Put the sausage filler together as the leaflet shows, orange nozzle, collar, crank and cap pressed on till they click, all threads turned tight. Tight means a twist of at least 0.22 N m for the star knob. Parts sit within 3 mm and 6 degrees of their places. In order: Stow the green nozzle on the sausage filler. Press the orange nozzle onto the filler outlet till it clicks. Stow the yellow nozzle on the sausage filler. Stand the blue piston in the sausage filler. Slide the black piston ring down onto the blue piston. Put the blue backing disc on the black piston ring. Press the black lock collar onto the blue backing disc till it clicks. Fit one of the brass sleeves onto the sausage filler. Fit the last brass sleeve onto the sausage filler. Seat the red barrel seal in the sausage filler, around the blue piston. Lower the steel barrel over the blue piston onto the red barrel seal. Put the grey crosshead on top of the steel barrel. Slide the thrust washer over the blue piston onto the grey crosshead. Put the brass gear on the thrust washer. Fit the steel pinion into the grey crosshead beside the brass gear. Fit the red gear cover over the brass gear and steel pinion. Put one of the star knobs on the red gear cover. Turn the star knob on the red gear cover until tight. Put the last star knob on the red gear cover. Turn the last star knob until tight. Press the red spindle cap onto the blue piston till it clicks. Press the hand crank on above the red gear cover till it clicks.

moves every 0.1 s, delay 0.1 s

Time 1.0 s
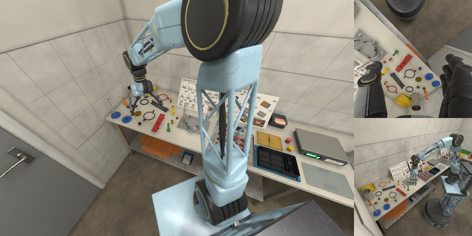C547 R455628392500600500407500463152t500408676i530590678m500590678r470590678e523509312

hold
R504502503t500503500i500497500m500497500r500497500
R510505507501500500500t500507500i500493500m500493500r500493500
R516511511501500501500t500510500i500490500m500490500r500490500
R520518513502500502500t500510500i500489500m500489500r500489500
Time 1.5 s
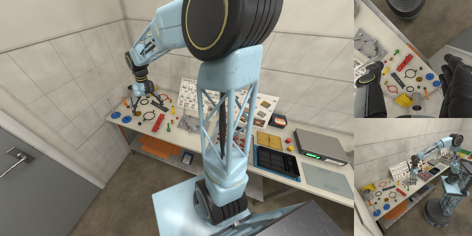C547 R458630394500600500407500463146t500414677i530583679m500583679r470583679e524509313

R522524515502499502500t500509499i500490499m500490499r500490499
R522527515503499502500t500508499i500490499m500490499r500490499
R521527515503499502500t500507500i500490500m500490500r500490500
R521527514503499502500t500506500i500489500m500489500r500489500
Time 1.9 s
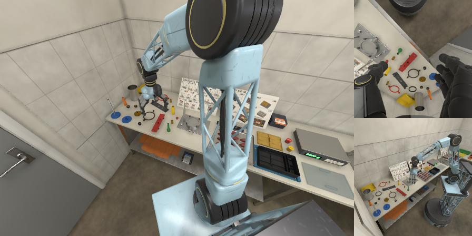C547 R467640400497600503407498462122t500424676i530570678m500570678r470570678e525511316

R521527514504500502500t500507500i500489500m500489500r500489500
R520528514504500502500t500508500i500488500m500488500r500488500
R519528513504499502500t500509499i500488500m500488500r500488500
R517530513504499502500t500509499i500488500m500488500r500488500
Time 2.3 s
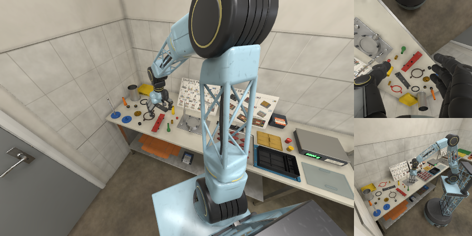C547 R475652406494600508408497461101t500432676i530556678m500556678r470556678e527512322

R515531513504499503500t500509500i500488500m500488500r500488500
R514532512504499503500t500510500i500489500m500489500r500489500
R513532511504499502500t500511500i500488500m500488500r500488500
R511533510504499502500t500511500i500488500m500488500r500488500
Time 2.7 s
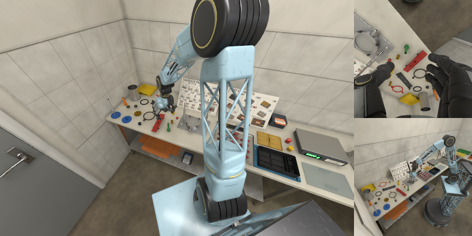C547 R480665411490599513408496460077t500443676i530543678m500543678r470543678e528516330

R509534510504500502500t500510500i500488500m500488500r500488500
R508535510504500502500t500510500i500488500m500488500r500488500
R506536508504499502500t500511500i500488500m500488500r500488500
R504535507504499502500t500512500i500495500m500495500r500495500
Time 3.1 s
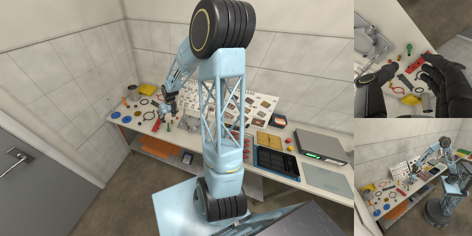C547 R483679415487598517409495459051t500454676i530528678m500528678r470528678e528521339

R503536507503499502500t500512500i500495500m500495500r500495500
R502536507503500502500t500512500
R501532506t500512500
R499524504502500501500t500503499i500498499m500498499r500498499
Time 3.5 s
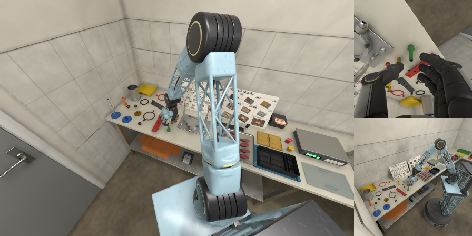C547 R484693418485597520409495459033t500467676i530524678m500524678r470524678e526528350

R499515502t500512496i500493498m500493498r500493498
Rt500502500i500499500m500499500r500499500
R500502500t500503501i500501501m500501501r500501501
Rt500499501i500502501m500502501r500502501
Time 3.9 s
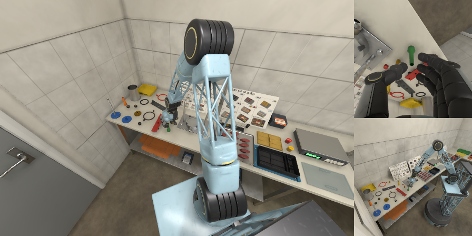C547 R484697419484596521409495458026t500473675i530522678m500522678r470522678e525531353

Rt500510497i500495499m500495499r500495499
Rt500502500i500501500m500501500r500501500
hold
Rt500497502
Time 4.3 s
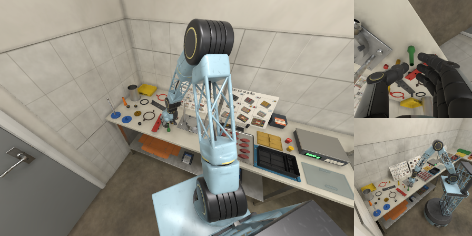C547 R484697419484596521409495458021t500477675i530521678m500521678r470521678e525531353

hold
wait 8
R499510502
R498521505
R497531508
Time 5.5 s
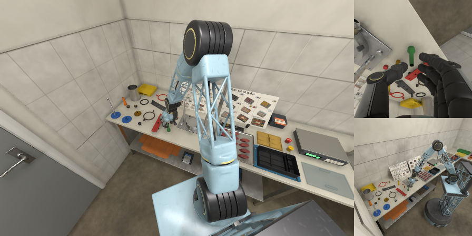C547 R483703420484596521409495458025t500475676i530523678m500523678r470523678e524534355

R497532509
R498526506
R499518504
R499509503
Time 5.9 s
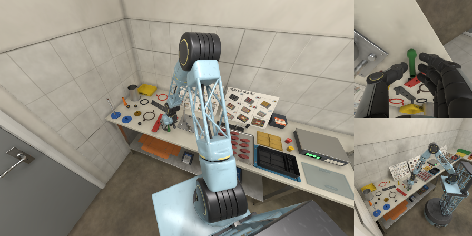C547 R482712422485597521409495458025t500475676i530523678m500523678r470523678e520541363

R500503501
hold
Rt500502500i500499500m500499500r500499500
Rt500505500i500496500m500496500r500496500
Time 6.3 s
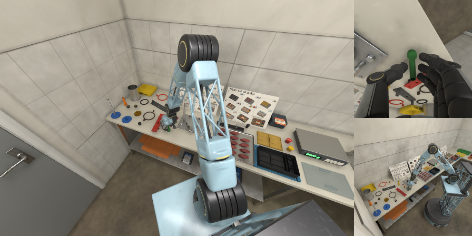C547 R482713423484596521409495458025t500475676i530523678m500523678r470523678e520542364

Rt500505500
R500500500t500505500i500496500m500496500r500496500
Rt500505500i500496500m500496500r500496500
Rt500505500i500496500m500496500r500496500
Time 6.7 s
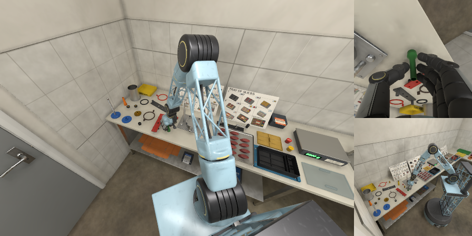C547 R482713423485596521409495458014t500481676i530518678m500518678r470518678e520542364

Rt500502500i500496500m500495500r500496500
Rt500499500i500495500m500501500r500495500
hold
Rt500500499i500495500r500495500
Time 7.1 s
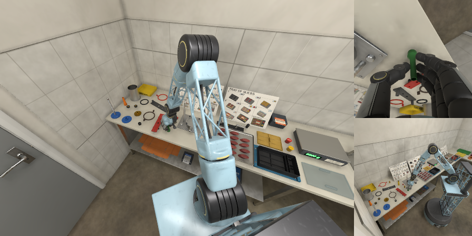C547 R482713423484596521409495458015t500480676i530513678m500519678r470513678e520542364

Ri500495500r500495500
Ri500495500r500495500
Rt500502500i500500499m500499500r500500499
Rt500506498i500499499m500496499r500499499
Rt500509497i500498498m500494498r500498498
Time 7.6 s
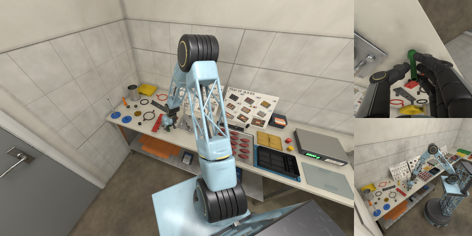C547 R482713423484596521409495458015t500481676i530509677m500519678r470509677e520542364

Rt500510496i500497499m500494498r500497499
Rt500508497
R500498500m500493498
R500495500t500505498m500492497
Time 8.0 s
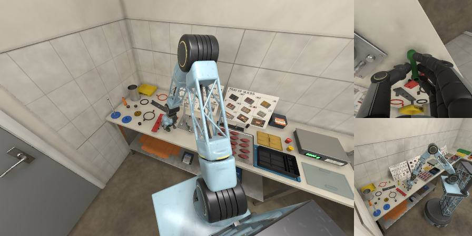C547 R482713423484596521409495458011t500485674i530506676m500520678r470506676e520542363

R500491500t500505498i500499500m500491497r500499500
R500489500
R500489500
R500491500
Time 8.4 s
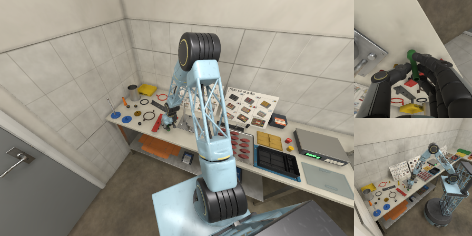C547 R482709423484596522409495458011t500485674i530506676m500520678r470506676e521539361

R500494500
hold
hold
hold
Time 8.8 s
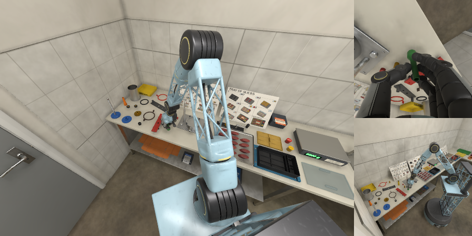C547 R482707423485596521409495458011t500485674i530505676m500520678r470505676e521538360

R502491501500501501500
R507482503500502501500
R519477509499505502500
R531481516499508502500
R544489525499511503500
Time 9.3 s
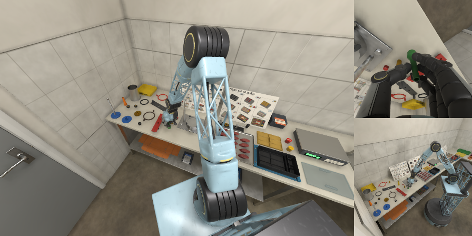C547 R487701425484596522407493463011t500485674i530505676m500520678r470505676e530534358

R552498527498513504500e539505508
R550505525498512504500e537510511
R542508522499509503500e531511511
R528509515500506502500e522510510
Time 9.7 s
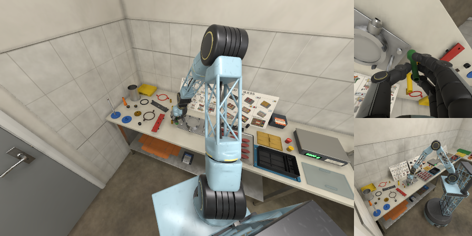C547 R507700437483596522403487480011t500485674i530505676m500520678r470505676e544537361

R517509509500504501500t500505499m500490497e512508508
R508506504e505505505
R503503501e501502502
Re499500500
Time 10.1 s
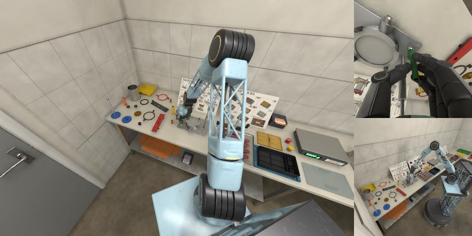C547 R512703439483596523402486483011t500485675i530505676m500519678r470505676e548540364

hold
hold
hold
R500501500500500499500
R499503500501500498500
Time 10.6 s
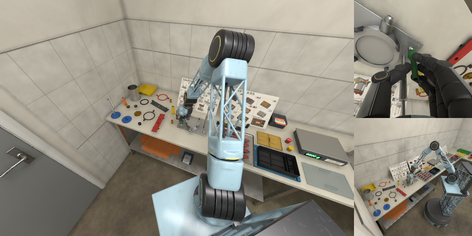C547 R512703439483596523402487483011t500485675i530505676m500519679r470505676e547540364

R499504499501500498500
R500505499500500497500
R500505499
R499506500
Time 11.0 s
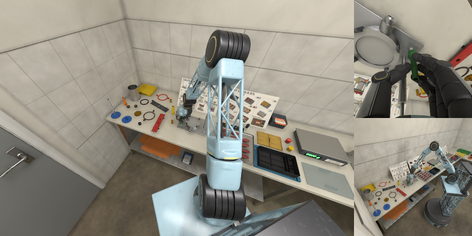C547 R512705439486596523402490483011t500485675i530505676m500519679r470505676e542540365

R500505500
R501505500t500506498i500499500m500489496r500499500
R500505500
R500505500
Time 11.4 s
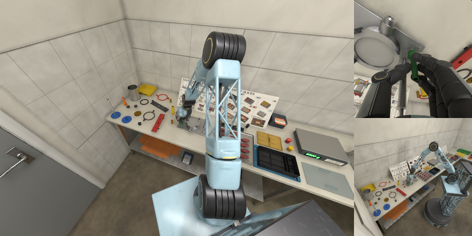C547 R512707439486596523402490483011t500485675i530505676m500519679r470505676e542542366

R500505500
R500505500
R500505500
R500505500
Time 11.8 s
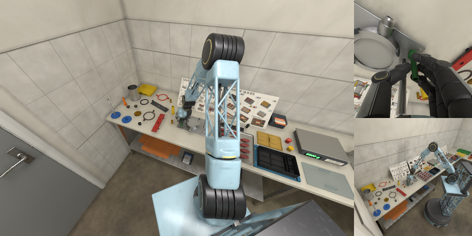C547 R512709439486596523402490483011t500485675i530504676m500519678r470504676e542543367

R500504500
hold
hold
Rt500505498m500491497
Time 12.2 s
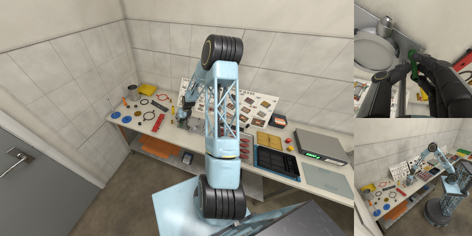C547 R512711439486596523402490483014t500483675i530505676m500521679r470505676e541544368

R500500500t500502499m500497499
Rt500499500m500501500
Ri500501500r500501500
Rt500499500i500502500m500501500r500502500
Rt500499500
Rt500497500i500504500m500503500r500504500
Rt500492500i500510501m500506500r500510501
R500499500t500491500i500515501m500507499r500515501
Rt500494500m500504499
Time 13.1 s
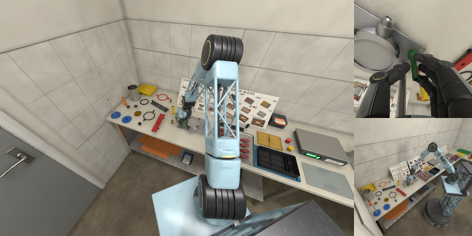C547 R512710439486596523402490483027t500477676i530516677m500527678r470516677e541544368

Ri500509501m500500499r500509501
Rm500498500
R501494498m500497500
R503485496m500497500
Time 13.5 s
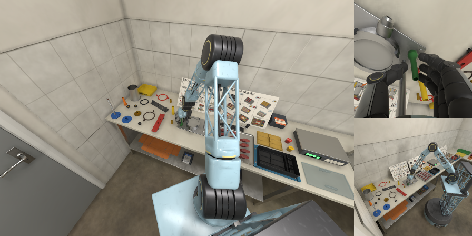C547 R512710439486596523402490483027t500475676i530522678m500525678r470522678e542543367

R504471493m500497500
R505462490
R505460491
R505466492
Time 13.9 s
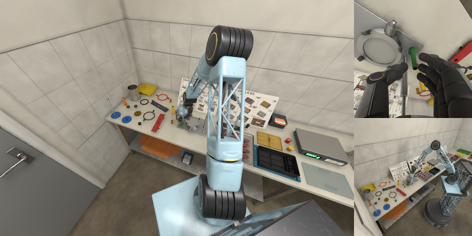C547 R514696436486596524402490483024t500475676i530522678m500523678r470522678e544534358

R501477497
R498488502
R498503504
R499517504
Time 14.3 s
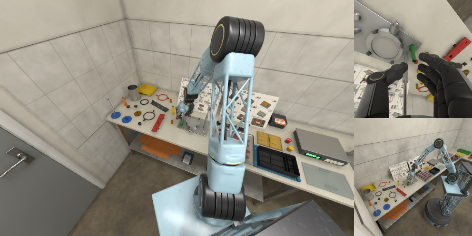C547 R514691436486596523402490483024t500475676i530522678m500523678r470522678e545531354

R500522502
R499520501
R499511500
R500505499
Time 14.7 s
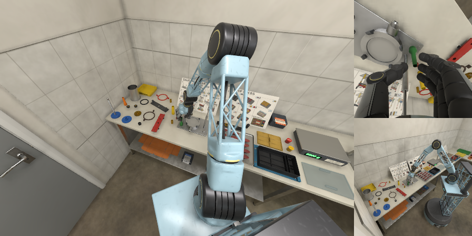C547 R514698436486596523402490483024t500475676i530522678m500523678r470522678e544535359

hold
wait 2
Rt500498501i500503501m500502501r500503501
Rt500485506i500523506m500515505r500523506
Rt500461507i500559502m500539506r500559502
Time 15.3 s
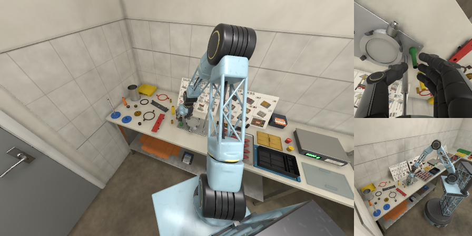C547 R514698436486596523402490483026t500474676i530524678m500524678r470524678e544535359

Rt500445503i500587485m500552502r500587485
Rt500448497i500570481m500552496r500570481
Rm500535494
Rt500478493i500516490r500516490
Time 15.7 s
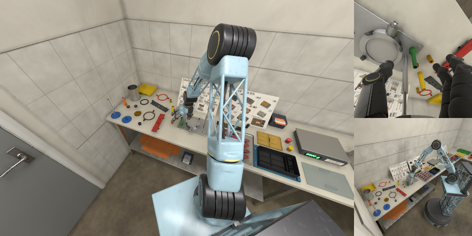C547 R514698436486596523402490483135t500422681i530608669m500580682r470608669e544535359

Ri500513490r500513490
Rt500494497
R500496500t500501499m500497499
R500486500t500506499m500494499
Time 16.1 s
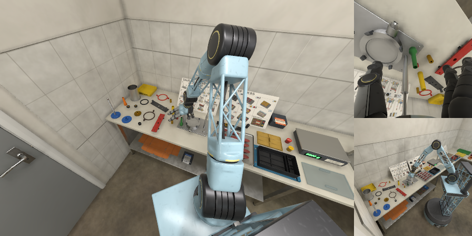C547 R514698436486596523402490483152t500408676i530623658m500590679r470623658e544535359

R500473500t500509499m500491499
R500461499t500510499m500491499
R500457500t500510500m500490500
R500465500t500509500m500490500
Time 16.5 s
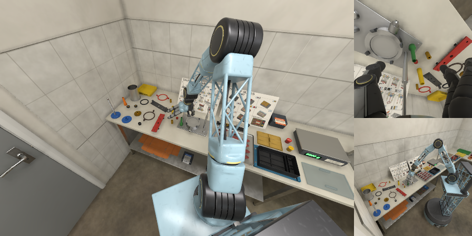C547 R514684436486596524402490483134t500420676i530624657m500578678r470624657e546528350

R500478500t500507500m500489500
R500491500t500506500m500489500
R500497501500500500500t500506500m500488500
R500500500t500507500m500488500
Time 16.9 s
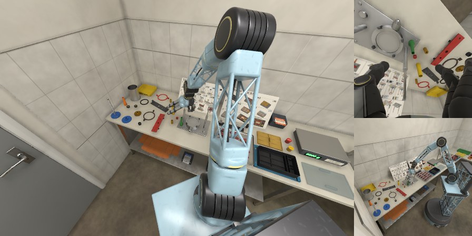C547 R514678436486596524402490483113t500428676i530624657m500564678r470624657e546525346

R500500500t500508500m500488500
Rt500508500m500489500
Rt500509500m500489499
Rt500509500m500488494
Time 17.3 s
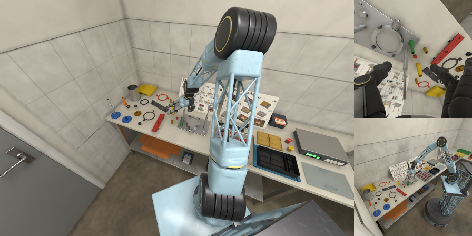C547 R514678436486596524402490483094t500435676i530624657m500552678r470624657e546525346

Rt500509500m500488489 B499500501
Rt500509500m500489485 B493500507
Rt500509500m500490488 B483500519
R499499498t500509498m500490493 B469499535
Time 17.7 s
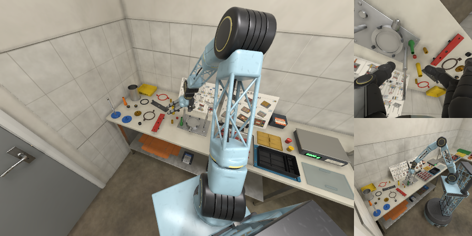C547 R514679436486596523402490483069t500444676i530624657m500536665r470624657e546525344

Rt500510493m500490497 B457498549
R498499498t500511488m500494499 B447497559
Rt500511484m500495499 B440496566
Rt500511487m500498500 B435496572
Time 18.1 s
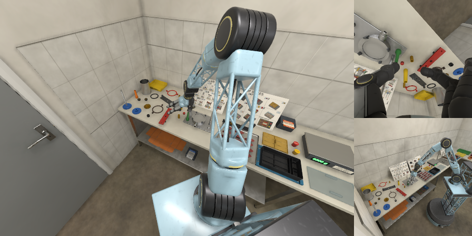C547 R514678436486596523402490483046t500458668i530624657m500527660r470624657e545525343

R499499499t500510492 B433496573
Rt500508497 B434496572
Rt500506500 B438496569
Rt500494504m500499500 B446497561
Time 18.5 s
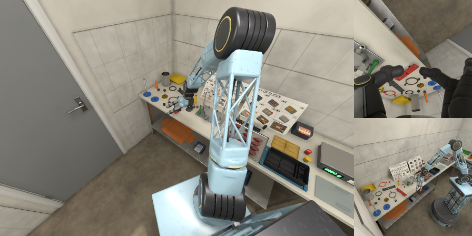C547 R513678436486596523402490483033t500469657i530624657m500525660r470624657e545525343

Rt500503501 B455498549
R502501502 B467498535
R502501501 B480499522
B493499509
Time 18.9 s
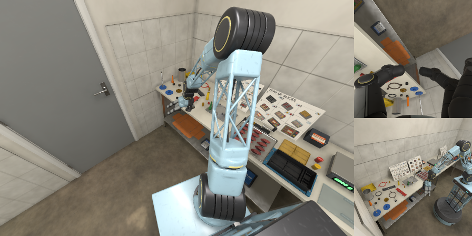C547 R513678436487596524402491483030t500471659i530624657m500524660r470624657e545525346

R502501502 B501499508
Rm500501500 B505500516
R499500500 B508500529
B512500539
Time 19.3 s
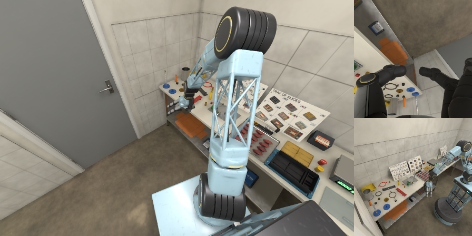C547 R514678436486596524402490483029t500473658i530624657m500524660r470624657e545525347

B515500548
R499500500 B517500556
B519501564
B521501571
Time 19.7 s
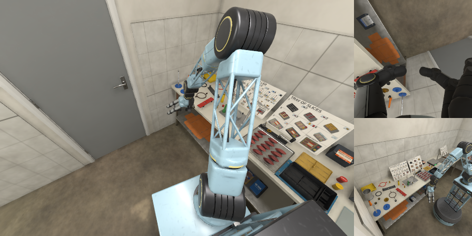C547 R513678436486596523402490483029t500473658i530624657m500525660r470624657e543525347

R499501500 B523501576
R499500500 B524501580
B525501583
B525502585
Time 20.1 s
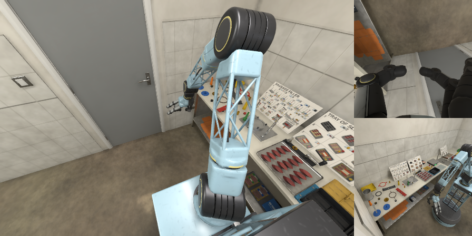C547 R513678436486596523402490483029t500473658i530624657m500525660r470624657e543525347

B525502585
B525502583
B524502579
R500500500 B522501575
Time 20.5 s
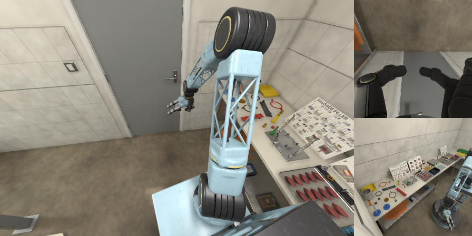C547 R513678436486596523402490483029t500473658i530624657m500525660r470624657e543525347

B520501569
B519501562
R501500500 B517501555
B514501545
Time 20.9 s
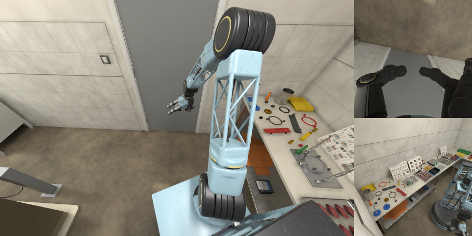C547 R513678436487596523402490483029t500473658i530624657m500525660r470624657e546525346

B510500535
B507500523
R502500500 B504500513
R503500500 B503500503
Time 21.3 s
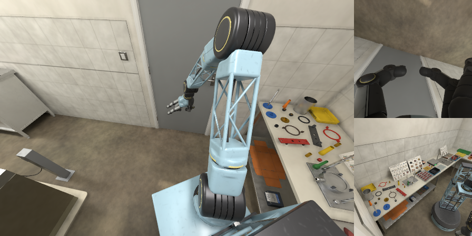C547 R513678436487596523402491483029t500473658i530624657m500525660r470624657e545525346

B504500495
B508500487
B512500481
B516500475
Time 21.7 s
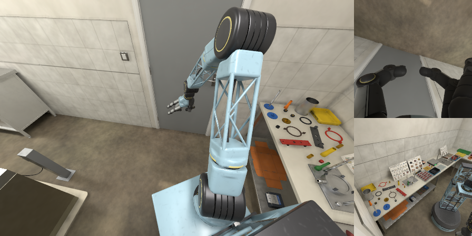C547 R514678436487596524402490483029t500473658i530624657m500525660r470624657e546525347

B521500470
R501500500 B525499465
B529499459
B533499454
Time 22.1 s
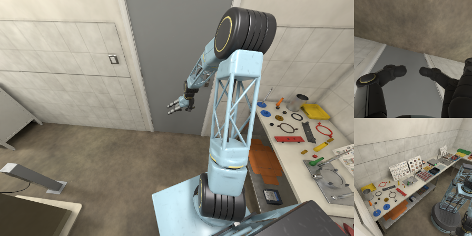C547 R514678436487596524402490483029t500473658i530624657m500525660r470624657e547525347

B537499449
R500500501 B540498443
R501500501 B543498437
B546497434
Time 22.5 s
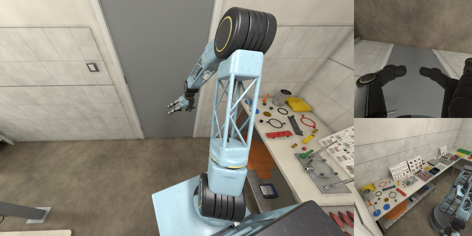C547 R514678436487596524402490483029t500473658i530624657m500525660r470624657e546525346

R501500500 B549497430
B552497427
B554496424
B556496420
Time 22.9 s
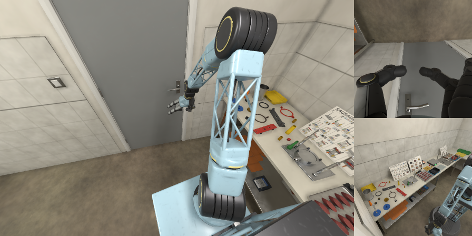C547 R515678436486596524402490483029t500473658i530624657m500525660r470624657e548525349

B558496418
B559495417
B560495414
B561495414
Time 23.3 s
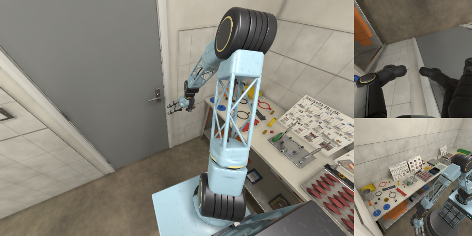C547 R515678436487596523402491483029t500473658i530624657m500525660r470624657e548525349

B561495415
B561495413
B561495414
R501500500 B561495415
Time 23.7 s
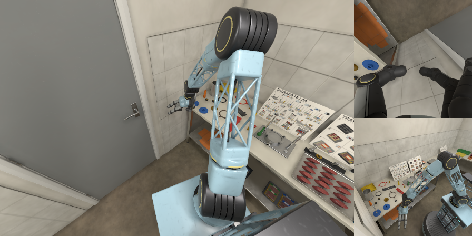C547 R515678436486596523402490483029t500473658i530624657m500525660r470624657e548525349

B560495416
B558495418
B556495420
B555495423
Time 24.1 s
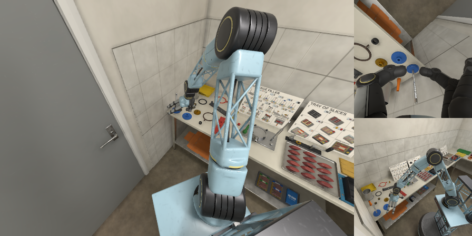C547 R515678436486596523402490483029t500473658i530624657m500525660r470624657e548525349

B553496427
B550496431
B547496433
B545496437
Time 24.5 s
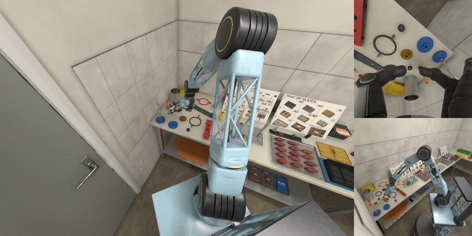C547 R515678436486596523402490483029t500473658i530624657m500525660r470624657e548525348

R500500500 B542497443
B538497449
B534498454
B531498460
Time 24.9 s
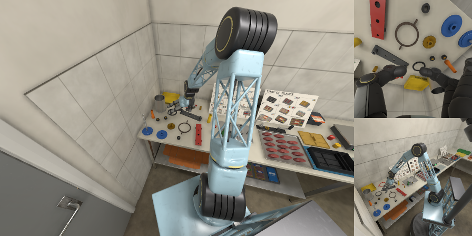C547 R515678436486596523402490483029t500473658i530624657m500525660r470624657e547525348

R499500500 B527498466
B523499471
R499499499 B519499478
B514499482
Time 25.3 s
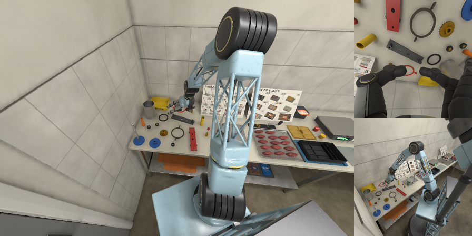C547 R514679436486596523402490483029t500473658i530624657m500525660r470624657e547525347

R499500499 B510499487
R499500499 B505499492
hold
hold
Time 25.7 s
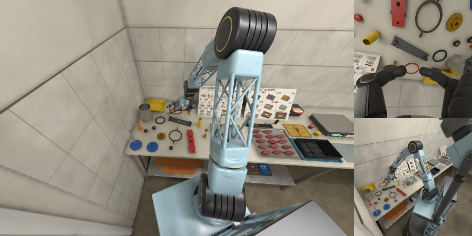C547 R514679436486596523402490483029t500473658i530624657m500525660r470624657e546525346

hold
hold
hold
hold
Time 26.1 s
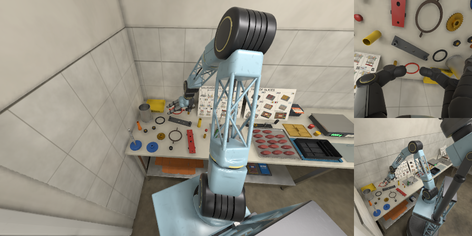C547 R514678436486596523402490483029t500473658i530624657m500525660r470624657e546525346

hold
hold
hold
R494498498500503501500 B500500500
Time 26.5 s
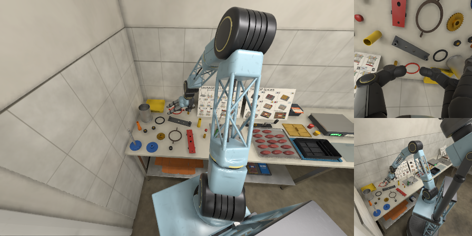C547 R514678436486596524402490483029t500473658i530624657m500525660r470624657e546525346

R485496497500507503500
R473499494500514505500
R464506492501520507500
R457512491501527510500
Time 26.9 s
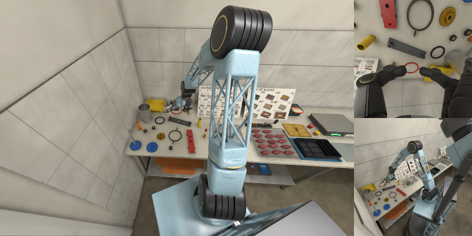C547 R504679434485595526401484501029t500473658i530624657m500525660r470624657e539524345

R454513490500532513500
R455514490500535515500
R458513491500535515500
R460513490499534516500
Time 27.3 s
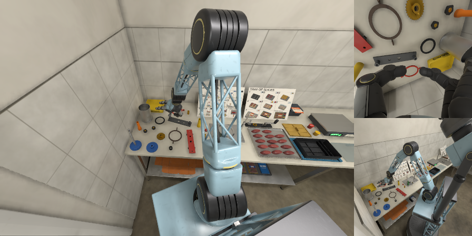C547 R487684430481592534417466545029t500473658i530624657m500525660r470624657e525525345

R461512491499533517500
R463512491499533518500
R463512492499533519500
R464512492498532519500
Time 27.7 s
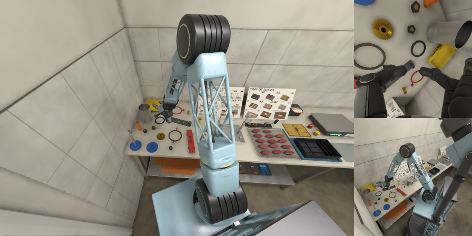C547 R471689427477588542458452577029t500473658i530624657m500525660r470624657e519528348

R465511492498532520500
R464511492497531521500e515518526
R463511492497531522500
R463512492497530523500
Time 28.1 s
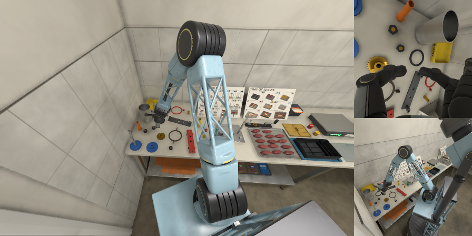C547 R457693423474583549510451587029t500473658i530624657m500525660r470624657e521535356

R461513491497529523500
R460513491496529524500
R458514492496528524500
R456514492496526524500
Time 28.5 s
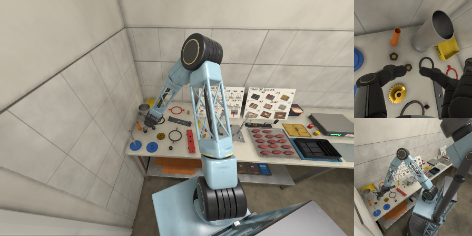C547 R440699420470577556558468575029t500473658i530624657m500525660r470624657e524548370

R457515491496524523500
R461514493497519519500
R467513496498514515500e492540523
R476511499499509510500
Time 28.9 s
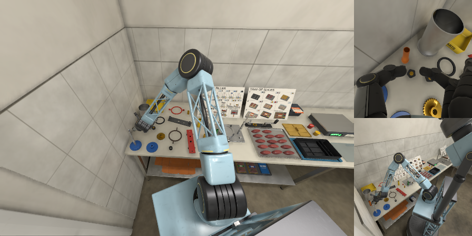C547 R425704417468572561583490555029t500473658i530624657m500525660r470624657e521565381

R485509501499506507500
R493505501
R497503501
hold
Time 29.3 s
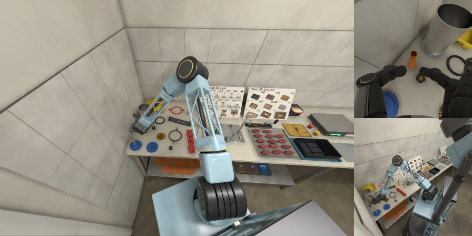C547 R420707417467571562586496550029t500473658i530624657m500525660r470624657e520571384

hold
hold
R498504505
R496510510
R492517516500501501500
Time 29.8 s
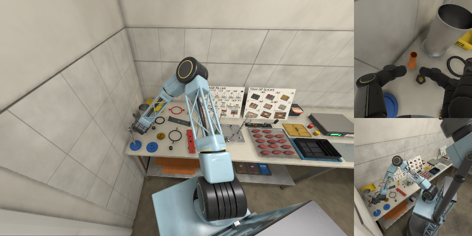C547 R419709420467571562586496551029t500473658i530624657m500525660r470624657e519573385

R490520518
R491519517
R492517514
R494512511
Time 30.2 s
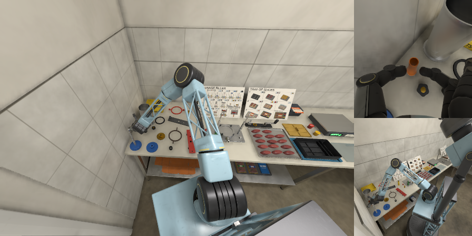C547 R416716426467571563587497550029t500473658i530624657m500525660r470624657e516581388

R495509508
R498504505
hold
R500500500
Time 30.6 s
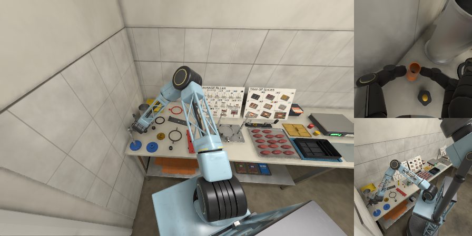C547 R414719428467570563587497550029t500473658i530624657m500525660r470624657e515583389

Rt500502500m500498500
Rt500505500m500495500
Rt500508500m500491500
Rt500511500m500489500
Rt500503498i500498501m500494497r500498501
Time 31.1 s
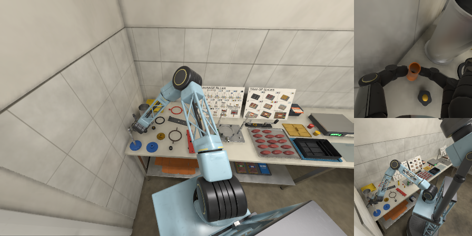C547 R414719428467570563587497550017t500479659i530624657m500520662r470624657e515583389

Rt500507494i500493506m500485490r500493506
Rt500512490i500493506m500476482r500493506
Rt500514491i500492506m500475484r500492506
Rt500516492i500492506m500475486r500492506
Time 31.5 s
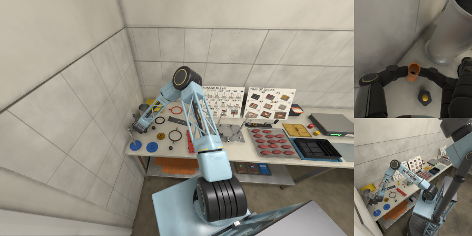C547 R414719428467570563587497550015t500479656i530617663m500518658r470617663e515583389

R500498500t500515493i500492506r500492506
R500495500i500492505r500492505
R500491500i500492505r500492505
R501489500i500492505m500475485r500492505
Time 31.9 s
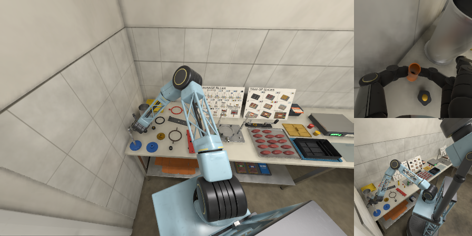C547 R414717428467570563587497550015t500480656i530607670m500518659r470607670e515582388

R500488500i500492505r500492505
R500490499i500492504r500492504
R500494499
hold
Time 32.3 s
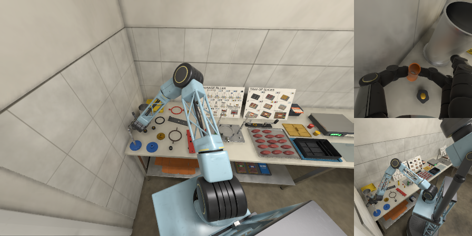C547 R414713428467570563587497550015t500480656i530598675m500518659r470598675e516578387

Ri500497501r500497501
hold
hold
R502497498
R504494495e506496500
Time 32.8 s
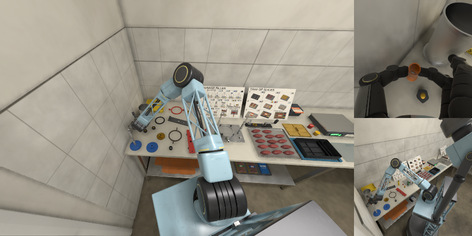C547 R415713428467570563587497550015t500480656i530595676m500518659r470595676e516578387

R507490491
R510488489
R511487488
R511487488
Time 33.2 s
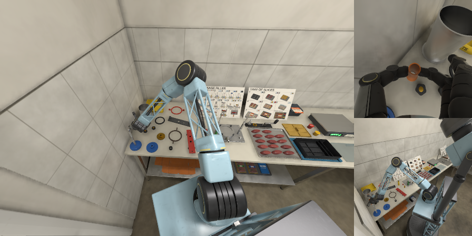C547 R418709424467570563587497550015t500480656i530595676m500518659r470595676e520574386

R509490491
R506493493
hold
hold
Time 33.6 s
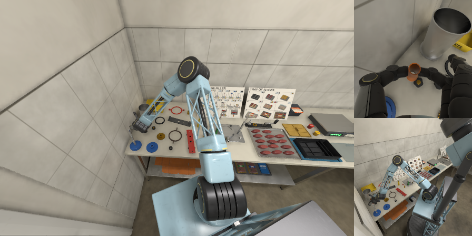C547 R421706421466570563587497550015t500480656i530595676m500518659r470595676e521570384

hold
R500499500
R500496500
R500491500e501492500
R501485500e501486501
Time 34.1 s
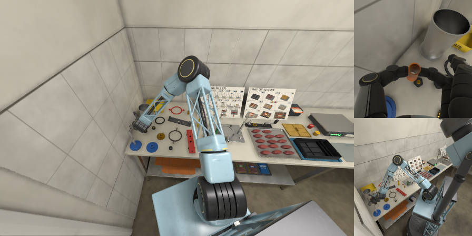C547 R421705421467570563587497550015t500480656i530595676m500518659r470595676e522569384

R501479500e500479501
R501475500e500475499
R500472500e500472497
R500474499e500475498
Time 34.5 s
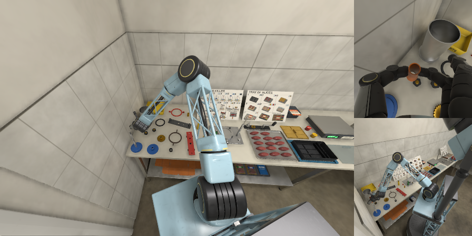C547 R421704421467570563587497550015t500480656i530595676m500518659r470595676e522569384

R500477499e500477499
R500479500e500478500
R500478501e500478500
R500478500e500479501
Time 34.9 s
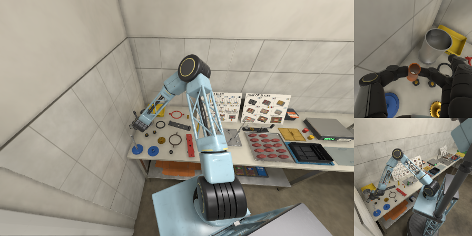C547 R421703421467570563587497550015t500480656i530595676m500518659r470595676e522569383

R500478500e500478501
R500477500e500476500
R500476500e500476499
R501477500e500478500
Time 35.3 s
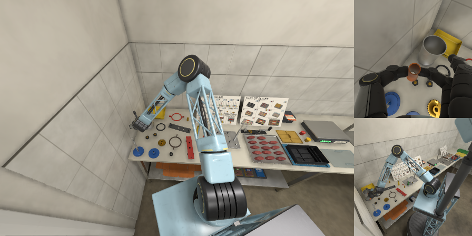C547 R421703421467570563587497550015t500480656i530595676m500518659r470595676e522568383

R501478500e500478500
R500478500e500478500
R500478499e500479500
R500479500e500479501
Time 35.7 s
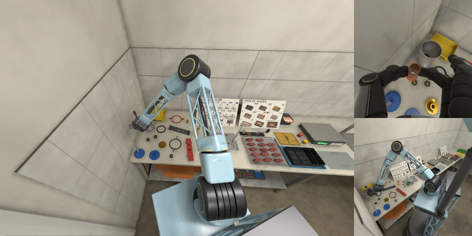C547 R421703421467570563587497550015t500479656i530595676m500518659r470595676e522569383

R500481500e499481502
R500485500e499485503
R500491500e499491502
hold
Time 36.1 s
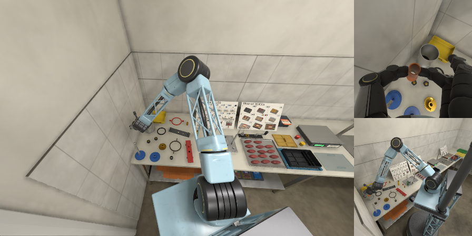C547 R421705421467570563587497550015t500480656i530595676m500518659r470595676e522570384

hold
hold
hold
hold
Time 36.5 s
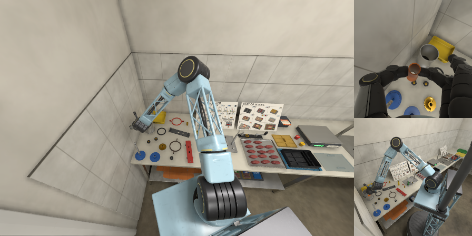C547 R421705421467570563587497550015t500480656i530595676m500518659r470595676e522570384

R508498500501498499500
R518498499502497497500
R533502499502495495500
R544510499503494493500
R556518501505491490500
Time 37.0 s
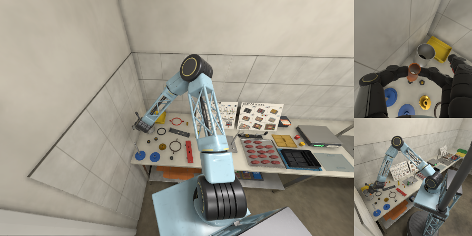C547 R430706421467571563584491554015t500480656i530595676m500518659r470595676e528567384

R563523501506489488500e530501503
R567525500507487486500e531502503
R568525499507486484500e528503502
R567525499507485483500e523501501
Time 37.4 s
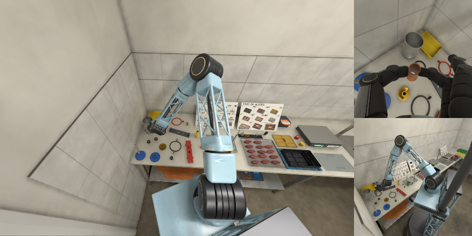C547 R458716421469570564568469567015t500480656i530595676m500518659r470595676e539568385

R567524498507484482500e521502501
R567525496508483481500
R567525494508483480500
R567525492508482479500
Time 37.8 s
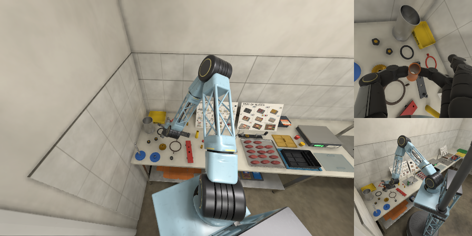C547 R482725421471570565544449574015t500480656i530595676m500518659r470595676e547570386

R566524489508482479500
R566524485508481478500
R565525482508481478500
R564525480508481477500
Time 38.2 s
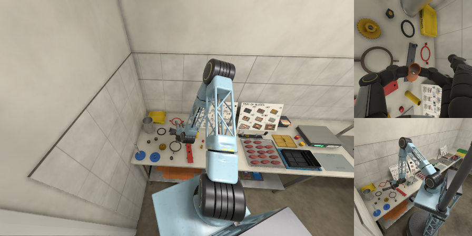C547 R512736415474570566500432573015t500480656i530595676m500518659r470595676e551575388

R563524477508481477500e508526510
R562524474508481477500e508529511
R562524471507481478500e508534511
R560523469507482478500
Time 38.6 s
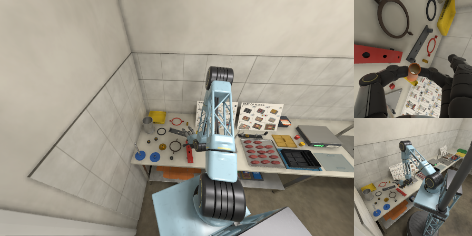C547 R538746405477570568459430559015t500480656i530595676m500518659r470595676e554586392

R559522467507482478500
R558523464506483478500
R557523463506483479500
R556523462505484480500
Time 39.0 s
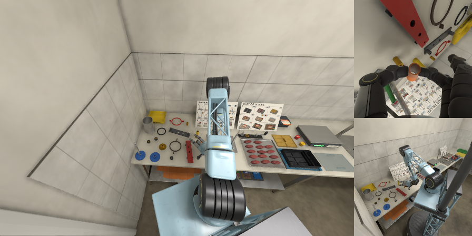C547 R559753393480570569431440541015t500480656i530595676m500518659r470595676e558605397

R557522462505485481500
R557522462505486482500
R556522463505487483500
R554522467504489485500
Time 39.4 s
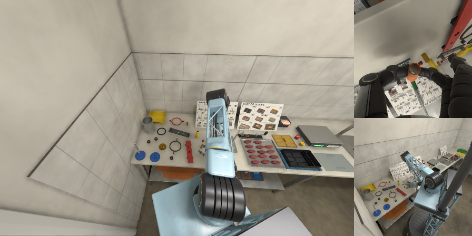C547 R585763377483569570409461516015t500480656i530595676m500518659r470595676e566628397

R551520473503491487500
R544517484502493490500
R535513496502495493500
R522508507501497495500
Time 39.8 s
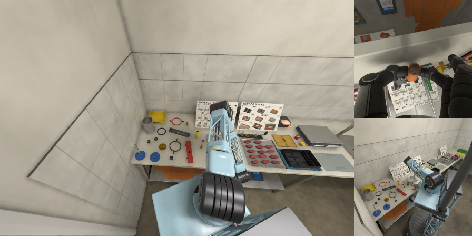C547 R602770370484569571404473505015t500480656i530595676m500518659r470595676e574643395

R511504511500499496500
R504500509500500498500
R501500504500500499500
hold
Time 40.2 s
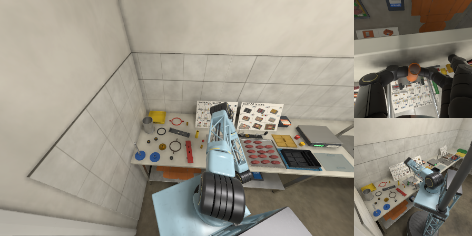C547 R607771373485569571403477502015t500480656i530595676m500518659r470595676e574643395

hold
hold
R500499501
R501498504
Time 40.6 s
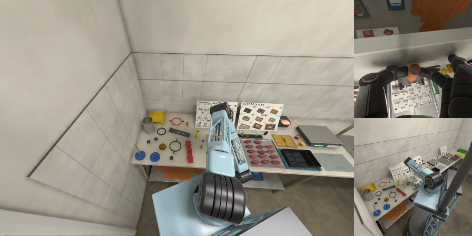C547 R607772373485569571403477502015t500480656i530595676m500518659r470595676e573643395

R501498505
R501498506500499500500
R501499505
R500499506
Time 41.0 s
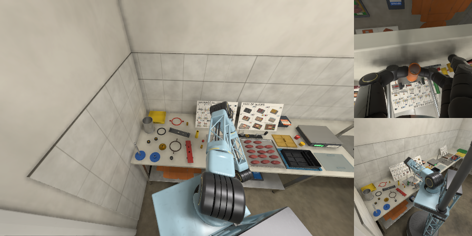C547 R607771375485569571403477501015t500480656i530595676m500518659r470595676e572641395

R500500506
R500500506
R500500506
R500499505
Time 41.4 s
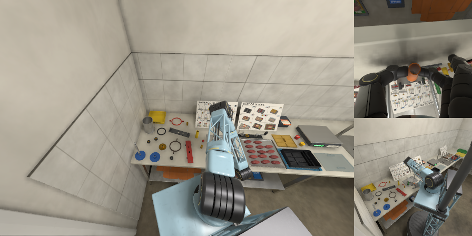C547 R607771378485569571403477501015t500480656i530595676m500518659r470595676e572640395

R500499505
R500500505
R500500505
hold
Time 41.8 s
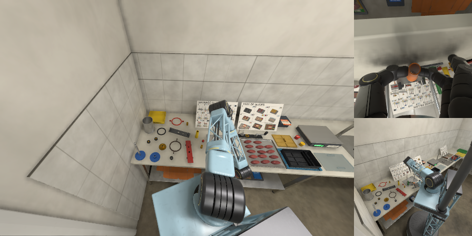C547 R607771380485569571403477501015t500480656i530595676m500518659r470595676e571639396

hold
hold
R500500501t500516492m500474484
R500500503
R500500505
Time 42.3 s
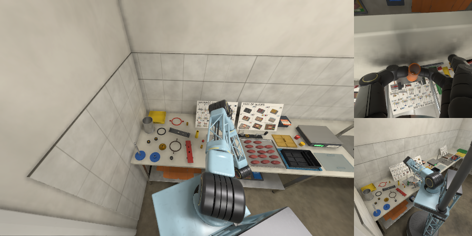C547 R607771381485569571403477501015t500480656i530595676m500518659r470595676e570639396

R501500507
R501500507
R500500508
R500500509
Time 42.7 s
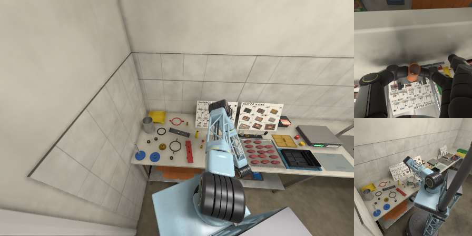C547 R607771382485569571403477501015t500480656i530595676m500518658r470595676e570638396

R501500511
R501500512
R501500511
R501499511
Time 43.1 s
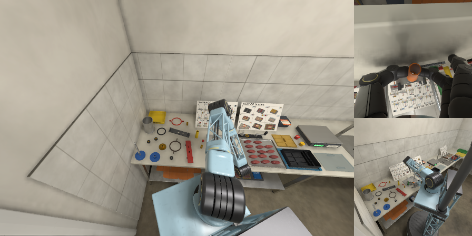C547 R607771383485569571403477501015t500480656i530595676m500518658r470595676e570638397

R500500500500500500500
hold
R500500501
hold
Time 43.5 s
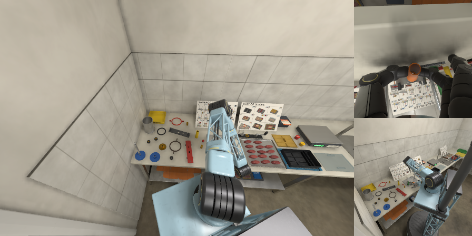C547 R607771383485569571403477502015t500480656i530595676m500518659r470595676e570638396

hold
R500500502
hold
R500499501
R500499499
R500499498
R500500498
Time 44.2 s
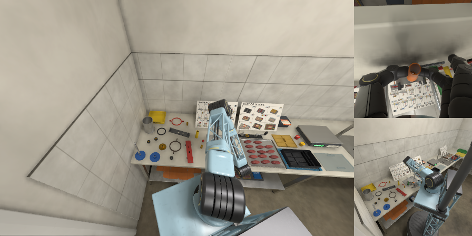C547 R607771382485569571403477501015t500480656i530595676m500518659r470595676e570638396

R500500498
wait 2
R500499497t500510495m500482491
Rt500502499m500496499
Rt500499500m500499500
Rm500500499
Rt500499499m500500499
Rm500500499
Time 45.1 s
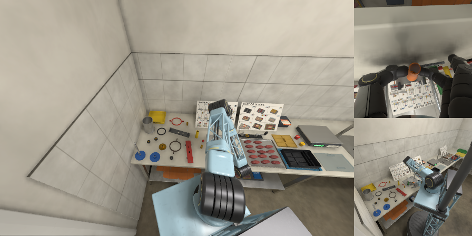C547 R607771382485569571403477501019t500478657i530595676m500520660r470595676e570638396

Rt500496499m500503499
Rm500503499
Rm500503499
Ri500510495m500502500r500510495
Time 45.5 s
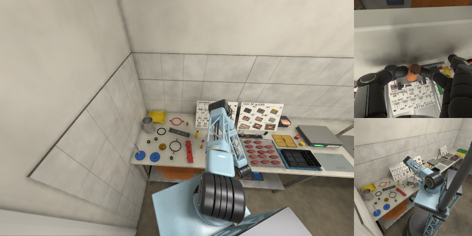C547 R607771382485569571403477502025t500475656i530595676m500523659r470595676e570638396

R501496496t500499501i500519489m500501501r500519489
R502489489i500520488m500501501r500520488
R503482482t500497502i500518488m500504501r500519487
R503477478t500497501i500513491r500513491
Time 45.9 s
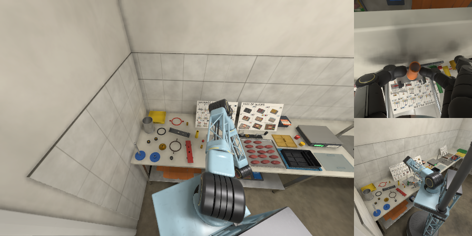C547 R608768379485569571403477502028t500473657i530613666m500524660r470613666e571637396

R497476486r500508494
R488477502498499500500i500504496m500501500r500504497
R474477521495499499500i500502498
R463474536493499497500r500501499
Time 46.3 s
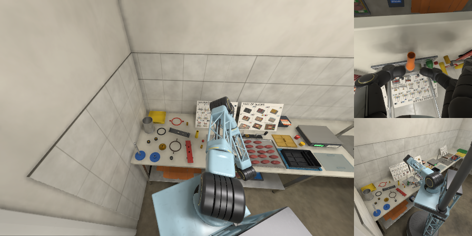C547 R605759376485570569403477502033t500471658i530623658m500527660r470624658e565628398

R457473542491499497500
R456473543489499497500
R458474543488499496500
R458474544488499496500r500502498
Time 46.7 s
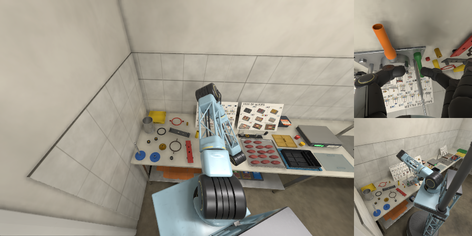C547 R589748392487579560402482503034t500470658i530625657m500527660r470623659e535602397

R457474545487499496500
R455475548486499496500e437439469
R453478552485498495500r500503497
R453485553486498495500
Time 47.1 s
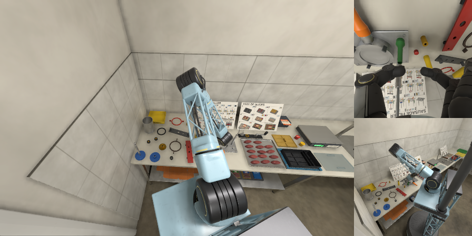C547 R571739409491589545401488504034t500470658i530625657m500527660r470622659e511578386

R456493553488499496500
R465506546490499497500
R475517538493499498500
R486523525495499498500
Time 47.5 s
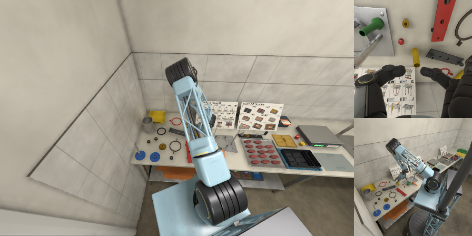C547 R554738428495595530400494503034t500470658i530625657m500527660r470622659e508572382

R494520514e499518509
R498512506499500500500e498513506
R499506501
R500502500
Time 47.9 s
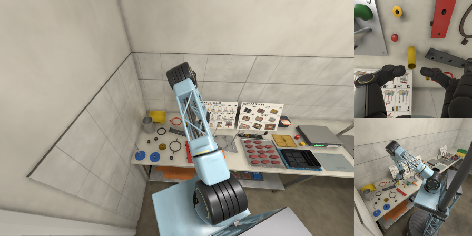C547 R552745434496596526400495503034t500470658i530625657m500527660r470622659e507577384

hold
hold
hold
R501507502
R501515504
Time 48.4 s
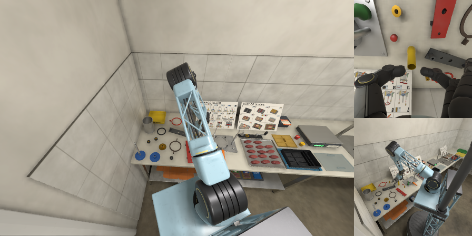C547 R552745434496596527400495503034t500470658i530625657m500527660r470622659e508578385

R501523506499500500500
R501527507
R501527506
R501523506
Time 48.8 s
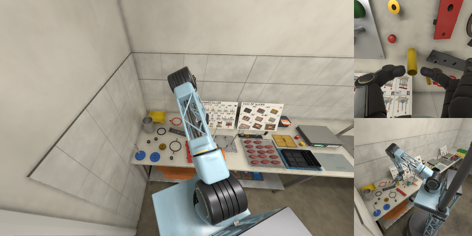C547 R552755436496597525400495503034t500470658i530625657m500527660r470622659e509587389

R500516505
R500512503
R500506502
R500503501
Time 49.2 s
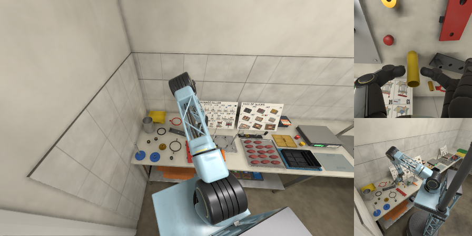C547 R552762438496597526400495503034t500470658i530625657m500527660r470622659e509593391

hold
Rt500502500m500498500r500502498
Rt500505500m500495500
Rt500509500m500491500
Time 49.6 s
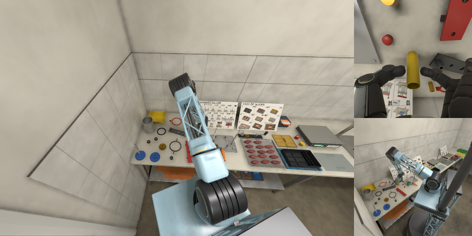C547 R552762438496597526400495503031t500472658i530625657m500526660r470622660e509593391

Rt500510500m500490500r500503497
Rt500500499i500499501m500498499r500503497
Rt500500498i500494505m500495496r500499500
Rt500502497i500493506m500491494r500496503
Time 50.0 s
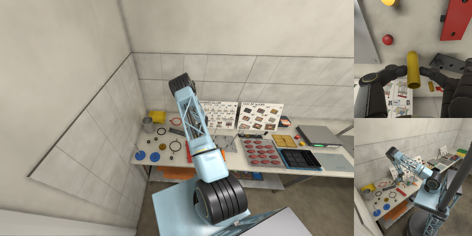C547 R552762438496597526400495503024t500475658i530623658m500522660r470620661e509593391

Ri500492506r500493505
Rt500506498i500492506m500492497r500494504
R500497500i500492506r500497502
R500495500t500506498i500492505r500499500
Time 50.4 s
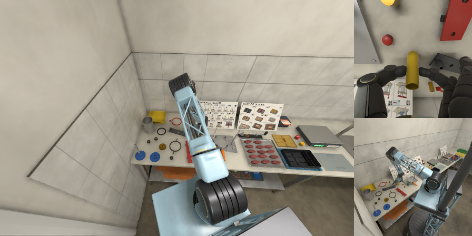C547 R552762438496597526400495503023t500475657i530613666m500521659r470606671e509593391

R500491500i500492505m500491497
R500489499i500492505
R500489500i500492505
R500490500i500492505r500505497
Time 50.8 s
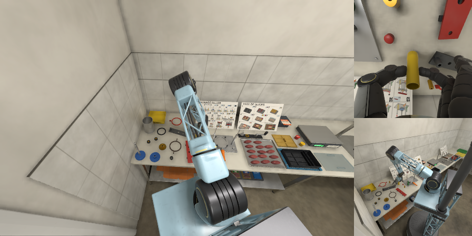C547 R552758438496597526400495503022t500475658i530604672m500521660r470602674e509589390

R500494500i500492504
hold
hold
Ri500497501
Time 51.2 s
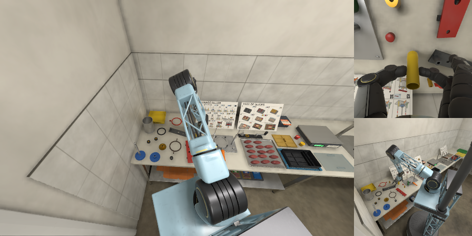C547 R552756438496597526400495503022t500475658i530595676m500521660r470607671e509587389

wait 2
R500490500
R501477500500499500500e497480492
R502458499500498500500e500465486
R503446496500497500500
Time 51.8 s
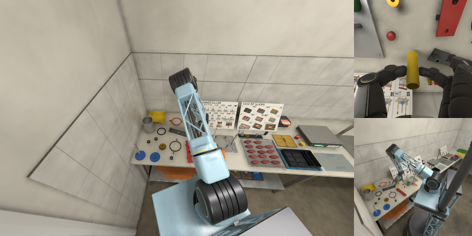C547 R552751438496597526400495502022t500475658i530594676m500521660r470607671e509580386

R506434494500496499500
R510430490499495499500
R515432485499494500500
R521439480499494500500
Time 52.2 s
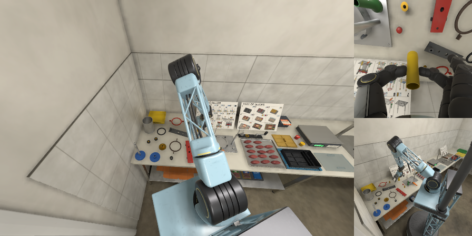C547 R555724435495596526400496496022t500475658i530594676m500521660r470607671e512557374

R528452473499494500500
R533466467499495500500
R540481459499494500500
R548491453499493499500
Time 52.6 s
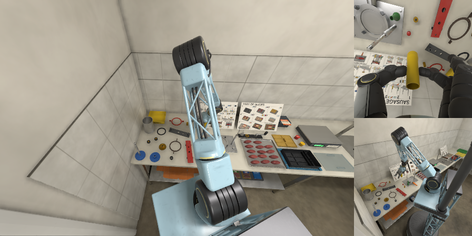C547 R566707424493597525401496488022t500475658i530594676m500521660r470607671e520544366

R554497451499493500500
R557497454500493500500
R562497463500493500500
R564497473500493499500
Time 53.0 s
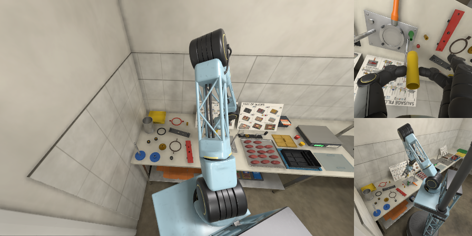C547 R591704404491596525403497476022t500475658i530594676m500521660r470607671e538541365

R560498486499493499500
R550498495499495500500
R536499500500496500500
R524499501
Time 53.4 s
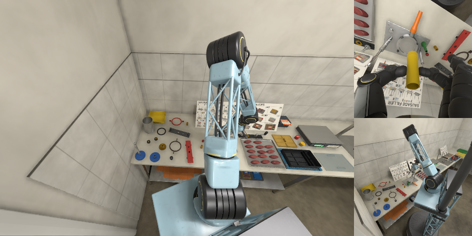C547 R611704401489597523405497469022t500475658i530594676m500521660r470607671e550545368

R514499502500499499500
R509499502500499499500
R512502502500498499500
R520505503500498500500
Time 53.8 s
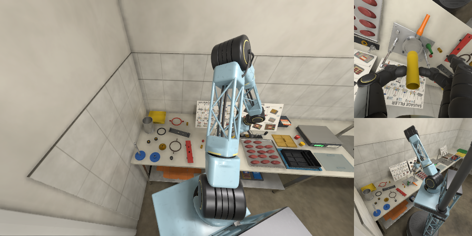C547 R617704401489597523406497467022t500475658i530594676m500521660r470607671e554547370

R531514506500497500500
R537526507500496500500
R536545507501495500500
R531559505501494499500
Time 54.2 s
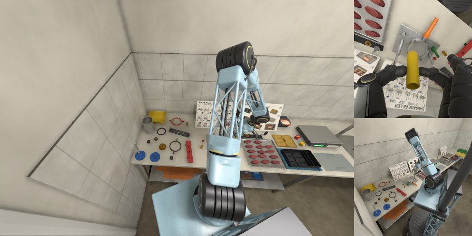C547 R629711404488597522408497462022t500475658i530594676m500521660r470607671e565559377

R522568504501494499500
R514568503501495499500
R507562501501496499500
R504552500
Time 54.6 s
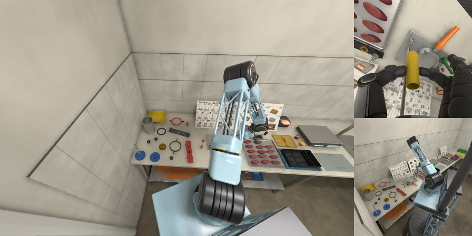C547 R637738405486597521411497455022t500475658i530594676m500521660r470607671e578581384

R501538500501499499500
R500524500501499499500
R500512500
hold
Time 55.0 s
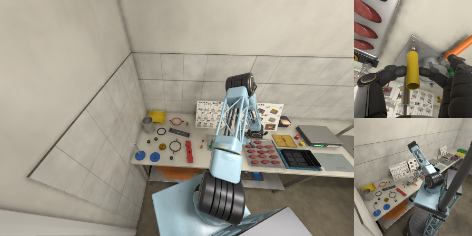C547 R638752406486597522412498453022t500475658i530594676m500521660r470607671e582590387

R500500500
hold
hold
hold
R499501500
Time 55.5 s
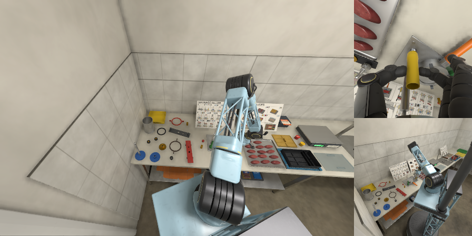C547 R638753406487597522412499453022t500475658i530594676m500521660r470607671e582590387

R499503499500500501500
R498506499
R499506499
R499506500
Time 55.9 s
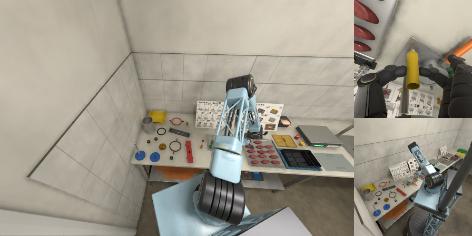C547 R637754405486596522412498453022t500475658i530594676m500521660r470607671e583591387

R499505500
R499506500
R500506499
R500506499
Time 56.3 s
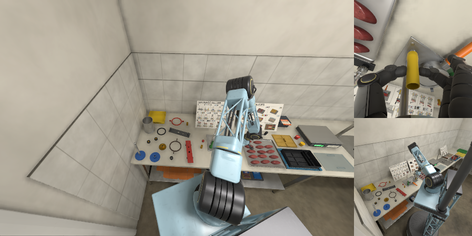C547 R637757405486596522412498453022t500475658i530594676m500521660r470607671e583593387

R500505500
R500505500
R500506500
R500505500
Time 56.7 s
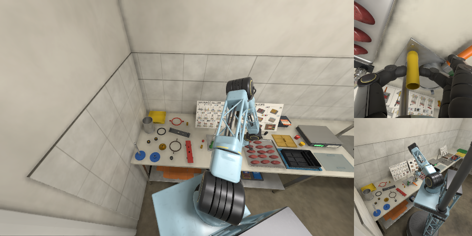C547 R637759405486596522412498453022t500475658i530594676m500521660r470607671e584595388

hold
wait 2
Rt500503499m500496499
R500499499t500500501m500499500
Rt500499500m500501500
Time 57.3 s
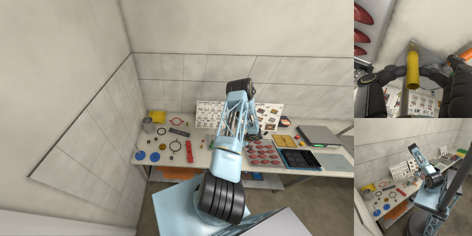C547 R637760405486596522412498453023t500475658i530594676m500522660r470607671e584596388

hold
Rt500499499m500501499
Rt500498499
Rt500495500m500504500
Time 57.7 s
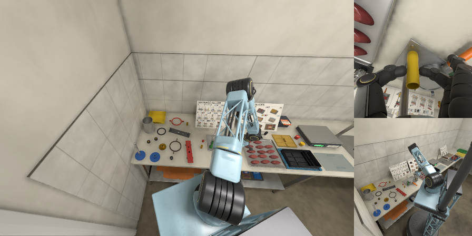C547 R637760405486596522412498453027t500473657i530594676m500523660r470607671e584595388

Rt500495500m500504500
Rt500497500i500507497m500504500r500504497
Rt500499500i500518490r500508495
R500494499i500520489m500501500r500506495
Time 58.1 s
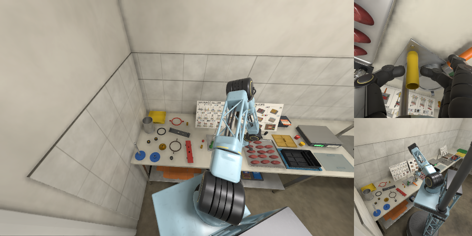C547 R637760405486596522412498453034t500470657i530601673m500527660r470609669e584595388

R502485497i500519488r500512491
R504472494t500505500i500516488m500497500r500513489
R505460490499499500500t500506500m500495500
R499455488498496501500
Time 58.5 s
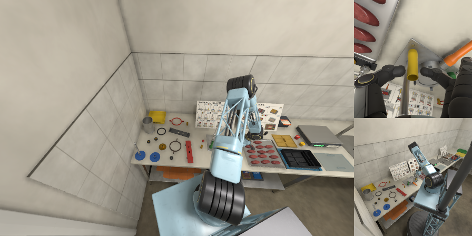C547 R638750403486597522412498452030t500473657i530622659m500525660r470621661e582587386

R489456485498492501500m500496500
R473462483497488501500t500498500m500499500r500504496
R457468481497484501500t500500499i500498502m500496499r500503497
R443477481496480502500t500501500i500500499m500499500r500505496
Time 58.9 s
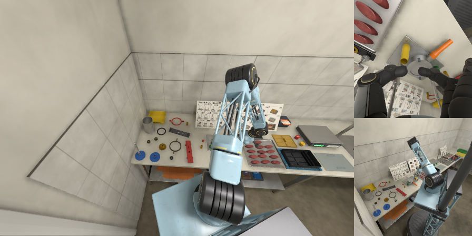C547 R629734396482597517420496440025t500474657i530624657m500522660r470620661e574573382

R435484480496476503500t500501500i500499500m500498500
R430491481496473504500t500503499i500498502m500495498r500502498
R428495481496472505500t500500501i500503497m500500501r500503497
R427498482496470507500t500501501m500502501r500504497
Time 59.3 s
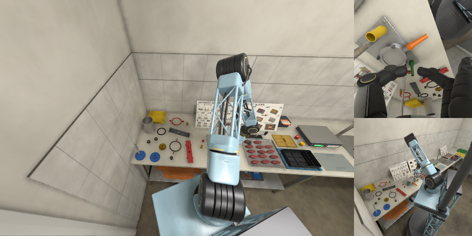C547 R602729388475597505446490416019t500476657i530620661m500518659r470620661e559563381

R427500482497469508500r500505496
R427502484498469510500t500501500i500505496
R426502485499470511500
R426502487499471511500
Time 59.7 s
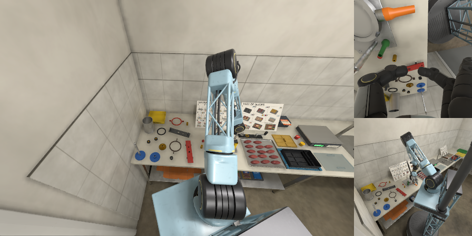C547 R573729380465593490486484402022t500476658i530624658m500521660r470624657e547560380

R426502489500472512500i500501499
R426502492501473512500
R426501495502475513500
R426501497502478512500
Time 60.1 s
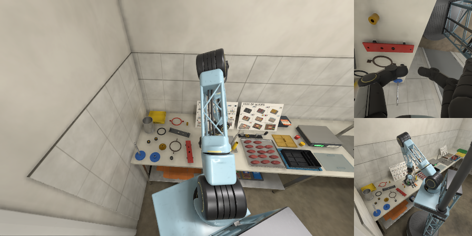C547 R540729376456586474530487405022t500476658i530625657m500521660r470624657e536560380

R426501500502482512500
R430502502502486510500
R437501503501490507500
R438501504501494504500
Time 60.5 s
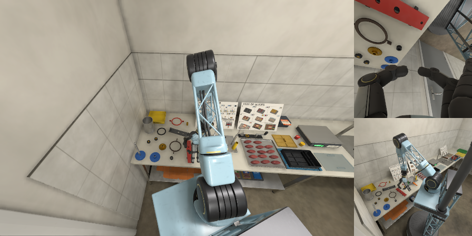C547 R515730375452582468547493412022t500476658i530625657m500521660r470624657e525561379

R434500507
R429501510
R427501512
R427501513
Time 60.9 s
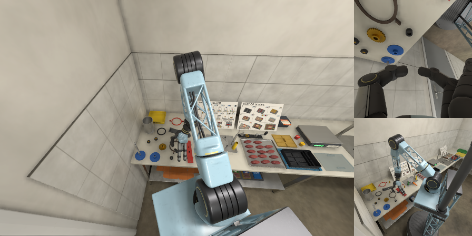C547 R488730378452581467549494413022t500476658i530625657m500521660r470624657e510561376

R427500515
R427500516
R427501516
R427502515
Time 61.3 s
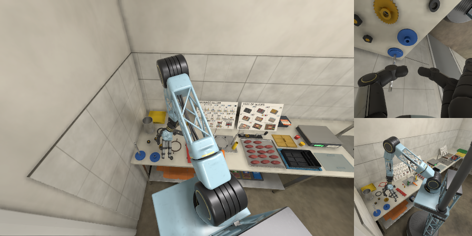C547 R454731385452581466549493413022t500476658i530625657m500521660r470624657e494564372

R428505513
R434509510
R444514506
R459516502
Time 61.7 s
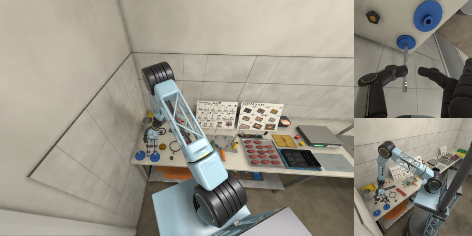C547 R429735387452581466550493413022t500476658i530625657m500521660r470624657e480571368

R475515500
R488511499501501501500
R496506500
R499502500
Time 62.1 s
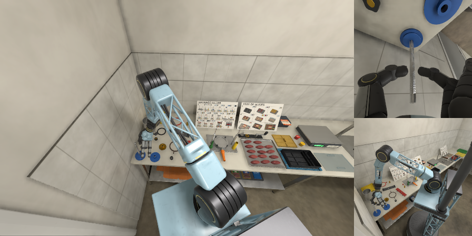C547 R424739387452581467549494413022t500476658i530625657m500521660r470624657e476576368

hold
hold
hold
hold
R498507498500500501500
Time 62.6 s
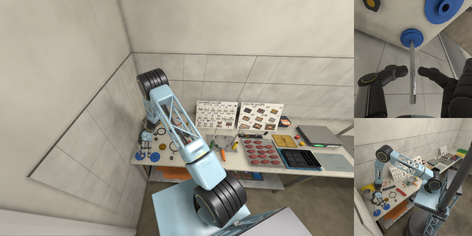C547 R424739387451581467549494413022t500476658i530625657m500521660r470624657e476576369

R495515495
R490523493
R487525493
R486525491
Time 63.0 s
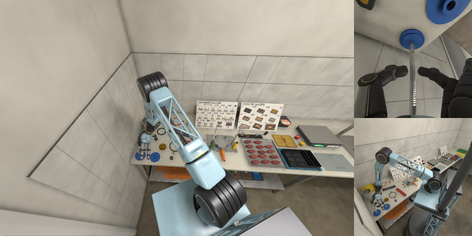C547 R420747385451581467549494413022t500476658i530625657m500521660r470624657e474582371

R487521493
R490515495
R493511496
R496506498
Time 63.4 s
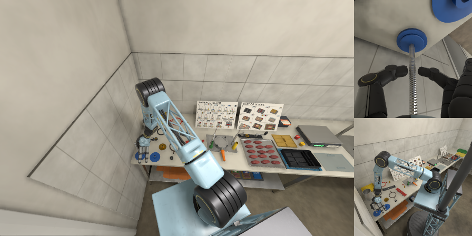C547 R416754382451581467549494413022t500476658i530625657m500521660r470624657e471589371

hold
hold
Rt500502500m500498500
Rt500505500m500495500
hold
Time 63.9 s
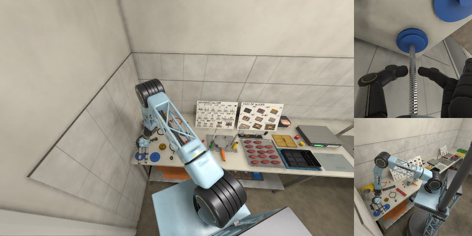C547 R415754382451581467549495413019t500478658i530625657m500520660r470624657e471589371

Rt500504500m500495500
Rt500499500m500495500
Rm500499500
Rt500505496i500497503m500490494r500497502
Rt500513492i500493506m500480487r500494505
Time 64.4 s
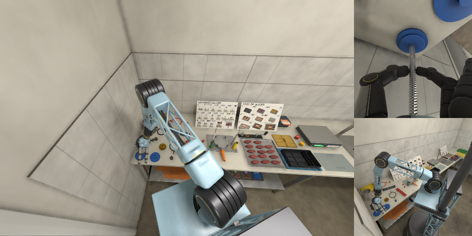C547 R415754382451581467549495413013t500479658i530624657m500515660r470624658e471589371

Rt500518489i500493506m500473481r500493506
R500497501t500516491i500492506m500475483r500492506
R501494501t500517491i500492506m500474483r500492506
R500490500i500492506r500492506
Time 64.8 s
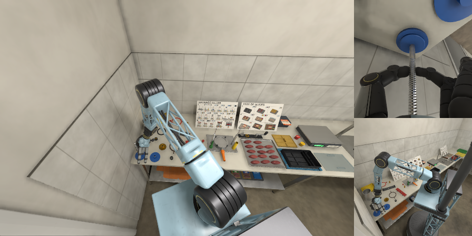C547 R416754382451581467549495413009t500481657i530615665m500514659r470615665e471589371

R500487500t500517490i500492505r500492505
R500487500i500492505r500492505
R501487500i500492505r500492505
Ri500492505r500492505
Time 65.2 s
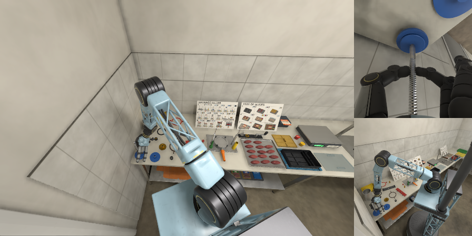C547 R415749382451581467549495413009t500482657i530605672m500514659r470604672e471585370

R501495500r500492504
hold
hold
R504489500r500496501
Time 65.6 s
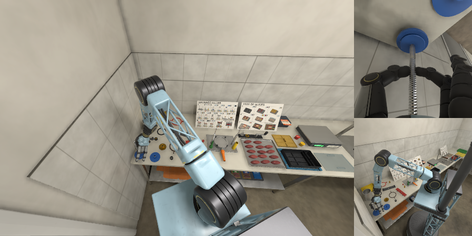C547 R415749382451581467549495413009t500482657i530600675m500514659r470597675e472584369

R509478500
R521465499
R536459497
R550457496
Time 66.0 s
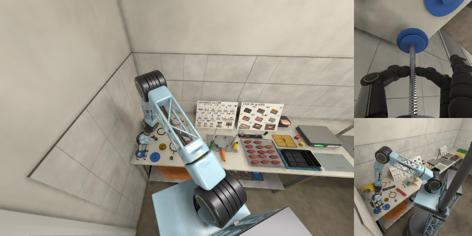C547 R423737382451581468549495413009t500482657i530600675m500514659r470594676e477573367

R560458494499499500500
R565462494
R566464494e539464495
R566465494
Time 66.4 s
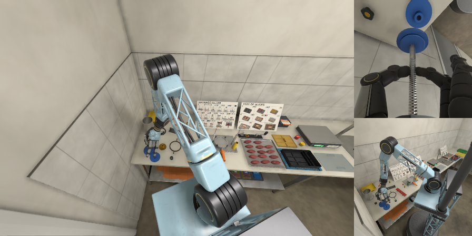C547 R448722380450581468549495413009t500482657i530600675m500514659r470594676e491557365

R567465494
R567465495
R566465497
R566465499
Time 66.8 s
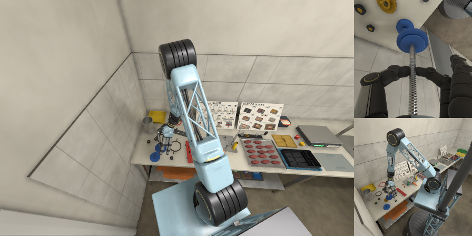C547 R474708379450581468549495413009t500482657i530600675m500514659r470594676e506544361

R567465501
R566466503499501499500
R565466506500503498500
R565466507500505497500
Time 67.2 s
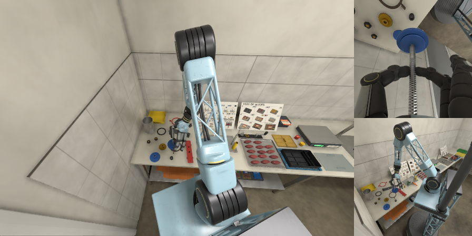C547 R500695380450581469547495412009t500482657i530600675m500514659r470594676e519534354

R566466509500507497500
R566466512500509497500
R566466515500511497500
R565466517500512496500
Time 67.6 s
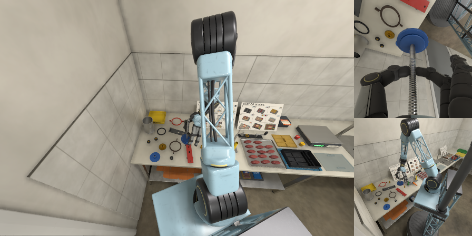C547 R526681385450583476535494407009t500482657i530600675m500514659r470594676e530526347

R565467518500513496500
R564467521501514497500
R564468522501515497500
R564468524501515498500
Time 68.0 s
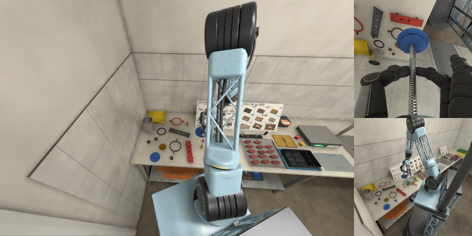C547 R552669394449585487516494401009t500482657i530600675m500514659r470594676e539523343

R563470525501515498500
R564478526501516499500
R564488526501516499500
R561504525501515500500
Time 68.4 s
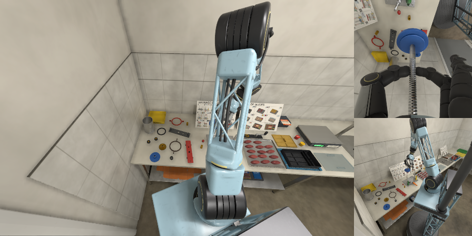C547 R578660405449586499494495400009t500482657i530600675m500514659r470594676e548525346

R556519523502515500500
R548538519502515500500
R542551516502515500500
R532562512501515501500
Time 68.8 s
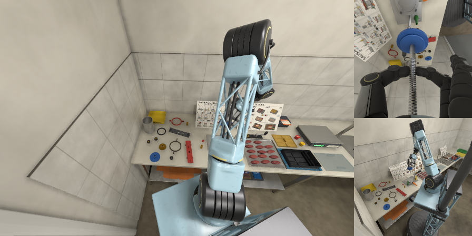C547 R598673414449585510474496403009t500482657i530600675m500514659r470594676e560537359

R524568509502515502500
R517571506502514502500
R513571503502513501500
R508571502501512501500
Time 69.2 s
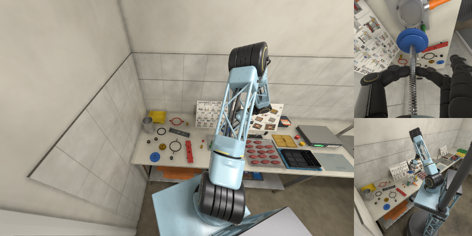C547 R606701417449583521457496410009t500482657i530600675m500514659r470594676e572555372

R505570501501511501500
R502562500501509501500
R501551499501507501500
R499535499
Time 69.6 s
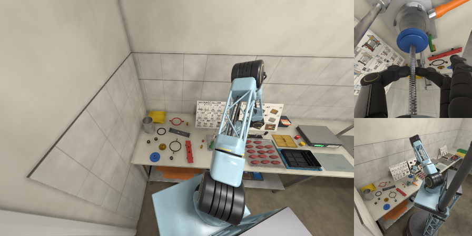C547 R608726418450582528446495416009t500482657i530600675m500514659r470594676e582573379

R499523499501503500500
R499511499
hold
hold
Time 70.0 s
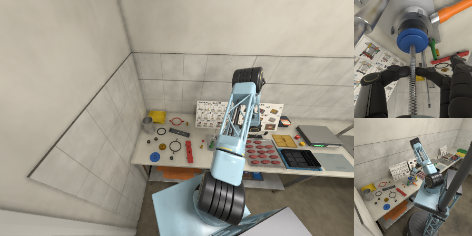C547 R608733418450581530444496417009t500482657i530600675m500514659r470594676e584578381

hold
hold
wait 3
R500500499
R500502499
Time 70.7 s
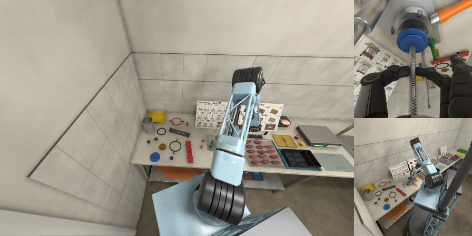C547 R608733418450581530444496417009t500482657i530600675m500514659r470594676e584578381

R500504499499500499500
R500504499
R500504499
R500503499
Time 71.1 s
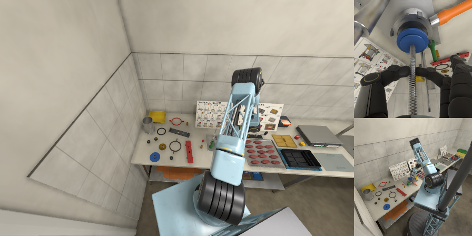C547 R608735418451582529444495417009t500482657i530600675m500514659r470594676e584579382

R501503499
R500504500
R500504500
R500504500
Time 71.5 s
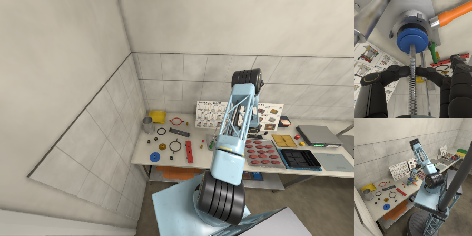C547 R608738418451582529444495417009t500482657i530600675m500514659r470594676e585581382

R500504500
R500504499
R500504499
R500503499
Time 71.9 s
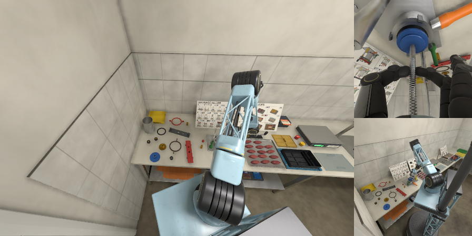C547 R608740417451582529444495417009t500482657i530600675m500514659r470594676e585583383

R500503500
R500504500
R500504500
R500504499
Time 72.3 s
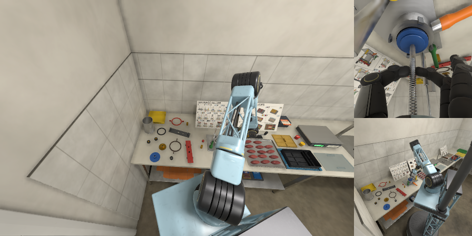C547 R608742418451582529444495417009t500482657i530600675m500514659r470594676e586585383

R500503499
hold
R500498499
hold
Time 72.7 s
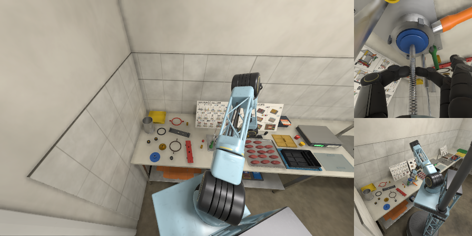C547 R608743418451582529444496417009t500482657i530600675m500514659r470594676e586585383

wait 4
R500499500t500511494m500481489
Rt500503499m500495498
Rt500499500m500499500
Rm500500499
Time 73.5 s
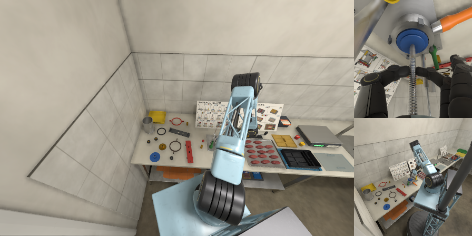C547 R608743418451582529444496417012t500480658i530600675m500516660r470594676e586585383

R500499499t500499499m500500499
Rt500499499m500500499
Rt500497499i500503498m500504499r500504498
Rt500496500m500505500
R500500500t500496500m500505500
R501495499t500498500i500510494m500502500r500511495
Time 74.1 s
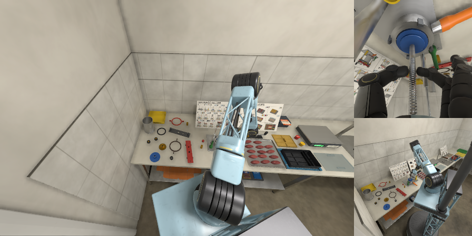C547 R608743417451582529444496417019t500477657i530602673m500520659r470597675e586585383

R503486498t500500501i500515490m500501500r500514492
R507471495t500502501i500521485m500499500r500525484
R511457493501498499500t500505499i500512491m500495498r500516489
R513444492502496497500t500501500i500509492m500499500r500513490
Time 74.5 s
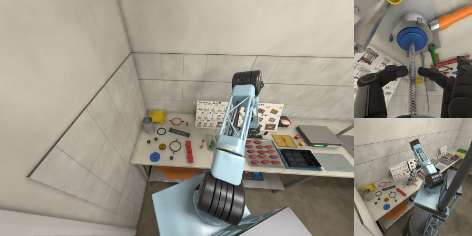C547 R610735416451582529444496417021t500477658i530619662m500521659r470617664e585577380

R512435493502493495500t500503499i500501499m500495498r500502498
R505434498502491494500t500500501i500504496m500501502r500503497
R497440503502491494500r500502498
R486453510502491495500
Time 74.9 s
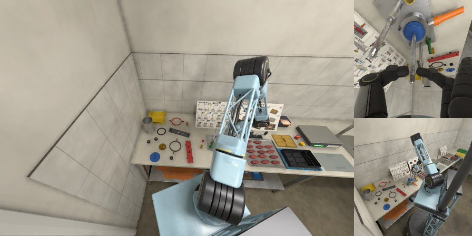C547 R613707415455585528453504412016t500479658i530620661m500518660r470623658e576558372

R477465516502491495500i500505496m500501500
R465479525502490494500
R454492532503488493500
R446504537503486491500
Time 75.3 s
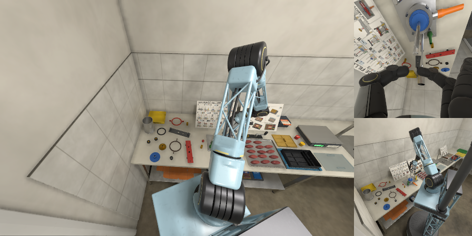C547 R603697422458587525464510407017t500479658i530624658m500519660r470624657e563549370

R443513539503484490500
R442519539503483490500
R441521537504483490500
R439522535504482490500
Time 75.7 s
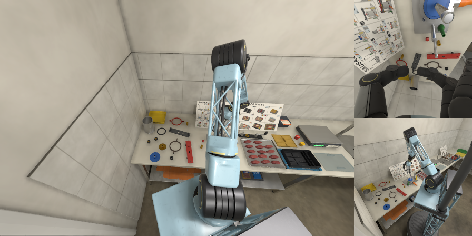C547 R580703437464591520488517402017t500479658i530625657m500519660r470624657e547552374

R438522532503481489500
R436523529502481489500
R435524524502481490500
R434523519502481490500
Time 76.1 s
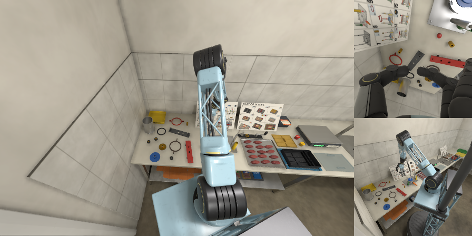C547 R555713449473595515517520404017t500479658i530625657m500519660r470624657e528558378

R433523515502480490500
R432523511501481491500
R435523507500482492500
R443521503500484493500
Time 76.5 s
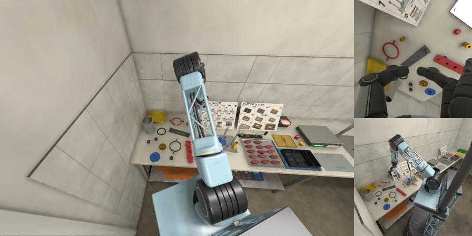C547 R528722454482598510545518413017t500479658i530625657m500519660r470624657e508567379

R452517500500487494500
R463513498500490496500
R474509498500493497500
R481507498500494498500
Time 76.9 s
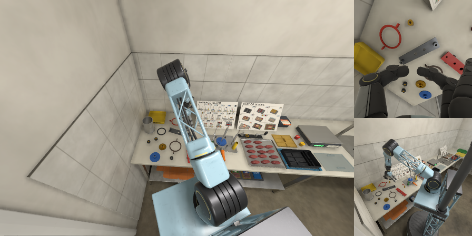C547 R510729453488599507561513422017t500479658i530625657m500519660r470624657e495572377

R482506499500495498500
R476509498500493498500
R465514496499491497500
R453522495499488496500e469521494
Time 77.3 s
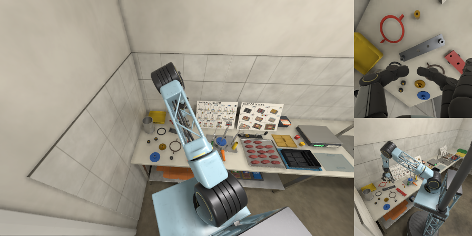C547 R501732452490599506568511428017t500479658i530625657m500519660r470624657e488576376

R443529494499486495500e462528492
R441536494499486495500e460537493
R444542494498487495500e462544494
R456545495499489496500e471545497
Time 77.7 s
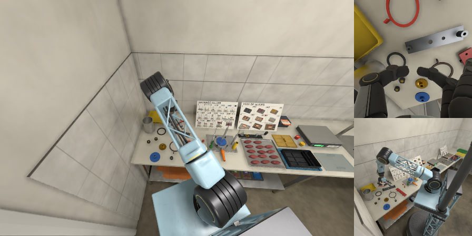C547 R479745450496600502581505442017t500479658i530625657m500519660r470624657e472590373

R470544496499491497500
R483536498500494499500
R492526499500496500500
R498516500
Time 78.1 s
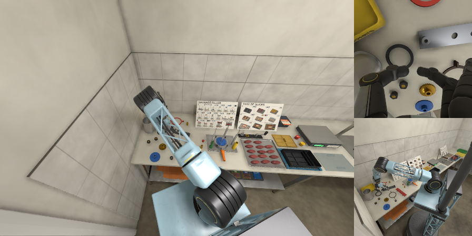C547 R468761448500600500588500452017t500479658i530625657m500519660r470624657e467604373

R500508500
hold
R499499500500500500500
R500499500
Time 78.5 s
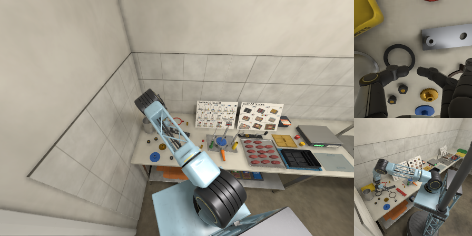C547 R468764448500600500588500452017t500479658i530625657m500519660r470624657e467606373

hold
hold
R502508500
R503516501
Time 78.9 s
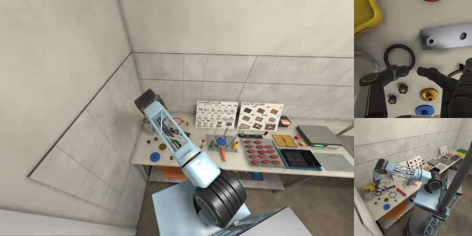C547 R468766448500600500588500452017t500479658i530625657m500519660r470624657e467607374

R503523501
R502524501
R501520500
R501515499
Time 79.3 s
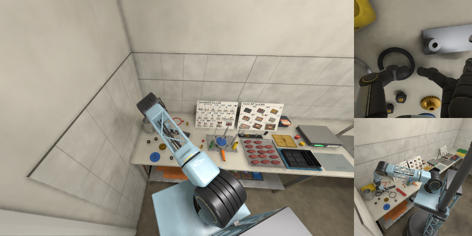C547 R469774448500600500588500453017t500479658i530625657m500519660r470624657e467615375

R500507500
hold
hold
Rt500503500m500497500
Rt500505500m500496500
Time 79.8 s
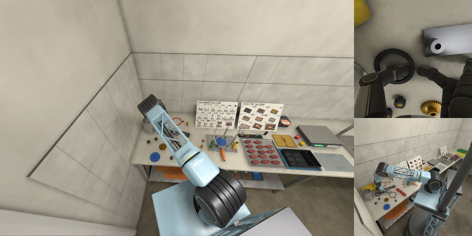C547 R468775448500600500588500452016t500479658i530625657m500519659r470624657e467616376

hold
Rm500496501
Rt500503501m500496501
Rt500503501m500496501
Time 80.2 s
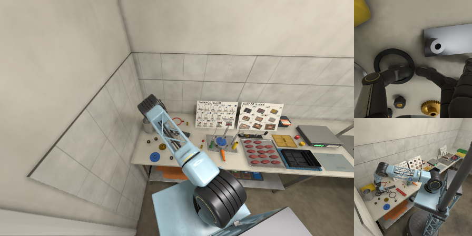C547 R469775448500600500588500452007t500484658i530625657m500514660r470624657e467616376

Rt500503500m500495500
Rt500499499i500499500m500499499
Rt500501498i500497503m500496497r500497503
Ri500493506r500494505
R500499500t500503499i500493506m500496498r500493506
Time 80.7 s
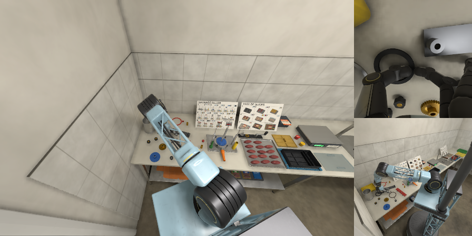C547 R469775448500600500588500452005t500484657i530624658m500512659r470623658e467616376

R500496500i500492506m500496499r500492506
R500493500i500492506r500492506
R500490500i500492506m500496498r500492506
R500488500t500504498i500492505m500495498r500492505
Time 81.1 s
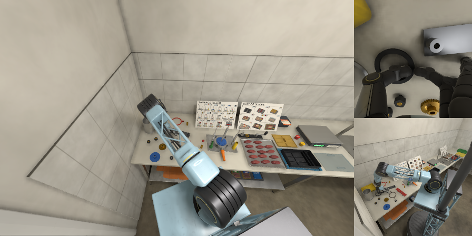C547 R469773448500600500588500452004t500484658i530614666m500511659r470614665e467614375

R500488500i500492505r500492505
R500492500i500492505r500492505
Ri500492505r500492505
R500499500i500492505r500492505
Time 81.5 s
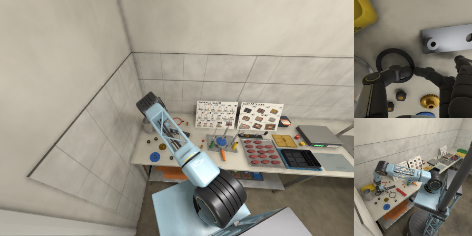C547 R469770448500600500588500452004t500484658i530606671m500511660r470605671e467611375

Ri500493504r500491504
hold
hold
R501490500
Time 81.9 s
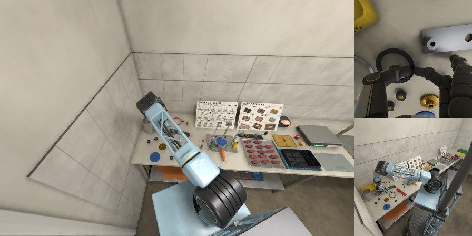C547 R469770448500600500588500452004t500484658i530598675m500511660r470596675e467611375

R503479499
R509462497
R518452493e507453493
R529444491e514444493
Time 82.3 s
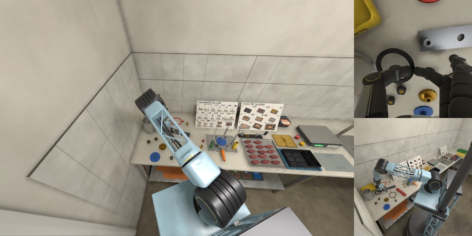C547 R471759448500600500588500453004t500484658i530598676m500511660r470595676e468599372

R539444487e519442492
R548448484e523445492
R553453482e527450493
R554460482499500499500e528456494
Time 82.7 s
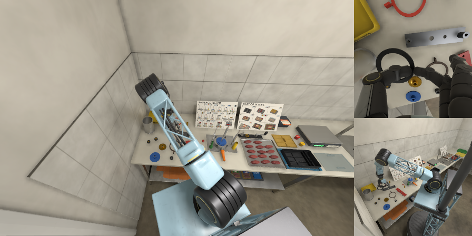C547 R487738443499600501588501452004t500484658i530598676m500511660r470595675e478576370

R553466483499501499500
R549472484500505500500
R547475484502511501500
R550475482504519503500
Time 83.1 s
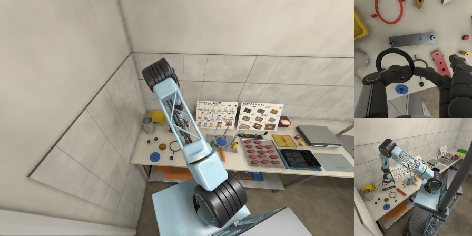C547 R507725436499600502586502449004t500484658i530598676m500511660r470595675e489561368

R557474480505525505500
R563474478505530507500
R563475478506533508500
R560477479506534510500
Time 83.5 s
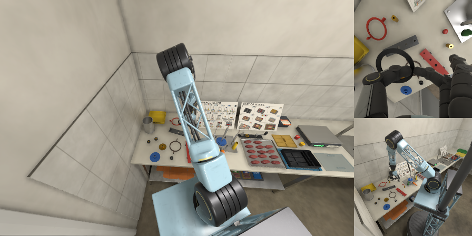C547 R533713428493599512556514419004t500484658i530598676m500511660r470595675e510546365

R556479480505534511500
R555480481504533512500
R554480481504532512500
R555480480503533514500
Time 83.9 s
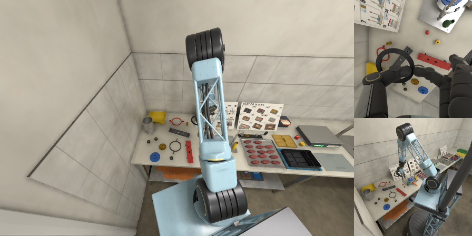C547 R553706421486596523516525404004t500484658i530598676m500511660r470595675e533536360

R557479480503533515500
R559479480502532516500
R560479479502531517500
R558482479502527516500
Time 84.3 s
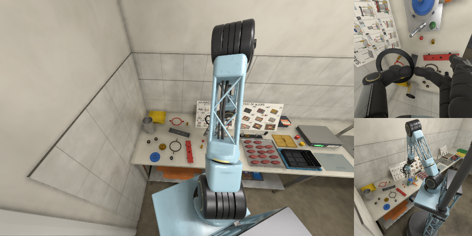C547 R576697414480592534466526409004t500484658i530598676m500511660r470595675e551531354

R555487480501523514500
R546497484500517511500
R537505487500513509500
R524512492500508506500
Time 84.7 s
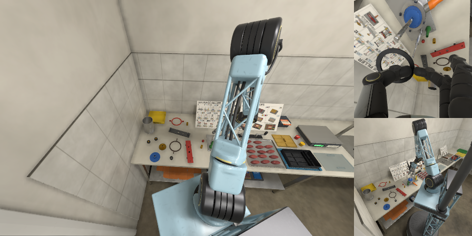C547 R596693407475587542437518425004t500484658i530598676m500511660r470595675e564533353

R513513496501505504500
R504510498
R501505499
hold
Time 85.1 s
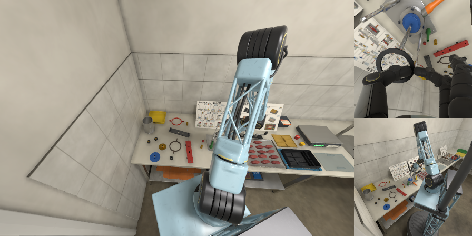C547 R601698406473585544431515429004t500484658i530598676m500511660r470595675e569536356

R500500500500501500500
hold
R499500500
hold
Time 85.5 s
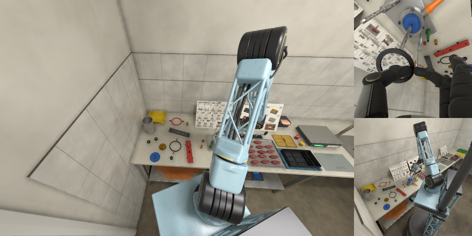C547 R602698406473585544430515430004t500484658i530598676m500511660r470595675e569536356

hold
hold
R500508500
R500518500
R500531500
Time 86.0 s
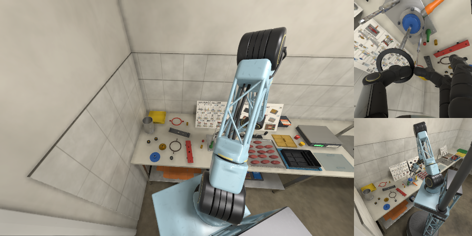C547 R602701406473585544430515430004t500485658i530598676m500511660r470595675e570539358

R500539500
R500545500
R500547500
R500548500
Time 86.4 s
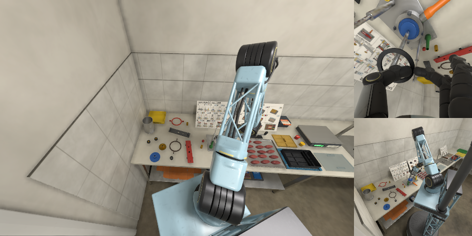C547 R601719406473585544431515429004t500485658i530598676m500511660r470595675e576552368

R500547499
R499547500
R499547500
R500545500e514541517
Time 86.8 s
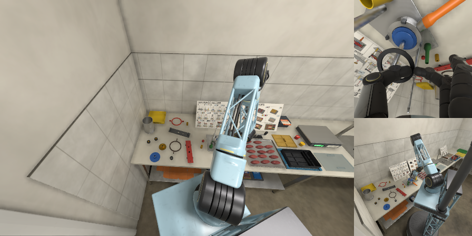C547 R601738406473585544431515429004t500485658i530598676m500511660r470595675e581569378

R500541500
R501532500
R500524500
R500516501
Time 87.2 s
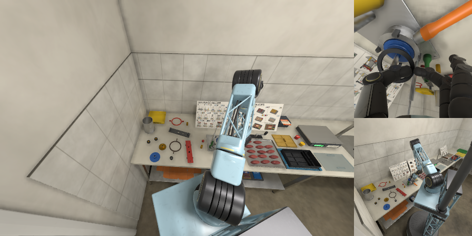C547 R601752406473585544431515430004t500485658i530598676m500511660r470595675e585582382

R499513500i500500499m500498500r500502500
R500511501t500503498i500504497r500507497
R500512501i500508495r500509496
R500511501i500510495r500509495
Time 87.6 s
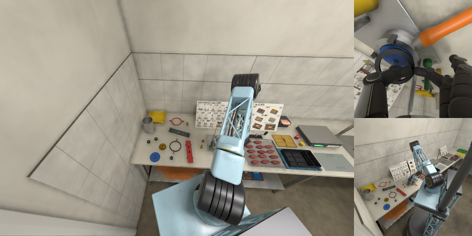C547 R601757406473585544431515430003t500485657i530600673m500512661r470601673e586587384

R500509500i500508496r500508496
R500505500
hold
Rt500501500i500499500m500499500r500498501
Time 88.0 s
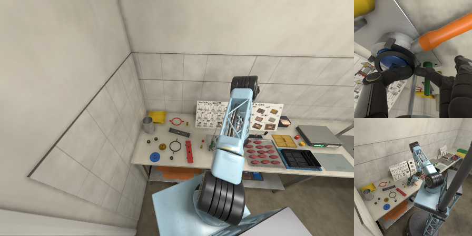C547 R601759406473585544430515430003t500485657i530608670m500512660r470609669e586590385

Rt500499500i500498501m500501501r500496502
hold
Rm500502501
Rt500498500m500503501
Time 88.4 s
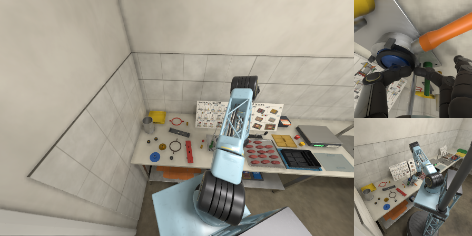C547 R601759406473585544430515430005t500484657i530606670m500512660r470605671e586590385

R499501500t500497500m500505501
Rm500506501
Rm500506501
Rt500498500m500506502
hold
Rt500498500
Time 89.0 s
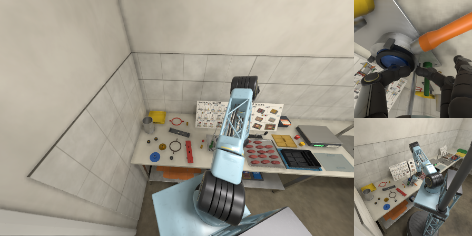C547 R601760406473585545430515430011t500482657i530606670m500516660r470605671e586590385

R500501501500499500500m500504502
Rm500504503
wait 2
R500499500t500496501i500507496m500506502r500507495
R500497499501500500500t500495501i500511493m500507502r500512492
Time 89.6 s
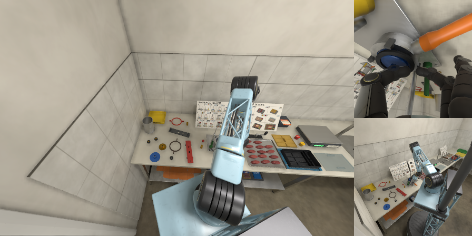C547 R601759406473585544431515429013t500481657i530608670m500518660r470606671e587590385

R502495498t500491502i500513491m500510502r500514490
R506494496500501499500t500487501i500511492m500509500r500511492
R515495496500502496500t500484502i500508493m500507499r500509493
R522497497500502492500t500488500m500507498
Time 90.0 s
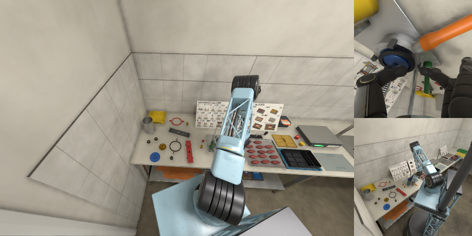C547 R605757405476586545430518431038t500467658i530621660m500529661r470622659e587588384

R521499498500503490500t500495500i500504496
R514500498499504488500m500503499
R507501498499504488500t500501500i500505496r500501499
R504500498500503489500i500505496
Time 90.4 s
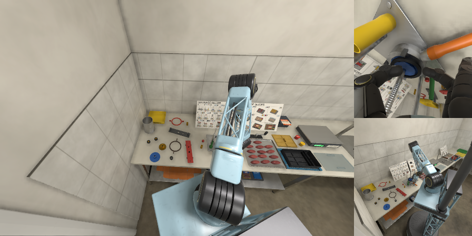C547 R611757404490588546431527433045t500465658i530621660m500533660r470624658e580587387

R503501499500502493500
R501502500i500501499
R500503500i500501499
R499504499
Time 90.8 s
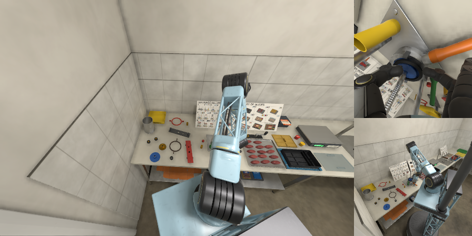C547 R612758404496589546431531434044t500465658i530623658m500533660r470624657e576589388

R499504500
R500505501
R500504502
R500503502
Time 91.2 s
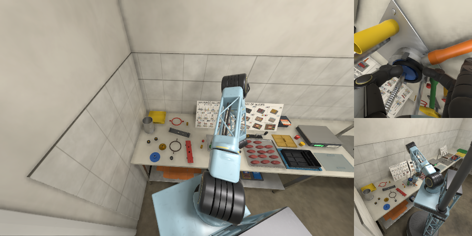C547 R612760404496589546431531434044t500465658i530623658m500533660r470625657e576591389

R500501504
R500500506
R500500507e503498498
R500500507e504498498
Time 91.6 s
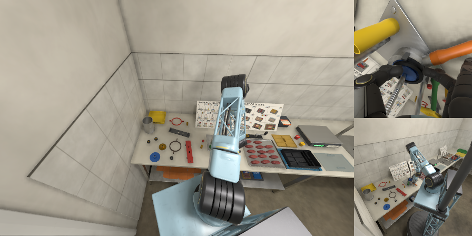C547 R612760406496589546431531434044t500465658i530623658m500533659r470625657e576590389

R501500506m500500501e502499499
R501500505e499501501
R500501503
hold
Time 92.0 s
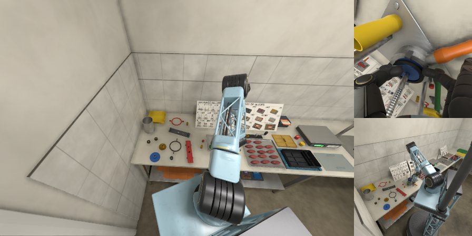C547 R612760408496589546431531434044t500465658i530623658m500532659r470625657e576590389

R500500498
R500498496m500501502
R500497494m500502502
R499496494m500501501
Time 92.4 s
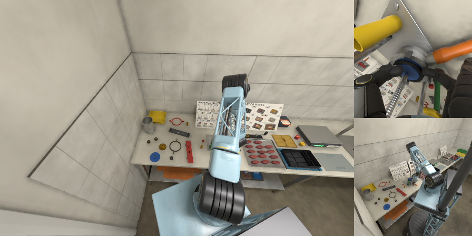C547 R612760407496589546431531434044t500465658i530623658m500533661r470625657e576590389

Rm500500499
hold
R500500500
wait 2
R499490496t500502500
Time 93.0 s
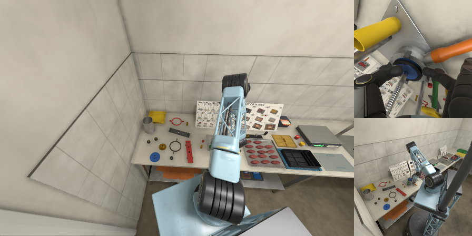C547 R612759406496589546431531434044t500465658i530623658m500533660r470625657e576589389

R497481492t500504499i500500499m500497499r500498502
R487474489498499500500t500503500i500501499m500499500r500501500
R473475487496499499500i500502498m500499500
R454480488494498498500t500503499i500502498m500497499r500498501
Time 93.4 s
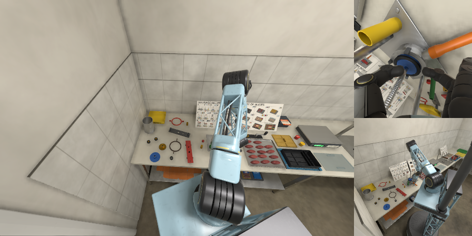C547 R608752403496589545432530433040t500468658i530621660m500531660r470625657e571580387

R438488488492497498500t500499500i500504497m500499500r500499500e448476500
R429495490490496498500t500502499i500502498m500497499r500499500e442481501
R427500491489496498500t500499501i500504496m500500501r500503497e439485500
R426502493488496498500i500502498r500503497e439487498
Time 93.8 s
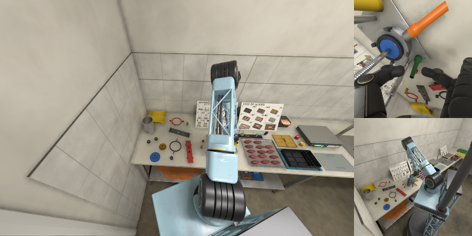C547 R585747397497594534436524428037t500469657i530623659m500529659r470619662e548572387

R425503493488496498500r500506494e443487494
R425502493488496498500
R426503492487496498500
R426503493488495499500
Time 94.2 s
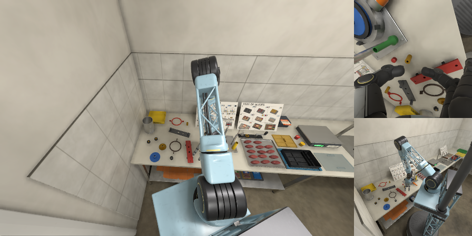C547 R555748394499598519440514421038t500468658i530624657m500530660r470618662e526567383

R427503493489496499500
R427502493490496500500
R426502492491497500500
R427503493494498500500
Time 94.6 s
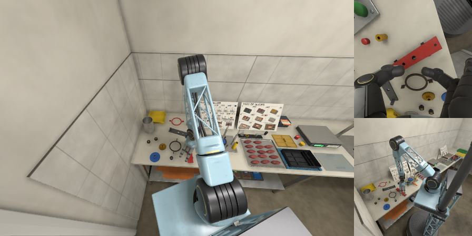C547 R525749390500600504445504417038t500468658i530625657m500530660r470619662e516564380

R426503492
R426503491499499500500
R426503490
R427503492
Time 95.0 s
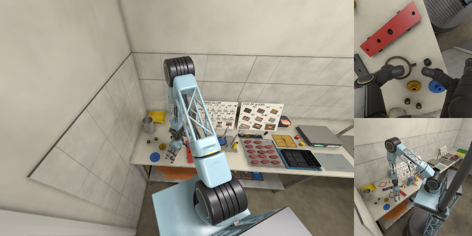C547 R496750386501600500446501416038t500468658i530625657m500530660r470619662e497566374

R427503492
R428505491500500501500
R431509491
R441516493
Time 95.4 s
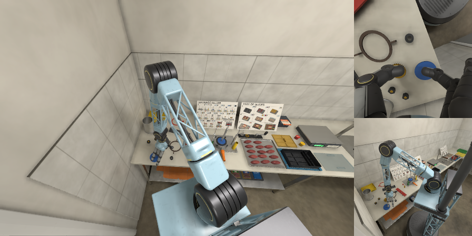C547 R466752382500600500446500416038t500468658i530625657m500530660r470619662e480569367

R454521495
R473521497
R487518499
R497511500
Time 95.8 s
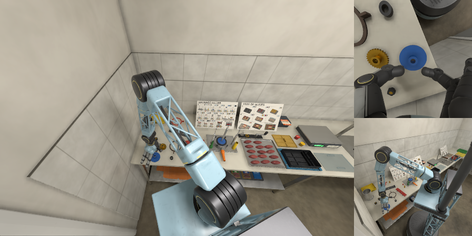C547 R450760379501600500446500416038t500468658i530625657m500530660r470619662e471578366

hold
hold
R501500500
hold
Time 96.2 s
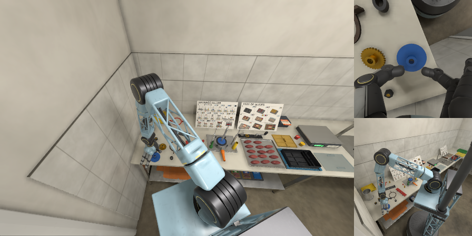C547 R450762379500600500446500416038t500468658i530625657m500530660r470619662e470579366

hold
hold
R503507501
R505515501499500500500
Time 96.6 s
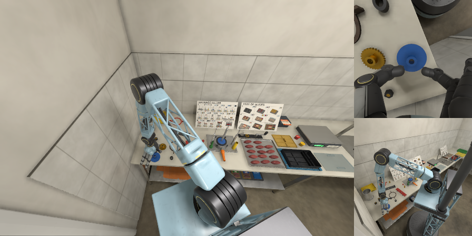C547 R450763380500600500446500416038t500468658i530625657m500530660r470619662e469580366

R505522501
R502523501
R501520500
R500514500
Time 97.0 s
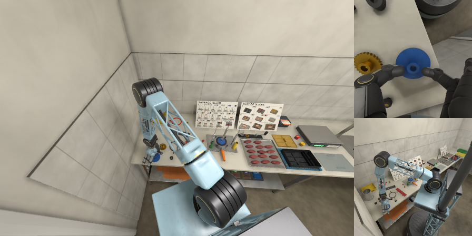C547 R451772380500600499446499416038t500468658i530625657m500530660r470619662e468588369

R500507501
hold
hold
Rt500502500m500498500
Rt500506500m500495500
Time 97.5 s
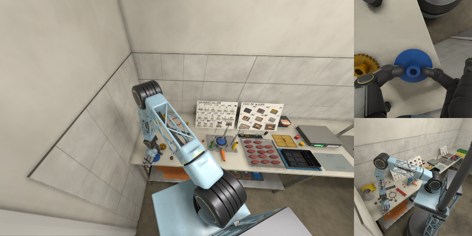C547 R451774380500600500446500416038t500468658i530625657m500530660r470619662e468590369

Rt500509500m500491500
Rt500510500m500489500
Rt500500499i500499501m500498499r500505495
Rt500500498i500494505m500496497r500503498
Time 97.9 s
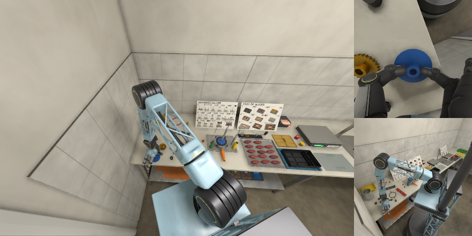C547 R451774380500600500446500416026t500475659i530624657m500524661r470619662e468590369

Rt500502497i500493506m500492495r500498501
Rt500504497i500492506r500494504
Rt500506498i500492506m500491497r500492506
R500497500t500506498i500492506r500492505
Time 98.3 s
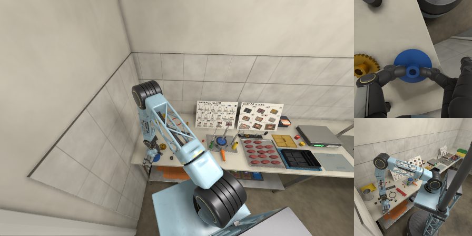C547 R451774380500600500446500416025t500474657i530615665m500522659r470613666e468590369

R500495500i500492505r500492505
R500491500t500506498i500492505m500491496r500492505
R500489499i500492505r500492505
R500488500i500492505r500492505
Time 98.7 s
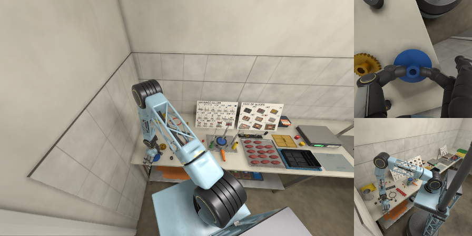C547 R451771380500600500446500416025t500475658i530606670m500523660r470605671e468587368

R500489500i500492505r500493504
Ri500493504
hold
hold
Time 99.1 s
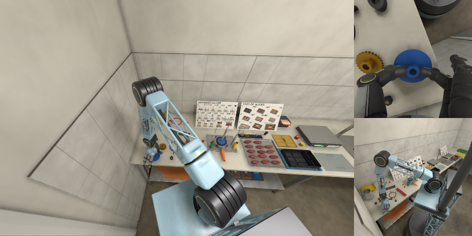C547 R451768380500600500446500416025t500475658i530597676m500523660r470598675e469585368

hold
Ri500499500r500498500
hold
Ri500499500r500498501
R502494501i500498501r500498501
R504485501
R513474503
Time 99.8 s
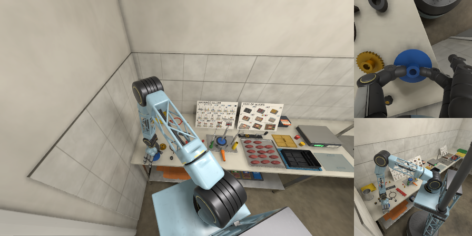C547 R452766380500600500446500416025t500475658i530595676m500523660r470595676e471582368

R527465506
R543461510
R555461512500501500500e546462506
R561465513e552465507
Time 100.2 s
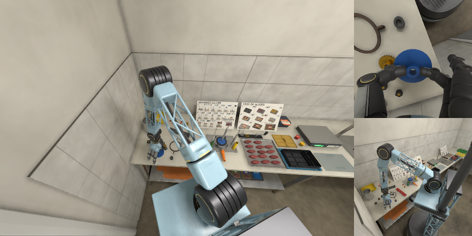C547 R467751384500600500446500416025t500475658i530595677m500523660r470594676e484568369

R563467513e559469508
R564470514e562471507
R564470514499501500500e563473504
R561472513
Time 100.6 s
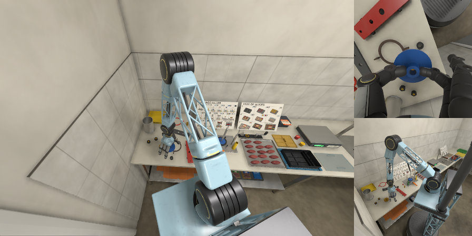C547 R492739389499600500445500416025t500475658i530595677m500523660r470594676e508556372

R557473513
R555474512500501499500
R553475512
R552475511
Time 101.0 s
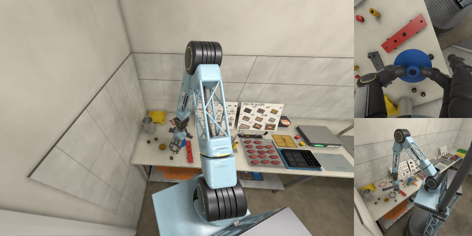C547 R517727395500600500444500417025t500475658i530594677m500523660r470594676e532547370

R552476511499501500500
R552476511
R552476512
R551475511500501500500
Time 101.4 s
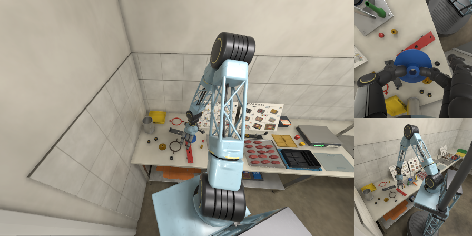C547 R538717400500600499444499417025t500475658i530594677m500523660r470594676e555541364

R552475511
R553475511
R555475512500501500500
R557474512e537492473
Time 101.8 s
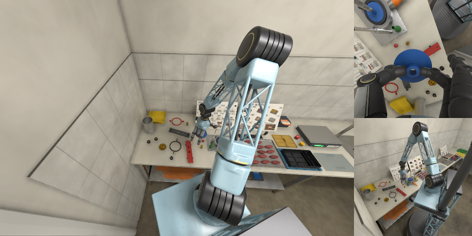C547 R556708405499600499443499418025t500475658i530594677m500523660r470594676e574536353

R560473512
R563472514500501500500
R567474515
R567480515
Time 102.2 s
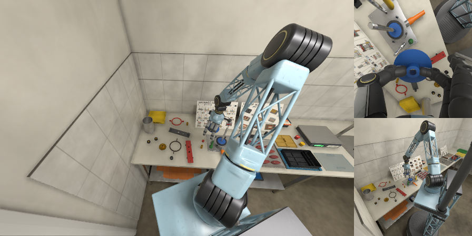C547 R582697411499600499442499419025t500475658i530594677m500523660r470594676e589534343

R563488514
R557498512500501500500
R545511510
R531520507
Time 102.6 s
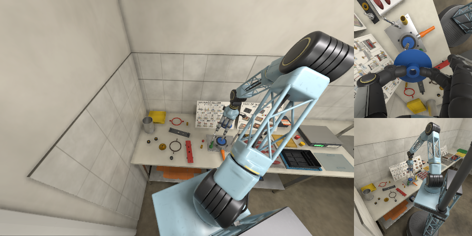C547 R605696416498600499441498419025t500475658i530594677m500523660r470594676e601540340

R515522504500500499500
R505517501
R501509499
R500503500
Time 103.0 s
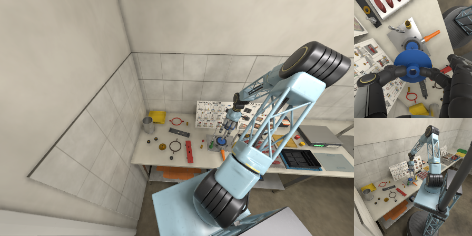C547 R609703417499600499441498419025t500475658i530594677m500523660r470594676e605545343

hold
hold
hold
hold
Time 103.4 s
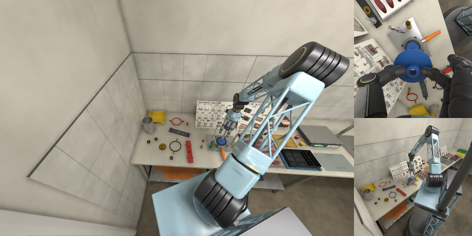C547 R609703417499600499441499419025t500475658i530594677m500523660r470594676e604545344

hold
R499502500
R499504500
R499505500
R499505500500501500500
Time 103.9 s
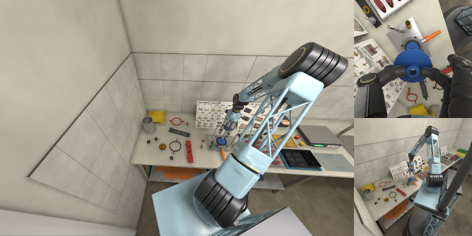C547 R609705417499600499441499419025t500475658i530594677m500523660r470594676e604545344

R499505500
R499506500
R500506500
R501505500
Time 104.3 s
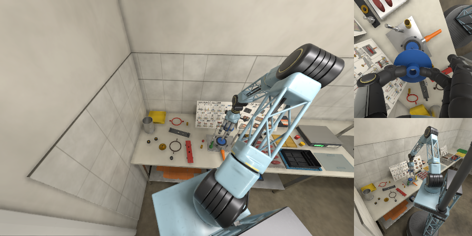C547 R608707417499600499441499420025t500475658i530594677m500523660r470594676e605547346

R501505500
R500505500
R499504499
hold
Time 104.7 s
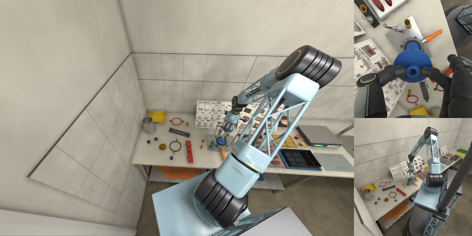C547 R609709417499600499441499420025t500475658i530594677m500523660r470594676e605548347

hold
hold
hold
R500507500
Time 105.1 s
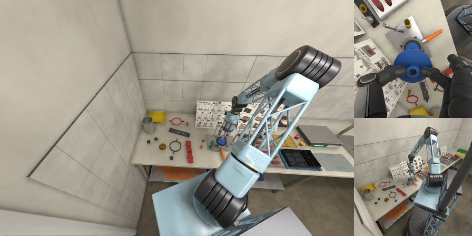C547 R609709417499600499441499420025t500475658i530594677m500523660r470594676e605548347

R500516500501500501500
R499523500504500506500
R500524500509500512500e540523484
R501521498511500515500e552527472
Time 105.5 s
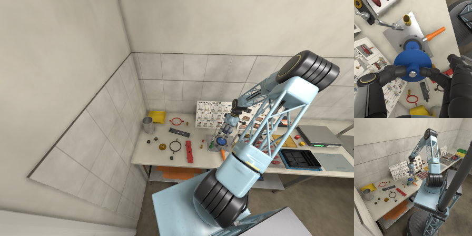C547 R608717417492600504441498419025t500475658i530594677m500523660r470594676e613554346

R501517498512500515500e556531464
R500515500512500515500e558536459
R500516499512500515500
R501517499512500516500
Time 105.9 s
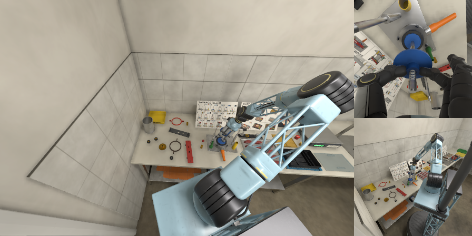C547 R608724418472594518441498419025t500475658i530594677m500523660r470594676e634568333

R500520499511500514500
R500526499509500510500e544560462
R500532500505500506500e534559472
R500537500e525557483
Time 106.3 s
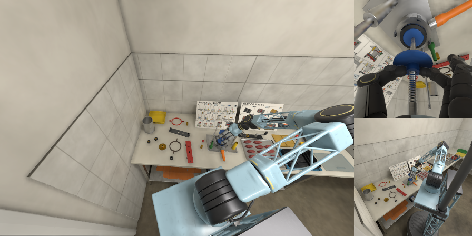C547 R608736418458586528441498419025t500475658i530594677m500523660r470594676e652590319

R501539500e517549490
R499539500
R500537500501501500500
R500533500
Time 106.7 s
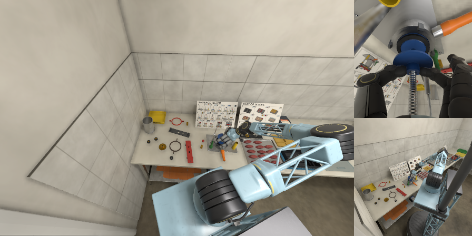C547 R607750418458586528441498419025t500475658i530594677m500523660r470594676e656608318

R500527499
R500518499
R500510500
R500504500
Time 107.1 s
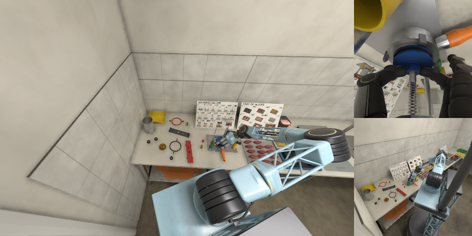C547 R608758418458586529441498419025t500475657i530594677m500523660r470594676e657615320

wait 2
Rt500503499m500494498
R500499499t500501500m500499500
Rt500499500m500501500
hold
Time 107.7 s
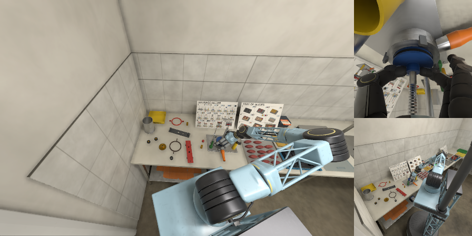C547 R608758418458586529441499419026t500474658i530594677m500523660r470594676e657614320

Rt500499499m500501499
Rt500499500
Rt500495500m500504500
Rt500494500i500514493m500505500r500514493
Rt500495500i500522487m500504500r500520489
R500499500t500500501i500522486m500501500r500523485
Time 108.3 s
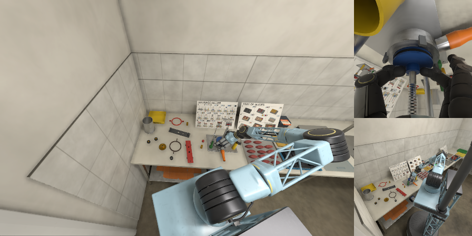C547 R608758418458586529441498419036t500469658i530601674m500528660r470601674e657614320

R501492499t500501500i500517488r500515489
R502482498t500501500i500511492r500511491
R504465497499500500500i500507494r500507494
R505451495498501499500r500505496
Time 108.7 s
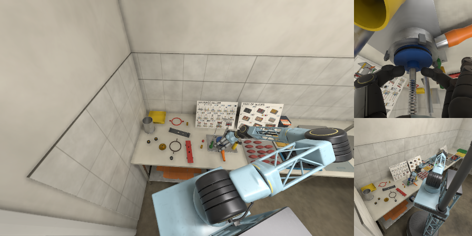C547 R608754417458586529441498419036t500469658i530623659m500528660r470621660e657609318

R505438495497502498500i500502498
R503431494497503498500
R499428495496503498500i500504496
R494429496495503498500
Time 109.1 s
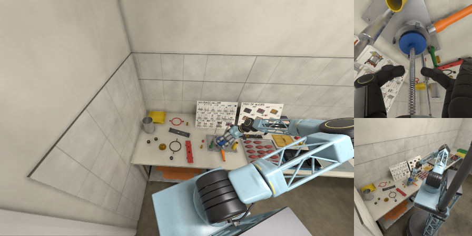C547 R610725415462589527437497422036t500469658i530622659m500528660r470625657e652584313

R486437498495503498500
R479448500496503498500
R470464503496503498500i500504496
R463478506496503498500
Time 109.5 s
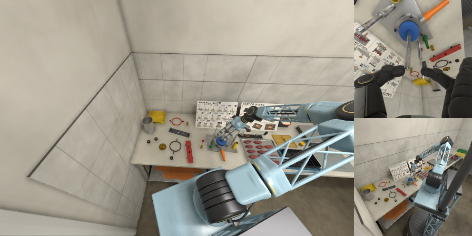C547 R604705414466591524434496425036t500469658i530622660m500528660r470625657e641562313

R459493508496502498500
R462503508497502498500
R472507506498502499500
R483505504498502499500
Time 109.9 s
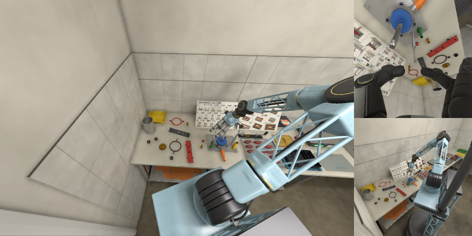C547 R588703417470593521431494428036t500469658i530622660m500528660r470625657e630555324

R490504502
R490504502499501499500
R480510503498502498500
R467516505497503497500
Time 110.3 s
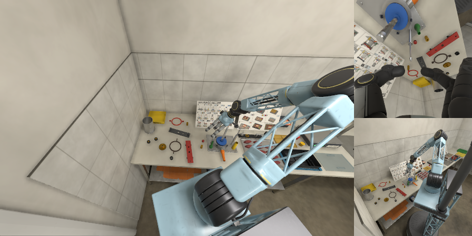C547 R584705418472594520429493429036t500469658i530622660m500528660r470625657e625554330

R454523505496504496500e462496545
R447526502495504496500e460501548
R446527498495505496500e459503547
R447525495496505496500e456503544
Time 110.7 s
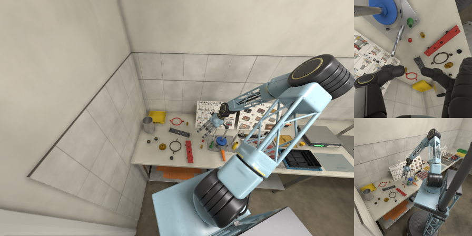C547 R566714419477596515425493434036t500469658i530622660m500528660r470625657e610554348

R447525491496504496500e453503541
R449524487496504496500e451503538
R451523484496504496500e449503536
R453522482497504496500e449504532
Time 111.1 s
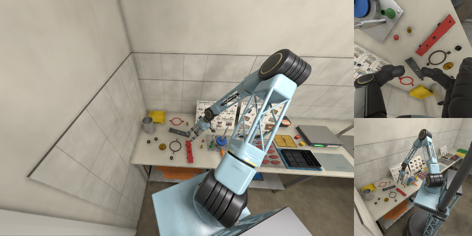C547 R545724414483598511421493439036t500469658i530622660m500528660r470625657e591555364

R455520480497504496500e451506529
R457520477497504496500e459510525
R458520475497504496500e468515523
R457521473497504497500e468518522
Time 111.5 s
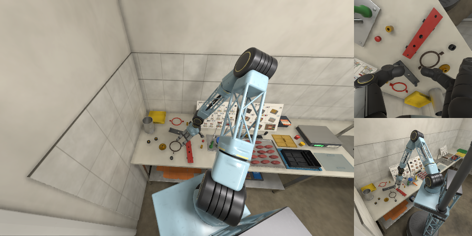C547 R528733405489599508418495443036t500469658i530622660m500528660r470625657e574559374

R456521472497505497500e465518522
R451523468497505496500e463524524
R447526464497504496500e463531526
R446530464497504496500e462538527
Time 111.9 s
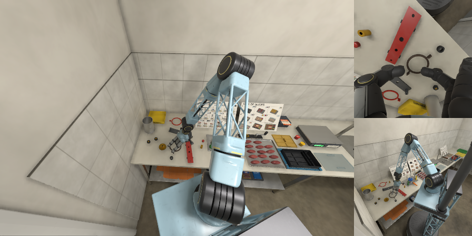C547 R507744391495600504414498449036t500469658i530622660m500528660r470625657e559569384

R449532466497504497500
R459534473498503498500
R470533480499502498500
R483528488499501499500
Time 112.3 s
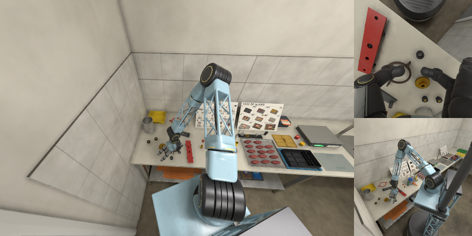C547 R490757379500600501411500453036t500469658i530622660m500528660r470625657e545586393

R492520494
R498510498
R500504500
hold
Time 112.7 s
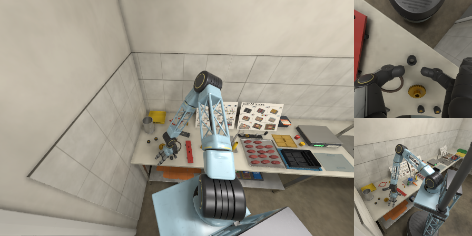C547 R488762377500600500411500454036t500469658i530622660m500528660r470625657e542592395

hold
hold
R502507499500501500500
R503515499e502517504
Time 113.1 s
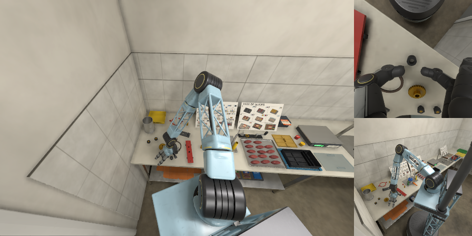C547 R488763377500600500411500454036t500469658i530622660m500528660r470625657e543593395

R503522499e502523506
R502522500e502522506
R501519499e501519505
R500514500500500499500e499516503
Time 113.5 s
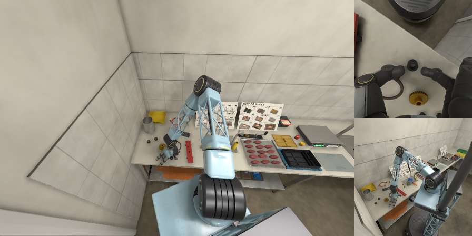C547 R489772377500600500411500454036t500469658i530622660m500528660r470625657e543602397

R500507500
R500502500500500500500
hold
R500500500t500502500i500503497m500498500
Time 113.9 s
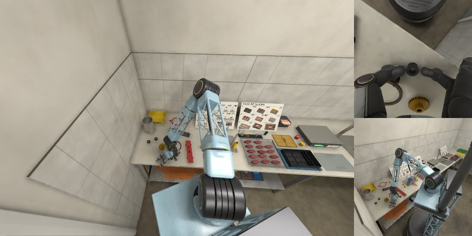C547 R489774377500600500411500455036t500469658i530622660m500528660r470625657e544604398

Rt500505500m500495500
Rt500509500m500492500
Rt500511500m500490500
Rt500500499i500503497m500498499r500499501
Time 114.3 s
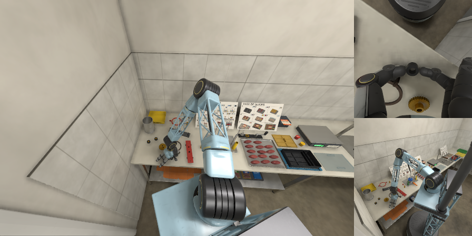C547 R489774377500600500411500454026t500474658i530621660m500523660r470625657e544604398

Rt500500498i500499500m500495497r500494505
Rt500502497i500496503m500492495r500493506
Ri500493505r500492506
Rt500506498i500495504m500492497r500492506
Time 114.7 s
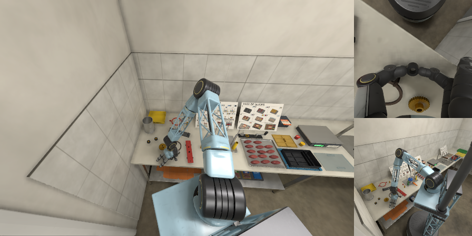C547 R489774377500600500411500454024t500474657i530615665m500521659r470619661e543604398

R500498500t500506498i500497502r500492506
R500495500i500499500r500492505
R500492500t500506498i500499501m500492497r500492505
R500489500i500496502m500491497r500492505
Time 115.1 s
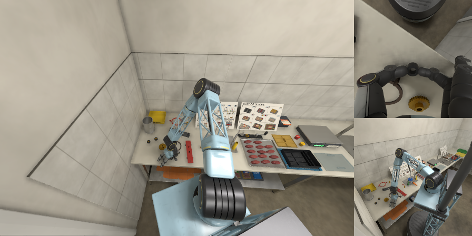C547 R489773377500600500411500454023t500475657i530609670m500521659r470610668e544602397

R500489500i500494504r500492505
R500490500i500496502r500492505
R500494499i500496502r500492504
hold
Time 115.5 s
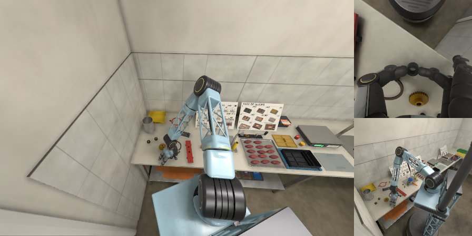C547 R489769377500600500411500454023t500475657i530604672m500521660r470601674e543598396

R500500500i500496502
Ri500496502r500497501
hold
hold
R501489501i500497501
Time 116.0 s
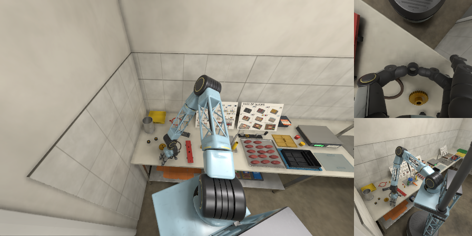C547 R489768377500600500411500454023t500475657i530599675m500521660r470594676e543598396

R503478502500499500500
R510462508500498500500e507458487
R519453514500497500500i500498501e512447481
R531449524500496500500e521440475
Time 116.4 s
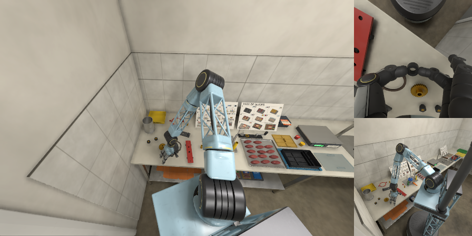C547 R493755380500600501412500452023t500475657i530596676m500521660r470594676e546583392

R540452531500496499500e529445473
R547458537499495499500e540456473
R551463540499494499500e549469475
R554468542500494500500e556480476
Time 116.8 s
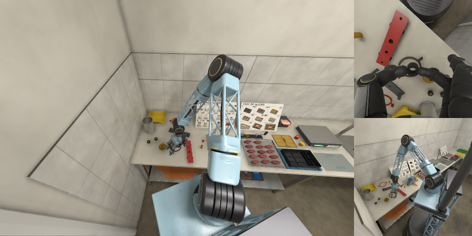C547 R510738394501600500416501446023t500475657i530595677m500521660r470594676e561565381

R555471542500494500500e558487476
R556472541500494499500e557492475
R557471539500493499500e554495474
R559470535500493499500e551494471
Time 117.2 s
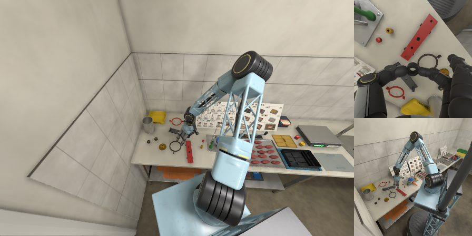C547 R535724413501600501422501437023t500475657i530595677m500521660r470594676e584561371

R561468530500493499500e548493469
R563467523501494499500e545492466
R564466517501494499500
R563468510500494499500
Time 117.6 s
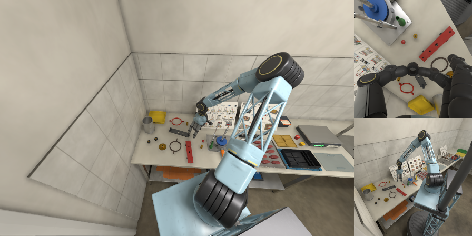C547 R556713421501600501427502431023t500475657i530595677m500521660r470594676e603558358

R559469505500494500500
R549473501500495500500
R539479497500496499500e519493473
R524487497
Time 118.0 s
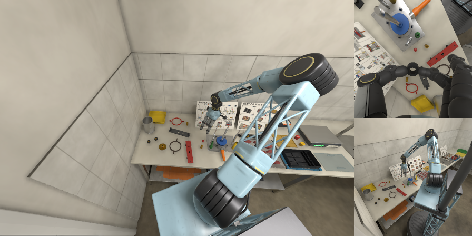C547 R576701423501600502433502426023t500475657i530595677m500521660r470594676e613554345

R512494499500499499500
R502499501500499500500
R498501501500499500500
R503498499500499500500
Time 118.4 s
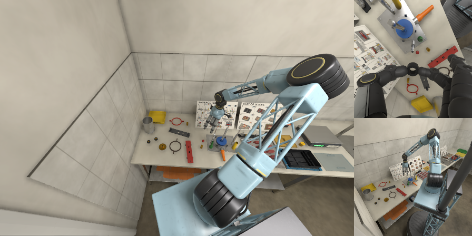C547 R579700423501600502434502425023t500475657i530595677m500521660r470594676e615553343

R514493497500498499500
R531486494500497499500
R544483491500497500500
R551486490500497500500e523500468
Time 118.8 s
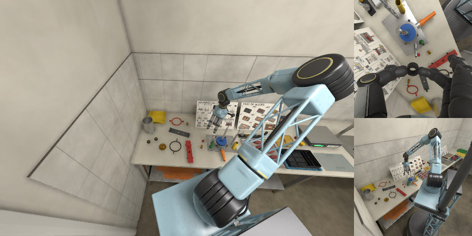C547 R590695421502600502437503422023t500475657i530595677m500521660r470594676e619551336

R551495490500497500500e524505473
R541510492500497500500
R529522495500498500500
R515526497
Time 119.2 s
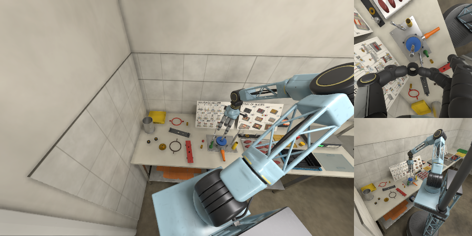C547 R607698418502600502440503420023t500475657i530595677m500521660r470594676e627555329

R506521499500499499500
R501511499
R500504500
hold
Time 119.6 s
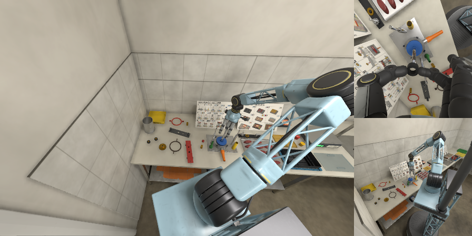C547 R609704418502600502441503419023t500475657i530595677m500521660r470594676e628558331

hold
R499500500
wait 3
R500501500
R499503499501500501500
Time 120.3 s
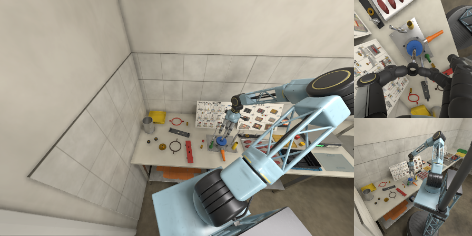C547 R609704418502600502441503419023t500475657i530595677m500521660r470594676e628558331

R498505499
R498506499
R499506499
R499506500
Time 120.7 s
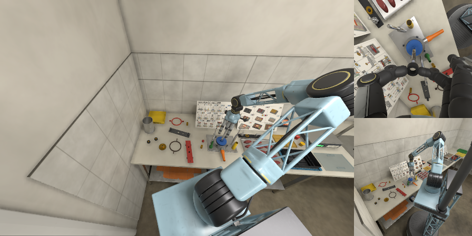C547 R608706417501600503441503419023t500475657i530595677m500521660r470594676e629559332

R500506500
R500505500
R500505500
R500505499
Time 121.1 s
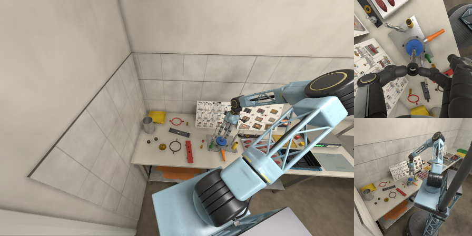C547 R608708417501600503441503419023t500475657i530595677m500521660r470594676e629561333

R500505499
hold
hold
hold
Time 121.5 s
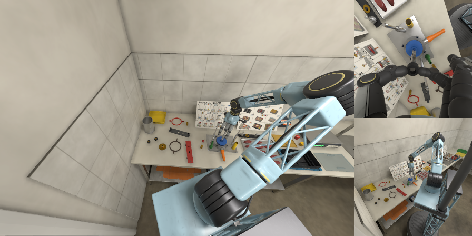C547 R608710417502600503441503419023t500475657i530595677m500521660r470594676e629561333

R499508500
R499517500501499502500e509515501
R500525500506499508500e525526488
R501527499511499515500e539536471
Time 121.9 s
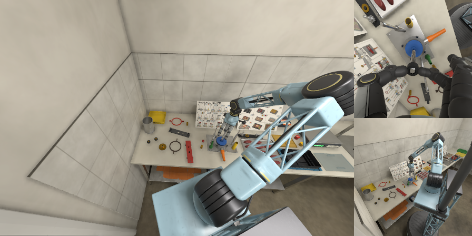C547 R608714417500600504442503419023t500475657i530595677m500521660r470594676e634566332

R501526498515499520500e544541460
R500525499517499522500e545549454
R499524500516499521500e543554453
R500525500515500518500e539561455
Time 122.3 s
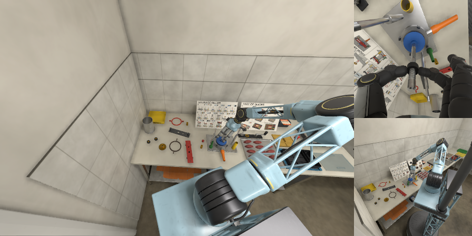C547 R607724418473594522442502419022t500475657i530595677m500521660r470594676e650584317

R500530500511500512500
R499535500506500507500
R498539500
R499540500
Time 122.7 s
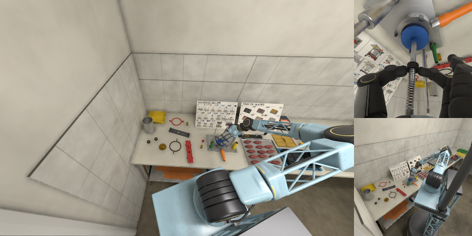C547 R607737418460586532442503419022t500475657i530595677m500521659r470594676e659605310

R499535500
R500529499
R499520499
R499512500
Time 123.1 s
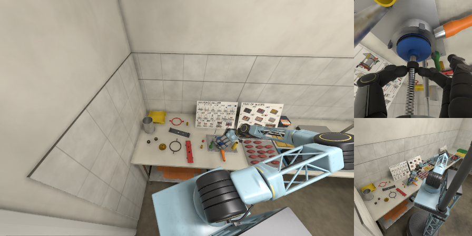C547 R607750418459585532441503419022t500475657i530595677m500520659r470594676e659614312

R499506500
hold
hold
hold
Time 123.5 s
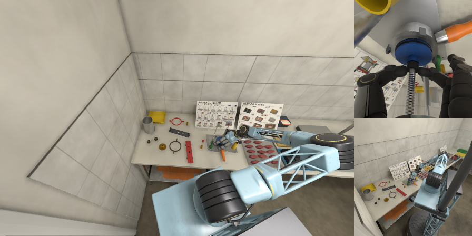C547 R607753418460585533441503419022t500475657i530595677m500520659r470594676e659614313

R499501500t500511495i500503498m500485493r500504498
R499503500t500517492i500504498m500477487r500505498
R499505499t500519490i500502499m500473484r500503499
R500506499r500499500
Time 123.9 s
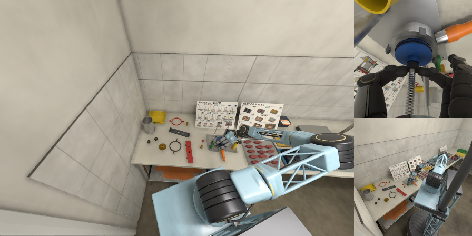C547 R607753418460585533441503419021t500476657i530597675m500520659r470598675e659615314

R500508499i500498501m500472484r500497501
R499510499r500497501
R499512499i500498501m500472483
R499513499
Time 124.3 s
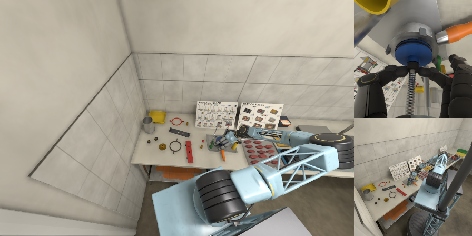C547 R607754418460586533441504419021t500476656i530596676m500521659r470596676e659615314

R500500500500500500500
hold
hold
R499501499
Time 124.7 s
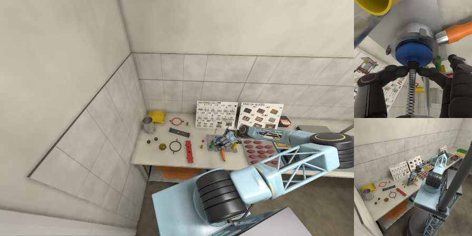C547 R607753418460586533441503419021t500477656i530595676m500521659r470595676e659614314

hold
hold
R499500499
R499498499
R499497499
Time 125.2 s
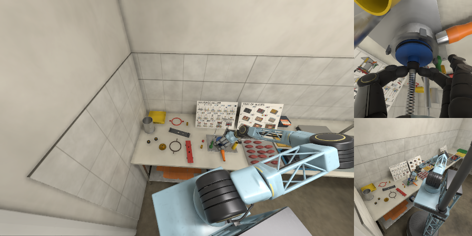C547 R607753418460586533441504419021t500477657i530595676m500521659r470595676e659614313

hold
R499497499
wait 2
R499499499t500509496m500484492
R499500498t500500499m500499500
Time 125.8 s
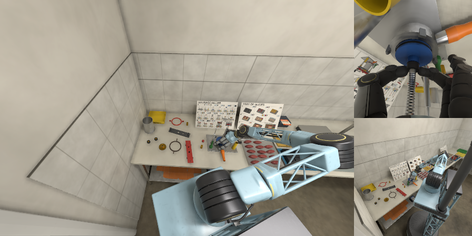C547 R607753418460586533441504419020t500477657i530595676m500520660r470595676e659614313

Rt500499500m500501500
hold
Rt500500499m500501500
Rm500501500
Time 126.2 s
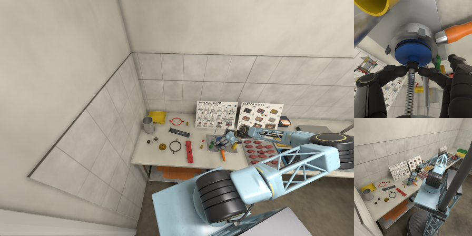C547 R607753417460586533441504419025t500473657i530595676m500522660r470595676e659614313

Rt500496500i500502499m500505500r500502499
Rt500495501i500515492m500506500r500514493
Rt500495501i500517491r500520489
Rt500496501i500520487m500503500
Rt500499500i500514490r500515489
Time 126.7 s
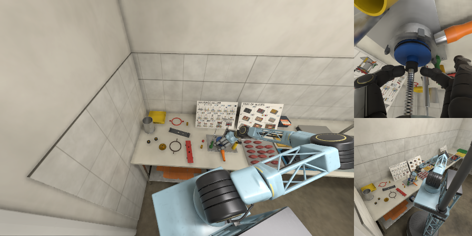C547 R607753417460586533441503419036t500468658i530614666m500528660r470614666e659614313

R502495499t500504500i500513490m500499500r500512490
R505488496499501500500t500507499i500506495m500494498r500507494
R508480492497505501500t500503500i500504496m500498500r500505496
R508474490494510502500t500502500m500497499
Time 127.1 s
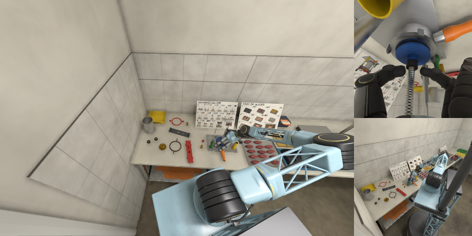C547 R608749416460586532439502421028t500473657i530621661m500524659r470623658e659610311

R503470489490516503500t500505498i500501499m500491496r500496503
R495469489487521503500t500501501i500505496m500500501r500501500
R488470490486524503500t500502499i500503497m500495499r500498502
R482473492486527503500t500498501i500505496m500505502r500503497
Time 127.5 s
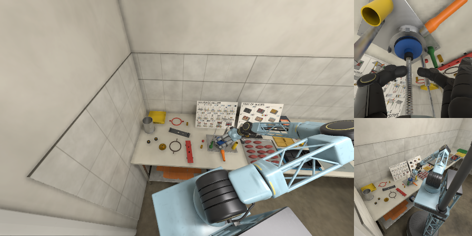C547 R608737411466589529420488441023t500475657i530621660m500521659r470623658e652589316

R477477493485529503500i500505496
R473482496485529502500
R471485497486529501500i500503497m500502501
R471488498487529501500
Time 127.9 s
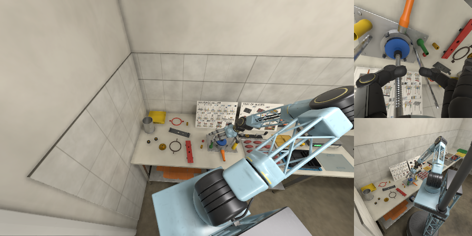C547 R598729409474594523404478482028t500473658i530625657m500524659r470624657e634566332

R472490498488529501500
R472492499488529500500e449472536
R472493499489528499500e450476532
R471493499490529499500e449479530
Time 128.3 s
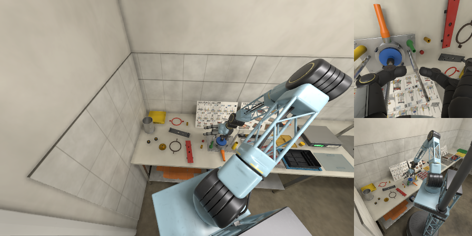C547 R587726408482597517406478525028t500473658i530625657m500525660r470624657e613555346

R470493499491529499500e447480528
R469493499491529499500e447483525
R469493500491529498500e447485523
R467493500492529497500e447486520
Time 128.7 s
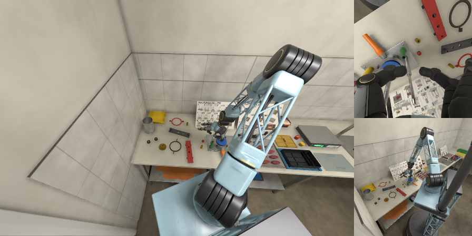C547 R575723407489599511424484564028t500473658i530625657m500525660r470624657e592547356

R466494499493526497500e448488518
R468496498495522497500e449491515
R473498499496518497500e455494513
R480502499498512498500e467499511
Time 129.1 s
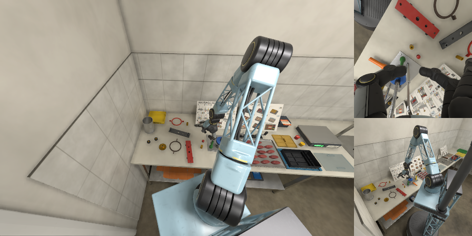C547 R563721406496600506449493585028t500473658i530625657m500525660r470624657e573544362

R488504500499507499500
hold
hold
hold
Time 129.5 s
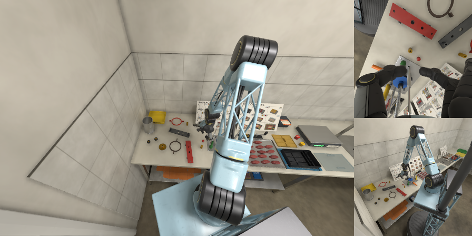C547 R560722406497600505454494589028t500473658i530625657m500525660r470624657e568544364

R500500500500500500500
hold
R500503500
R500508500e499508501
R499515500e499515500
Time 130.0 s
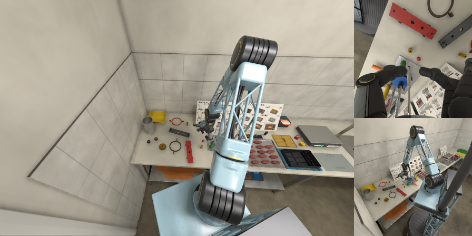C547 R560723406497600506454494589028t500473658i530625657m500525660r470624657e568545365

R499521500e499521500
R500525500e499525503
R501526500e500525503
R500524500e500524502
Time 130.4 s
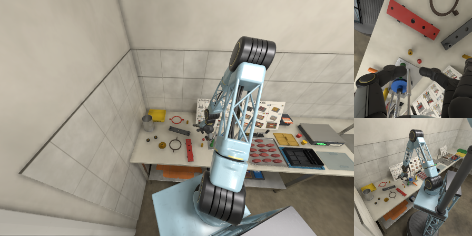C547 R560724406497600505454494589028t500473658i530625657m500525660r470624657e567545365

R500522499e500522500
R500521499e500522500
R500522500e500522500
R500522500e500522500
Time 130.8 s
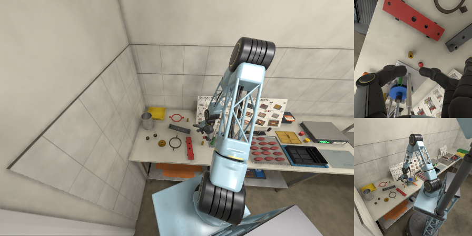C547 R560725406497600505454494589028t500473658i530625657m500525660r470624657e567544365

R500522500e500522500
R500521500e500521499
R500521500e500521499
R500522500e500522500
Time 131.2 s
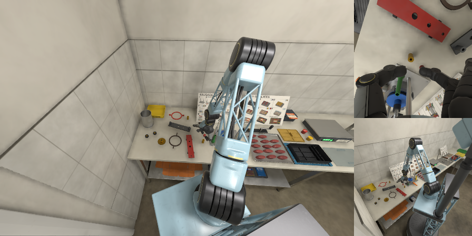C547 R560724406497600505454494589028t500473658i530625657m500525660r470624657e567545365

R500522500e500522500
R500520500e500521499
R500515499e500517495
R500508499e500510495
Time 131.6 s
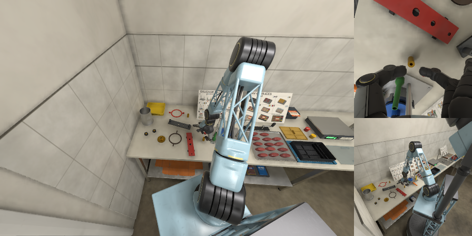C547 R560724406497600505454494589028t500473658i530625657m500525660r470624657e567545365

R500503500e500504498
Re500501501
hold
hold
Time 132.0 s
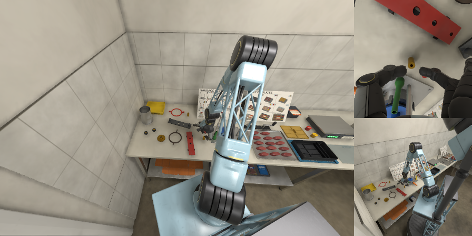C547 R560723406497600505454494589028t500473658i530625657m500525660r470624657e567544364

hold
R501508500
R503516500499500500500
R503523500
R502523500
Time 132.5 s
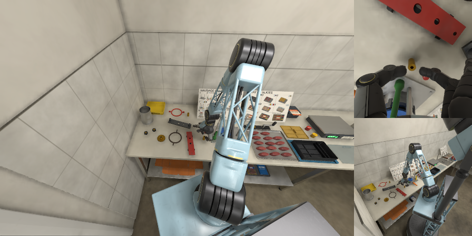C547 R561728406497600504454495589028t500473658i530625657m500525660r470624657e568548368

R500519499
R499514500
R500508500
hold
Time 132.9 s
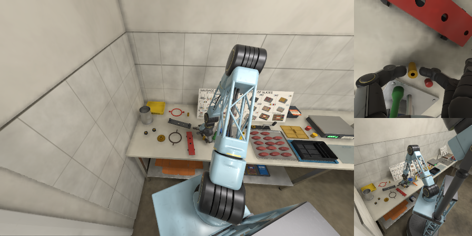C547 R561734406497600504454495589028t500473658i530625657m500525660r470624657e567553372

hold
Rt500502500m500498500
Rt500506500m500495500
hold
Rm500495500
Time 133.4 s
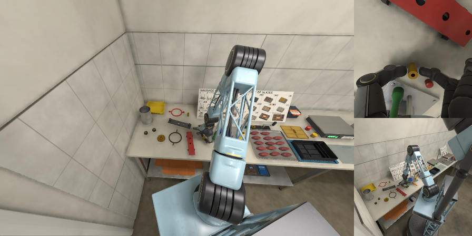C547 R561734406497600505454495589023t500476658i530625657m500522660r470624657e567553372

Rt500503500m500495500
Rt500498500m500499500
Rt500500499i500499501m500497498r500500501
Rt500502498i500493506m500494497r500497503
Rt500505497m500491495r500493506
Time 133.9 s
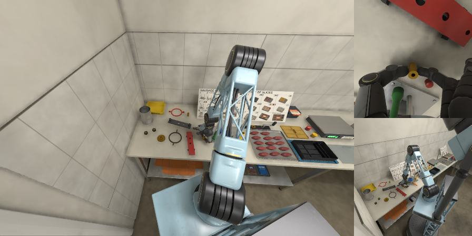C547 R561734406497600505454495589017t500478658i530623658m500518660r470625657e567553372

R500498500i500492506m500492496r500493506
R500495500t500506498i500492506m500492497r500492506
R500491500i500492506r500492506
R500489500i500492505r500492506
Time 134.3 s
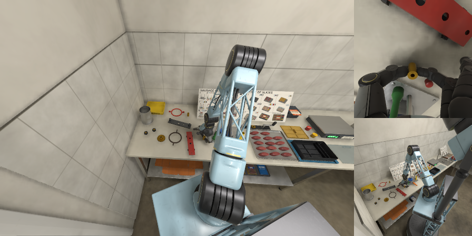C547 R561733406497600505454495589016t500478657i530614665m500517659r470616664e567552371

R499489500t500506498i500492505m500491496r500492505
R499490499i500492505r500492505
Ri500492505r500492505
R500497500i500492505r500492505
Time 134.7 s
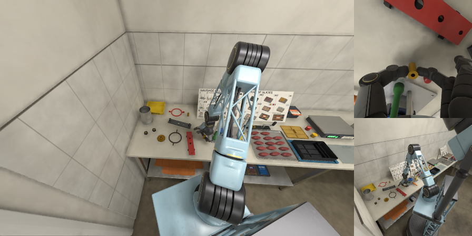C547 R561729406498600505454495589015t500479657i530605671m500518660r470607670e568549368

Ri500493503r500492505
hold
hold
R500490500500501500500i500497501r500499500
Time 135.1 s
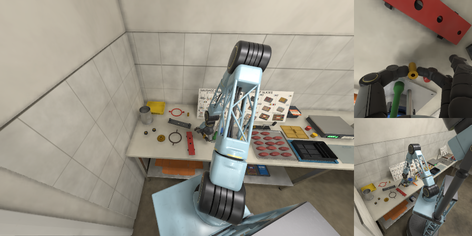C547 R561729406497600505454495589015t500479658i530597675m500518660r470598675e568549368

R500478500500502500500
R501460500500505500500
R502447500500508500500r500498500
R504435502499511500500
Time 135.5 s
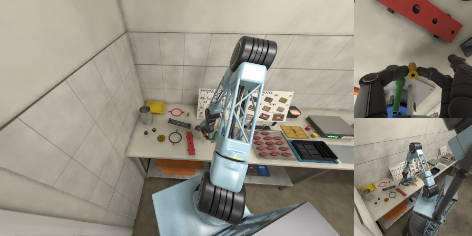C547 R561715407498600505460494592015t500479658i530594676m500518660r470597675e568538358

R506429502499514500500r500497501
R510427504499516500500
R514428506499516500500e495466449
R520431510499515500500
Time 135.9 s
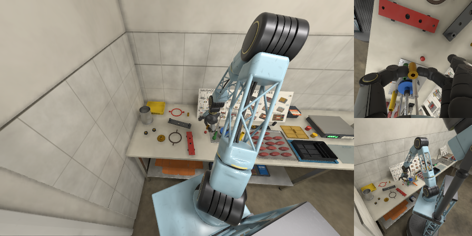C547 R565686408499600505480495598015t500479658i530594676m500518660r470594676e565522338

R527436513499515500500
R534447516499514501500
R538460518499511501500
R537478517499508500500
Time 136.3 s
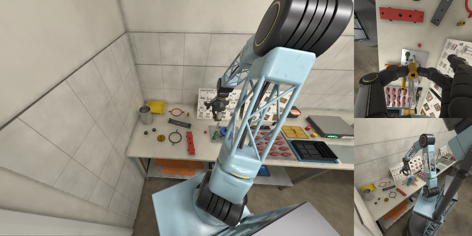C547 R575666413500600505497495600015t500479658i530594676m500518660r470594676e565516327

R530493514499505500500
R518505508500504500500
R510511504
R503510501
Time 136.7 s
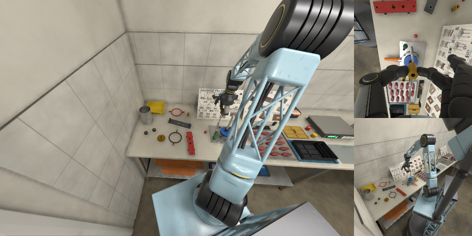C547 R585663418499600504504496600015t500479658i530594676m500518660r470594676e568519329

R500505501500500499500
hold
hold
hold
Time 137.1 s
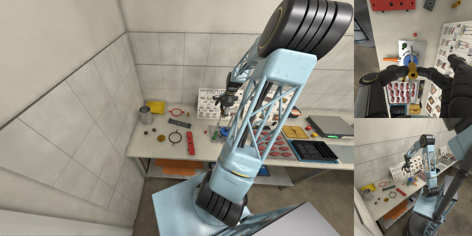C547 R586666419500600504504496600015t500479658i530594676m500518660r470594676e569519331

hold
R500501500
R501503500
R502505500
R502506500501501500500
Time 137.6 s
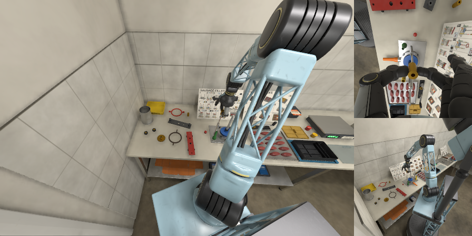C547 R586667419500600504504496600015t500479658i530594676m500518660r470594676e569520331

R501506500
R500505500
R500505500
R500506500
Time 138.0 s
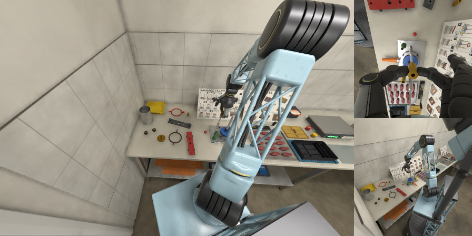C547 R587669419500600505505495600015t500479658i530594676m500518660r470594676e569520332

R500506499
R500506500
R500504500
hold
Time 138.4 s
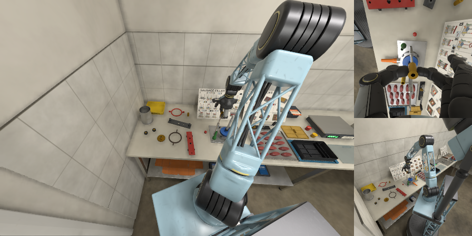C547 R587672419500600505505495600015t500479658i530594676m500518660r470594676e570521334

hold
hold
R500509499
R500519500
R500531500500499500500
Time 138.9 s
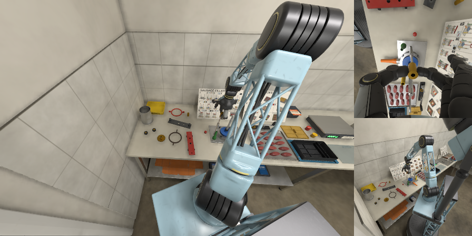C547 R587677419500600505505495600015t500479658i530594676m500518660r470594676e571523336

R500537500
R499536499
R499530500
R500520500
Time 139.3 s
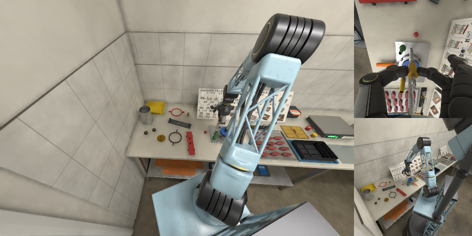C547 R586689418500600505504495600015t500479658i530594676m500518660r470594676e573529344

R500513500
R500506500
hold
hold
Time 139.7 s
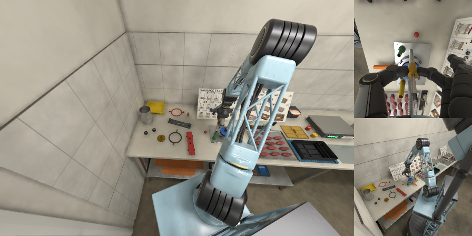C547 R587693419500600505504495600015t500479658i530594676m500518660r470594676e574531347

hold
Rt500503499m500495498
R500498499t500500499m500499500
Rt500499500m500501500
R500499500
Rt500499500m500501499
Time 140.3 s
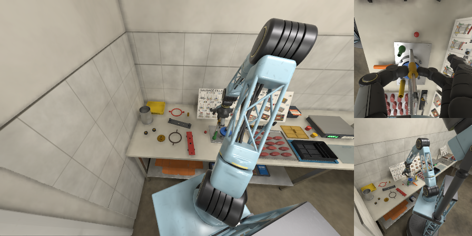C547 R587692418500600505504495600018t500478658i530594676m500519661r470594676e574530346

hold
Rt500495500i500502499m500505499r500502499
Rt500494500i500514493m500506500r500515492
Rt500496500i500520489m500504500r500520489
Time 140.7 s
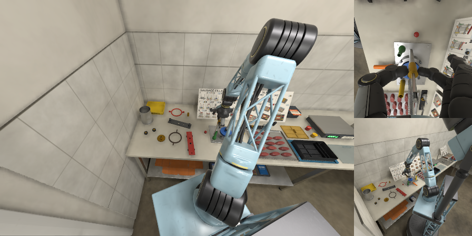C547 R587692419500600505504495600025t500475658i530598675m500523660r470598675e574530346

Rt500499500i500517490r500517490
R500494499i500515489r500515490
R500485499i500512491r500512491e499492490
R496473499e495487484
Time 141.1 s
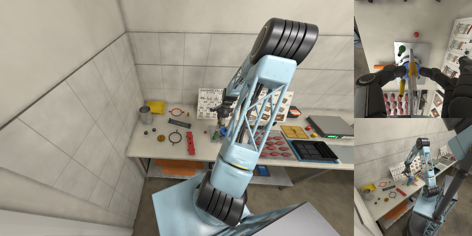C547 R586690418500600505504495600028t500473658i530619662m500525660r470619662e573529344

R491466500i500506496r500505496e490483480
R478466503e483484482
R463473506i500501499e478487489
R456482508r500500499e477492496
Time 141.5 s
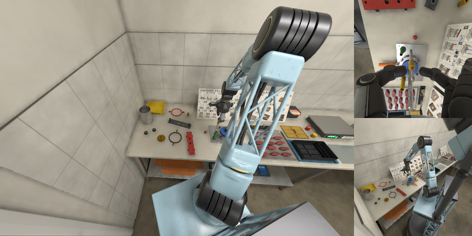C547 R578677419500600505504495600028t500473658i530623658m500525660r470624657e567523338

R460490508i500502498e481496501
R477496505r500501499e490499502
R500499500
R517501496
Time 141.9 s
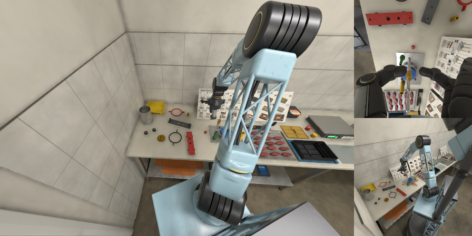C547 R569675421501600505504495600028t500473658i530622659m500525660r470625656e563521337

R523501495500500500500
R518501496
R510500498
R499500501
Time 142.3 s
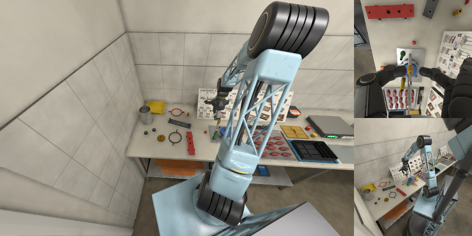C547 R576675420501600505504495600028t500473658i530622659m500525660r470625657e566522337

R486499505
R470499512
R455498521
R448498534
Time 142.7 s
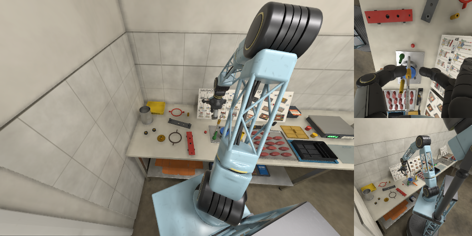C547 R565674424501600505504495600028t500473658i530622659m500525660r470625657e561522340

R448498547
R454497557
R461497563e488527538
R467499564
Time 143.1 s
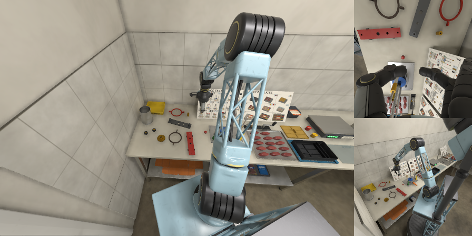C547 R546673445501600504504496600028t500473658i530622659m500525660r470625657e553530353

R470501563
R473508556
R477519548
R483537538
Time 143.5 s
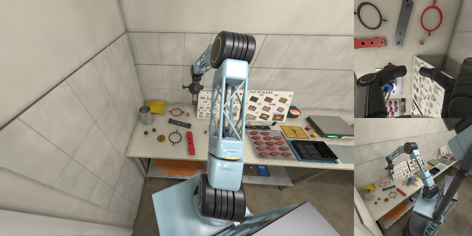C547 R533678470501600504504496600028t500473658i530623659m500525660r470625657e548545368

R487553531
R490566522
R493571515
R497568509
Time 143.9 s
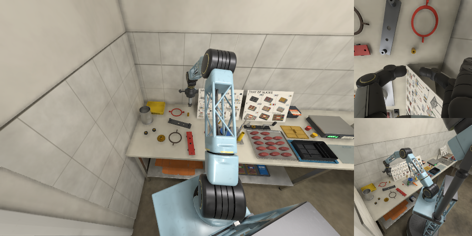C547 R529704478501600504504496600028t500473658i530623659m500525660r470625657e544564382

R499560504
R500546501e503527514
R501532499e504519509
R502518500e502510504
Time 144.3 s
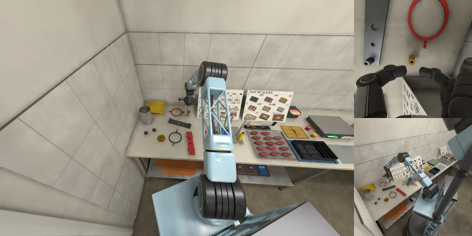C547 R529721479501600504504496600028t500473658i530623659m500525660r470625657e544576389

R500509500
hold
hold
hold
R500508499501500501500
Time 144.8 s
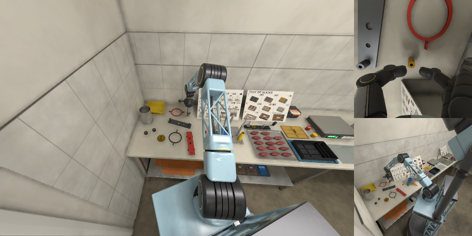C547 R529723479501600505504495600028t500473658i530623659m500525660r470625657e544577389

R500516498
R501524498
R500524500
R500521500
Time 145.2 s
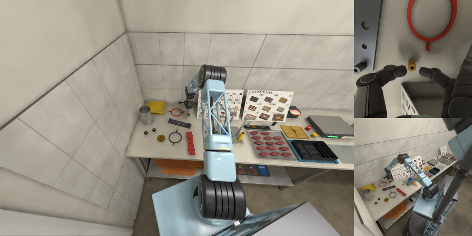C547 R529731479500600505504495600028t500473658i530623659m500525660r470625657e544582391

R500515500
hold
R500502500
hold
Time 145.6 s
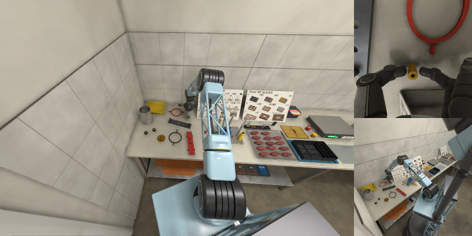C547 R529735479500600506504494600028t500473658i530623659m500525660r470625657e544585392

Rt500502500i500502498m500499500
Rt500505500m500495500
hold
Rt500504500m500495500
Rt500503500m500495500
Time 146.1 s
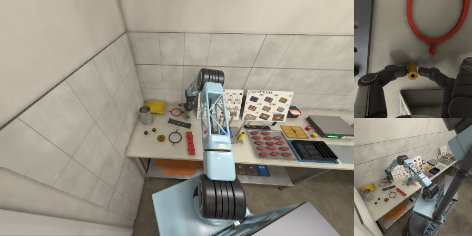C547 R529735479500600506504494600020t500477658i530622660m500521660r470625657e544585392

Rt500498500m500495500
Rt500499499m500498499r500499501
Rt500502498i500499500m500495497r500495504
Rt500506497i500495504m500493495r500493506
Ri500493506r500493506
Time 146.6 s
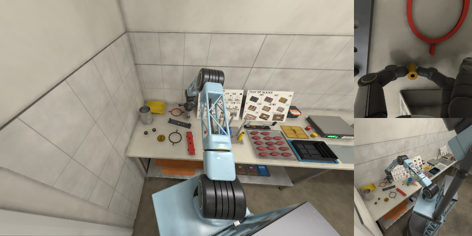C547 R529735479500600506504494600017t500477657i530619662m500517659r470622659e544585392

Rt500506498i500494505m500492497r500492506
R500497500i500495503r500492506
R500495500i500495503r500492506
R500491500t500506498m500491496r500492505
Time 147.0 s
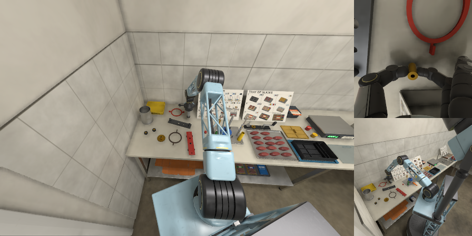C547 R529734479500600506504494600016t500478657i530609670m500517660r470613666e544584392

R500489500r500492505
R500488500i500504497r500493504
R500489500i500505497r500492504
hold
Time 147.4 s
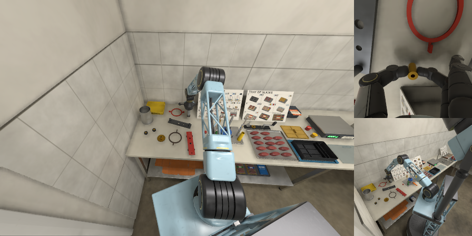C547 R529730479500600506504494600015t500479658i530603674m500517660r470603672e544581391

Rr500494503
Rr500494503
hold
R500499499
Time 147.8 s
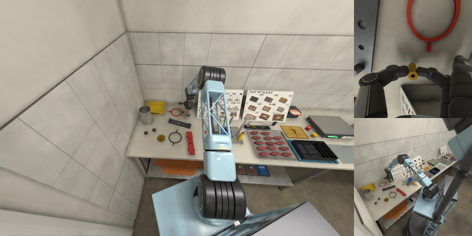C547 R529729479500600506504494600015t500479658i530608671m500517660r470597676e544581391

hold
hold
R500489500
R500477500
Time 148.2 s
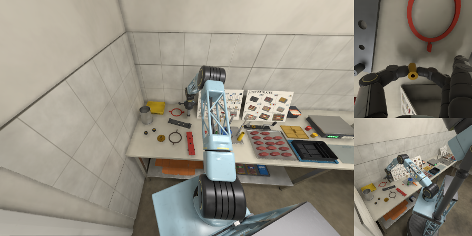C547 R529729479500600506504494600015t500479658i530608670m500517660r470595676e544580391

R501458499
R501446497
R503434497
R505429494
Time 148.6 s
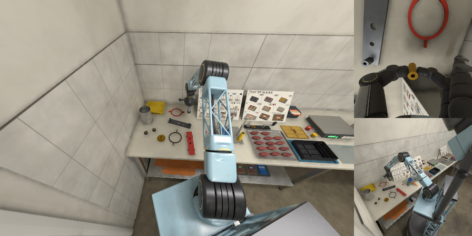C547 R530708478500600506504494600015t500479658i530608670m500517660r470595677e544567384

R508427491499501500500e509456472
R511427488
R516430483
R520433478
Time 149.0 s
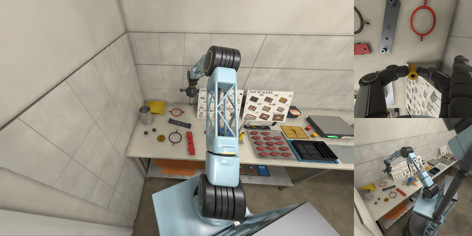C547 R534679473500600506505494600015t500479658i530608670m500517660r470595677e548549371

R526442471
R532453465
R540470457
R545483451
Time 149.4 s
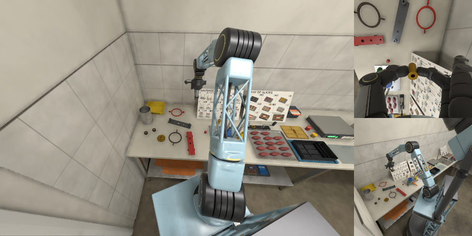C547 R544661463500600507505493600015t500479658i530608670m500517660r470595677e553533355

R549493447
R551496446
R553498448499500499500e520481465
R556498452
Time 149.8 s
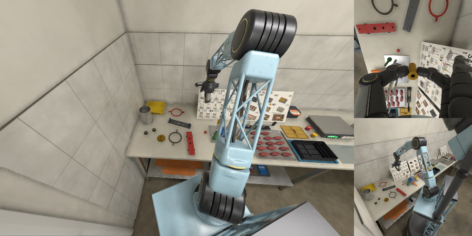C547 R564658442500600506505494600015t500479658i530608670m500517660r470595677e561523340

R560498457
R563498462
R563498469
R562497476
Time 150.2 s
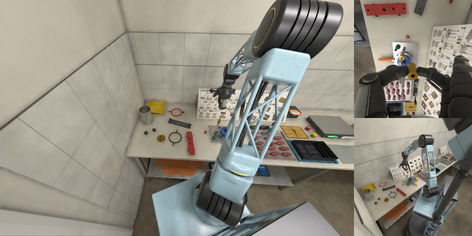C547 R592657424501600506505494600015t500479658i530608670m500517660r470595677e569519330

R554498483
R543498489
R528499494499500499500
R517499497
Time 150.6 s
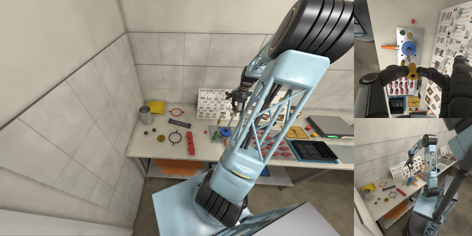C547 R609657420500600506505494600015t500479658i530608670m500517660r470595677e575520327

R514499498
R520499498
R534501496
R545505494
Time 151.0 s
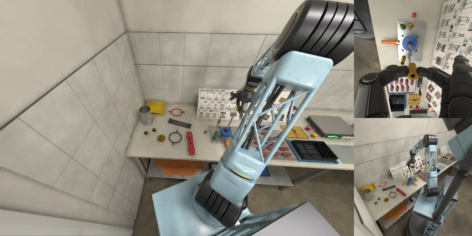C547 R616656419501600505504495600015t500479658i530608670m500517660r470595677e579521328

R548512493
R543518494e527514506
R528520496e521513506
R513517498e512509505
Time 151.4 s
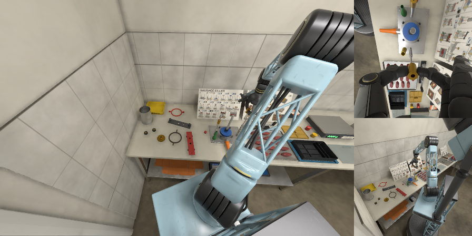C547 R634662417501600505505495600015t500479658i530608670m500517660r470595677e589526330

R503510499
hold
hold
hold
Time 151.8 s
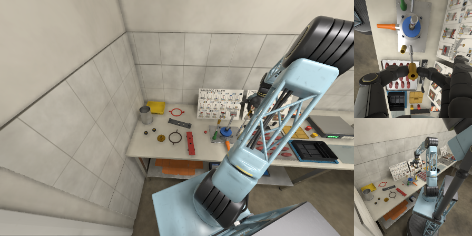C547 R636666416501600505505495600015t500479658i530608670m500517660r470595677e590527331

hold
hold
R500500500
R500501500
R500503500
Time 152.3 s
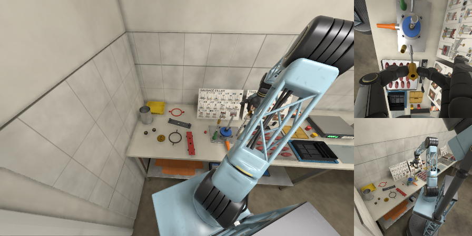C547 R636666416501600505505495600015t500479658i530608670m500517660r470595677e590527331

R500504500
R500505500
R500505500499500500500
R500505500
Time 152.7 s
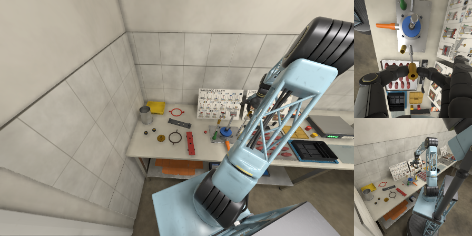C547 R636668416501600505505495600015t500479658i530608670m500517660r470595677e591528332

R500504501
R500504500
R500505500
R500506500
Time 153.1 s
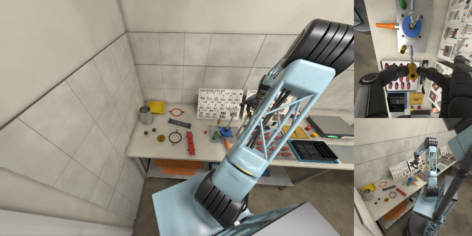C547 R636670416501600504505496600015t500479658i530608670m500517660r470595677e591529333

R499505500
R499505500
hold
R500502500
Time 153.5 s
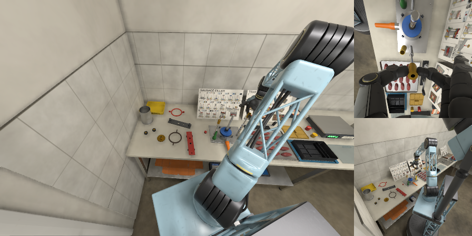C547 R636672417501600504505496600015t500479658i530608670m500517660r470595677e592530334

hold
hold
hold
R500508500
R500518500
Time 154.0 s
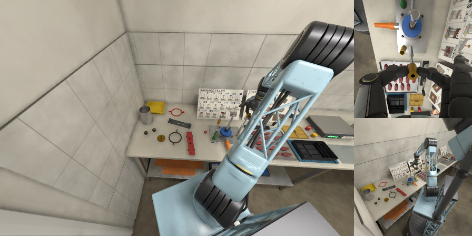C547 R636673417501600504505496600015t500479658i530608670m500517660r470595677e592530335

R499531500
R499537500501500500500
R499536500
R500530500
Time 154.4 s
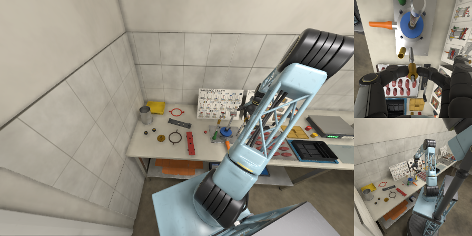C547 R636687416501600505505495600015t500479658i530608670m500517660r470595677e596536340

R500520500
R500513500
R500505500
hold
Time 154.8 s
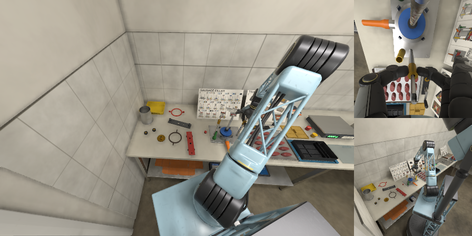C547 R636693417501600505505495600015t500479658i530608670m500517660r470595677e598539343

hold
Rt500505498m500493497
Rt500502499m500497499
Rt500499500m500501500
hold
Rt500499500
Rt500499500m500501500
Rt500497500m500503500
Rt500495500m500505500
Rt500495500m500504500
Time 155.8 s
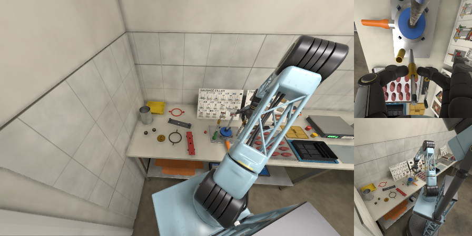C547 R636693417501600505505495600021t500476658i530608670m500520660r470595677e598539343

Rt500498500i500506496r500511494
R500499499t500503500i500517486m500499500r500530480
R500492499t500507500i500516487m500495500
R499482499
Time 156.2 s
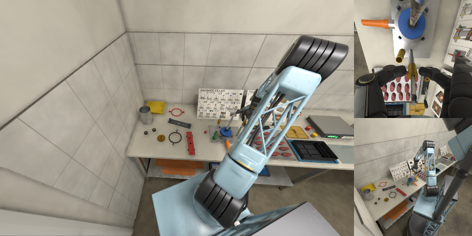C547 R636693416501600505505495600026t500474658i530615665m500523660r470612666e597539342

R497467500m500495500
R493456501t500499500m500499500
R484453506t500501499i500502498m500496498r500499502
R473458512t500504498i500498501m500492496r500494505
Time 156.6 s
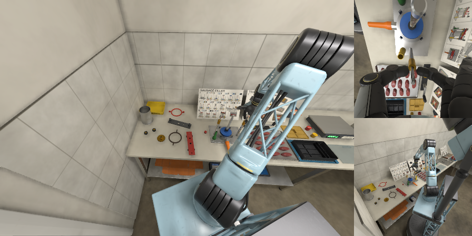C547 R633677417501600506505494600017t500478658i530621660m500518660r470624657e591531336

R458467520t500501500i500504497m500499500r500501500
R447475526500499501500m500500501r500502499e475488501
R439484530t500500501i500505496m500504502e475493506
R437493532501500500500i500505496e475498512
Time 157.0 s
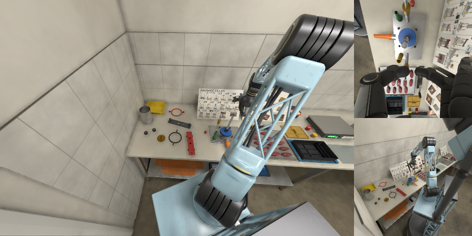C547 R617666425501600506504494600012t500480657i530621660m500515659r470625657e581526336

R436501533t500501500
R435504533r500502498
R436507532501500501500
R436510533
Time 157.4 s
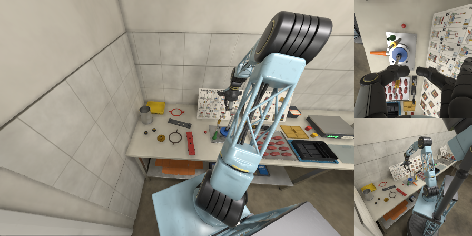C547 R591666437501600506505494600013t500480658i530623659m500517660r470623659e570527344

R437513532
R437514533501499500500
R438515532502499500500
R438515532
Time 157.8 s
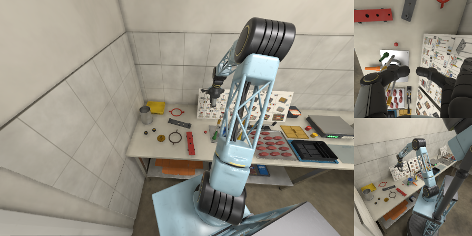C547 R565671450501600507504493600013t500481658i530623659m500517660r470623659e559533354

R437516531
R437516532502500500500
R438518532
R439519532
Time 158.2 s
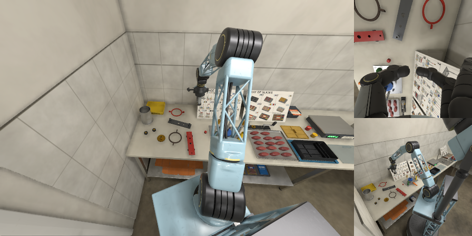C547 R539678463501600509504491600013t500481658i530623659m500517660r470623659e546541365

R439522532502500501500e472529527
R440524531e472531526
R441526530e469535526
R442529530502499500500e466539525
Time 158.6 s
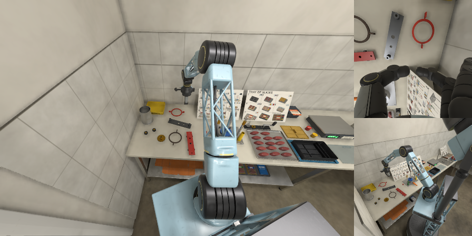C547 R515687475501600509504491599013t500481658i530623659m500517660r470623659e534555376

R443534529e466543524
R447538528
R452543525
R457549523502500501500
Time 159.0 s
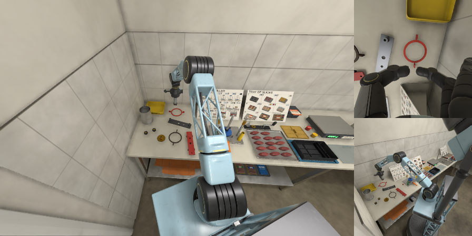C547 R492701486501599510504490599013t500481658i530623659m500517660r470623659e520574386

R468550516
R480546511
R491536506502500500500
R497525503
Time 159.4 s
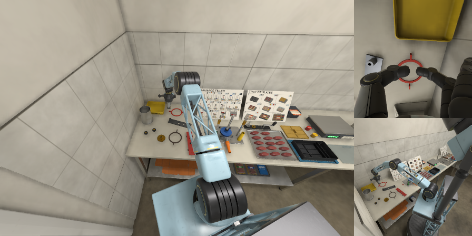C547 R480720492500599511504489599013t500481658i530623659m500517660r470623659e513592391

R500513501
hold
R501501500
R501500500
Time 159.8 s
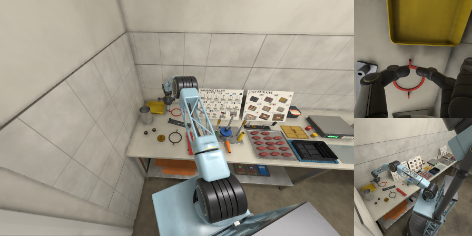C547 R479725493500599512504488599013t500481658i530623659m500517660r470623659e512594392

hold
hold
hold
R502508499
R503516498500501500500
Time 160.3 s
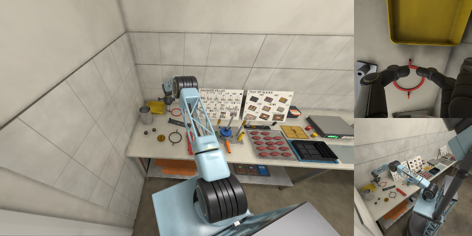C547 R479725492500599512504488599013t500481658i530623659m500517660r470623659e512594392

R503523498
R501522500
R501519499
R500514500
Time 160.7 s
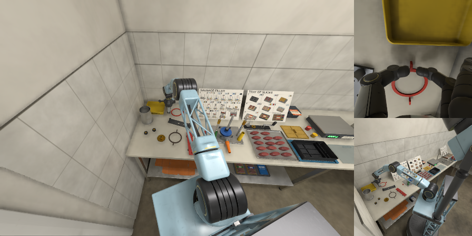C547 R481734492501599512505488599013t500481658i530623659m500517660r470623659e512600394

R500507500
hold
hold
Rt500502500m500499500r500502498
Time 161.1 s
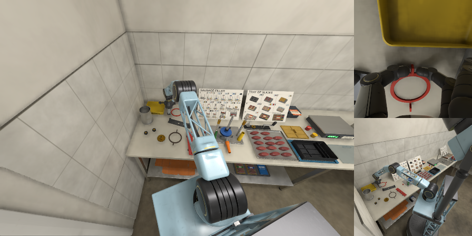C547 R481737492501599512505488599013t500481658i530623659m500517660r470623659e512602394

Rt500505500m500495500
hold
Rt500504500m500495500
Rt500504500m500495500
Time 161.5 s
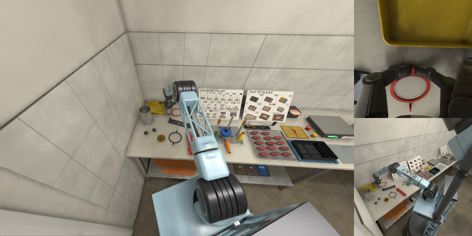C547 R481737492501599512505488599005t500485658i530623659m500513660r470622659e512602394

Rt500501500m500499500
Rt500505497i500500499m500491495r500501499
Rt500511492i500497503m500481487r500497502
Rt500516488i500493506m500473480r500493505
R500498500t500515490i500492506m500475482r500492506
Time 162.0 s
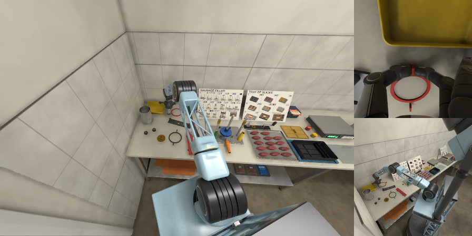C547 R481737492501599512505488599000t500487657i530619662m500510659r470618662e512602394

R500495500t500516490i500492506m500474483r500495504
R500492500i500493505r500498501
R500489500i500493505r500499500
R500488500i500494504
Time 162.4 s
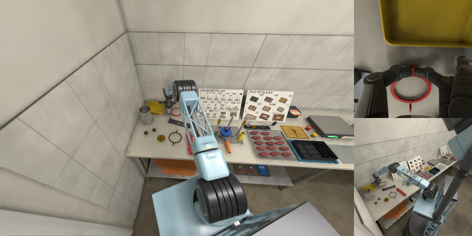C547 R481735492500599512505488599000t500487657i530611668m500510659r470609670e512599393

R500490500i500496502r500495503
R500494500i500499500r500493504
Ri500499501r500493504
Ri500495502
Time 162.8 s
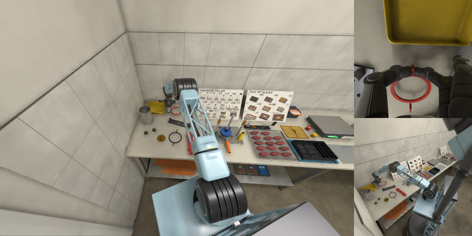C547 R480731492500599512505488599000t500487657i530606671m500510659r470602673e512598393

Ri500495502r500496502
Ri500499500r500496502
Ri500496502
Ri500494503r500497501
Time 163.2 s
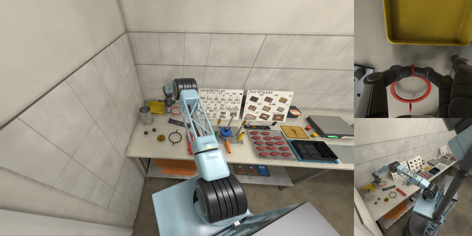C547 R480731492500599512505488599000t500487657i530602673m500510659r470598675e512598393

R501494500i500495503
R501484499500502500500i500497501r500498500
R503469498500505500500
R506453497500508501500
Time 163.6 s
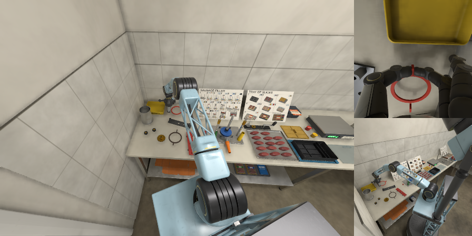C547 R481726491501599512508488599000t500487657i530596676m500510659r470595676e512593391

R513441494499511501500i500498500r500499501e511455487
R523435491499513501500
R532436486498516501500
R539440482498518501500
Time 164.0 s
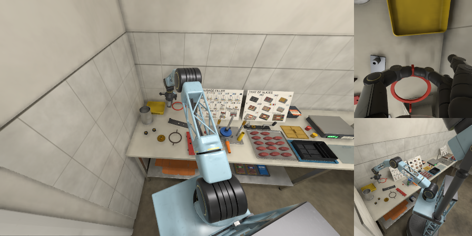C547 R487705489501599512522488597000t500487657i530594676m500510659r470595676e517573385

R546446478498519501500
R554452476498520501500
R559459474497522501500
R561465472497523501500
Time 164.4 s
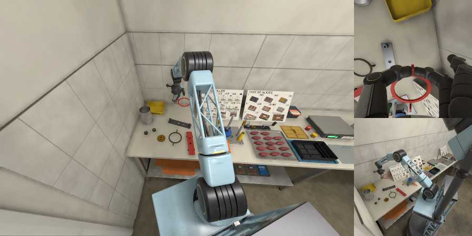C547 R506684481502599510548490587000t500487657i530594676m500510659r470594677e526553375

R563471471497523501500
R565475470498523501500
R567480470498523501500
R568483470498523500500
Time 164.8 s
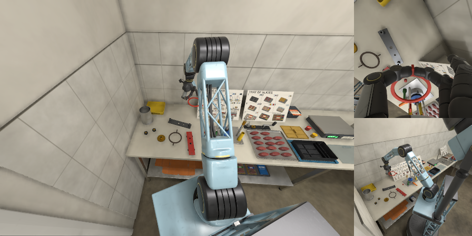C547 R532672469503600507573493568000t500487657i530594676m500510659r470594677e535541365

R567485470498523500500
R568486469498523500500e523484482
R568487469498522500500
R568487469498521500500
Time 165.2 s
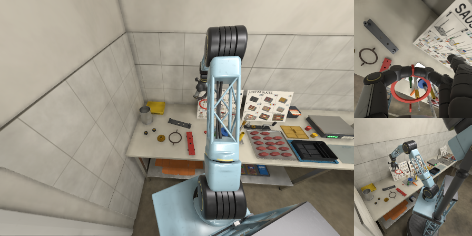C547 R559666457504600505591495541000t500487657i530594676m500510659r470594677e544533357

R567487470499520500500
R567486470499519500500
R567489469499517499500
R564493471499515499500
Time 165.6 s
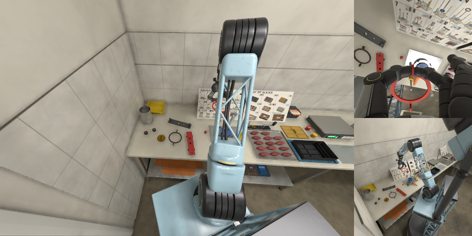C547 R587661446504600502599495514000t500487657i530594676m500510659r470594677e552529351

R554502475499512499500
R544511480499509500500
R528525487499506500500
R514538493499504499500
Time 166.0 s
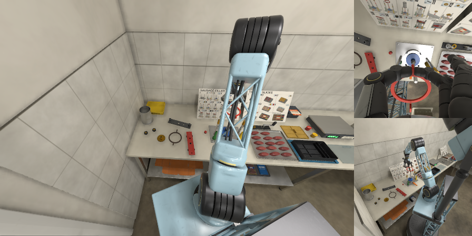C547 R608662437505600501600495498000t500487657i530594676m500510659r470594677e559530351

R504553499
R500564501
R499572501e514532530
R499574500e516535530
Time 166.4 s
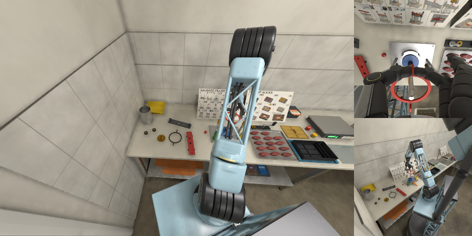C547 R610685436505600500600495496000t500487657i530594676m500510659r470594677e563541362

R499569500501500500500e514535528
R499560500
R498546500
R499532500
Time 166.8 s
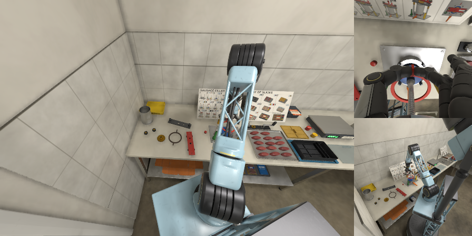C547 R610711436505600500600495496000t500487657i530594676m500510659r470594677e567554373

R499518500
R500508500
hold
hold
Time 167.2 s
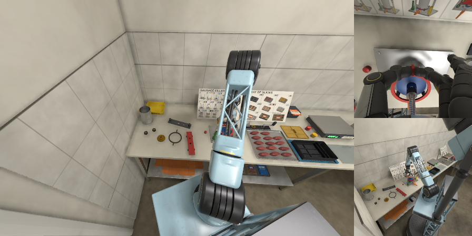C547 R610718436505600500600495496000t500487657i530594676m500510659r470594677e568557375

hold
hold
R500501500
R500503499
R500505499
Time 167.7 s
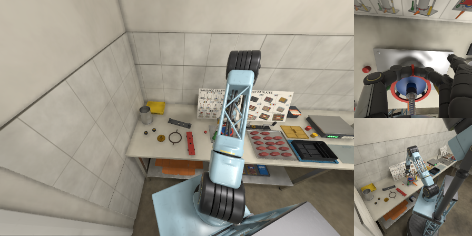C547 R610719436506600500600495496000t500487657i530594676m500510659r470594677e568558375

R501506499
R501506499
R500506500
R500505500
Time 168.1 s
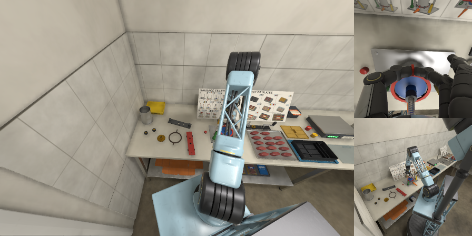C547 R610721435505600500600495496000t500487657i530594676m500510659r470594677e569559376

R500505500
R500505500
R500506500
R500506500
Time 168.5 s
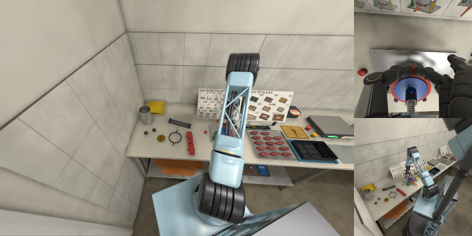C547 R610723435505600500600495496000t500487657i530594676m500510659r470594677e569561377

R500506500
R499504500
hold
R500500500
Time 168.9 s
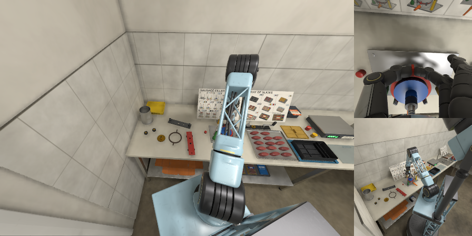C547 R610725435506600500600494496000t500487657i530594676m500510659r470594677e570562377

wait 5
R499499500t500510494m500485491
Rt500501500m500498500
Rt500499500m500500501
Rm500501500
Rt500499499
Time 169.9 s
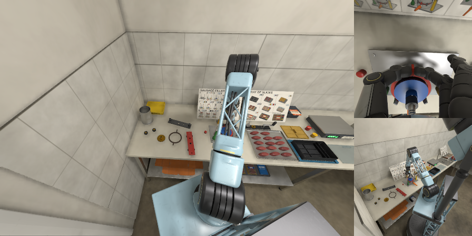C547 R610724435506600500600495496004t500485657i530594676m500512660r470594677e569562377

R500500500t500499499m500500499
Rt500495499i500504498m500505499r500504498
hold
Rm500505500
R500496500t500499501i500512494m500502501r500514492
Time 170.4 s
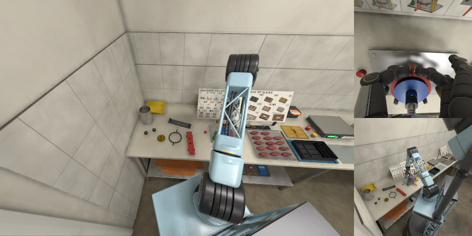C547 R610724435505600500600495496012t500481657i530597674m500516659r470597675e569562377

R500491500i500520488r500519489
R499488500i500520488r500519488
R499490499r500515489
R499492499i500508494r500509492
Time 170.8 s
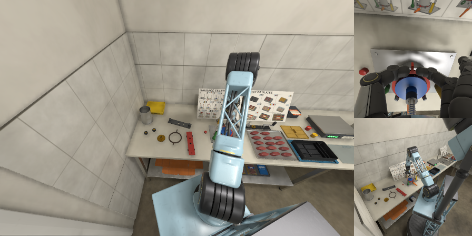C547 R610721435506600501600494496013t500481658i530618662m500517660r470618663e569559376

R500493499499500500500i500506495r500506494
Ri500505496r500504497
R500500500
R500501500i500502499
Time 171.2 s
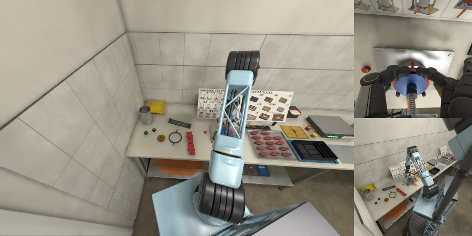C547 R610719435506600500600494496013t500481658i530624657m500517660r470625657e568558375

R500497500
R500491500
R500486500
R500488500i500502498
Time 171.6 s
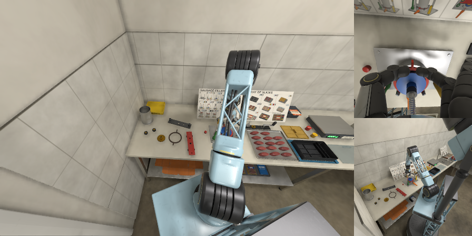C547 R610716435506600500600494496013t500481658i530623659m500517660r470625657e567556374

R500493500
hold
hold
Rt500500501m500501501
Rt500492509i500498502m500509508r500495504
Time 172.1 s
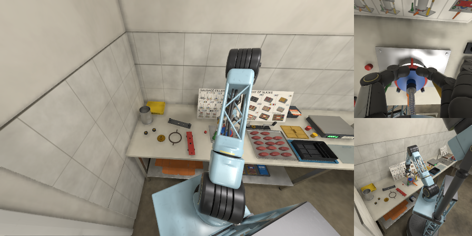C547 R610715435506600500600494496013t500481658i530623659m500517660r470625657e567555373

Rt500472519i500489509m500531519r500485512
Rt500445520i500477515m500550519r500476516
Rt500438511i500471517m500558511r500473516
Rt500455502m500541501r500478511
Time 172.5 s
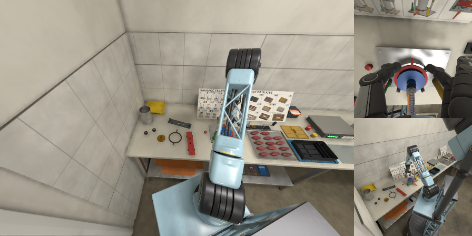C547 R610715435506600500600494496123t500427680i530598675m500573682r470599674e567555373

Rt500476497i500488505
Rt500487496m500512497
hold
R499499500t500497498i500498500m500500499r500497500
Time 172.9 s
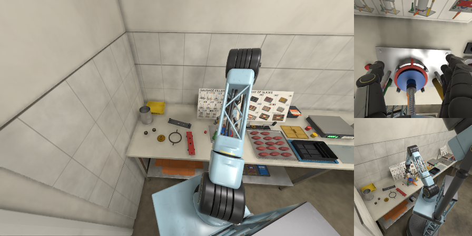C547 R610715435506600500600494496152t500410677i530590678m500590678r470590678e567555373

R492494501t500503499i500495500m500493500r500494500
R482489503500499500500t500507500i500492500m500490500r500492500
R465486506500498500500t500509500i500490500m500490500r500491500
R449486508500497500500t500510500i500490500m500490500r500490500
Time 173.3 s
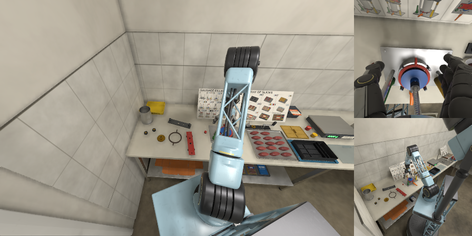C547 R600710437505600500600495498137t500417676i530580678m500577679r470580678e562552372

R437487510500496500500t500509500i500490500m500496500r500490500
R431488510500496500500t500507500i500496500m500497500r500496500
R429488511500495500500i500496500m500498500r500496500
R428488511499495501500t500502501i500497500m500495500r500496500
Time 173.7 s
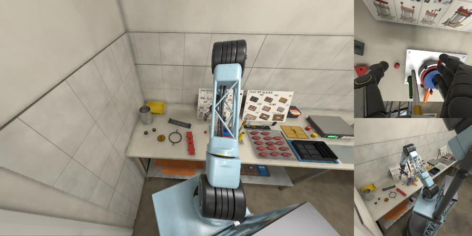C547 R576706440506600501600494503125t500425677i530574678m500573679r470573678e545547371

R428488511499494501500t500496499i500499500m500500499r500499500
R428488511500494501500t500499499i500499500m500499500r500499500e466494494
R428489511500493501500t500503500i500498500m500499500r500498500
R429488511500493501500t500515502i500492501m500492501r500492501
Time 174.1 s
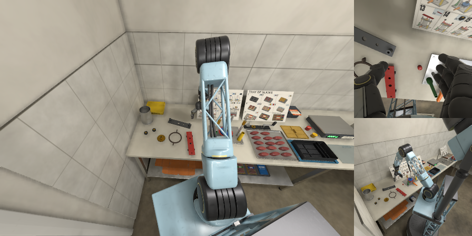C547 R543701445505600501599495513123t500425676i530571678m500571678r470570678e530545368

R428488511499493501500t500501500i500501500m500500499r500501500
R428488511499493501500t500499499i500502500m500502500
R428488512500493501500
R429489511500493501500m500502500
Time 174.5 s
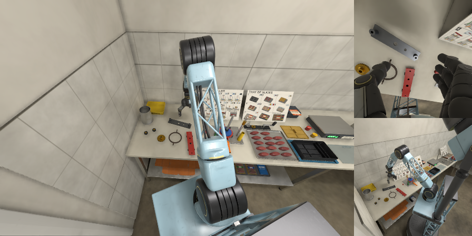C547 R518696448504600500598496521121t500427676i530571679m500571678r470571678e516545366

R429489510500493501500
R429489511500493501500
R429488512500493501500
R428488511500493501500e473511499
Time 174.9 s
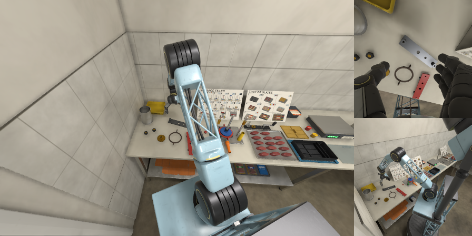C547 R489692452503600500595497530122t500426676i530571678m500571678r470572678e503548364

R428488511500494501500e474513500
R429489511500494501500e473516501
R429488511501494501500e471519501
R429489511501494501500e471522502
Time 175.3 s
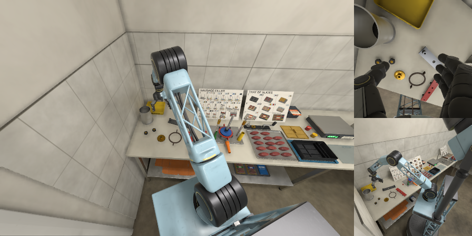C547 R460687456502600501592498539122t500426676i530571678m500571678r470572678e492555364

R429491511500495501500e471527504
R432495511500496501500e471531506
R442505509500497501500e474533507
R454512507501497501500e479531507
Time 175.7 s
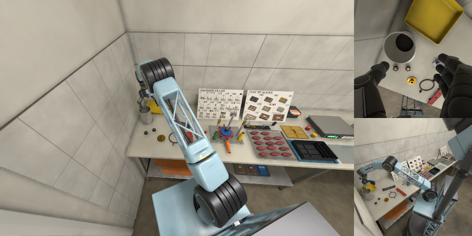C547 R433685460502600500590498544122t500426676i530571678m500571678r470572678e480567366

R473517504
R488516502
R497510501
R499504500
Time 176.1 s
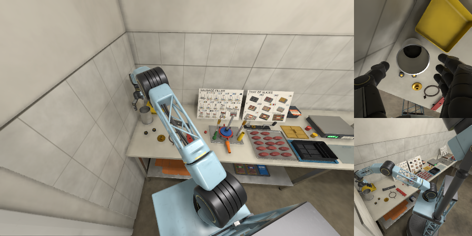C547 R425691461501600501589498546122t500426676i530571678m500571678r470572678e476574368

R500501500
hold
hold
hold
R501509501500499500500
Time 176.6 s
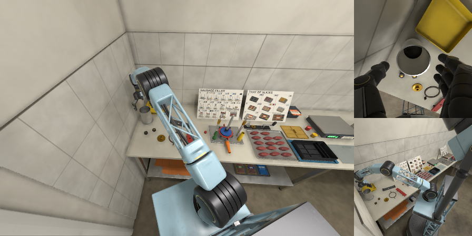C547 R425691461501600501589498546122t500426676i530571678m500571678r470572678e476574368

R502518502
R502525502
R501525501
R501520499500500500500
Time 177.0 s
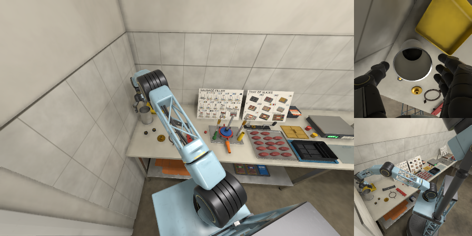C547 R425700461501600501589498546122t500426676i530571678m500571678r470572678e475579370

R501516499
R500508500
hold
hold
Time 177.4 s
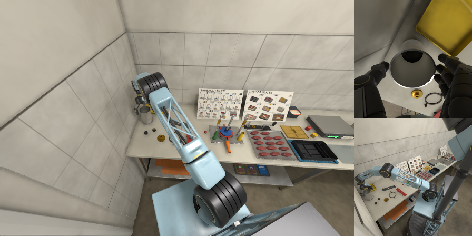C547 R426704461501600501589498546122t500426676i530571678m500571678r470572678e475581371

Rt500505500i500498500m500497500r500497500
Rt500508500i500494500m500493500r500493500
Rt500511500i500491500m500490500r500490500
Rt500510500i500489500m500489500r500489500
Ri500489500m500489500r500489500
Rt500493500i500489500m500496500r500489500
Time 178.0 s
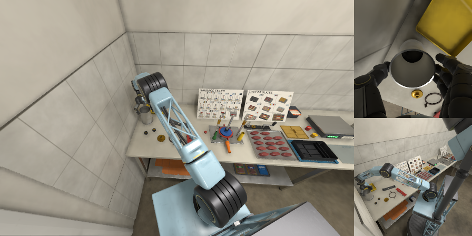C547 R425704461501600501589498546103t500436676i530560678m500561678r470559678e475581371

Rt500498501i500499500m500498500r500499500
Rt500510501i500498500m500493500r500497500
Rt500523500i500494500m500488500r500494500
Rt500525499i500491500m500486500r500491500
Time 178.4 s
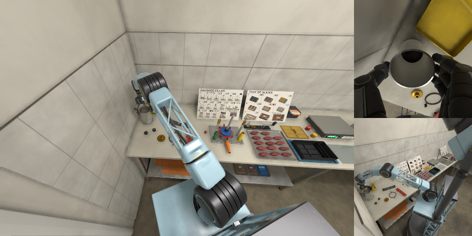C547 R425704461501600501589499546101t500436677i530555678m500561678r470554678e475581371

Rt500524499i500487499m500479499r500485499
Rt500527498i500487499m500477499
R501498501
R500496500m500478499
R500493500
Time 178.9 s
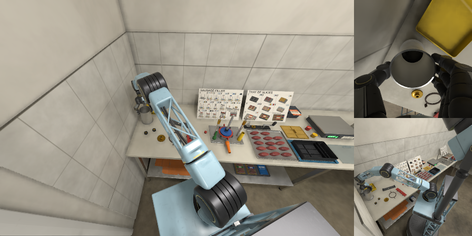C547 R426704461501600501589498546100t500437676i530553678m500560678r470553678e475581370

R500488500500500500500
R500485500
R500486500
R500488500
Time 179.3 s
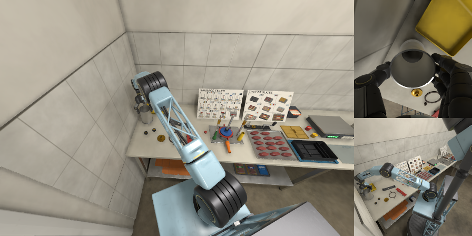C547 R426701461502600501589498546100t500437676i530553678m500560678r470553678e475579370

R500492500
hold
hold
R502488499
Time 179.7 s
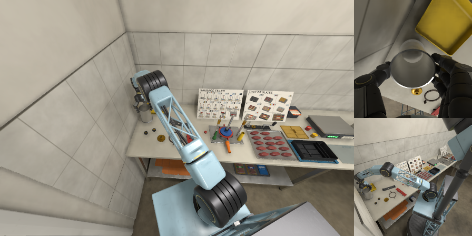C547 R425699461502600501589498546100t500437676i530553678m500560678r470553678e475579369

R504476499
R512459497500499500500
R521450494
R534445491500498500500
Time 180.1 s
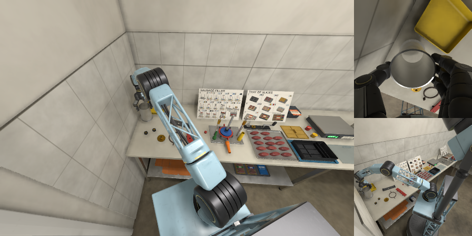C547 R429688460502600501588498547100t500437676i530553678m500560678r470553678e479569366

R546446488500498500500
R555451486499498500500
R559457485499498499500
R562464484499498499500
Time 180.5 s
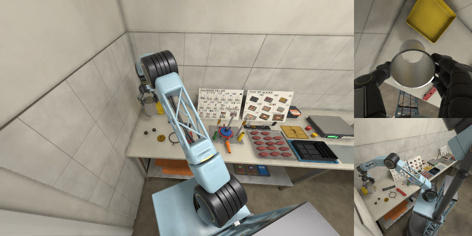C547 R447669456501600501587499549100t500437676i530553678m500560678r470553678e491548358

R564467483499497499500
R567470482499497500500
R567473482499497500500
R567476482499497500500e538471480
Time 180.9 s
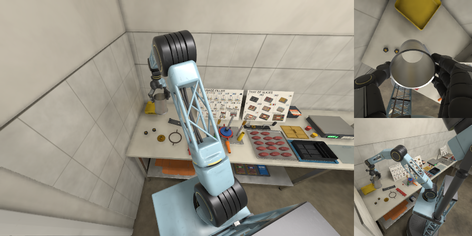C547 R473656450501600501585498553100t500437676i530553678m500560678r470553678e506533349

R567478482499497499500e536474480
R569479482499497499500
R569480482500497499500
R569481482500497500500
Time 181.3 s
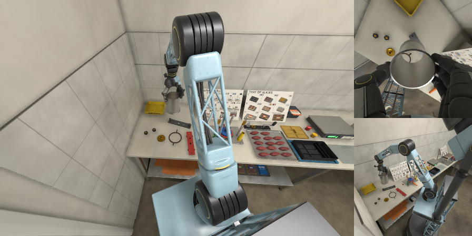C547 R500649443501600501582498557100t500437676i530553678m500560678r470553678e520523340

R569482482499497500500
R569482482499498499500
R568482482499498499500
R568481482499497499500
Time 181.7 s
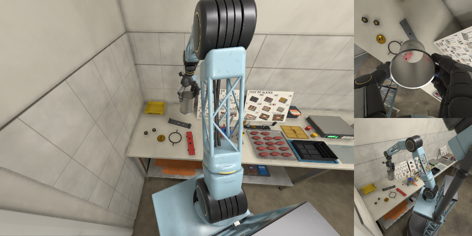C547 R528642436501600501580498560100t500437676i530553678m500560678r470553678e531517332

R569481482500497500500
R569482482500497500500
R568482482
R568482482499498499500
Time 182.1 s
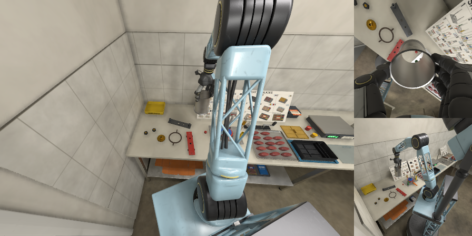C547 R559634429501600501577499563100t500437676i530553678m500560678r470553678e541513326

R568482482499498499500
R568482482500497499500
R568483482
R565487483500498499500
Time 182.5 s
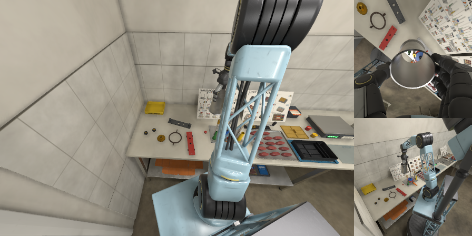C547 R584629423501600501575498566100t500437676i530553678m500560678r470553678e548512322

R561493485
R548504487499499500500
R534516490
R518533495
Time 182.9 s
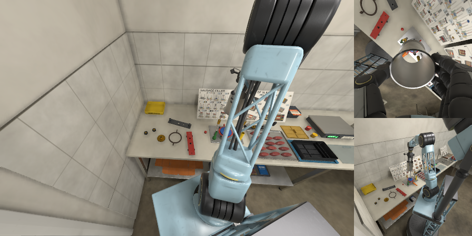C547 R606628418501600501574499567100t500437676i530553678m500560678r470553678e554514324

R507547499500500499500
R500559500
R499566500
R498570500
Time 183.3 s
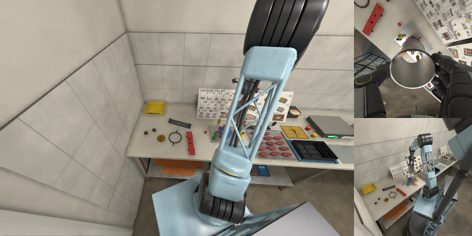C547 R610649417501600500574499568100t500437676i530553678m500560678r470553678e558519334

R499568500e515522531
R499559500
R500548499
R499533500
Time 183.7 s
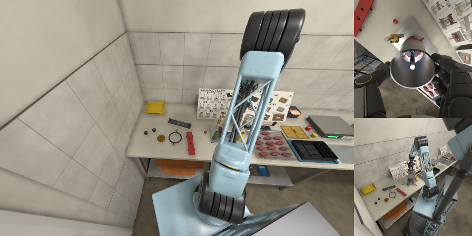C547 R609676417501600500574499567100t500437676i530553678m500560678r470553678e563528346

R499521499
R499509499
R499502499
hold
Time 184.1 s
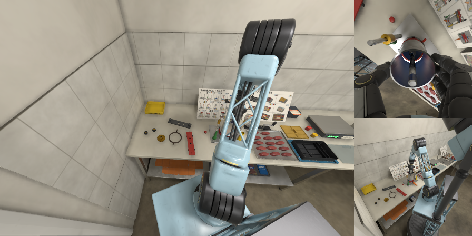C547 R609684417501600501574499567100t500437676i530553678m500560678r470553678e565530350

R500498500
hold
hold
hold
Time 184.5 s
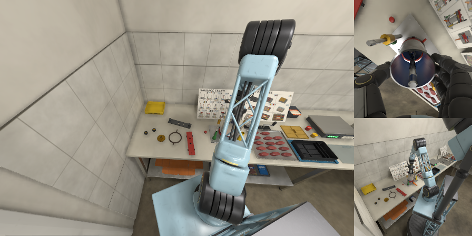C547 R609684417501600501574499567100t500437676i530553678m500560678r470553678e565530350

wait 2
R499499500
R499501500
R498503500
R498503500501500500500
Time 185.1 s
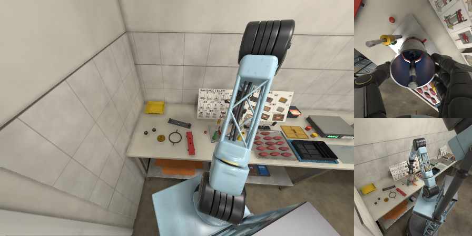C547 R609685417501600501574499567100t500437676i530553678m500560678r470553678e565531350

R499503500
R500503500
R500504500
R499504500
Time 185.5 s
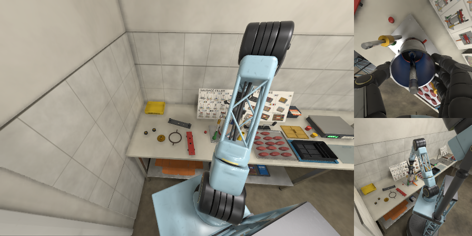C547 R609688417501600501574498567100t500437676i530553678m500560678r470553678e565532351

R499504499
R500503500
R500502500
hold
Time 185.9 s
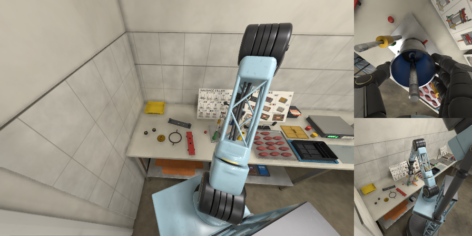C547 R609690417501600501574498567100t500437676i530553678m500560678r470553678e566533352

hold
R500500499t500521499i500491499m500483500r500490499
Rt500507500i500497500m500494500r500496500
Rt500499500i500501500m500501500r500501500
hold
Ri500501500m500501500r500501500
Rt500499500i500501500r500501500
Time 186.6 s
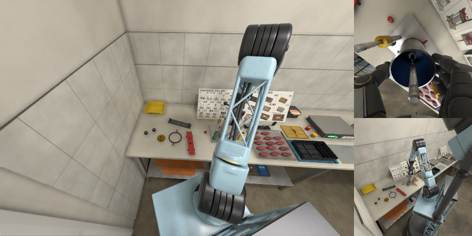C547 R609690417501600501574498567105t500435676i530555678m500563678r470555678e566533353

Rt500497500i500503500m500503500r500503500
Rt500494500i500509500m500507500r500509500
Rt500491500i500515500m500510500r500513500
Rt500495500i500511500m500506500
Rt500499500m500501500
Rm500498500
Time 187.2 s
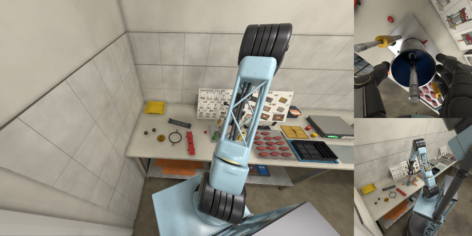C547 R609690417501600502574498567119t500429676i530568679m500571678r470568678e566533353

hold
Rm500498500
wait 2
R500491500
R499480500t500501500i500499500m500498500r500499500
R497466500t500505500i500496500m500494500r500495500
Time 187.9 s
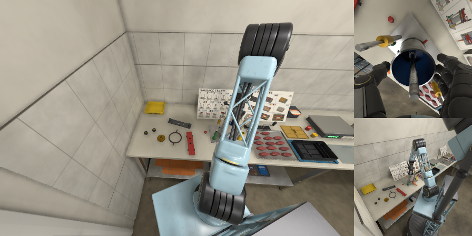C547 R609686417501600502574498567115t500430676i530568678m500568678r470568678e565531350

R493460501t500508500i500492500m500491501r500492500
R484464505t500511500i500490500m500489500r500490500
R472474509i500489500m500489500r500489500
R457490515t500507500i500489500m500489500r500488500
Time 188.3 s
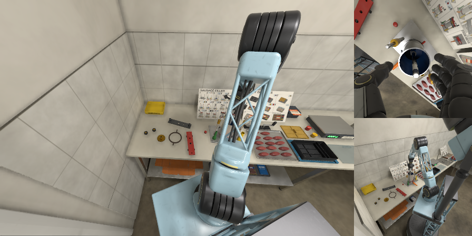C547 R602673419501600502574498567095t500439676i530558678m500557678r470558678e559525344

R448501519t500505500i500489500m500489500r500488500
R445511519t500506500i500488500m500488500r500488500
R449515518500501501500t500507500i500488500m500488500r500489500
R454518516500506503500t500508500i500488500m500488500r500488500
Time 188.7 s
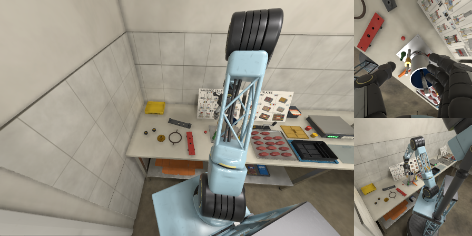C547 R582675426501600501574498567076t500445676i530545678m500544678r470544678e549526347

R458519515501512505500t500509500i500488500m500488500r500488500
R455523516502520507500t500511500i500488500m500488500r500488500
R450527517502526509500t500512500i500494500m500495500r500495500
R448531518501530511500t500512500i500494500m500495500r500495500
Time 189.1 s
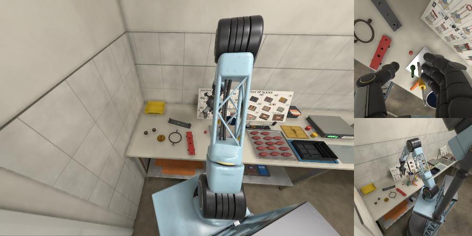C547 R563685432494600503589504546052t500456676i530532678m500531678r470531678e544531354

R450533518500533512500t500512500m500498500
R453536517499534513500t500502499i500498499
R456539515498533513500t500509498i500494499m500494499r500494499
R462541513498528513500t500503500i500499500m500499500r500499500
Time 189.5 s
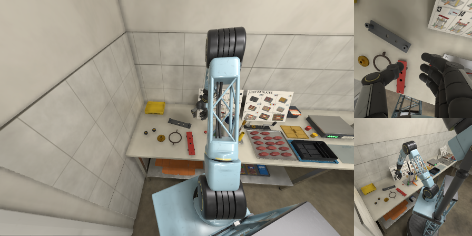C547 R543699439480598507598520502041t500464676i530528678m500528678r470528678e541540364

R470541511498524511500t500502500i500499500m500499500r500499500
R479538508498519509500t500509498i500497499m500497499r500497499
R486535505498514507500t500502500i500502500m500502500r500502500
R493527503499509504500r500502500
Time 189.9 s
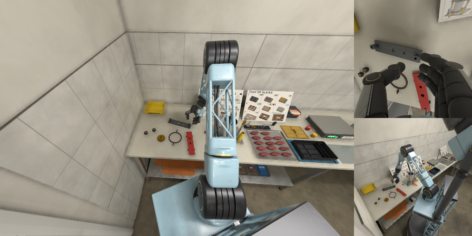C547 R533715442470595510592531474031t500471675i530525677m500525677r470526677e543551374

R498518501500506503500
R500509500
hold
hold
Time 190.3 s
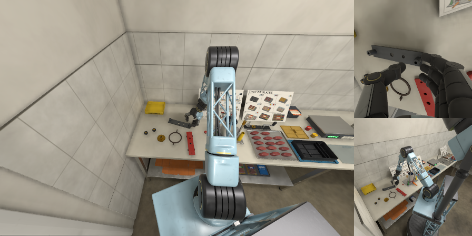C547 R532720442469594511589533469035t500470676i530528678m500528678r470528678e546554376

hold
hold
hold
R501508499
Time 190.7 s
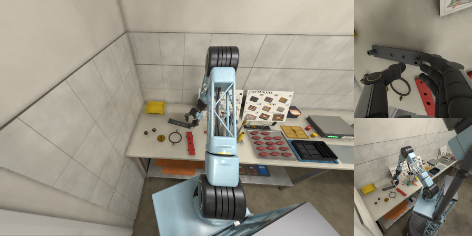C547 R532720442469594511589533469035t500470676i530528678m500528678r470528678e546554376

R501515498499500500500
R501522499
R501521500
R501518499
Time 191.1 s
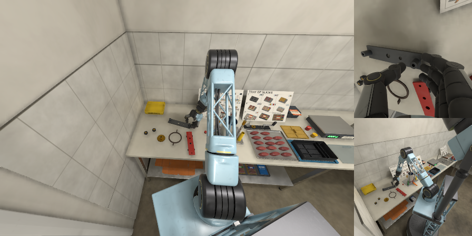C547 R532727442469594510589533469035t500470676i530528678m500528678r470528678e548560380

R501513499
R499507500
R499503500
hold
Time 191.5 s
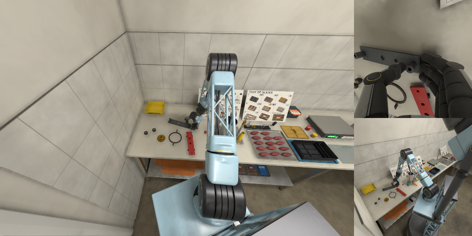C547 R532731442469594510589533469035t500470676i530528678m500528678r470528678e549562381

hold
R500500500500500499500
R500502500
R499503500
R500505500501500500500
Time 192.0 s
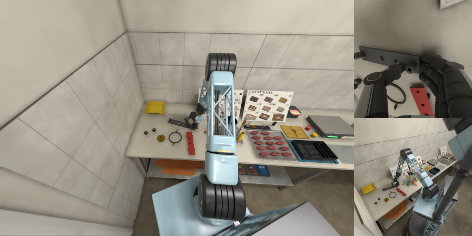C547 R532731442469595510589532469035t500470676i530528678m500528678r470528678e548563382

R500500500500500500500
hold
hold
hold
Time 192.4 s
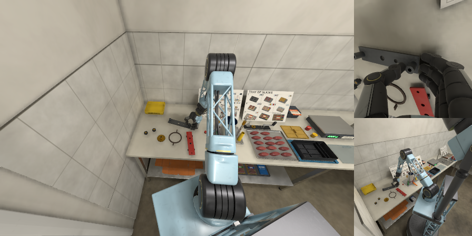C547 R532731442470595510590532469035t500470676i530528678m500528678r470528678e548562381

hold
hold
R500500501501500500500
Rt500501500i500499500m500499500r500499500
R500500500501500501500t500505500i500495500m500496500r500496500
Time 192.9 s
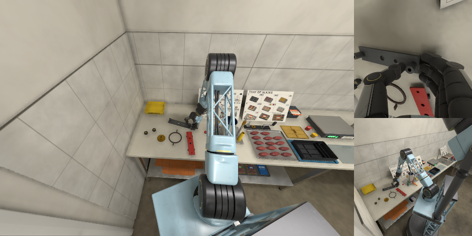C547 R532731442470595511590532469035t500470676i530528678m500528678r470528678e548562381

Rt500508500i500492500m500492500r500492500
Rt500511500i500489500m500489500r500490500
Rt500499500i500497500m500497500r500497500
Rt500507497i500499499m500499499r500500499
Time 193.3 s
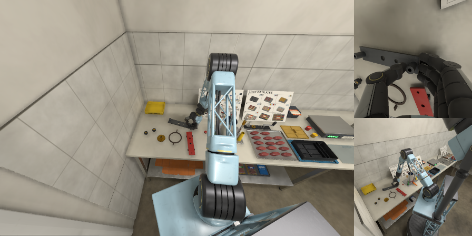C547 R532731442469594511589533470024t500474677i530521678m500522678r470521678e550562381

Rt500519492i500495497m500494497r500495497
Rt500530486i500489495m500488495r500489495
Rr500489496
Rt500530486i500486495m500487496r500487496
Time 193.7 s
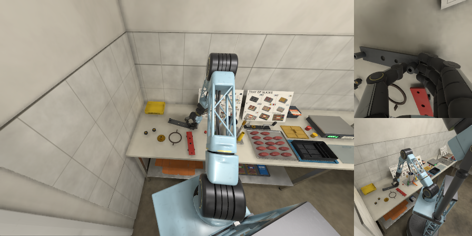C547 R532731442469594511589533469021t500476675i530520677m500520677r470520676e549562381

hold
R500498500
R500496500
R500492500
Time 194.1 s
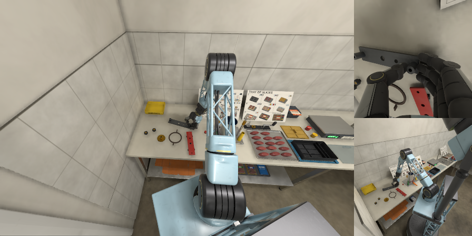C547 R532731442470595511590532469021t500477675i530521677m500521677r470521677e547562381

R500487500
R500485500
R500487500
R501489500
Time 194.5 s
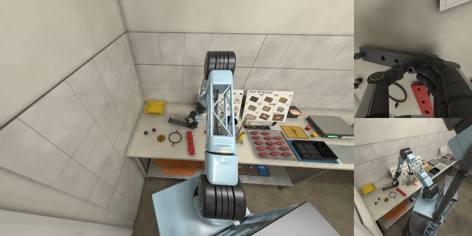C547 R532727442471595511590531469021t500477675i530521677m500521677r470521677e546559379

hold
R500496500501500503500
R500498500501500504500
R500498500
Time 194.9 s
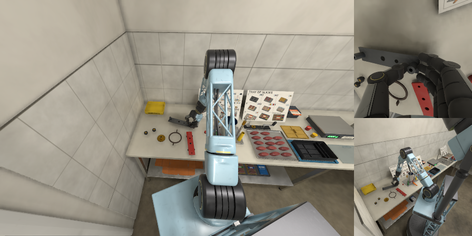C547 R532726442471595511590531469020t500477675i530521677m500521677r470521677e546558379

hold
R500498500501500503500
R501493500
R501483499
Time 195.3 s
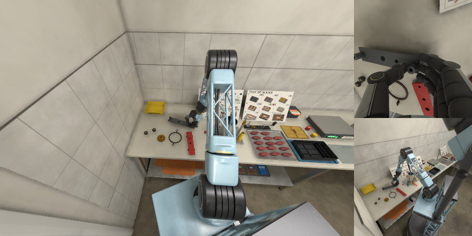C547 R532726442470595511590532469020t500477675i530521677m500521677r470521677e547558378

R502467499501499503500
R502451499501498503500
R506438499501498503500
R509430496501497503500
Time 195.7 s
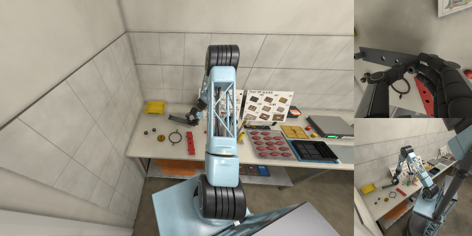C547 R533712442469595511590533471021t500477675i530521677m500521677r470521677e544547370

R515428494501496503500
R520428493501496502500
R527431492500496502500
R533434490500496502500
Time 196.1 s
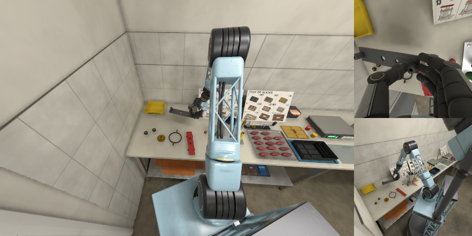C547 R539684439469595510591532475020t500477675i530521677m500521677r470521677e543531354

R542440487500495503500
R550447484500495503500
R557456481500495503500
R562465480500496502500t500527487i500484494m500485495r500485495
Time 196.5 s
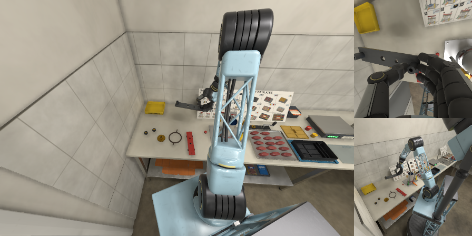C547 R557662434469595508593532481020t500478675i530521677m500521677r470521677e549523343

R566474479500496502500
R568483478500495503500
R569489477500495503500
R570492477500496502500
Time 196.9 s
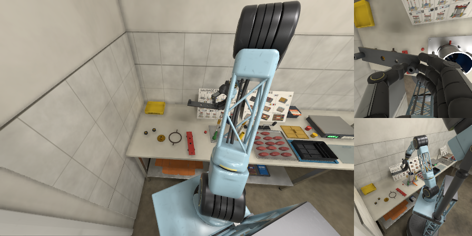C547 R583653426468595506594532487020t500478675i530521677m500521677r470521677e559522339

R570493477500496502500
R569495477500496503500
R569497477500497503500
R568499477500497502500
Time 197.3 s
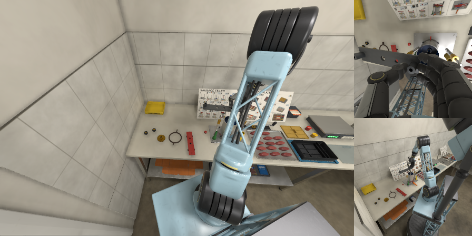C547 R611652418468595504594532492020t500478675i530521677m500521677r470521677e571525340

R560504480500497502500
R550512483
R534517488500499502500
R518517493
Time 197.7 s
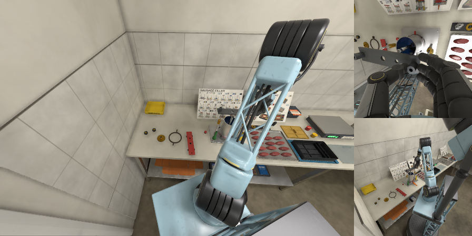C547 R634655410468595502594532495020t500478675i530521677m500521677r470521677e582531343

R506511498
R501505500
R500500500
R499498499501500503500
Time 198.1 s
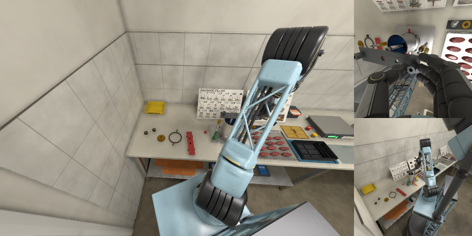C547 R637660409468595502595532495020t500477675i530521677m500521677r470521677e583533345

R499497499
R500497500500500503500
hold
hold
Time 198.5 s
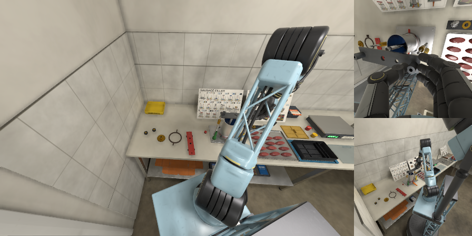C547 R637660410468595502595532495020t500477675i530521677m500521677r470521677e583533345

hold
hold
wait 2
R499497499
hold
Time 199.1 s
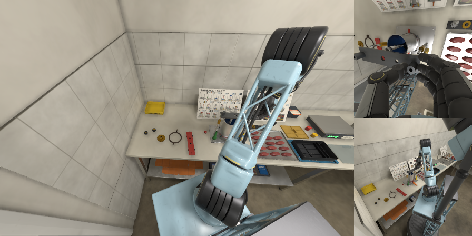C547 R637660410468595502595532495020t500477675i530521677m500521677r470521677e583533345

hold
hold
R501499507
R501501514499499502500
R501505517
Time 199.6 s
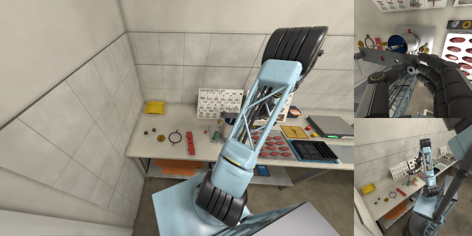C547 R637660411468595502595532495020t500477675i530521677m500521677r470521677e584535347

R500506513
R501503506
hold
hold
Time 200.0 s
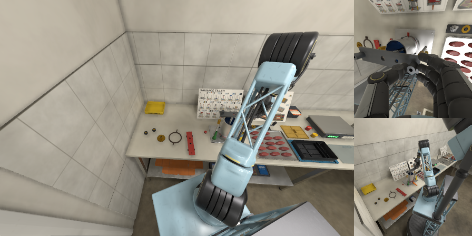C547 R637663416469595501595531496020t500477675i530521677m500521677r470521677e584537350

hold
hold
R500499500
R500501500
R499503500
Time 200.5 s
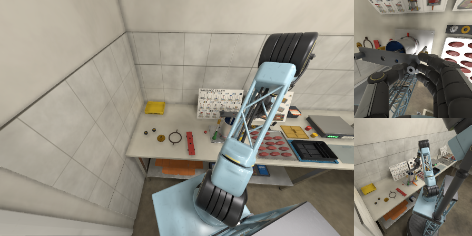C547 R637664416469595501595531496020t500477675i530521677m500521677r470521677e585538350

R499502500
R499502500
R500502500
R500503499
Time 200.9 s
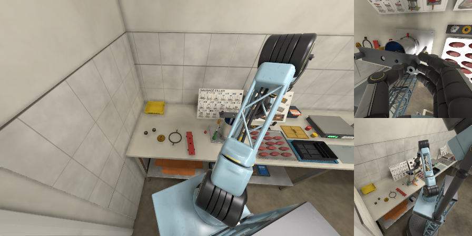C547 R637666416469595501595531496020t500477675i530521677m500521677r470521677e585538350

R500503499
R500503499
R500502500
R500502500
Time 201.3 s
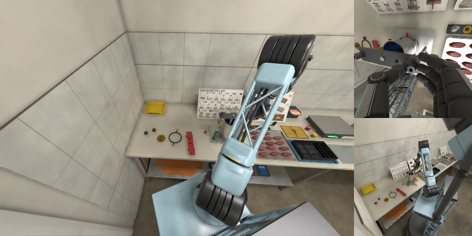C547 R637668416469595501595531496020t500477675i530521677m500521677r470521677e586539351

R500502499
R500501499
hold
hold
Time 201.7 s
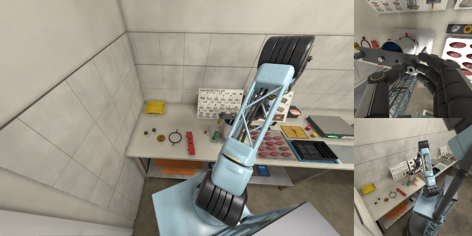C547 R637669416469595501595531496020t500477675i530521677m500521677r470521677e586540351

hold
R499505499500501502500
R499512499
R499518499
R499523500t500529486i500486495m500487495r500487495
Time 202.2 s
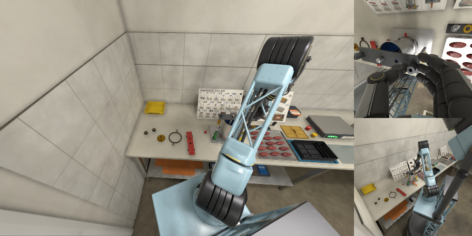C547 R638674416469595501595531495020t500478675i530521677m500521677r470521677e587541353

R499521500
R499510499
hold
R500499499
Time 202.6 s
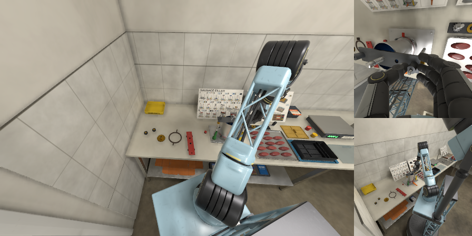C547 R637679416469595501595531495020t500478675i530521677m500521677r470521677e588544355

hold
hold
R499500499500500500500t500514494i500492498m500493498r500493498
Rt500499500i500499500m500499500r500499500
Ri500501500m500501500r500501500
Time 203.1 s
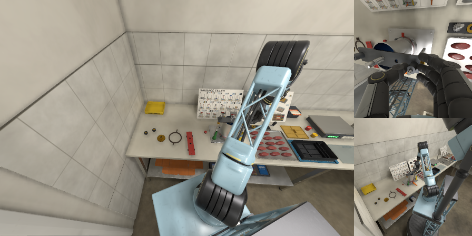C547 R637679416471596501596529495020t500478675i530521677m500521677r470521677e587543355

R500500500t500499500i500501500m500501500r500501500
Rt500499500i500501500m500501500r500501500
Rt500499500i500502500m500502500r500502500
Rt500496500i500505500m500505500r500505500
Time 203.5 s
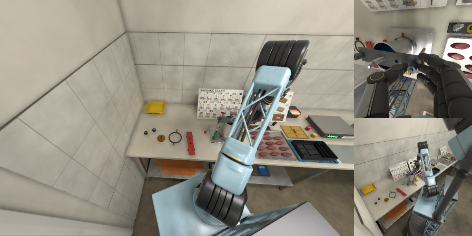C547 R637679416470595501595530495024t500476676i530522678m500523677r470522678e588544355

Rt500495500m500506500r500504500
Ri500503500m500504500
Ri500502500r500502500
Rt500498500
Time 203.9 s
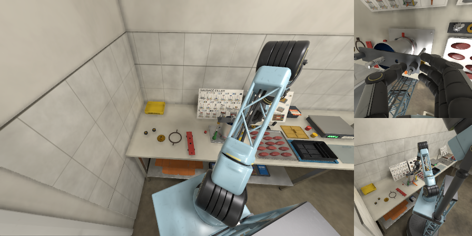C547 R637679416469595501595531495034t500471676i530527678m500528677r470527678e588544355

hold
Rm500500501
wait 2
R503490499
R506479499
R510467499
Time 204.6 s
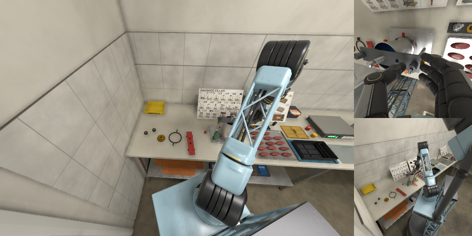C547 R638675416469595501595531495035t500470676i530528678m500528678r470528678e587542353

R510463499
R507468500
R501479500
R496500500
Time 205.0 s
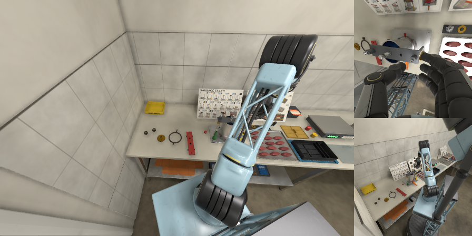C547 R641663416469595501595531495035t500470676i530528678m500528678r470528678e586538350

R495516501
R497523500
R499521500
R500512499
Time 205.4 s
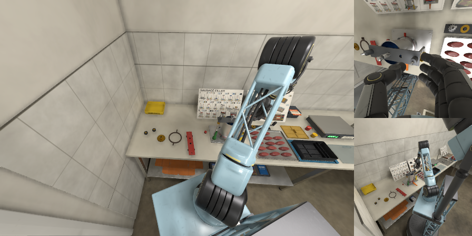C547 R640671416469595501595531495035t500470676i530528678m500528678r470528678e587541352

hold
hold
Rt500499500i500501501m500501500r500501501
Rt500491504i500515504m500509503r500515504
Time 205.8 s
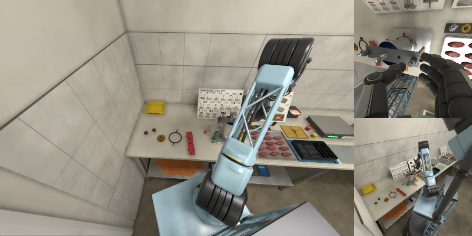C547 R640671416469595501595531495035t500470676i530528678m500528678r470528678e587541353

Rt500471506i500545504m500529505r500545504
Rt500451504i500577490m500544503r500577490
Rt500446497i500573482m500548498r500573482
Rt500461495i500548481m500538495r500548481
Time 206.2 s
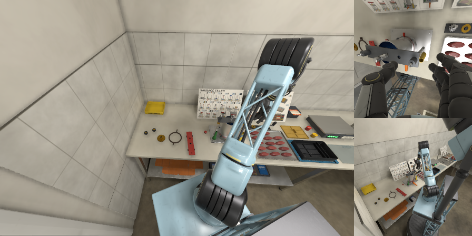C547 R640671416469595501595531495131t500422681i530605671m500576682r470606671e587541352

Rt500479494i500521488r500520488
Rt500490496i500514489m500509497r500514489
Rt500496498
R500499500t500499499m500499500
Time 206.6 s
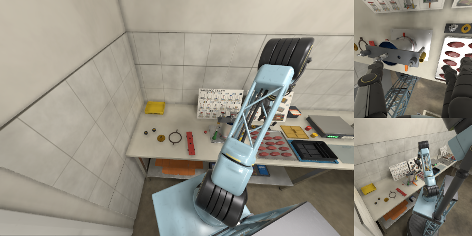C547 R640671416469595501595531495152t500408676i530622659m500590678r470622659e587541352

R502492502502497500500t500504500m500495500
R507485504503492499500t500508500m500492500
R518483510505485498500t500510499m500490499
R529488517507478498500t500510499m500490499
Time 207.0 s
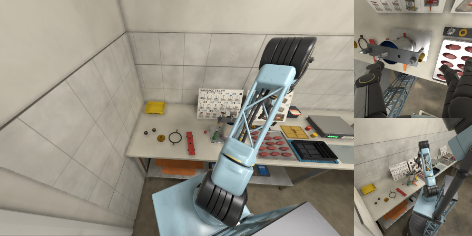C547 R643667418470595502595530507142t500416677i530625657m500581679r470625657e589541352

R539496522509471497500t500509499m500490499
R543503523510467496500t500507500m500490500
R541508523510464495500t500506500m500489500
R538511522510463495500t500506500m500489500
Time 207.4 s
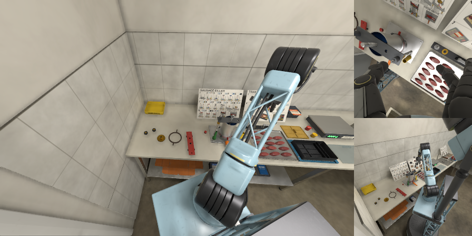C547 R661667428475597501580520557118t500426676i530625657m500567678r470625657e600551354

R534515521510463495500t500507499m500488500
R532519518510464495500t500508499m500489500
R528523516509464495500t500508500m500488501
R525528514509463495500t500508500m500488500
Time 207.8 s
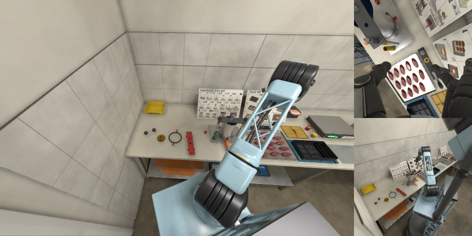C547 R672674435479598502547509588099t500433676i530625657m500555678r470625657e611564357

R521532512508463495500t500509500m500488495
R517534510508463494500t500509500m500488490
R514536509507463494500t500510500m500489486
R512538508507463494500t500510500m500490487
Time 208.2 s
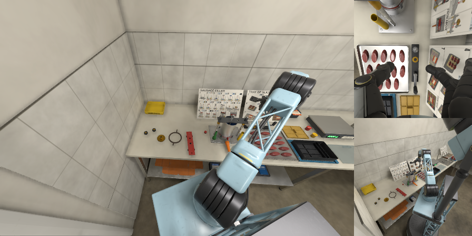C547 R680689440485599502489496599070t500444676i530625657m500537666r470625657e618576358

R510542506506463495500t500510499m500490491
R508544505506463495500t500510495m500497496
R506547504505463494500t500511489m500498498
R504548503505465494500t500511485m500497500
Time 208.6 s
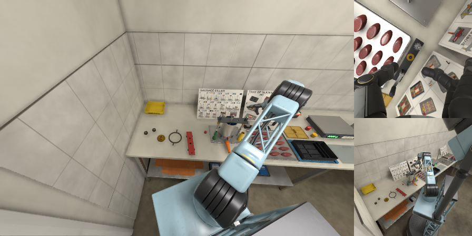C547 R683705442489599503446491584053t500455672i530625657m500531660r470625657e623587359

R502545501504471495500t500510486m500497500
R502539501503477496500t500510491
R501529501502485497500t500502501i500499501m500496498r500499501
R500520501501491498500t500504502i500494505m500486494r500496504
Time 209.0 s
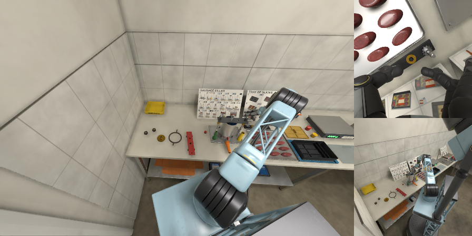C547 R684721442493600504420492560038t500467658i530625657m500528660r470625657e626596360

R499509500501496499500t500496500i500500499m500501500r500500499
R499503499t500500498i500501499m500504502r500501499
R500501499500500500500t500502498
hold
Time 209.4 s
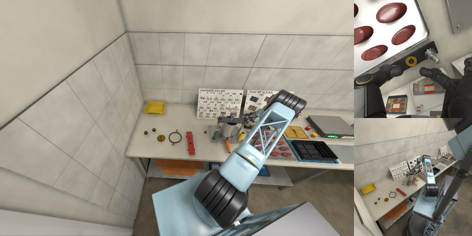C547 R684724442493600504418492557038t500467658i530625657m500528660r470622659e627597360

R500500500
Rr500503497
Rt500501500
hold
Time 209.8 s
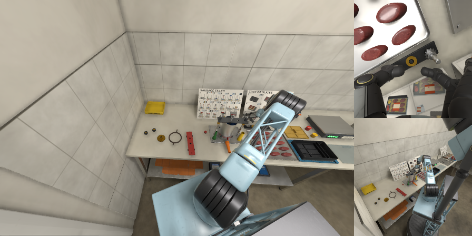C547 R684724442493600504418492557036t500469658i530625657m500528660r470622659e627597360

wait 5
R500508500
R500516501
R499523501
R500523501
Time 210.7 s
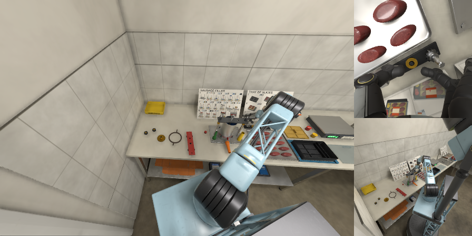C547 R684731443493600504418492557036t500469658i530625657m500528660r470622659e627601361

R500520500501500499500
R500515500
Rr500502498
Rr500502498
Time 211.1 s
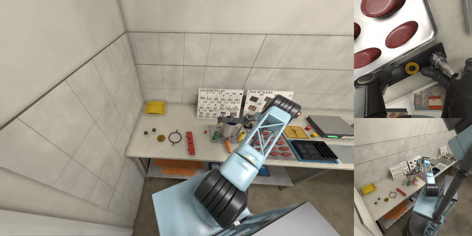C547 R684735443494600505418492556036t500469658i530625657m500528660r470623658e628605362

R500502499
Rt500503500m500496500
Rt500507500m500493500
Rt500510500
Rt500504500m500495500
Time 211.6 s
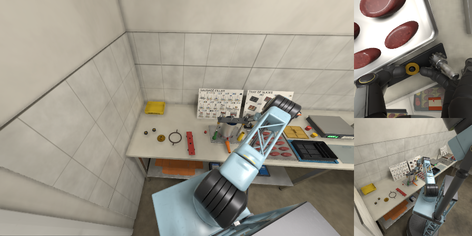C547 R684736443494600505418492556027t500474658i530625657m500524660r470623658e628605362

Rt500498500m500499499
Rt500498499i500497502m500495498r500499500
Rt500500498i500493506m500493496r500495504
Ri500493506m500494498r500491507
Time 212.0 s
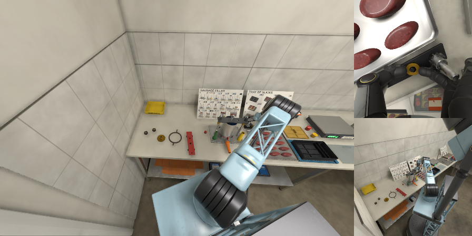C547 R684736443494600505418492556026t500473658i530622659m500522660r470621660e628605362

R501499500t500504499i500492506m500494498r500490508
R501496500i500492506r500491507
R501493500i500492506r500493505
R501490501i500492505m500494498
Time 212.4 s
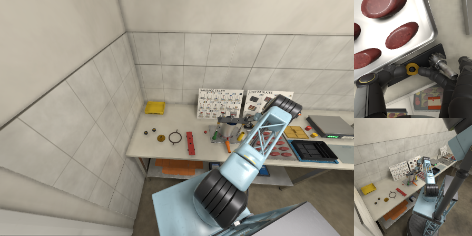C547 R684734442493600505418492556025t500473658i530612667m500522660r470609669e628604361

R500488501t500504498i500492505r500499501
R500488500t500503498i500492505m500495498r500503498
R500491500t500502499i500495503m500497499r500506496
Ri500500499r500507495
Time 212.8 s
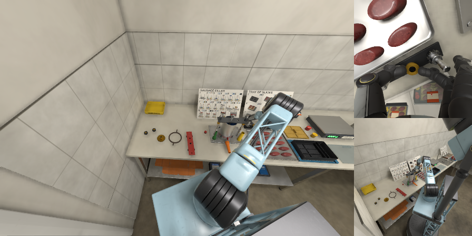C547 R684730443494600505418492557025t500473658i530604672m500522660r470609670e627601361

Ri500504497r500506495
Ri500506497
hold
Ri500503498r500506496
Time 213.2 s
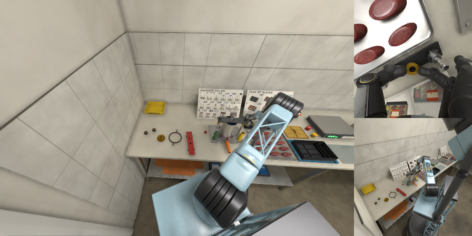C547 R684730443494600505418492557025t500473658i530609669m500522661r470610669e627601361

hold
R499498499
R499491499
R499480499500501500500
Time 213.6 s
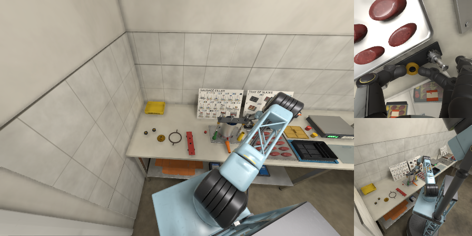C547 R684728442494600505418492557025t500473658i530610668m500522661r470614666e627600361

R498464499500503500500
R495450499500504500500
R490440497499505500500
R485435496499507500500m500496498
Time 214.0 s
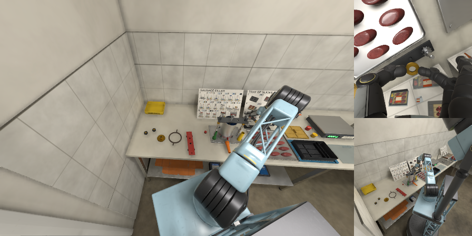C547 R682711442495600505421493561025t500473658i530610668m500522661r470614666e624585358

R478435494499508500500t500503499i500498502m500495498r500501499
R471437491500509500500i500496503r500499500
R463442488499509501500t500504498i500493504m500494497r500498501
R457447486499509501500i500493504r500498501
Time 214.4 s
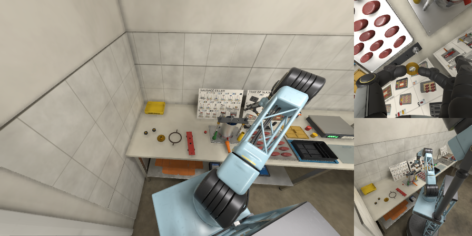C547 R670683438496600506430493571025t500473658i530605671m500522660r470608670e614562352

R449455484499509501500i500493504r500500499
R444462483499510500500i500493504r500502499
R440469481499510500500i500494503r500503498
R437475481499509501500
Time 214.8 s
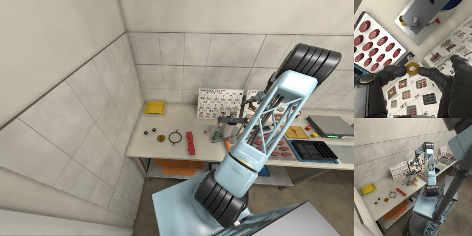C547 R651670431497600506439493579025t500473658i530598675m500522660r470606672e598540344

R436479480499509501500i500497501
R436481480499508501500
R437485481499507501500
R440490482499506501500
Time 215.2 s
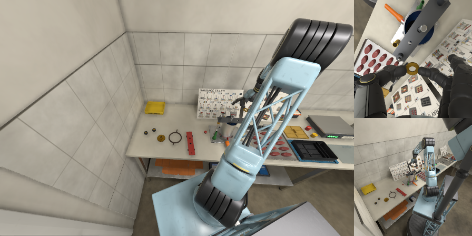C547 R625662423498600507449493586025t500473658i530595676m500522660r470605672e581526335

R450499485499505501500
R462507488500504501500
R477514492
R489514497
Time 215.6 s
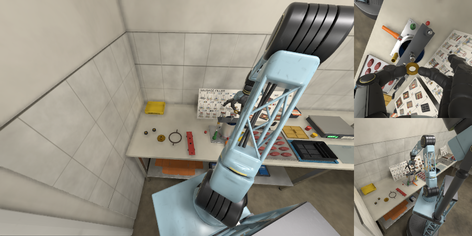C547 R609665417498600507454493588025t500473658i530595676m500522660r470605672e573521332

R497510499499500500500t500503499i500502499m500495498
R499505500t500502499i500507497m500497498r500506496
Ri500510495r500508494
Ri500510495r500509494
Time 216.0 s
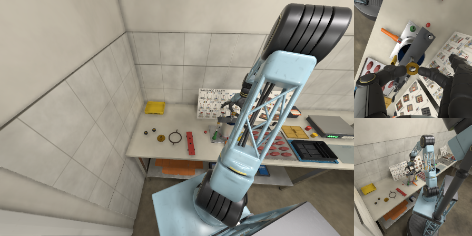C547 R608667417498600506454494588025t500473658i530601674m500522660r470608670e573522333

Ri500508495r500507495
hold
hold
R500501500i500502499r500503498
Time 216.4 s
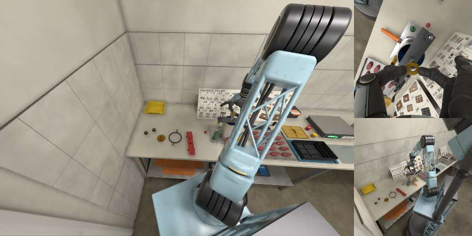C547 R608667417498600506454494588025t500473658i530608669m500522660r470615666e573522333

R501503501498501499500
R501505501496501499500
R501506502496500498500
R501506501497500498500
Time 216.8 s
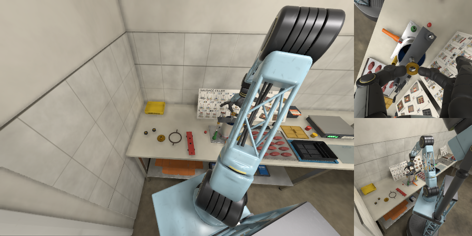C547 R609669417499600502454498589025t500473658i530610668m500522660r470615665e573523336

R500505500
R499505500
R500506499
R501506500
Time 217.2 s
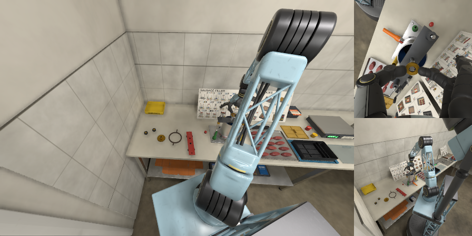C547 R608671418500600501454499589025t500473658i530610668m500522660r470615665e572524338

R500506500
R500504500
R500502500
hold
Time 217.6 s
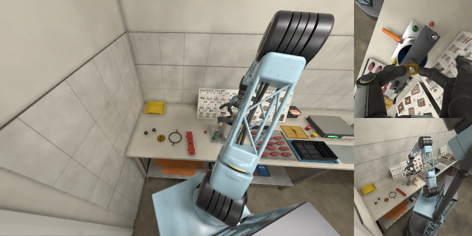C547 R609673418500600501454499589025t500473658i530610668m500522660r470615665e573525339

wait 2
R500508500
R500516500
R500523500
R500523500500499500500
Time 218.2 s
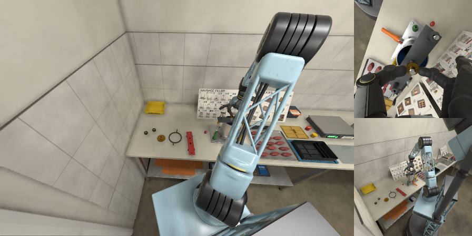C547 R609677418500600501454499589025t500473658i530610668m500522660r470615665e574527342

R499519500
R500513500
hold
hold
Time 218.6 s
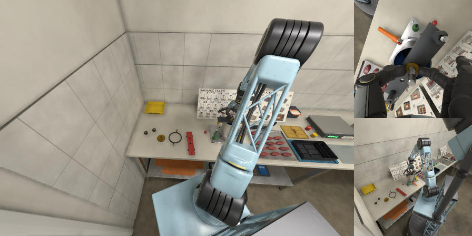C547 R608684418500600501454500589025t500473658i530610668m500522660r470615665e576530345

R500500500
hold
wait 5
Rt500501500m500499500r500501499
Rt500499500m500499500r500501500
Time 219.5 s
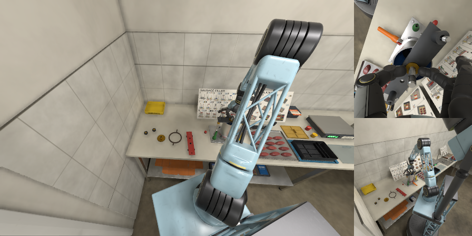C547 R609684418500600501454499589025t500473658i530610668m500522660r470615665e576530345

R500499500m500501500
Rr500501499
Rt500498500i500503498m500504500r500503498
R500500500t500495500i500509494m500507500r500506496
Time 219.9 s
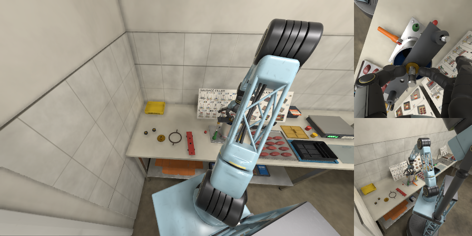C547 R609684418500600501454499589027t500472658i530610668m500523660r470616665e576530345

Ri500511492r500507494
Rt500497500i500510492r500506495
Ri500506494m500502500r500505496
R500495500t500501500i500504496m500500501
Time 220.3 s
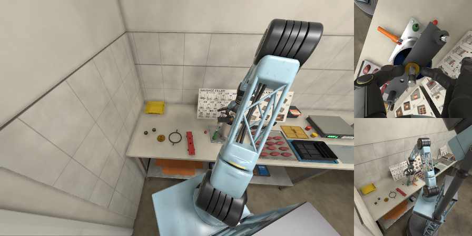C547 R609684418500600501454499589037t500468658i530621660m500529660r470622660e576530345

R499485500t500501500i500503497m500499500r500503497
R494473499500501500500m500499500
R486465498500502500500
R471466498500503500500
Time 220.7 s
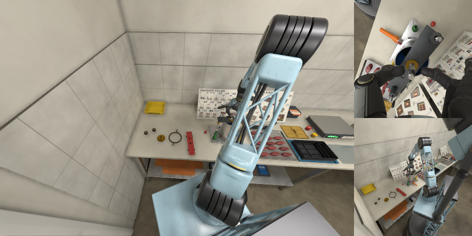C547 R606675417500600501455499589036t500469658i530624657m500528660r470624657e572525340

R455473498500503500500
R440485497499504500500
R431495496499505500500
R427504496499506501500
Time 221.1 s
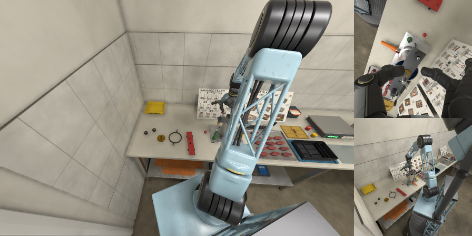C547 R581667416501600501461500592036t500469658i530624657m500528660r470625657e560519334

R426509496500507501500
R427513496500507501500
R427515496500507501500
R427516496500507501500
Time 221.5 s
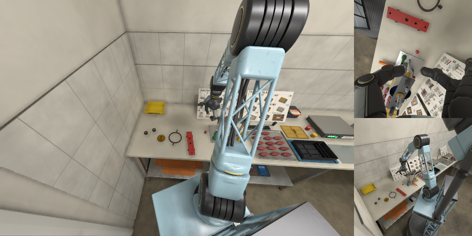C547 R555672414500600501470499595036t500469658i530624657m500528660r470625657e548518334

R427516496500508500500
R428516496500508500500
R428517496500508501500
R429520497500507501500
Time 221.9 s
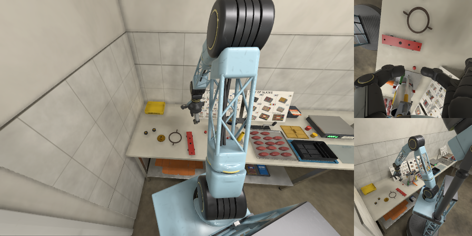C547 R526679412501600501481500598036t500469658i530624657m500528660r470625657e534520338

R430522497500507501500
R430525496500507501500
R431527496500508501500
R433531496500507501500
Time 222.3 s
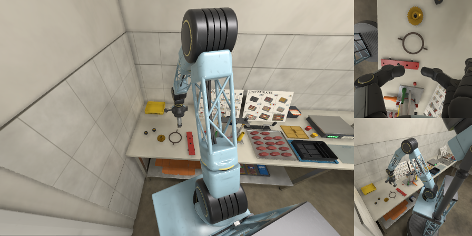C547 R497689409501600500492500600036t500469658i530624657m500528660r470625657e517526344

R435536497500506501500
R441543496500506501500
R448549497501506501500
R459551498501505501500
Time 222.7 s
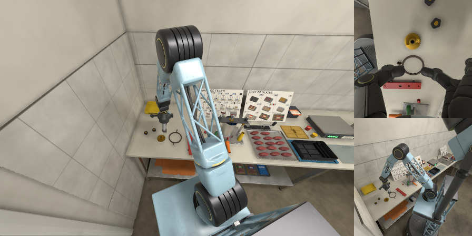C547 R473705408500600499501501600036t500469658i530624657m500528660r470625657e499538352

R472550499501503501500
R485541500501502501500
R495530500
R499517500501501501500
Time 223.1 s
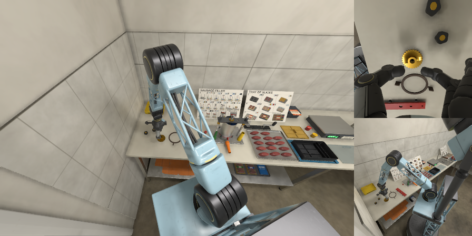C547 R465722407500600500504500600036t500469658i530624657m500528660r470625657e489550359

R500508500
R500502500
hold
hold
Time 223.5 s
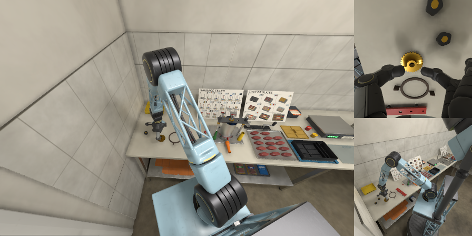C547 R465724407500600500505500600036t500469658i530624657m500528660r470625657e489552360

hold
R503507499
R505515498499499499500
R505522498
R502522500500500500500
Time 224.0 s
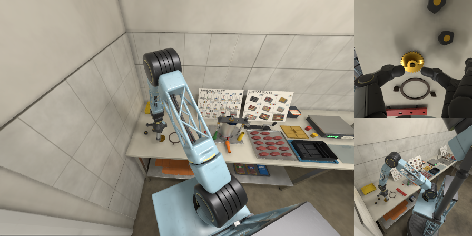C547 R466728407500600499504501600036t500469658i530624657m500528660r470625657e488555362

R501519499
R500513500
R500507500
hold
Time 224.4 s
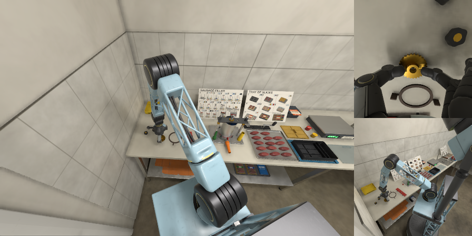C547 R466735406500600499504501600036t500469658i530624657m500528660r470625657e487560365

hold
Rt500503500m500497500
Rt500507500m500493500
Rt500510500m500490500
Rt500500499m500499500
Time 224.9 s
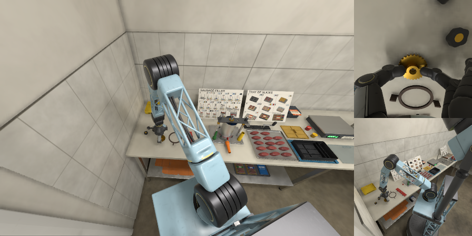C547 R466735407500600500504500600028t500473658i530624657m500524660r470625657e487560365

Rt500502498i500497503m500493496r500496504
Rt500507495i500495505m500485491r500493506
Rt500511494i500493506m500481489r500493506
Ri500492506m500482491r500492506
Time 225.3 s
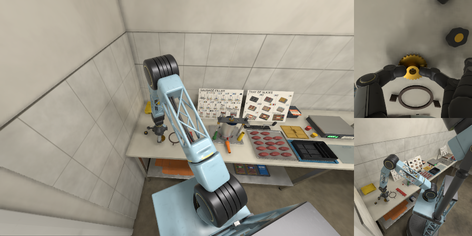C547 R466736406500600500504500600025t500474657i530622660m500522659r470620661e487560365

R500498500t500513495i500492506m500481491r500492506
R500495500i500492506r500492506
R500492500i500492505r500492505
R501488500i500492505m500480490r500492505
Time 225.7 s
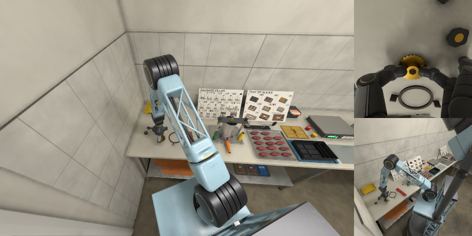C547 R466735406500600500504500600024t500475657i530612667m500522659r470611668e487559365

R501488500i500492505r500492505
R501487500i500492505r500492505
R500490499i500492505r500493504
hold
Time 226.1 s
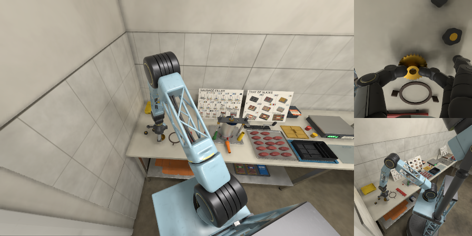C547 R466730407500600500504500600024t500475657i530602673m500522660r470602673e488555362

hold
hold
hold
hold
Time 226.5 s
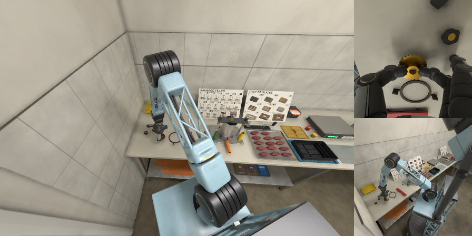C547 R466730406500600500504500600024t500475657i530598676m500522660r470599675e488555362

R502490500
R507479501500501500500
R520467502500503500500
R533460502500505500500
R547458502500507500500
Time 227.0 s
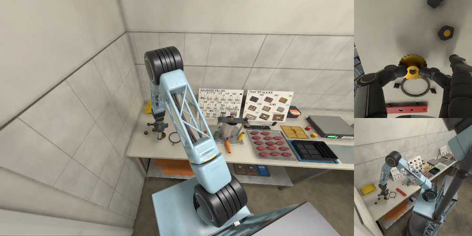C547 R472721407500600500507500600024t500475657i530598676m500522660r470599675e495546358

R556460503500508500500
R562463504499509500500
R564465504499509500500
R564466503500510499500
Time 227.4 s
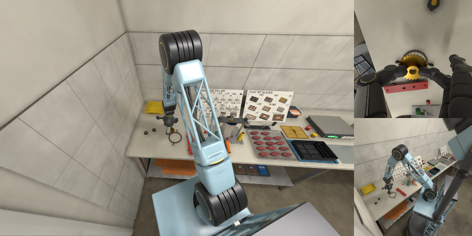C547 R497704409500600500520500598024t500475657i530598676m500522660r470599675e511534352

R564466503500510499500
R563466504499511499500
R564466505499512500500
R564466504500512500500
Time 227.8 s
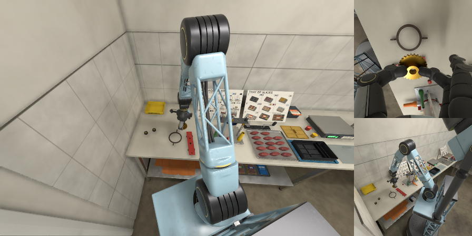C547 R520692411500600500533500595024t500475657i530598676m500522660r470599675e525525345

R564466503500512500500
R564466503500511499500
R564466504500511499500
R564466504500512499500
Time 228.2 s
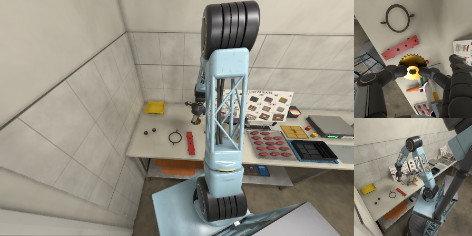C547 R545678412500600501548499588024t500475657i530598676m500522660r470599675e536519337

R564466504499512500500
R563467504499511500500
R564468504500510500500
R565471504500509499500
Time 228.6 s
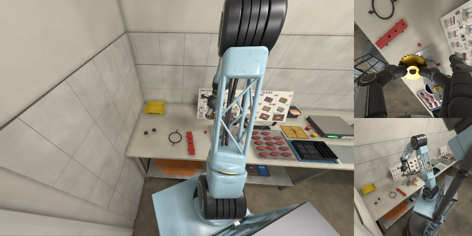C547 R571665414499600500561500579024t500475657i530598676m500522660r470599675e545517333

R567474504500509499500
R563483504500508499500
R558492503500507500500
R545507502500505500500
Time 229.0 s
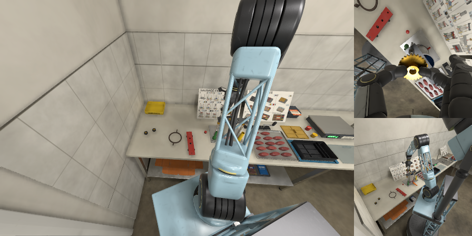C547 R597657416500600500570500571024t500475657i530598676m500522660r470599675e553519335

R533518502500504499500
R517521502
R507517500500501499500
R501509499
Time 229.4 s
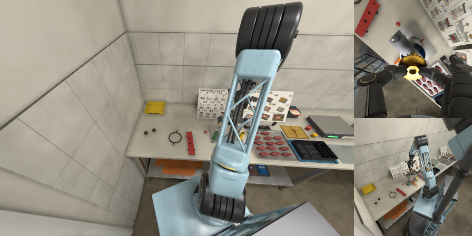C547 R609663417500600500573500568024t500475657i530598676m500522660r470599675e558523341

R500504500
hold
hold
hold
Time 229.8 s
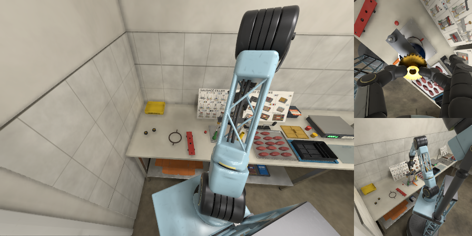C547 R609665418500600500574500568024t500475657i530598676m500522660r470599675e558524342

hold
R500500499
R499502499501501500500
R499504499
R499504500
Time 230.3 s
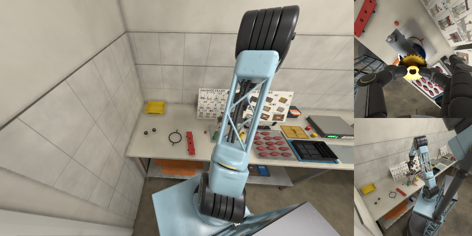C547 R609666417500600501574499567024t500475657i530598676m500522660r470599675e558524342

R500504500
R500504500
R500505499
R500505500
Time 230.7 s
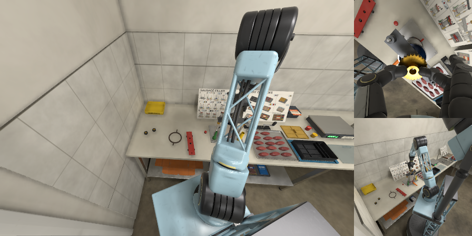C547 R609669417500600501574499567024t500475657i530598676m500522660r470599675e558524343

R500505500
R500504500
R500503499
hold
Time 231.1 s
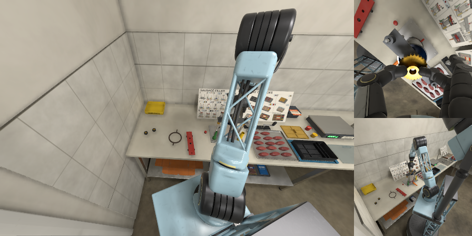C547 R609671417500600501574499567024t500475657i530598676m500522660r470599675e559525345

R500499500
hold
hold
R500506500
R500514500
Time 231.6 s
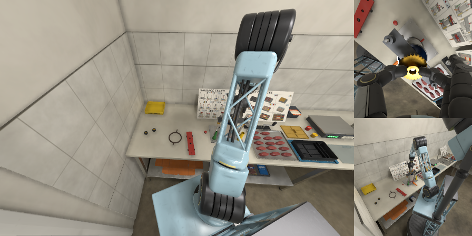C547 R609671417500600501574499567024t500475657i530598676m500522660r470599675e559526345

R500520500500499500500
R500519500
R499515500
R499510500
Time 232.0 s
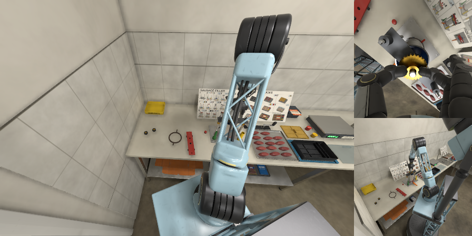C547 R609679417500600501574499568024t500475657i530598676m500522660r470599675e561529349

R500505500
hold
hold
hold
Rt500506497m500489495
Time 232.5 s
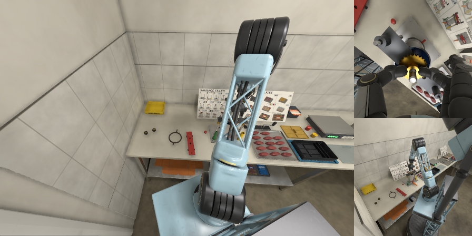C547 R609681417500600501574499568026t500474658i530598676m500523660r470599675e561530350

Rt500499500m500499500
Rm500501500
hold
R499499500t500500499
Rt500499499m500500499
Rt500495500i500502499m500504499r500502499
Rt500495500i500514492m500505499r500513492
Ri500519487m500505500r500516490
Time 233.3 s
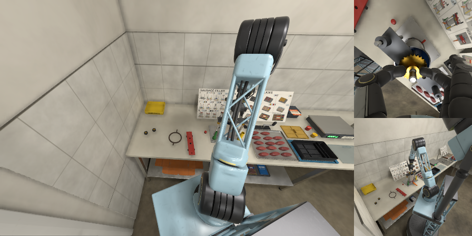C547 R609681418500600501574499568033t500470657i530602674m500527659r470602673e561529350

Rt500499501i500517488m500502501r500516490
R500495499t500506501i500515488m500496501r500516487
R500486499t500507500
R502473500500501500500t500506500m500495500
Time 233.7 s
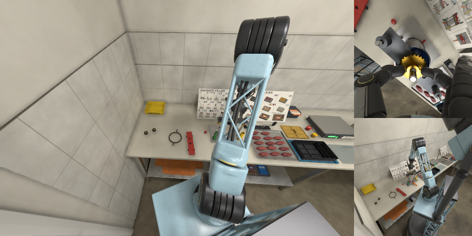C547 R609678417500600501574499568031t500472658i530620661m500526660r470621660e560528348

R504459502m500495500
R510453504500502499500t500502500m500495499
R518455507500503499500t500502500m500496500r500501500
R528467510500503500500t500503500
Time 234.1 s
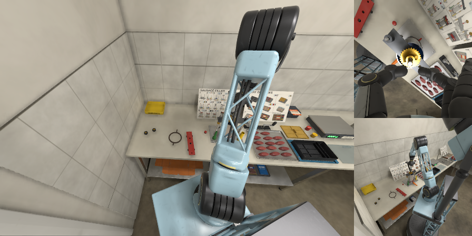C547 R614659420501600502576498565021t500476658i530625657m500520660r470626656e558523342

R538480515500503500500t500500499m500497499r500499501
R547497518500504499500t500504498i500497503m500491496r500495504
R553511522500505499500t500501500i500500499m500499500r500499500
R557523523500505499500t500503499i500499501m500497499r500499501
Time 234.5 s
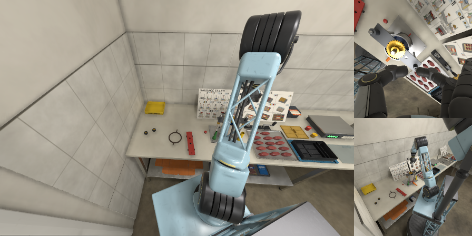C547 R630658426502600502579497561014t500478657i530623659m500515658r470622659e566529348

R558530523501505498500t500500501i500502498m500505502r500503498
R555537521502506498500
R551541521502506498500
R547547519502506498500i500502498
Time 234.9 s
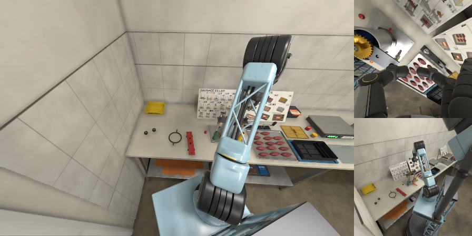C547 R652672436503600502583496555017t500478658i530622659m500519660r470625657e580546361

R542553517502505498500
R535557514502505498500
R528560511502505498500
R519558508502504498500
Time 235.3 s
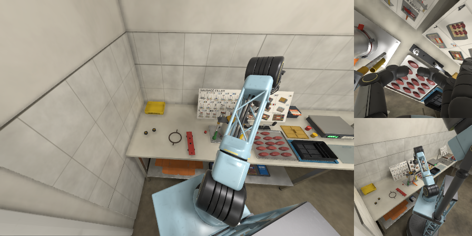C547 R668697442505600502588495548018t500478658i530623659m500520660r470625657e591566371

R511552505501503498500
R505540503
R502528501501501499500
R500516500
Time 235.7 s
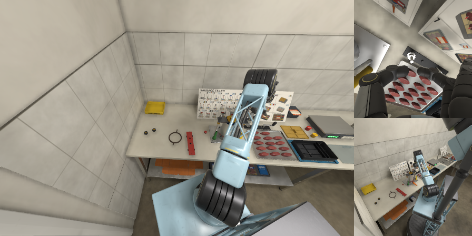C547 R670712443506600502588493546018t500478658i530623659m500520660r470625657e596578375

hold
R499502500
hold
hold
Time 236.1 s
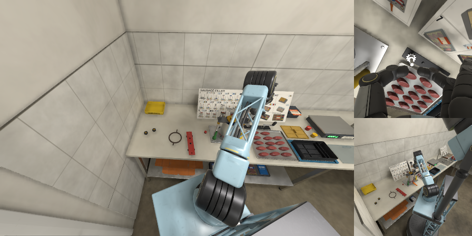C547 R670713443506600503588493546018t500478658i530623659m500520660r470625657e596578376

hold
R500508500
R500516500501500500500
R499523500
R500521500
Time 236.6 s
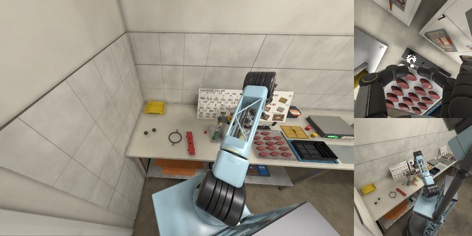C547 R670717443506600504589493546018t500478658i530623659m500520660r470625657e597581376

R499518500
R500514500
R500508501
hold
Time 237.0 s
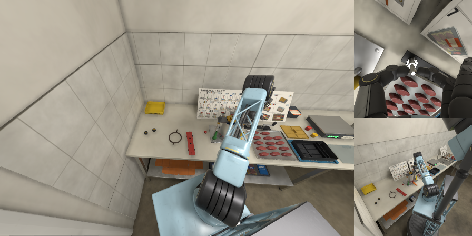C547 R670724443506600504588493546018t500478658i530623659m500520660r470625657e598585377

R499500500
Rt500502500i500502498m500499500
Rt500505500m500495500
Rt500505500
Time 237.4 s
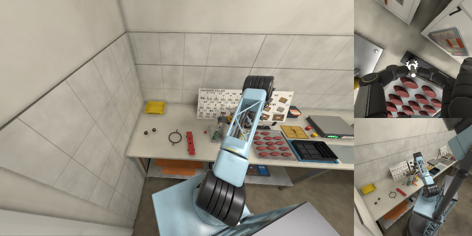C547 R670725443506600504588493546017t500479658i530622659m500519660r470625657e598585378

Rt500505500m500495500
Rt500504500m500495500
Rt500499499m500499499
Rt500501498i500501499m500496497r500498502
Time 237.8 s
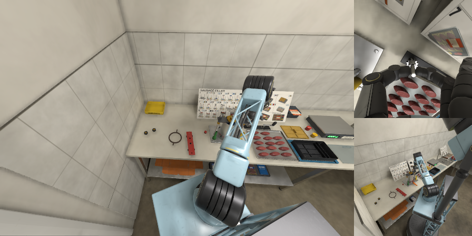C547 R670724443506600504588493546009t500483658i530622660m500515661r470625657e598585378

Rt500503497i500497502m500492495r500494505
R500499500t500505497i500493506r500491508
R500497500t500505497i500492506m500492496r500492507
R500494500i500494504m500492497r500492506
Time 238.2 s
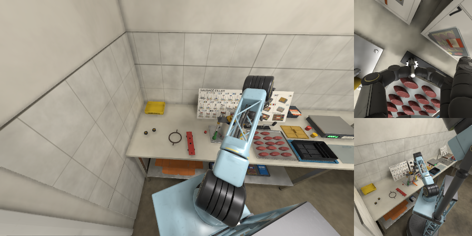C547 R670724443506600504588493546007t500483657i530613667m500513659r470617664e598585377

R500490500t500505498i500495503r500492506
R500486500i500494504r500494504
R500485500t500506498i500493504m500492496r500498501
R500487499i500493504m500491496
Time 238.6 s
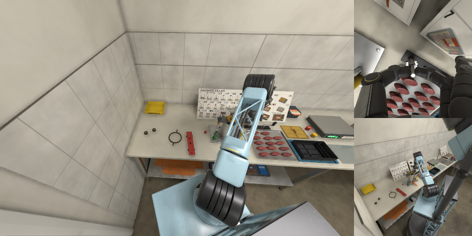C547 R670719443507600504588492546007t500483657i530605672m500513659r470605672e597582377

R499493499
Ri500495502r500504498
hold
Ri500495502
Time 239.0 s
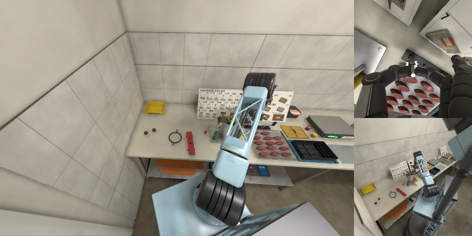C547 R670718443506600504588492546007t500483658i530599674m500513660r470606672e597581376

Ri500495502m500491495
Rr500499500
hold
R500494500r500497501
R500486500500498500500r500495503
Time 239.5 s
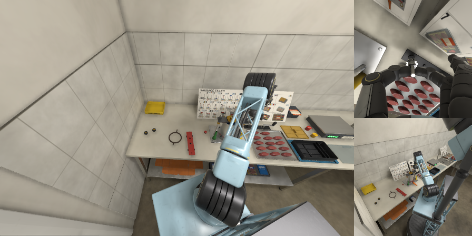C547 R670718443506600504588493546007t500483658i530595676m500513660r470605671e597581376

R499472500500495500500r500494503
R498459499500492500500r500494503
R496446497500488500500
R492437495499484500500r500496502
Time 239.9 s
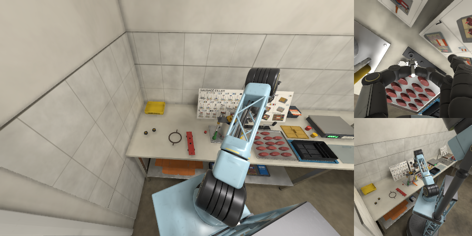C547 R669700442506600505581492558007t500483658i530595676m500513660r470599675e595570372

R488433493499481500500
R482432491499479500500
R476436487499477500500
R468441483499476501500
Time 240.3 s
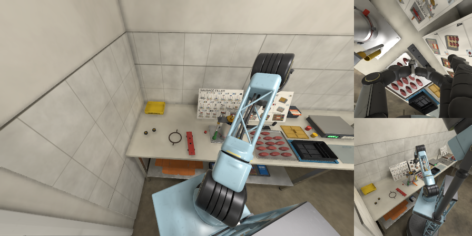C547 R663676439505600506564492577007t500483658i530595676m500513660r470596676e589551361

R460449479499476501500
R451459475499476500500
R445470472499477500500
R442480470499478500500
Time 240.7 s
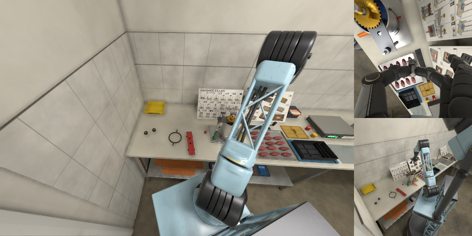C547 R645659430504600508535491593007t500483658i530595676m500513660r470596676e579532346

R446493472499481501500
R453505475499484501500
R463518482499488501500
R475528487499491500500
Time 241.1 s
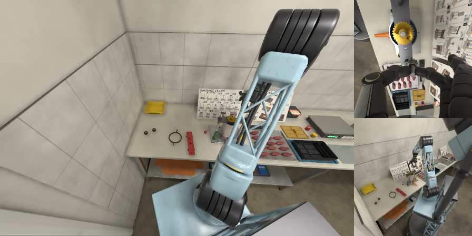C547 R626660419502600508512491599007t500483658i530595676m500513660r470596676e572523336

R485530493500493500500
R493524497500495501500
R498514499
R500506499500499500500
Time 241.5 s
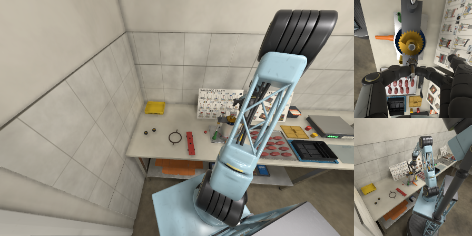C547 R622669417501600508505492600007t500483658i530595676m500513660r470596676e573524338

hold
hold
hold
hold
R500501499
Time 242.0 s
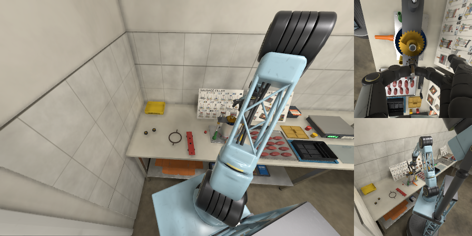C547 R622670417501600508505492600007t500483658i530595676m500513660r470596676e573525338

R500503499
R500505499
R499505499
R499505499
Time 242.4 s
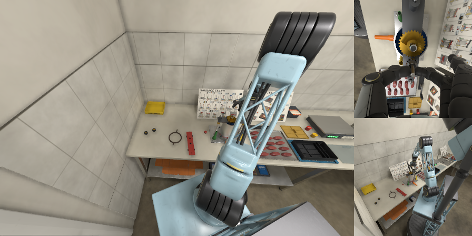C547 R622672417501600508505492600007t500483658i530595676m500513660r470596676e574525338

R500505499
R500505500
R500505500
R499505500
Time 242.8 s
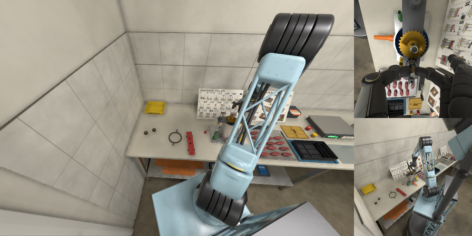C547 R622674417501600508505492600007t500483658i530595676m500513660r470596676e574526339

R500505500
R500504500
hold
hold
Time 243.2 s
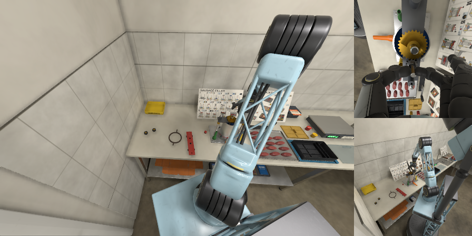C547 R622676417501600508505492600007t500483658i530595676m500513660r470596676e575527340

Rt500504498m500493496r500499500
R500500500499500500500t500501499m500497499
Rt500499500m500500501r500501500
Rm500501500r500501500
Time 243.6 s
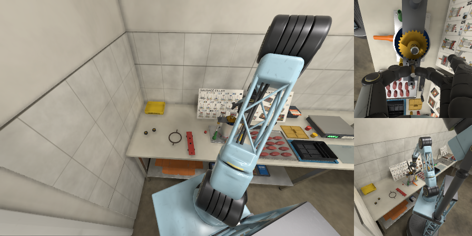C547 R622676417501600508505492600008t500483658i530595676m500514660r470595676e575527341

Rt500499500
Rt500499500m500501499
Rt500497500m500503500
Rt500495500m500505500
Rm500504500
Rt500498500i500514493r500514492
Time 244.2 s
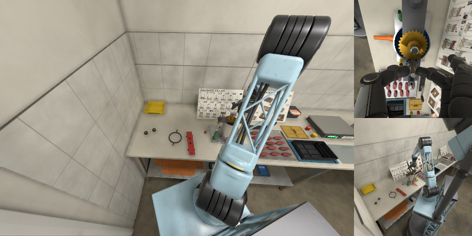C547 R622676417501600508505492600016t500479658i530595676m500518660r470596676e575527341

R500499500i500517491r500521487
R500492499i500519488r500520487
R500484498i500516489r500514490
R499474497i500513490r500510492
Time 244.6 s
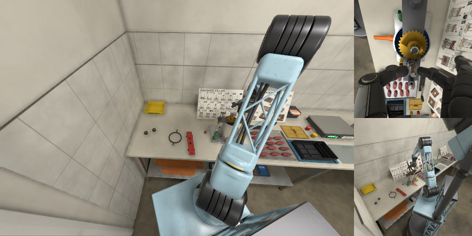C547 R622674416501600508505492600019t500478658i530612666m500520660r470616664e574525339

R499467497i500509493
R499469498i500505496r500504496
R500476499
R500488500i500501499
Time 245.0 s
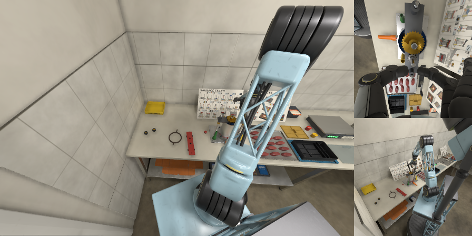C547 R621662416502600508505492600019t500478658i530624657m500520660r470623658e571521333

R501496501r500501499
R500508501
R500518501
R500522501
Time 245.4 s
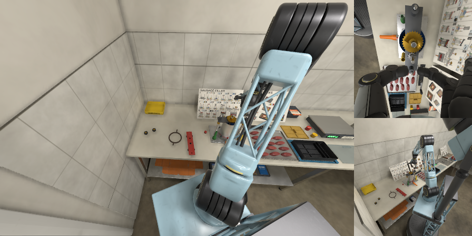C547 R622662416501600508505492600019t500478658i530624657m500520660r470624657e571522335

R500518500
R500511500
hold
hold
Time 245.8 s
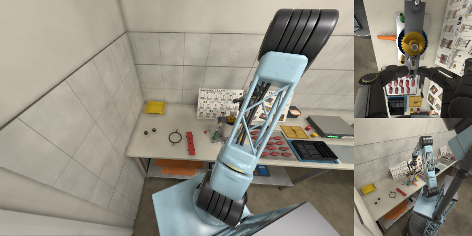C547 R621668416501600507505493600019t500478658i530624657m500520660r470624657e573524337

hold
hold
Rt500495506i500497503m500506506r500497503
Rt500476518i500488510m500525517r500488510
Rt500453521i500476517m500550520r500476517
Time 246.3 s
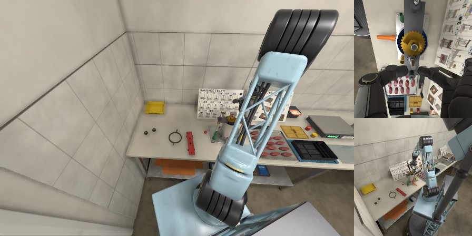C547 R622668416501600508505492600044t500466669i530618663m500534672r470618662e572524337

Rt500439513i500470518m500559512r500471518
Ri500478512m500542503r500477513
Ri500487506m500520498r500487506
Rt500486496m500511497
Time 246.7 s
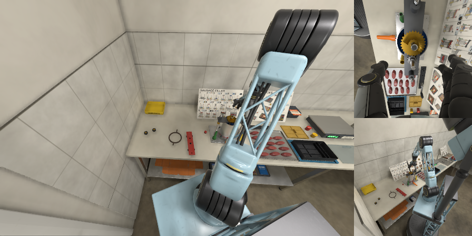C547 R622668416501600508505492600146t500414678i530593677m500584680r470593678e572524337

Rm500507498
Rt500497498i500498500m500502498r500498500
R499493499500498499500t500502499i500495500m500495500r500495500
R497485499500496499500t500506500i500492500m500491500r500492500
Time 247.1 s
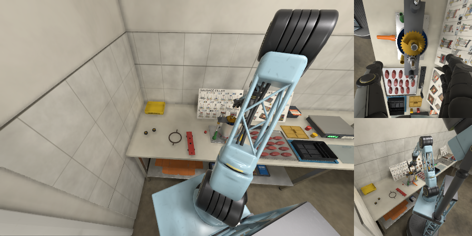C547 R621668416502600507504492600152t500410676i530589678m500587678r470588678e572523336

R489480497500494500500t500509500i500490500m500490500r500491500
R479481495500492500500t500510500i500490500m500490500r500490500
R466490492499488500500t500509500i500490500m500490500r500490500
R455501489499484499500t500507499i500490499m500490499r500489499
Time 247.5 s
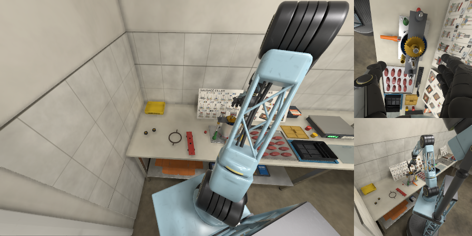C547 R614661414501600508492492599130t500421677i530576679m500574678r470576679e568519330

R449515487498480499500t500506499i500489499m500489499r500490499
R447524486498477499500t500506500i500489500m500489500r500490500
R446529487498474500500t500507500i500489500m500489500r500490500
R447531487498472500500t500508500i500489500m500489500r500489500
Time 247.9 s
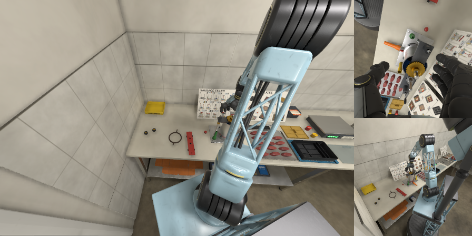C547 R593669408501600506462495592110t500427676i530563678m500561678r470563678e563517329

R448533487498470500500t500510500i500489500m500488500r500488500
R449534487499470500500t500510499i500489500m500488500r500488500
R449534487499470500500t500510499i500488500m500488500r500488500
R449535487499470500500t500510500i500488500m500490500r500488500
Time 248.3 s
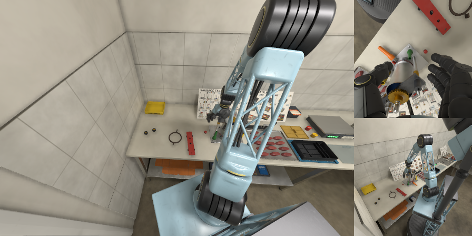C547 R572683403500600504427497568086t500438676i530549678m500547678r470549678e561519333

R449535487499470500500t500511500i500495500m500495500r500495500
R450535487499470500500t500511500i500495500m500496500r500495500
R450535487499472501500t500511500i500497500m500498500r500497500
R449536488499474501500t500511500
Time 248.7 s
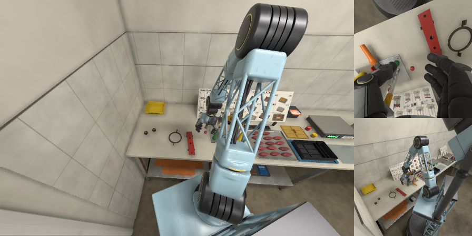C547 R552697397498600502406498533068t500449676i530542678m500541678r470542678e557524344

R453537489500476501500t500502500m500498500
R457538489500478501500t500501500m500499500
R465537491500483501500t500502500
R475535493500487500500t500502500i500499500r500499500
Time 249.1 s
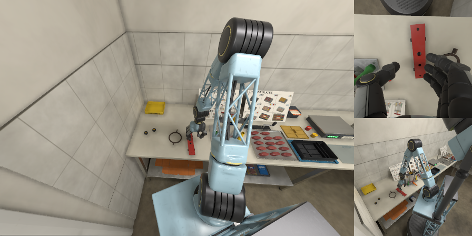C547 R533714392497600500400497501063t500454676i530541678m500540678r470541678e549533356

R485528496500492500500t500506500i500497500m500498500r500497500
R493520498500495501500t500502500i500499500m500501500r500499500
R498511500t500502500i500499500m500499500r500499500
R500505500501499500500i500501500m500501500r500501500
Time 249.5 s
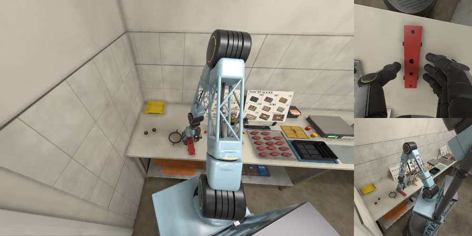C547 R530721391497600500400497494059t500457676i530539678m500540678r470539678e545540364

hold
hold
hold
hold
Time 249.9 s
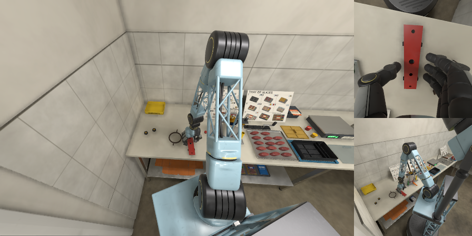C547 R530722391497600501400497494060t500457676i530540678m500540678r470540678e543540364

hold
R501507500499500500500
R502515500
R502521500
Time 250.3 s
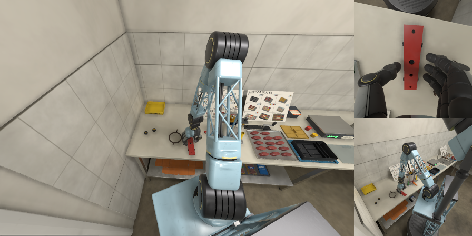C547 R531724391497600500400497494060t500457676i530540678m500540678r470540678e543542366

R501521500
R500518499
R500514499
R500507500
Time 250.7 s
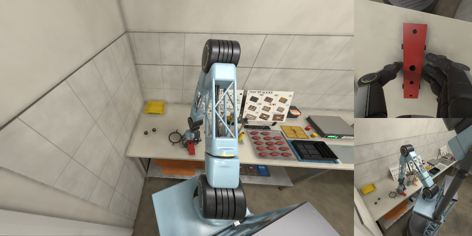C547 R531732391497600499400497494060t500457676i530540678m500540678r470540678e542549372

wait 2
Rt500502500i500498500m500499500r500498500
Rt500505500i500495500m500495500r500495500
Rt500508500i500491500m500492500r500491500
Rt500511500i500490500m500489500r500490500
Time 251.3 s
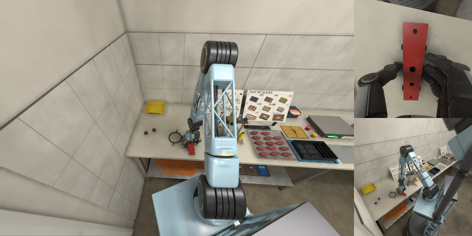C547 R531732391497600500400497494053t500461676i530536678m500536678r470536678e541549372

Rt500504500i500498500m500499500r500498500
Rt500507498i500498499m500498499r500498499
Rt500513496i500495498m500496498r500495498
Rt500514496i500493498m500494498r500493498
Rt500514496i500491498m500492498r500491498
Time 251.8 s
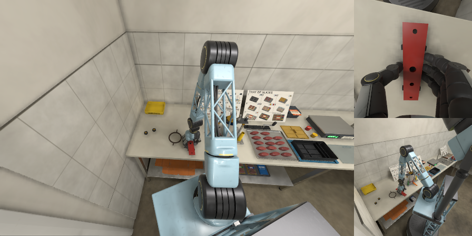C547 R531733391497600500400497494045t500465675i530533678m500533677r470533678e541549372

R500498500m500492499
R500495500
R500491500
R500489500
R500488500
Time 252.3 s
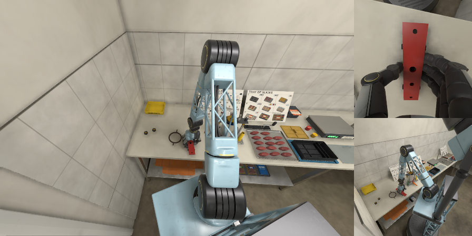C547 R531730391497600500400497494045t500465675i530533678m500533678r470533678e542547370

R500489500
R500493500
hold
hold
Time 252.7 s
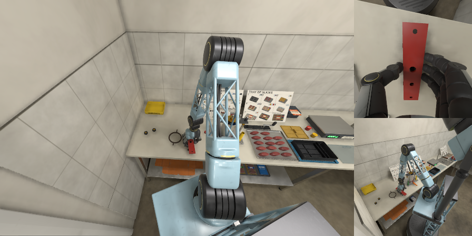C547 R531727391497600500400497494045t500465675i530533678m500533678r470533678e543544368

R501489500
R501477500
R503459501
R506447502
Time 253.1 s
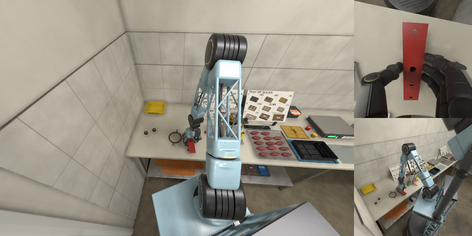C547 R531721391497600500400497494045t500465675i530533678m500533678r470533678e546538362

R511436505
R517432506
R522435508
R525442510499501500500
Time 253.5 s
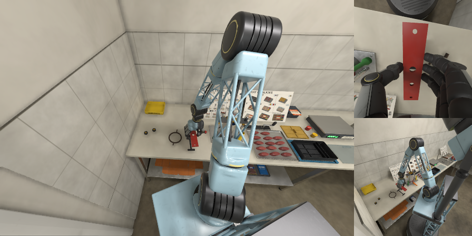C547 R536696393497600500400497494045t500465675i530533678m500533678r470533678e556522340

R526452511499505500500
R527459512499510500500
R532462513500518500500
R538461517500526500500
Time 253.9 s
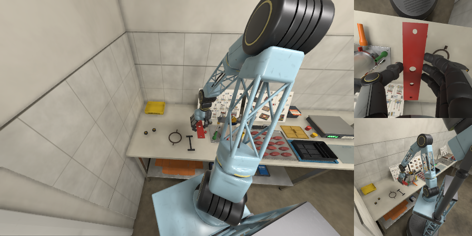C547 R547677398497600500400497503045t500465675i530533678m500533678r470533678e559515326

R544463519500532500500
R547467520500536499500
R548472520500538499500
R547476519500538499500
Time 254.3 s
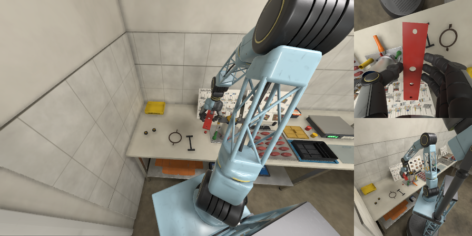C547 R564663406498600501412498547045t500465675i530533678m500533678r470533678e560513321

R548480519500538499500
R549483520500537499500
R550485521501537499500
R551488522501536499500
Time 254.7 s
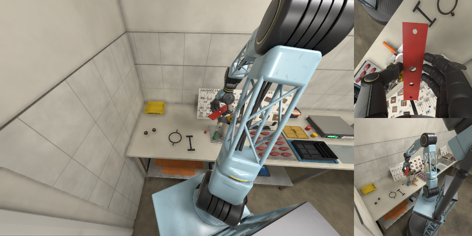C547 R584655414499600501448498585045t500465675i530533678m500533678r470533678e562515325

R549496521501532500500
R545505519501527500500
R535516514501522499500
R525522510501517499500
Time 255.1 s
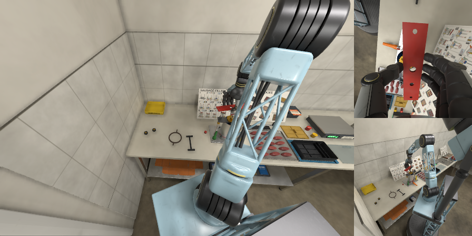C547 R603654423500600502489498599045t500465675i530533678m500533678r470533678e567520333

R512522506501511499500
R505517502501506499500
R501510500501503499500
hold
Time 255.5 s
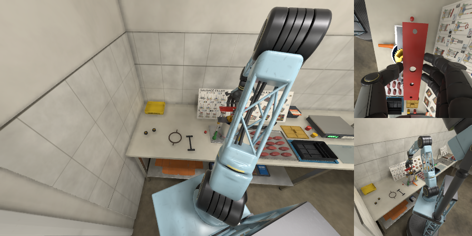C547 R608663425501600503504497600045t500465675i530533678m500533678r470533678e569524338

hold
hold
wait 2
R500501491
R499504483
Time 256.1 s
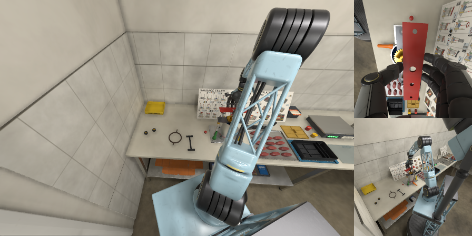C547 R608663425501600503504497600045t500465675i530533678m500533678r470533678e569523338

R499505479501500500500
R499506483
R500505490
hold
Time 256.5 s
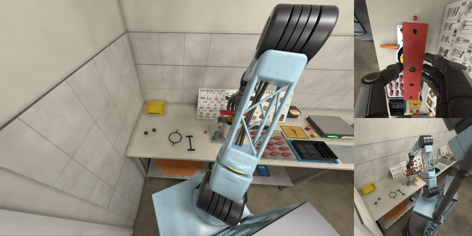C547 R608666418501600504504496600045t500465675i530533678m500533678r470533678e569521335

hold
hold
R500500500
R501502500
R501504500
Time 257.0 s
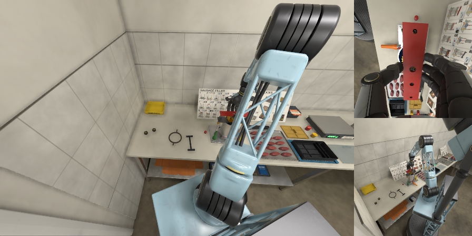C547 R608666417501600504504496600045t500465675i530533678m500533678r470533678e569522335

R501505500
R500505500499500501500
R500505500
R500505500500500500500
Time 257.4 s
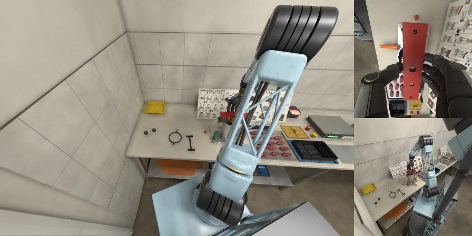C547 R608668417500600503504497600045t500465675i530533678m500533678r470533678e570523336

R500505500
R500499500500500500500
R500497500
hold
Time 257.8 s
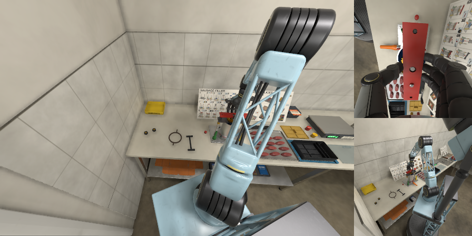C547 R608669417500600503504497600045t500465675i530533678m500533678r470533678e570523336

hold
hold
hold
hold
R500495500
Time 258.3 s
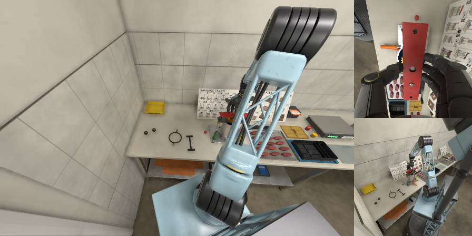C547 R608669417500600503504497600045t500465675i530533678m500533678r470533678e570523337

R500490500
R500487500
R500489500
R500491502
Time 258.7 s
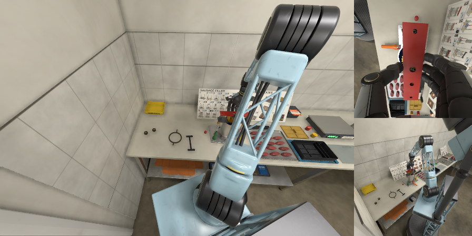C547 R608665418500600503504496600045t500465675i530533678m500533678r470533678e569521335

R500492504
R501494509
R501497514
R501499516
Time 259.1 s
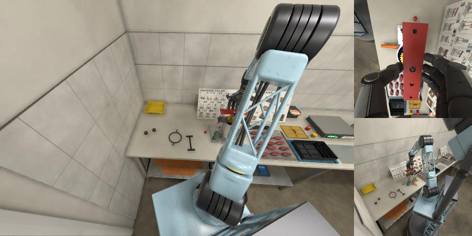C547 R608663422500600503504497600045t500465675i530533678m500533678r470533678e569522336

R501500514
R500499508
R500499504
R500499501
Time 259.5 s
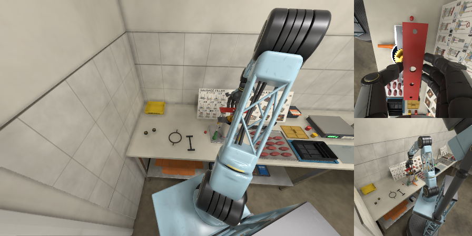C547 R608663425500600503504497600045t500465675i530533678m500533678r470533678e569524338

hold
hold
R499501491501500499500
R498503484
R498505480
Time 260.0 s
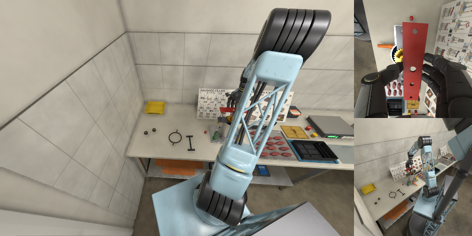C547 R608664423501600504504496600045t500465675i530533678m500533678r470533678e569522336

R499506484
R500505491
R500501497
hold
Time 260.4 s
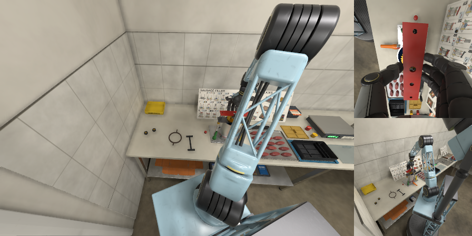C547 R608666418501600504504496600045t500465675i530533678m500533678r470533678e569521335

hold
hold
R500501500
R500503500
R500505500
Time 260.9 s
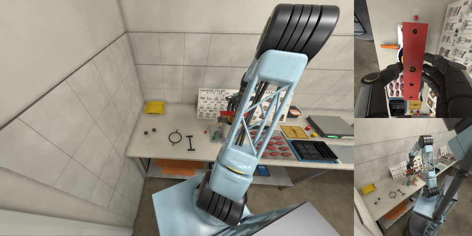C547 R608667418501600504504496600045t500465675i530533678m500533678r470533678e569522335

R500505500
R500505499
R500506499
R500507500
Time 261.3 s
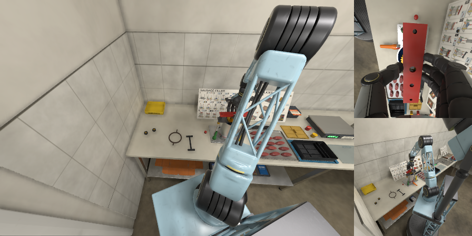C547 R608668418501600504504496600045t500465675i530533678m500533678r470533678e569522336

R500497500
hold
hold
hold
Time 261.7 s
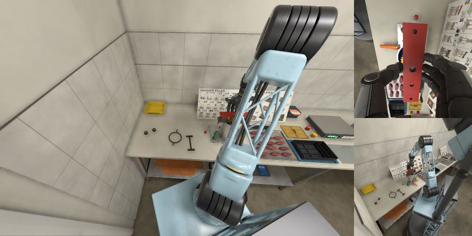C547 R608668418501600504504496600045t500465675i530533678m500533678r470533678e570522336

R500500501
hold
hold
R500493500
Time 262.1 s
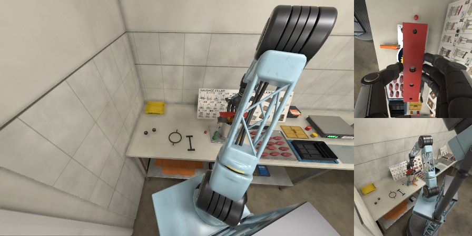C547 R608668418501600504504496600045t500465675i530533678m500533678r470533678e569522336

R500486500
R500485502
R500489504
R501495510t500514497i500492499m500492498
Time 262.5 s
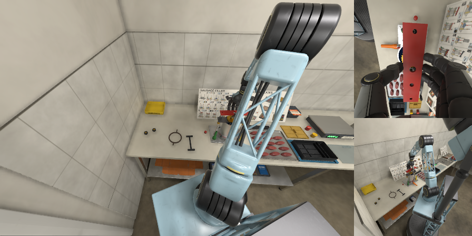C547 R608663419501600504504496600045t500465675i530533678m500533678r470533678e568521334

R501498514
R501499515
R500500514
R500499509
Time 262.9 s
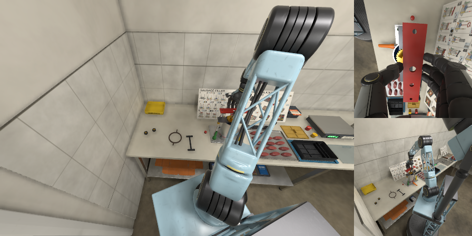C547 R608663424501600504504496600045t500464676i530533678m500533678r470533678e569523337

hold
R500499501
R500499500
hold
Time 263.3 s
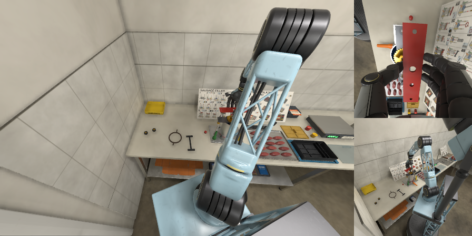C547 R608663425501600504504496600045t500464676i530533678m500533678r470533678e569523338

hold
hold
R500501491500500502500
R499504483500500504500
R500506479501501504500
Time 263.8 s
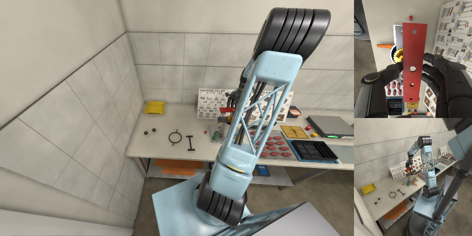C547 R608663423499600504504496600045t500464676i530533678m500533678r470533678e570523336

R500507483501501503500
R499505491500500502500
hold
hold
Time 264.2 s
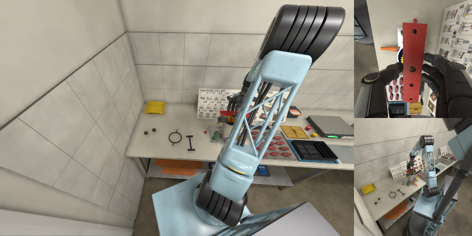C547 R608666418496600505505495600045t500464676i530533678m500533678r470533678e572522334

R500499500
hold
R500501500
R500503500
R500504500
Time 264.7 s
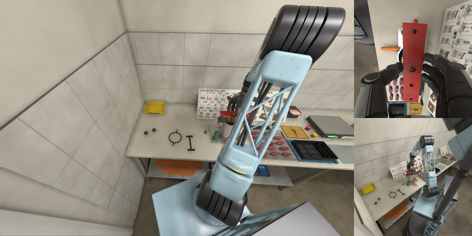C547 R608666418495600505505496600045t500464676i530533678m500533678r470533678e572522335

R500505500
R500505500
R500506500i500492498r500493499
R500505500
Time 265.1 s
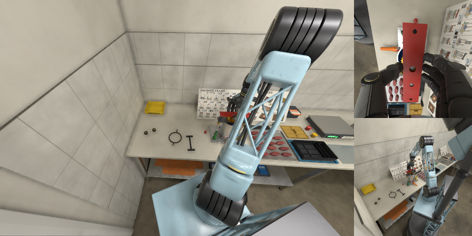C547 R608668418495600504505496600045t500464676i530533678m500533678r470533678e573523336

R500505500
R500499500
R500496500
hold
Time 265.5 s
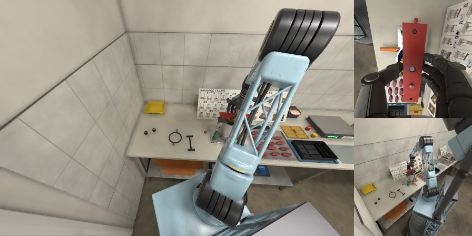C547 R608669418495600504505496600045t500464676i530532678m500533678r470533678e573523336

hold
hold
hold
hold
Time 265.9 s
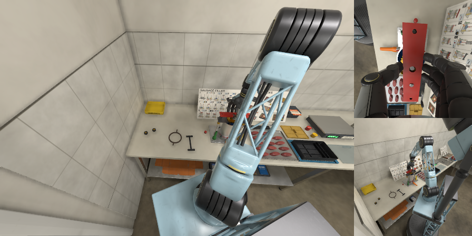C547 R608669418495600505505496600045t500464676i530532678m500533678r470533678e573523336

R500495500
R500490500
R500487500
R499489500
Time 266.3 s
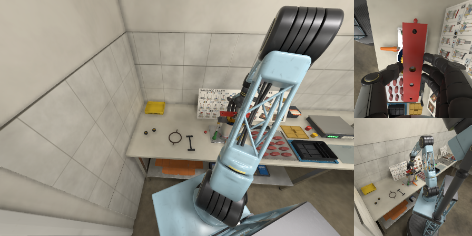C547 R608666418495600505505496600045t500464676i530532678m500533678r470533678e572522335

R500491502
R500492505
R501494509
R501498513499500500500
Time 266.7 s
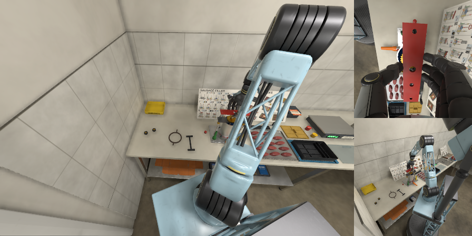C547 R608663420495600505505496600045t500464676i530532678m500533678r470533678e571522335

R501500515
R501500514
R500499509
hold
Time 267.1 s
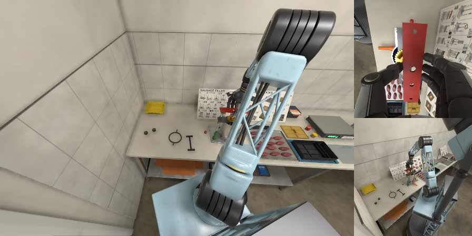C547 R608663425495600504505497600045t500464676i530532678m500533678r470533678e572524338

R500499501
hold
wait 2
R499502491
R499504483
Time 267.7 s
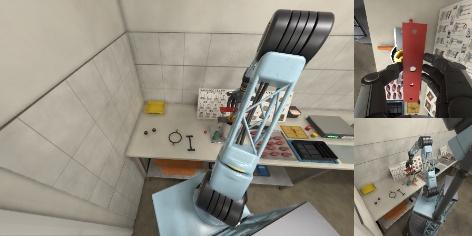C547 R608664423495600504505497600045t500464676i530532678m500533678r470533678e572524338

R499506479500500499500
R499505483
R499504491
hold
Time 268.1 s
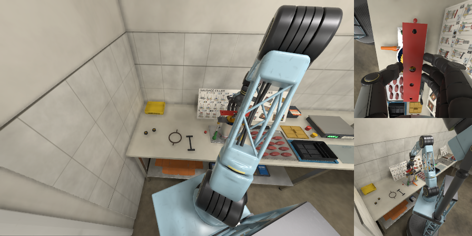C547 R608666418496600504505496600045t500464676i530532678m500533678r470533678e571522335

hold
R500500500
hold
R500501499
R500502500
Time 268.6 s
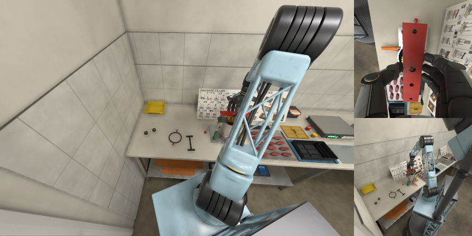C547 R608666418496600504505496600045t500464676i530532678m500533678r470533678e571522335

R500504500
R500505500
R500505499
R500505499
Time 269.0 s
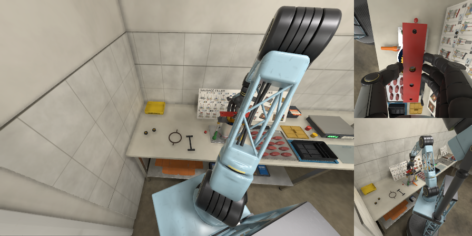C547 R608668418496600504505496600045t500464676i530532678m500533678r470533678e572523336

R500505500
R500505500
R500499500
hold
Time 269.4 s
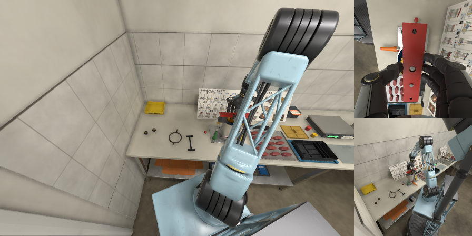C547 R608670417496600504505497600045t500464676i530532678m500533678r470533678e572524337

hold
hold
hold
hold
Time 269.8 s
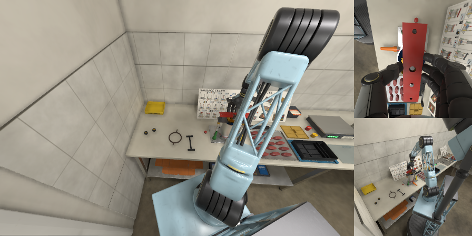C547 R608669418496600504505496600045t500464676i530532678m500533678r470533678e572523336

R500494500
R500489500
R500486500
R500488499
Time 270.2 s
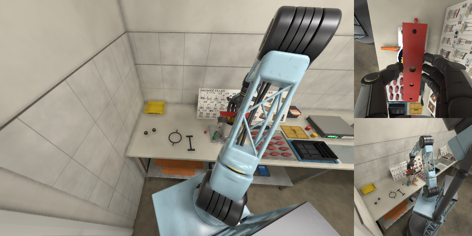C547 R608666418496600504505496600045t500464676i530532678m500533678r470533678e571522335

R501491502
R501492505
R500495510
R500498513
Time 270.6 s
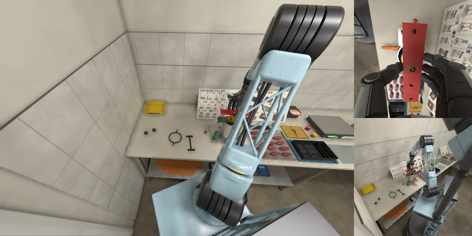C547 R608663420496600504505496600045t500464676i530532678m500533678r470533678e571522335

R501500515
R501499514
R500499509
R500499504
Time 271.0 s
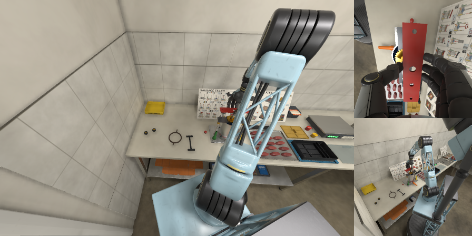C547 R609663425496600503505497600045t500464676i530532678m500533678r470533678e571524338

hold
hold
hold
R498501491
R498503483501500499500
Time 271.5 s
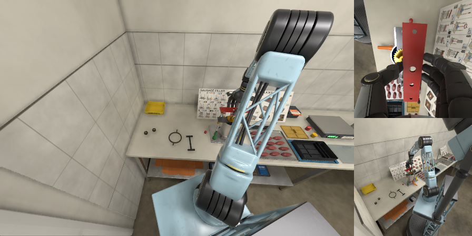C547 R608663424496600504505496600045t500464676i530532678m500533678r470533678e571524337

R498506480
R498506484
R499506491
R500502497499500500500
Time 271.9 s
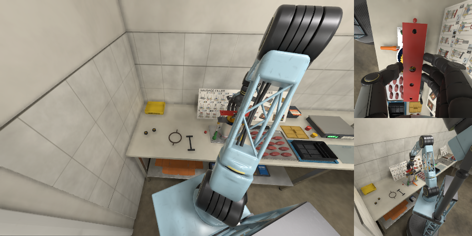C547 R608666418497600505505495600045t500464676i530532678m500533678r470533678e571522334

R500499499
hold
hold
R500500500
R500503500
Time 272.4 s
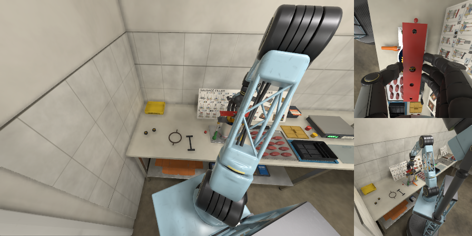C547 R608666418497600504505496600045t500464676i530532678m500533678r470533678e571522335

R500505500
R500505499
R500503499
hold
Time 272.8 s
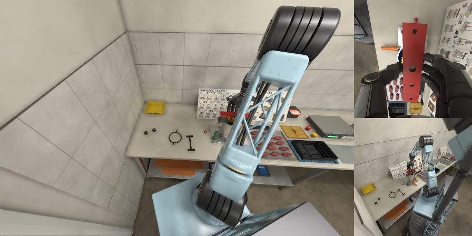C547 R608668417497600504505496600045t500464676i530532678m500533678r470533678e571523336

R500500500
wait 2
R500501500
R500503500
R500505500
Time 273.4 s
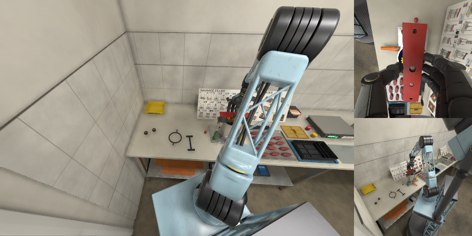C547 R608668418497600504505496600045t500464676i530532678m500533678r470533678e571523336

R500505500
R499505500
R499505500
R500505500
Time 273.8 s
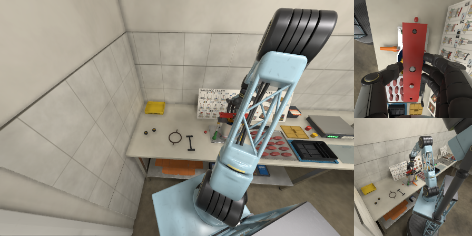C547 R608671418497600504505496600045t500464676i530532678m500533678r470533678e572524338

R500505499
R500506499
R500506500
R500505500
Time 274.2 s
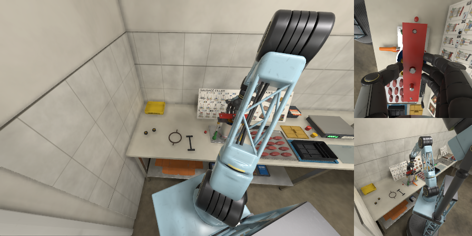C547 R608674417497600504505496600045t500464676i530532678m500533678r470533678e573525339

R500505500
R500504499
R500502500
R500499500
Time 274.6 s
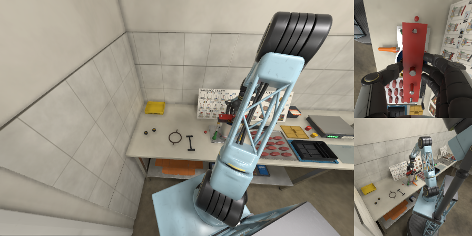C547 R608675417497600504505496600045t500464676i530532678m500533678r470533678e573525339

hold
R500500500
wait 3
R499500500
R498500500
hold
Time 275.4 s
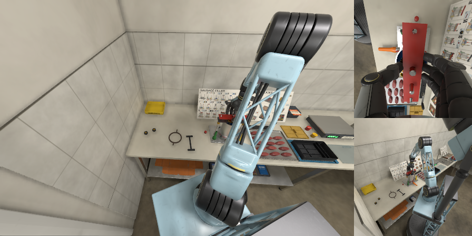C547 R608675418497600504505496600045t500464676i530532678m500533678r470533678e573525339

hold
R499500500500500501500t500511498i500495499m500494499r500494499
Rt500504500i500498500m500498500r500498500
Rt500499500i500501500m500501500r500501500
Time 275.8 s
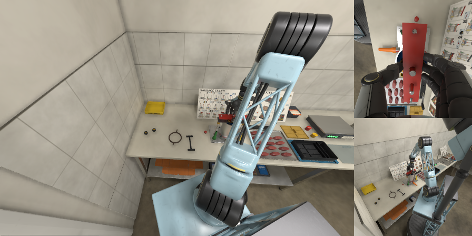C547 R608675418496600504505496600046t500464676i530533678m500533678r470533678e573525339

hold
Rt500499500i500501500m500501500r500501500
Ri500501500m500501500r500501500
Rt500497500i500503500m500503500r500503500
Rt500494500i500506500m500505500r500506500
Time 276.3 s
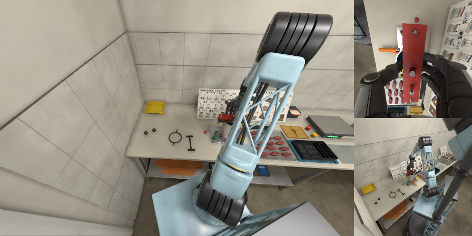C547 R607675418496600504505496600050t500462676i530535678m500535678r470535678e573525339

Ri500505500r500505500
Rt500497500
Rm500502500
hold
Rt500501500
hold
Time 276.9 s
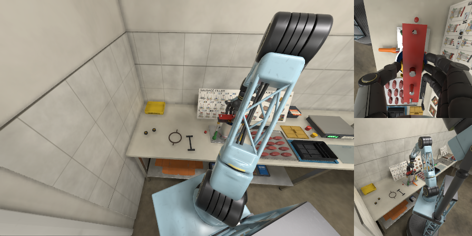C547 R607675418496600504505496600059t500458676i530539678m500540678r470540678e573525339

hold
R500490499t500504500i500496500m500497500r500496500
R499479499t500505500i500495500m500495500r500495500
R493468499t500505500i500495500r500495500
R483467499t500505500i500496500m500495500r500495500
R468473502500499499500t500504499m500498500r500498500
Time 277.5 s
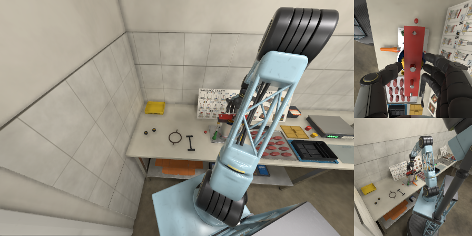C547 R606666417496600504505496600050t500462676i530535678m500535678r470535678e569521334

R453485503500498499500t500502500r500498500
R439498505500497500500t500503500i500498500m500499500r500498500
R431509506499497500500t500501500i500499500r500499500
R429516506499497500500
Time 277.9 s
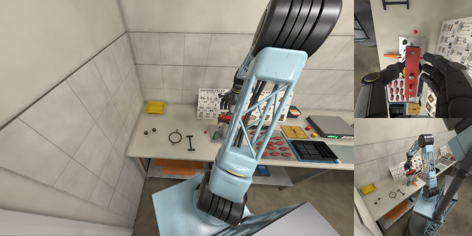C547 R586661418497600504502496600045t500465676i530533678m500534678r470532678e559517331

R429521506500497500500m500499500
R431523506500497500500
R431525506500497500500
R431526506500496500500
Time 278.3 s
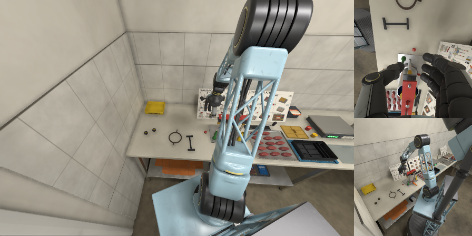C547 R557670420498600503498497600044t500466676i530532678m500533678r470532678e549519337

R431526506501496500500
R432525506501496500500
R431525506501496500500
R431525506500496500500
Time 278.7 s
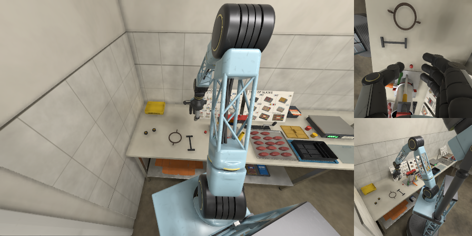C547 R530680422498600504493496600044t500466676i530532678m500533678r470532678e536524345

R431525506500496500500
R431525506500496500500
R431526506501496500500
R431526506501497500500
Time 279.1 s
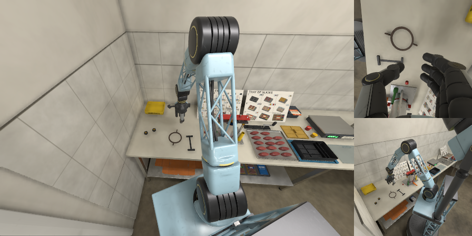C547 R502691424499600503487497599044t500466676i530532678m500533678r470532678e521532353

R432526505501497500500
R432525506501497500500
R433525506501497500500
R434528506501497500500
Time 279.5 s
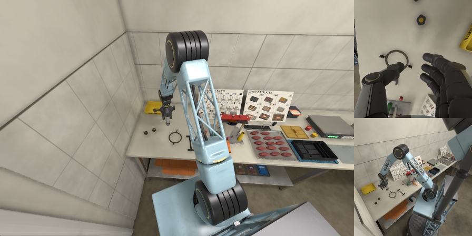C547 R474701426499600503483496598044t500466676i530532678m500533678r470532678e503543359

R438531505500497500500
R449534504
R462533504501498501500
R479528502
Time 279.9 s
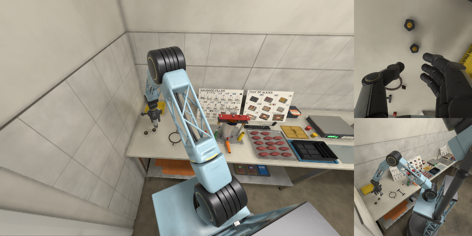C547 R451714427500600503480497598044t500466676i530532678m500533678r470532678e489556363

R490520501
R498511500
hold
R501500500500500500500
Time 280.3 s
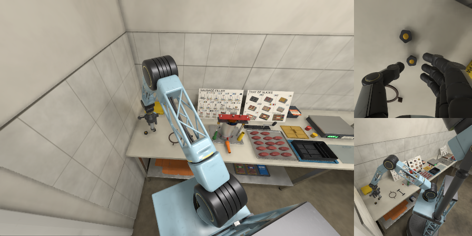C547 R447721428499600504479496598044t500466676i530532678m500533678r470532678e486561365

hold
hold
hold
hold
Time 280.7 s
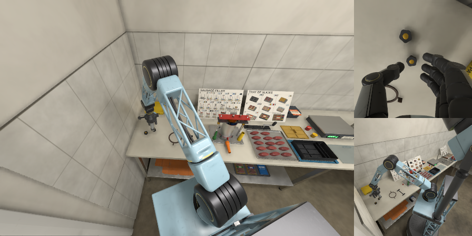C547 R447721428499600504479496598044t500466676i530532678m500533678r470532678e486561365

R501508500
R503516500
R503522499
R502521500
R500518500
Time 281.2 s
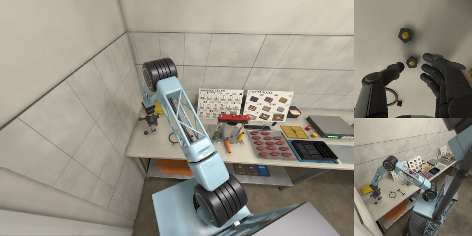C547 R448728428500600503479497598044t500466676i530532678m500533678r470532678e485565368

R500514500
R500507500
hold
R500500500
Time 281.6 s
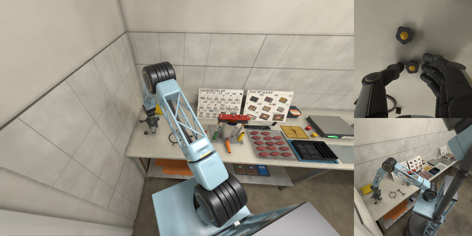C547 R448732428500600504479496598044t500466676i530532678m500533678r470532678e484568369

Rt500502500i500498500m500498500r500498500
Rt500505500i500495500m500495500r500494500
Rt500509500i500491500m500492500r500491500
Rt500510500i500490500m500490500r500495500
Rt500505500i500495500m500495500r500494500
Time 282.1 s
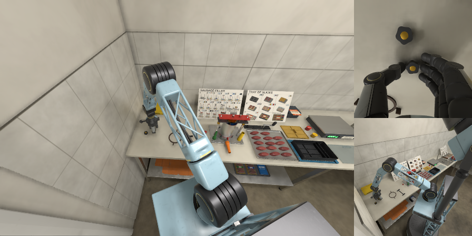C547 R447732428499600504479496598032t500472676i530525678m500527678r470525678e484568369

Rt500501500i500499500m500499500r500499500
Rt500504498i500500499m500497498r500498499
Rt500508497i500498499m500495498r500497499
Rt500510497i500497499m500494498r500496499
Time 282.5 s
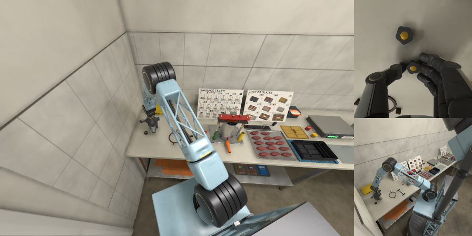C547 R448733428499600504479496598031t500474675i530522677m500528678r470522678e484568369

R500498500i500497499m500493498r500497499
R500495500i500497499m500491498r500497499
R500491500m500490498
R501489499m500489498
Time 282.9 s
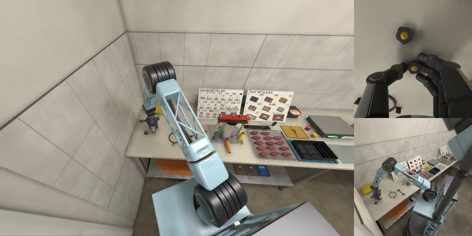C547 R447731428499600504479496598030t500475675i530519677m500529679r470519677e484567368

R501489500i500499500
R500490500
R500494500
hold
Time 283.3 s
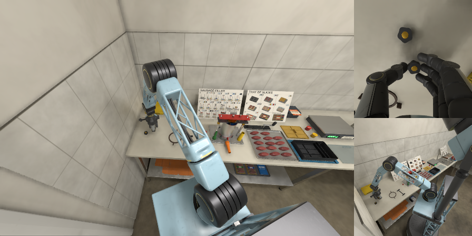C547 R447727428499600504479496598030t500475675i530519677m500529679r470519677e485564367

hold
hold
R503490500
R508479499
R521467498
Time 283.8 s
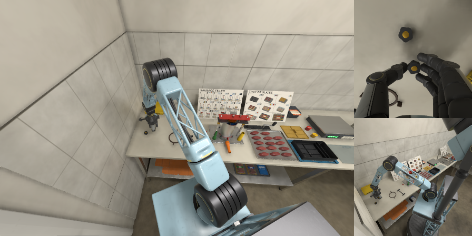C547 R449723428499600504479496598030t500475675i530519677m500529679r470519677e487561366

R536462496e532465490
R551461496501501500500
R561464495i500499500m500488496r500499500
R565467494500501500500
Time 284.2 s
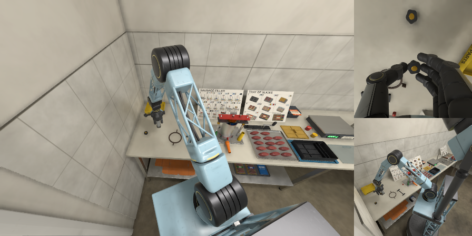C547 R470707426499600506480494598030t500475675i530518676m500528679r470518677e501546361

R567469493500501500500
R568470494
R567470494501501500500
R566470494
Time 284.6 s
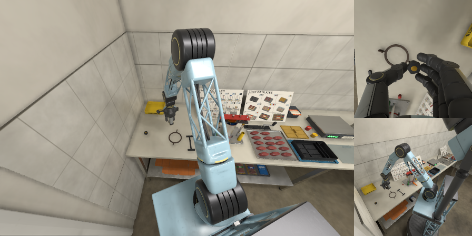C547 R494696424498600507481493598030t500475675i530518676m500528679r470518677e519534355

R567470493500502499500
R567470493500502499500
R567470494501502500500
R567470494
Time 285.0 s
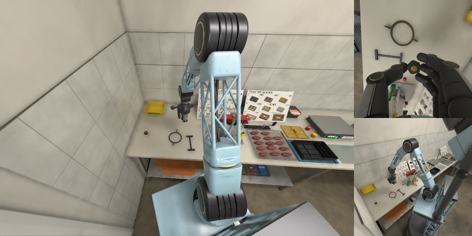C547 R521684422498600508483491598030t500475675i530518676m500528679r470518677e535524345

R567471494500502500500
R566471494
R566470494501501499500
R567470494501501499500
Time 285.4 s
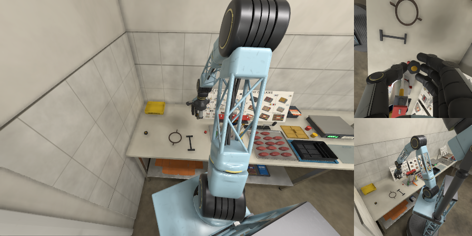C547 R551670420499599510485490598030t500475675i530518676m500528679r470518677e548518334

R567471493
R565474494500501500500
R562478495
R553488495500501500500
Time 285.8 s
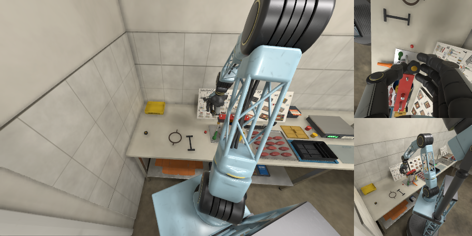C547 R574661418498599511486489598030t500475675i530518676m500528679r470518677e557515326

R542499496
R526510498500501499500
R513513499
R504510500
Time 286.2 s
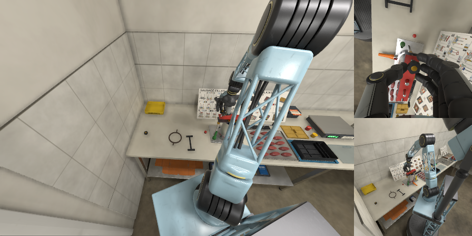C547 R587664417499599511487489599030t500475675i530518676m500528679r470518677e562516328

hold
R500501500
hold
hold
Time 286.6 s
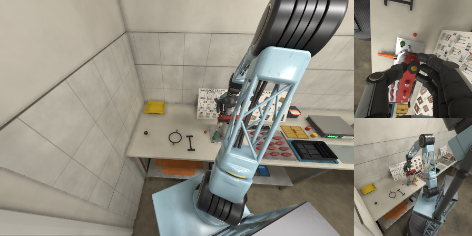C547 R587664417499599511487489599030t500475675i530518676m500528679r470518677e562517329

R500501500
R500503500
R500505500499500500500
R499505500498501499500
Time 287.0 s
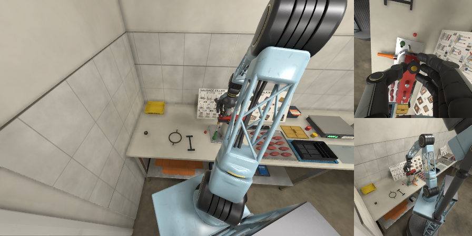C547 R587665417499599510487490599030t500475675i530518676m500528679r470518677e562517329

R499505500
R499504501
R501504500
R501505500
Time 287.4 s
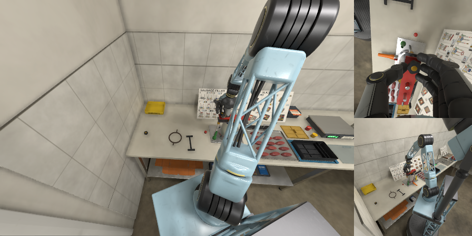C547 R587667418500600509488491599030t500475675i530518676m500528679r470518677e562518331

R500505500
R499505500
R500505500
R500505500
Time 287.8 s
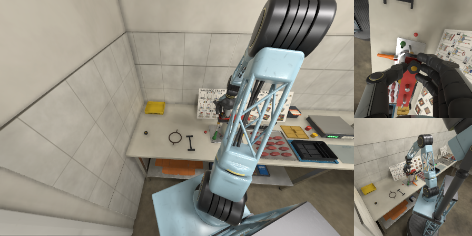C547 R587669418500600509488491599029t500475675i530518676m500528678r470518677e562519333

R500500500
hold
hold
hold
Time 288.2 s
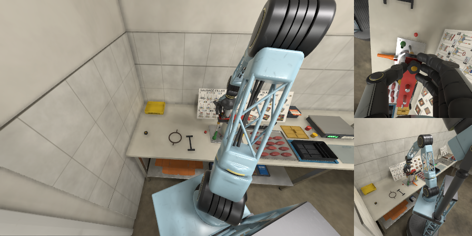C547 R587669418500600509488491599032t500474676i530518676m500530678r470518677e562519332

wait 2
Rt500505499m500489497
Rt500502500m500496499
Rt500499500m500501500
Ri500501500r500501500
Ri500502500m500501500r500502500
Rt500499500
Rt500498500i500503500m500502500r500503500
Rt500493500i500508501m500506500r500508501
Rt500492500i500510501r500510501
Rt500494500i500509501m500503500r500509501
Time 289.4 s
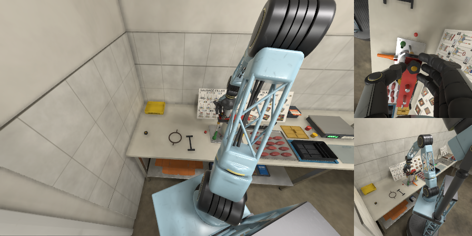C547 R587669418500600509488491599042t500469676i530525677m500534679r470525677e562519332

Rt500498500i500506501m500499500r500506501
hold
Rm500497499
R490499500497499500500i500501500r500501500
R478499501495499501500m500498500
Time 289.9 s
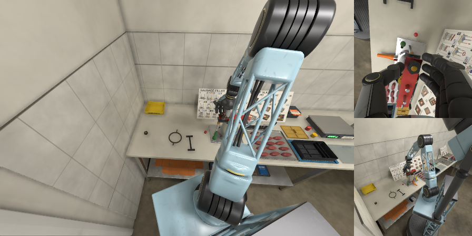C547 R586669417500600508487492599043t500466676i530531678m500532678r470531678e562519333

R470500495495500501500i500501500
R473500487
R494499487
R518500494
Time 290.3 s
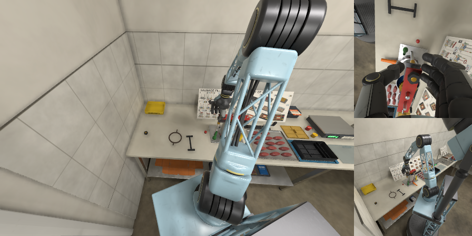C547 R576669414499600504487496599042t500466676i530531678m500532678r470533678e558518332

R538501502
R546500503r500492499
R545499504r500493499
R543500505m500492498r500498500
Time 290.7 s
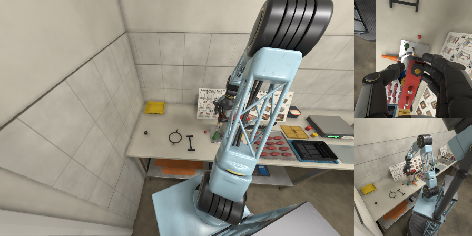C547 R592669416499600504487496599046t500466676i530535679m500535679r470531678e565520334

R526500513
R504501522i500493499m500499500r500501500
R479500521
R464500509i500499500
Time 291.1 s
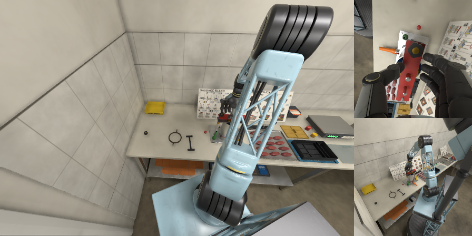C547 R596669422499600503487496599041t500466676i530532678m500531678r470531678e566523339

R457499498
R452499493
R458500486
R476500475500500500500t500505499
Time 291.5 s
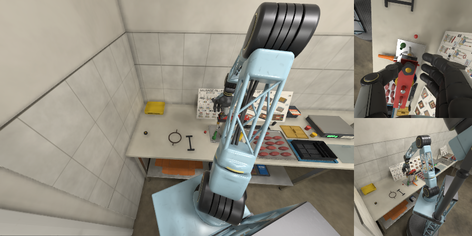C547 R578669419500600503487497599043t500465676i530531678m500532678r470531678e559520335

R503499476t500502500
R524499489
R538501501
R546501503r500493499
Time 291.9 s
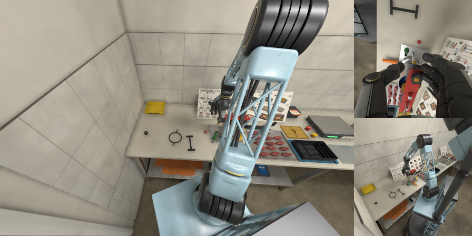C547 R581669414500600504486496599042t500467676i530531678m500532678r470538679e561518332

R545500504r500493499
R543500505t500499500m500492498r500498500
R526500514
R504501523i500493499m500499500
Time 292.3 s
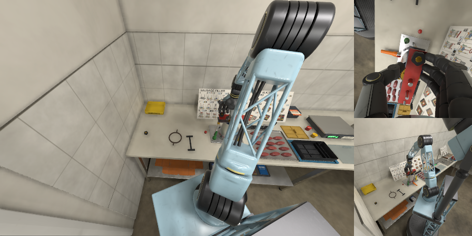C547 R598669417499600503487496599042t500467676i530536679m500532678r470531678e567522336

R478500521
R464500509i500499500
R457499497
R453499493
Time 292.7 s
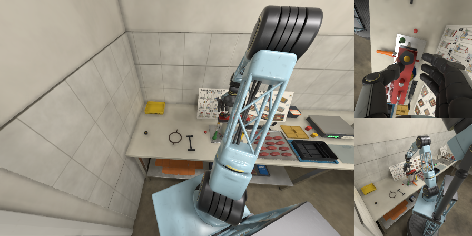C547 R589669422499600503487497599046t500462677i530531678m500532678r470531678e562522338

R458500486t500507499
R475500475
R503500476t500502500
R524500489
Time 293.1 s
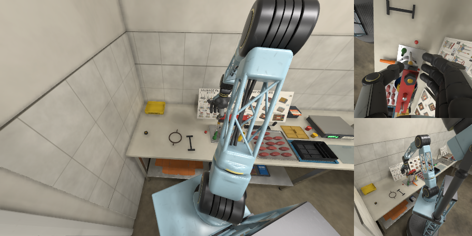C547 R576669415500600504487496599042t500466676i530531678m500532678r470531678e557518332

R538501501
R546501503
R545499503r500493499
R543500505m500492498r500498499
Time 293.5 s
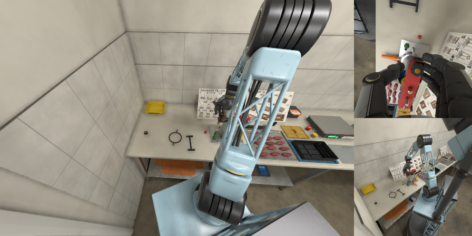C547 R590669415499600504486496599048t500466676i530531678m500538679r470532679e564520334

R526500514
R504501523i500492499m500498500r500501500
R478500521i500496499
R463500509i500499499m500501500
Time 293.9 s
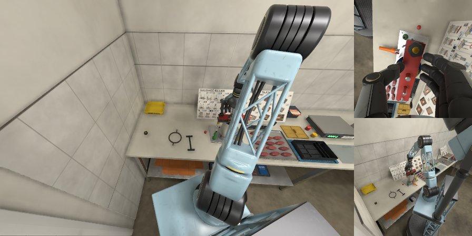C547 R596669422499600503487497599041t500466676i530531679m500531678r470531678e565523339

R456499497
R452499493i500501500
R458500487
R476500475t500505499
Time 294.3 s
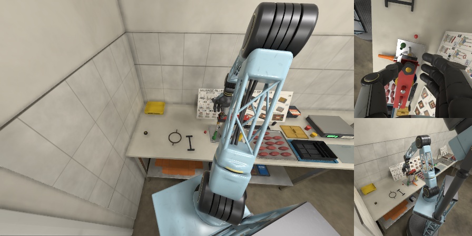C547 R579669421499600504487496599045t500464677i530531678m500532678r470531678e557520336

R504500476t500502499
R524499489
R538501501e520504502
R545501503r500492498e523507504
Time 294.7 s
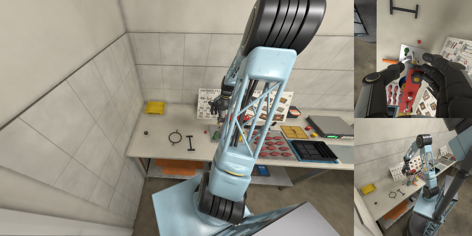C547 R581669414500600504486496599042t500467676i530531678m500532678r470538679e560518332

R546500503m500499500
R543500505m500492499r500498500
R526500514
R504501523i500492499m500498500
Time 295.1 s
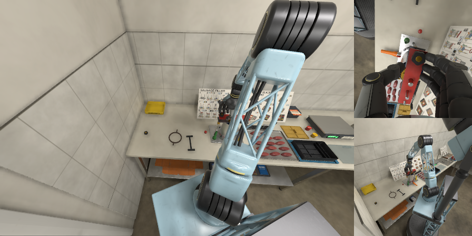C547 R598669417499600503487496599042t500467676i530537679m500532678r470531678e568521335

R479500521r500501500
R464500509i500499500
R456499497m500501500
R453499494t500501500
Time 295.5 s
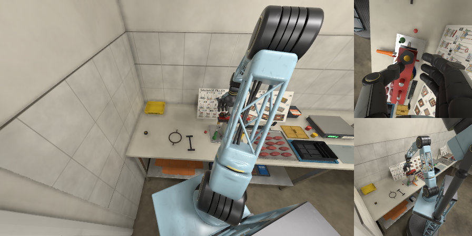C547 R589669422499600503487497599045t500463676i530531678m500531678r470532678e562522338

R462500498t500506499
R482500500t500505499
R499500499t500502500
hold
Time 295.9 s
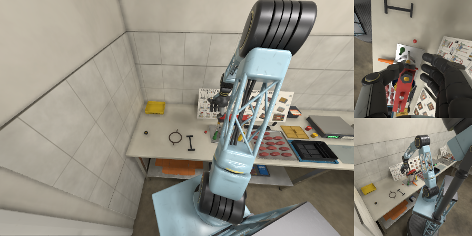C547 R577669421500600503487497599042t500466676i530531678m500532678r470532678e558520336

hold
R495500485
R494500473
R506500477
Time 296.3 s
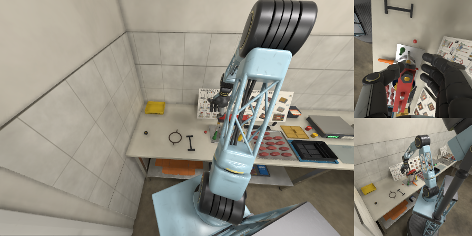C547 R576669417499600503487497599042t500467676i530531678m500532678r470532678e557518333

R524499492
R540501503r500496499
R547501503500501500500r500492499
R545500504m500497500
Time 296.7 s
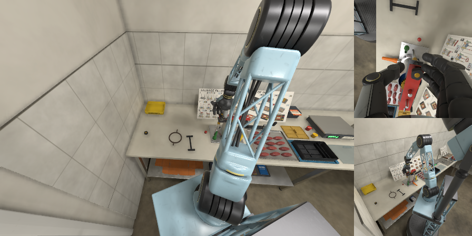C547 R586669415499600504486496599047t500467676i530531678m500537679r470534678e562519333

R540500506m500492499r500499500
R522500516
R498500524i500493499m500499500
R473500520
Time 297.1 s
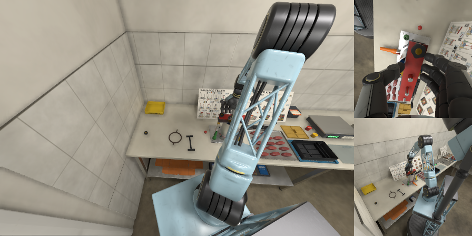C547 R597669420499600504487496599041t500467676i530533678m500531678r470531678e566522338

R461500507i500499500
R455500496
R452499492
R460500485t500507499
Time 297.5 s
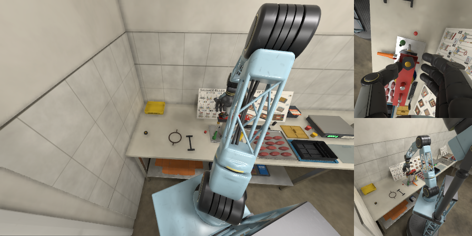C547 R580669421500600504487496599045t500463677i530531678m500531678r470531678e559520337

R480500474
R508499478t500501500
R526500491
R540501502
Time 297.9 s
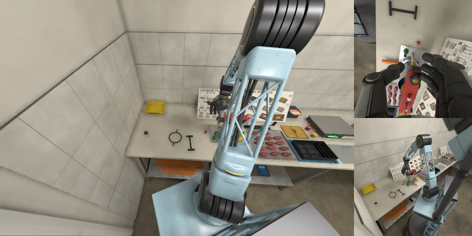C547 R578669414500600505487495599042t500467676i530531678m500531678r470537679e558518332

R546501503r500492499
R546499504m500498499
R540500506m500492498r500498500
R522500516
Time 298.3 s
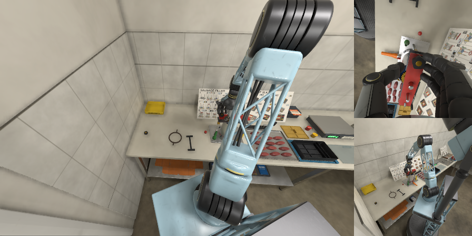C547 R594669416499600504487496599044t500466676i530538679m500533678r470531678e566520335

R498501524i500493499m500499500r500501500
R474500520i500497499
R461500507i500499500
R456499495
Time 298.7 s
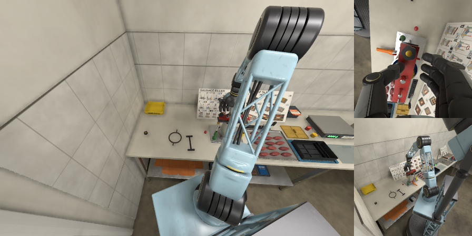C547 R592670423499600504487496599042t500466676i530531678m500531678r470531678e563522338

R452499492t500503499i500501500
R461500485t500507498
R480500474
R508499478t500501500
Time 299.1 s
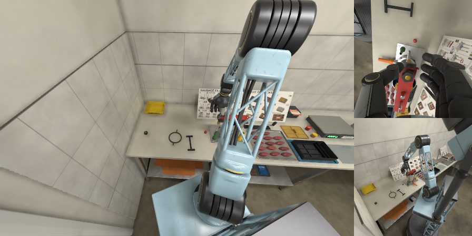C547 R576669417500600504487496599042t500466676i530531678m500531678r470532678e557518333

R527500491
R540501502
R546501503r500492499
R546499504r500494499
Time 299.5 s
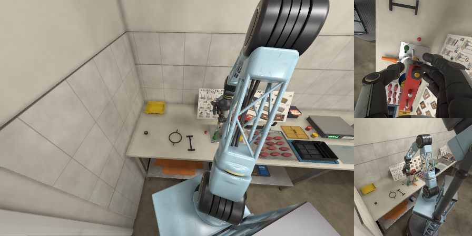C547 R586669415499600504486496599048t500466676i530532678m500537679r470534679e561519333

R540500506m500492499r500498500
R522500516i500495499e513509511
R499500523i500493499m500499500r500501500
R475500520
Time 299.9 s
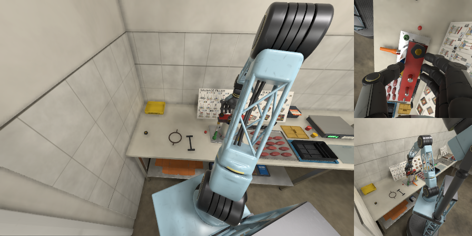C547 R597669420499600504487496599042t500466676i530533678m500531678r470531678e566522338

R461500507i500499500
R455500496
R454499494i500501500
R473500493t500507499
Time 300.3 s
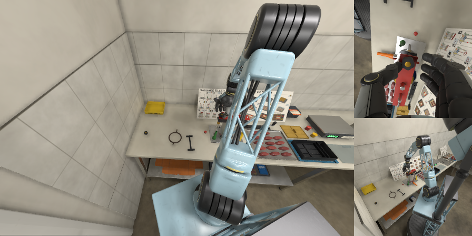C547 R583669422499600504487496599047t500461677i530531678m500531678r470532678e559520337

R500500488
R514500489t500502500
hold
hold
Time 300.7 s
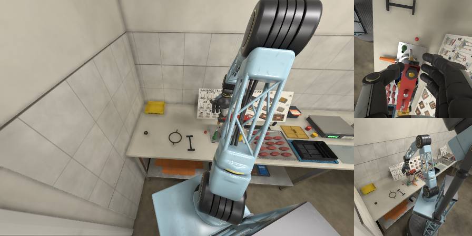C547 R581669418499600504487496599041t500467676i530532678m500531678r470532678e559519335

hold
hold
hold
R509502500
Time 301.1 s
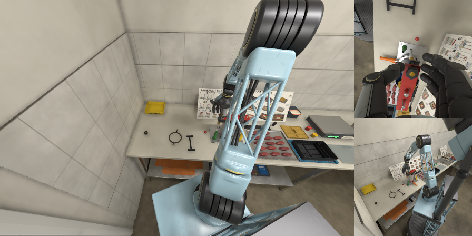C547 R581669418499600504487496599041t500467676i530532678m500531678r470532678e559519335

R518503499t500503500i500498500m500498500r500498500
R517503499t500506500i500495500m500494500r500494500
R507501499t500509500i500491500m500491500r500491500
Rt500506500i500489500m500493500r500489500
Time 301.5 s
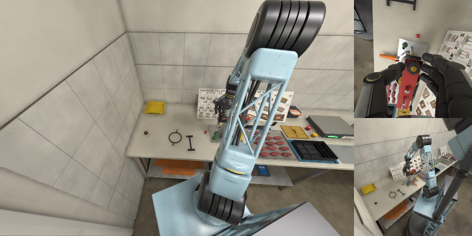C547 R586670418499600504487496599036t500470676i530529678m500529678r470529678e561520335

Rt500506500i500495500m500500499r500495500
Rt500500499i500495500r500495500
Rt500512496i500497498m500490497r500496498
Rt500522491i500491496m500483495r500491496
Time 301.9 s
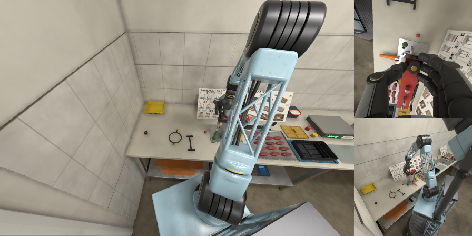C547 R587670418499600504487496599033t500474676i530521678m500530678r470521678e562520335

R500500500500501500500t500530487i500487495m500478494r500487495
R500500501500508500500
R499499502500515500500m500476493
R499499503500519500500t500524489
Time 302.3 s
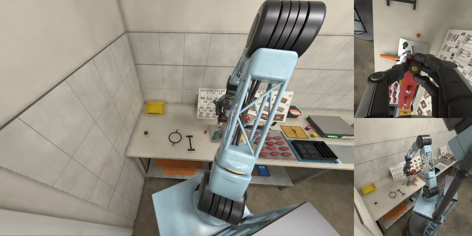C547 R587670417500600504494496600028t500478675i530509673m500530679r470508674e561520336

R499499503500519500500t500521491i500501501m500477494r500501501
R499499503500519500500t500519492i500503501m500481495r500503501
R499499503500518500500t500517493i500504501
R500500503500513500500t500516494i500504501m500480495r500503501
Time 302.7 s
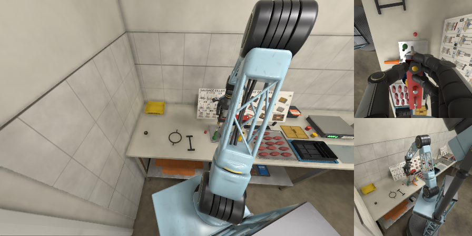C547 R586670417501600504519496598029t500478675i530509674m500530679r470509674e557520337

Rt500515494m500481495r500503501
hold
R500500502
Rt500517493
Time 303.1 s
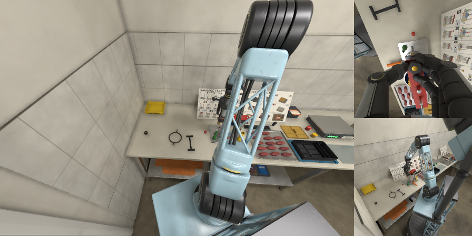C547 R586670417501600504527496596029t500477676i530512675m500529679r470512675e557520337

R500500502499504500500t500518493m500481495r500499500
R500500503499511500500
R499500503499517500500
R499500503500519500500
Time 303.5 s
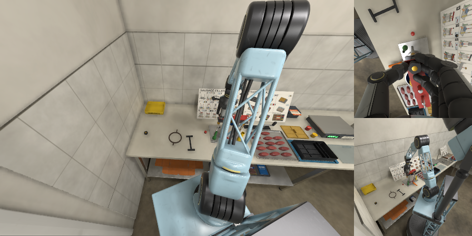C547 R586670418502600503541497591029t500477676i530512675m500529679r470511675e555520338

R499500503500519500500
R499500503500518500500
R500500503500519500500
R500500503500519500500
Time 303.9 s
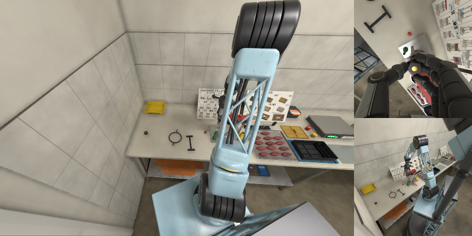C547 R586670418502600503559497580029t500477676i530512675m500529679r470511675e552521339

R500500503500515501500
R500500503500508501500
Rt500517494r500501500
R500500502500502500500
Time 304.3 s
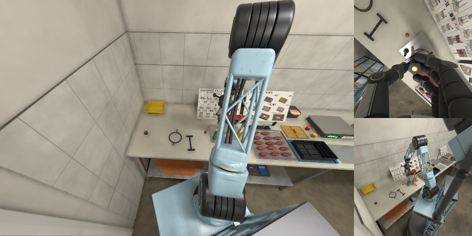C547 R586670418502600502569497573029t500477676i530512675m500530679r470511675e551521340

hold
hold
R500500500500500500500
hold
hold
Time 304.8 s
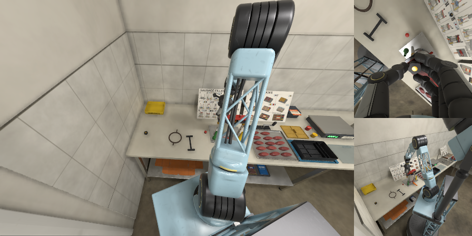C547 R586670418502600503568497573029t500477676i530512675m500530679r470512675e551521339

hold
R500500500500500500500
hold
hold
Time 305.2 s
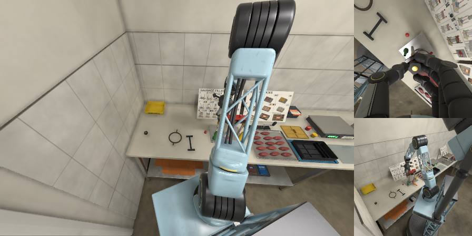C547 R586670417503600503567496574029t500478676i530512675m500530679r470512675e551520339

hold
Rt500515494
Rt500507497m500491498
Rt500499500m500500501
Ri500501500m500501500r500501500
hold
Rt500499500i500502500m500501499r500502500
Ri500503500r500503500
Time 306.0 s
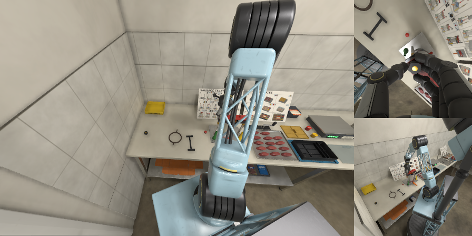C547 R586670418502600503568496573034t500475676i530513675m500532680r470513675e551521339

Rt500494500i500507501m500505500r500507501
Rt500490499i500514502m500507499r500514502
Rt500490499i500515502m500506499r500515502
Rt500494500i500512502m500502499r500513502
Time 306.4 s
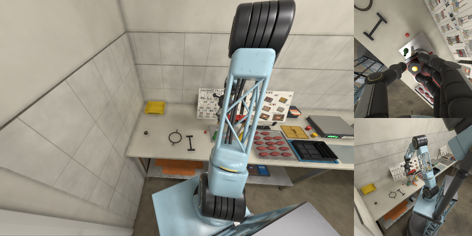C547 R586670418502600503568496573049t500467675i530527676m500538678r470527677e551521339

Rm500498499
Ri500504502m500497500
Ri500502501m500496500
hold
Rm500497500
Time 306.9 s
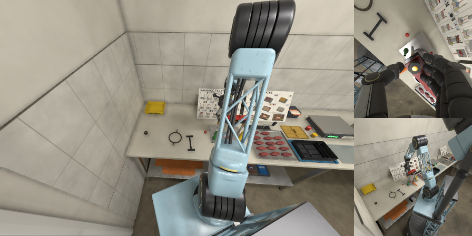C547 R586670418502600503568496573045t500465676i530532678m500534678r470532678e551521339

hold
Rr500501500
R500498500
R500490501500502500500
R498481502
R492475501
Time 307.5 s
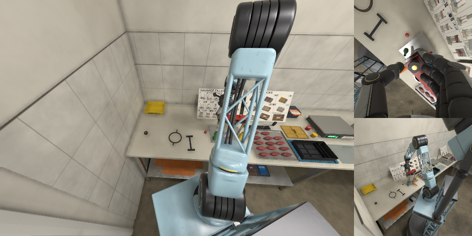C547 R586667418502600503569497572045t500465676i530532678m500533678r470532678e550519337

R482476501
R465486501500498500500
R451499501500497500500
R439512502499496500500
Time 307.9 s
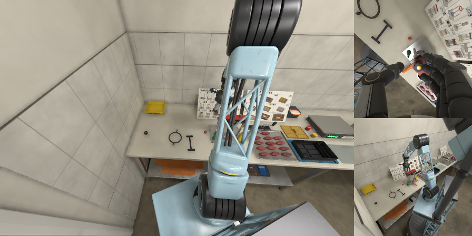C547 R573661418502600503568496573045t500465676i530532678m500533678r470532678e545516332

R434519502499496500500
R433523502500495500500
R433524502500495501500
R433524502500495501500
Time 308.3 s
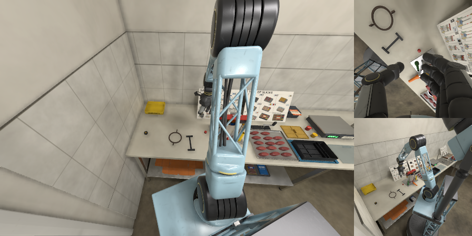C547 R547669418502600502563497578045t500465676i530532678m500533678r470532678e535518335

R433524502500494501500
R432524501500494500500
R433523502501494500500
R433524502501494501500
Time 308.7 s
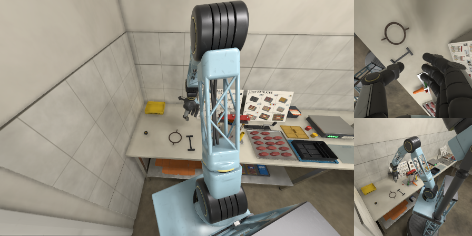C547 R519679419503600502557497582045t500465676i530532678m500533678r470532678e523523341

R433524502500493501500
R433524501500493501500
R433524502500493500500
R433524502501494500500
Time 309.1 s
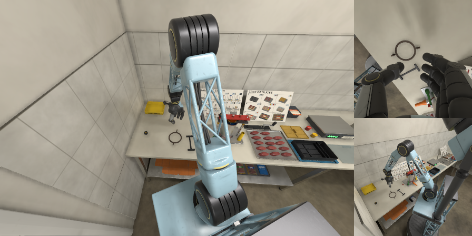C547 R492689419502600502549497587045t500465676i530532678m500533678r470532678e509530346

R433524502501494501500
R433524502501494501500
R434523502500494501500
R433524502500495500500
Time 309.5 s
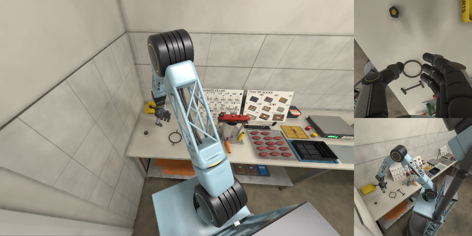C547 R465699419502600503541497591045t500465676i530532678m500533678r470532678e494540350

R434525501501495501500
R436527501501495501500
R441529502501496501500
R453532502501497500500
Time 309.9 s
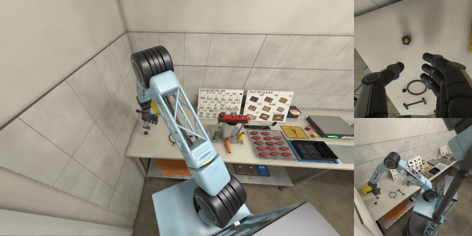C547 R439710420502600503535497594045t500465676i530532678m500533678r470532678e478553353

R466532501501498501500
R482526501501498501500
R493518501
R499510500
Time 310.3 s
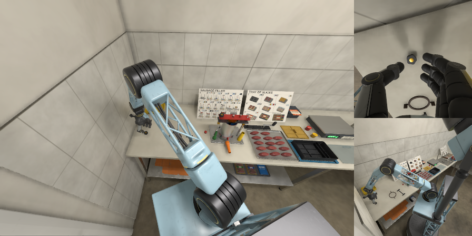C547 R429721420502600503532496595045t500465676i530532678m500533678r470532678e470563355

R500504500
hold
hold
hold
R501506499500499500500
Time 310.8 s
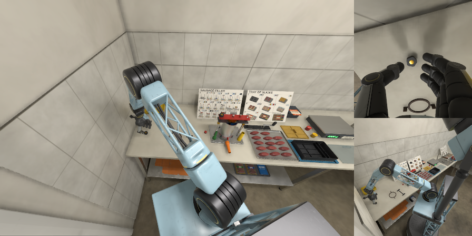C547 R429722420501600504533496594045t500465676i530532678m500533678r470532678e470563356

R502514498500498500500
R502521498e500513510
R501522499500499500500e500514510
R501518500e498513507
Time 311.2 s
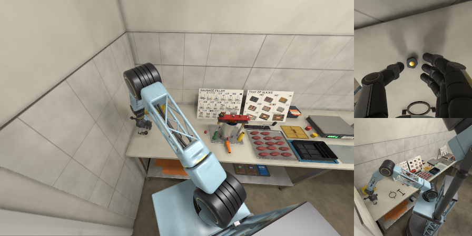C547 R430728419501600503531496595045t500465676i530532678m500533678r470532678e470567359

R500513500
R500507499
hold
hold
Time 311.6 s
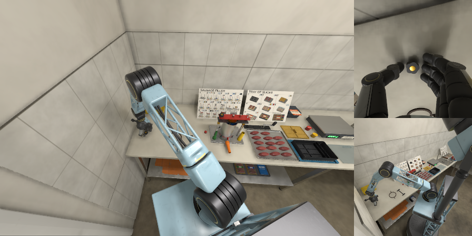C547 R430732419501600504530496595045t500465676i530532678m500533678r470532678e469570359

Rt500502500i500498500m500498500r500499500
Rt500505500i500494500m500495500r500495500
Rt500508500i500491500m500491500r500492500
Rt500511500i500495500m500489500r500490500
Rt500505500i500495500m500495500r500496500
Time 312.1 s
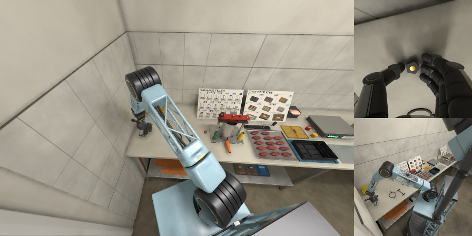C547 R430732419501600504530496595034t500470676i530526678m500527678r470527678e469570359

Rt500499500i500495500m500501500r500496500
Rt500503499i500499500m500497499r500501500
Rt500507498i500498499m500494498r500498500
Rt500511497i500498499m500492498r500497499
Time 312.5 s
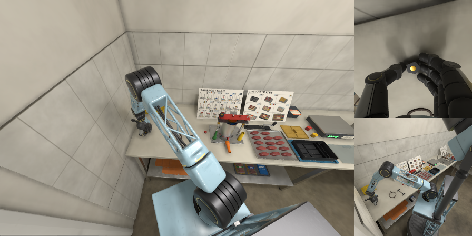C547 R430732419501600504530496595032t500472676i530522678m500527679r470523678e469570359

Ri500497499
Rt500510497i500497499m500491498r500497499
R500498500m500489497
R500495500
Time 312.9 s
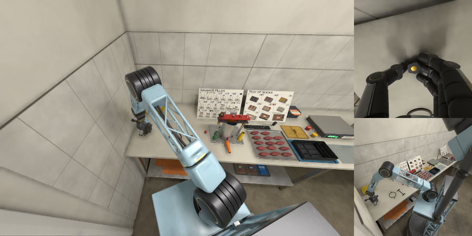C547 R430732419501600504530496595030t500475675i530520677m500528679r470520677e469570359

R500491500i500499500r500499500
R500489500
R500489500
R500491500
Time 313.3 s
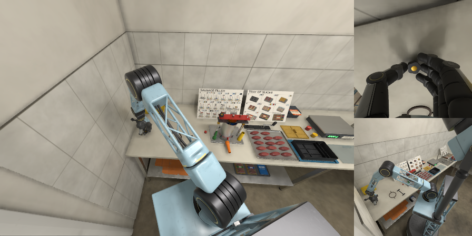C547 R430728419501600504530496595030t500475675i530519677m500528679r470519677e470567358

R500494500
hold
hold
hold
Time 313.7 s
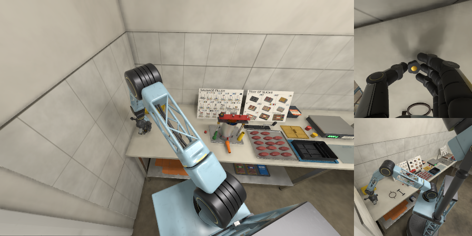C547 R430727419501600504530496595030t500475675i530519677m500528679r470519677e470566358

R502489500
R504478500
R512461500
R522452499
R536446499500499500500
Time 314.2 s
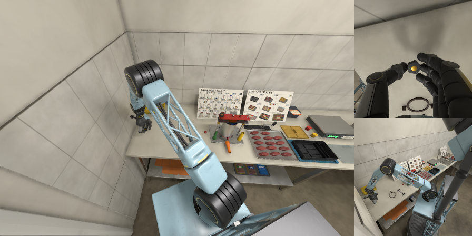C547 R433716419501600504530496595030t500475675i530518677m500528679r470519677e476555354

R548448498
R557454498
R561459498
R565465498499499499500
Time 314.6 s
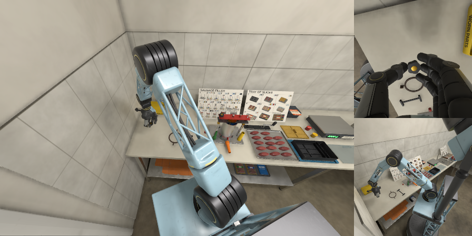C547 R452696419500600505529495595030t500475675i530518677m500528679r470519677e492538348

R567469498
R569473498500499499500
R570474498
R571477497
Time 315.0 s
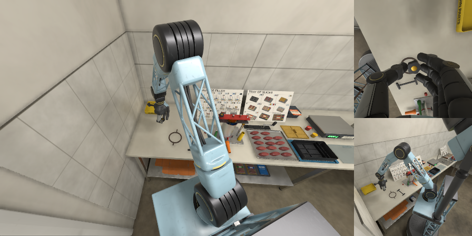C547 R483682418501600505528495596030t500475675i530518677m500528679r470519677e509527342

R571479497500499499500
R571481498
R571481498500499499500
R572482497
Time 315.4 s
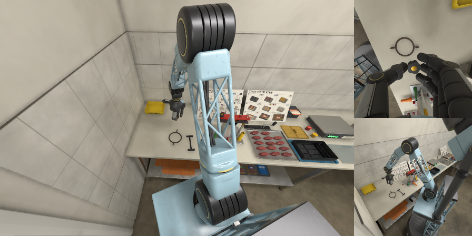C547 R508675418501600506527494596030t500475675i530518677m500528679r470519677e524520336

R572483497500499499500
R571483498
R571483498
R571483497500499499500
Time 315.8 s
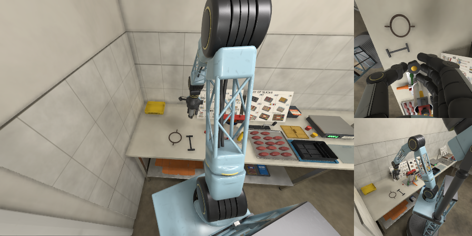C547 R537668417501600506526494596030t500475675i530518677m500528679r470519677e537516331

R572483497t500507498m500487496
R572482498
R571483498500499499500
R571483498
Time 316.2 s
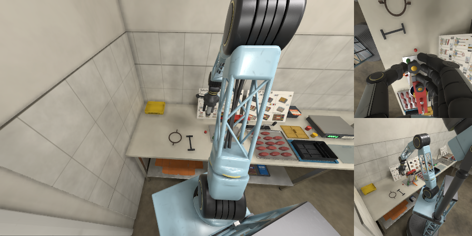C547 R566661417501600506525493597029t500475676i530518677m500528679r470519677e547514328

R571483497
R572483497501500500500e528501497
R572485497501499500500
R573488497
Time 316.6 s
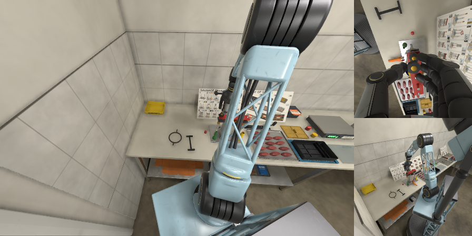C547 R595655416501600507523493597029t500475676i530518677m500528679r470519677e558515326

R571493498500499499500
R569500498
R565508497
R552518498
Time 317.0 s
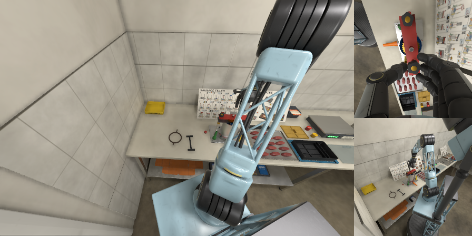C547 R626653415501600507522493597029t500475676i530518677m500528679r470519677e570520331

R536526499501500499500
R519526500
R508520499
R501511500
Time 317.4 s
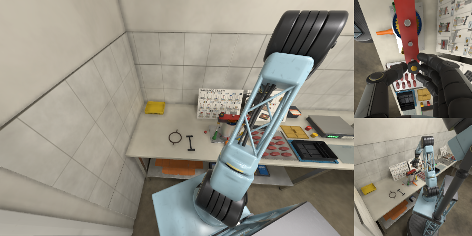C547 R636662415501600508522492597029t500475676i530518677m500528679r470519677e577525336

R499505500
hold
hold
hold
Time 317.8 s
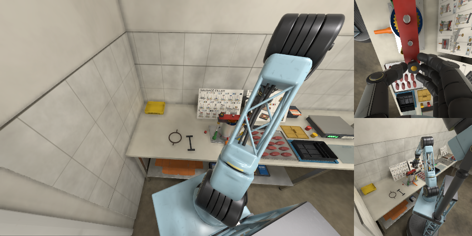C547 R637664415502600508522492597029t500475676i530518677m500528679r470519677e578525337

R500501500
R500503500
R499505500
R499506500
R499506500
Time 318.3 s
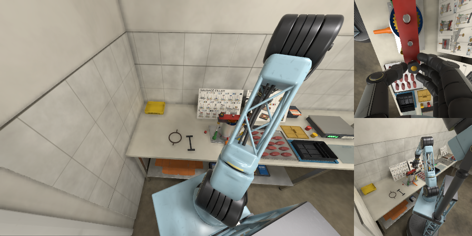C547 R636666415502600508522492597029t500475676i530518677m500528679r470519677e578526338

R499506500
R500506500
R500506500
R500506500
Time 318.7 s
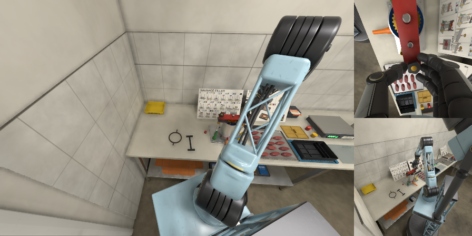C547 R636669415502600508522492597029t500475676i530518677m500527679r470519677e579527339

R500506500
R500500500
hold
hold
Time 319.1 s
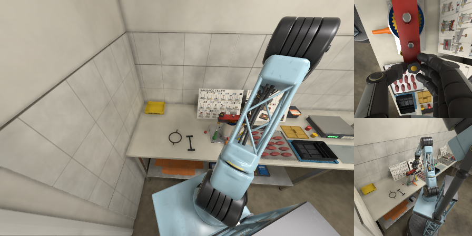C547 R636669415502600508522492597029t500475676i530518677m500527679r470519677e579527339

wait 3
Rt500507498
Rt500503499m500494499
Rt500499500m500500501
Ri500501500m500501500r500501500
Rt500499500
Rt500499500i500502500m500501499r500502500
Rt500498500i500503500m500502500r500503500
Rt500494500i500507500m500505499r500507500
Rt500493500i500510501r500509501
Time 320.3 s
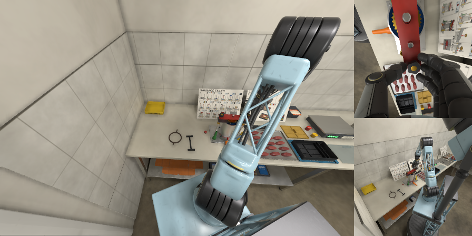C547 R636669415502600508522492597035t500472676i530521677m500530679r470521677e579527339

Rt500495500i500509501m500503499r500508501
Rm500499500r500506501
hold
Ri500502500
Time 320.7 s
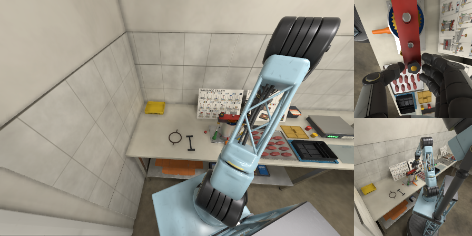C547 R636669415502600508522492597043t500466676i530530678m500532678r470531678e579527339

R492500503498499501500
R481500508496499502500
R472500507496500501500
R469500498
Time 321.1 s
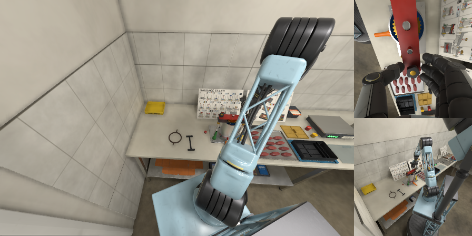C547 R630669417500600504521496598042t500466676i530532678m500532678r470531678e576528341

R485499490499500500500
R510500488
R533501489
R544501488r500493499
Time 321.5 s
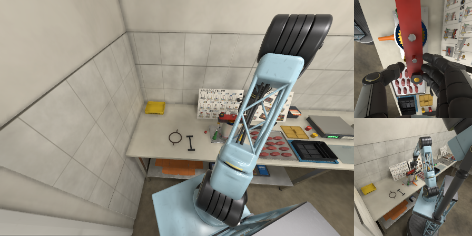C547 R631669414501600503521497598042t500466676i530532678m500532678r470537679e576527339

R544499488r500492499
R543500488m500494499r500497500
R531500501m500494499r500500499
R516500517i500493499r500501500
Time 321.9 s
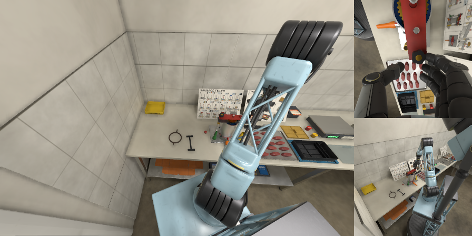C547 R646669411500600503521497598042t500466676i530535678m500532678r470530678e584530340

R492500527m500499500
R472500523i500498500
R459500513
R453499509i500501500
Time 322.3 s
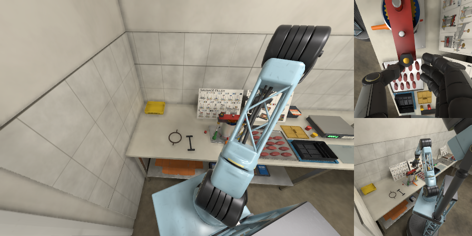C547 R639669419500600503521497598047t500461677i530531678m500531678r470531678e580531344

R454500504t500506499i500501500
R465500489t500507499m500501500
R489499477t500503500
R514498480t500501500
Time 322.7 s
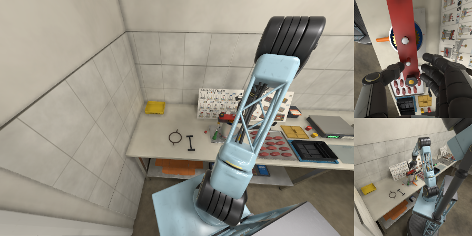C547 R625669416501600503521496598041t500467676i530532678m500531678r470532678e573526341

R533501488
R544502488t500499500r500494499
R545500487r500492499
R543499488m500494499r500498499
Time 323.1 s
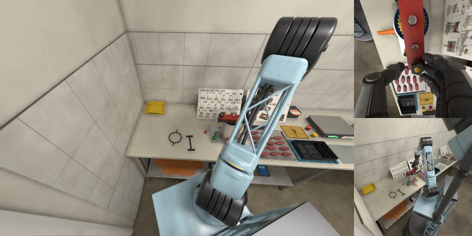C547 R640669412500600503521497598047t500467676i530533678m500537679r470532678e580528340

R531500501i500498500m500493499
R515501518i500493499m500498500r500501500
R491500527i500495500
R472500523i500498500
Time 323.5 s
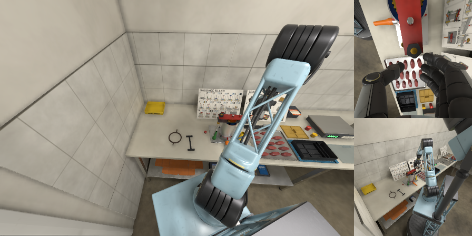C547 R646669417500600503521497598042t500466676i530532678m500531678r470531678e584532343

R460499513
R454499510i500501500
R454500504t500505499
R464501488t500507499
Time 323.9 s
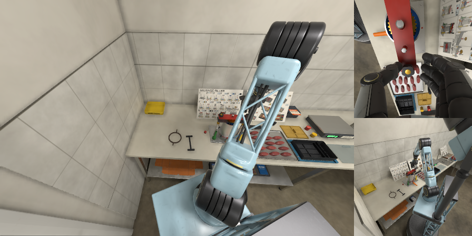C547 R629669421501600503521497598044t500464676i530531678m500531678r470532678e576529343

R489500476t500503500
R514498480t500501500
R533500488
R544501488r500493499
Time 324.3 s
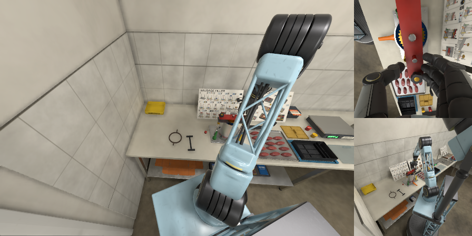C547 R631669414501600503521497598041t500467676i530532678m500531678r470538679e576526339

R545500488r500492499
R543500488r500497500
R531500501m500494499
R516500518i500493499m500498499r500501500
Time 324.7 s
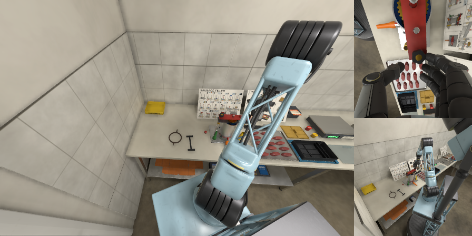C547 R646669411500600503521497598042t500467676i530535679m500532679r470531678e584530340

R492500527i500495499
R472500523i500498500
R459500513
R453499509
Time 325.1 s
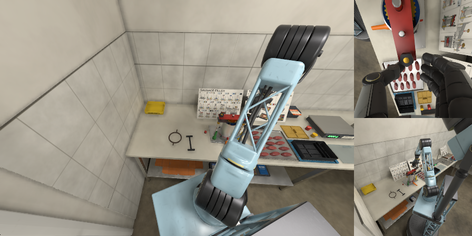C547 R639669419500600503521497598046t500461677i530531678m500531678r470532678e580531344

R453500504m500501500
R464500489t500507499
R489500477t500503500
R515499480t500501500
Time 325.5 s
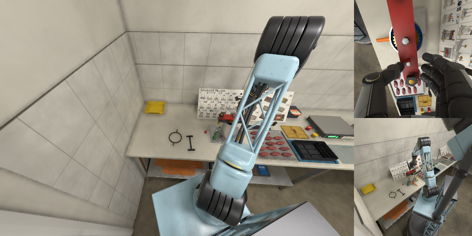C547 R625669416501600503521496598042t500467676i530531678m500532678r470532678e573526341

R533501488
R544501488r500494499
R544499488r500492499
R543500488m500494500r500497500
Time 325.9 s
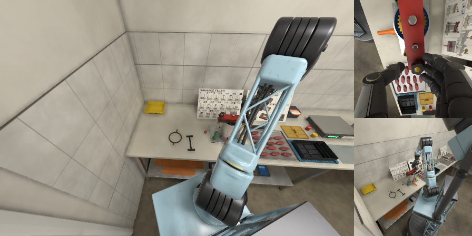C547 R641669412500600503521497598044t500467676i530536679m500534678r470531678e580528340

R531500501m500494500r500499500
R516501517m500498500r500501500
R492500527i500495499
R472500523i500499500
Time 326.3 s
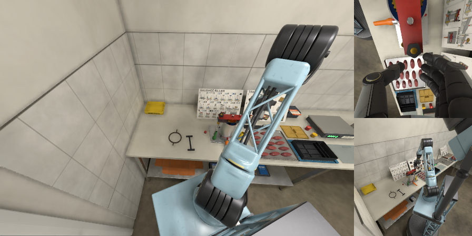C547 R646669417500600503521497598041t500467676i530531678m500531678r470531678e584532343

R459499514
R453499509
R459500512
R478500508t500507499
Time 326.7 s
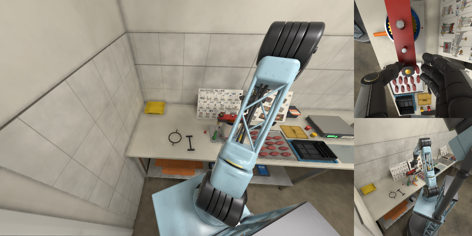C547 R630669421501600503521497598044t500464676i530531678m500531678r470532678e576529344

R497500500t500502500
Rt500501500
hold
R497500498
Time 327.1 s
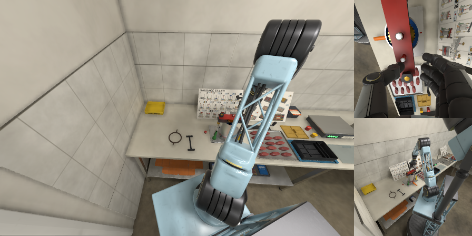C547 R629669422501600503521497598041t500467676i530531678m500531678r470532678e575529344

R490500487501500500500
R487500478
R501499478
R523500484
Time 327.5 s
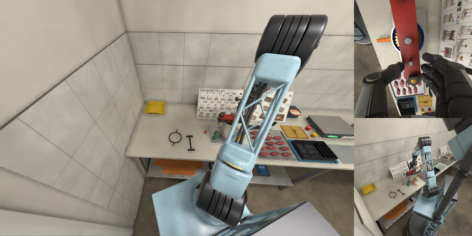C547 R626669416501600505521495598041t500467676i530531678m500531678r470534679e574526340

R540501488
R545501487r500493499
R543499488r500495499
R538500494m500493499r500498500
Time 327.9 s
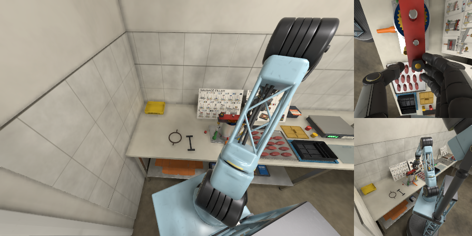C547 R641669412500600504521496598044t500467676i530536679m500534679r470531678e581528340

R524500509i500495499
R504500524i500493498m500499500r500501500
R480500527i500498499
R465500519
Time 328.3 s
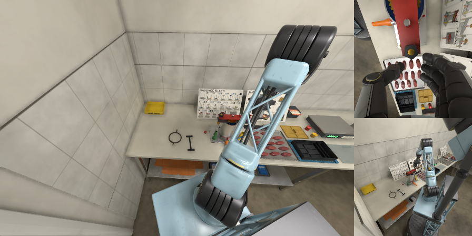C547 R642670419500600504521496598042t500466676i530531678m500531678r470532678e583532343

R456499511
R451499509t500503499
R457500497t500508498
R474501481
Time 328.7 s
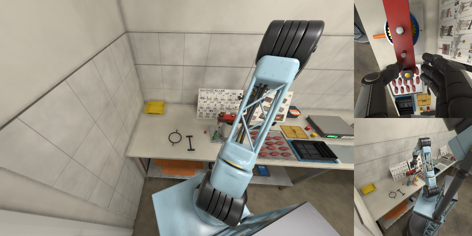C547 R627669420501600504521496598043t500465676i530531678m500531678r470532678e574528342

R503499476t500501500
R525499484
R540501489
R544501488r500492499
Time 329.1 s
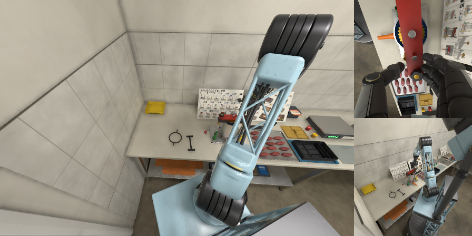C547 R633669413501600504521496598044t500466676i530531678m500534679r470535679e577527339

R544499488r500495499
R539500493m500493498r500498500
R524500509
R504500524i500494499m500499500r500501500
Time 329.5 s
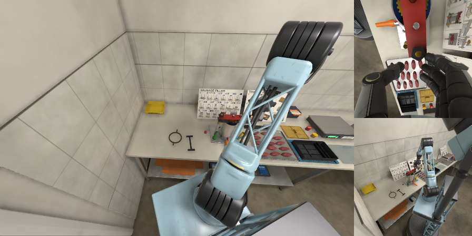C547 R647669414500600504521496598042t500466676i530532678m500531678r470531678e584531341

R480500527
R465500518i500499500
R456499511
R452499509
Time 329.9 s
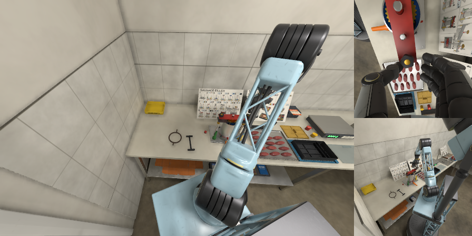C547 R634669421500600504521496598047t500461677i530531678m500531678r470532678e578530345

R458500497t500508498
R474500481t500505499
R502499476t500502500
R525500484
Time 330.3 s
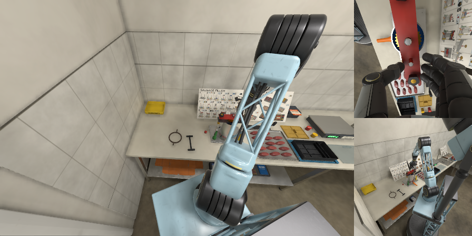C547 R626669416501600505521495598041t500467676i530531678m500531678r470535679e573526341

R540501489t500499500
R545501487r500492499
R544499488
R538500493m500493498r500499500
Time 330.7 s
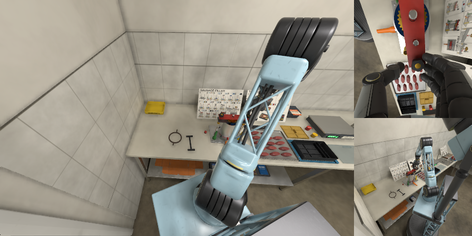C547 R641669412500600504521496598045t500466676i530536679m500534679r470531678e581528340

R524500509
R504501524i500493499m500499500
R481500527i500498499
R465500519
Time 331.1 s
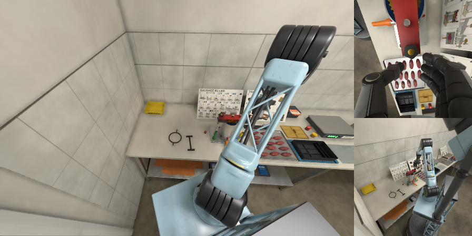C547 R642670419500600504521496598043t500465676i530531678m500531678r470531678e583532343

R456499511i500501500
R454499509
R473500501t500508499
R498500489
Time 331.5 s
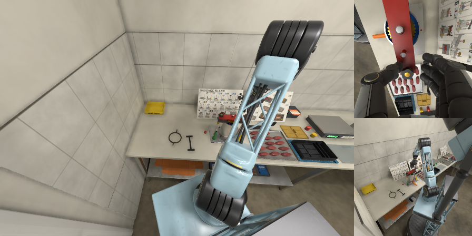C547 R630669420501600504521496598043t500465676i530532678m500531678r470531678e576529343

R510500486t500502500
hold
R499500500
hold
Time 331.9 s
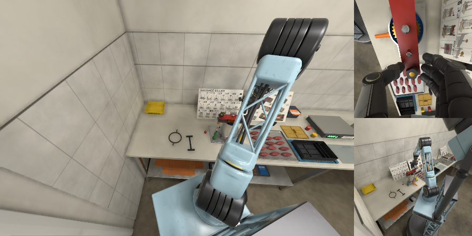C547 R631669417501600504521496598041t500467676i530532678m500531678r470531678e576528342

hold
hold
R509502496
R517503492t500502500i500499500m500498500r500498500
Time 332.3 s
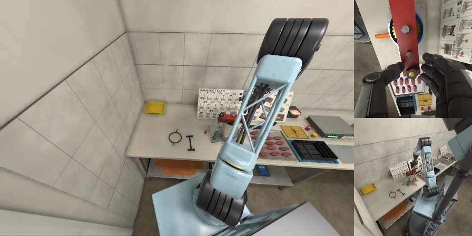C547 R634670417501600504521496598041t500467676i530532678m500531678r470531678e577528342

R516503492499501500500t500505500i500495500m500494500r500495500
Rt500509500i500492500m500491500r500491500
Rt500511500i500489500m500499500r500489500
Rt500502499i500501500m500498499r500500499
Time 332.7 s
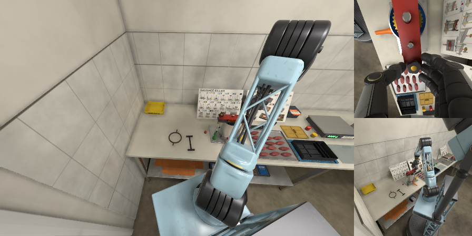C547 R637670415501600503522497597032t500473676i530525678m500528679r470524678e579529342

Rt500509496i500498498m500493497r500498498
Rt500519491i500494497m500485495r500494497
Rt500525488i500489496m500481494r500489496
R500499500500501500500
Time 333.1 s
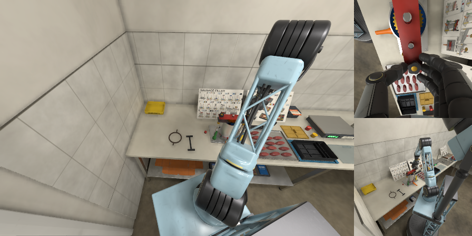C547 R636671415501600503522497597030t500477674i530519675m500529678r470518675e578529342

R500499501500507500500t500525490i500492498m500477494r500492498
R500498502500514500500t500524490
R500498502500519500500m500476493
R500499502500520500500t500524490i500497500m500474493r500497500
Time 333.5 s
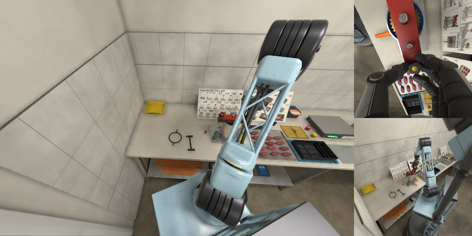C547 R636670415501600503537497593029t500478674i530511673m500530679r470510673e577529343

R500499502500520500500
R500499502500518500500
R500499502500512500500
R501499502
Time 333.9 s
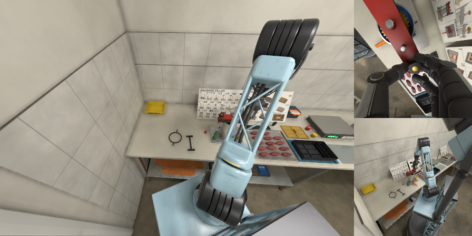C547 R636670415502600503557496582029t500478674i530510673m500531679r470508673e574529345

Rt500522491i500501500r500501500
Rt500521491m500474492
Rt500520492m500475493
R501499502499506500500i500502501m500476493r500502501
R501499502499513500500
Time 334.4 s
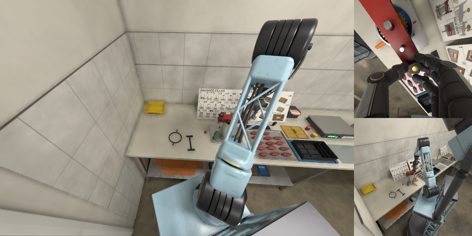C547 R636670415502600503559496581029t500478675i530510674m500530679r470509673e573529345

R500500502500519500500
R500500502500521500500
R500499502500521500500
R500500502500521500500
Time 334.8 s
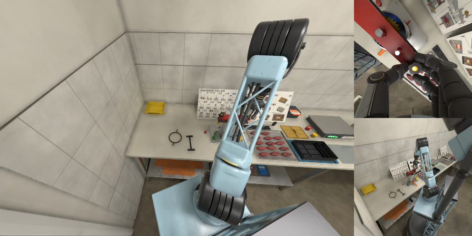C547 R636670415503600502577497563030t500478675i530512674m500530679r470510674e570530348

R501500502500517500500
Ri500499500m500475493r500499500
R502500500
Rt500519493
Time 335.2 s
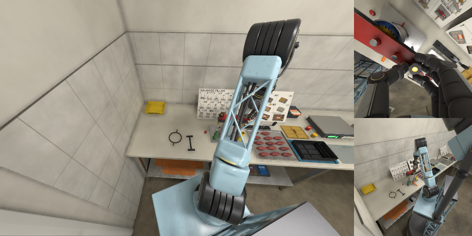C547 R635670416503600502585496552029t500478675i530511674m500530679r470510674e569531349

hold
Rt500521491i500499499m500474492r500499499
R503500499500502500500t500524489i500497499m500472491r500497499
R503500499500503500500t500526489i500496499m500471491r500496499
R503500499500509500500
R503500499500515500500m500470490
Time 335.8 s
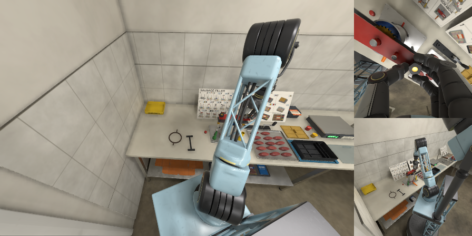C547 R635670416503600502586496550028t500479675i530508673m500531679r470507673e568531349

R503500500500519500500
R503500501500520500500
R503500502500520500500
R503500502500519500500
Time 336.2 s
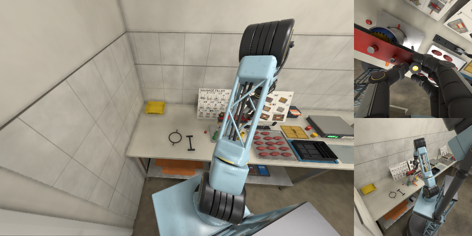C547 R635670416503600501596497528028t500480675i530507673m500530679r470506673e566532351

R503500502500513500500
hold
hold
R502500500t500519493m500477494
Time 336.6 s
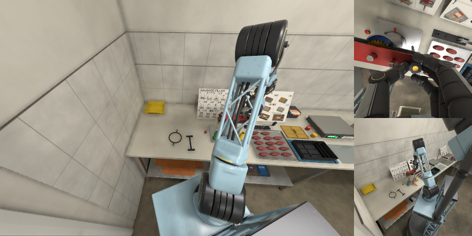C547 R635670416503600500599497515028t500480675i530507673m500530679r470506673e565532353

R502500499t500506498m500492499
Rt500499500m500500501
R502500500500502500500i500501500m500500499r500501500
Rt500499499i500502500m500500499r500502500
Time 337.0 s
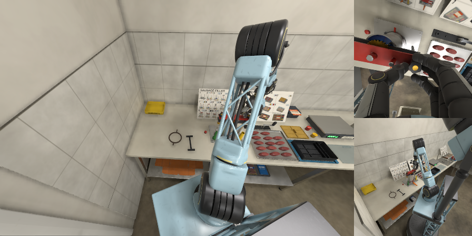C547 R635670415503600500599497514032t500477675i530507673m500532680r470506673e564532352

Rm500501499
Rt500498500i500504501m500503500r500504501
Rt500494500i500512502m500505499r500512502
Rt500488500i500519503m500507499r500520503
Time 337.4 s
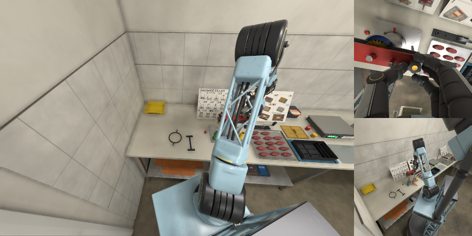C547 R636670416503600500599497513038t500473675i530514674m500535679r470513674e564532352

Rt500487500i500519503m500505499r500520503
Rt500493501i500514503m500502500r500514503
Rm500498500r500508502
R499494500t500501500
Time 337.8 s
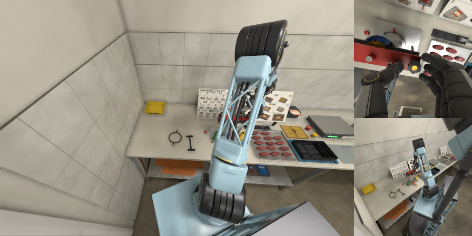C547 R636670416503600500599497513050t500464676i530531678m500538679r470531678e564532352

R499487499t500501500m500497499
R499484499i500501500m500497499
R499487499m500496500r500501500
R500491501m500497500
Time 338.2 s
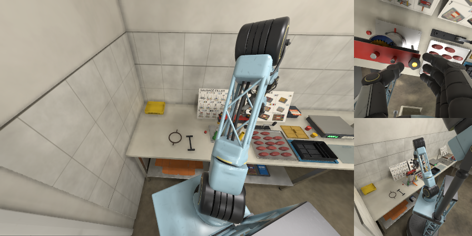C547 R635665415503600501599497513046t500465676i530532678m500535678r470532678e563530350

R500493501
R500491500
R500488499
R500489499
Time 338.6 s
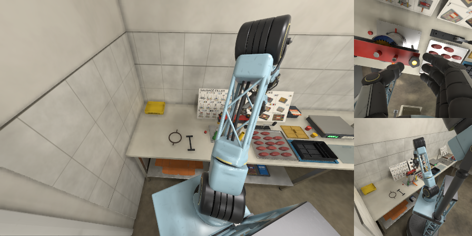C547 R635661416504600500599496513044t500465676i530532678m500533678r470532678e562529348

hold
R500499500
hold
hold
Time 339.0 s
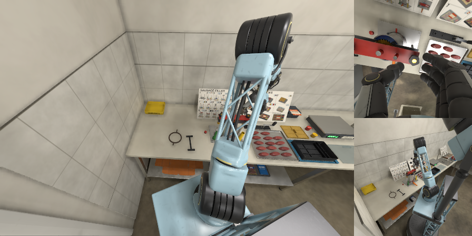C547 R635660416503600500599497513044t500465676i530532678m500533678r470532678e562528348

Rt500499501i500502501m500501501r500502501
Rt500489504i500519504m500511503r500518504
Rt500469506i500547502m500531505r500547503
Rt500455503i500567493m500547501r500567493
R500500500t500453497i500571477m500546497r500571477
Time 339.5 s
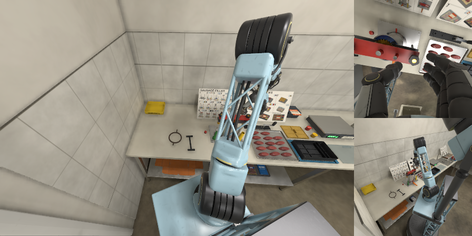C547 R635660416503600500599497513080t500449681i530562683m500552683r470562683e562528348

Rt500467494i500549476m500530495r500549476
hold
Rt500491497i500510492r500511492
Ri500505496
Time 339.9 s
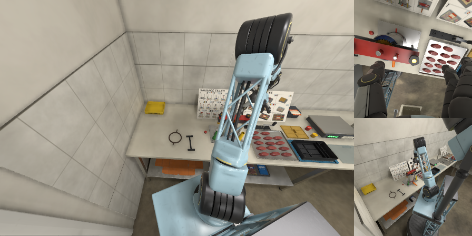C547 R635660416503600500599497513152t500411677i530621659m500590679r470622660e562528348

R499498500t500500499m500498499r500502498
R496491501500498500500t500506500i500501499m500495500
R489485502500496500500t500509500m500492500
R477486503500493500500t500510500m500490500
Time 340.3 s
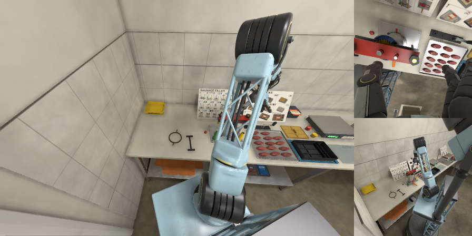C547 R634658416503600500599497515151t500412677i530625657m500586678r470624657e561527346

R467493504500491500500t500510499m500489499
R461502506499489500500t500508499m500490499
R460508507499488500500t500507499m500490499
R461512507499487501500t500506500m500490500
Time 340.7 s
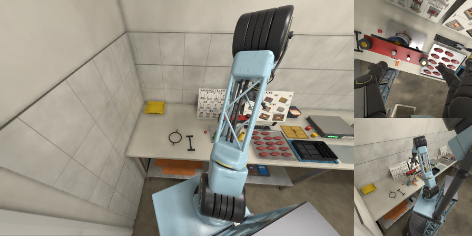C547 R621656418503600501596497528126t500423676i530624657m500573678r470624657e555524343

R462513506499486501500t500506500m500489500
R462514506500485501500t500507500m500489501
R462515506500484501500t500508499m500488500
R462515506500484501500t500508499m500488500
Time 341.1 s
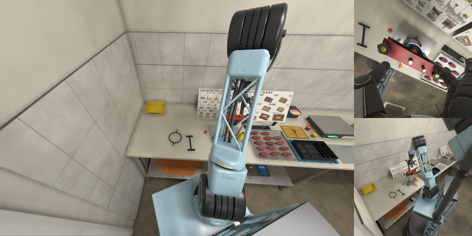C547 R604662420502600501587498549104t500431676i530624657m500558678r470624657e551523343

R464517506499484500500t500508500m500488500
R464519506499483500500t500509500m500489495
R465522506500483501500t500509500m500489489
R468525505500483501500t500510500m500489485
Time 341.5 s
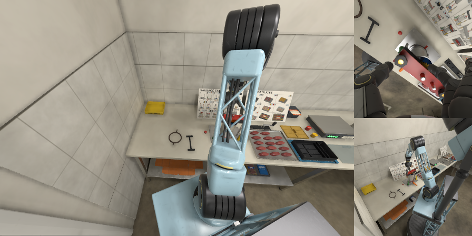C547 R589670422502600500573498568079t500440676i530624657m500543673r470624657e548524345

R471527504500483501500t500510500m500490487
R473530505500482501500t500509498m500490492
R475532504500483501500t500510493m500490496
R479535503500483500500t500511488m500497499
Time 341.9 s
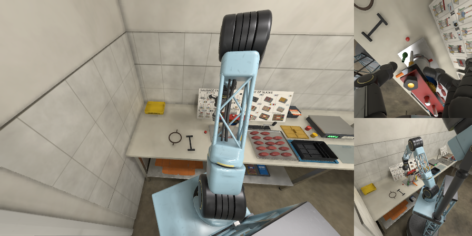C547 R579680424501600500556499583059t500450675i530624657m500532661r470624657e547528350

R481536503500484500500t500511485m500497500
R484537503500484501500t500511488m500497500
R486537503500484501500t500509493
R489539502501485501500t500508497
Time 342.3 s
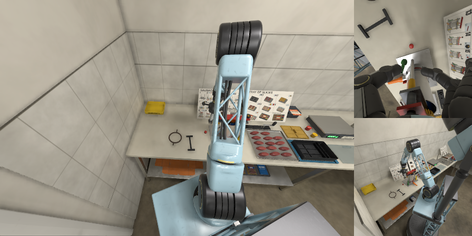C547 R571697425501600499533500594037t500466658i530624657m500526660r470624657e549535359

R490540501501486501500t500506500
R493540500501487500500t500497503i500499501m500495498r500499501
R495540501500488500500t500502500i500501500m500500501r500501500
R496540501500490500500t500502500m500501501
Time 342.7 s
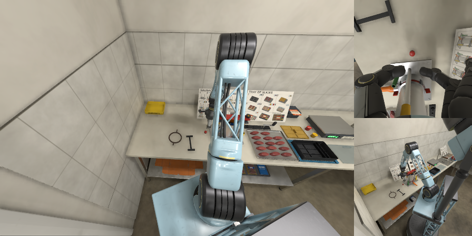C547 R568714425500600499514500599032t500469659i530624657m500523659r470625657e552545368

R497537501501492501500m500502501
R499528500501494501500r500499501
R500518499501496500500r500501499
R499509500r500501499
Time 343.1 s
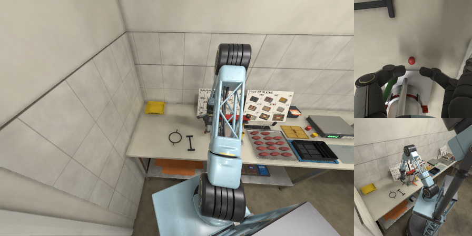C547 R567725425500600500506500600031t500471658i530625656m500525660r470624658e555553374

R499504500
R500500500500500500500
hold
hold
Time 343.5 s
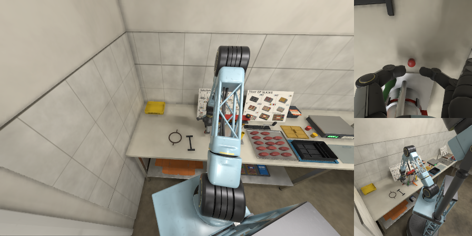C547 R567727425500600500505500600030t500472658i530625656m500525660r470623658e555554375

hold
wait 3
R501508499
R501515498
R501521497
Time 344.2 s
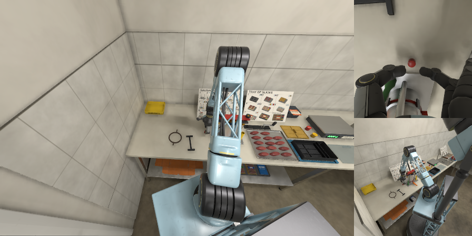C547 R567730425500600500505500600030t500472658i530625656m500525660r470623658e556556376

R500521499
R500518499501499500500
R500514500
R501507500
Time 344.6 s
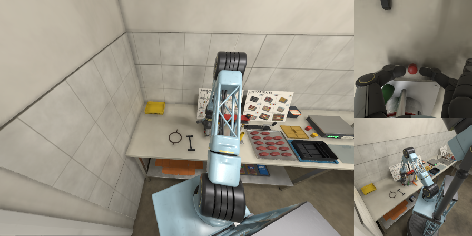C547 R567737425500600500504500600030t500472658i530625656m500525660r470623658e557561379

hold
hold
Rt500502500m500498500
Rt500505500m500495500
Rt500509500m500491500
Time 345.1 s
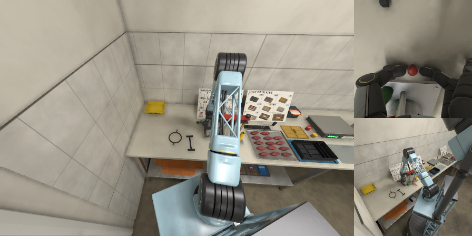C547 R567737425500600500504500600027t500473658i530625656m500524660r470623658e557561380

Rt500511500m500493500
Rt500505500m500498500
Rt500503496i500498502m500490494r500499500
Rt500508493i500494505m500479487r500496503
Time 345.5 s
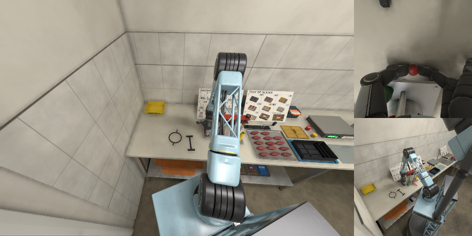C547 R567737425500600501504499600019t500478659i530625657m500521661r470623659e557561380

Rt500514490i500492507m500471481r500493506
Rt500514491i500492506m500474484r500493505
R500498500t500516492i500492506m500473485r500493505
R500496500i500492506r500493505
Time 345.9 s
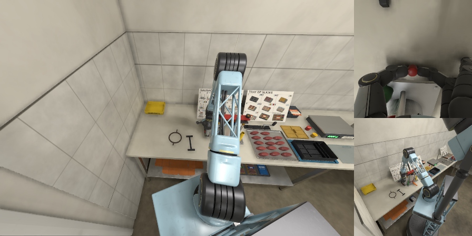C547 R567737425500600501504499600017t500478657i530616664m500518659r470615665e557561379

R500492499i500492505r500492505
R500489499i500492505m500473484r500492505
R500488500t500516491i500492505r500493504
R500490501i500492505r500493504
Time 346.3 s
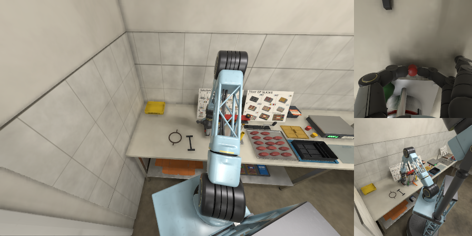C547 R567733425500600501504499600017t500478657i530606670m500518660r470606671e557558378

R500494500i500492505r500494503
R500498500i500495503r500495503
Rr500496502
Rr500496502
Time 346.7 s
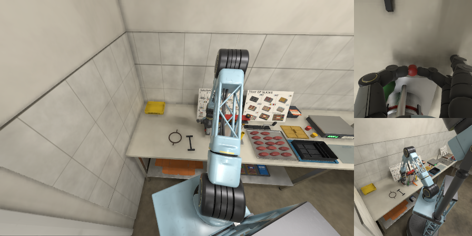C547 R567732425500600500504500600017t500478657i530599675m500518660r470599675e557557377

hold
hold
R500490500
R500479500
R501462499
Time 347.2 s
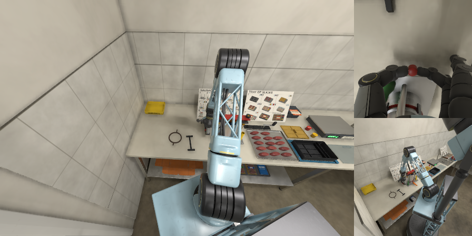C547 R567728425500600501504499600017t500478657i530599675m500518660r470597676e556554375

R501450499
R503438500
R504433499
R506432498499498500500
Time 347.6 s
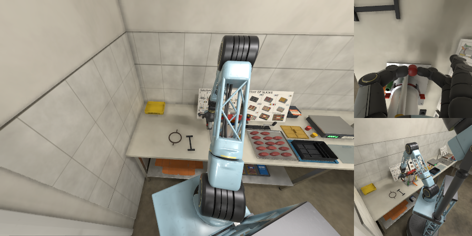C547 R569702424500600501504499600017t500478657i530599675m500518660r470597676e554539362

R508433498499496500500
R512433498499491500500
R517434497499487501500
R523438496499485501500
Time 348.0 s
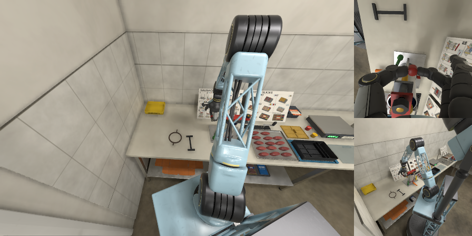C547 R573678424500600501493499600017t500478657i530599675m500518660r470597676e555525345

R529446495500484500500
R536459494500485500500
R542473493500486500500
R551488491499486501500
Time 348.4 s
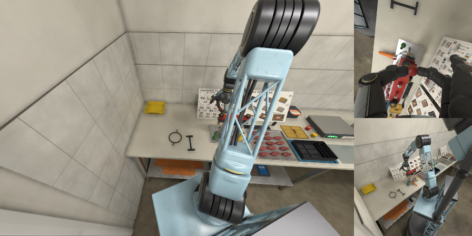C547 R587661421499600502472498596017t500478657i530599675m500518660r470597676e560519334

R555498490499486501500
R549509491500489500500
R538516493501492500500
R522519496500495499500
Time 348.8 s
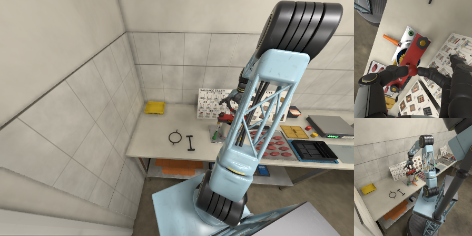C547 R606663418498600501457498590017t500478657i530599675m500518660r470597676e570521334

R511517498500497499500
R503510500
R500504499
hold
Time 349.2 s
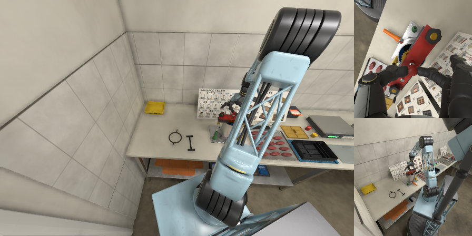C547 R609668418498600501454498589017t500478657i530599675m500518660r470597676e573523336

hold
hold
R500501500
R500502500
R500504500
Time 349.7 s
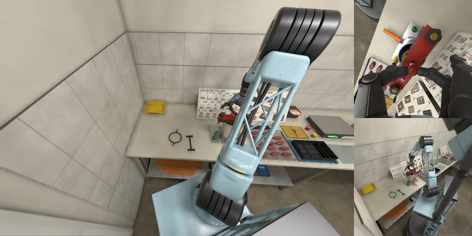C547 R609668418498600501454498589017t500478657i530599675m500518660r470597676e572523336

R500505500
R500506499500499501500
R500505499
R500505500500500500500
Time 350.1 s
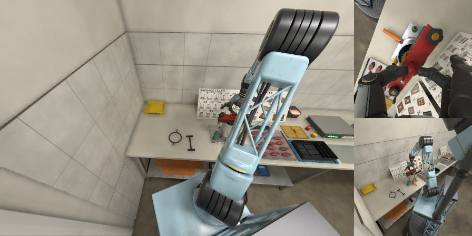C547 R609670417498600501454498589017t500478657i530599675m500518660r470597676e574524337

R500505500
R499506500
R500505500
R500505500
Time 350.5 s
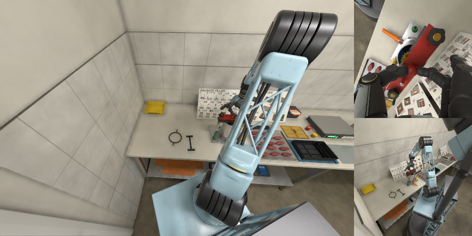C547 R609672417498600501454498589017t500478657i530599675m500518660r470597676e574525339

hold
hold
hold
hold
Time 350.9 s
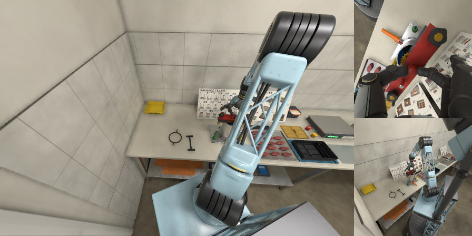C547 R609673417498600501454498589017t500478657i530599675m500518660r470597676e574525339

R500501500m500472481r500498500
R500503500
R500505500
R500507500
R500508500
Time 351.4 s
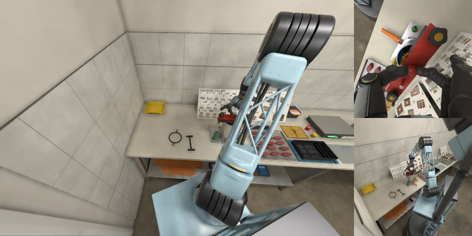C547 R609674418498600502454498589017t500478657i530599675m500518659r470595676e574526340

R500509500
R500510500
R500501501500500500500t500517492m500472484
R500500500
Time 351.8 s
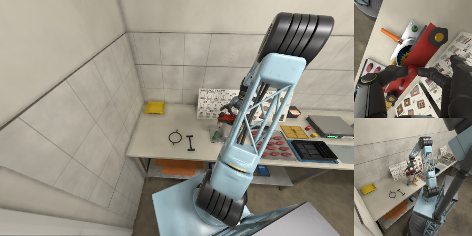C547 R609674418498600502454498589017t500477656i530599675m500518659r470595676e574526340

hold
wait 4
R500500500
R500498500
hold
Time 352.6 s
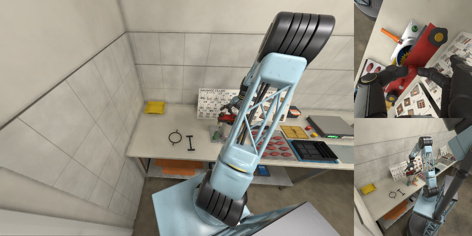C547 R609674418498600502454498589017t500478657i530599675m500518659r470595676e574525339

R500498500
hold
Rt500517491m500472482
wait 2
R500498499t500509496m500484492
R500497499t500500501m500499500
Rt500499500m500500501
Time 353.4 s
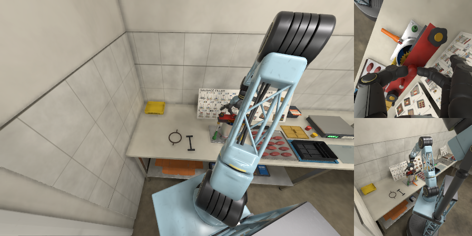C547 R609673417498600502454498589018t500477658i530599675m500518660r470595676e574525339

Rm500500499
R500499500t500499499m500500499
Rt500499499i500502499m500500498r500502499
Rt500495499i500503498m500504498r500504498
Rt500495500i500514492m500506499r500516491
Rt500497501i500515491r500520489
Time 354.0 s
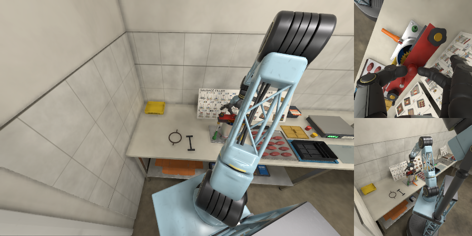C547 R609673417498600502454498589027t500473657i530604673m500523659r470600673e574525338

Rt500500501i500513491m500502501r500517490
R500495500i500507495r500512492
R500485499i500508494r500510492
R500475499i500509493
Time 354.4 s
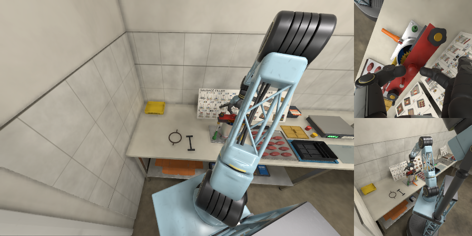C547 R609671417498600502454498589030t500472658i530617664m500525660r470617663e573524337

R500470499r500505495
R501473500i500504496r500503498
R500481500499500501500
R500490500
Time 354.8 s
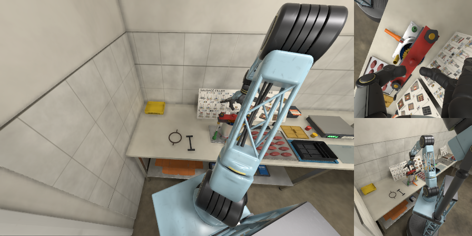C547 R609661417498600502454497589029t500472658i530624658m500525660r470624657e571521332

hold
R500504500
R500513500
R500520500
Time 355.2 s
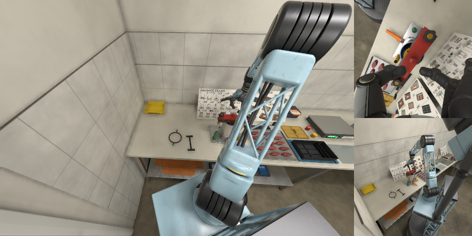C547 R609661417498600501454498589029t500472658i530624657m500525660r470625657e571521333

R500522500
R499516500
hold
R500501500
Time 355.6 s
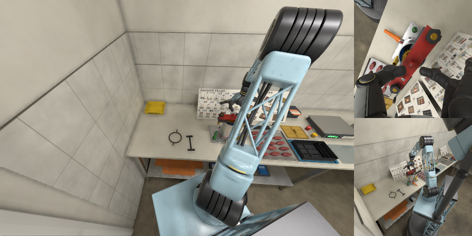C547 R609668417498600501454498589029t500472658i530624657m500525660r470625657e573523336

hold
hold
hold
Rt500493508m500508507
Rt500474518m500528517
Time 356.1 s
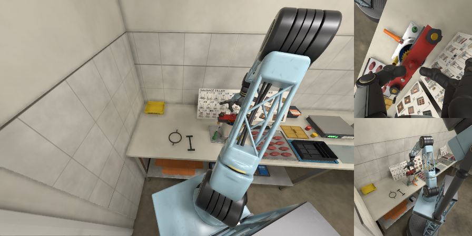C547 R609668417498600501454498589030t500472658i530624657m500525660r470625657e573523336

Rt500450520m500550519
Rt500445511m500555510
Rt500458501
Rt500477496m500519497
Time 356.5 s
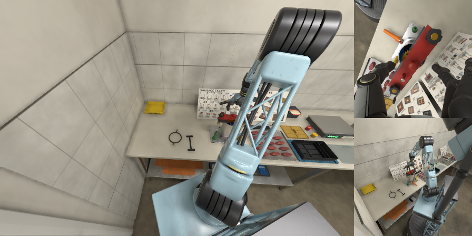C547 R609668417498600501454498589133t500423679i530624657m500579680r470625657e573523336

Rt500490497
hold
R500499500t500501500m500498500
R503492500t500505500m500494500
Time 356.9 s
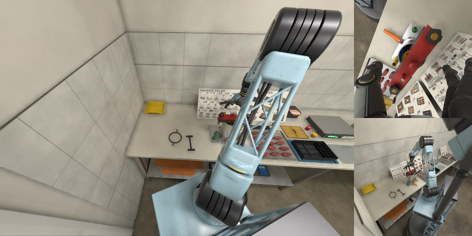C547 R609667417498600501454498589152t500408676i530624657m500590678r470625657e573523336

R508486501500499499500t500508500m500491500
R520486503501499499500t500510500m500490500
R530493505501498499500t500510500m500490500
R538501507502498499500t500509500m500490500
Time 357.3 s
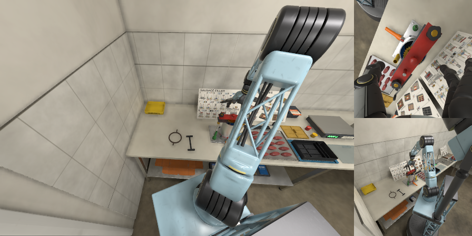C547 R614663419499600502453498588138t500418676i530624657m500579678r470625657e575523335

R539507507502498498500t500507500m500490500
R539511506502498498500t500506499m500489499
R538513506502498497500t500506499m500489499
R538514507502497497500t500507499m500489500
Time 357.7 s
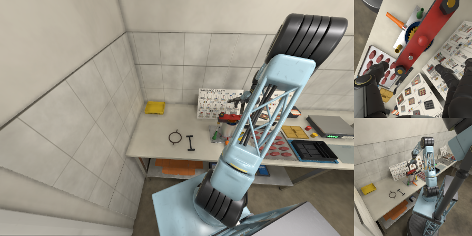C547 R630666421500600504450497587116t500426676i530624657m500566678r470625657e583528339

R537514507503497497500t500508500m500489501
R537515506503497497500t500508500m500489501
R538515506503497497500t500509500m500488500
R537515506503497497500t500509500m500489500
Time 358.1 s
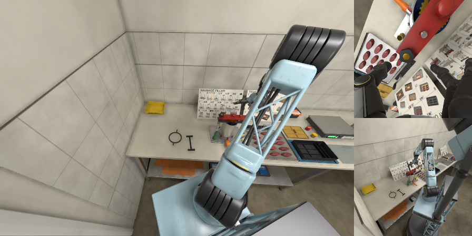C547 R645672424503600507446496584096t500434676i530624657m500553678r470625657e591535342

R537515507503497497500t500509500m500489500
R537515506503497497500t500509500m500489500
R537515507503497496500t500509500m500488500
R537516506503497496500t500509500m500488500
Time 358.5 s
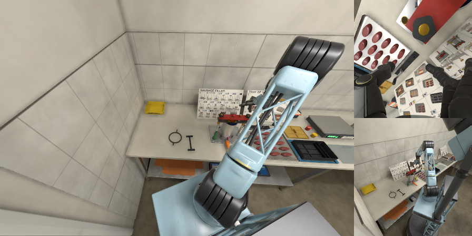C547 R660678427506599511443495582073t500444676i530624657m500540678r470625657e600542345

R536517507503497497500t500510500m500488500
R536518506502497497500t500511500m500494500
R535519507502497497500t500512500m500495500
R534520507503497496500t500512500
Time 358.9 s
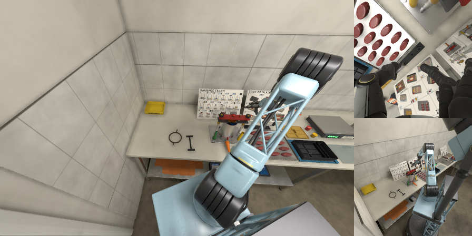C547 R677686431510598514438495579048t500457676i530624657m500528678r470625657e609552347

R534521507503497496500t500512500
R533522506502497497500
R532524507502498497500t500507498i500498502m500488496r500498502
R530526508502498497500t500501500i500501500m500500499r500500499
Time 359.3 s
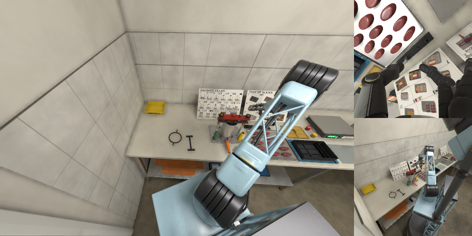C547 R689694433513598517435495576036t500467676i530624657m500526678r470625657e618563349

R528528507502498497500t500503500m500502500
R524530507502498498500t500505499i500499501m500497499r500499500
R520531507502498498500t500513496i500495505m500482494r500498501
R513527506t500501500i500501499m500502501r500505496
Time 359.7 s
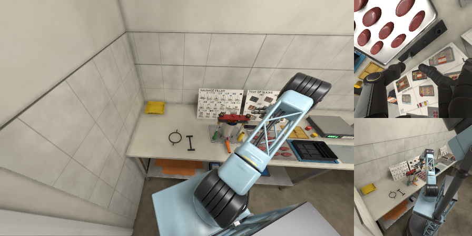C547 R700706437515597519433495574028t500471675i530623658m500522677r470619662e625576352

R507519504501499498500t500499501i500502498
R503510502
R501503500501500499500
Rr500503497
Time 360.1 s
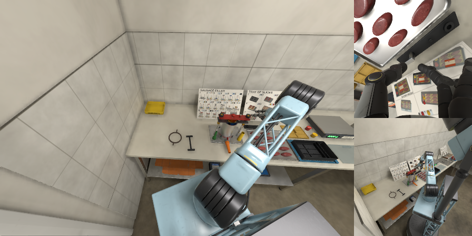C547 R703713438516597520432496573029t500473675i530624657m500525678r470623659e627581353

hold
hold
R500500500r500503497
R500500500
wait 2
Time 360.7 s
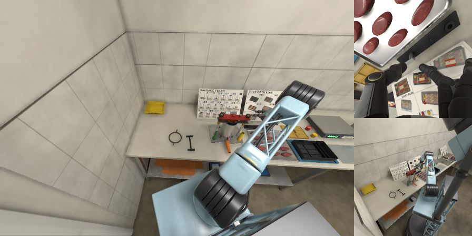C547 R703713438516596521432495574030t500472675i530624657m500526678r470622659e627581353

R501505501501501502500
R503512502501502504500
R505522504501503504500
R505527506501502504500
R504526505
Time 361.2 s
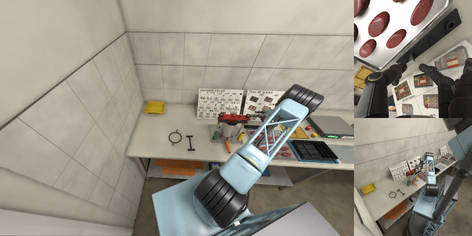C547 R704719440512597521435492575030t500472675i530624657m500526678r470622659e630589353

R505522503
R504516503
R502512502
R501506501
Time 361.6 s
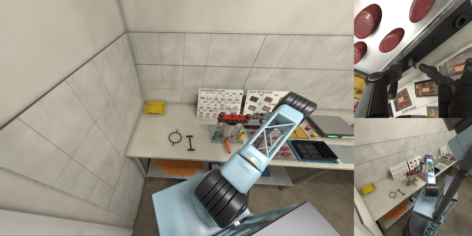C547 R706727441511597522435490576030t500472675i530624657m500526678r470622659e632597354

hold
R500500500
Rt500501500m500498500r500503498
Rt500504500m500495500
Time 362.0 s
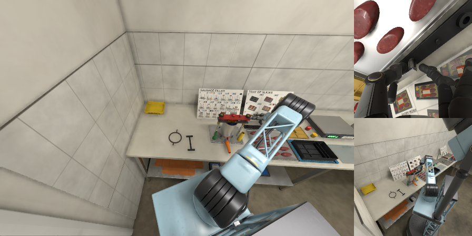C547 R706728441511597522435490576030t500472675i530624657m500525678r470623659e632598355

Rt500508500m500491500
Rt500510500m500495500
Rt500504500m500495500
Rt500503498m500492497
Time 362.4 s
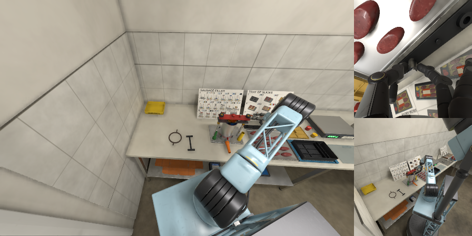C547 R706728441511597522435490576019t500478676i530624657m500520679r470624657e632597355

Rt500513494i500495504m500475489r500494505
Rt500523489i500493506m500463480r500493506
R500499500500500499500t500527487i500493506m500460477r500493506
R498499500498501493500i500492506r500492506
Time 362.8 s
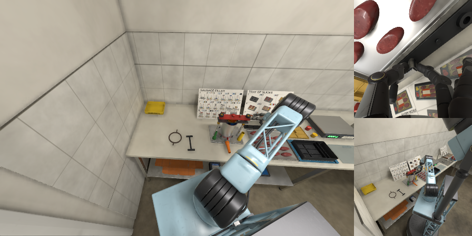C547 R706728441511597522435490575015t500479675i530619662m500517677r470620661e632597354

R497497501497501488500i500492506r500492506
R496495502498500489500i500492506m500461478
R498495502i500492505r500492505
R500492500i500492505r500492505
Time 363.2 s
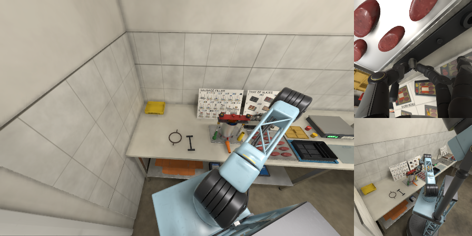C547 R705727441522595521434498576015t500479675i530608670m500517677r470611667e626591358

R500486501i500493504r500492505
R499483500i500492504r500492505
R499484500r500492505
R500488500i500494503r500492504
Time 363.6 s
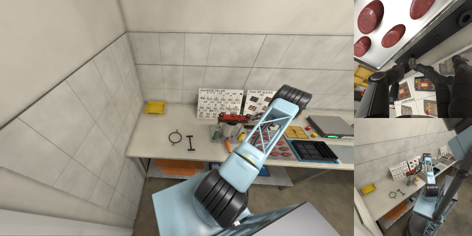C547 R705721441523595520435500576015t500479675i530600674m500517677r470603672e625588358

R500492500i500494502r500492504
R500497499
hold
R500499500
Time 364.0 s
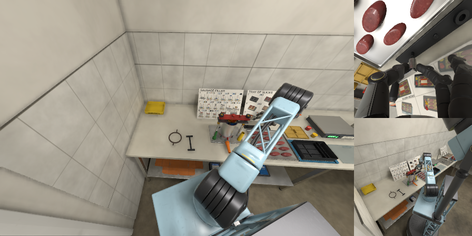C547 R705719441523595520435500576015t500479675i530594676m500517677r470596676e624586358

hold
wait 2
R499490499
R499478499
R497460499
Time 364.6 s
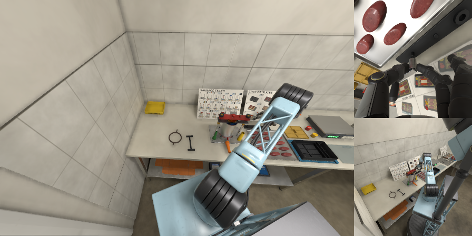C547 R705717441523595520435500576015t500479675i530594676m500517677r470596676e624584357

R493448498500501500500
R488437497
R481433495501501500500
R474433492
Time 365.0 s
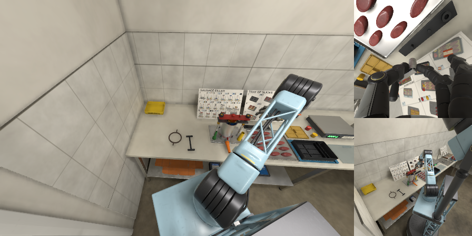C547 R702696440524595521435499576015t500479675i530594676m500517677r470596676e617566352

R467437490501501500500
R458443488
R450450486500502500500
R443458484500502500500
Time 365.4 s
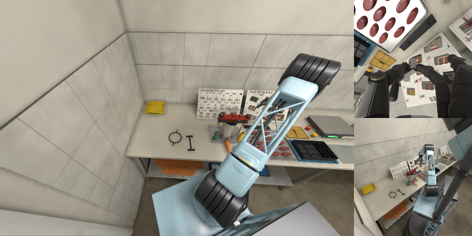C547 R685670435524594522437498577015t500479675i530594676m500517677r470596676e603544344

R439466483501501500500
R435474482501501500500
R433479481
R431482481500501500500
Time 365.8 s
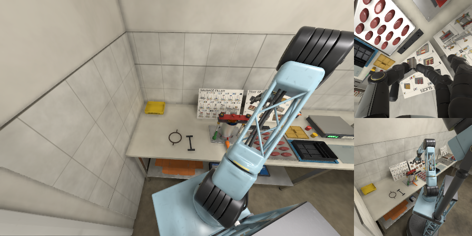C547 R663659429526594524438497578015t500479675i530594676m500517677r470596676e585527335

R432483481
R433486481500501501500
R436491482
R445500485500501500500
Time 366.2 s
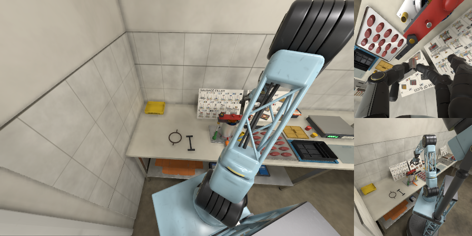C547 R637652421526593525439496579015t500479675i530594676m500517677r470596676e568516325

R457509488
R474515493
R488515496
R496510499
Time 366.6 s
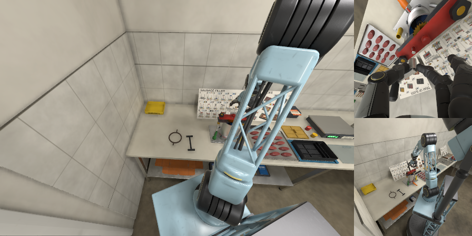C547 R622656416527593525439496579015t500479675i530594676m500517677r470596676e561514324

hold
R499501500
hold
hold
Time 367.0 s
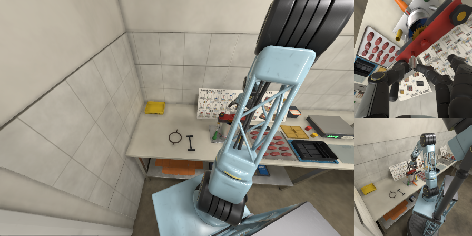C547 R621658416526593524439496579015t500479675i530594676m500517677r470596676e561515325

hold
hold
R500501500
R500503500
R500505501
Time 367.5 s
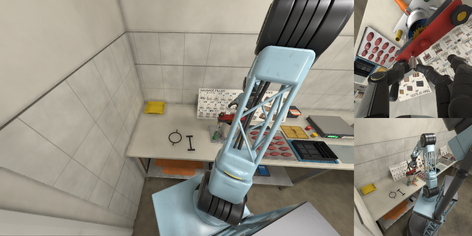C547 R621659416526593524439496579015t500479675i530594676m500517677r470596676e561515325

R500506501
R501506501
R500505500
R500505500
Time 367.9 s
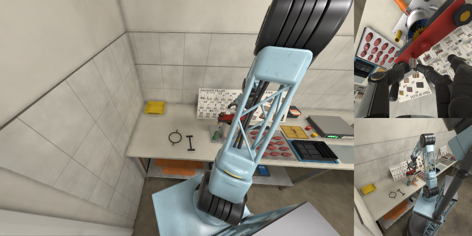C547 R621661416526593524439496579015t500479675i530594676m500517677r470596676e562516327

R500505500
R500506500
R500506500
R499506500
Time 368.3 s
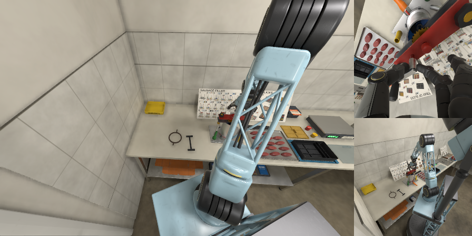C547 R621664416526593524439496579015t500479675i530594676m500517677r470596676e563517328

R500505500
R500505500
R500505499
R500504499
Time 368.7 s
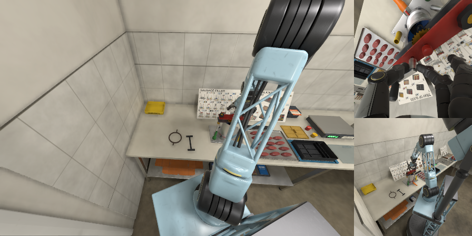C547 R621666416526593524439496579015t500479675i530594676m500517677r470596676e563518330

R500502500
hold
hold
hold
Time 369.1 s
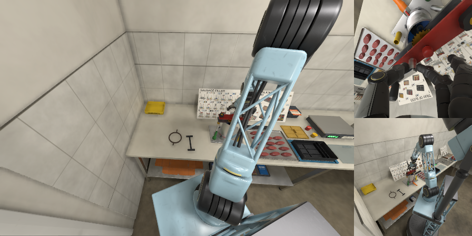C547 R621667416526593524439496579015t500479675i530594676m500517677r470596676e563518330

R500500500t500528487m500460478r500499500
R500502500
R500504500
R499505500m500459477
R499506500
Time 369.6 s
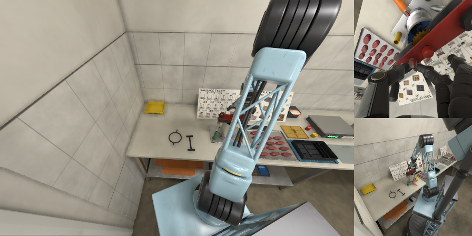C547 R621668417526593525439496579014t500479675i530594676m500517677r470594676e563518331

R500507500
R499509500
R499511500
R499511500
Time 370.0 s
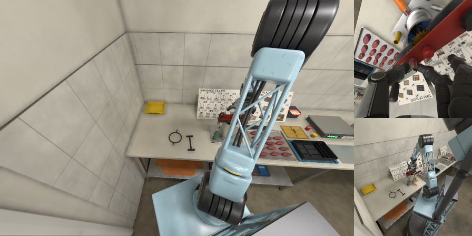C547 R622668417527593525439496579014t500480674i530594676m500517677r470594676e563518332

hold
R499510500
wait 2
R499502500
R499496500
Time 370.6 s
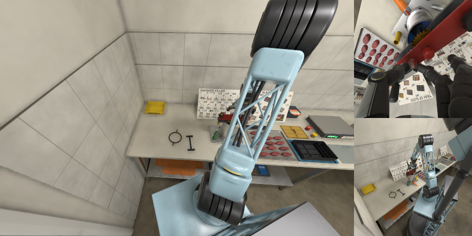C547 R622668417527593525439496579014t500480674i530594676m500517677r470595676e563518332

R500495500m500458476
R500494500
hold
R500495500500500500500
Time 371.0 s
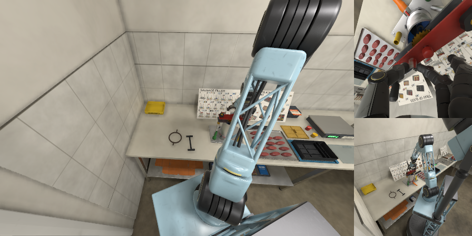C547 R621667416526594524439496579015t500479675i530594676m500517677r470595676e563518330

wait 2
R499497499t500521491m500468484
R499498500t500507498m500488496
Rt500499500m500500501
Rm500501500
R499499499t500500499
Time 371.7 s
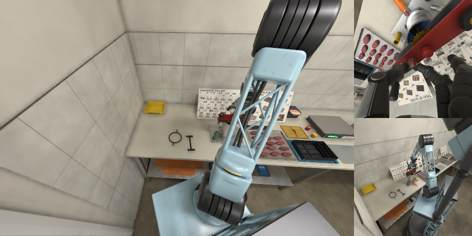C547 R621667417526593524439496579018t500477676i530594676m500518679r470595676e563518331

Rt500500499m500500499
Rt500498499i500504498m500503499r500504498
Rt500495500i500512494m500507499r500513494
Rt500494500i500516491m500507500r500520489
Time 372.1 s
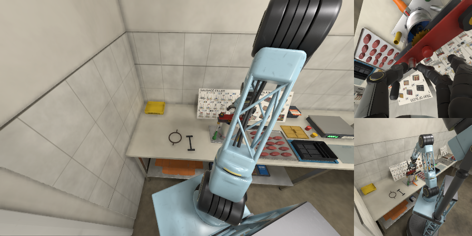C547 R621667416526593524439496579022t500475675i530596675m500520678r470596675e563518331

Rt500495501i500521488m500504501r500519488
R499496498t500499501i500514491r500516489
R496487496i500511493r500511491
R493473493t500497500i500508494m500505500r500507494
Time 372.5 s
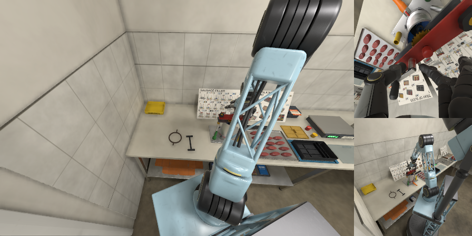C547 R621666416526593524439496579032t500471676i530617663m500526678r470619662e562517329

R489459490t500493500i500506495m500508500r500503497
R491453492t500491500i500503497m500509500r500505496
R497454497i500502498r500505496
R505458505i500504496r500505496
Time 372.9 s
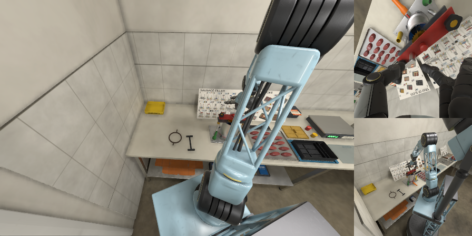C547 R618647413526593525439496579047t500464676i530621660m500534678r470623658e557510316

R511461510r500501499
R510467509
R506474505i500503497
R502484502
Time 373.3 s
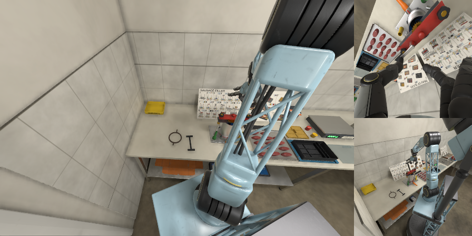C547 R621635416526593524439496579050t500462676i530622660m500535678r470624657e556509311

R501492501
hold
Ri500503497
hold
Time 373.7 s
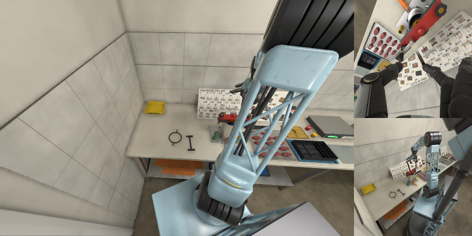C547 R621632417526593524439496579050t500462676i530620661m500535678r470624657e556509311

hold
Ri500503497
hold
Ri500503497
Ri500503497
Ri500503497
Ri500503497
Ri500504496
hold
Ri500506495
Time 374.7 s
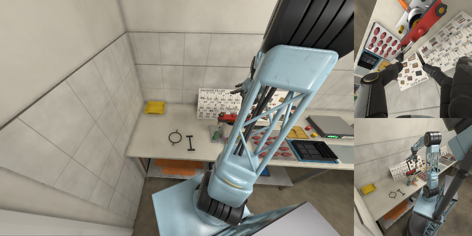C547 R621632416526593524439496579050t500462676i530616664m500535678r470624657e556509311

hold
hold
Ri500505496
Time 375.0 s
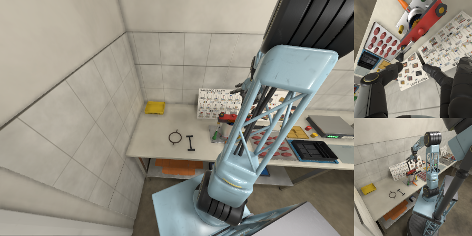C547 R621632416526593524439496579050t500462676i530618663m500535678r470624657e556509311

Ri500505496
Ri500505496
Ri500505496
hold
hold
hold
Ri500502498
hold
hold
hold
Ri500503497
done
